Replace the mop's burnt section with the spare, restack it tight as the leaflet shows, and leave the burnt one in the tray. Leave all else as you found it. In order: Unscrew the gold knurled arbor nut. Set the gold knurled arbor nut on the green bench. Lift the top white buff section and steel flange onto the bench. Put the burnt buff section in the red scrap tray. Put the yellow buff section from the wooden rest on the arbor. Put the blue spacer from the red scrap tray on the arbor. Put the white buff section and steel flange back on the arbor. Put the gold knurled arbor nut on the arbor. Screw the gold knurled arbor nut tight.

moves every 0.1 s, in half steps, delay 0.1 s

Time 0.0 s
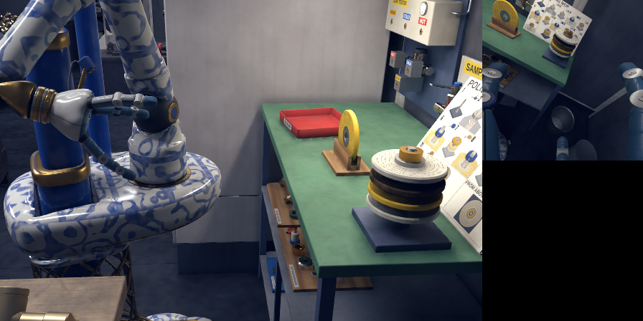C525 R456578445593532517516506401142t500418647i571541647m429541647e436509489

hold
R500494500
R500480500e500482500
R500464500e500464500
R500452500e500454500
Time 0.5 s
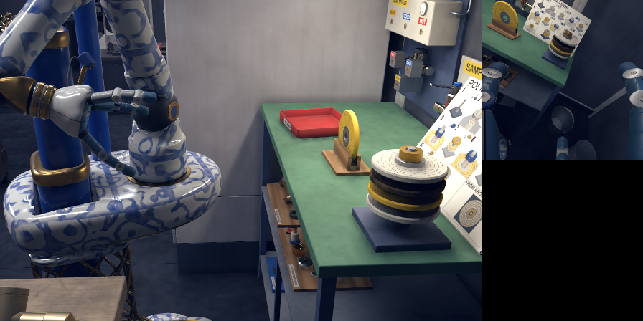C525 R456575445593532517516506401142t500418647i571541647m429541647e436508489

R500450500e501454504
R500452500e500456502
R500464500e499458496
R500480500e499472494
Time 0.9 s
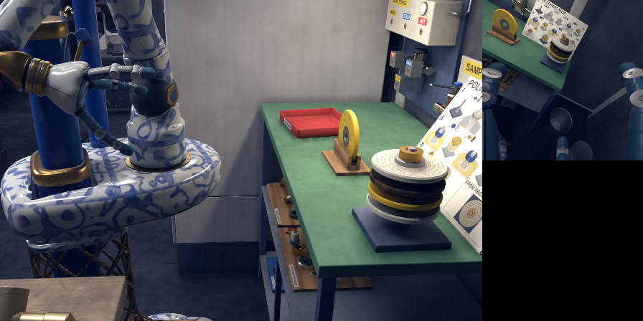C525 R456566445593532517516505401142t500418647i571541647m429541647e436499490

Re499488496
hold
hold
hold
B502503493
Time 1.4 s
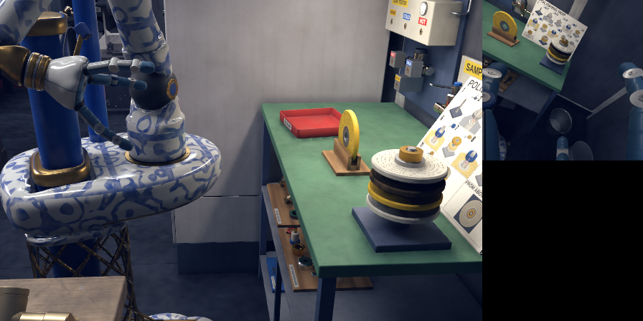C525 R456563445593532517516506401142t500418647i571541647m429541647e436495489

B506509478
B512516461
B516521446
R502500501 B520524436
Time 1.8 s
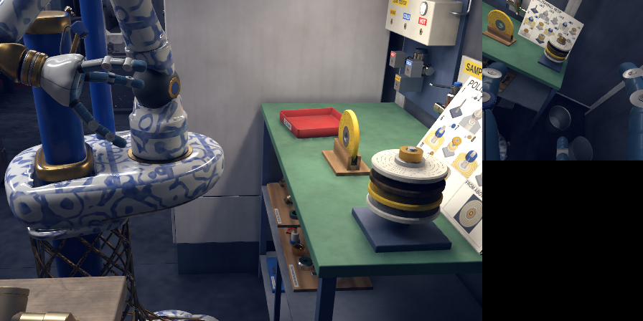C525 R453563448594532512510506401142t500418647i571541647m429541647e436495493

B521526431
B520526433
B518523441
B514518454
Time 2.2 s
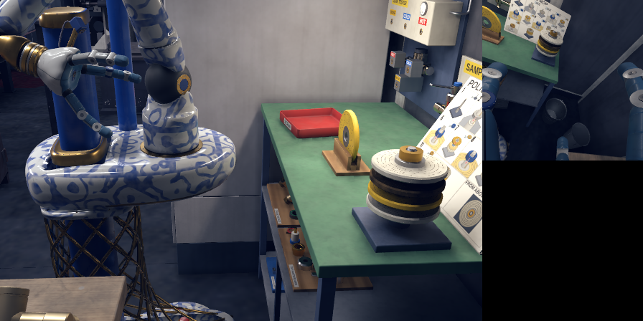C525 R445563459595532494491505401142t500418647i571541647m429541647e437495506

B509512470
hold
hold
hold
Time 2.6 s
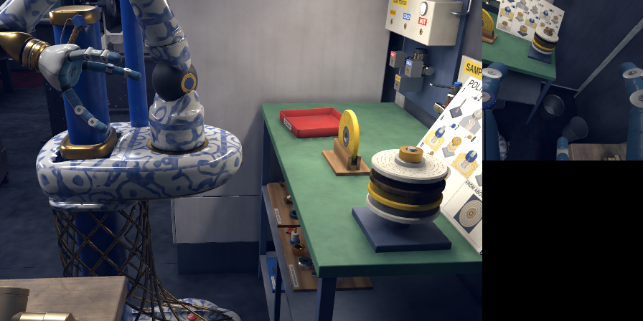C525 R442563465594532485482505402142t500418647i571541647m429541647e438495512

hold
hold
E512503
E539508
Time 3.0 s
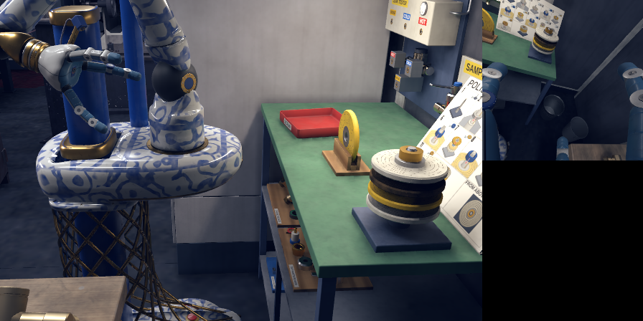C525 R442564464594532485482506402142t500418647i571541647m429541647e438495512

E571515
E596521
E602522
E585519
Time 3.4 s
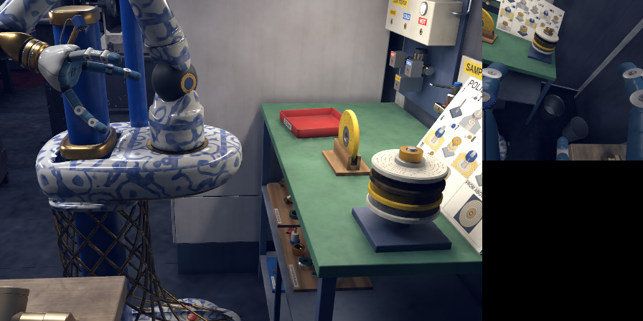C525 R442564464594532485482506402142t500418647i571541647m429541647e438495512

E554512
hold
hold
hold
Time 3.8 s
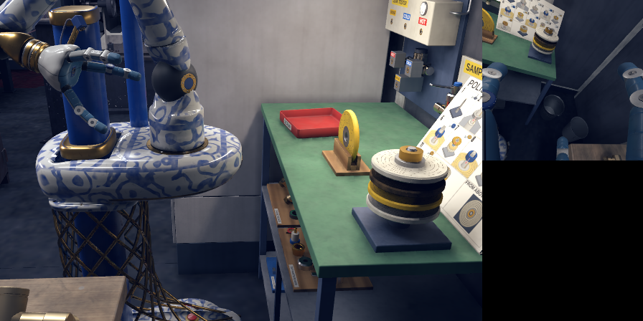C525 R442564464594532485482506402142t500418647i571541647m429541647e438495512

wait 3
R502500500
R510502494502500504500
R528504482506500510500
R552508470512502518500
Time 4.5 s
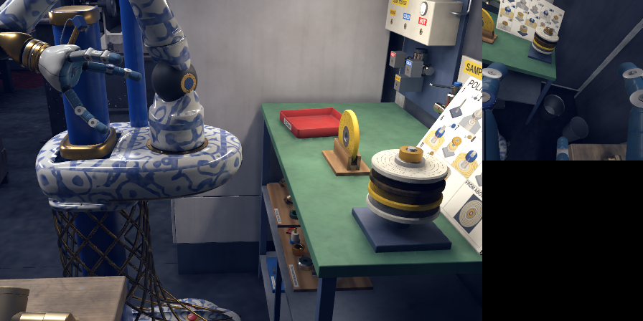C525 R443564464593533485482506402142t500418647i571541647m429541647e439495512

R580510457516504526500
R606512449518508534500
R626512447516516540500
R644510451512524544500e579486585
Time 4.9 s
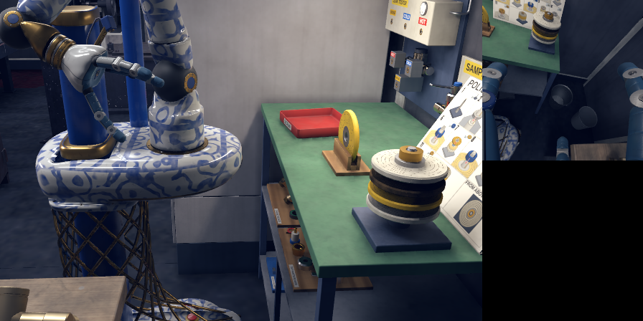C525 R458567456586550488479513403142t500418647i571541647m429541647e448492518

R656506461506534546500e585492599
R662506475498542544500e587502609
R662500491486546536500e581514621
R650496509476548526500
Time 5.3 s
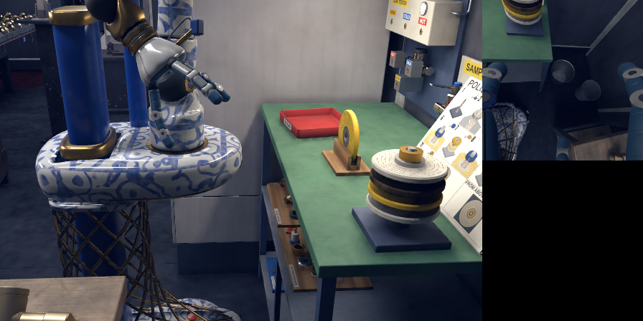C525 R484569447566572479459510409142t500418647i571541647m429541647e464490536

R638494523468546516500
R620492533462542506500e547544620
R600490539460536496500e531548610
R580488543462526490500e519546596
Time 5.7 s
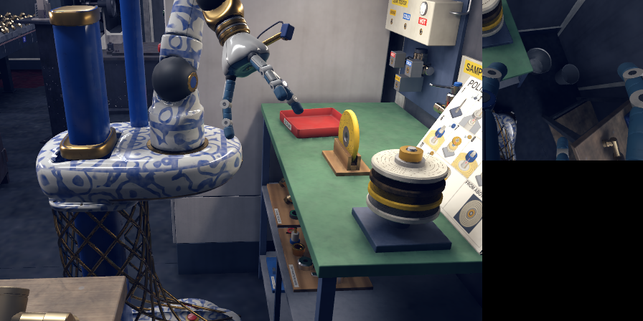C525 R516568448539574445430485430142t500418647i571541647m429541647e477497560

R560488540466518488500e509542576
R542490532474512490500e500532554
R526492522482506492500
R512496510492502496500
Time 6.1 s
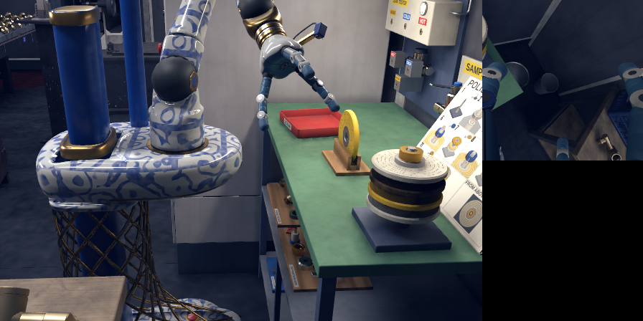C525 R529565456533556424419475446142t500418647i571541647m429541647e481506576

hold
hold
hold
hold
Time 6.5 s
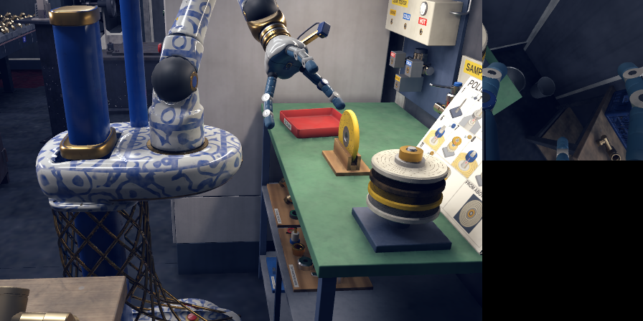C525 R531564457534552422418475448142t500418647i571541647m429541647e480507578

R502500500500500498500
R510500498504502492500
R522498498508506480500
R538498496514510468500
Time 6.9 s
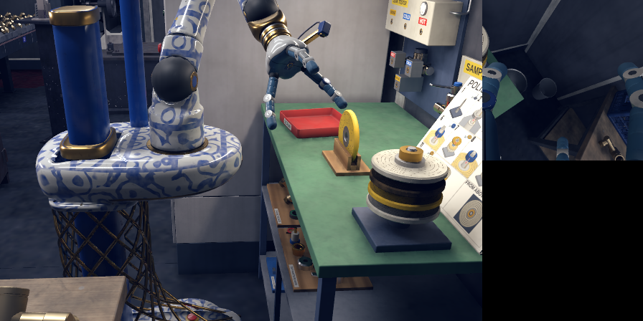C525 R532564457535552422417479449142t500418647i571541647m429541647e480506577

R550498496520514456500e480464448
R560498496528520444500e473456428
R568496497535524434500
R576494499543530424500
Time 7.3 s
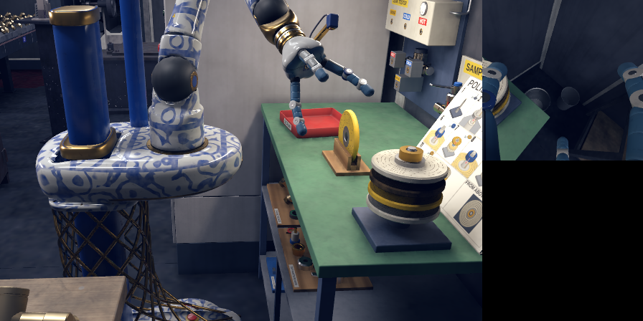C525 R543564456543551425410517459142t500418647i571541647m429541647e477500568

R578496501553536418500
R574498501561540416500
R572500503569546415500
R568502507577552415500
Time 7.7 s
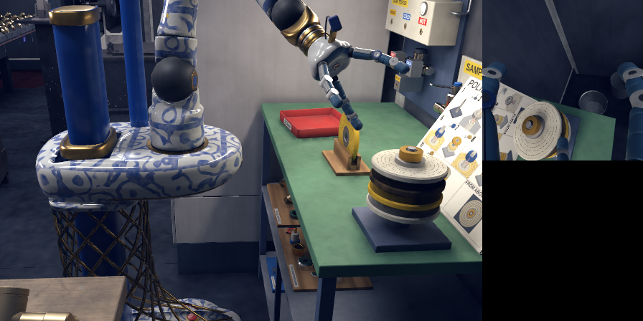C525 R557563456552551431427568494142t500418647i571541647m429541647e471492545

R560504512583556419500
R550510512585558425500e481516372
R540514514587560433500e483526368
R532518514588560443500e485536374
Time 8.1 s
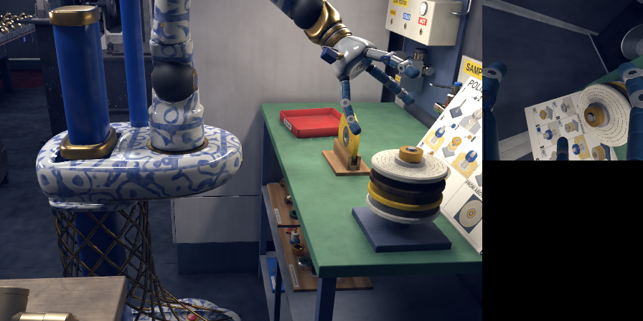C525 R571566459557558441493574566142t500418647i571541647m429541647e466492517

R526520520586558453500e491542388
R520520522580554461500e493546398
R512520520572548471500e495546412
R508518520562540480500e497544426
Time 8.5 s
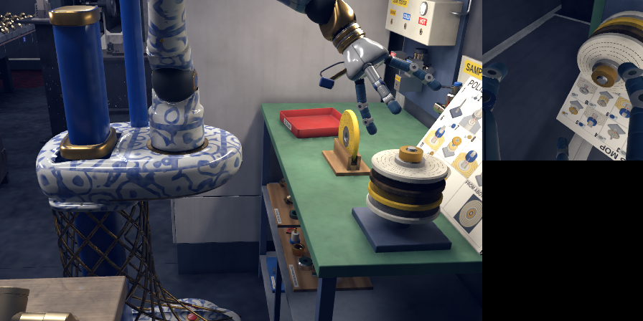C525 R576571463556571456543520588142t500418647i571541647m429541647e463500493

R506514518552534486500e500540442
R504510514538524492500e500530458
R502506508524516496500e500520472
R500502506
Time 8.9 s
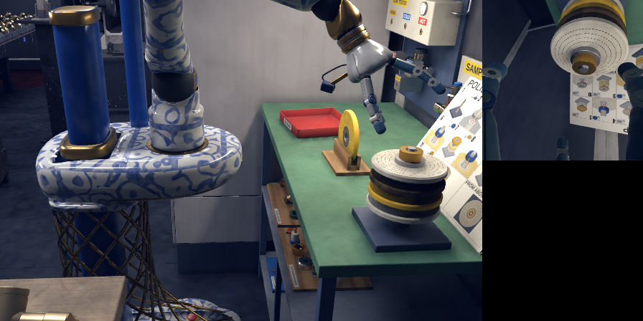C525 R577574467554578469563487577142t500418647i571541647m429541647e463508481

R500500502504502498500
hold
hold
R502500500500500502500
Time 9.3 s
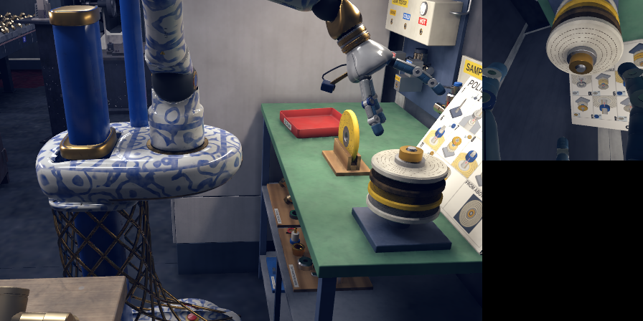C525 R577574467554579470564484575142t500418647i571541647m429541647e463509479

R512504502508508510500t500506500i495497500m505497500
R522508504516516518500t500512500i490494500m510494500
R530512506520518522500t500511500i490494500m510494500
R528514506520518522500t500509500i491495500m509495500
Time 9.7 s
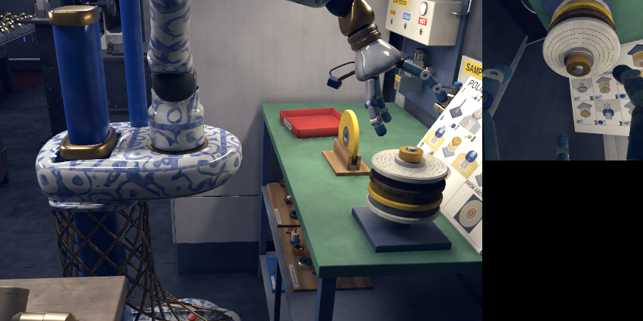C525 R580576468545585473571484569130t500427647i563536647m437537647e469510478

R524516504520520522500t500506500i491495500m509495500
R522518504520520524500t500505500i491495500m509495500
R520522502518520524500t500505500i491495500m509495500
R518524502518520522500t500507500i491495500m509495500
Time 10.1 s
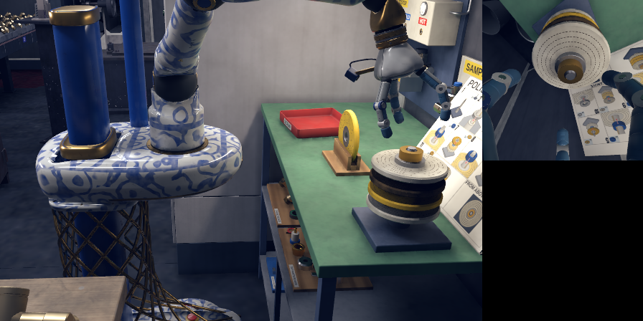C525 R584579469529594480581487558111t500434647i554531647m446531647e484516477

R514526502520520522500t500508500i491495500m509495500
R512526500520520522500t500508500i491495500m509495500
R508524498520520522500t500508500i496498500m504498500
R504520498518518522500t500508500i496498500m504498500
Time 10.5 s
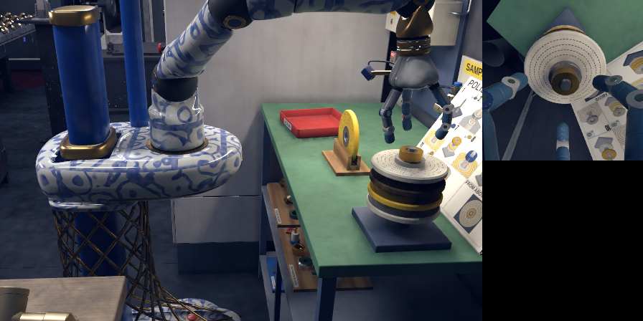C525 R586585469508599493590495542086t500444647i542525647m458525647e497524476

R502510498512512514500t500508500
R502504500504504506500t500500499i493496499m507496499
Rt500512498i480488495m520488495
Rt500502500i498498500m502498500
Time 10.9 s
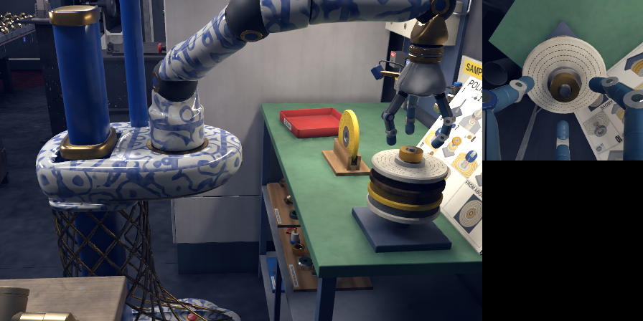C525 R586587469500600500593500536077t500452647i539523647m461523647e505530477

R500502500i501500501m499500501
R500516500t500502501i503502502m497502502
R500532502t500505500
R500534502
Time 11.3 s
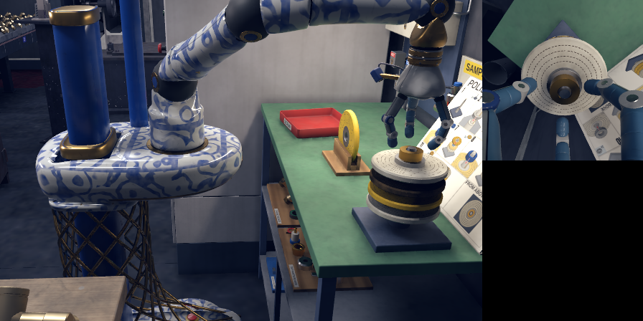C525 R586589470500600500593501536066t500455647i534519647m466519647e505530477

R500526502
R500516500t500506499i492495498m508495498
R500512500t500502500i500499500m500499500
Rt500504499i496497499m504497499
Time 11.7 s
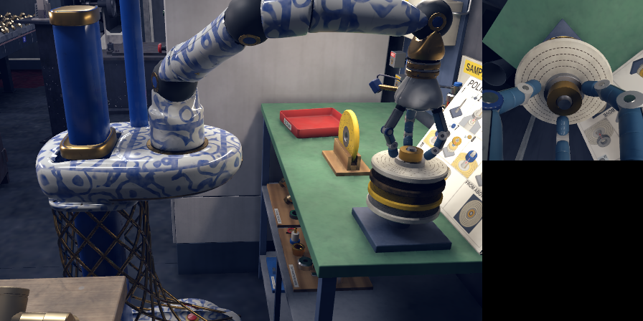C525 R586595470500600500593501536053t500463646i529517646m471517646e505531476

R500502500t500500501i504502501m496502501
hold
hold
R500500500500500502500t500503500i497499500m503499500
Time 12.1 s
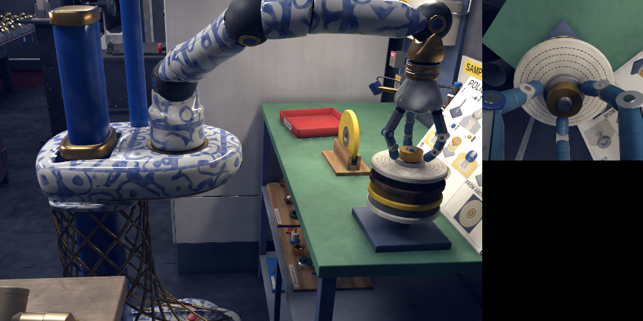C525 R587596470500600500593501536056t500463647i531518647m469518647e505532476

Rt500509500i491496500m508496500
R500500500500498502500t500513500i489494500m511494500
R500500500500490500500t500513500i490494500m510494500
R500500498500452500500t500513500i500500499m500500499e502512492
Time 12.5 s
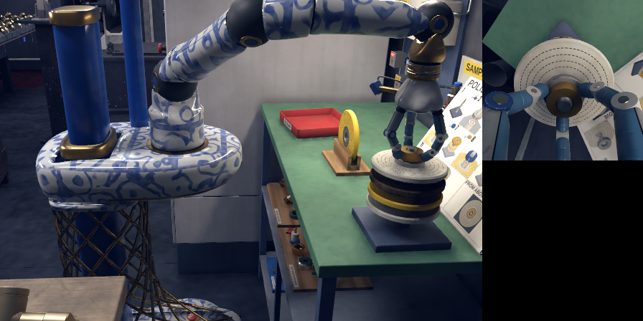C525 R587596470498600500593502536043t500471647i526515647m474515647e505532476

R500500498500412500500t500507497i490494496m510495496
R502502498500390500500t500518490i475484486m526487486
R504500500500384500500t500527483i463476475m538478475
R502498498500384500500t500530482i461476472m540478472e504522488
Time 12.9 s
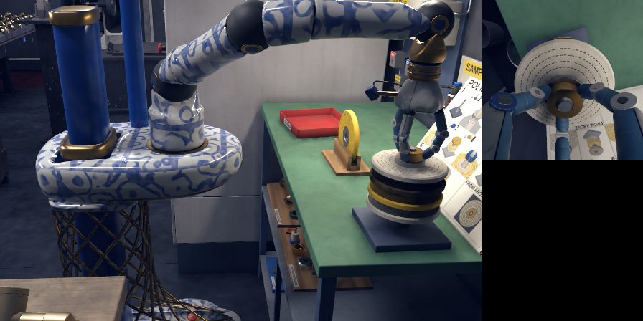C525 R587596470498600500563501578039t500476647i525516647m475514647e505535474

R502498498500384500500m539479473
R502498500498386500500
R500498500498386500500t500529483
R500498502500384500500
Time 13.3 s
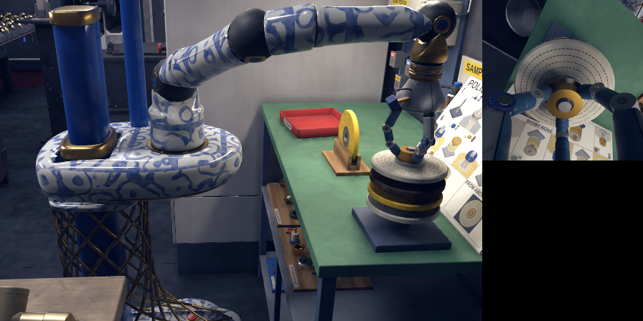C525 R587596470498600500475500597037t500476646i524515646m475513646e506538472

R500498502500384500500
R500498502500384500500i463476473m540480473e502516494
R500498502498386500500
R498498502498386500500
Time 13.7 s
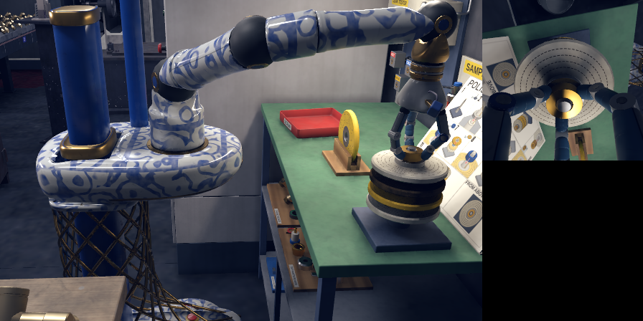C525 R588596470498600500412498547037t500476646i523515646m475513646e507541471

R498498500500384500500
R498498500500384500500e500516492
R496498500500384500500m540481473
R496498500500386500500
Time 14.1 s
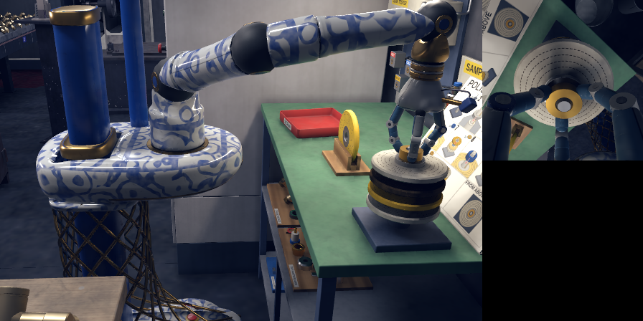C525 R588595470498600500406498466037t500476646i524514646m475513646e508544470

R496498500500386500500
R496498498500384500500
R496498498500384500500
R496498498500386500500e500514494
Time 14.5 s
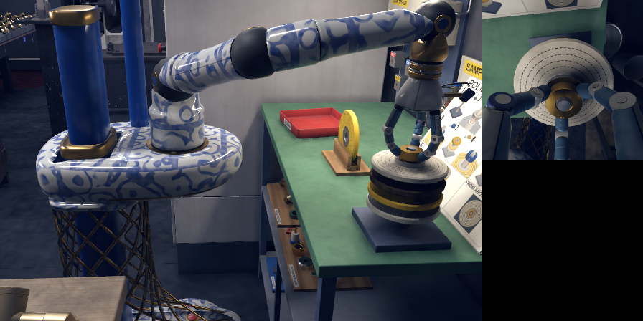C525 R587595471498600500461499408037t500475646i524514646m476513646e508546469

R496498498500386500500
R496498496500384500500
R496496496500384500500
R498496496500386500500e498496500
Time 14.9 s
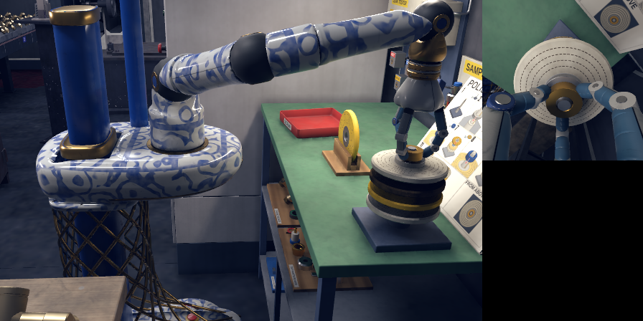C525 R587595471499600499541500409037t500475646i525513647m476513646e507548468

R498498496500386500500
R498498496500384500500
R498496496500392502500
R498496496500432502500
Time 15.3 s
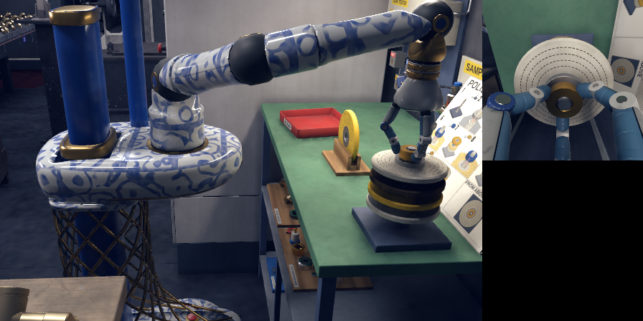C525 R587595470499600500595501468037t500475646i525513647m477514646e507549468

R498498498500474500500i461479473m538481474
hold
hold
Rt500523488i469483482m531485482
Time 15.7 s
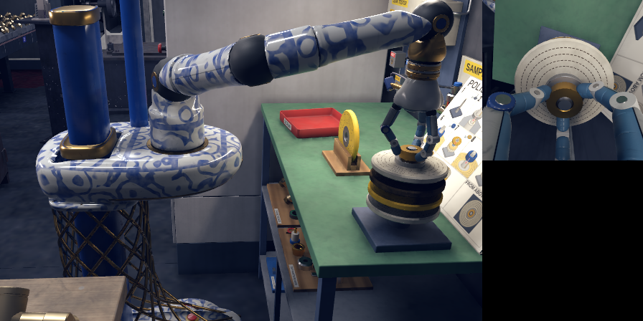C525 R587595470499600500599501488037t500476646i525514647m477514646e507549468

Rt500508497i488494496m512494496
R500498498500504500500t500499500i500500501m500500501
R500498498500512500500t500499500i501500500m499500500
R500498500500548502500t500499500i500501500m498501500
R500500502500588502500t500498499i500501499
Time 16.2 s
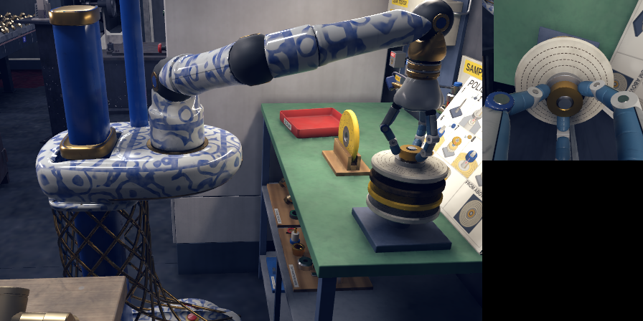C525 R587595470499600500598501481042t500473647i528514648m475515647e507549468

R500500502500610500500t500494500i502503499m495502500
R500498502500614500500t500491500i504504499m494503500
R500498502500614500500i504503499
R502500502500614500500t500496500i502501500e500494504
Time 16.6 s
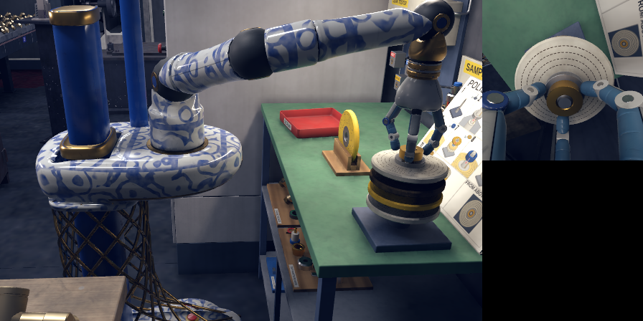C525 R587595470498600500557501418053t500466646i531518647m470517647e507546469

R504500500500614500500
R502500500500614500500i499500500
R502498500500616500500
R500498500500616498500
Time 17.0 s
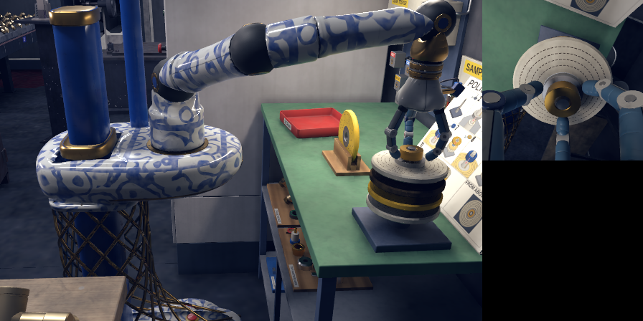C525 R587595471498600500479500402057t500464646i532518647m469519647e507544470

R502500500500614498500e498494500
R502500500500614500500
R502500498500614500500
R500500498500616500500
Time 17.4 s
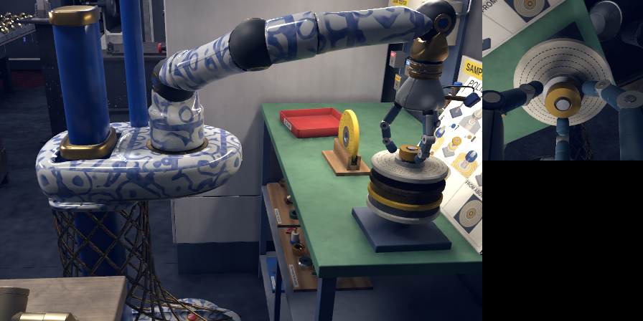C525 R588595470498600500414499449057t500464646i531518646m469519647e507542471

R500498498500614500500
R500498498500614500500
R500498500500614500500
R498500500500616500500
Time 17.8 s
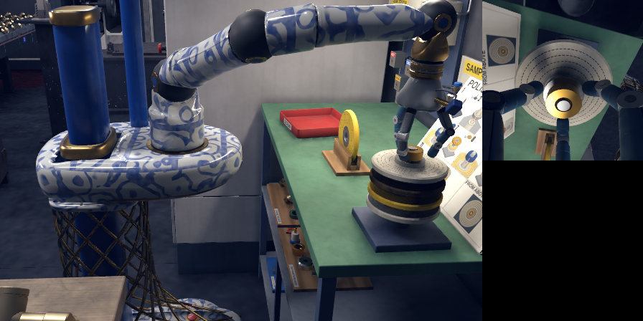C525 R588595470498600500404499529057t500464646i531518646m469519647e507539472

R498500498500616500500e498490504
R498500498500614500500
R498500498500614500500
R498498500500614500500
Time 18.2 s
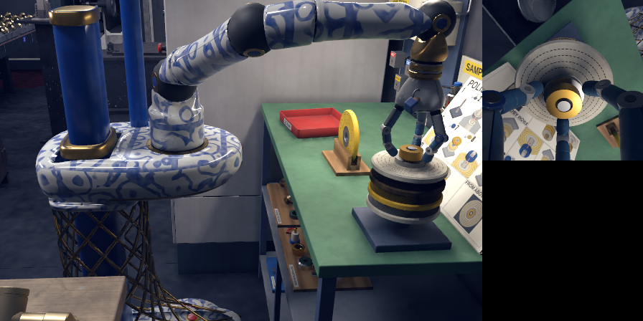C525 R587595470498600500448499585057t500464646i531518646m469519647e506536474

R498498500500614500500
R498498500500614500500
R498500502500614500500
R500500502500614500500e500488510
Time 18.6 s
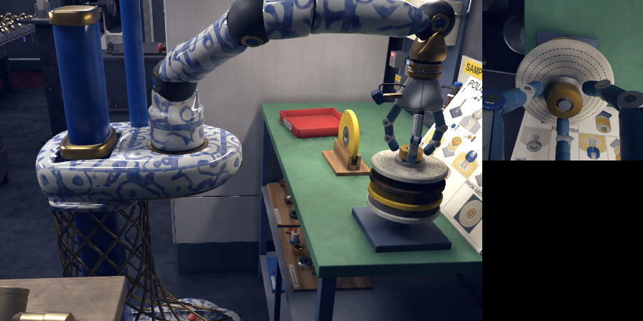C525 R587595470498600499536501593057t500464646i531518646m469519647e506532476

R500500502502614500500
R498498500502608500500
R498498500500570500500
hold
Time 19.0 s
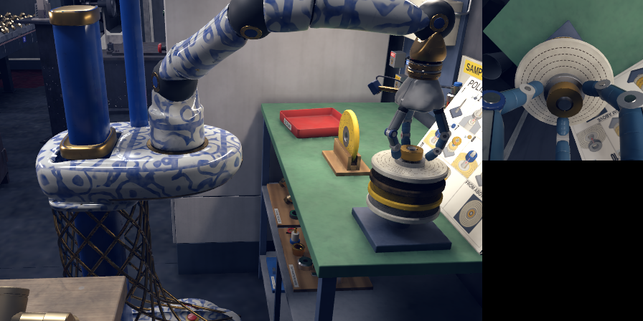C525 R587595470498600500588502547057t500464646i531518646m469519647e506529479

R500500500500504500500
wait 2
Rt500502500i498499500m503498499
R500500502500498500500t500508500i493496500m508495499
Rt500511500i490494500m511493500
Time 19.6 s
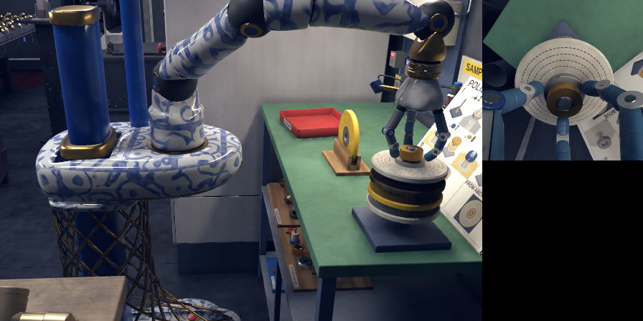C525 R586595470498600500593502536056t500464646i531518646m469519647e506528479

R500500500500490500500t500511500i490494500m510494500
R500500498500452500500t500511500m499501500
R500500498500412500500t500505498i492495497m509496496
R502500498500390500500t500516492i477486487m525487487
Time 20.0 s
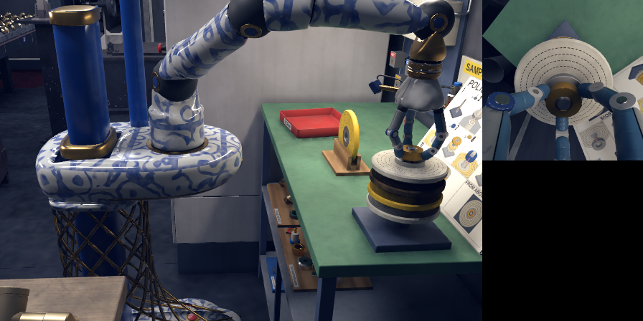C525 R587595470498600500587502549041t500474647i525515648m474514648e506529479

R502500498500386500500t500526484i465478475m538479475
R502500498500386500500t500530483i463477472m540478472e500522484
R502498498500386500500m539479473
R502498500500386500500
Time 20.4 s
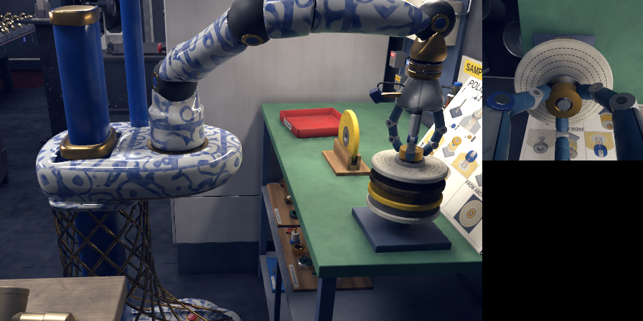C525 R587595470498600500526500597037t500475646i523515646m475513646e506532476

R502498500498386500500t500528484
R502498500498386500500
R502498502500386500500
R500498502500386500500e500520488
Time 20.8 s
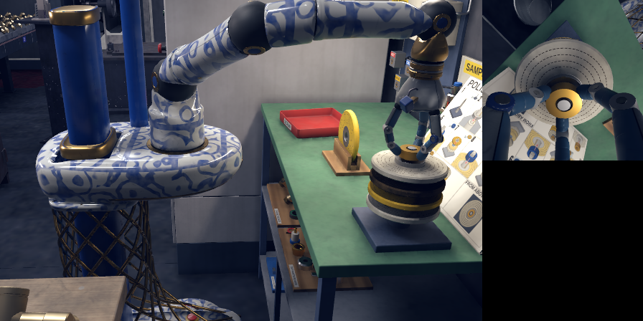C525 R587595470498600500447499585037t500475646i523515646m475514646e507536474

R500498502500386500500
R500498502500384500500
R500498502500386500500
R498498502500386498500
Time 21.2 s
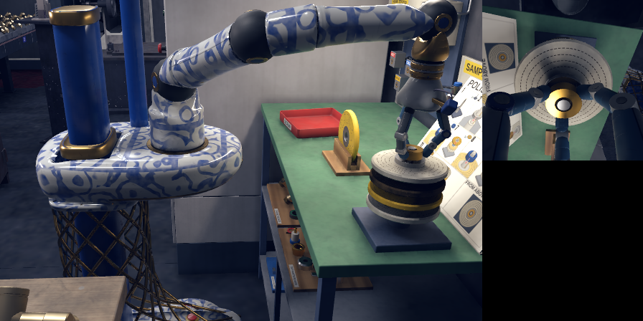C525 R588595470498600500402498519037t500475646i523515646m475513646e507539472

R498496502500386498500m539481473
R498498502500386500500
R498498502500386500500
R498496500500386500500
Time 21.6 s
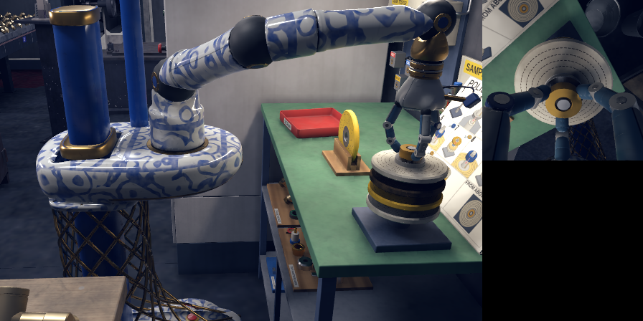C525 R588595471498600500419499441037t500475646i523514646m476513646e507542471

R496496500500384500500e500516492
R496498500500386500500
R496496500500386500500
R496496500500386500500
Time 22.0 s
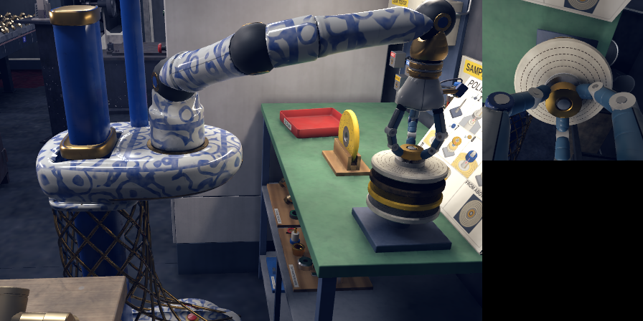C525 R587595471498600500488500401037t500475646i524514646m476514646e507544470

R496496498500386500500
R496496498500386500500
R496496498500386500500
R496496498500386500500e504514496
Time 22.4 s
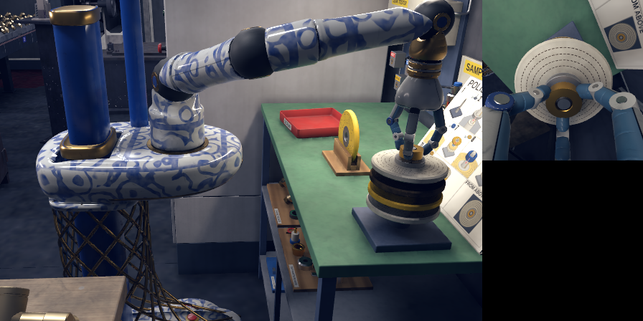C525 R587595471498600500564501423037t500475646i524514646m476514646e507546469

R498496498500392500500
R498496498500430500500
hold
hold
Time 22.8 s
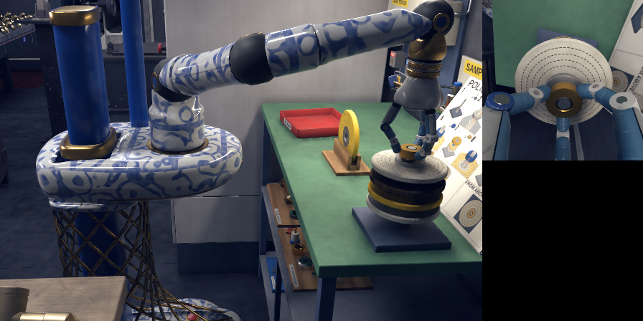C525 R587595470499600500598501480037t500475645i524514646m476514646e507548468

hold
Rt500515493i479488489m521489490
Rt500499500i499500500m501500500
R498498498500502500500i501500500m499500500
R498498500500510500500t500499500i501500500m499500500
R500498500500548500500t500499500i500500499m499500500
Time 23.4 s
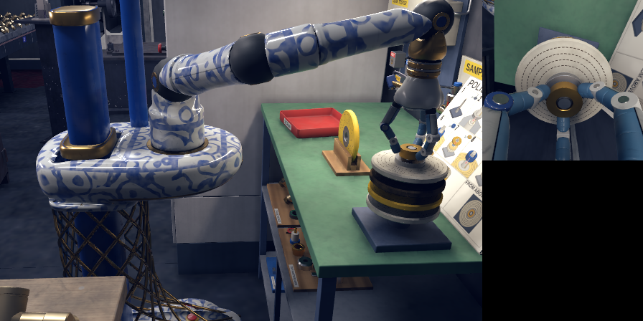C525 R587594470499600500599501484041t500473646i526515647m475515647e507548468

R500498502500588500500t500498500i500501500m498501500
R500500502500610500500t500492500i504503499m494503499
R502500500500614500500t500491501i504504500m494503500e502494504
R502500502502616500500t500494501i503502500m496501500
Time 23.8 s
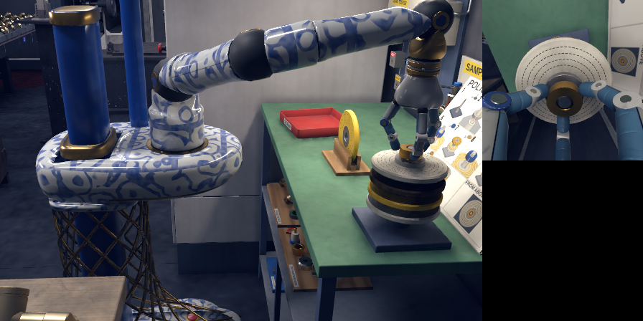C525 R587594471499600500583501445045t500472646i528516647m474516647e507546469

R502500502500614500500
R502498500500614500500
R502498500500614500500
R502500500500616500500e500492504
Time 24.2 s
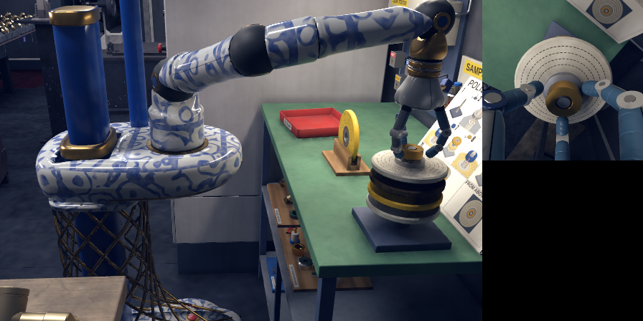C525 R587594471498600500506500400056t500464647i531518647m469518646e507545470

R502500500500614500500
R502500500500614498500
R500498500500614498500
R500498498500616500500
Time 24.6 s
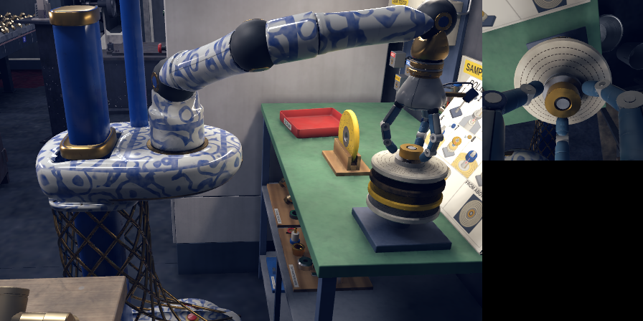C525 R588594471498600500431499428056t500464647i531518647m469518646e507542471

R502498498500616500500e500492506
R500500500500614500500
R498500498500614500500
R498498498500614500500
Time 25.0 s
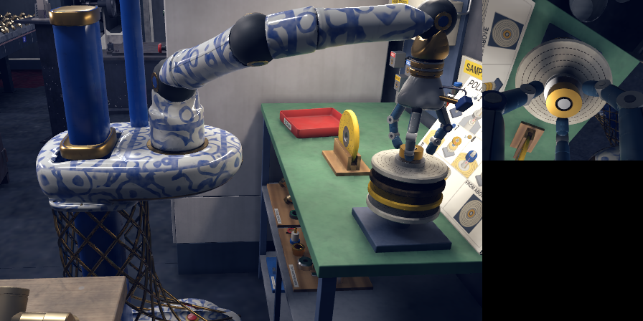C525 R588594470498600500400498502056t500464647i531518647m469518646e507540472

R500500498500614500500
R500500498500614500500
R500498500500614500500
R498498500500616500500e498488506
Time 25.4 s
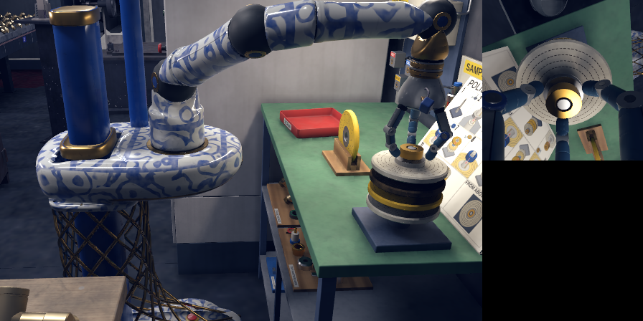C525 R587594470498600500426499568056t500464647i531518647m469518646e507536474

R498500500500614500500
R498500500500614500500
R498498502500614500500
R498498502500614500500
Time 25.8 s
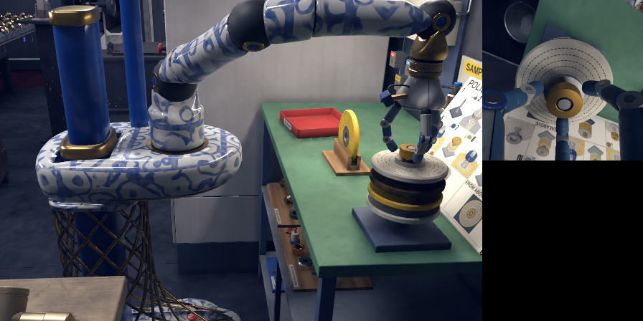C525 R587594470498600500500500600056t500464647i531518647m469518646e506533476

R498500500502614498500
R498500502502614498500e498486508
R498498502500608500500
R500498502500570500500
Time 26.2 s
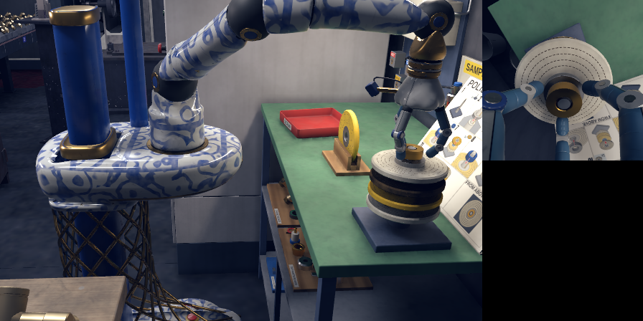C525 R587594470499600500580501560056t500464647i531518647m469518646e506529478

hold
hold
hold
R500502498t500503500i498498500m502499500
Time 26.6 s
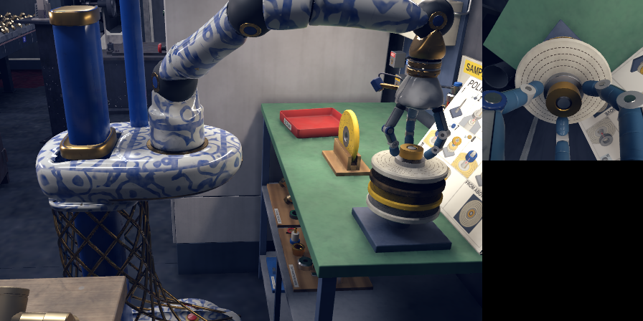C525 R587594470499600500594501533056t500464647i531518647m469518646e506528479

R500502498500498502500t500509500i493495500m507496500
R500502498t500513500i490494500m510495500
R500500500500490502500t500513500i489494500m510495500
R500500498500452500500t500512500i500500499
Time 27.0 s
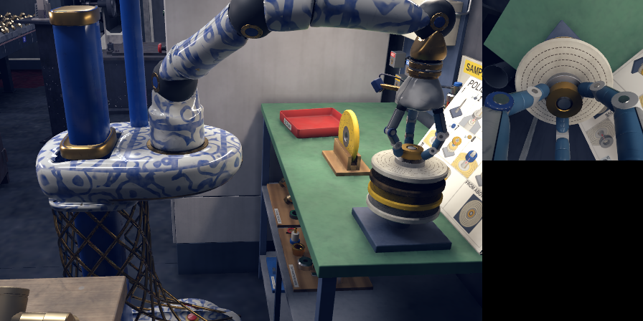C525 R587595470498600500594502534041t500474647i526515647m474514647e506529480

R500500498502412500500t500511494i484490492m515492493
R502502498502390500500t500522487i470481481m529484482
R502502500500384500500t500530480i460476471m538477471
R500498500500384500500t500529482i462477473m537479473e500520484
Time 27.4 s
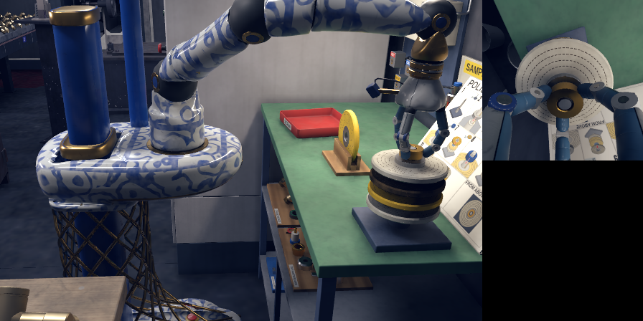C525 R587595470497600500557501582038t500476646i525515646m476514646e506531478

R500498500500386500500t500529483m537480474
R502498500500386500500i464477474
R500496500500384500500
R500496500500386500500
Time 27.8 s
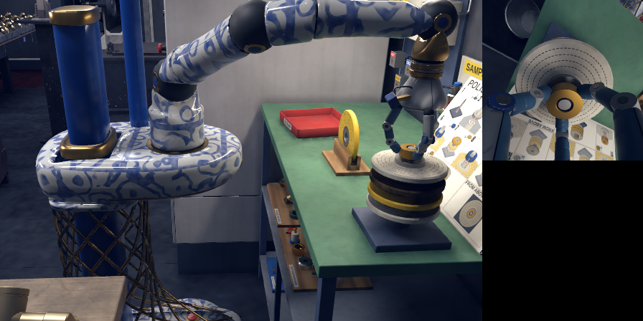C525 R587595470497600500478499597037t500476646i524515646m475513646e507535475

R500496500500386500500
R500496500500384500500
R498496500500384500500
R498496500502386500500e502518492
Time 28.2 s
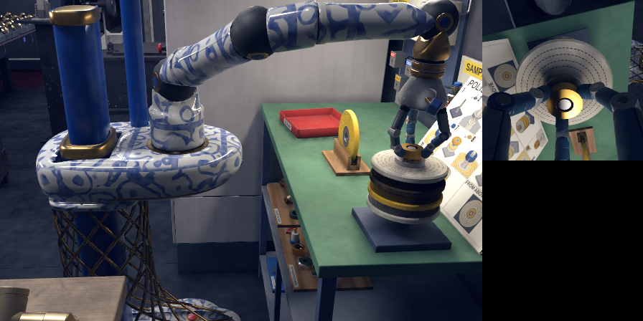C525 R588595470497600500413498549037t500476646i524515646m475513646e507537474

R498496500502386500500
R498496500500384498500m538482474
R496496500500384498500
R496496500500384500500
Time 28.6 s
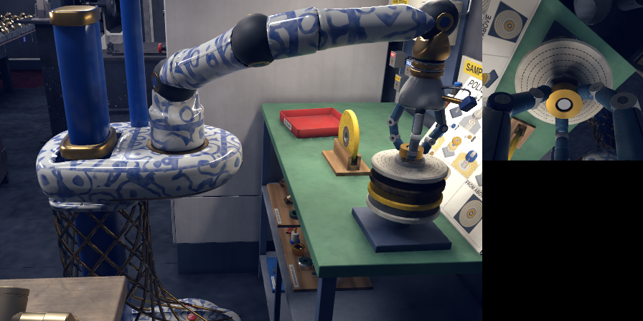C525 R588595470498600500405498469037t500476646i524514646m475513646e508541472

R496496498500386500500
R496496498502386500500e500516492
R496496498502386500500
R496496498502384500500
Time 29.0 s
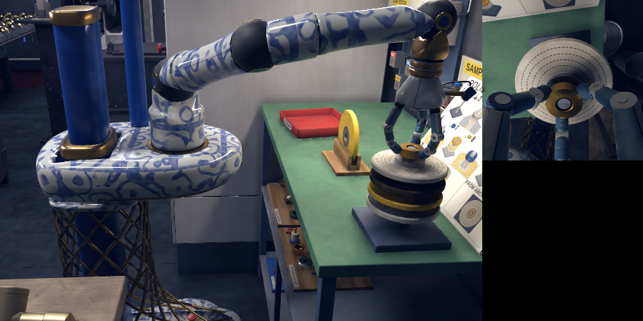C525 R587594471498600500458499409037t500475646i524514646m476513646e508543471

R496496496500384500500
R496496496500386500500
R496496496500386500500
R498496496502386500500
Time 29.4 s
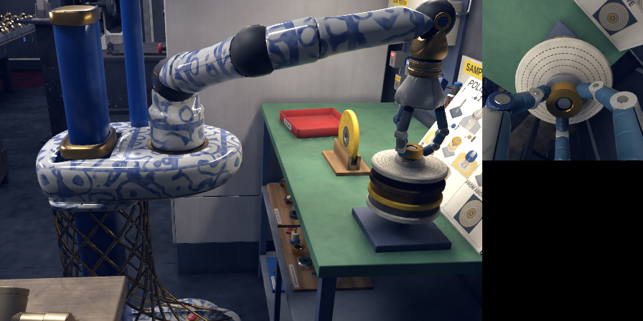C525 R587594471498600500538501407037t500475646i525513646m476513646e507545470

R498496496502384500500e504516496
R498496496500384500500
R498496496500394500500
R498496496500432500500
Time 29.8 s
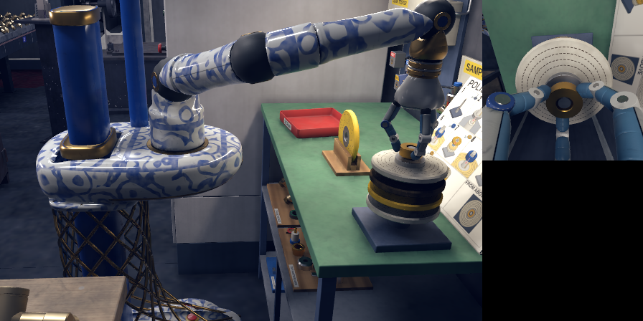C525 R587594470498600500594502465037t500475646i525513646m477514646e508548468

R498496498500472502500
hold
hold
R498496498500502500500t500523489i470483483m530485483
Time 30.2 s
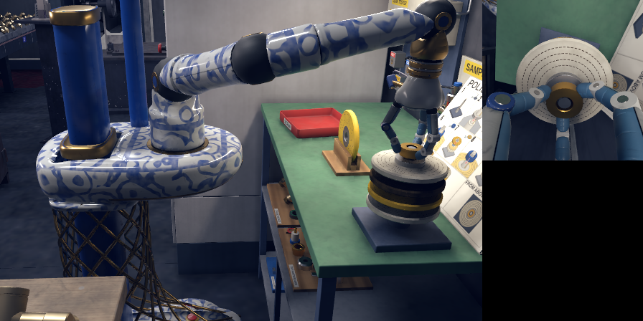C525 R587594470497600500599503486037t500476646i525513646m477514646e508548469

R498496498500504500500t500508497i489494496m511494496
Rt500499500i500500501m499500500
R500496500498512500500t500499500i500501500m499500500
R500498500498548500500t500498500i500501500m498500500
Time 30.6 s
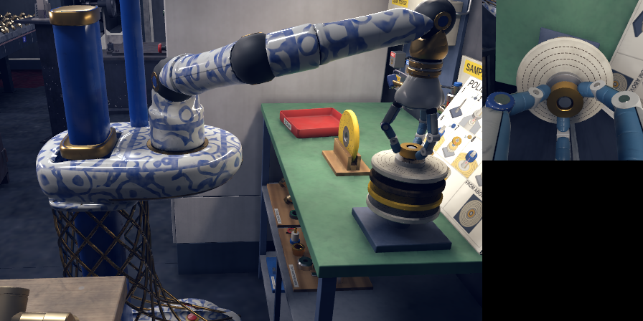C525 R587594470498600501599502485040t500474646i527514647m476515646e508548468

R500500502500590500500t500498499i500501499m498501499
R500500502500610500500t500493500i503503499m495502500
R502498500500614500500t500491500i504504499m495503500e502494504
R502498502500616500500t500493501
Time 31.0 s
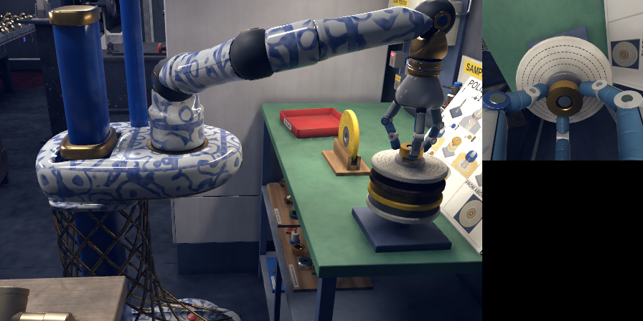C525 R587594470498600500571501429049t500469646i530516646m472516646e507546469

R502500502500616500500i501501500
R500500502500614500500
R502500500500614500500
R502500498500614500500e502496502
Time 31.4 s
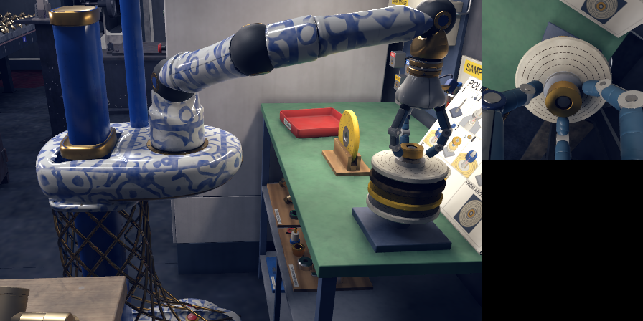C525 R587594470498600500496500400056t500464647i532518646m470518646e507545470

R502498500498614500500
R500498498498616500500
R500498500500616500500
R502500500500614500500
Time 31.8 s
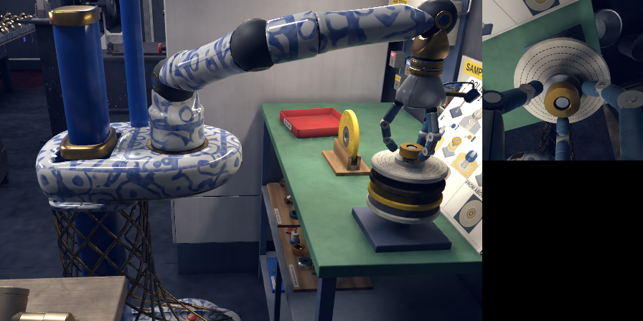C525 R587594470498600500424498436056t500464647i532518646m470518646e507543471

R502500498500614500500
R500500498500614500500
R498498498500614500500
R498498498498614500500e500490504
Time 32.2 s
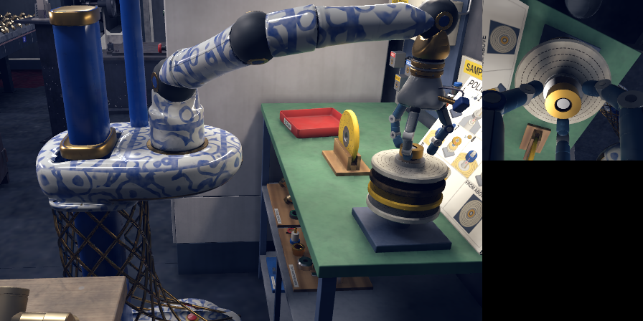C525 R587594470498600500401498512056t500464647i531518646m470518646e507540472

R500500498498614500500
R500500498500614500500
R498498500500616500500
R498498500500616500500
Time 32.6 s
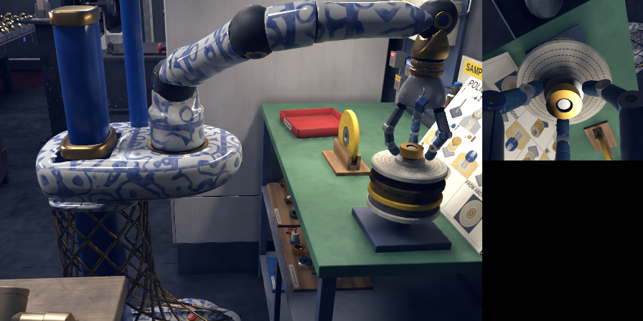C525 R587594469498600500441499581056t500464647i531518646m470518646e507537474

R498500500500614500500
R498500500500614500500
R498498500500614502500e500488510
R498498502500614502500
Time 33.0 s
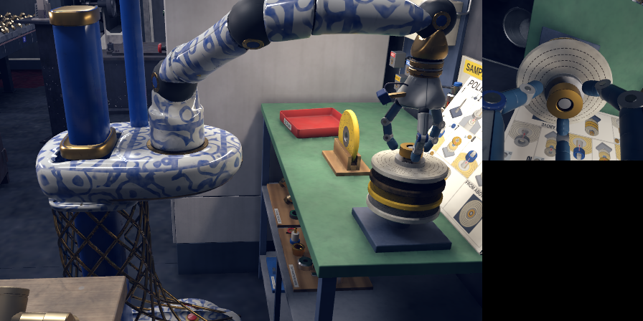C525 R587594469498600500520501598056t500464647i531518646m470518646e506533476

R500500502500616500500
R500500502498616500500
R498500502500606500500
R500498500500568500500
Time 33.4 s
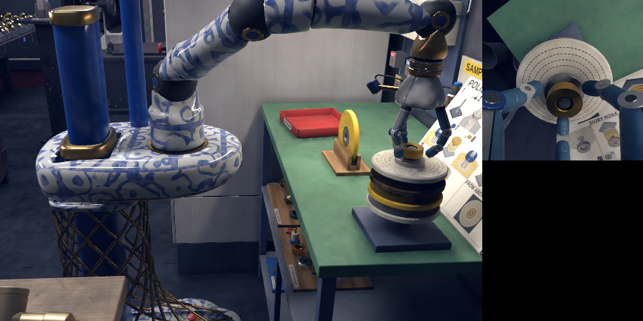C525 R587594470497600500586502552056t500464647i531518646m470518646e506530479

hold
R500500500500504500500
hold
hold
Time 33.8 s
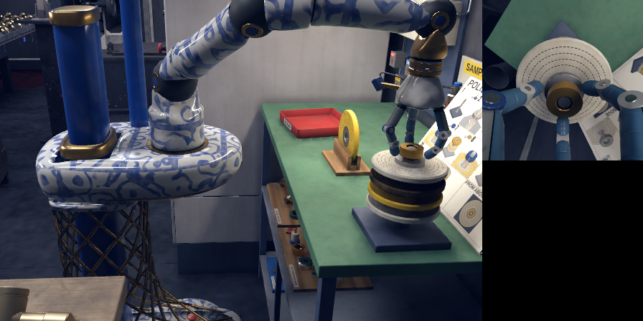C525 R587594470497600500594502533056t500464647i531518646m470518646e507528480

Rt500503500i498499501m501499501
Rt500509500i494496501m506496501
R498498500500498500500t500512500i490494500m510494500
R498498500500490500500t500513500i489494500m511493500e496504494
R500498500500452500500t500513500i495497500m505497500e496510490
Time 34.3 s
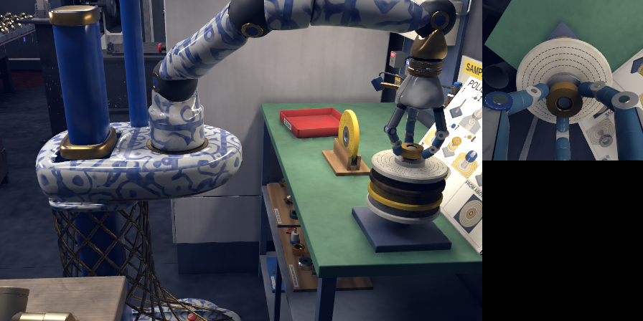C525 R586594470498600500594502534044t500471647i527515647m474515647e506528480

R500500498500412500500t500506497i491494496m510495496
R502502498500390500500t500517490i476485486m526486485
R502502500500386500500t500527483i464477474m538479473
R500498500500386500500t500530482i462477472m540478471
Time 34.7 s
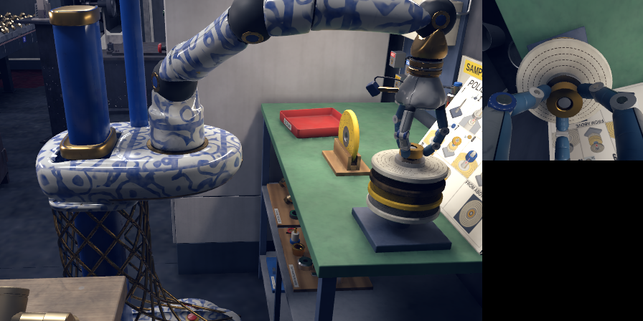C525 R587594470498600500556501583038t500475646i525515647m475513647e506531478

R500498500500384500500m539480472
R500498500500386500500i464477473e502522486
R500496500500386500500
R500496500500386500500i464477474m539480473
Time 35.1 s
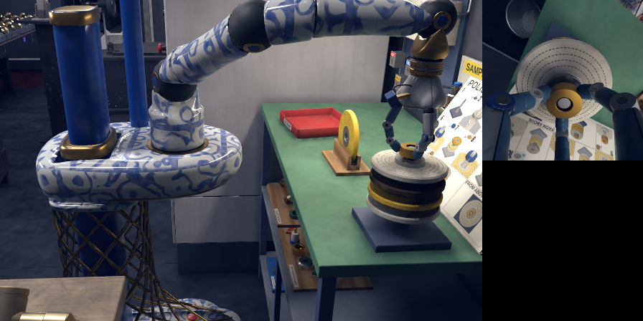C525 R587594470498600500478500598037t500476646i524515646m475513647e506534475

R500496502500384500500
R500496502500384500500
R498496502500386500500
R498496500500386500500
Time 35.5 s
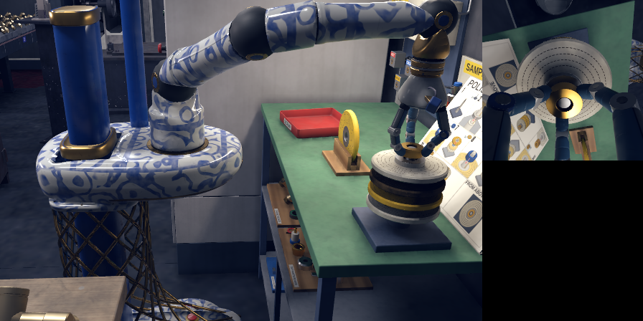C525 R588594470498600500413498550037t500476646i524515646m475513647e507538473

R498496500500386500500
R498496500500386500500e500520490
R496496500500384500500t500529484i464477474m540481472
R496496500500384500500
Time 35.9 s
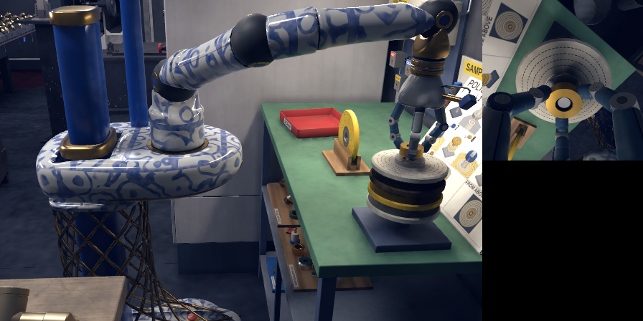C525 R588594470498600500402498481037t500476646i524514646m475513647e507541472

R496496500500386500500
R496496500500386500500
R496496498500386500500
R496496498500386500500
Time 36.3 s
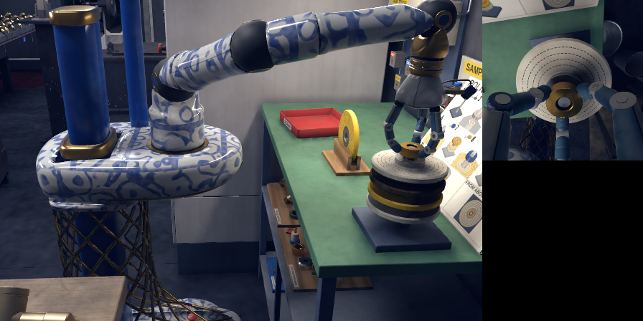C525 R587594471498600500448499415037t500476646i524514646m476514647e507543471

R496496498500386500500
R496496498500384500500
R496496498500384500500
R498496496500386500500e504516496
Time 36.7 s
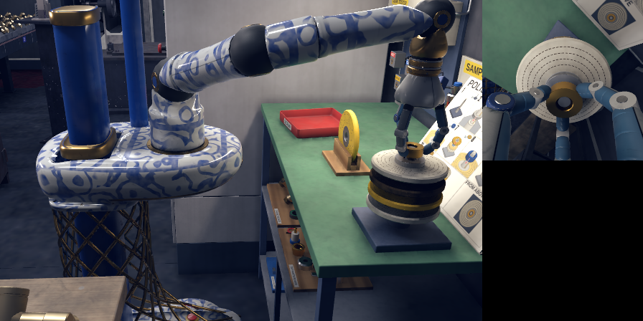C525 R587594471498600500537500407037t500475646i525513646m477514646e507545470

R498496496500386500500
R498496498500386500500
R498496498500392500500
R498496498500430500500
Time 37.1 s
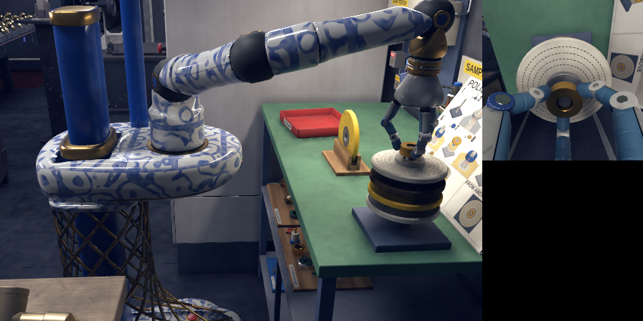C525 R587594470498600500593501463037t500476646i525513646m477514646e507548469

hold
R498496500500496502500
Ri462479474m538479473
hold
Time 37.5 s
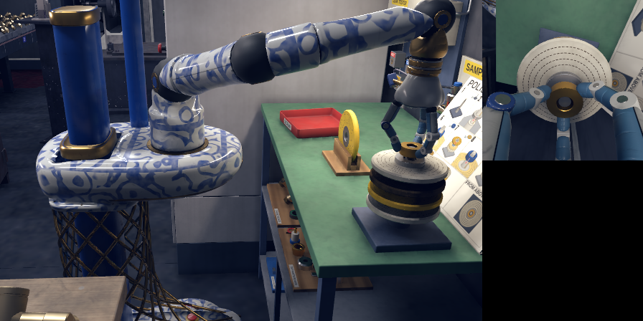C525 R587593470498600500599502484037t500476646i525513646m477515646e508548469

Rt500523489i469483482m530483482
Rt500508497i489494496m511494496
R498496500500502500500t500499500i500500501m500500501
Rt500499500i501500500m499500500
R500498500500510500500t500498500i501500500m499500500
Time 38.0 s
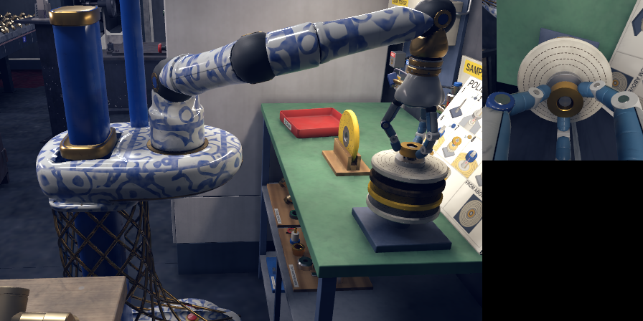C525 R586593470498600500598502483041t500474646i527515647m476516647e508548469

R500500500500548500500t500498500i501500499m499500499
R500500502500588500500t500493500i503502499m496502499
R500500502498610500500t500490500i505504499m493503499e500492502
R502500502498614500500t500493500i504505499m494502500
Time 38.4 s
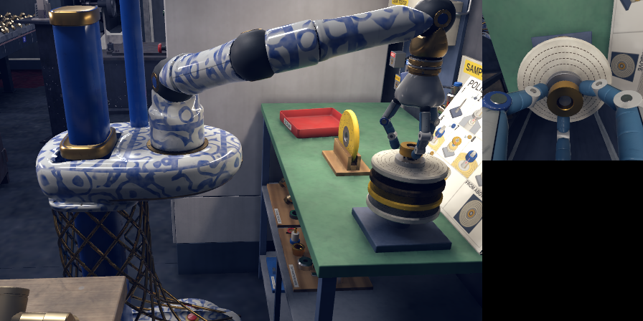C525 R586593470498600500583502444048t500469646i530516647m473517647e508547469

R502500502500616500500i501502500m497501500
R502498502500616500500i499500500
R502498500500614500500e500492504
R502500500500614500500
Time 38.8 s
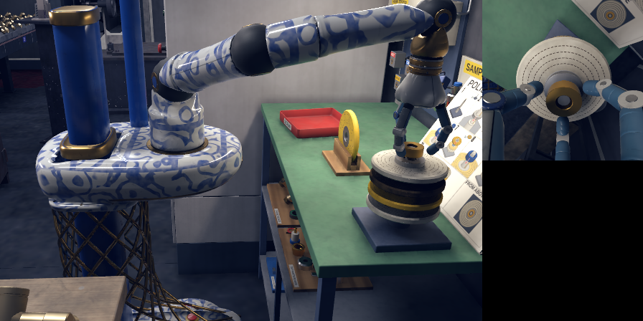C525 R587593471497600500515500401057t500464646i532518646m469518646e508545470

R500500498500614500500
R500498500498614500500
R502498500498616498500e498492502
R502500500500616498500
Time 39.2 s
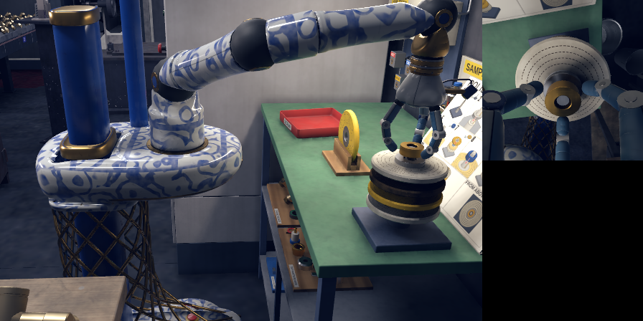C525 R587593471497600500438498422056t500464646i532518646m469518646e508542471

R502500496500616500500
R500498498500614500500
R500498500500614500500
R498500498500614500500
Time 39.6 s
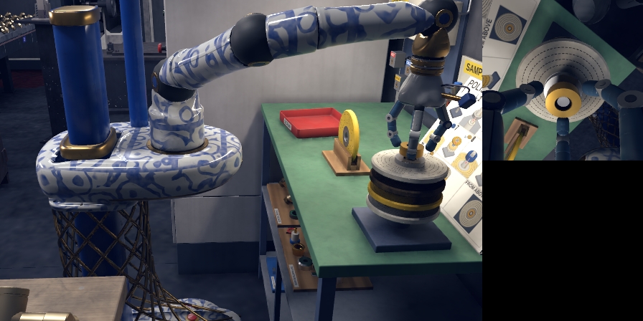C525 R587593470498600500400498493056t500464646i532518646m469518646e507540472

R500500498500614500500
R500500498500614500500e500488506
R500498498500614500500
R498498498500616500500
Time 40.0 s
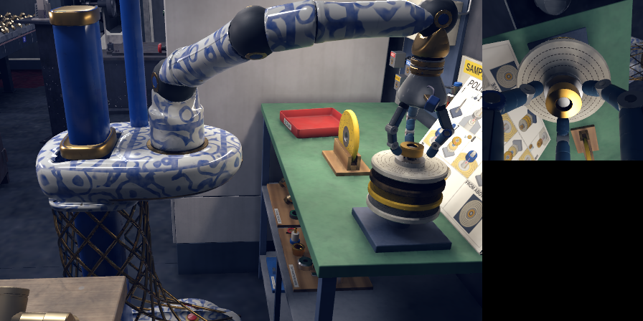C525 R587593470498600500427499569056t500464646i532518646m469518646e507537473

R498500500500614500500
R498498502500614500500e500488506
R498500502500614502500
R498500500500616500500
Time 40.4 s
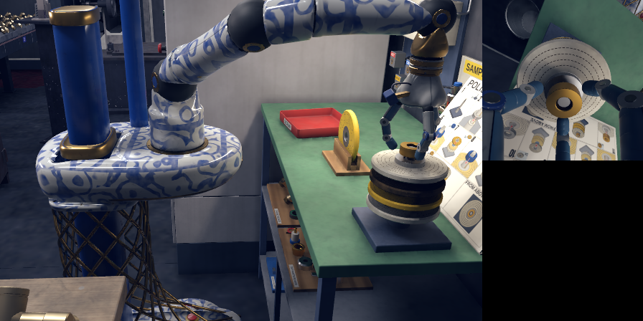C525 R587593470498600500501500600056t500464646i532518646m469518646e506534475

R498498500500616500500
R498498502500614500500
R500500502500614500500
R498500502500606500500
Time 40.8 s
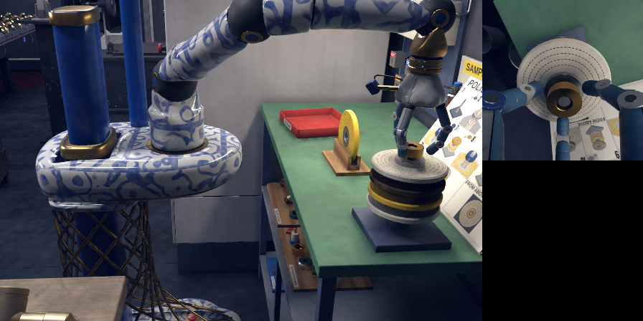C525 R587593470498600500567501574056t500464646i532518646m469518646e506530478

R498498500500568500500
R500498500500526500500
hold
hold
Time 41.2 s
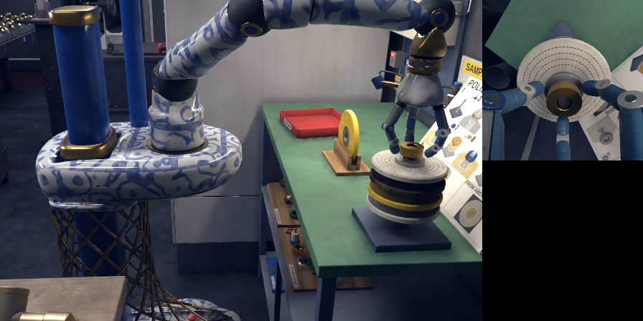C525 R587593470498600500595502532056t500464646i532518646m469518646e506528480

R498502500t500502500i498499500m502498500
Rt500508500i493496500m507496500
R500500500500498502500t500511500i490494500m510494500
R500500500500492502500t500511500i490494500m510494500e504510494
R500500500500456500500t500511500i496498500m499500500
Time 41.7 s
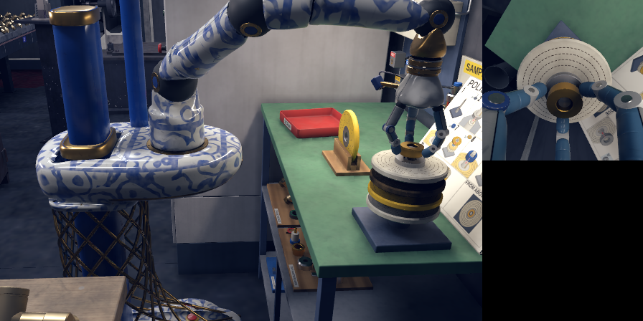C525 R586593470498600500595502532047t500469646i528516646m473516647e506528480

R500500498502418500500t500505498i492496497m509496496
R502502498502398500500t500516492i477486488m525487487
R502502498500394500500t500526485i466478476m538479475
R502500498500394500500t500529483i463477473m540479473
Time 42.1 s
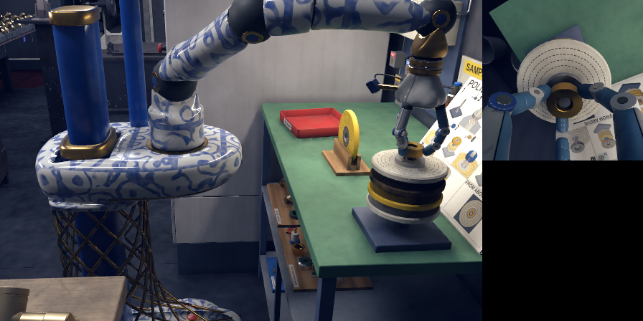C525 R586593470497600500575502566040t500475647i524516647m474514647e506531478

R502498498500396500500
R502498500500396500500
R500498500500394500500e500518488
R500498500502394500500
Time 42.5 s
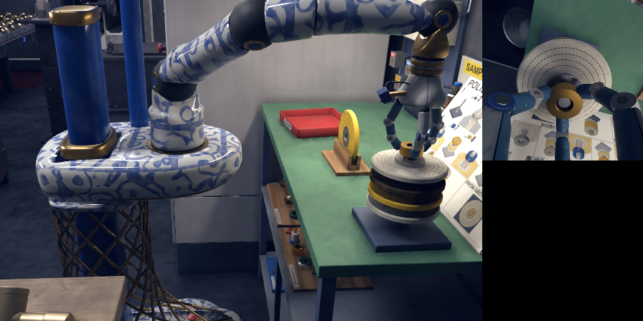C525 R587593470497600500500500600037t500476646i524515646m475514646e507534476

R500498500502394500500
R500498502500394500500
R500498502500394500500
R498498502500394500500
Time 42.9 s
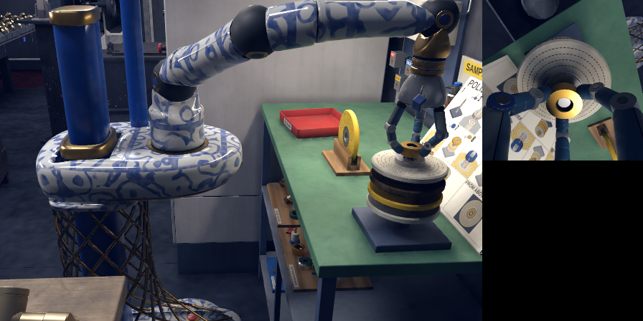C525 R588593470497600500431498573037t500476645i524515646m475514646e507537474

R498498502500394498500m540481473
R498498502502396500500
R498498500502396500500
R498498500500396500500e502518492
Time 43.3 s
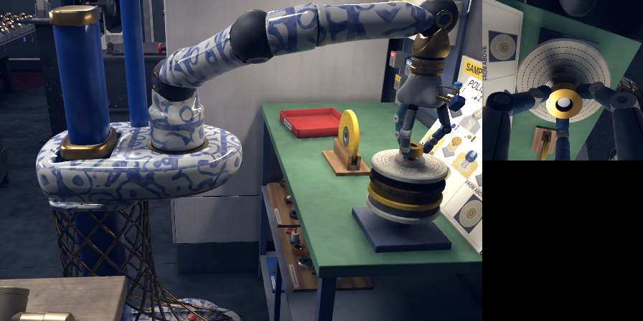C525 R588593470498600500400498505037t500476645i524514646m476514646e508539473

R498498500500402498500
R498496500500436500500
R498492498
R498492498
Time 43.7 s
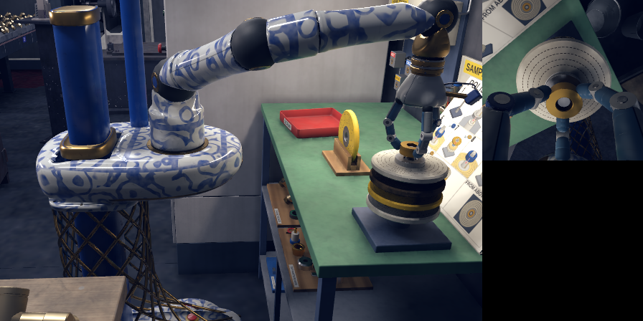C525 R588593471498600500417498444037t500476645i524514646m476514646e508542471

hold
hold
R498492498
R498488498
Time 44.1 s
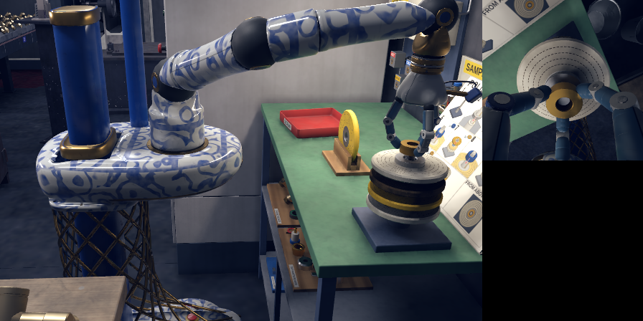C525 R588592471498600500418498443037t500476645i524513646m476514646e508542472

R498480500
R500474504498500498500
R500478528494494486500
R500488554488490474500t500523489i468483481m533483481
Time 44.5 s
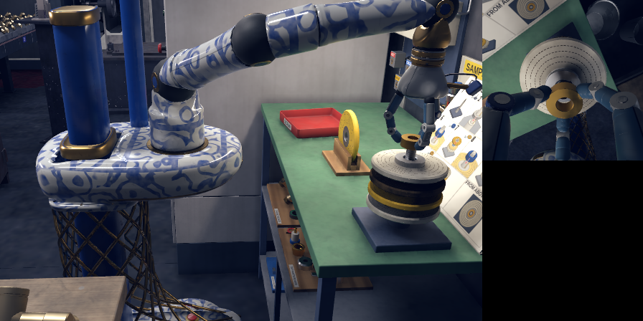C525 R587589470498600500418498443037t500476645i525514646m476515646e508540472

R499498568486488468500t500521490i470484483m531484483
R499508572486486466500t500524488i466482479m534482479
R501518568488486464500t500526486i463480475m537480475e450490476
R499526566490486464500t500528484i462479473m539479473
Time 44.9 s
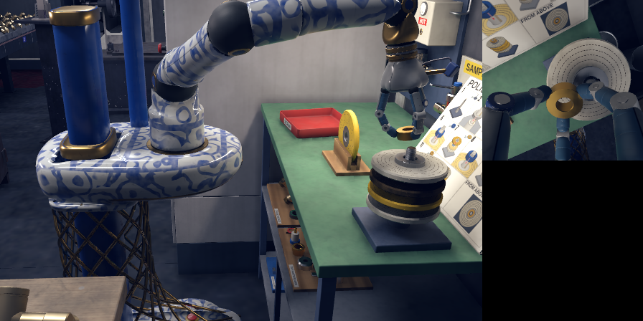C525 R589589484522597489425510434038t500476645i524514646m476515646e497535468

R498534562490486464500
R498540558490484464500t500528485
R498546554490484466500
R498550550492486470500e490516486
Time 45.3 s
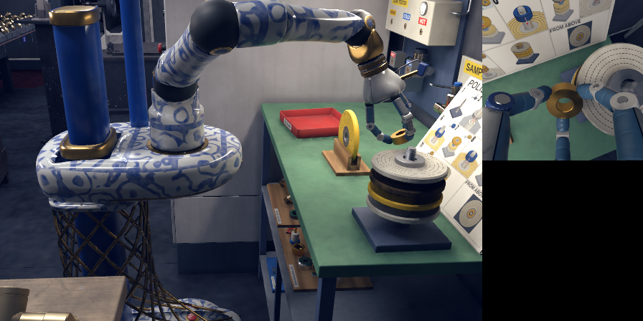C525 R590596496548587485437522426037t500476645i524514646m476514646e489534465

R500552546498486492500
R504554542504486518500
R506556534504486534500
R506558530504486536500
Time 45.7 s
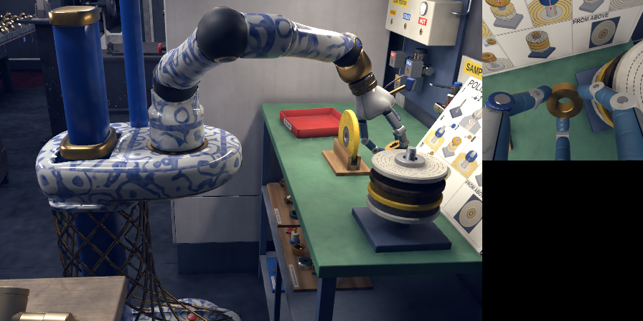C525 R590607506549587489445521419037t500476645i524514646m476514646e492537464

R504560526504486536500
R504560522504486536500
R506562516504486536500e560552520
R506562512504486534500
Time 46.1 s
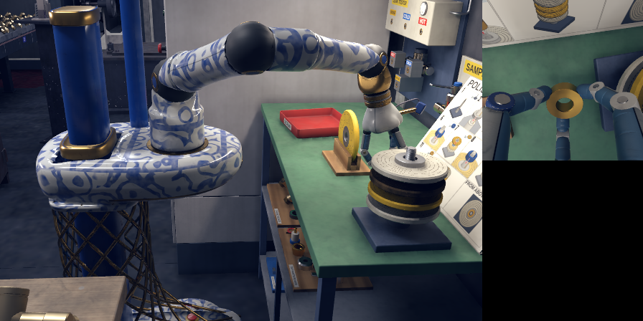C525 R590621511525597496449509414037t500476645i524514646m476514646e505544469

R504560506504486534500
R504554504504488532500
R504544502502492520500
R502534500
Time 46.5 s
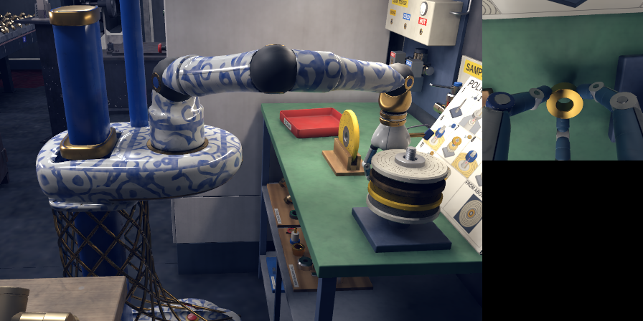C525 R590633512501600500456501410037t500476645i524514646m476515646e517555474

R498524500
R498516500500500500500
R500510500t500527485i462479473m539480473
R500506500
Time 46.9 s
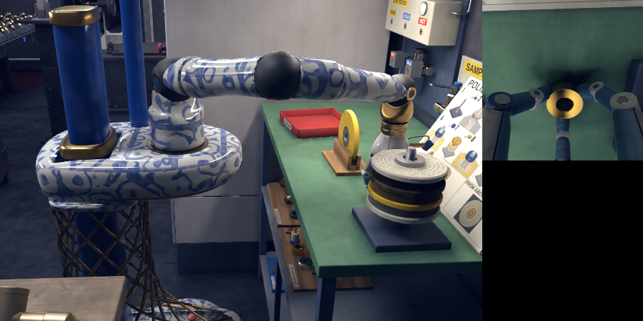C525 R590639512500600500457500410037t500476645i524514646m476515646e519558475

R500504500
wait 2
R500500498t500514494i478488490m522489490
R500498498500502500500t500501500i499500500m501500500
Rt500499500i501500500m499500500
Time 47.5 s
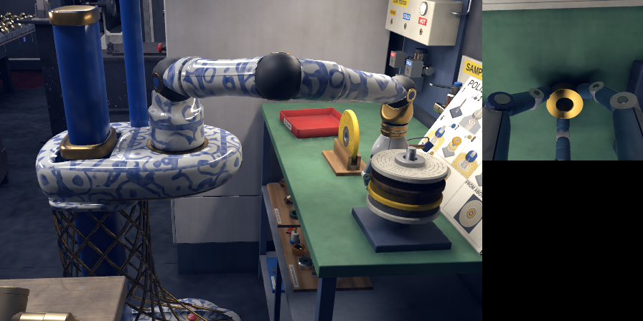C525 R590639512500600500457500410037t500476645i524514646m476515646e519558475

R500496500t500499500i501501500m499501500
R500492500t500499500i501501500m499501500
R500486500t500498500i501501500m499501500
R500478500t500490500i507504500m493504500
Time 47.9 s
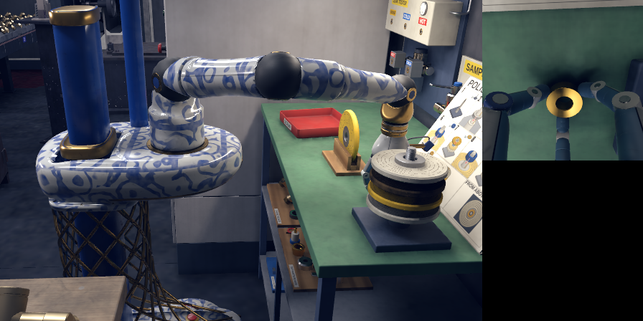C525 R590638512500600500456500410043t500473646i527516647m473516647e519558475

R498468500500500498500t500484500i511506500m489506500
R496450500498506486500t500481501i515508500m485508500e474470484
R496434498496510472500t500486501e454454472
R494426496496514464500t500492500i507504500e442442470
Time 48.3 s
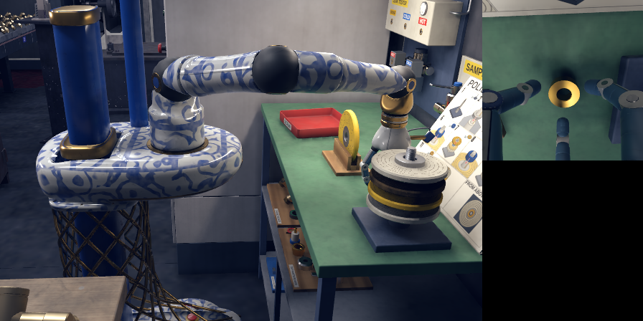C525 R590632512504600499455501411068t500458646i536521647m464521647e517554474

R494426494498514464500e440444472
R494428490498514464500e438450476
R494428484498514464500e436454479
R492432478498512464500
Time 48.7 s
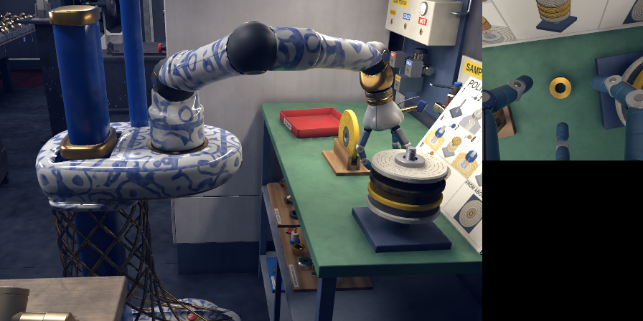C525 R590616510530595495448512415083t500450646i543525647m457525647e504543469

R492434472496512464500
R494438466496514464500
R494440460496514470500e442476486
R496446452502514494500
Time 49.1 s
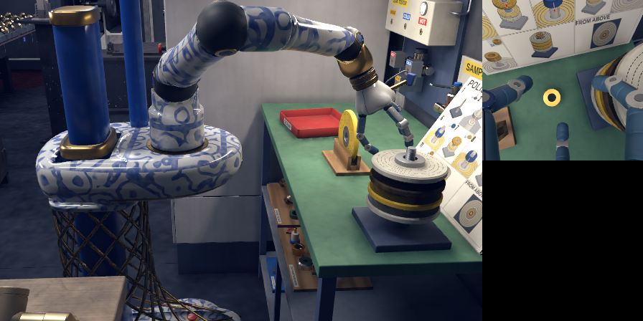C525 R590602505553584488445524420083t500450646i543525647m457525647e491534466

R498450444506514518500
R502454440510514532500
R499460436510514536500
R499470430512514536500
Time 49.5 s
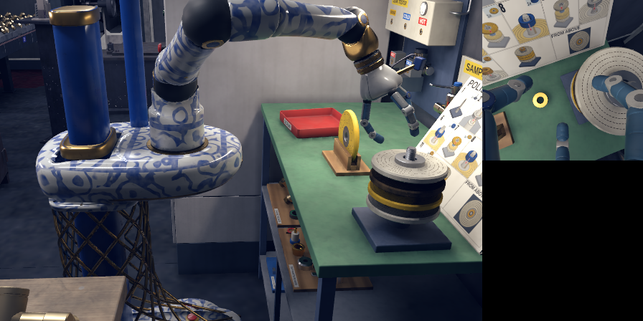C525 R589591493546588486435522427084t500450646i543525647m457525647e487531465

R499478428512514534500
R497488426514514534500
R497498428514514534500
R500514442514514534500
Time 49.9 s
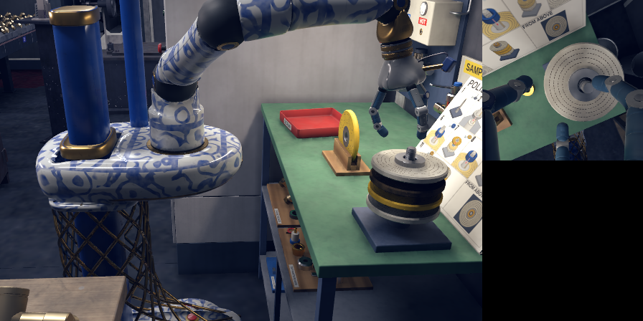C525 R588587479522597492424511436084t500450646i543525647m457525647e494533468

R502524462512514532500
R502520482508508520500
R500508494502504508500
hold
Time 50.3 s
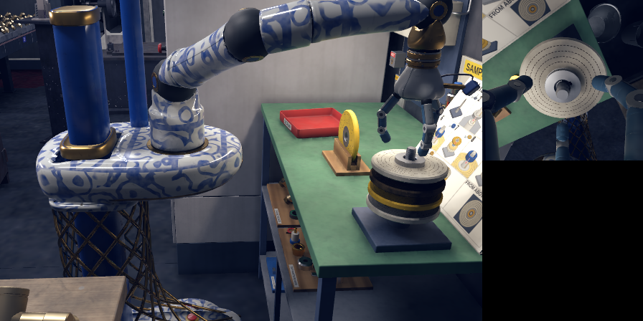C525 R587590470501600501418501443084t500450646i543525647m457525647e505538471

hold
Rm499501500
Rt500491501i508505500m491505500
Rt500469498i526515498m474515498
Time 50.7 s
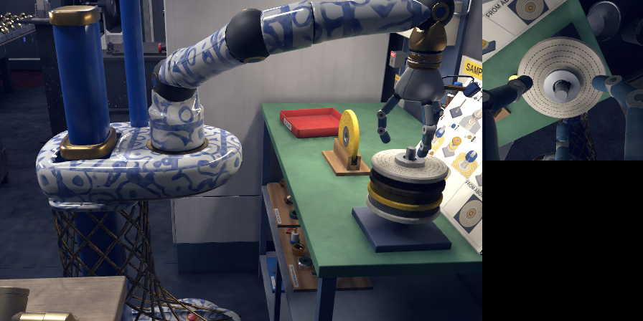C525 R587590470500600500417500444084t500450646i543525647m457525647e505538472

Rt500453489i542525489m458524489
Rt500455482i541524483m459524483
Rt500470482i529517483m471517483
Rt500486490
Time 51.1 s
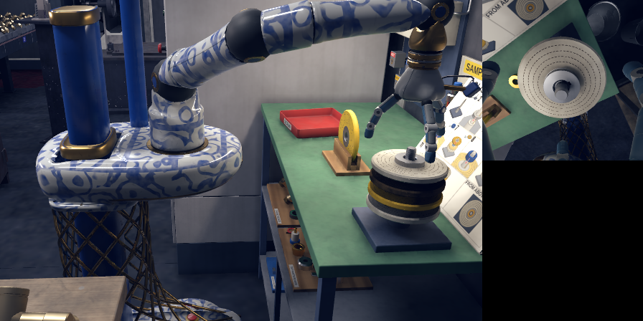C525 R587590470500600500417500444142t500405638i581547640m419547640e505538472

Rt500493494
Rt500493493i502501498
hold
hold
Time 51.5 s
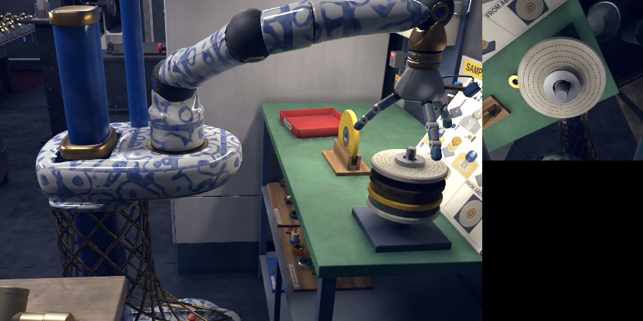C525 R587590470500600500417500444142t500392629i595555629m405555629e505538472

R504526502500500502500t500505505i495497504m505497504
R506552504500500504500t500511509i489494507m511494507
R504554502500500504500t500511509i489494508m511494507
R500540500t500508506i490494507m510494507e502520490
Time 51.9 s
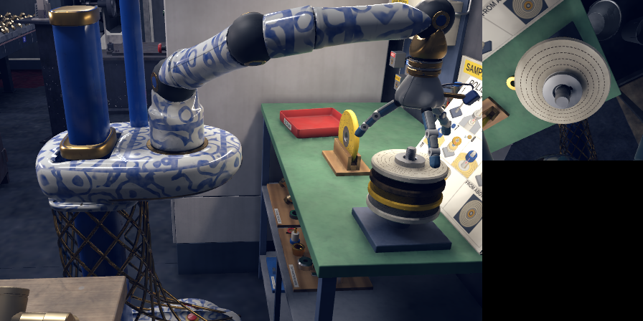C525 R587596470499600500417499444142t500396632i591553632m409552633e506541471

R498526500t500505504i497498503m504498503e500518490
R500518500t500504503i495497504m503498503
R500510500t500504503m503498503
Rt500507504i489494506m510494506
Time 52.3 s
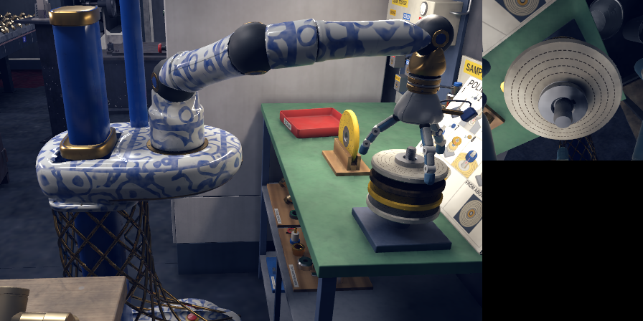C525 R587602470498600500418498443142t500405639i582548638m418548638e507544470

Rt500502501i499499501m501499501
Rt500507503i491494505m509495505
Rt500498499i504502498m497502498
Rt500498499
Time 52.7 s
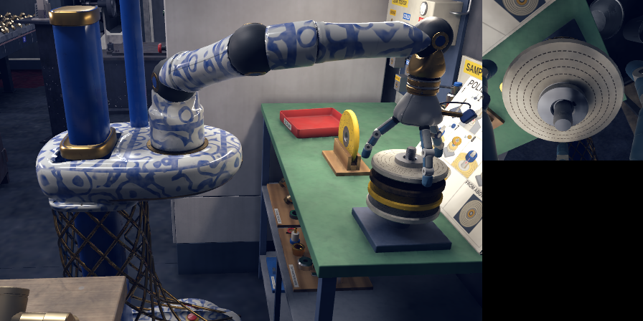C525 R587603470498600500418498444142t500410641i576544642m423544642e506544469

hold
hold
hold
Rt500504503i498499502m500499501
Rt500506504i496498503m502498502
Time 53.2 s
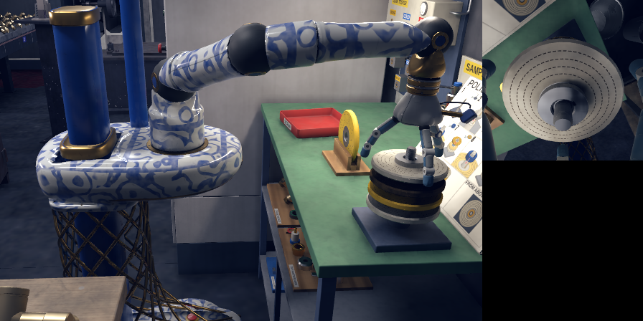C525 R587603470498600500418498443142t500408641i580546641m421546640e506544469

Ri495497504m503498503
Rt500504502i494497503m504498503
Rt500503501i495497503m504498503
Rt500502501i495497502m505497503
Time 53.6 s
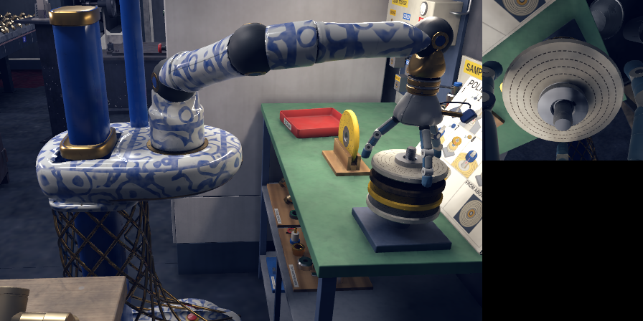C525 R587603470498600500418498444142t500414644i575543644m423544643e506544469

Rt500501501m505497503
Rt500502501i497498501m505497502
Rt500503501i498499501m504498501
Rt500504501m504498501
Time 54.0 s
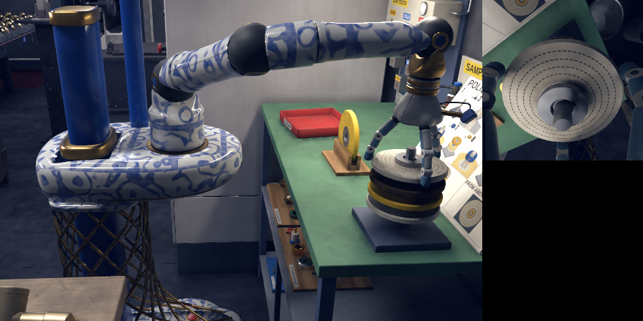C525 R587603470498600500417498444142t500416646i571541646m428541646e506544469

Rt500504501m501500501
Rt500506502i488493504m510494504
Rt500520505i469482506m530483506
Rt500534506i451472503m548472503
R500498500t500538505i448470501m552470501
R500496500
R500492500
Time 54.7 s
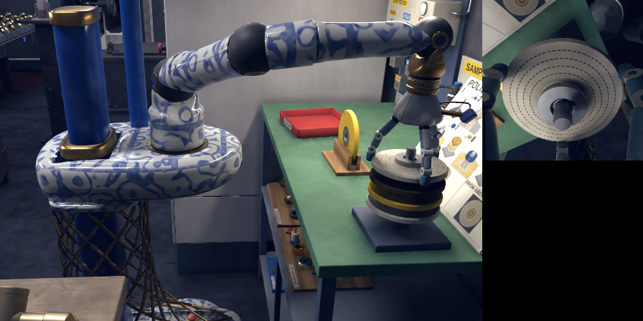C525 R587602470498600500418498443142t500421647i568539647m432539647e506544469

R500482500
R500472500m551472500
R500464502
R500454502
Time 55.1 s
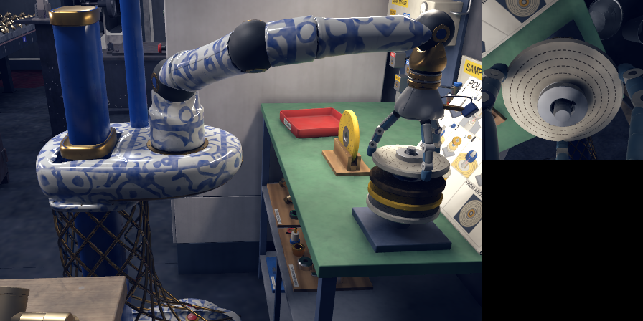C525 R587599470498600500417498444142t500421647i569540647m432539647e507543470

R500444502
R496442506
R476452532
R454466560
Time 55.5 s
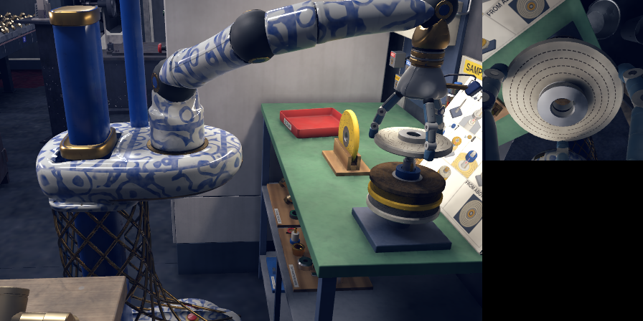C525 R587588471498600500417499444142t500421647i569539647m433539647e507539473

R439486578
R439504580
R441522580e458486482
R443536576
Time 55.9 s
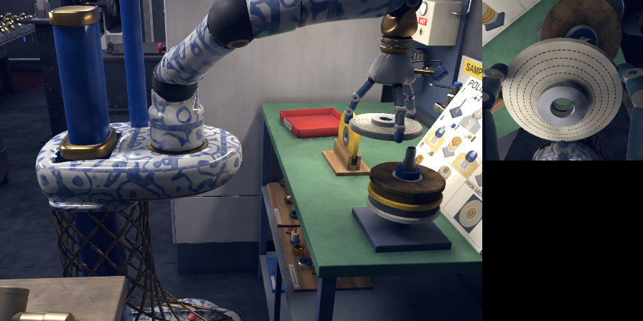C525 R577586485499600499417499444142t500421647i569539647m433539647e497532471

R447552570
R451562564
R454570558
R458576552500500500500
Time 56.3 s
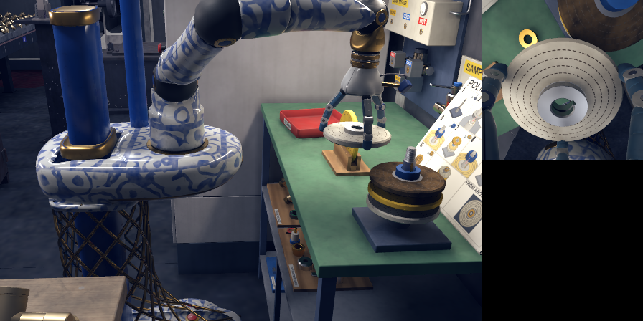C525 R565598501499600499418499443142t500421647i569539647m433539647e491531468

R462580546e502522486
R468584542502498500500
R474590534m550471500
R478590528
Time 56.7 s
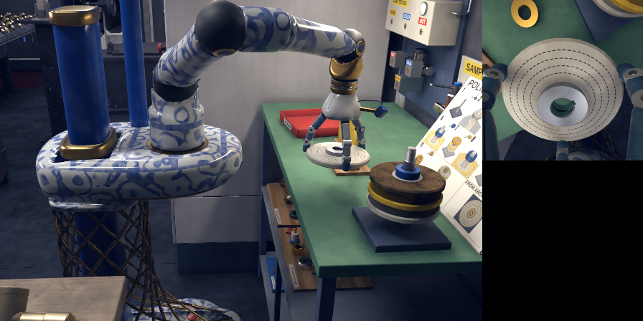C525 R557615511499600499418499443142t500421647i569539647m433539647e492534465

R486578518
R492560508e514530492
R496534502500500498500
hold
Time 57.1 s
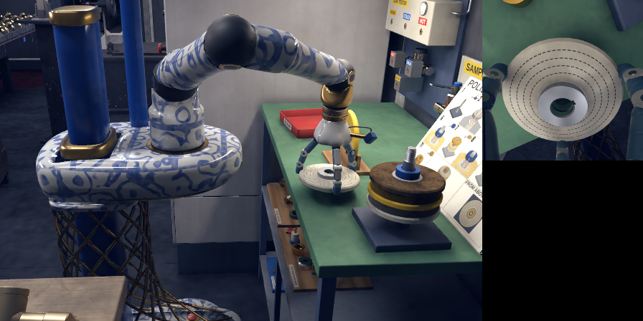C525 R555631514499600500418499443142t500421647i569539647m432539647e496540464

hold
hold
R500516500502500500500
R500532500504502500500
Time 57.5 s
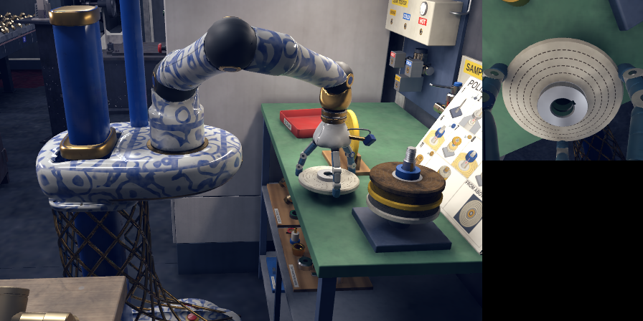C525 R555632514500600499418500443142t500421647i569539647m432539647e496541464

R500534500
R500524500
R500516502
R500510500
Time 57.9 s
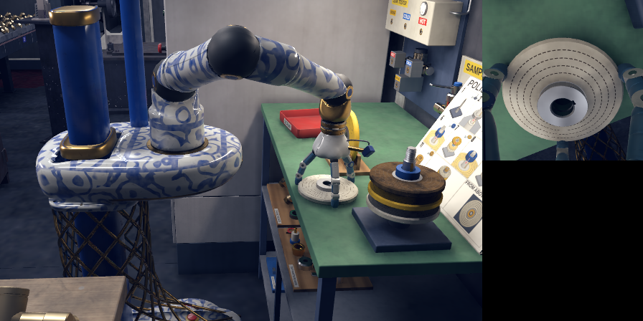C525 R555639514500600501418500443142t500421647i569539647m432539647e497545463

R500506498
R500506498
Ri448469501
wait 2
R500504500t500528505i461477504m538478504
R500500500t500509503i487492504m513493504
Rt500499500i500500501m499500500
R500500498t500499500i501501500m499500500
Rt500499500i501501500m499500500
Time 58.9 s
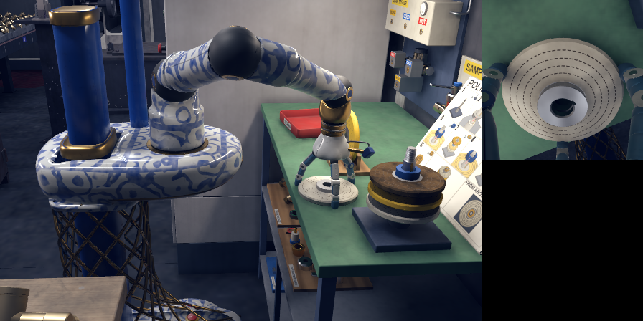C525 R555639514500600501418500443142t500418647i571541646m430540647e498545463

R500498500t500499500i501501500m499501500
R500494500t500495498i504502498m496503498
R500490500t500488492i509505494m490506493
R500484500t500491494m491505494
R498478500e492494498
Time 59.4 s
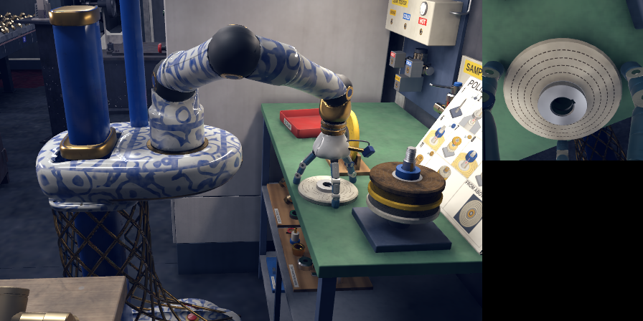C525 R555638514500600501418500443142t500412644i575543644m426543644e497544463

R498472500e490492498
R500464500500500498500m499501499e486484500
R502450496498500484500e466468498
R502438492494500470500e444454496
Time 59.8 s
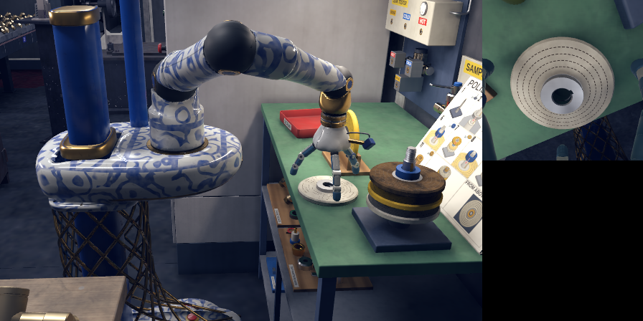C525 R555632514501600501418501443142t500407640i581546640m420546640e495542463

R506436484492500464500
R514440476490500462500
R522444468488500462500
R524450462488500462500
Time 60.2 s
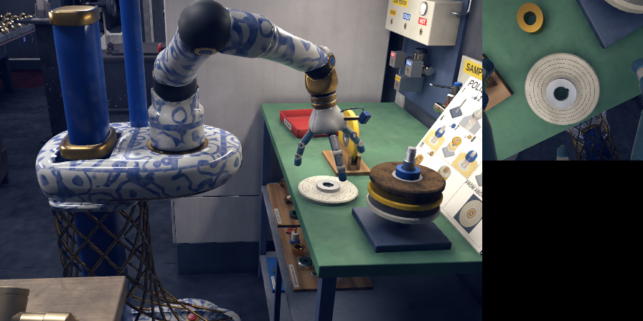C525 R557619511525597495420518443142t500407640i581546640m419546640e483532463

R528454458488500464500e448486496
R530458456486500464500e456492494
R532462456486502468500e468496496
R534464454488502476500e478496498
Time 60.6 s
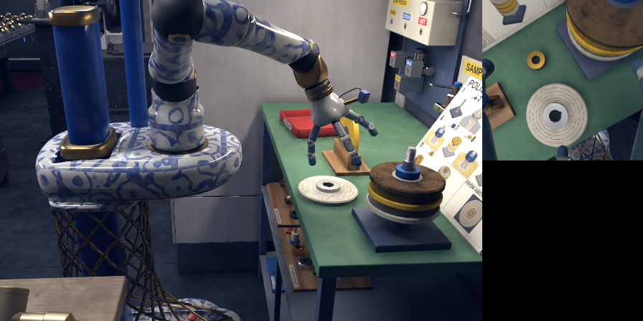C525 R564609502549586487426533441142t500407640i581546640m419547640e472528463

R538464450492502496500e494494504
R540464448498502514500
R544464448504502528500
R544464448508502534500
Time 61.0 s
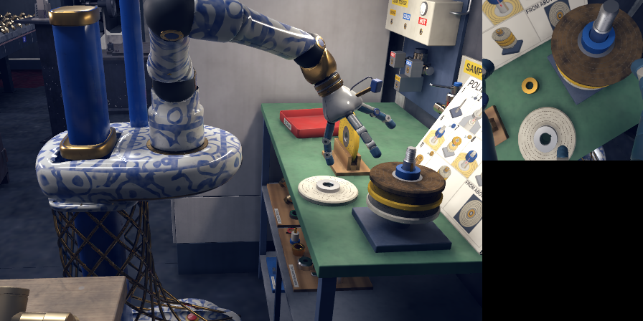C525 R571602491552583482427533440142t500407640i581546640m419547640e470527463

R544466448512500536500
R544468448512500536500
R544470448512500536500
R544472448512500536500
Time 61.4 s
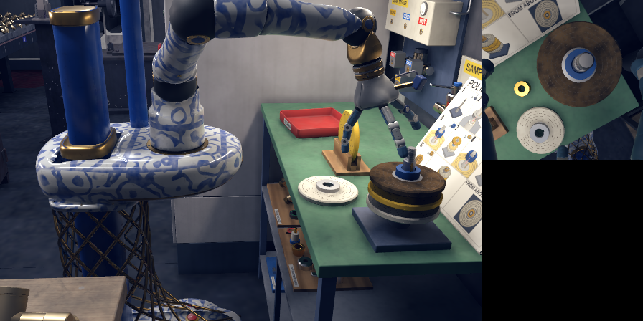C525 R580596480529595489420517442142t500407640i581546640m419547640e483530465

R538476454514500536500
R530482464514500532500
R518490480508502520500
R506496492500502508500
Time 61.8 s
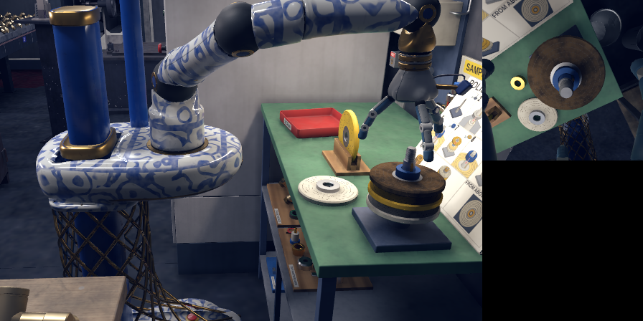C525 R586591472506600499418504443142t500407640i581546640m419547640e502536471

hold
hold
R504534498498500502500t500501501i499500501m501499501
R504568498498500504500
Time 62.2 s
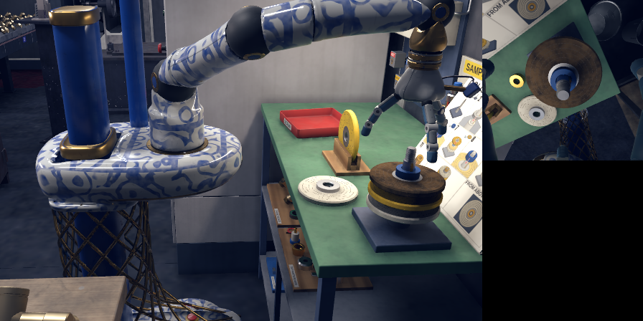C525 R587591471500600501418500443142t500407640i581546640m419547640e505537473

R502576498498500502500
R500562498e498528482
R498546500e500522486
R500534500e498518490
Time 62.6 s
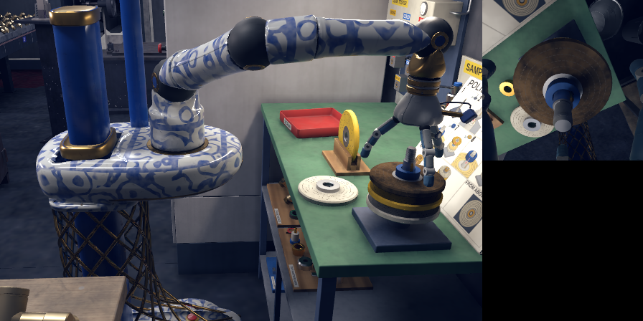C525 R587604470498600499418498443142t500408641i580546641m420546641e506543470

R500524500
R500516498
R500508498
hold
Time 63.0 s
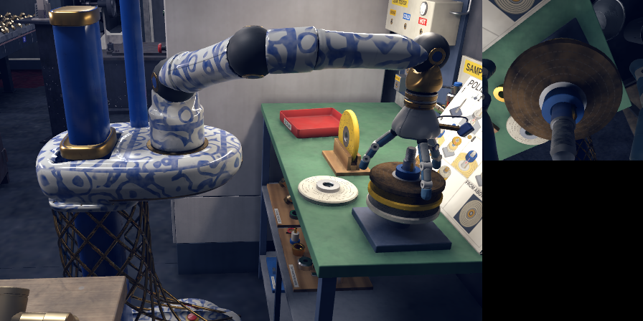C525 R587610470499600499418498443142t500408641i580546641m420546641e506546469

hold
hold
Rt500506503i494496504m504498503
hold
Rt500505503i494496504m504498503
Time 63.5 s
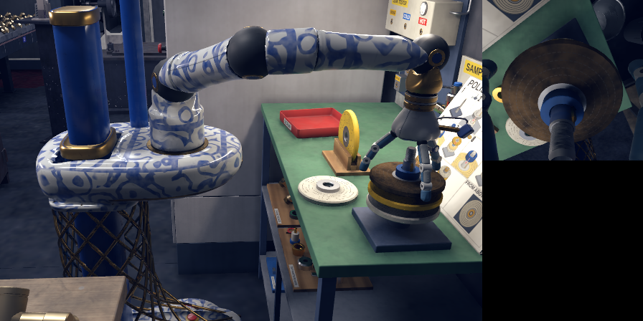C525 R587610470499600499418499443142t500411643i577545643m422545642e506546468

Rt500503502i495497503m505497503
Ri495497502m505497503
Rt500503501i495497501m505497502
Rt500503502m504498502
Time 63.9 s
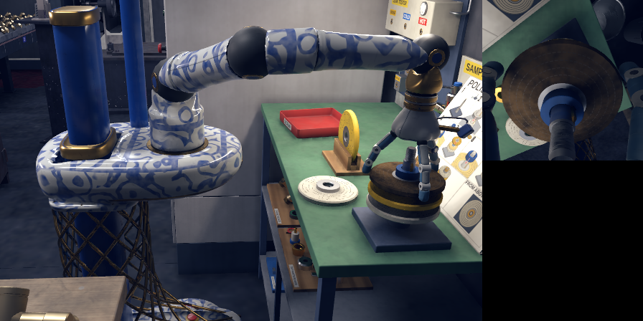C525 R587610470499600499418499443142t500415645i571541646m427542645e506546468

Rt500504501i499500500m499501499
Rt500504501
Rt500502500i497499501m503498501
Rt500512504i479488505m521488507
Rt500527506i460476504m540477507
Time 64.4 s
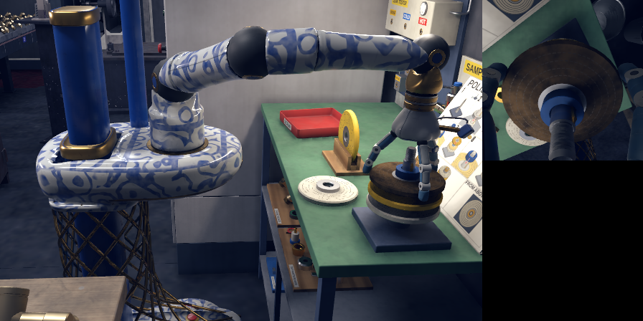C525 R587610470499600500418499443142t500419646i570540646m428541645e506546468

Rt500539505i447469499m553470502
Rm551471502
R500498500i448470499
R500494500
R500488500
R500478502
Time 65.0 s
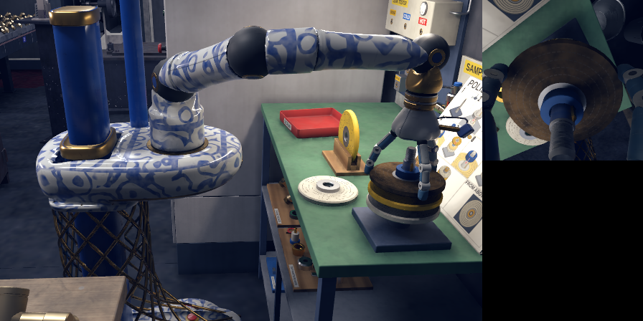C525 R587610470499600500418499443142t500421647i568539646m431540647e506546468

R500470502
R500460502
R500452500
R500446500i449469500m550472502
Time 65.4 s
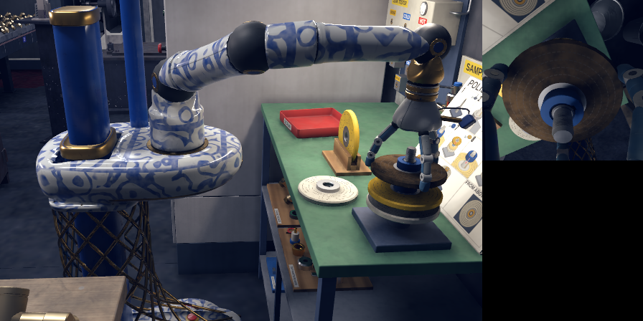C525 R587604470499600499418499443142t500421647i568539646m431540647e506543470

R500438502
R500430502
R496434524
R491450564
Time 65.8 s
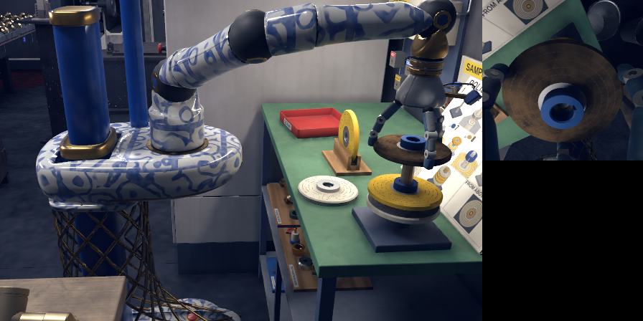C525 R588592470499600500418499443142t500421647i568539646m431540647e507538473

R487468596500502500500
R485484608
R485494612500502502500e500480514
R483498614
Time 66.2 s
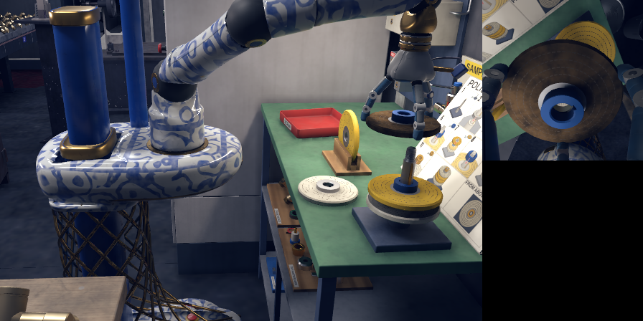C525 R586585484499600499417499444142t500421647i568539646m431540647e505531476

R483502614502502500500t501538504i449468499
R483504614502502500500
R483506612502502500500
R485508612502502500500
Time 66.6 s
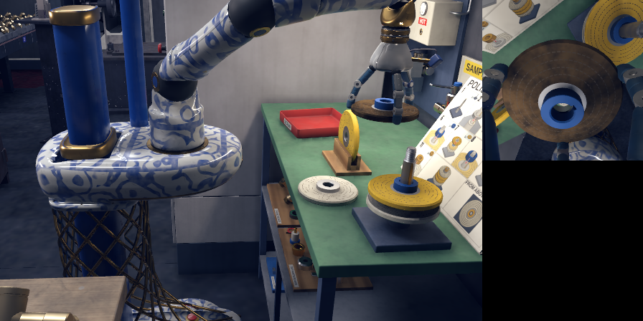C525 R582585510499600499416498445142t500421647i568539646m431540647e507527481

R483510612e526496534
R483512612502502502500
R485512612
R485514612502502500500
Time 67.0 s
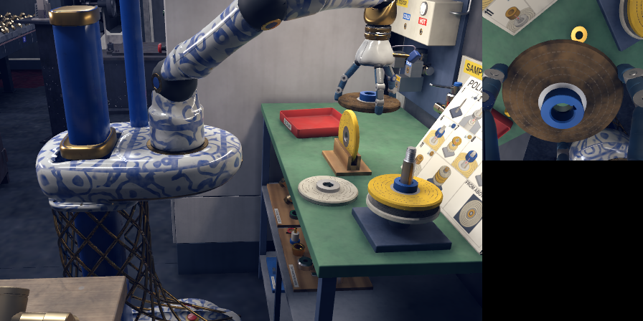C525 R579587534499600499416498446142t500421647i568539646m431540647e512526488

R483516610
R483516608502502500500
R485518608502502500500e536508554
R485520610
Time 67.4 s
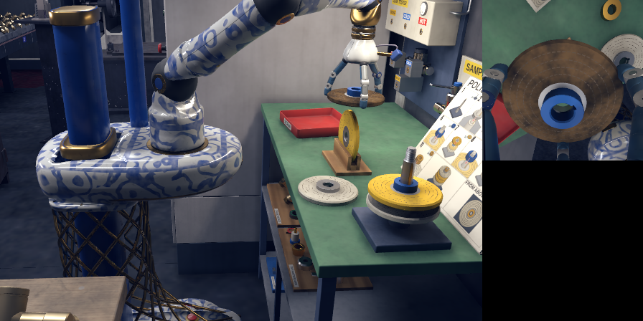C525 R576590557499600499415498447142t500421647i568539646m431540647e518524499

R485522610502502500500
R483522608t501538504i448467499m549472502
R485524608502502498500t501538504
R485526608502502498500t501538504
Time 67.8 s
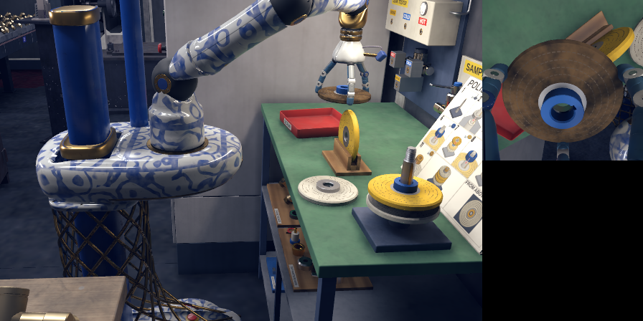C525 R572595580498600499414498449142t500421647i568539646m431540647e526527513

R485528606t501538504e527526578
R485530606502502500500t501538504e525532580
R485534604t501538504m548473502e521532582
R485536604502502498500t501538504e515532586
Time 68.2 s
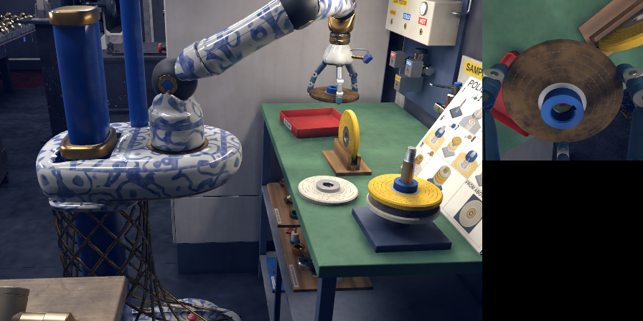C525 R569602602499600499413498450142t500421647i568539646m431540647e532532530

R485540602502502498500t502538504
R487544602t502538504
R487550598502502500500t502538505
R489558594t502538505
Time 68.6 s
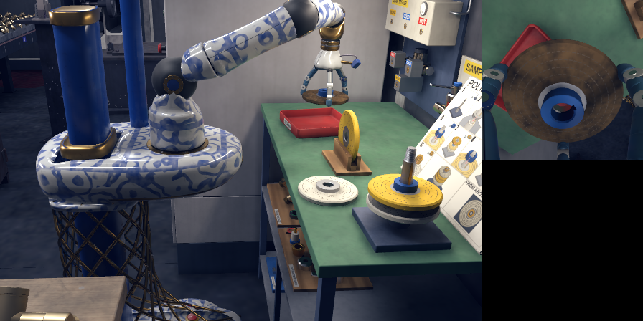C525 R566611624499600499413499451142t500421647i568538646m432540647e534540549

R491562576502502498500t502538505m547473503
R494560552502502498500t502538505
R498544526502502498500t502538505
R500522510t502539505
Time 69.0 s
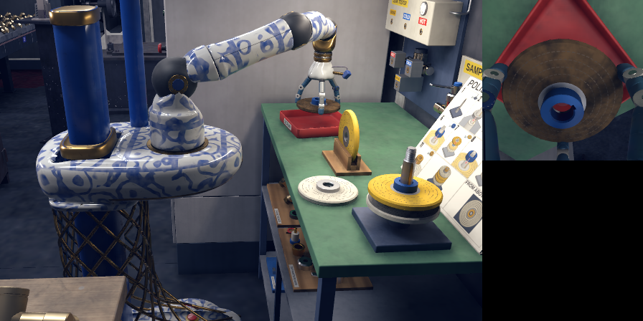C525 R564624640499600499412499452142t500420647i568538646m432540647e533550565

Rt502539505m546473503
Rt502539505
Rt502539505i447467499
Rt502539505m546474503
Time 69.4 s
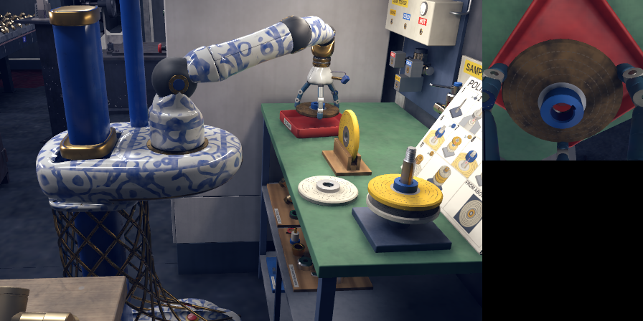C525 R564627641500600499412499453142t500420647i568538646m431540647e533552566

Rt502539505
R502496498t502539505
Rt502539505m545474503
Rt502539505
Rt502539504
Rt502539504
R500500498t502539504
R494504490500496498500t502539504
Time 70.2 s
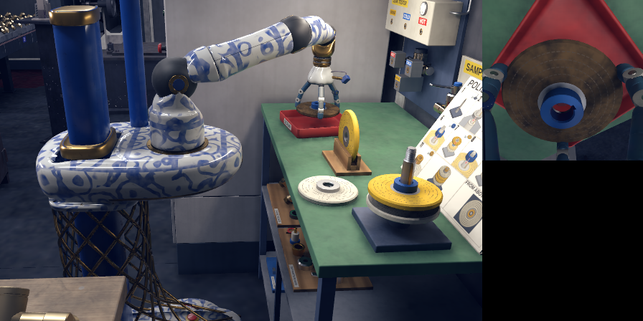C525 R564626641500600500412499453142t500420647i568538647m431540647e533551566

R492514482500494496500t502539504
R494530484t502539504
R498546492t502539504m544475503
R500544500t502539504
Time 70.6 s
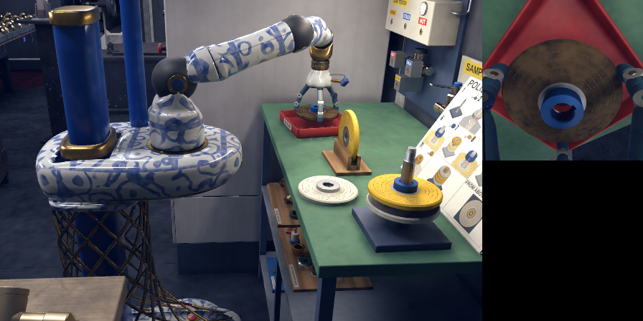C525 R563630638502600500413501450142t500421647i568538646m431540647e534551563

R500534500t502539504
R500522500t502539504
R500516500t502539504
R502508500t502539504
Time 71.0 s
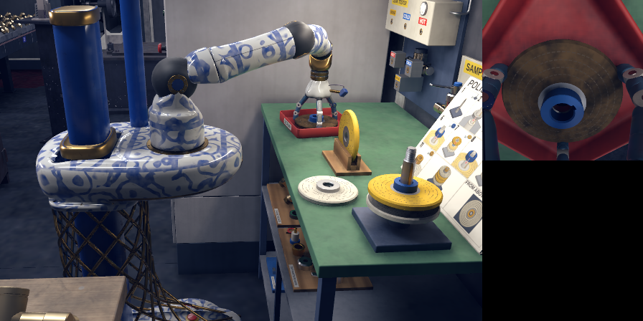C525 R563638638501600500413501450142t500421647i568538646m431540647e535555563

R500506500t502539504
Rt502539504
Rt502538505m543475504
Rt502539505
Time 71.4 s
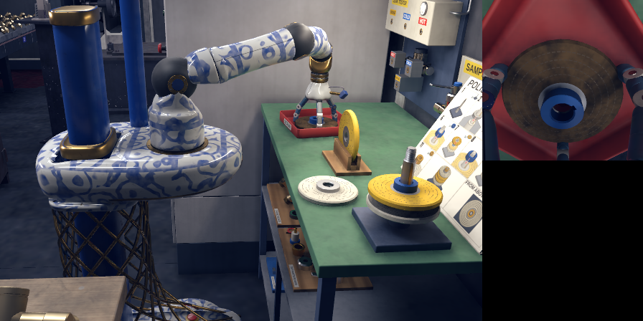C525 R563639638501600499413501450142t500421647i568539646m431540647e535556564

Rt502539505
Rt502529505i459474503m532481505
Rt501510503i486491504m511494504
R500500500t500499500i501500500m500501500
Rt500499500i501501500m499501500
Rt500499500i501501500m499501500
Rt500499500i501501501m499501500
R500498500t500495498i505503499m496502498
R500492500t500492495i508504496m493503496
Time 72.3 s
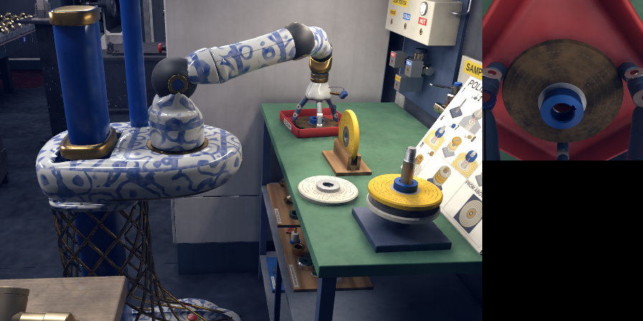C525 R563639638501600499413501450142t500417647i571541646m428542646e535556564

R500486498t500494496i507504495m495502497
R500476498t500498498i503502497m498501498
R500466500
R498456500i499500500
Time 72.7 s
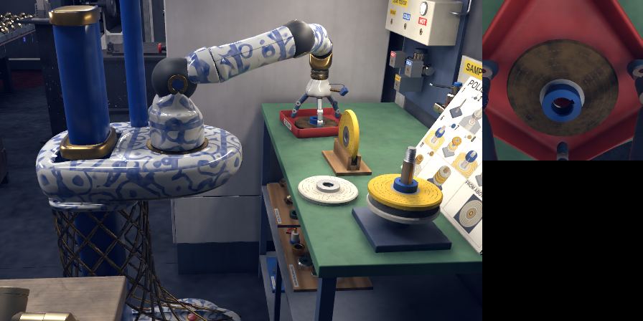C525 R563636638501600500413501450142t500411642i578545642m423544643e535554563

R498450500502502498500
R494448496504508488500
R490452494506514478500e490444468
R484456492510518472500e486438466
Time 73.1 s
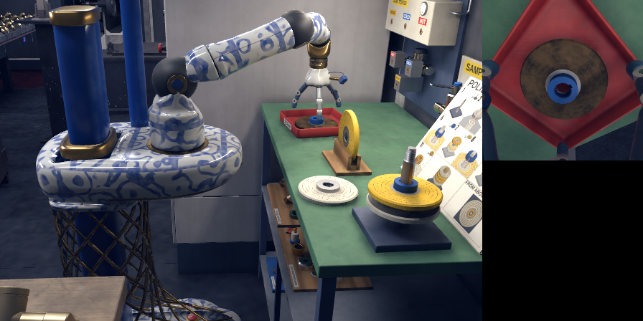C525 R563626638507600502412507454142t500411643i577544642m423544642e534547561

R482458490510518470500e480434470
R480460488510518470500
R478460488510518470500
R478462488510518472500
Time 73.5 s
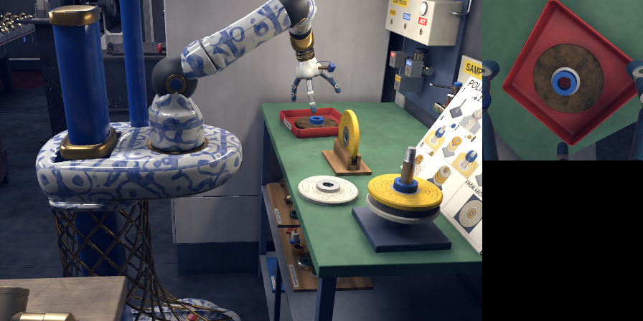C525 R560617636530595507411530467142t500411643i577544642m423544642e529534555

R478460488510520472500
R478460488510520472500
R478462488508518470500
R482468490508518470500
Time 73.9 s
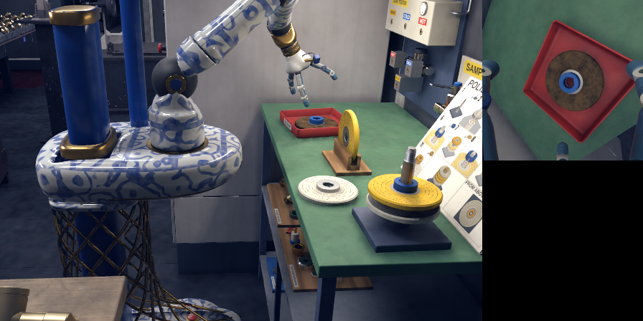C525 R556608634550586508416551482142t500411643i577544642m423544642e521521553

R486476492508518472500
R492488494506512484500
R496494498
hold
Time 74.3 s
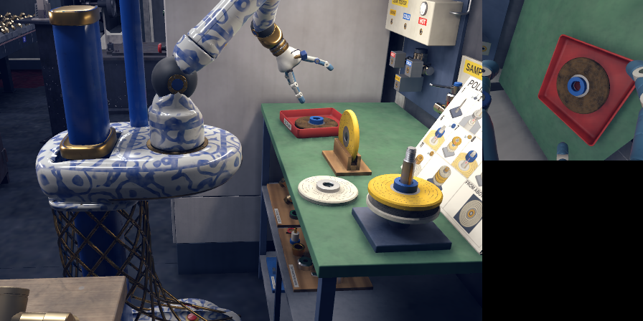C525 R554604632564577507424564493142t500411643i577544642m423544642e514515556

hold
hold
R500500500 B498495499
B493486499
R500498496500500498500 B488476500
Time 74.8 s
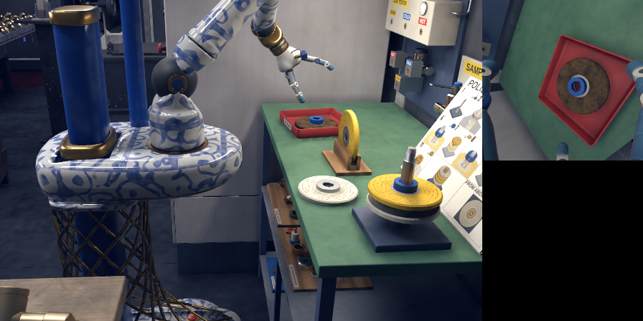C525 R554604632564577506423564493142t500411643i577544642m423544642e514515556

B485468500
B482462500
R500500500 B479458500
B478456500
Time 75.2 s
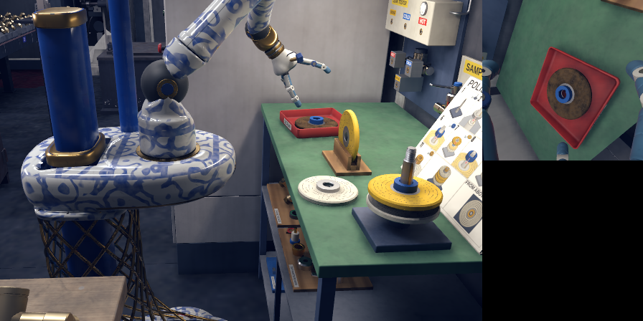C525 R549604619564576506424565493142t500411643i577544642m423544642e509515543

B479456500
B481459500
B483465500
B486472500
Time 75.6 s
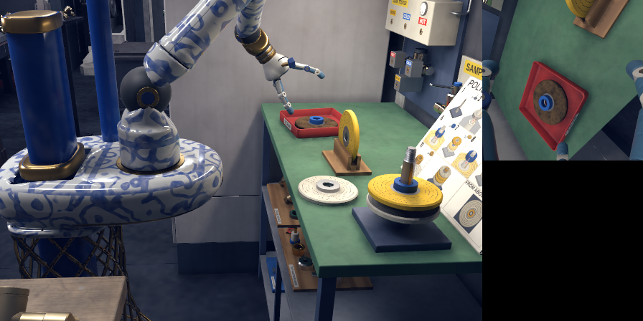C525 R542603600564576506424565493142t500411643i577544642m423544642e501515525

B491482500
B496491500
hold
hold
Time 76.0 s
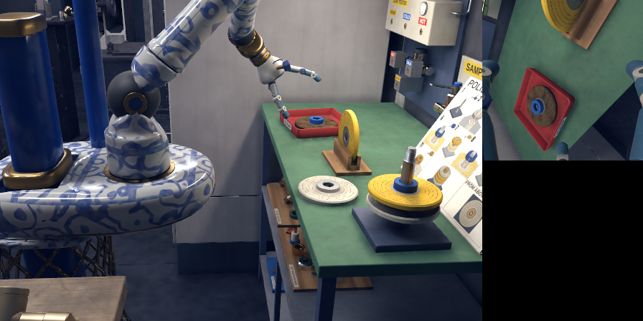C525 R538603592564576507424565493142t500411643i577544642m423544642e498515516

hold
R512508478502500486500
R526516458502500470500
R532518448504500462500
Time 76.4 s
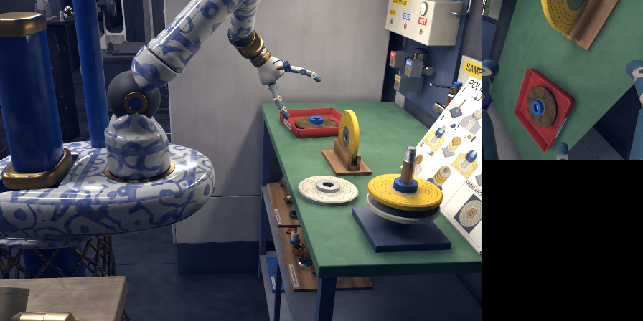C525 R539604590567574507426567493142t500411643i577544642m423544642e497514516

R532520450504502462500
R534520448504502464500
R536520448502502464500
R536520450502500462500
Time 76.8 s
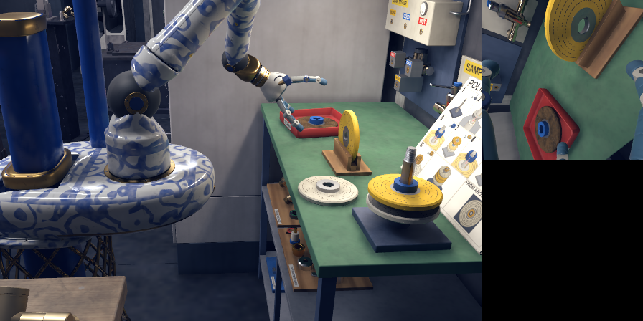C525 R547607580584554508446584495142t500411643i577544642m423544642e497515517

R536520452504500462500
R536518452504500462500
R538518452504502462500
R540520454504502462500
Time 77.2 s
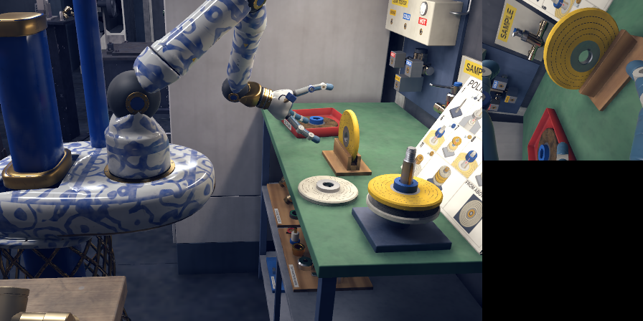C525 R553610571594533510467594497142t500411643i577544642m423544642e503522520

R542518456504502462500
R540514466504502462500
R534510478502502464500
R520506490502500476500
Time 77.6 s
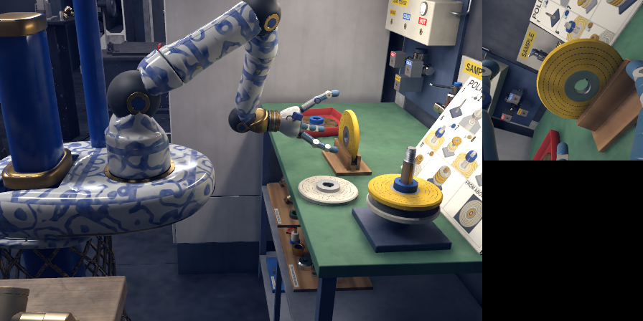C525 R563613561599504510496600500142t500411643i577544642m423544642e511535524

hold
R500500498
hold
hold
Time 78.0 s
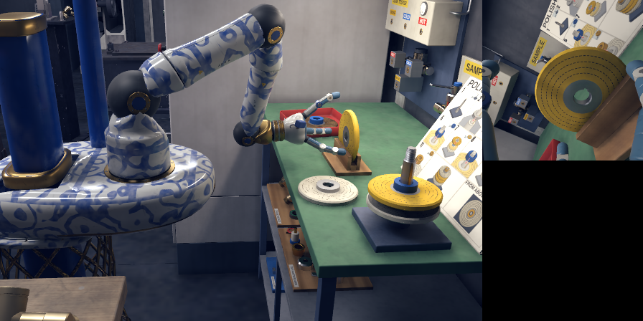C525 R565614560599493510507600501142t500411643i577544642m423544642e513541526

hold
hold
R498500500
hold
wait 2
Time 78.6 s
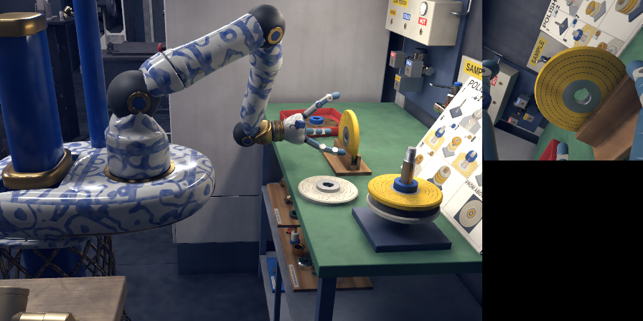C525 R565614560599493510507600501142t500411643i577544642m423544642e513541526

R504498494500498498500t500493496i506503496m494503496
R508498490t500487491i511506492m489506492
R516498492498498500500t500487490i512507491m488507491
R522498498
R524496502
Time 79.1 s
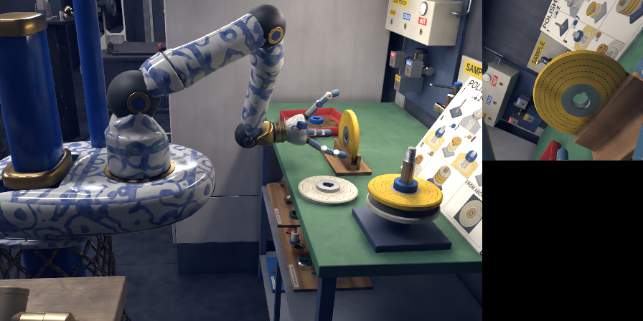C525 R566614559599493511507600501142t500400635i586549636m415549636e513541525

R524498502
R524496504
R522498504
R518498502
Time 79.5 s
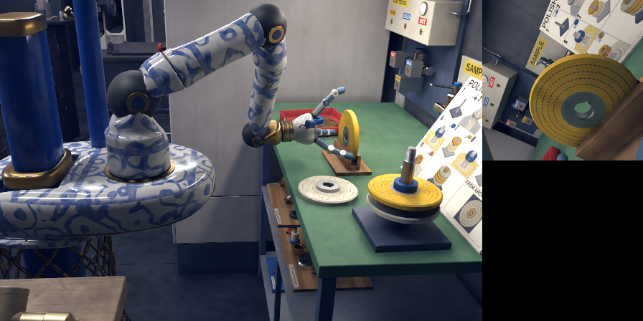C525 R572613559599493511507600500142t500397632i590552633m411552633e514540524

R512498500
R506498500
R502500500
hold
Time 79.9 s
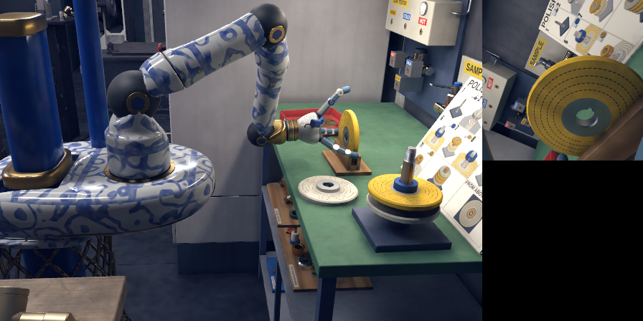C525 R574613560599493511507600500142t500397632i590552633m411552633e514540523

hold
Rt500503503i497498502m503499502
Rt500505504i495497503m505497503
Rt500505504i495497503
Rt500505504i496498504m504498503
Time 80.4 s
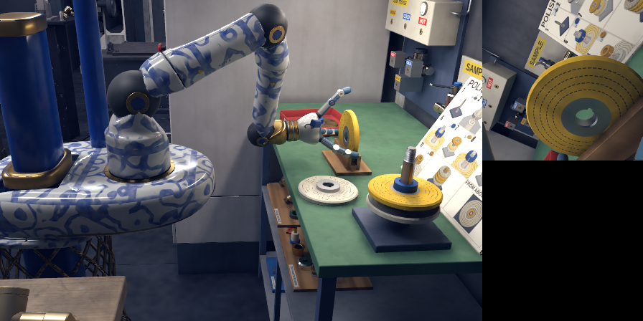C525 R574613560599493511507600500142t500399634i587550634m413551634e514540523

Rt500505503i497498503m503498503
Rt500504503i497498503m503498503
Rt500504503i495497504m504498503
Ri495497504m504498504
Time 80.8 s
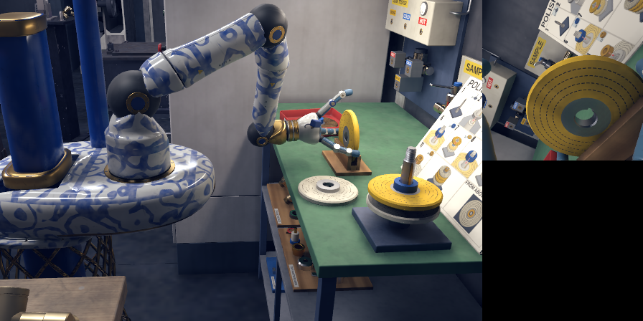C525 R574613560599493511507600500142t500405638i583548638m417548638e514540523

Rt500504503i499500500m499500500
Rt500504502i500501499m500500499
Rt500504502m500500499
Rt500503502
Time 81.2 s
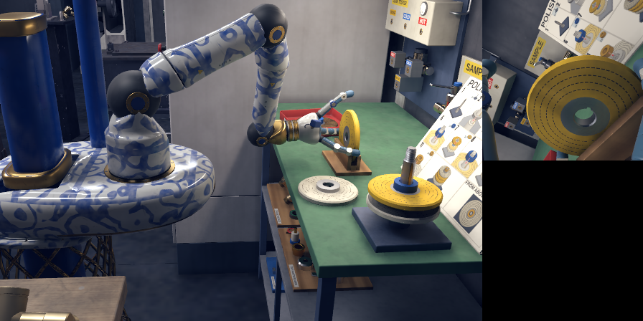C525 R574613560599493511507600500142t500410642i582547638m417548638e514540523

hold
Rt500502502i501500500
Rt500502501i501500500
Rt500503501i499500500
Rt500502501i499500500
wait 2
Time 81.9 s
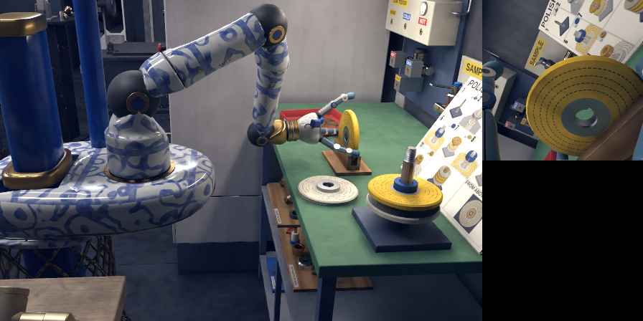C525 R574613560599493511507600500142t500415645i583548637m417548638e514540523

hold
Rt500501501
hold
hold
Rt500501500
Rt500501500
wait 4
Rt500499498i496498502m504498502
Rt500510502i483490508m517490508
Rt500524505i467481512m533481512
Rt500533505i455475510m545475510
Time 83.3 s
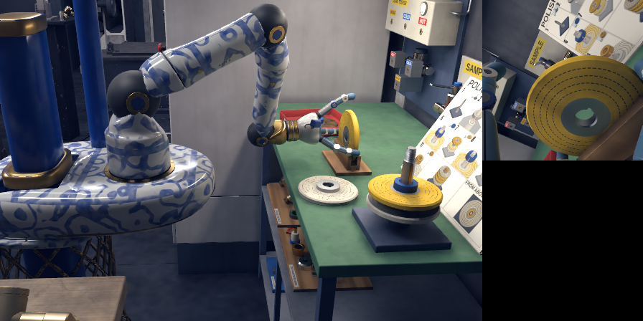C525 R574613560599493511507600500142t500417645i582547638m418547638e514540523

Rt500526503i455478509m545478509
hold
Ri455485507m545485507
Rm546485507
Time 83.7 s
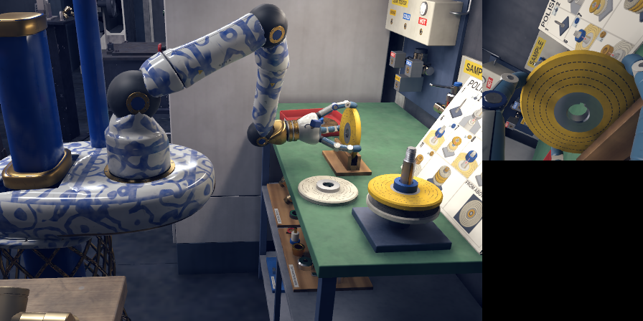C525 R574613560599493511507600500136t500444651i579535641m421535642e514540523

hold
hold
hold
R500494500i454486507
R500490500
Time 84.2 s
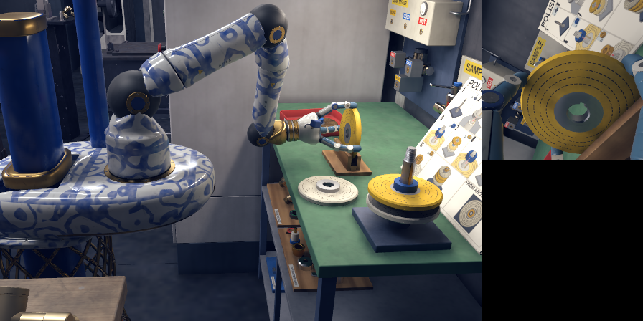C525 R574613560599493511507600500136t500444651i579535641m421535642e514540523

R500482498m546486507
R500476498
R498466500i454487507
R498460500
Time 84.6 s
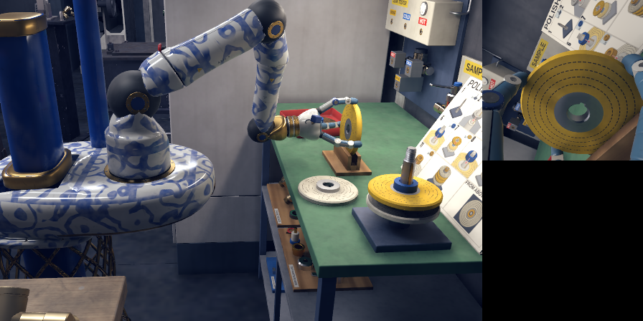C525 R575610560599493511507600500136t500444651i579535641m421535642e513538522

R498452500
R500446496502500502500
R504440482500508512500m547486507
R506438466500516524500i453487507
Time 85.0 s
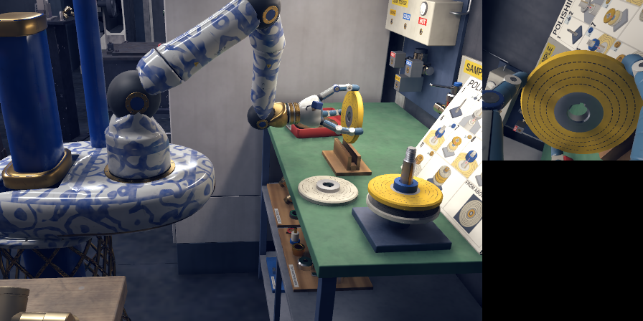C525 R575601559599493511507600501136t500444651i579535641m421535642e509529519

R510446448500520530500
R511460436498520532500
R515472430496520534500m547487507
R515476428496520534500i453488507
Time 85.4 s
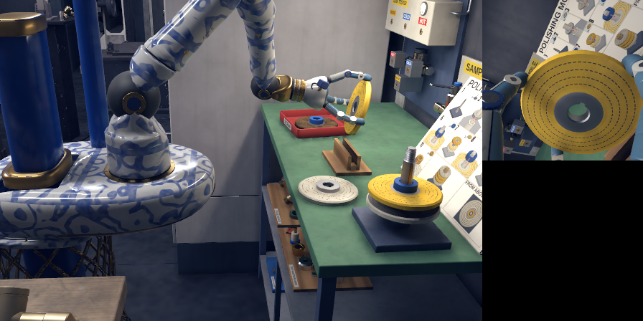C525 R577590547599516496484599500136t500444651i579535641m421535642e499513509

R515480428496518534500
R515482428496516536500
R515484426496514536500
R517486426496512536500
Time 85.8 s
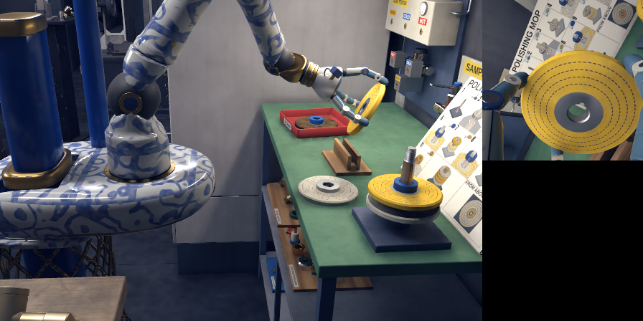C525 R580588533592536485464593500136t500444651i579535641m421535642e488503501

R517490426496510536500
R517490426496508538500m548487507
R517492424498506538500i452488507
R519492424500504538500i452489507
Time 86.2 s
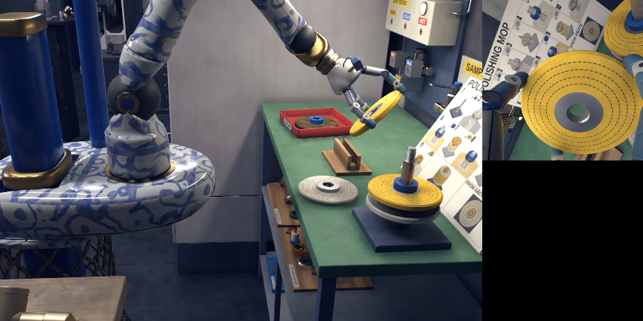C525 R584586515576561476438578502136t500444651i579535641m421535642e481499495

R521494424502500538500m548488507
R521496422504498538500
R519498422506498538500
R519500422508498536500
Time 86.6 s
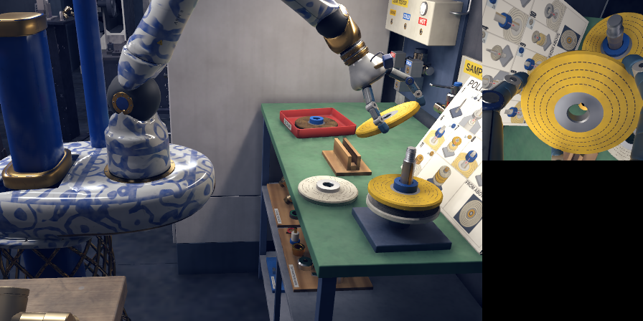C525 R587586499556579477419559504136t500444651i579535641m421535642e482500487

R519502422512496536500
R519502420514496536500
R519504420516496536500
R519506424516498534500
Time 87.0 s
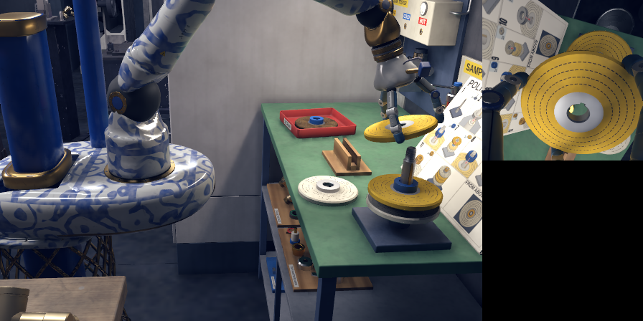C525 R590587483534593486407535507136t500444651i579535641m421535642e490506474

R517506434518498532500
R516506448516500530500e562578465
R508510470510500520500m548489507e544560476
R502514488t500508500e520528486
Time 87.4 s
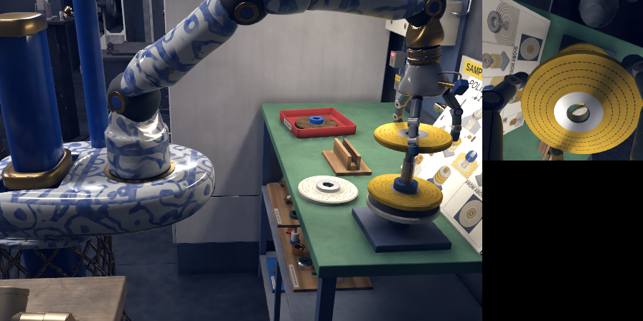C525 R593589471512599499401512509136t500444651i579535641m421535642e502521465

R498508500
hold
Ri452489507
hold
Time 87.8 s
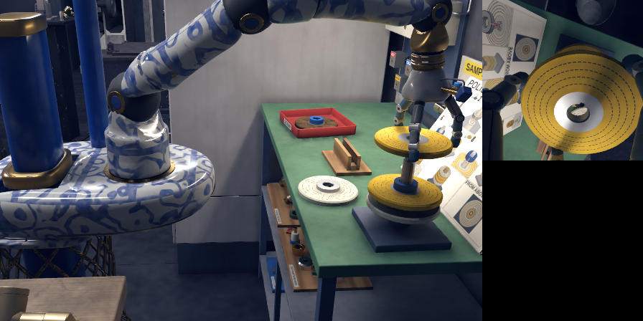C525 R593591471511599499401511509136t500444651i579535641m421535642e504524463

R500498500
R500502496
R498506492500502502500
R498512492
R500520498m549489507
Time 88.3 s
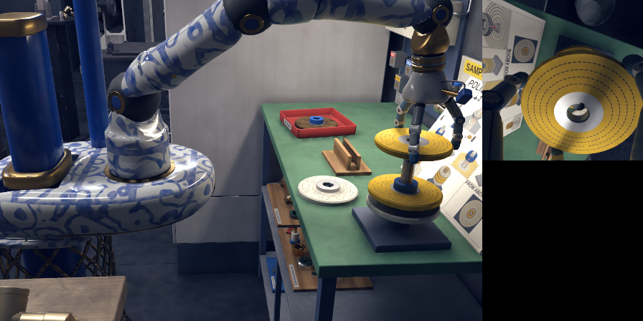C525 R593592470510599499401510510136t500444651i579535641m421535642e504524462

R500526500
R498526500
R498526500t500507500
R498528500i451490507
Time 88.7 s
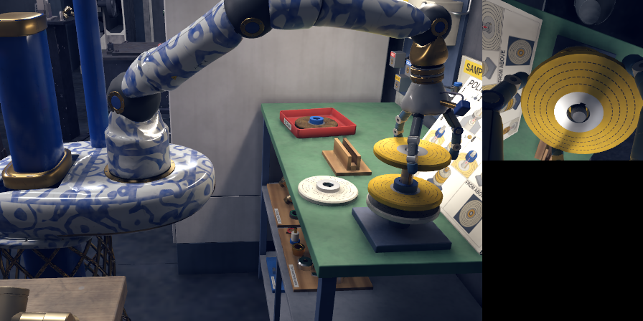C525 R593597469510599499401510510136t500444651i579535641m422535642e505526461

R500532500
R500534500
R500534500
R500534500
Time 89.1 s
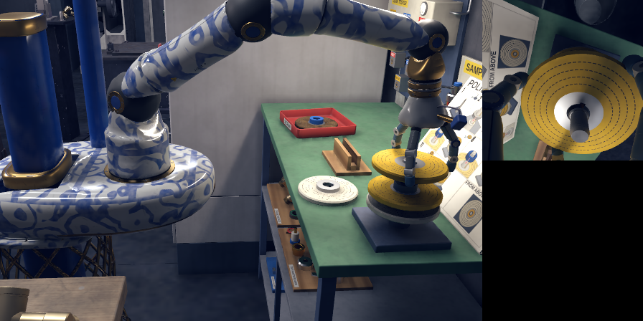C525 R592604469510599499401510510136t500444651i579536641m422535642e506527460

R500530500
R500524500m549489507
R500516500
R500510500
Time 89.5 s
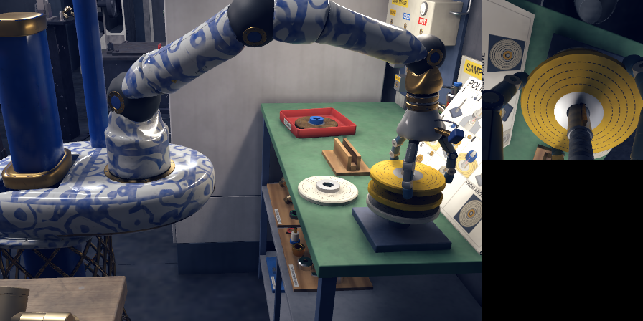C525 R592610469510599499401510510136t500444651i579536641m422536642e506529459

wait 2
Rt500505500i463486508m537487508
R500500500t500502500i488497504m512497504
R500498500t500499500i500501500m500501500
Ri501502500m499501500
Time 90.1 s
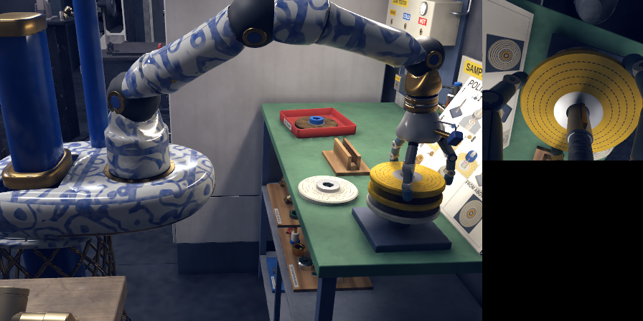C525 R592611470510599499401510510138t500443651i580536641m421535642e507529459

Rt500498501m499501501
Rt500498501i500501501m499501501
R500492500t500491500i501503501m499503500
R500486500t500479495i501505500m499505499
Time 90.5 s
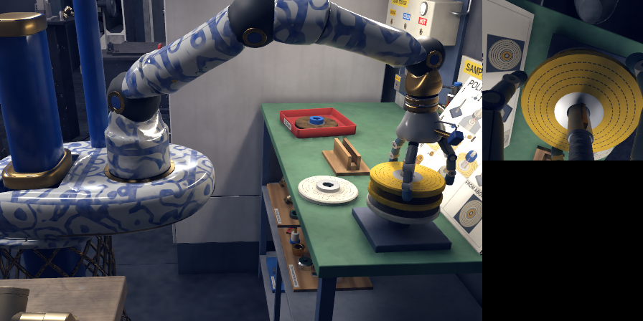C525 R592611469510599499401510510142t500441652i582538640m417537641e507529459

R500476500t500471490i502509497m498510496
R500468500t500471487i503509495m496510494
R500458500t500481490m497507496
R500448500t500490494i501503498m499503498
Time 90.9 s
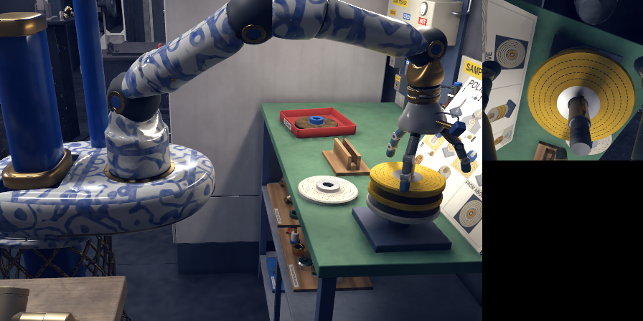C525 R593605469510599499401510510142t500409641i585547638m415547637e506528460

R500436500t500496497i500501499
R498432506500500498500
R490438532502500486500
R483450562502500472500
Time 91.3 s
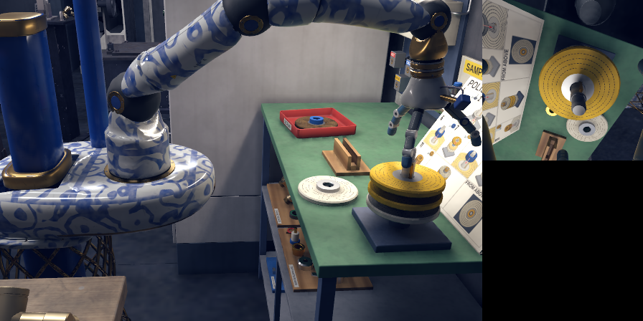C525 R593592470512599499401512510142t500402637i585549636m415549636e504525462

R475464582502500466500
R471476590504500464500
R473484592504500464500
R473488588504500464500
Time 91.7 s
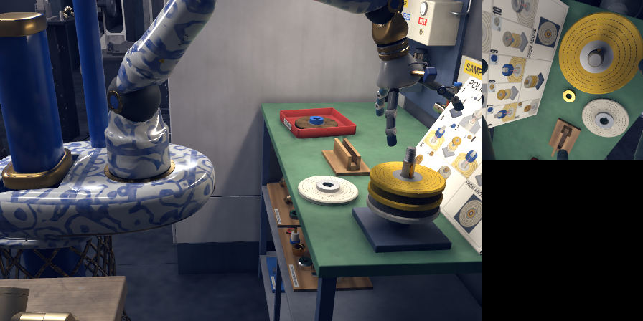C525 R589585487536593500407536510142t500402637i585549636m415549636e490510465

R477490578504500466500
R481494560504498468500
R488496534502498480500
R494500512502500492500
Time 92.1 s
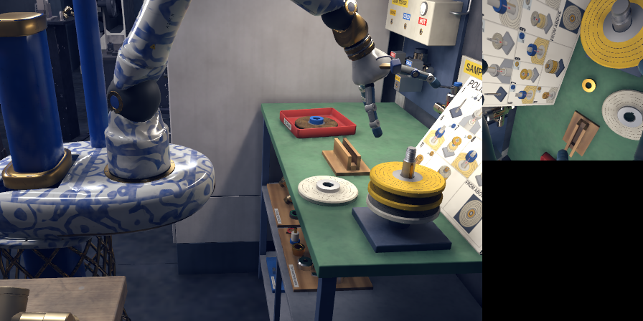C525 R585583502557582502418557511142t500402637i585549636m415549636e479500475

hold
R502500498
hold
B503507500
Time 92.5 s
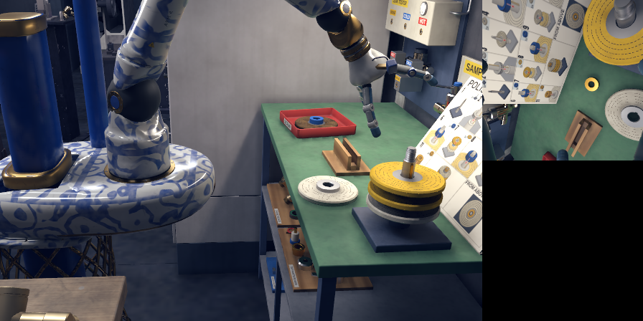C525 R585583502558581502419558511142t500402637i585549636m415549636e477498477

B509520500
B516533500
B521543500
R500500500 B525551500
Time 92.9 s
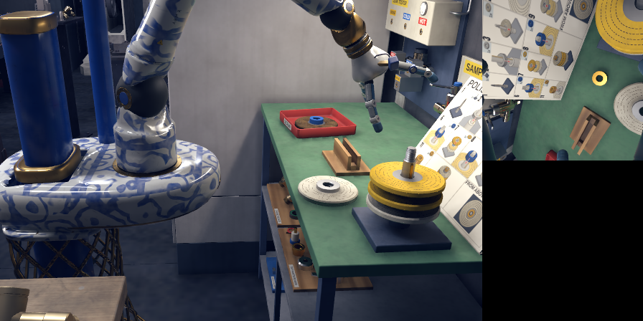C525 R589583512558581502419558511142t500402637i585549636m415549636e480499484

B526554500
B525552500
B522545500
B518536500
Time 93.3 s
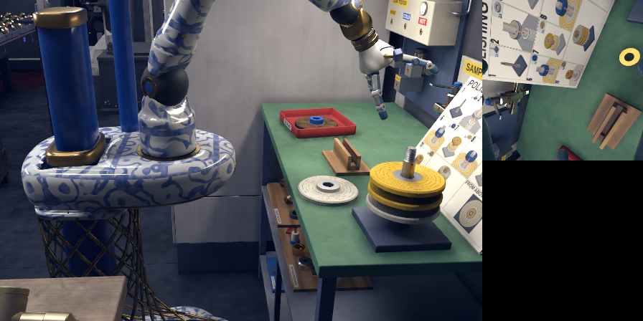C525 R597583535558581502419558511142t500402637i585549636m415549636e489499506

B511523500
hold
hold
hold
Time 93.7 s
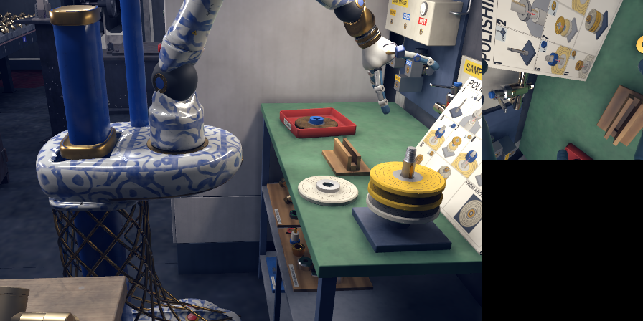C525 R600583543558581502419558511142t500402637i585549636m415549636e493499517

hold
hold
hold
hold
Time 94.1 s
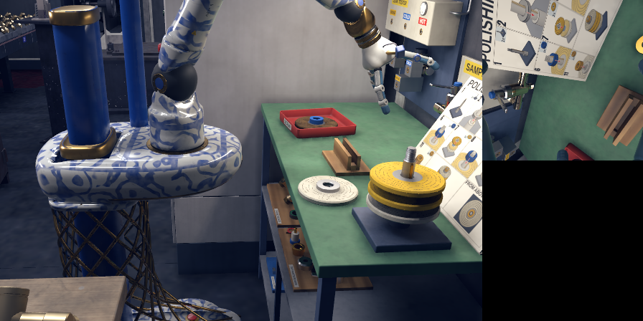C525 R600583543558581502419558511142t500402637i585549636m415549636e493499517

hold
R486508534500494496500t500505504i497498503m504498503
R471516570498488492500t500511507i492495507m509495507
R463520588498486490500t500513508i490494508m511494508
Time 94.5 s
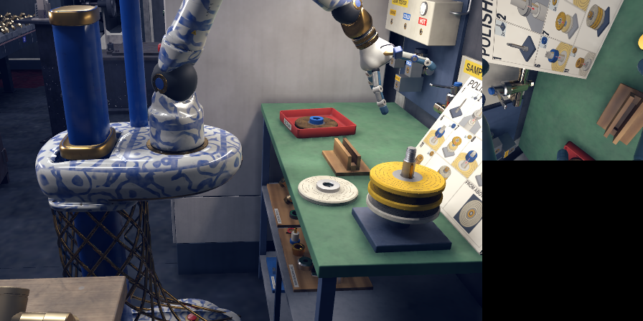C525 R599584547560580504420559509142t500405639i584548637m417548638e492498518

R465520588500488490500t500512507i489494508m510494508
R465522584502486492500t500509504i488494505m510494505
R463522586502486492500t500507502i489494503m511494503
R463524586502486492500t500506500i490494501m511493501
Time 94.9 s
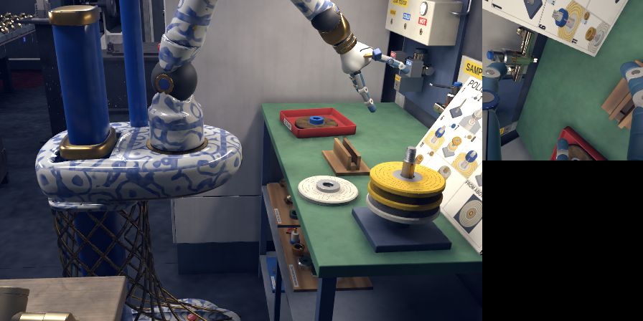C525 R592588565564576509424565501142t500419647i570541646m429541646e490496528

R465524586504486492500i491494500m510494500
R467524584504486498500t500504500i490494500m509495500
R467524584502486502500t500507500i490494500m509495500
R467524584500486508500t500510500i489494500m510495500
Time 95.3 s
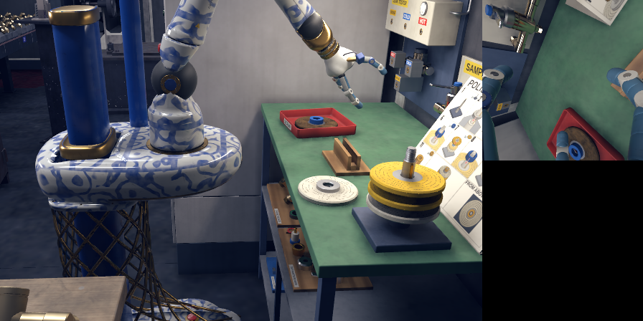C525 R585593583566573517426568495122t500426647i558533647m442533647e490496536

R467524586498484512500t500510500i489494500m509495500
R469526584498484514500t500509500i489494500m509494500
R469528584496484516500t500508500i489494500m510494500
R471528582494484520500t500508500i490494500m510494500
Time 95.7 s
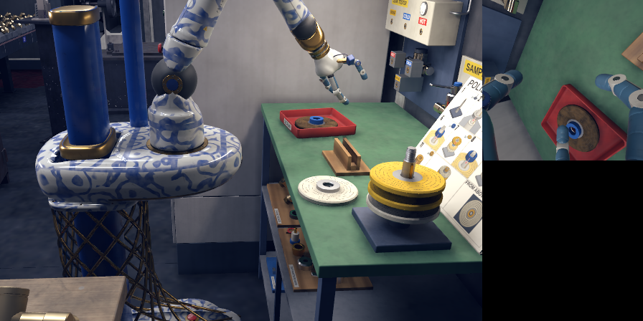C525 R578599601558578523422561486096t500438647i545526647m453527647e495499539

R471530582492484522500t500509500i491495500m510494500
R471534582488484526500t500509500i496498500m504498500
R473536582484484530500t500509500i497498500m505497500
R475540580482484534500t500510500
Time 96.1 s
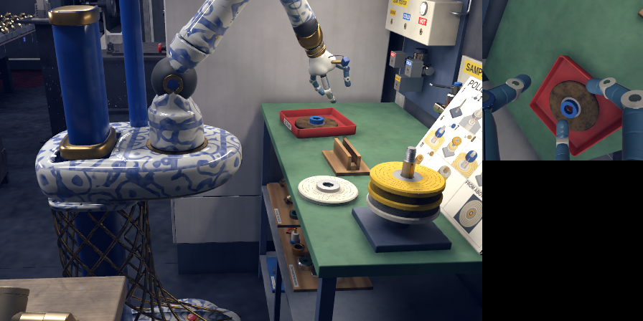C525 R571606619541589522415546472075t500449647i536521647m463522647e508506543

R475546578480484534500t500500499i498499500m502499500
R477556572480486532500t500508498i487493497m513493497
R481564562480486530500t500503500i499500500m501500500
R488564542480486528500t500505500
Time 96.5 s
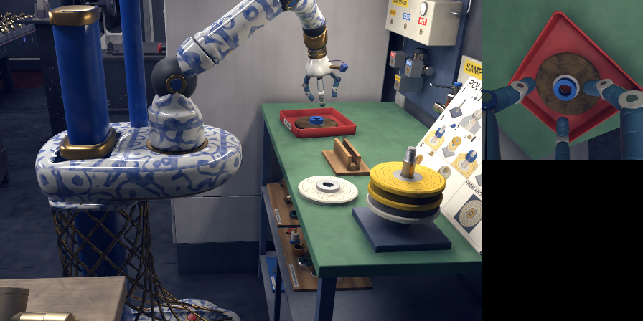C525 R565617634516598511411519458059t500456646i530517646m470517646e523524554

R494554524480486526500t500502501i506503501m494503501
R498532510488490516500
R500512502496496506500
hold
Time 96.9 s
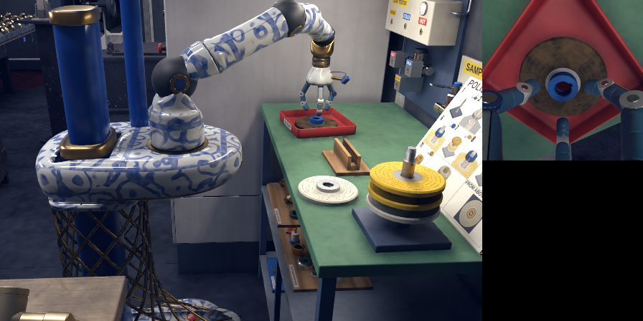C525 R563626638500600500414500450064t500460647i534520646m466520647e528541567

hold
hold
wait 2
R502498502
hold
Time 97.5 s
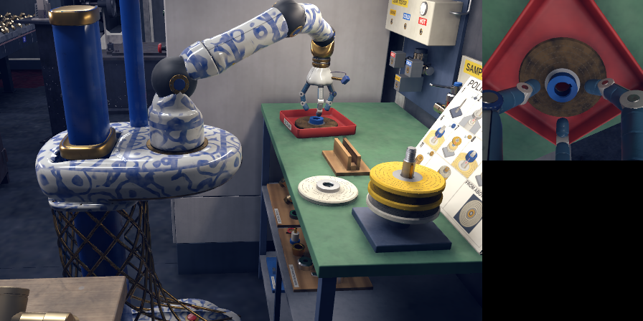C525 R563626638500600500413500450064t500460647i535520646m465520647e528541567

R500500500
hold
hold
R500518502t500501500i499500500m501500500
R502536502
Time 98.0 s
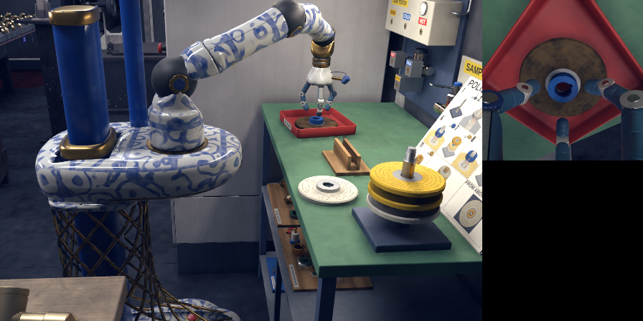C525 R563626638500600500413500450064t500460647i535520646m465520647e528541567

R502540502
R500530500
R498520500
R500514500
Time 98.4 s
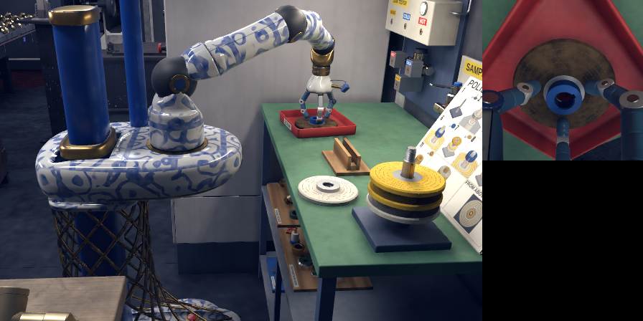C525 R564633638500600500413500450063t500461647i534520646m466520647e530545568

hold
R500502500
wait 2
Rt500503500i498499501m503498500
Rt500505500i496498501m505497500
Rt500505500i496497500
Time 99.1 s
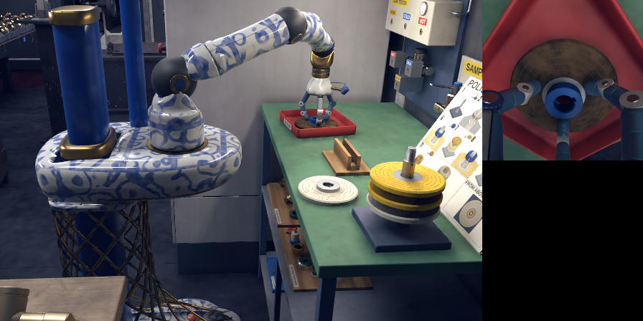C525 R564635638500600500413500450062t500461647i534520646m466520647e530546568

Rt500506500i495497500m505497500
Rt500505500i495497500m505497500
Rt500506500i495497500m505497500
Rt500506500i495497500m505497500
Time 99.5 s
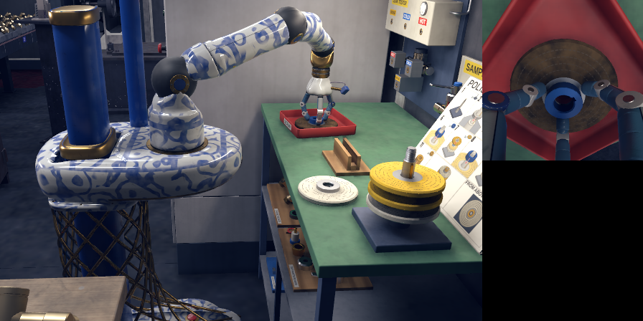C525 R564635638500600500413500450049t500468647i530517647m472516647e530546568

Rt500506500i495497500m505497500
Rt500506498i493496498m507496497
Rt500517492i478487489m522487488
Rt500528485i465480478m534480477
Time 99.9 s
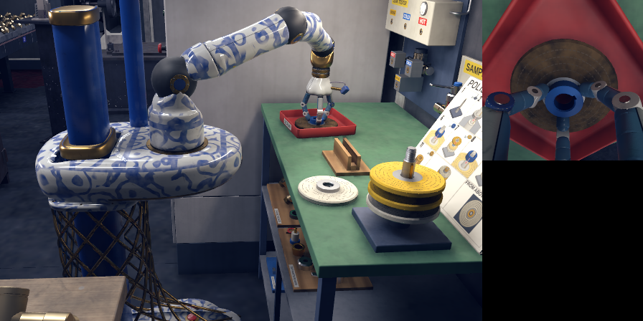C525 R564635638500600500413500450043t500472647i527516647m475515647e530546568

Rt500531483i462478474m537478473
R500498500
R500494500i463478475m536478474
R500488500
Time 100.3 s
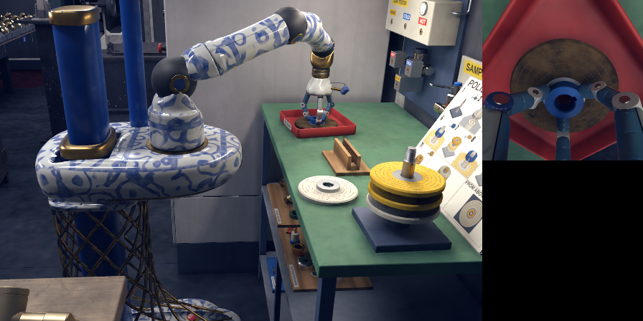C525 R564635638500600500413500450039t500474646i526515646m477514646e530546568

R500476498
R500464494502500498500
R502442474510500488500
R504424450520500478500
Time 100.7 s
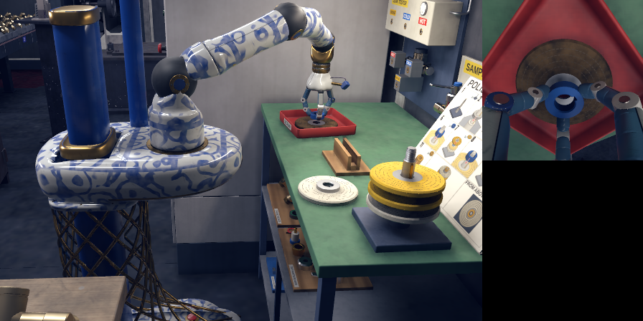C525 R564630638501600501413502450039t500474646i526515646m477514646e529543567

R505426422524498472500
R507440406524498470500
R509452398520498468500
R509460394518500466500
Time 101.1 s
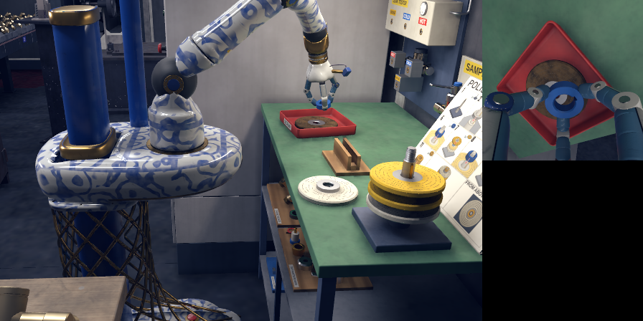C525 R566617625520597516416525451039t500474646i526515646m477514646e523521546

R509466394514500468500
R509468394508500472500
R511470394498500480500
R513472394492502490500
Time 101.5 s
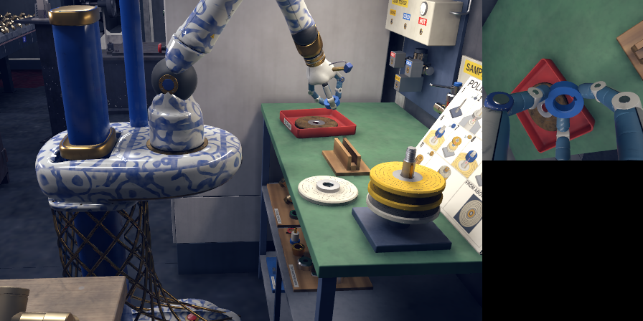C525 R569607600543586527426550455039t500474646i526515646m477514646e505504533

R515474394488502494500
R517474394486502496500
R515474396486502496500
R515476394486502496500
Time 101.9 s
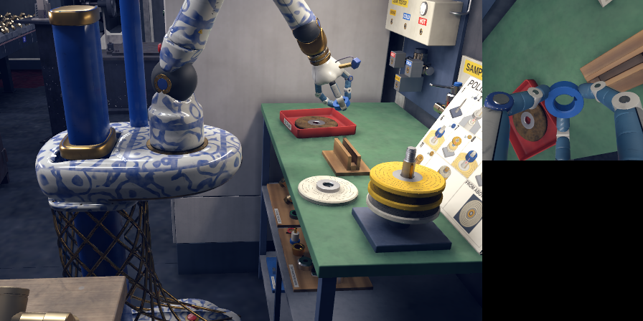C525 R571602581547586521428551452039t500474646i526515646m477514646e494498525

R515478392484502496500
R515478394484504498500
R517478394484504498500
R517478394486502498500
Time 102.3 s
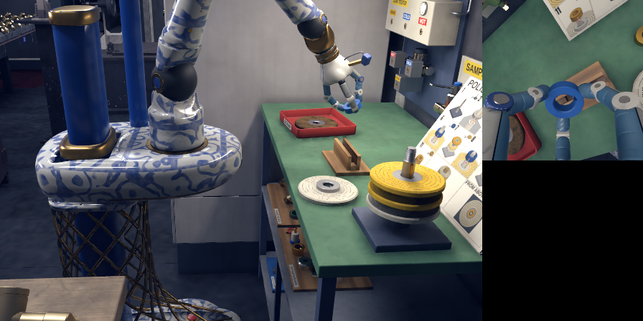C525 R575597556550586510428547448039t500474646i526515646m477514646e486495518

R515480392486502498500
R515480392484504498500
R515480394484504500500
R515482394484502500500
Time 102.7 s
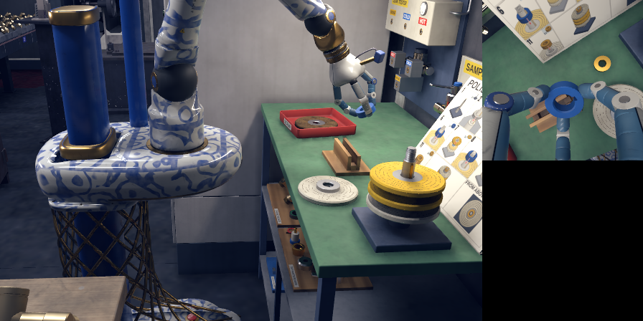C525 R578592533551586500428542445039t500474646i526515646m477514646e480495512

R515482392484502502500
R517482392486504504500
R519482392488504514500
R519482390492502524500
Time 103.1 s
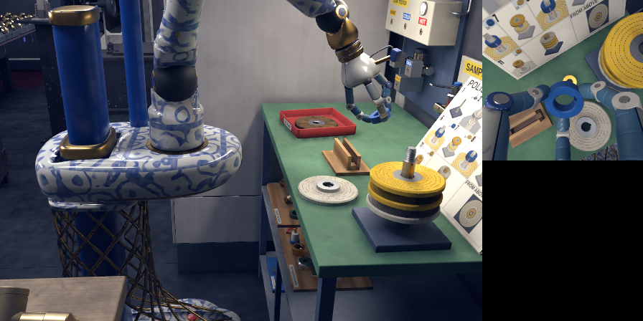C525 R581589510548587491426535442039t500474646i526515646m477514646e479497505

R519482388498500534500
R519484390502500538500
R521488390504500540500
R521494394506500540500
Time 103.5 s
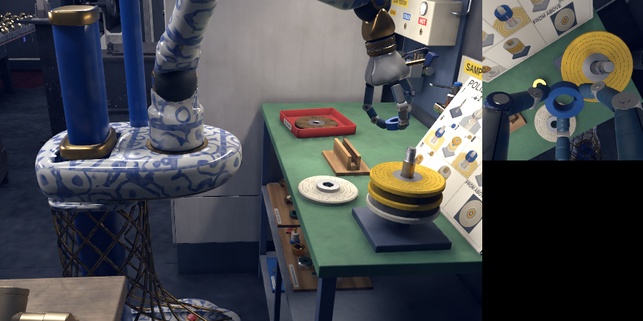C525 R584586490529595491421518442039t500474646i526515646m477514646e486507489

R517504408510500538500
R513512432512498534500
R508512464508498522500
R504506490502500510500
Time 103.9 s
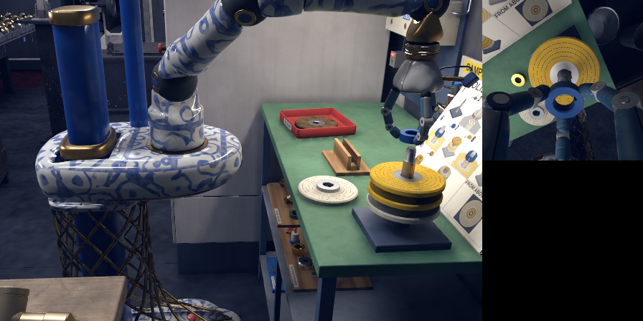C525 R587587470500600500419500441039t500474646i526515646m477514646e503523482

hold
Rt500529484i462479475
hold
R504502502498500498500
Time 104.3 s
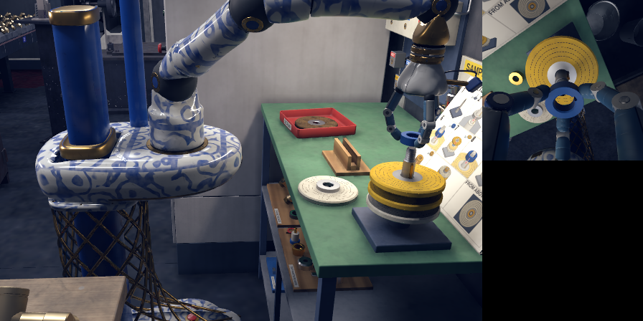C525 R587588470498600500419498442039t500474646i525516646m476514646e507526482

R506506506
R504514506
R502522502
R500526500
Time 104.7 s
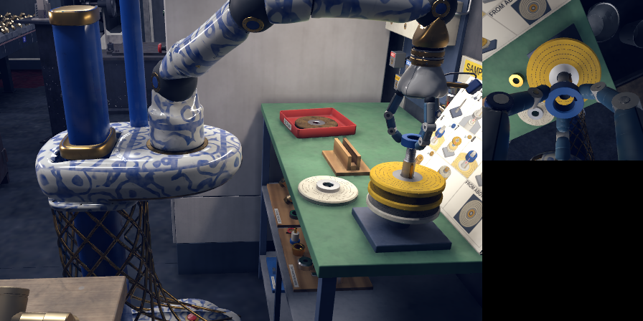C525 R588590471499600499419499441039t500474646i525516646m476514646e507526482

R500528500
R500528500
R500530500
R500528500
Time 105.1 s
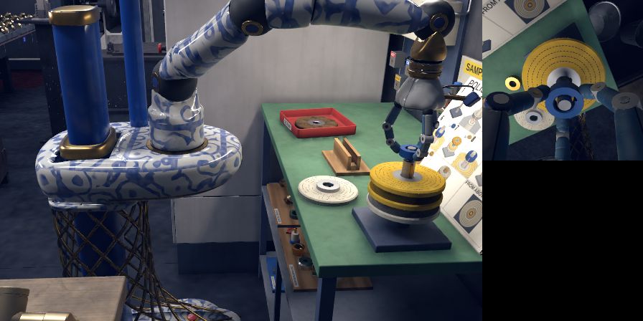C525 R588596471499600499419499442039t500474646i525516646m476514646e507527481

R498528500
R500526500
R500528500t500529485i463477475m537479474
R500524500
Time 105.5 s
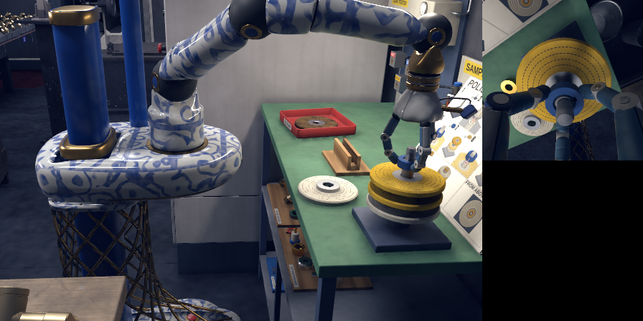C525 R587602471499600499419499441039t500474645i525516646m476514646e507529479

R500522498
R500518498
R502514500
hold
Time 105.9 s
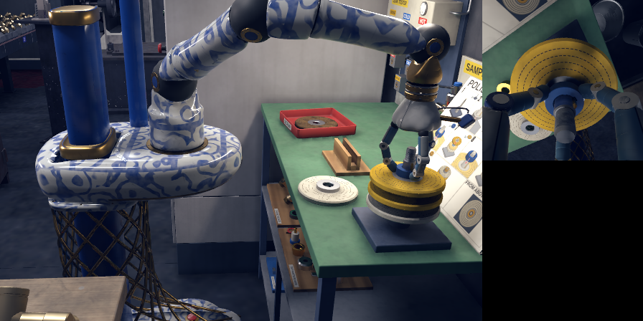C525 R587606471499600499419499441039t500474646i525516646m476514646e507530478

hold
R502500498500502500500t500522490i471482483m530483483
Rt500508497i489493496m511494496
Rt500499500i500500501m500500501
R500498500t500499500i501501500m499500500
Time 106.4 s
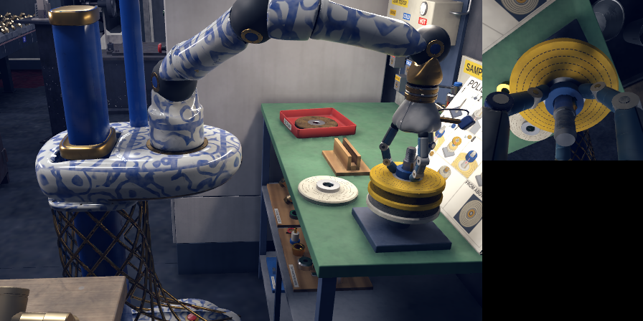C525 R587606471499600499418499442040t500474646i526516646m476515646e507531478

R500496500t500499500i501501500m499501500
R500490500t500499499i501501499m499501499
R500480500t500494500i505502500m496503500
R500472500t500486500i510505500m490506500
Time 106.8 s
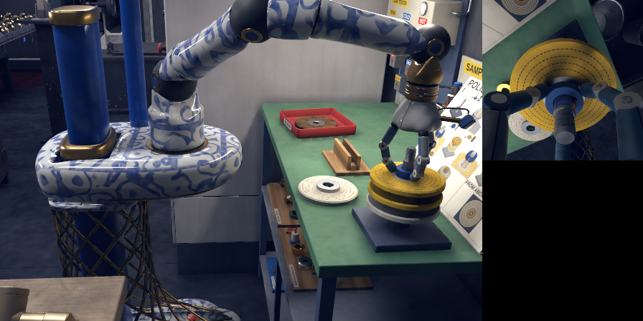C525 R587605471499600499418499442045t500472646i527517646m473516647e507530478

R500466500t500483501i514507500m485508500
R498464506500500498500t500482501i516508500m484509500
R480480528494500486500t500482500i516509500m484508500
R459502552488500472500t500482500i517509500m484508500
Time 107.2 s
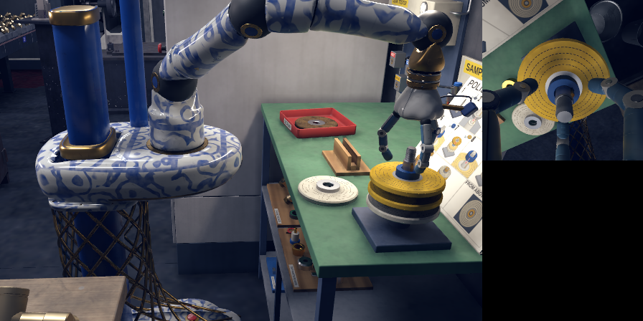C525 R587599471500600499418499442077t500454647i540524647m460524647e506528480

R443514569484500464500t500482500i516509500m484509500
R441518573486500462500t500485500i516509500m484509500
R443522571490500462500t500482500i516509500m484509500
R443526569492500462500t500484498i516509496m484509497
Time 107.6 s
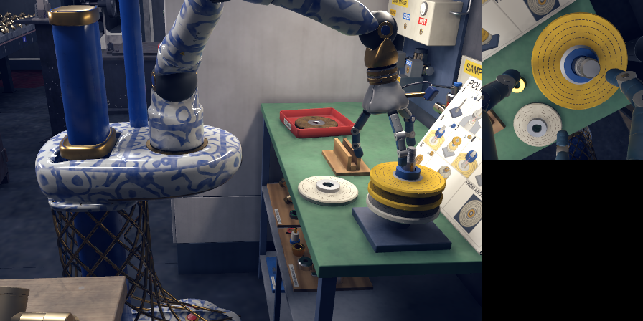C525 R579600483523597489420512442121t500432647i560535647m441534647e488510485

R445530567494500464500t500483494i515509492m485509493
R447532567496498472500t500487493i510506493m489507493
R449536566506498494500t500490495i506503496
R455540562512498516500
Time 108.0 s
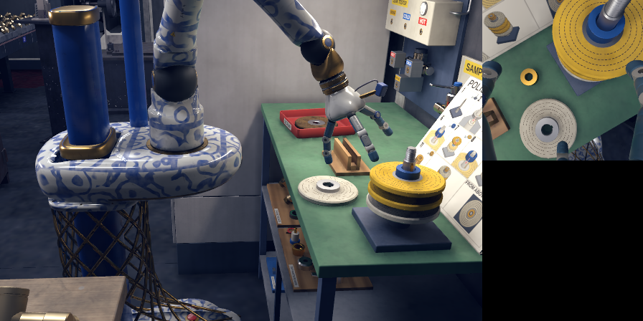C525 R568606496546587483425528440142t500411642i578545641m423545642e478496505

R460548552514500530500t500499500
R466554548514500536500t500501500
R474564542514500540500
R482570532512500540500
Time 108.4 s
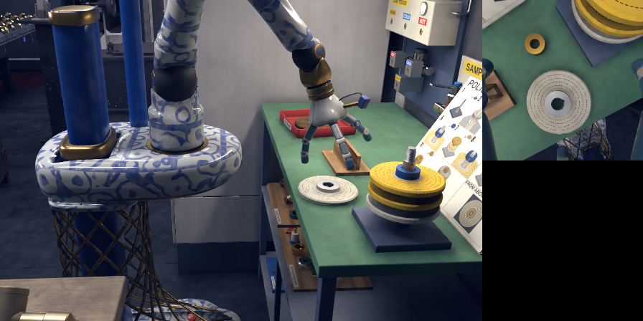C525 R560614507535593490422523442142t500406640i581546640m419547640e481499501

R490564518510500538500
R496552508508500536500
R500530502506500524500
hold
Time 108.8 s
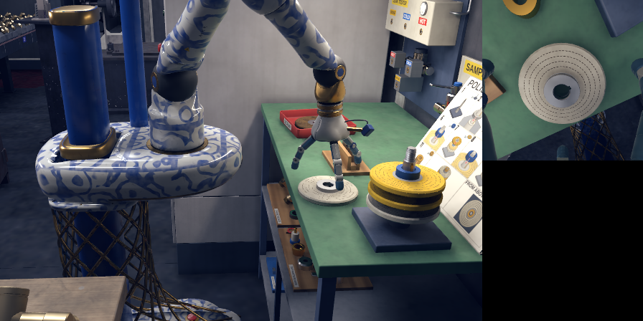C525 R555628513505600498418503443142t500407640i581546640m419547640e495512489

R498500502
hold
R500502500
R500520502500502500500
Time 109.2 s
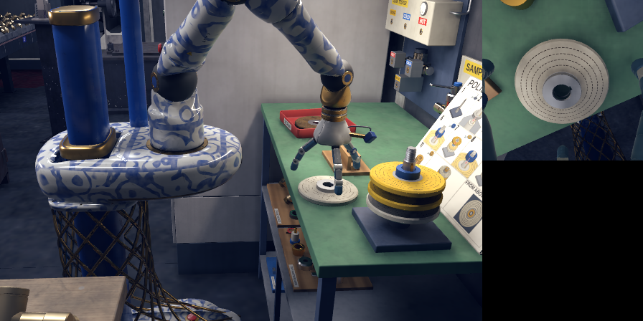C525 R555630514500600500418500443142t500407640i581546640m419547640e497514487

R498538506
R500540504
R500530502
R500520500
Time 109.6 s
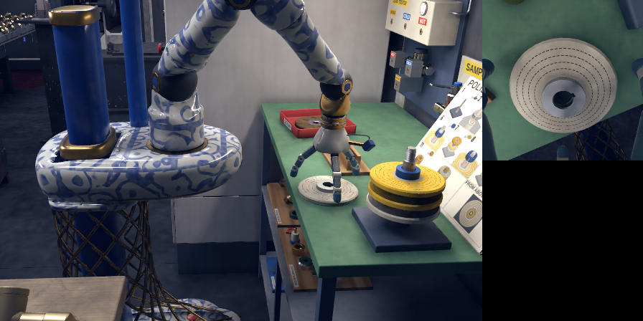C525 R555635514500600500417500444142t500407640i581546640m419547640e501517487

R500514500
hold
hold
hold
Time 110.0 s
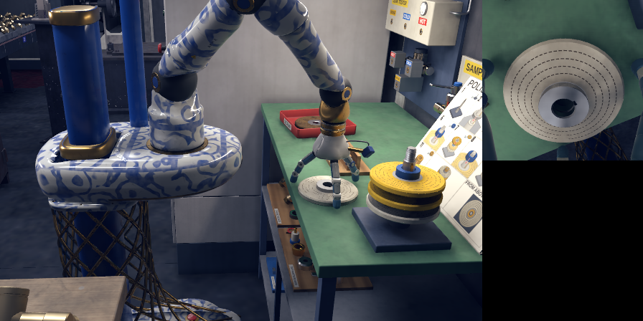C525 R555639514500600500417500444142t500407640i581546640m419547640e503518487

Rt500504503i495498503m504498503
hold
Rt500504503i495498503m504498503
Rt500504503i496498503m504497503
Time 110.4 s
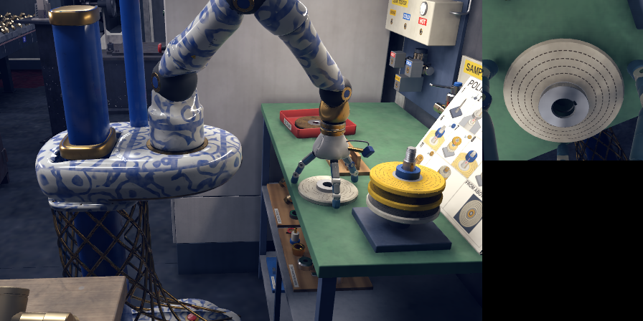C525 R555639514500600499417500444142t500411642i577545642m422545642e503518487

Rm504497503
Rt500504502i497498503m504497503
Rt500504502i496497503m504498503
Rt500504502i494497502m504498502
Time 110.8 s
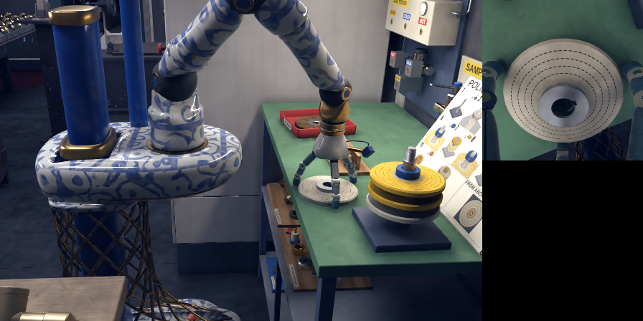C525 R555639514500600499417500444142t500415645i574543645m427542645e503518487

Rt500503501i493496501m505497501
Rt500504500i499499500m505497500
R500500500t500504500i501501500m499500500
Rt500505502i489494504m510495504
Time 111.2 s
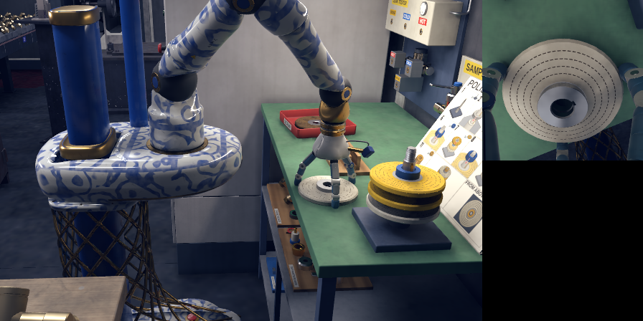C525 R555639514500600500417500444142t500418646i570541646m430540646e503518487

Rt500519505i468482506m529484507
Rt500534506i452472503m549472503
R500498500t500538505i449470501m553470501
R500492500t500538505
R500484500
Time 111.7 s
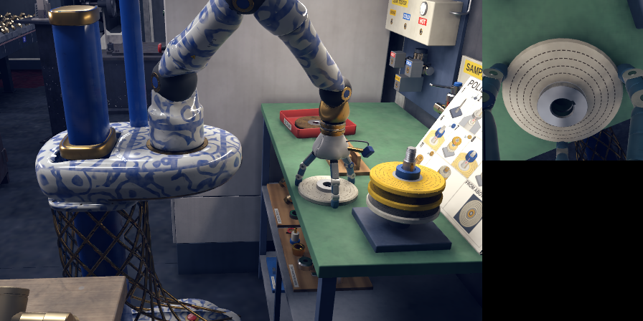C525 R555639514500600500417500444142t500421647i568539647m432539647e503518487

R500472500m551472500
R502450498i449472500
R506420492e458472498
R510402484m550471500e452470498
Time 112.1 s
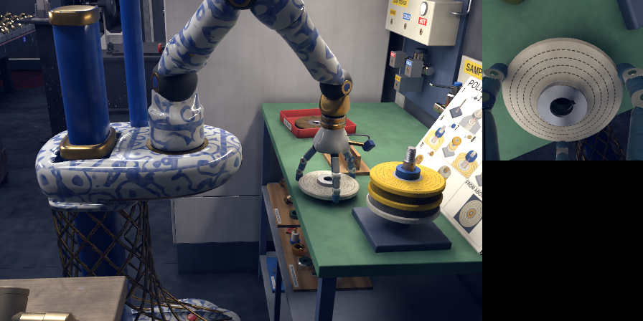C525 R555633514501600500417500444142t500420647i569539647m432539647e500515487

R516398476500500502500e456474502
R524402470e466480504
R530406462
R534410454
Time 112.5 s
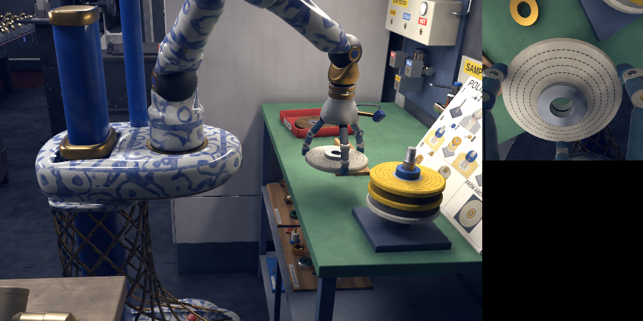C525 R558613509500600499417500444142t500420647i568539647m432538647e490510488

R538416450
R543422444
R547430438
R549442432500500502500
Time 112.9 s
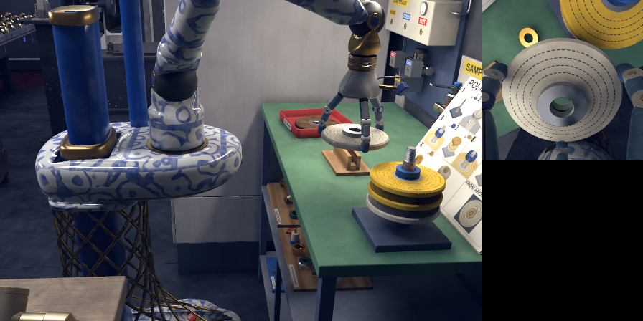C525 R565598501500600500417500444142t500420647i568539647m432538647e488509487

R553452425
R559466421
R561482419
R555500425t500539505i450471501m550471501
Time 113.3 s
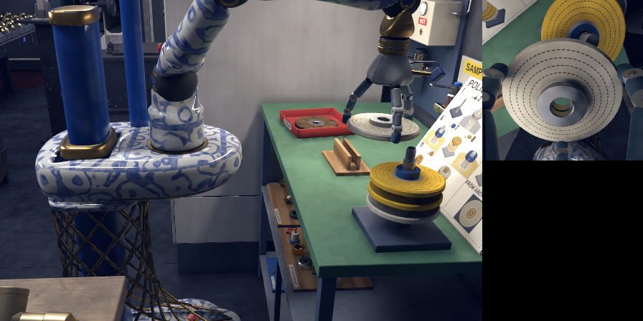C525 R577586484498600501417499444142t500420647i568539647m432538647e496516483

R545512440
R530514460
R516506482
R504500496
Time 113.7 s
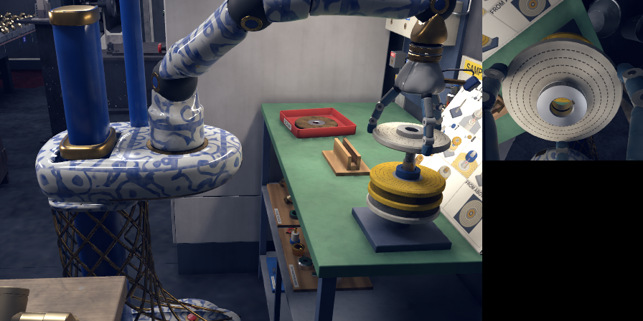C525 R587588471498600501417499444142t500420647i568539647m432538647e506526481

hold
hold
hold
R498500500500502498500
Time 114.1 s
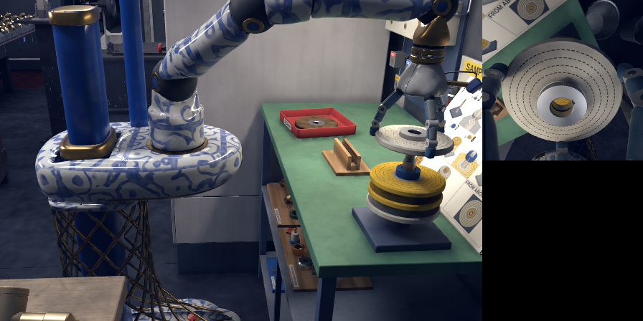C525 R587588470498600500417498444142t500420647i568539647m432538647e507526482

R498504500502502496500
R498512500
R498520500500500498500
R498524500t499540505i451471501m549471501
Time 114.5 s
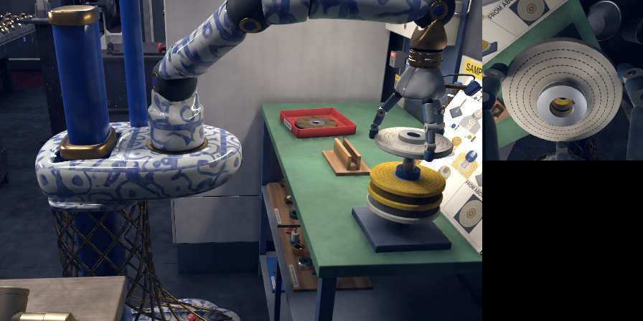C525 R587590470500600501417500445142t500420647i568539647m432538647e505526481

R498524500
R500526500
R500528500
R500522500
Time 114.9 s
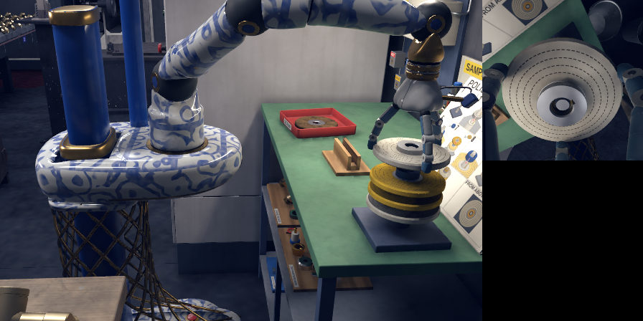C525 R587596470500600500417500445142t500420647i568539647m432538647e505527479

R500516500
R500514500
R498516500
R498514500
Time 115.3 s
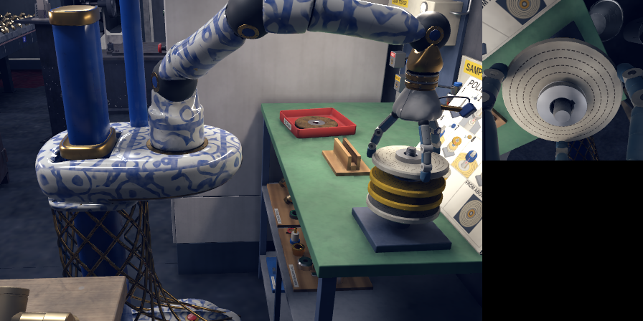C525 R587601470500600500417500445142t500420647i568539647m432538647e505529478

R498510500
R500504500
Rt499540505m548470501
hold
hold
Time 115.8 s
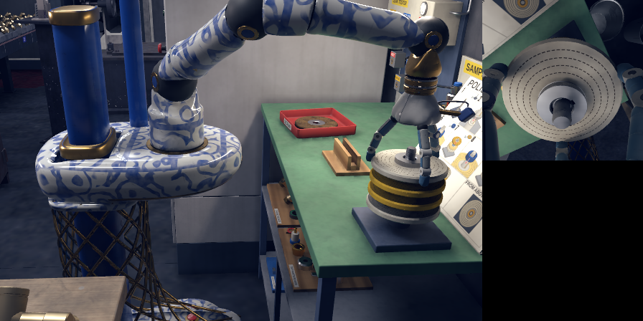C525 R587602470500600500417500444142t500418647i570540647m430539647e505529478

Rt499520505i475485505m525485505
R500500500t500501500i500500501m501500500
Rt500499500i501500500m499501500
Rt500499500i501501501
R500498500t500498499i501500500m499500500
Rt500498499i501501500m499500500
R500492500t500492495i507504495m493505496
R500484500t500491495i508505494m490507493
R500472500t500494496m492506495
R500464502m496503497
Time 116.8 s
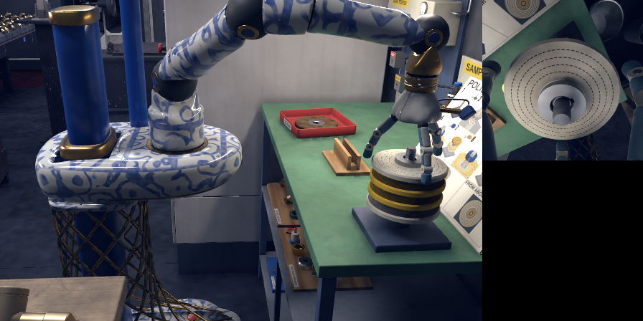C525 R587601470501600500417501445142t500410642i576543643m424543644e505529478

R500452502
R500446500
R500462500
hold
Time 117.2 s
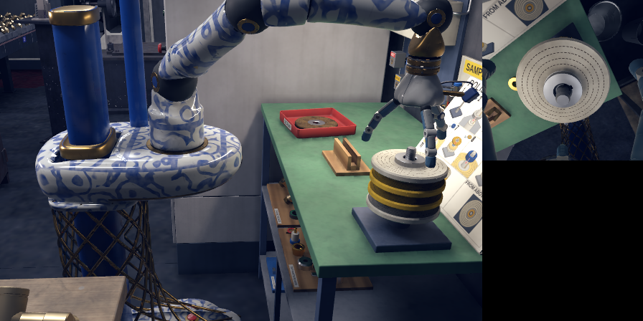C525 R587592470501600500417501445142t500408641i580545641m420546641e505526480

hold
hold
hold
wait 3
R500492530494494486500t500506504i496498503m506497504
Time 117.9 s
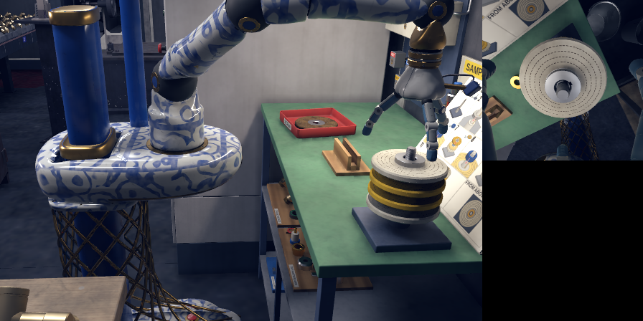C525 R587590470500600500417501445142t500408641i580545641m420546641e505526480

R501482558488490474500t500512506i491495506m511494506
R497478576486486468500t500512505i490495505m511494505
R501484576486486466500t500509503i490495504m510494503
R503494576488484464500i491495502m508495501
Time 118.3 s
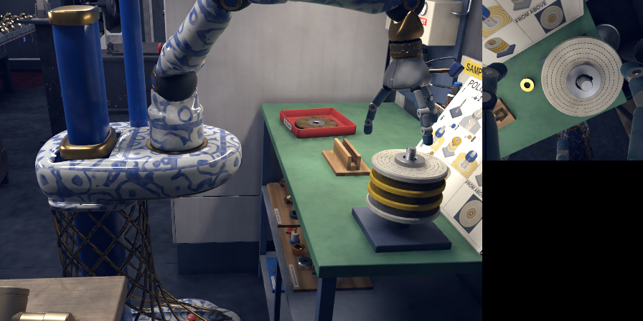C525 R588587481518598493422510438142t500420646i571541646m430541646e496517483

R501502576490484464500t500502500i490494501m511494501
R501514572490484466500t500503500i490494500m511494500
R501526568490486466500t500507500i490494500m510494500
R501540562490486464500t500510500i491495500m510494500
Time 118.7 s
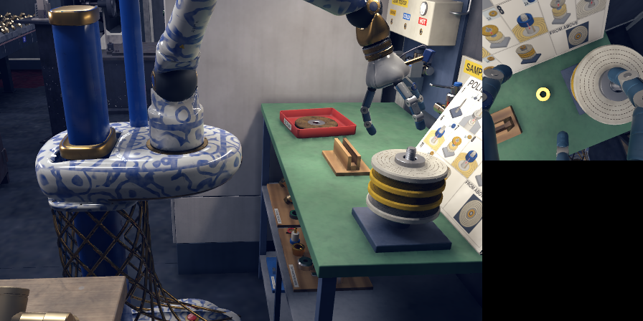C525 R589587494540591488432521430127t500424647i561535647m441534647e486506490

R500552552492486468500t500510500i490494500m510494500
R500560544498484494500t500508500i490494500m510494500
R504564534502484520500t500508500i490494500m510494500
R506568520502486534500t500508500i490494500m510494500
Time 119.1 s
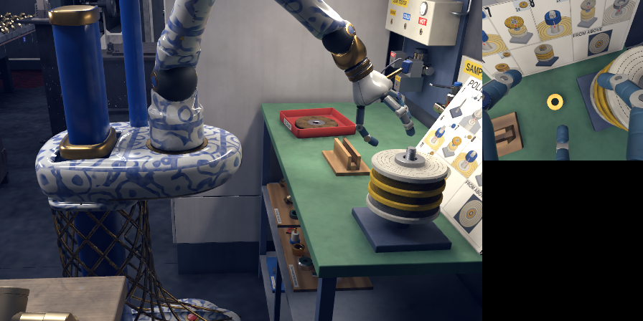C525 R589598507555583489444526421098t500437647i548527647m454526647e486501500

R506570516502486536500t500509500i490494500m510494500
R506570516502486538500t500509500i491495500m504498500
R506570510502486538500t500510500i496498500m504498500
R506572506502486536500t500509500i497499500
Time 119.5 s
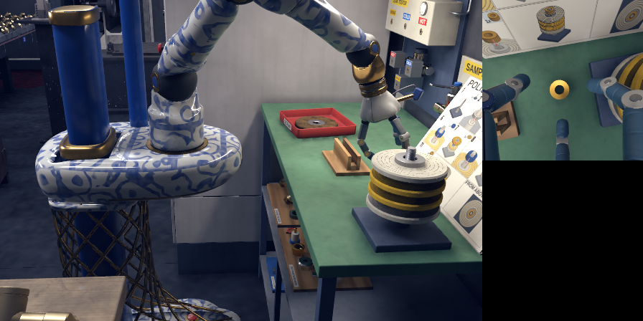C525 R590614510532595495447513416075t500448647i537521647m463521647e500514489

R504572504502486536500t500511500
R504562502502486536500t500507498i489494497m511494497
R504548500504486532500t500502500i499499500m501500500
R502526500502492520500t500504499i497498499m503498499
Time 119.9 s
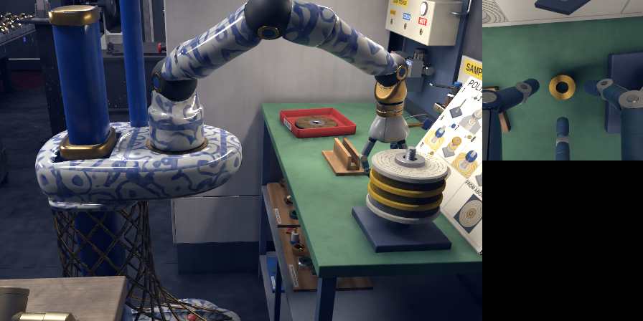C525 R590628511506600499455502411059t500459646i531518646m470518646e514530486

Rt500501500i505502501m495503501
R500500500500500502500t500501500
R500498500500500500500
hold
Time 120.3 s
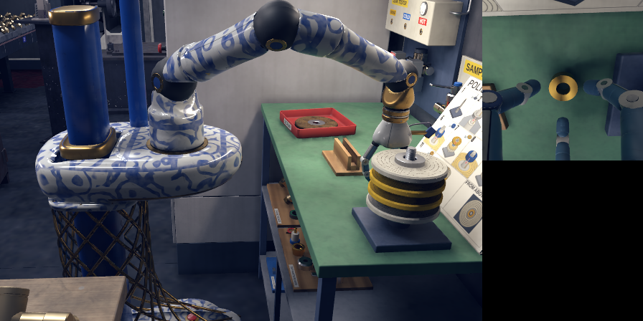C525 R590630511499600500457500410063t500460646i534519646m466520646e518536486

R500502500t500502500i499500500m501499500
R502518500t500504499i494497499m505497499
R504536502t500501500i499500500m501499500
R504536502500500498500
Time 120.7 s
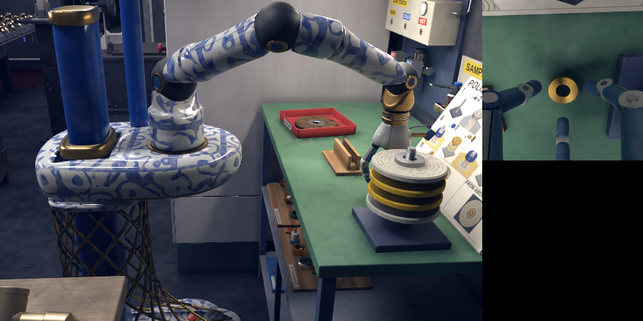C525 R590632511500600500457500410058t500462646i532518646m468519646e519536486

R500528502
R498518500
R500514500
hold
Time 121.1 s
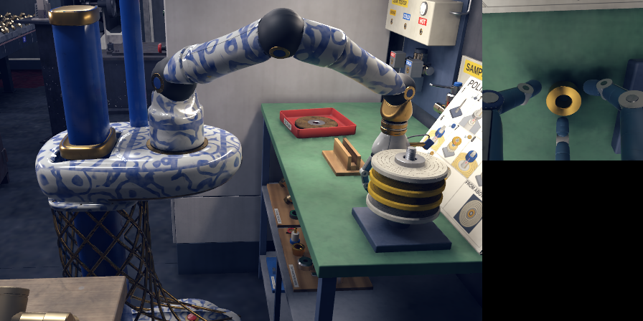C525 R590638512501600500457500410060t500461646i533519646m467519646e520539486

R500502500
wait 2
Rt500505500i496498500m504498500
hold
Rt500505500i496498500m504498500
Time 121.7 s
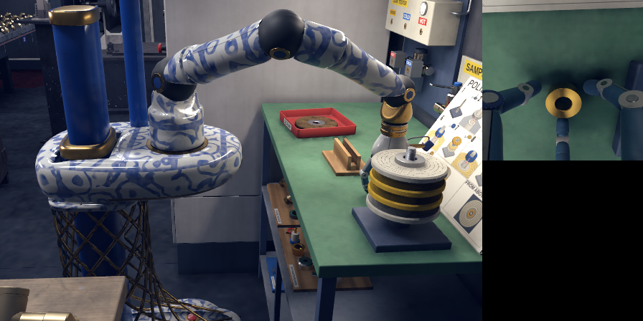C525 R590639512501600500457500410059t500462646i533519646m468519646e520540486

Rt500505500i496498500m504498500
Rt500505500i496498500m504498500
Rt500505500i496498500m504498500
Rt500505500i496498500m504498500
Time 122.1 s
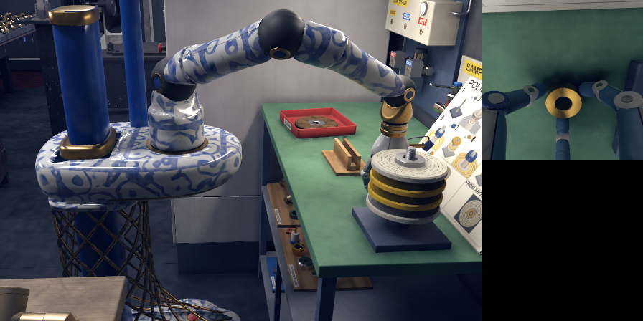C525 R590639512501600500457500410047t500469646i528516646m473516646e520540486

Rt500504500i496497500m499500500
Rt500505500i499499500
Rt500511496i486492494m515491494
Rt500522489i473484484m530483484
Rt500524487i470482481m531482482
R500496500t500521490i473484485m527484485
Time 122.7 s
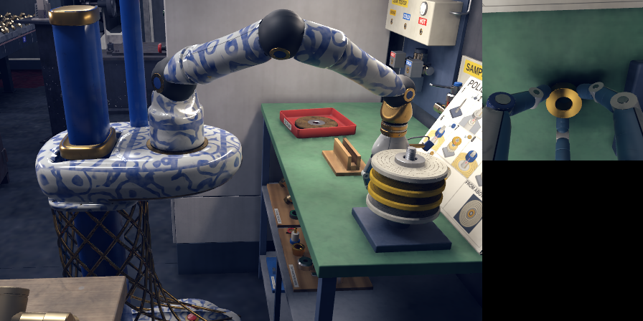C525 R590639512501600500457500410039t500475646i524514646m475515646e520540486

R500490500t500521490i472483484m529483484
R500482500t500524487i469481480m532481480
R498472500t500527485i466479477m535479477
R498458500498496494500t500528484i464478475m537479475
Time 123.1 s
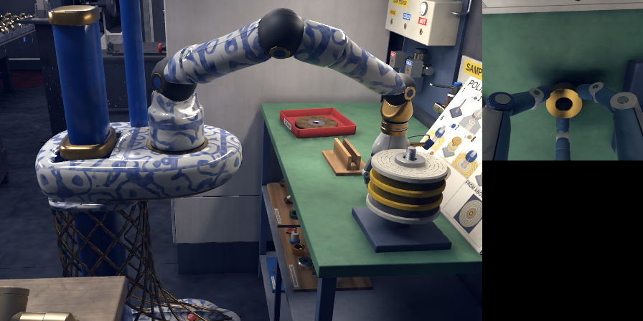C525 R590637512501600500457500410038t500476646i523514646m475515646e520539486

R498448500494488482500
R496440498494484472500
R494438498492482468500
R494440494492482468500
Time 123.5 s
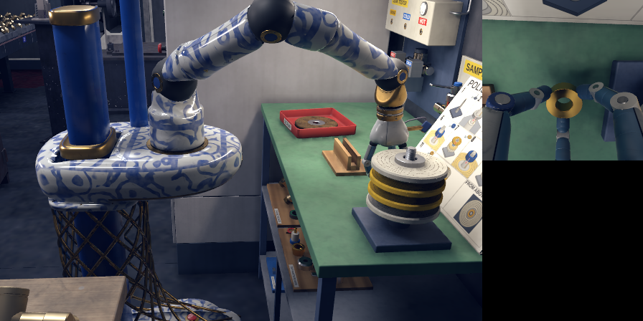C525 R590627512512599498463502407037t500476645i523514646m475515646e513530485

R494442494490482470500
R494442490490482470500
R494442488488484470500
R494444484486484470500
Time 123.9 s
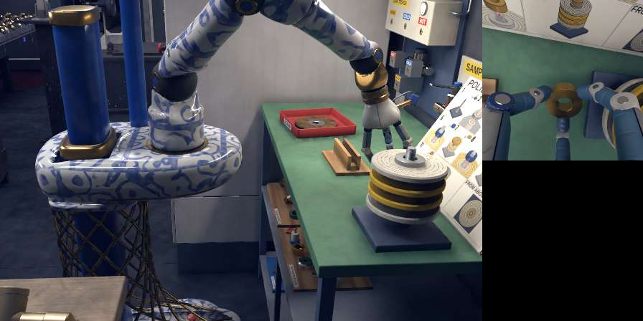C525 R590616510532595494475503403037t500476645i523514646m475515646e501517486

R496444482484484470500
R494448478482486474500
R494450474482486482500e456466526
R496452468484486492500
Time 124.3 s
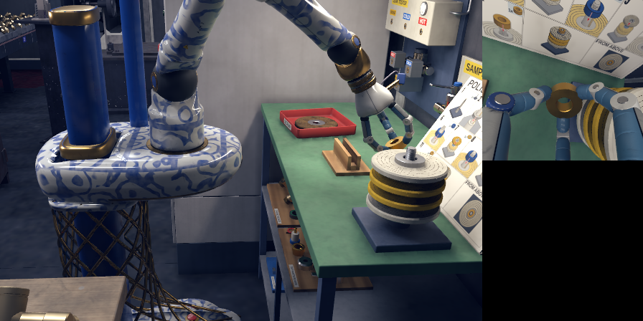C525 R590603506555583489487495401037t500476645i523514646m475515646e490506493

R498454458486488506500
R500458454488488520500
R500464452492486532500
R500468448494486536500
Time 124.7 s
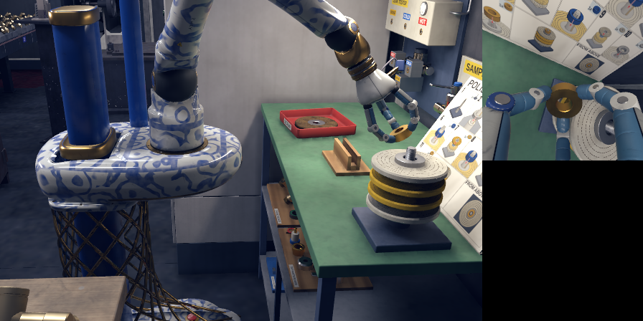C525 R589594498554583486497485401037t500476645i523514646m475515646e484505491

R499474446498486536500
R499480446500484536500
R499486442502484536500
R499488440502484536500
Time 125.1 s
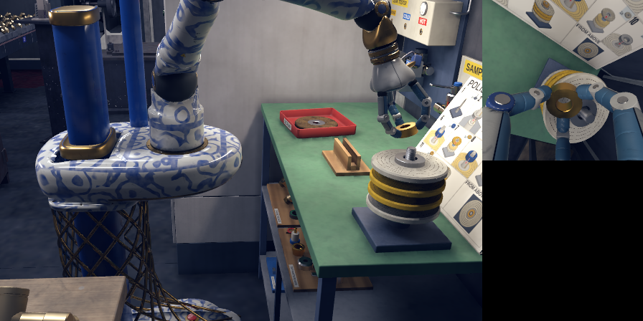C525 R588588487533594489512484402037t500476645i523514646m475515646e488514481

R499492440504482534500
R499496446508482534500
R500498452510482532500
R500500468508486526500
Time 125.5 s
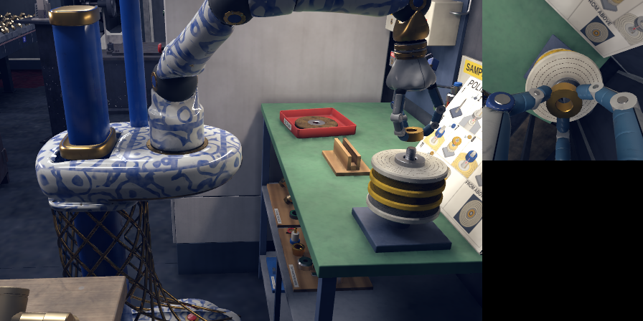C525 R587587475510599496527493404037t500476645i523514646m475515646e499524478

hold
hold
hold
hold
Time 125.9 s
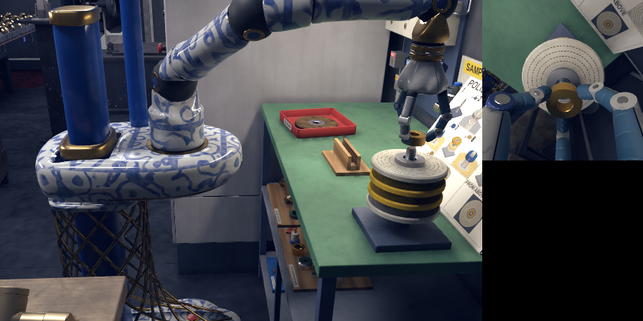C525 R587587471499600500534500406037t500476645i523514646m475515646e506529478

R500504502
R500508502
R500514502
R500520500
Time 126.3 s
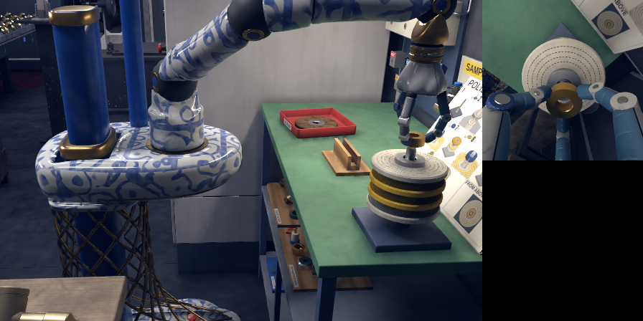C525 R587588471499600499534500406037t500476645i523514646m475515646e506530478

R498520500
R498516500
R498514500
R500510500
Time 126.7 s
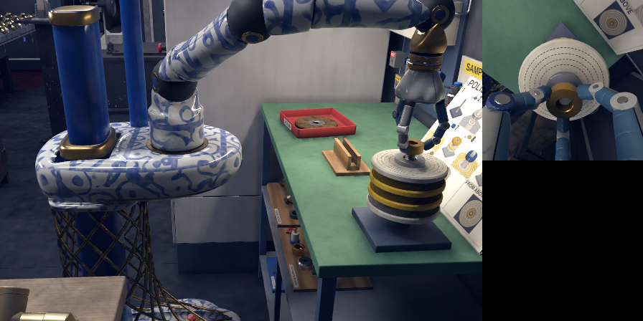C525 R587592471499600499534500406037t500476645i523514646m475515646e506530477

hold
hold
R500504502502544502500
R500504502502590500500
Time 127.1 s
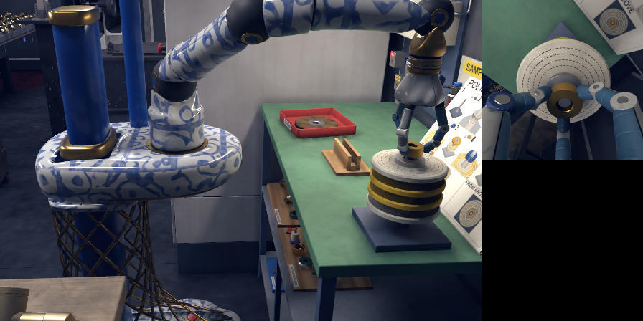C525 R587593471499600499534500406037t500477645i523515645m475516646e506531477

R502502502500612500500
R502502502500614500500
R502504500502616500500
R500502500502616500500
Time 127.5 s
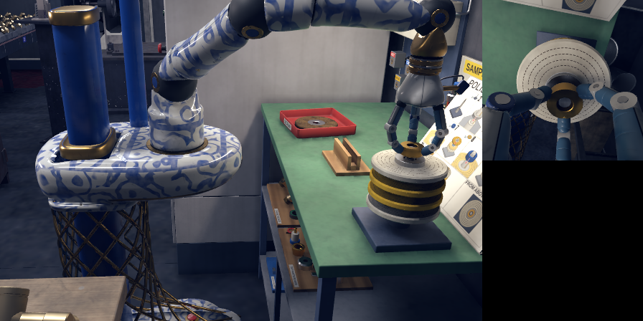C525 R587593471499600500465499406037t500477645i524514646m476516646e506528480

R500502502500614500500
R500502502500614502500
R500502502502616500500
R500502502502614500500i463481475m534477476
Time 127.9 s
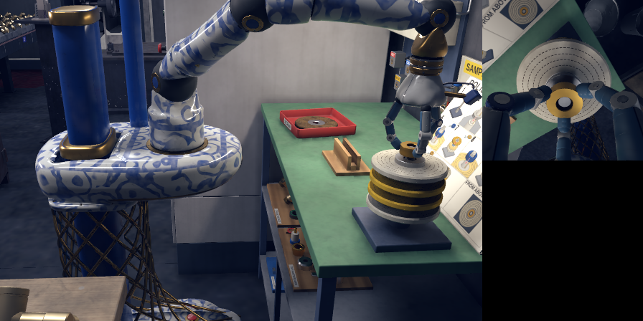C525 R588593470498600499408498462037t500476645i525513646m477516645e507526483

R500502502500614500500
R500502502500614500500e502494508
R498502502502614500500
R498502502502614500500e500500498
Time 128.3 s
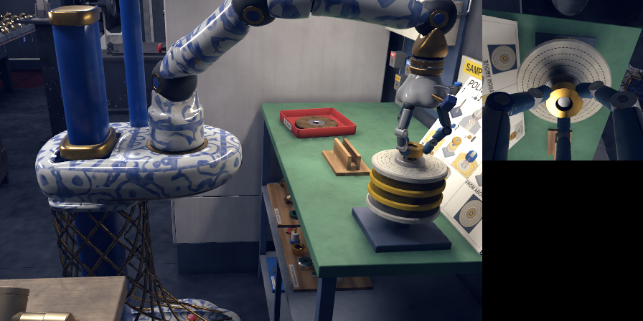C525 R587593470498600499409499541037t500475645i525513646m477515645e508524486

R500502504500614500500
R498502504500616500500t501528485i462482475e498500498
R498502504502614500500
R498502504502614500500e498502496
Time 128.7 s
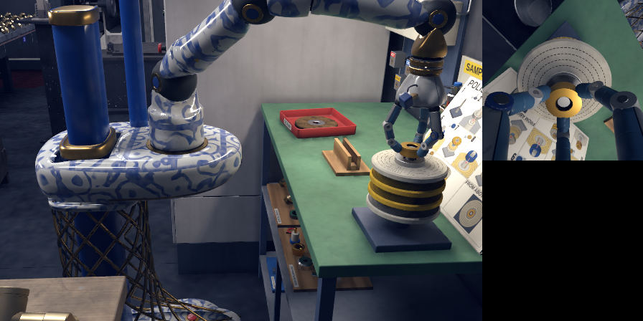C525 R587593470498600499467500595037t500475645i524513645m476514646e508523486

R500502504500614500500e498502496
R500502504502614500500
R500502504502614500500e498498500
R500502504500616500500e498500498
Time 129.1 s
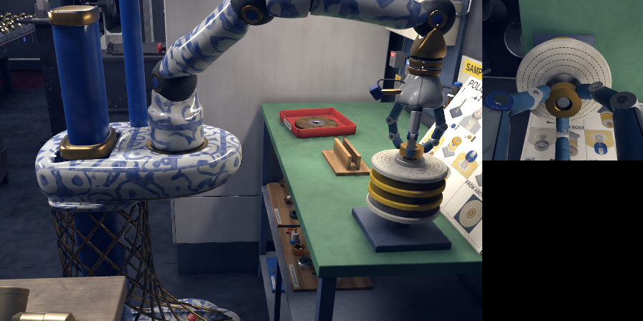C525 R587593470498600499537501593037t500475645i524513645m476514646e508523486

R500502504500614500500
R500502506500608498500
R500502504500570498500
hold
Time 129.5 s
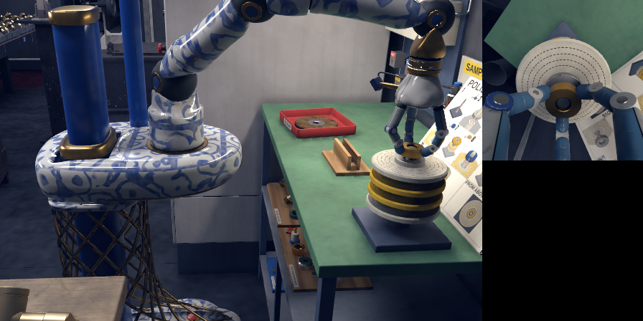C525 R586594470498600499596502529037t500475645i523514645m475514646e507522487

R502502502502504500500t501528485i465480476m537479475
hold
R500502502500500500500
hold
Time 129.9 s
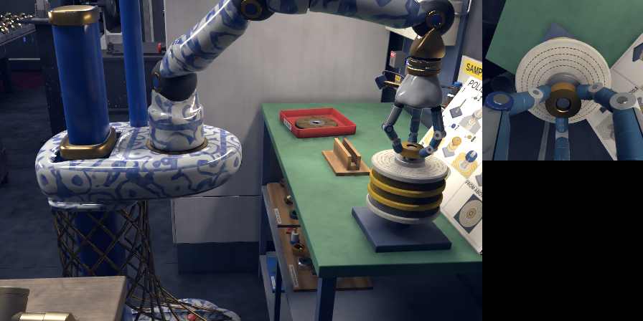C525 R586594470498600500599502517037t500475645i523514645m475513646e508521488

hold
Rt501522490i472484484m529484484
R500502502500498500500t500508497i490494496m511494496
R500504502500496500500t500499500i500500501m500500501
R502504502500490500500t500499500i501500500m499500500
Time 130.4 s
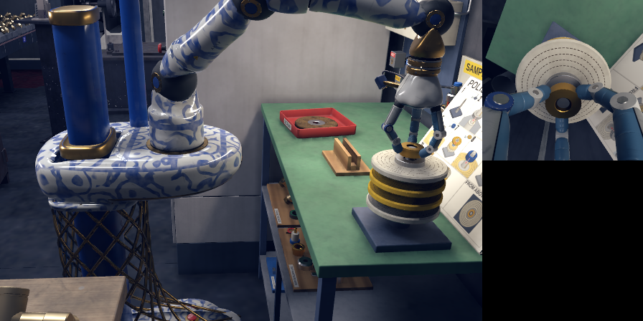C525 R586594470499600500598502518039t500474645i523514645m474514646e507521488

R502504500500452500500t500498500i502501500m499501500
R500502500500410500500t500498500
R500500498500388500500t500495500i505503500m497503500
R502500498500386500500t500493500i506503500m496504499
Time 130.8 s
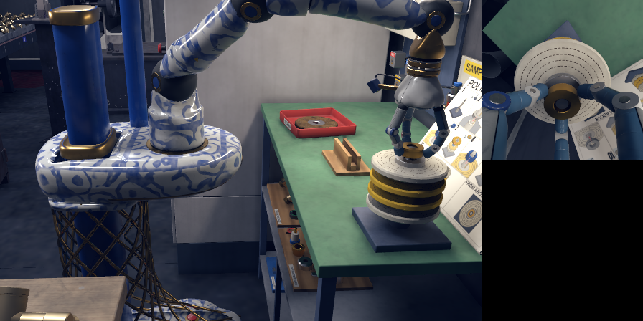C525 R586594471499600500582501557045t500470646i525515646m471515647e507522486

R502500500500386500500i505502501m497503500
R502500500500386500500m499501500
R502500498498386500500t500499501
R502500500498384500500
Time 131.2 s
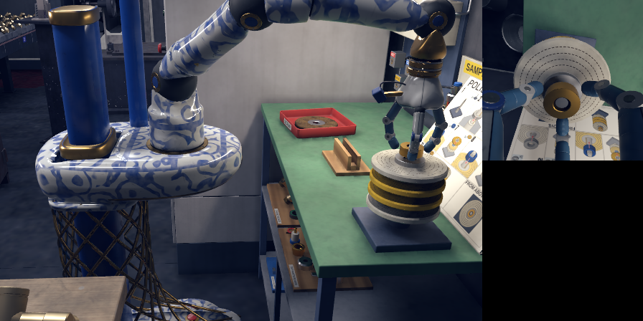C525 R587594470499600500524500597056t500464646i530518646m468518646e507525483

R500500500500386500500
R500498500500386500500
R502500502500386500500e500522482
R502500502500386500500
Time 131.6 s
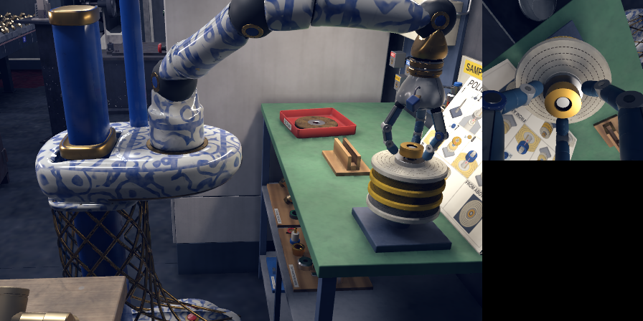C525 R587594470498600500437499577056t500464647i531518647m469518646e507528480

R500500500500386500500
R500500502500386500500
R500500504500386500500
R500500502500386500500
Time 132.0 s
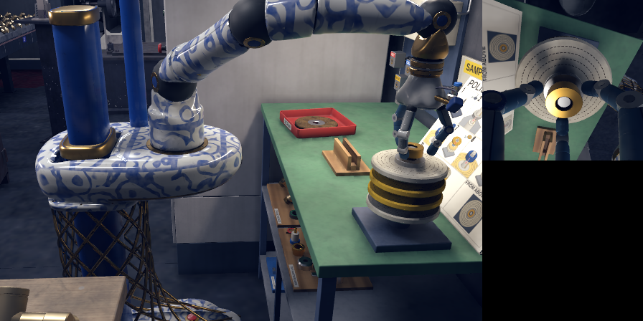C525 R587594471498600500400498506056t500464647i531518647m469518646e507532476

R498500500500384500500
R498500502500386500500
R498500502500386498500
R498500502500386500500
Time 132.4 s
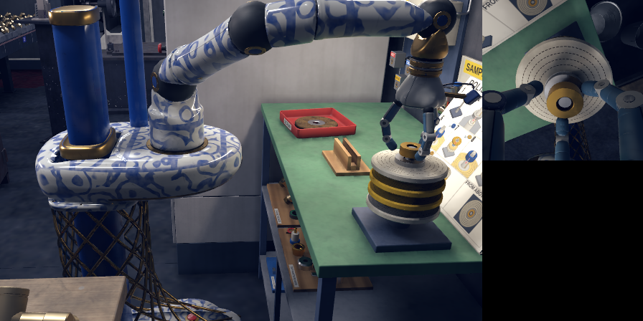C525 R587594471498600500428499431056t500464647i531518647m469518646e507535474

R498498500500386500500
R500500500500386500500
R498500500500384500500
R496500500500384500500
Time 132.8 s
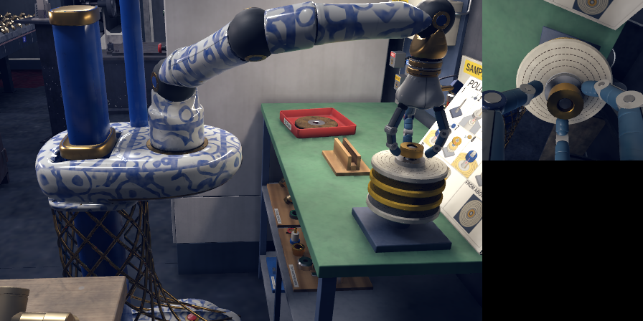C525 R587594471498600500502500400056t500464647i531518647m469518646e506538472

R498500500500386500500
R498500498500386500500e504520490
R498500498500386500500
R500500498500394500500
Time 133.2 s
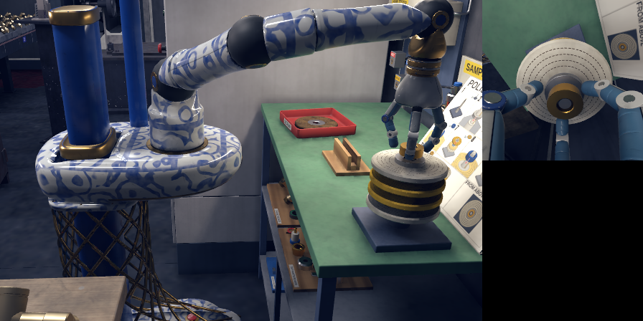C525 R587594471499600500575501433056t500464647i531518647m469518646e506541470

R500500500500430502500
hold
R500500500500496500500
hold
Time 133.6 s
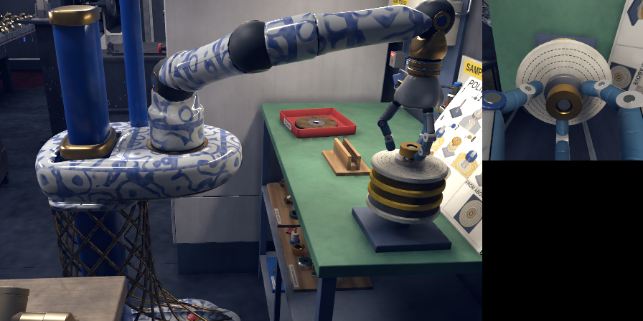C525 R587594471498600500595502469056t500464647i531518647m469518646e507543470

hold
R500498500t500503500i497499500m502499500
R502496498t500509500i493496500m507496500
R502496498500502500500t500513500i489494500m510495500
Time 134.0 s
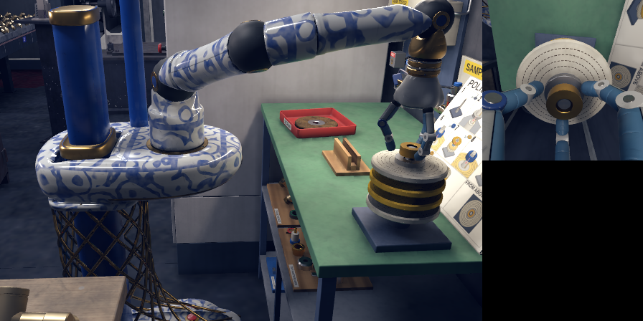C525 R587594471498600500595502469053t500465647i530517647m470517646e506543470

R500498500498510500500t500513500i490494500m510495500
R500500500498548500500t500506500i499499500m502499500
R500500500500588500500t500511494i484491492m515491493
R502502502502608500500t500522487i469483480m529482482
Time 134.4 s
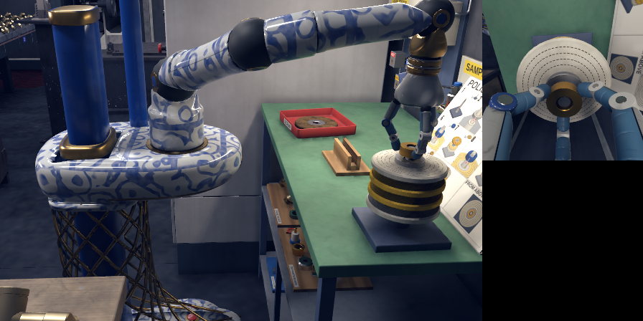C525 R587593471498600499585501448041t500474648i526514648m475516647e507542470

R502500502500612500500t500530482i460478471m537477473
R502498502500614500500i462480473m536478474
R502498502500614500500e500492506
R502498500500614500500
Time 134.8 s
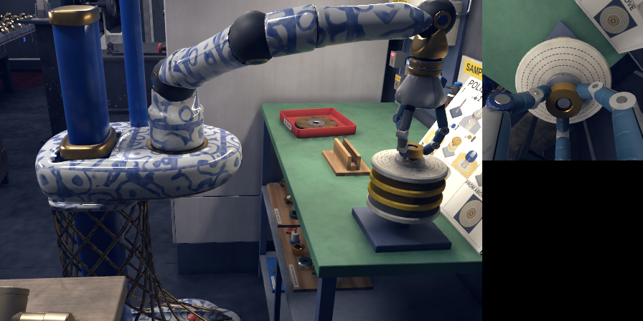C525 R587594471498600500522500402037t500475646i524514646m476514646e507539472

R502498500500614500500
R500498500500614498500
R500498500500614498500
R500498500500614500500
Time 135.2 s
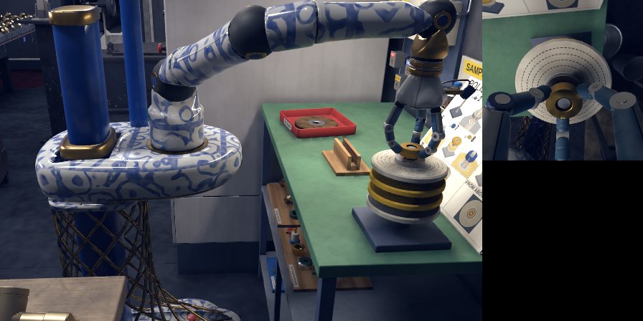C525 R587594471498600500452499412037t500475646i524514646m476514646e507537473

R502498500500614500500
R502498500500612500500
R500498500500612500500
R500498500500614500500e498488508
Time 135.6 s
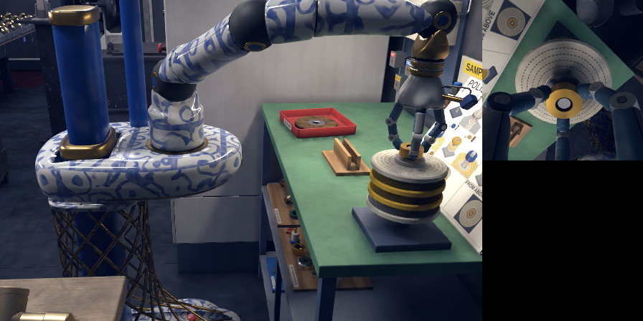C525 R588594470498600500401498484037t500476646i524514646m476515646e507534476

R500498500500614500500
R500498500500612500500
R500498500500612500500
R500498500500614500500i462481474
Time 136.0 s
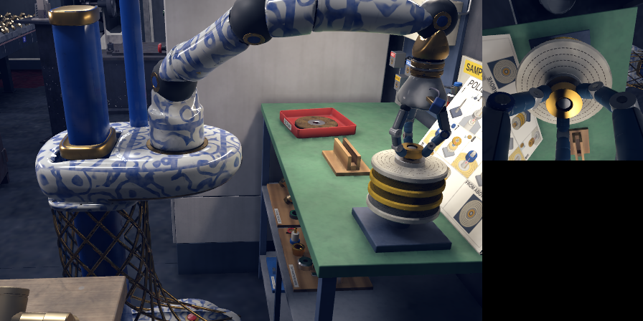C525 R587594470498600500421498561037t500475646i524513646m476515646e507531478

R498498500500614500500
R498498502500614500500
R500498502500614500500
R500498502500614500500
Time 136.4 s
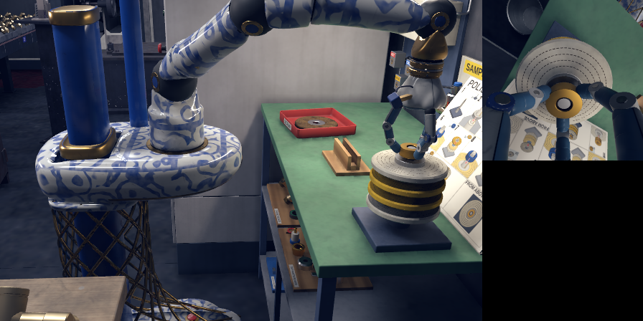C525 R587594470498600500490500600037t500475646i524514646m476514646e507527481

R500498502500614500500e500488514
R500498504500614500500
R500498504500612500500
R500498504500612500500
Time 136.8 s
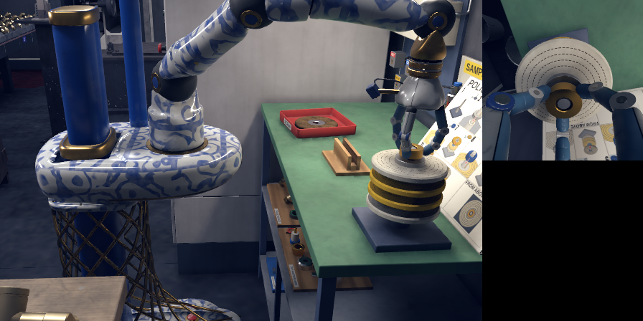C525 R587594470498600500566501575037t500475646i524514646m476514646e507525484

R502498504500606500500
R502498502500568500500
R502498502500526500500
hold
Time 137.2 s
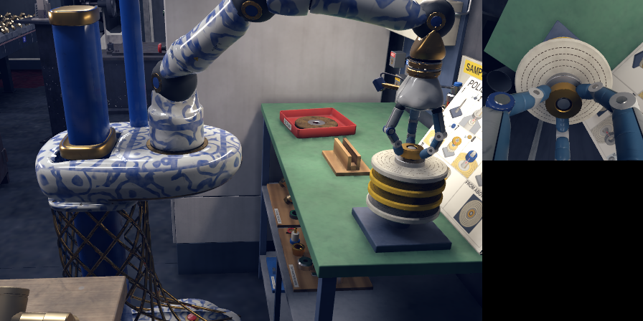C525 R586594470498600500597502524037t500475646i524514646m476514646e508522487

R502498502500500500500
hold
Rt500522489i470485483m529483483
Rt500508497i489495496m511494496
R502498500500496500500t500499500i501500500m500500501
Rt500499500i501501500m499501500
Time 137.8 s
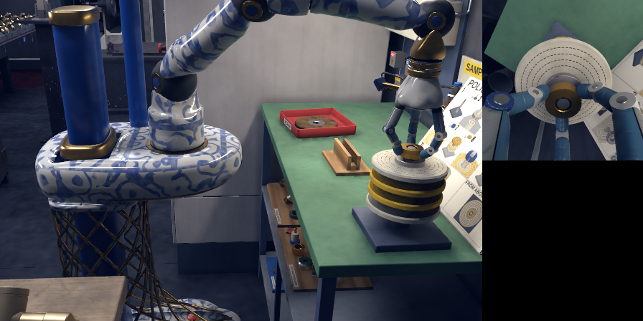C525 R587594470498600500597502524039t500474646i524514646m475514646e508522487

R500500500500490500500t500499500i501501500m499501500
R500500500500452500500t500499499i501501499m499502499
R500500498500412500500t500495500i504503500m496503500
R502500498500390500500t500492500i505503500m494504500
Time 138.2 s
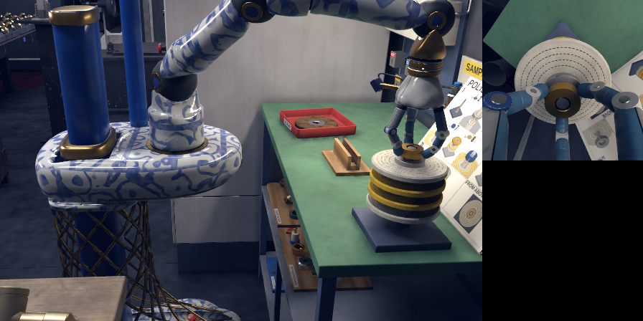C525 R587594470498600500589502545044t500471646i526515646m473515646e508522487

R502500498500386500500t500493500m496503500
R500500500500386500500t500497500e496518478
R500500500500386500500
R500500500500386500500i501500500m501500500
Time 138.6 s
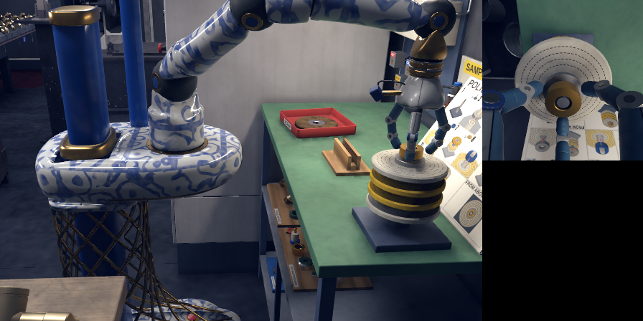C525 R587594470498600500528501596056t500464646i530518646m468518646e507525483

R502500500500386500500
R502500500500386500500
R502500502500386500500
R502498502498386500500
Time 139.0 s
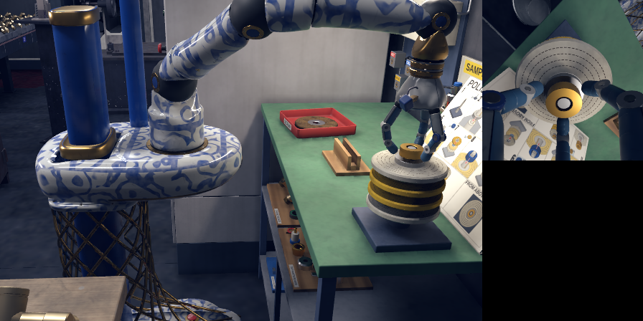C525 R587594470498600500458499591056t500464646i531518646m469518646e507529480

R500500502498386500500
R500500500500386500500
R500500500500386500500
R500500502500386500500
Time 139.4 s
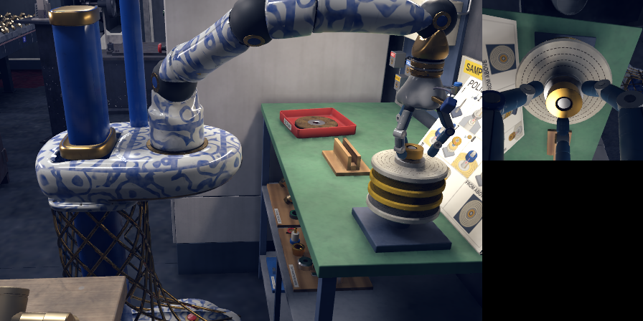C525 R588594470498600500402498521056t500464646i531518646m469518646e507532477

R500498504500386500500
R498500502500386500500
R498500500500386500500e498520484
R498500502500386500500
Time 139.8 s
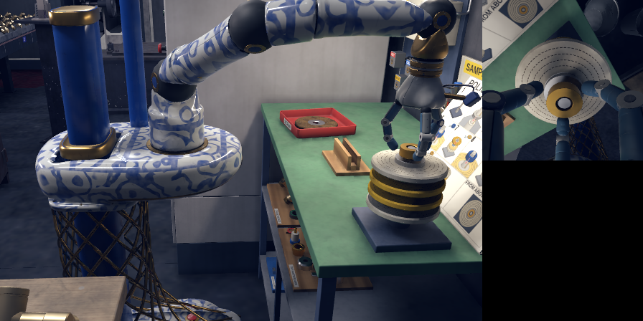C525 R587594471498600499418498443056t500464646i531518646m469518646e507535475

R498500502500386500500
R498500500500386500500
R498500500500386500500
R498500500500386502500
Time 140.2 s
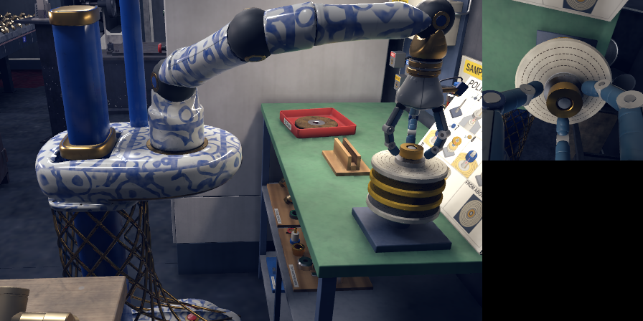C525 R587594471499600500486499401056t500464646i531518646m469518646e506538472

R498500500500386502500
R500500498500386500500
R498500498500388500500
R498500498500388500500
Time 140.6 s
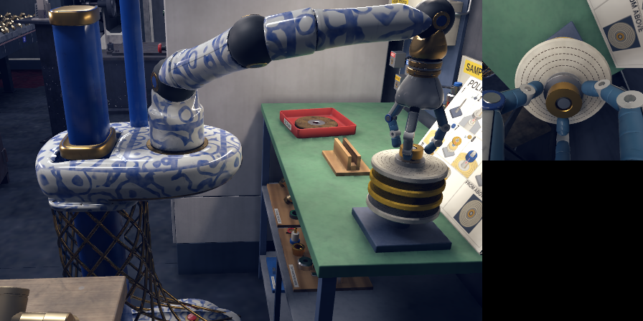C525 R587594471499600500563501422056t500464646i531518646m469518646e506541471

R500498500500394500500
R500500500500430500500
hold
hold
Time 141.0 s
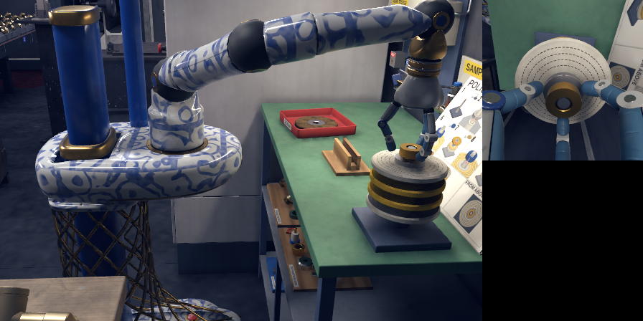C525 R587594471499600500596501472056t500464646i531518646m469518646e506543470

hold
R498498500500500502500t500505500i496498500m504497500
Rt500510500i491495500m509494500
R500500500500502502500t500511500i490494500m510494500
R500500500500510500500t500511500i490494500m510494500
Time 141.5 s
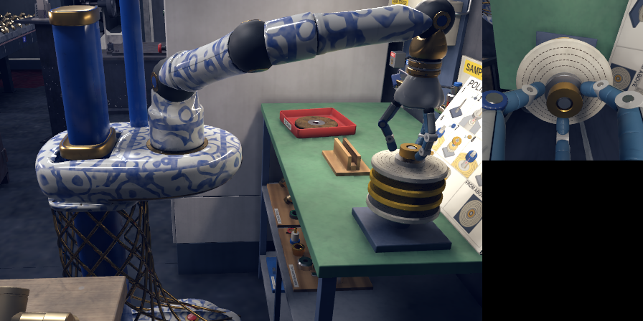C525 R587594471498600500596502472047t500469646i528516646m472516646e507543470

R500500500500548500500t500501499i496498498m504498498
R500500500498588500500t500512494i481490490m519489490e500496502
R502502502498610500500t500523487i467483479m531481479
R500500502500614500500t500529483i461480473m537478473
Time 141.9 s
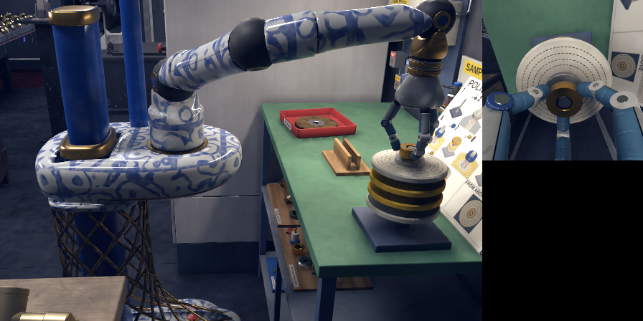C525 R587594471498600500587502452041t500474647i526514647m475515647e507542470

R500498502500614500500t500528485i462481475m536478475
R502498502500614500500
R502498500498616500500
R502498500498616500500
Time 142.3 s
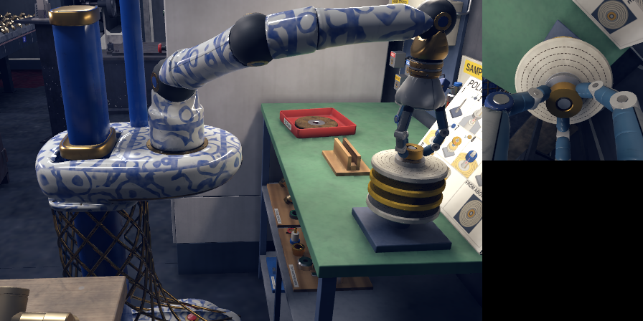C525 R587594471497600500515500401037t500475645i525513646m476514646e507540472

R502498500500614500500
R500498500500614498500
R500498500498614500500e498490506
R500498498498614500500
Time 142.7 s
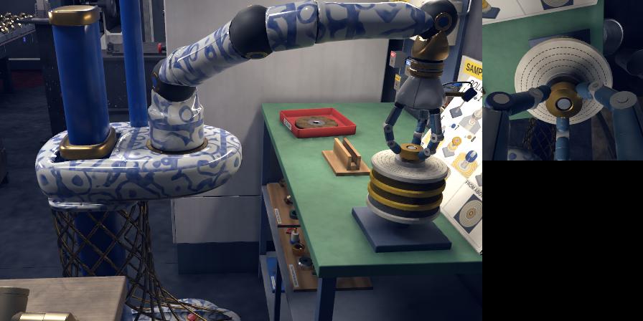C525 R587595471498600500437499422037t500475645i525513646m476514646e507536474

R500498498500614500500
R500498498500614500500i462482475
R500498498500614500500
R500498498498614500500
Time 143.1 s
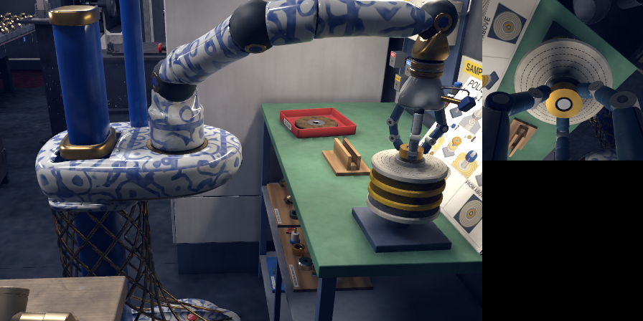C525 R588595470498600500400498492037t500475645i525513646m476514646e507534476

R498498500498614500500
R498498500500614500500
R498500500500614500500
R498498500498616500500
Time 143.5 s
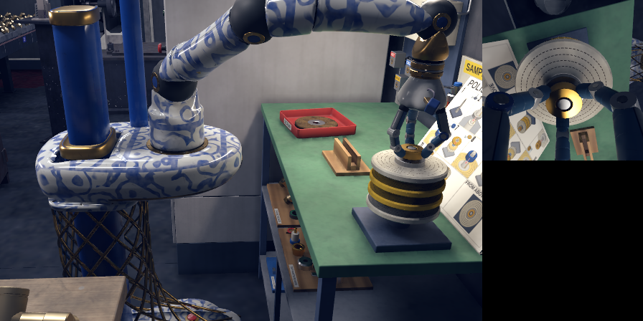C525 R587595470498600500420498560037t500475645i524513646m476514646e507531478

R498498500498614500500
R498498500500614500500e500490510
R498500502500614500500
R498500502500614500500
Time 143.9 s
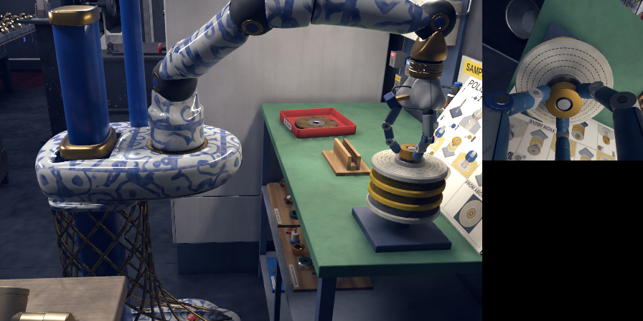C525 R587595470498600500499500600037t500475645i524513646m476514646e507527481

R498498502500614500500
R500500502500614500500
R500500502500614500500
R500500502500606500500
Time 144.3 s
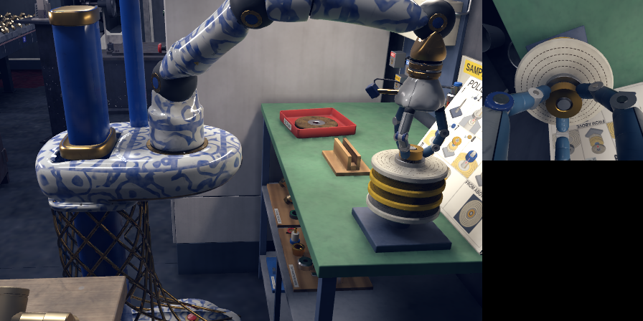C525 R587595470498600500573502568037t500475645i524513646m476514646e507524484

R500498502500570500500
hold
hold
hold
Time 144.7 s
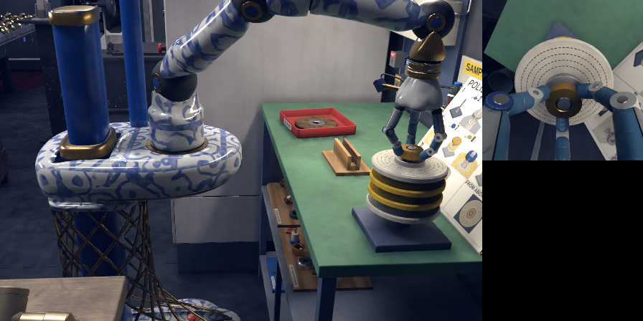C525 R586595470498600500597502524037t500475645i524513646m476514646e508522487

Rt500514494i479490490m520488490
R500498502500498500500t500501500i499500500m501500500
Rt500499500i501500500m499500500
R500500500500490500500t500499500i501501500m500501500
R500500500500452502500t500499500i501501500m500501500
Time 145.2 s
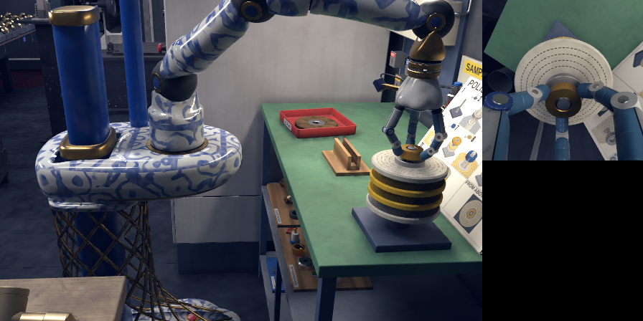C525 R586595470498600500597502525040t500474646i525514646m474514646e508522487

R500500498500412502500t500498500i502501500m499501500
R502500498502392500500t500493500i506503500m496503500
R502500498502386500500t500492500i505503500m496504500
R502500498500386500500m497503500
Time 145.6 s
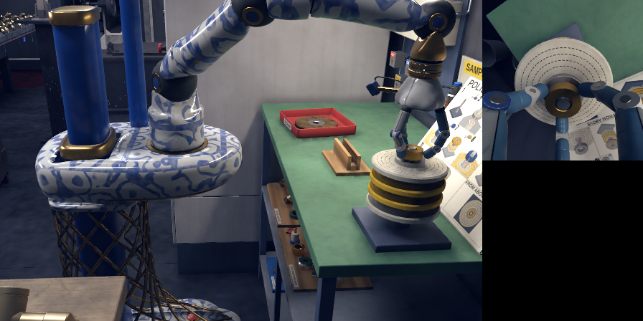C525 R587595470498600500572502570047t500470646i528516646m472516647e508524485

R500500500500386500500t500498501i501501500m499501500e496518478
R500500500500386500500
R502500500500386500500
R502500500500386500500
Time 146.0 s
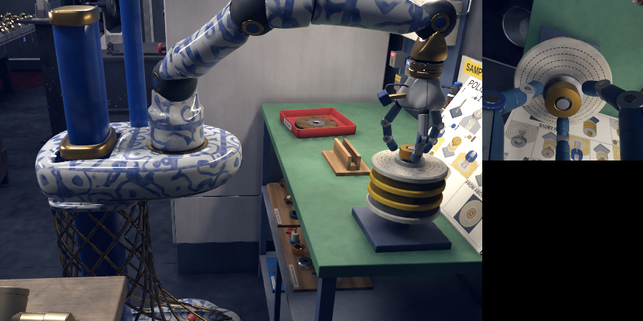C525 R587595470498600500498500600056t500464647i531518646m469518647e507528481

R502500500500386500500
R500500500500386500500
R500500502500386500500
R500500502502386500500
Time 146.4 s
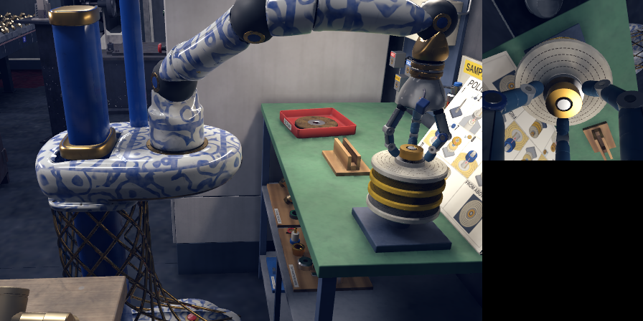C525 R587595470497600500425498566056t500464647i531518646m469518647e507531478

R500500502502386500500
R500500502500386500500
R500500502500386500500
R500498502500386500500
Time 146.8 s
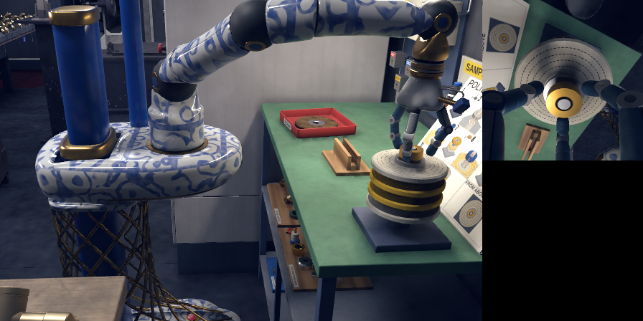C525 R587595470497600500401497490056t500464647i531518646m469518647e507534476

R498500500502386500500
R498500500502386500500
R498500502500386500500
R498500502500386500500e500520486
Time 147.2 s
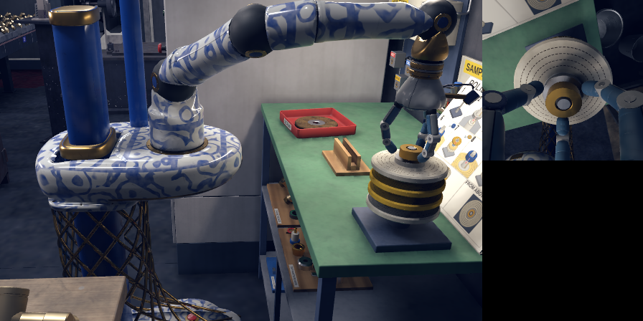C525 R587595471497600500439498421056t500464647i531518646m469518647e507537474

R498500500500386500500
R498500498502386500500
R498500500502386500500
R498500500500386500500
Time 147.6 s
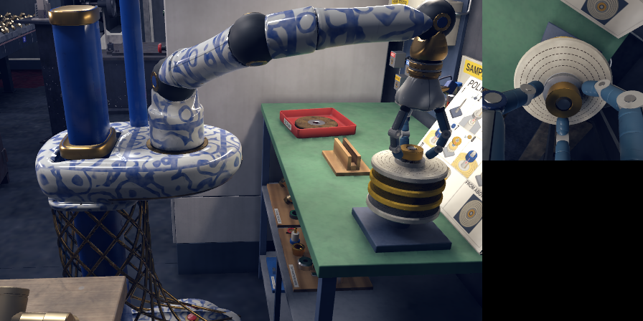C525 R587595471498600500517500401056t500464647i531518646m469518647e507540471

R498500498500386500500
R498498498500388500500
R498500498500394502500
R500500500500432502500
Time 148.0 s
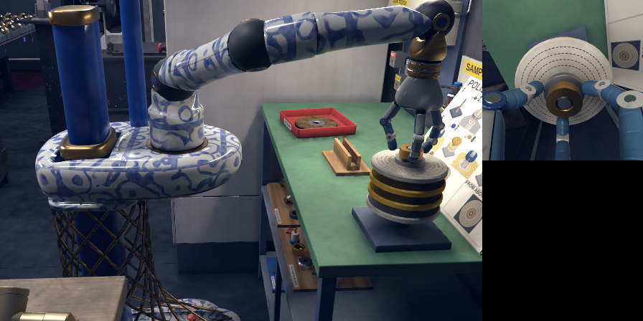C525 R587595471498600500578501437056t500464647i531518646m469518647e506543470

R502500500500474500500
R500500500500496500500
hold
hold
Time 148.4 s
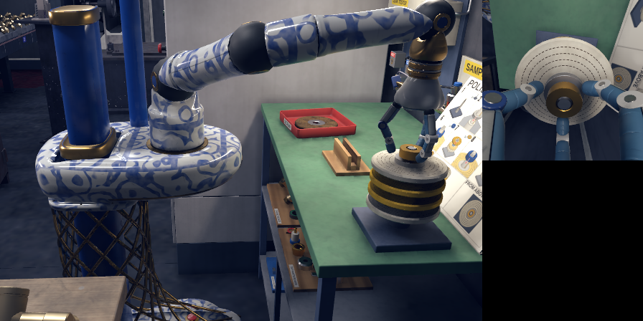C525 R586595470498600500596502473056t500464647i531518646m469518647e507544470

R500498502t500503500i498499500m503498500
R500498502502502498500t500509500i493496500m507496500
Rt500513500i490494500m511494500
R500500500500510500500t500513500i490494500m511494500
R502500502500548500500t500503500i498499500m502499500
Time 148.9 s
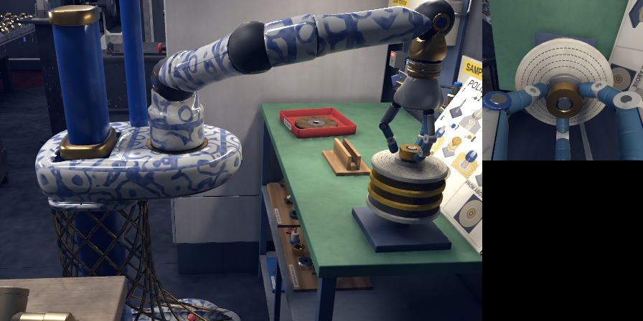C525 R587595471498600501596502472043t500472647i526515647m474515647e506544469

R502500502500588500500t500511494i484492493m516490492
R502502502500610500500t500523487i470484482m530482481e502494504
R502500502500614502500t500531482i462479473m538477472
R502498502500614500500t500530483i463480474
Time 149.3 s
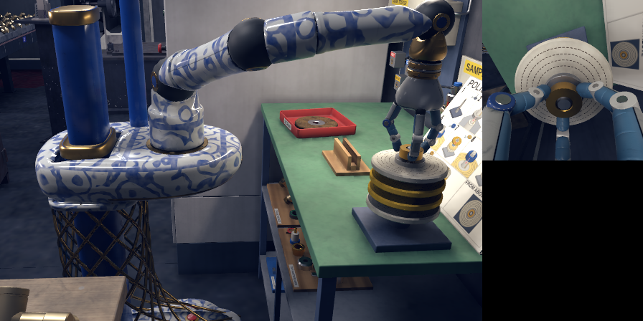C525 R587595471498600500569501428038t500475646i525513646m476514647e506542470

R502498502500614500500
R502498502500614500500
R502498500500614500500
R502498500500614500500
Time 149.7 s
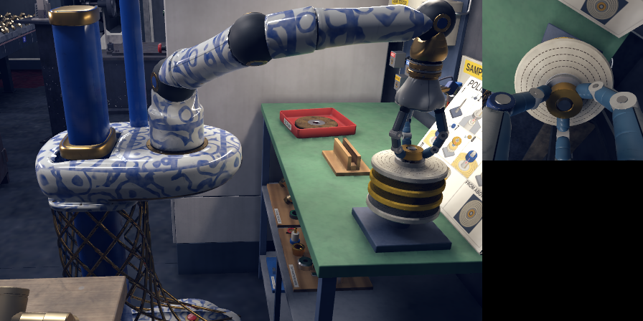C525 R587595471498600500495500400037t500476646i524514646m476515647e507540472

R502498500500616500500
R502498500500616500500
R500498500500614500500e500490506
R500498500500614500500
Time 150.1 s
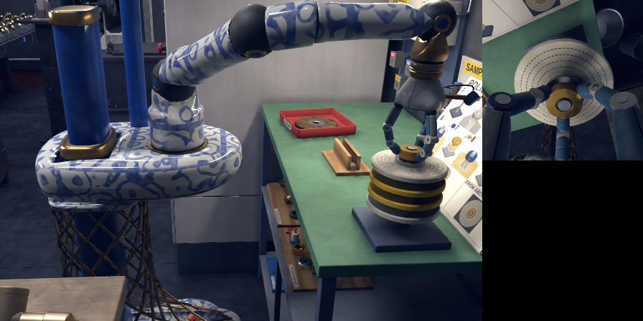C525 R588595471498600500423499436037t500476646i524514646m476515647e507536474

R500498500500614500500
R500498500500614500500
R500498500500614500500
R500498500500614500500
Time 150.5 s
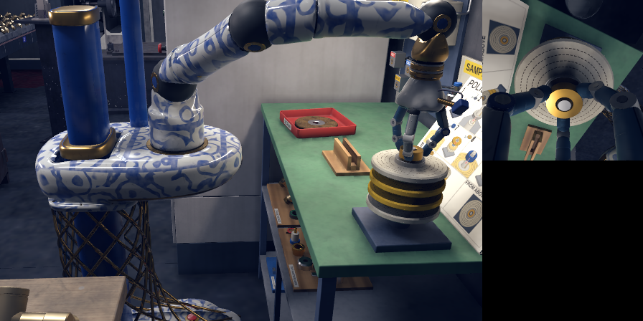C525 R588595470498600500401498513037t500476646i525513646m477515646e507534476

R498498500500614500500t500528484i462481475m536477474
R498498500500616500500
R498498502500614500500
R500498502500614500500
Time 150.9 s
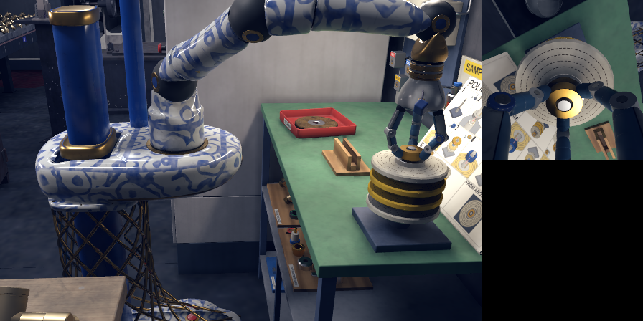C525 R587595470498600500434499575037t500476646i525513646m476514646e507530478

R500498502500614500500e502490512
R500498502500614500500
R500498502502614500500
R500498504502614500500
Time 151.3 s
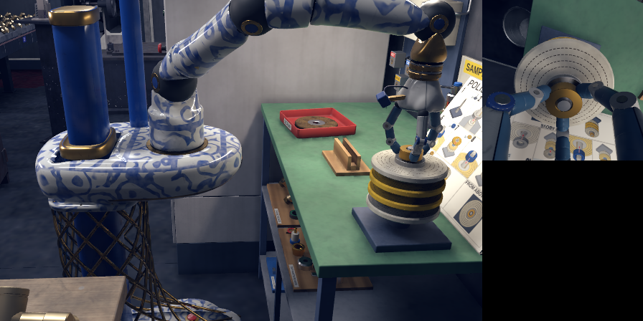C525 R587595470498600500520501598037t500475646i524513646m476514646e507527481

R500498504500616500500
R500498504500614500500
R500500504500608500500
R502498504500568500500
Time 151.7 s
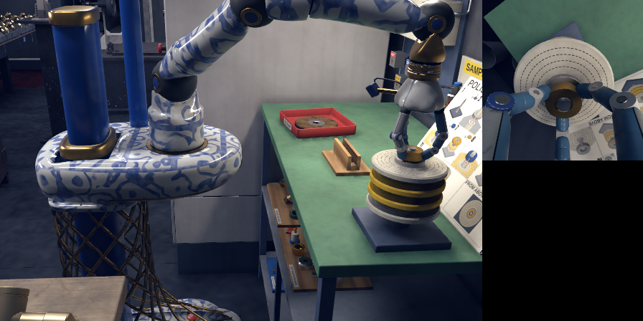C525 R587595470498600500586502552037t500475646i524513646m476514646e507524485

R502498502500528500500
hold
hold
R502498502500496500500t500523489i471486483m530483482
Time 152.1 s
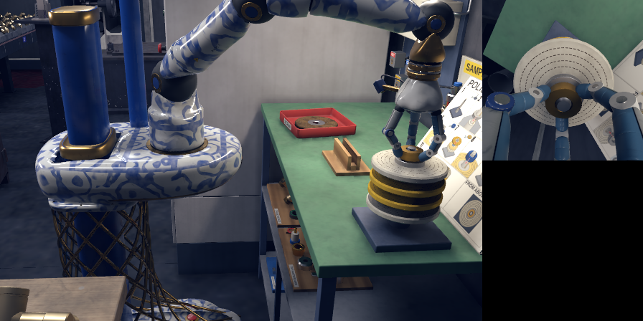C525 R586595470498600500597502522037t500475646i524513646m476513646e508523487

Rt500508497i489495496m511494496
R502498502500496500500t500499500i501500500m500501500
R502500502500488500500t500499500m499501500
R500500500500450500500t500499500i501501500m499501500
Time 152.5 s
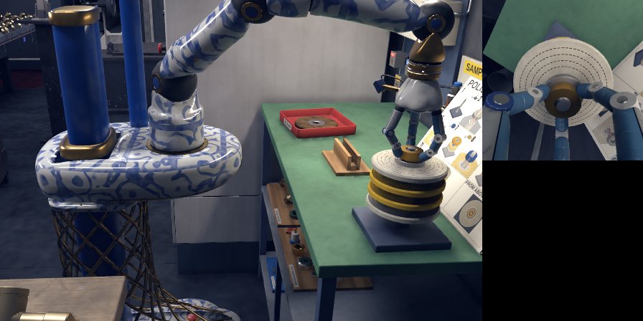C525 R587595470498600500597502524040t500473646i524514646m474513647e508523487

R500500500500412500500t500499500i502501500m499501500
R500500498500390500500t500495500i505503500m497503500
R502500498500386500500t500493499i506503500m496504499
R502500498500386500500i504503500e498520476
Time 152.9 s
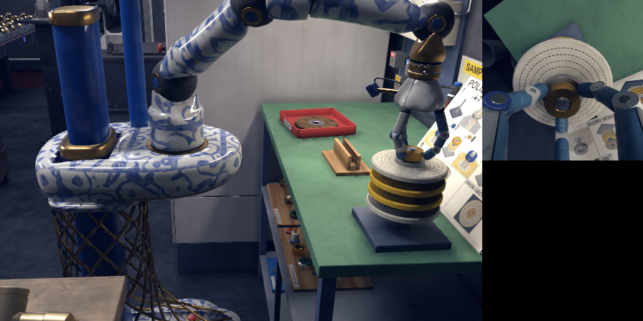C525 R587595470498600500572501570046t500470647i527515646m472515647e507524484

R502500498500386500500t500497500m498502500
R502500498500386500500
R502500500500384500500
R500500502500386500500
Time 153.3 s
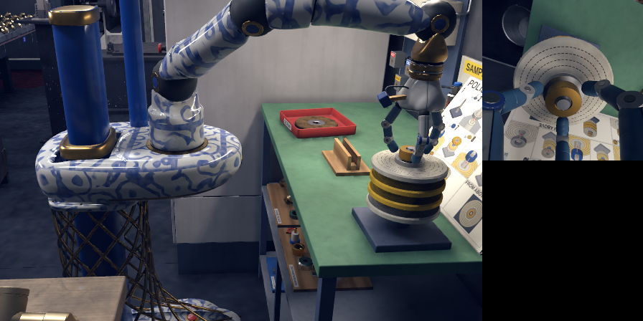C525 R587595470498600500498500600056t500464646i531518646m468518647e507528480

R500500502500386500500
R500500502500386498500
R502500500500386498500
R500500500500386500500
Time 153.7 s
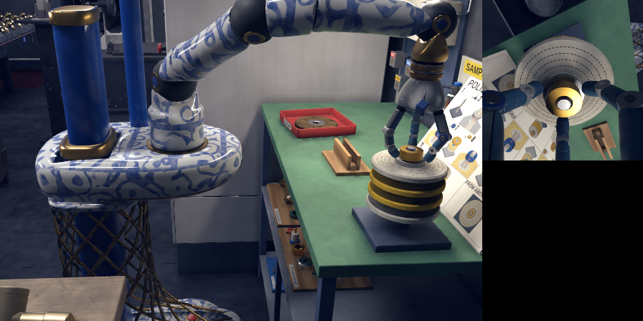C525 R588595470498600500425498566056t500464646i531518646m468518647e507531478

R500500502500386500500
R500500502500386500500
R500500502500386500500
R500498502500386500500
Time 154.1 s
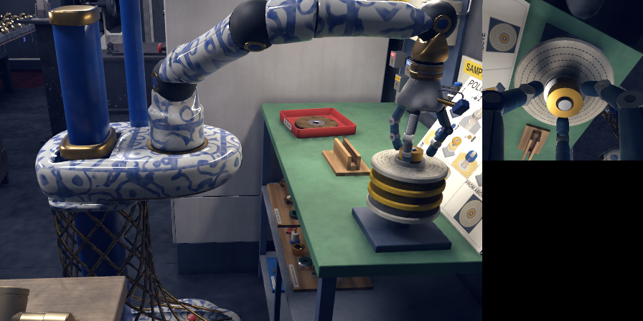C525 R588595471498600500400498500056t500464646i531518646m468518647e507534475

R498500502500386500500e498520486
R498500500500386498500
R498500500500386500500
R498498500500386500500
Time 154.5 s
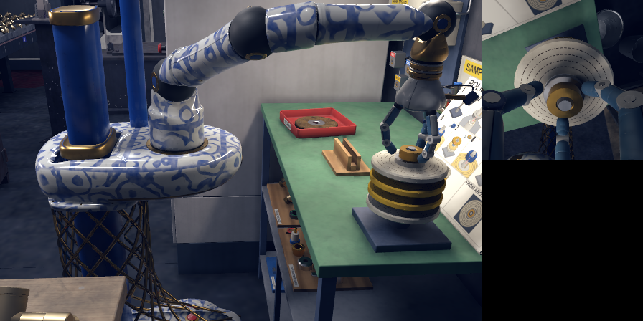C525 R587595471498600500440499420056t500464646i531518646m468518647e507538473

R498500500500386500500
R496500500502384500500
R498500500502386500500
R498500500500386500500
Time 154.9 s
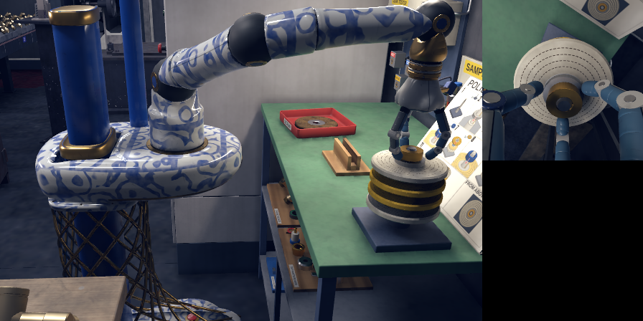C525 R587595471498600500518500402056t500464646i531518646m468518647e506541471

R498500498500386500500
R498500498500386500500
R500500498500394500500
R500500500500430500500
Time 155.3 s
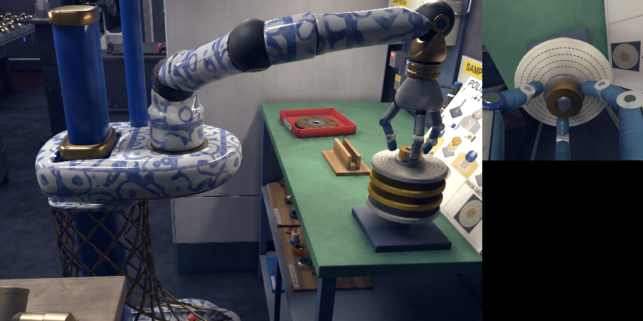C525 R587595471498600500584502446056t500464646i531518646m468518647e506543470

R500500500500472500500
R500500500
hold
Rt500502500i498499500m503498500
R500498500t500508500i493496500m508495500
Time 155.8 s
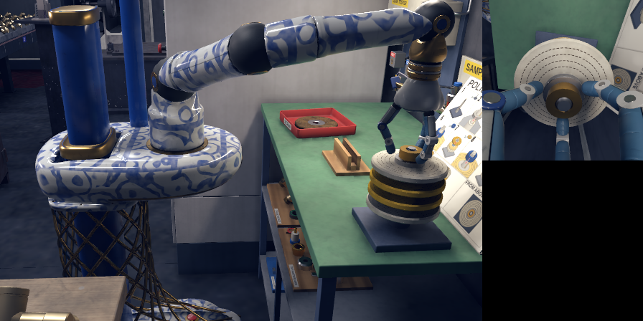C525 R587595471498600500597502474056t500464646i531518646m468518647e507544469

Rt500512500i490494500m511494500
R500498500500502500500t500512500i490494500m511494500
R500500500500510500500t500509500i495497500m502499499
R500500502498548500500t500509495i485492493m516491492e502500500
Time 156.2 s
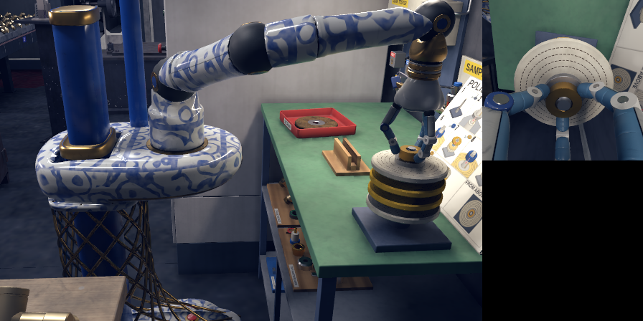C525 R587595471498600500596502473041t500473647i525515647m475515648e507544469

R500502502498588500500t500521488i471484482m530482481
R502502502500610500500t500529482i462478471m539476471
R500498502500616500500i463480474m538478473
R502498502500616500500t500528485m537478474
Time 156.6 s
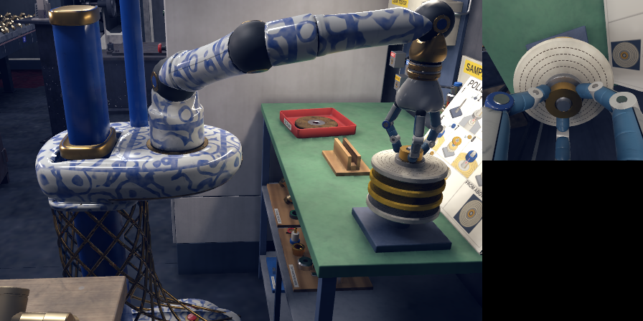C525 R587596471498600500570501429038t500475646i524513646m476514646e507543470

R502498502500616500500
R502498502500614500500
R502498502500614500500
R502498500500616500500e500492506
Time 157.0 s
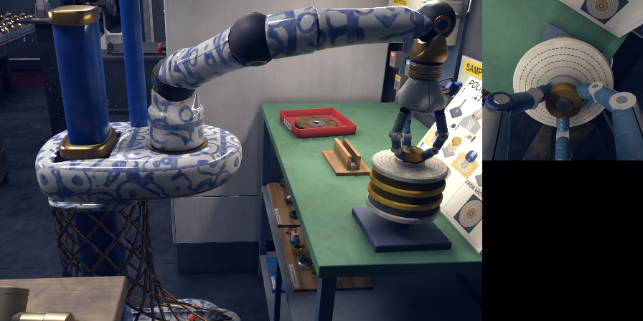C525 R587596471498600500495500400037t500475645i524514646m476514646e507540472

R502498500500616500500
R502498500500614500500
R502498500500614500500
R500498500500616500500
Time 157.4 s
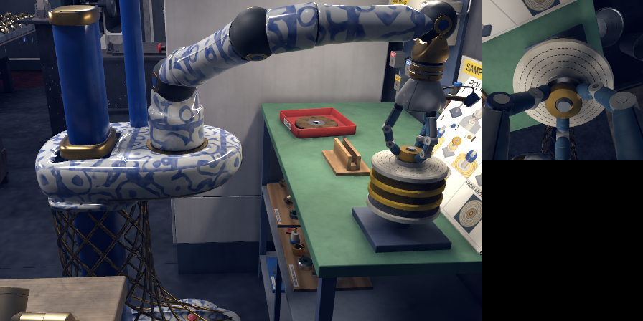C525 R588596471498600500423498436037t500475645i524514646m476514646e507537473

R500498500498616500500
R500498500498616500500
R500498500500612500500
R500498500500602500500
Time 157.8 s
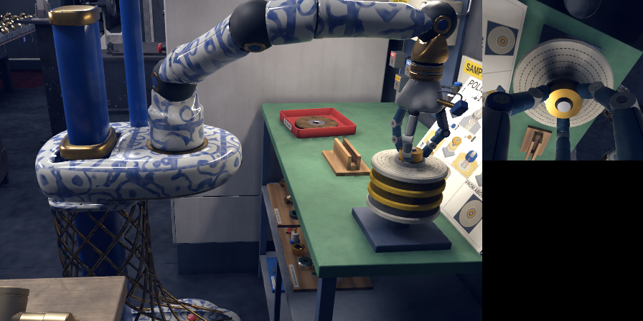C525 R588596470498600500401498514037t500475645i524513646m476514646e507534476

R500498500500588500500
R500498500500574500500t500525487i464484477m533478477
R500498500500562500500t500526486i462484476m533476476
R500498500500550500500t500527485i460484474m533475475e500498502
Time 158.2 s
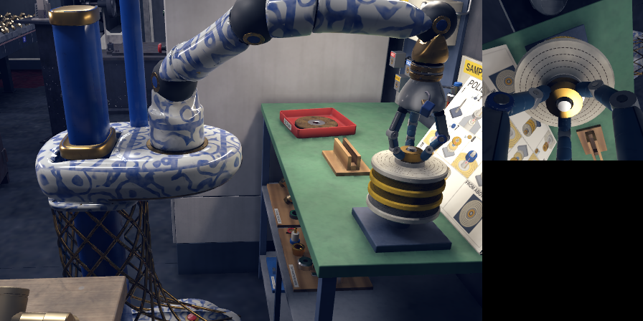C525 R588596470498600500429498571037t500475645i526512646m478516646e507531478

R500498500500538500500i459484473
R498498500500524500500i459486474m532474475
hold
hold
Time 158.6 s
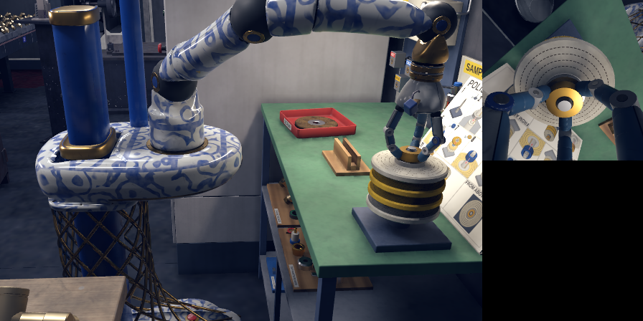C525 R588596470498600500451499587037t500475645i527511646m479516646e507531478

Ri458487474m531472475
Rt500521490i467486482m526481484
Rt500508497i487496496m509492496
Rt500499500i500500501m500501500
Rt500499500i501501500m499501500
Rt500499500i501501500m499501500
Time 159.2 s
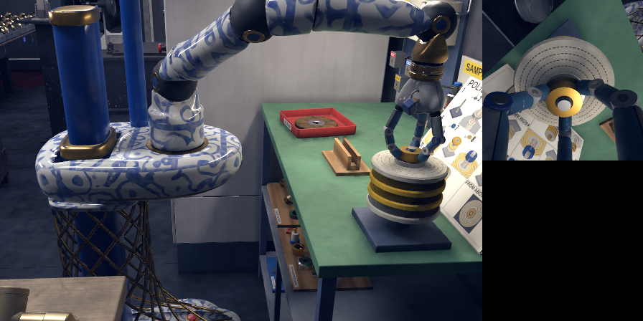C525 R587596470498600500452499588041t500473646i528511647m478517646e507530478

R500494500t500499500i501502500m499500500
R500486500t500495500i504504500m494502500
R500474500t500487500i508508500m487504500
R498466502498500498500t500483501i511510500m484506500
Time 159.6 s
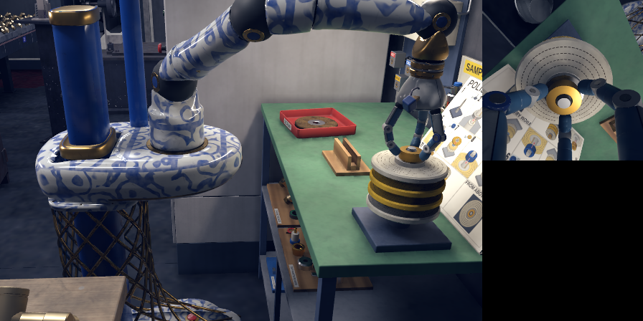C525 R587594470498600500452499588048t500469646i531514647m474519647e507530479

R484462510494500486500t500482501i514511500m483507500
R466458518488500474500t500482501i515510500m484508500
R456452520484500468500t500482500i516510500m484508500
R458450520484500468500t500482500i516510500m484509500
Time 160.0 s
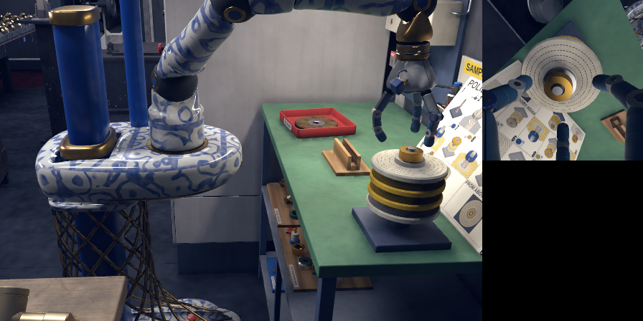C525 R585587471507600495453507588085t500449647i544525647m457526647e498521479

R464450518486500468500t500483499i516510499m484509499
R466450516486500468500t500485500i516510499m484509499
R470448516484500468500t500489500i512507499m487507499e412446549
R472448516484500468500t500493501
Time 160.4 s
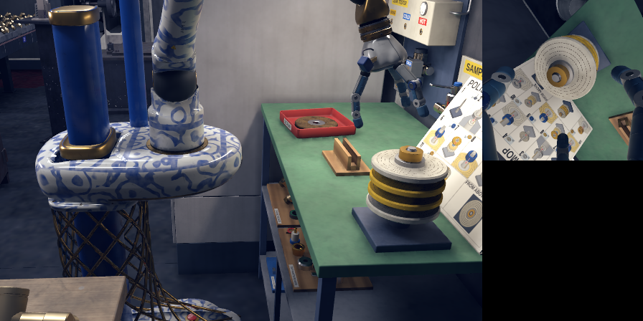C525 R577575475533593482458531585136t500425647i567539647m434538647e477506486

R476456512486500468500t500494499
R482468508488500472500t500497499
R490484504492500482500
hold
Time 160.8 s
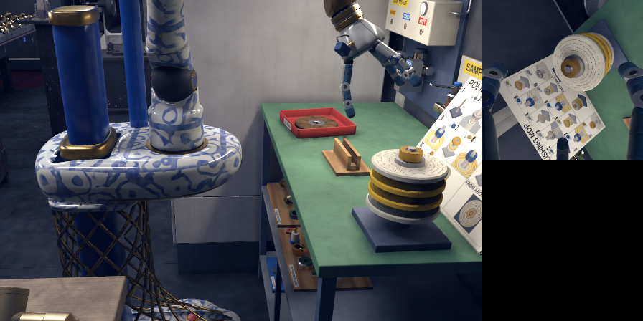C525 R573565477552581473467548581142t500418647i571541646m429541646e462497499

hold
hold
hold
hold
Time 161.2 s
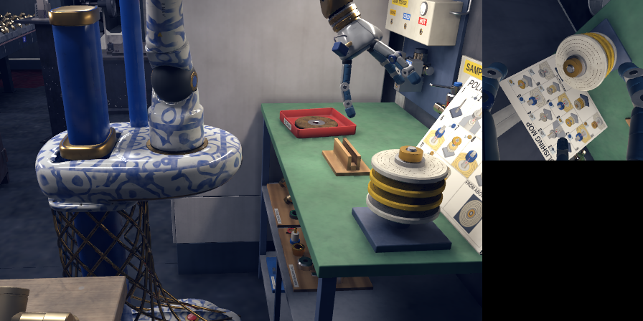C525 R573565477554580473468549581142t500418646i571541646m429541646e460496501

hold
hold
hold
hold
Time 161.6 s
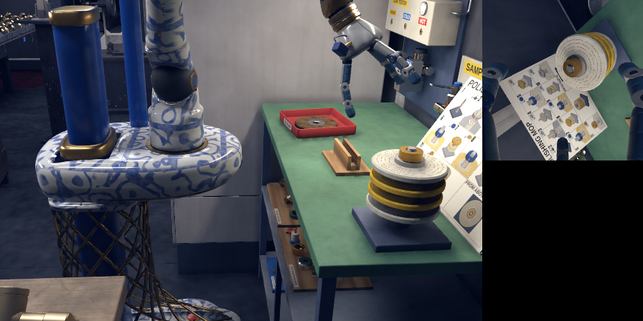C525 R573565477554580473468549581142t500418646i571541646m429541646e460496501

hold
hold
hold
hold
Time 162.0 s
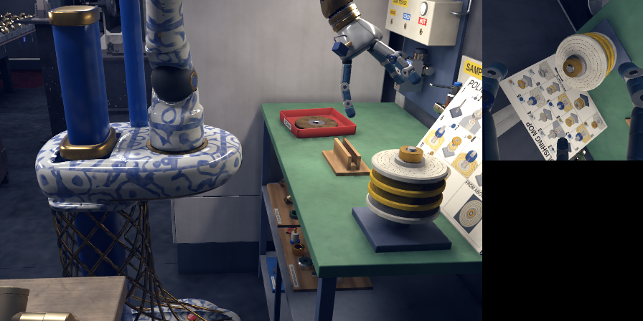C525 R573565477553580473468549581142t500418646i571541646m429541646e460496501

done
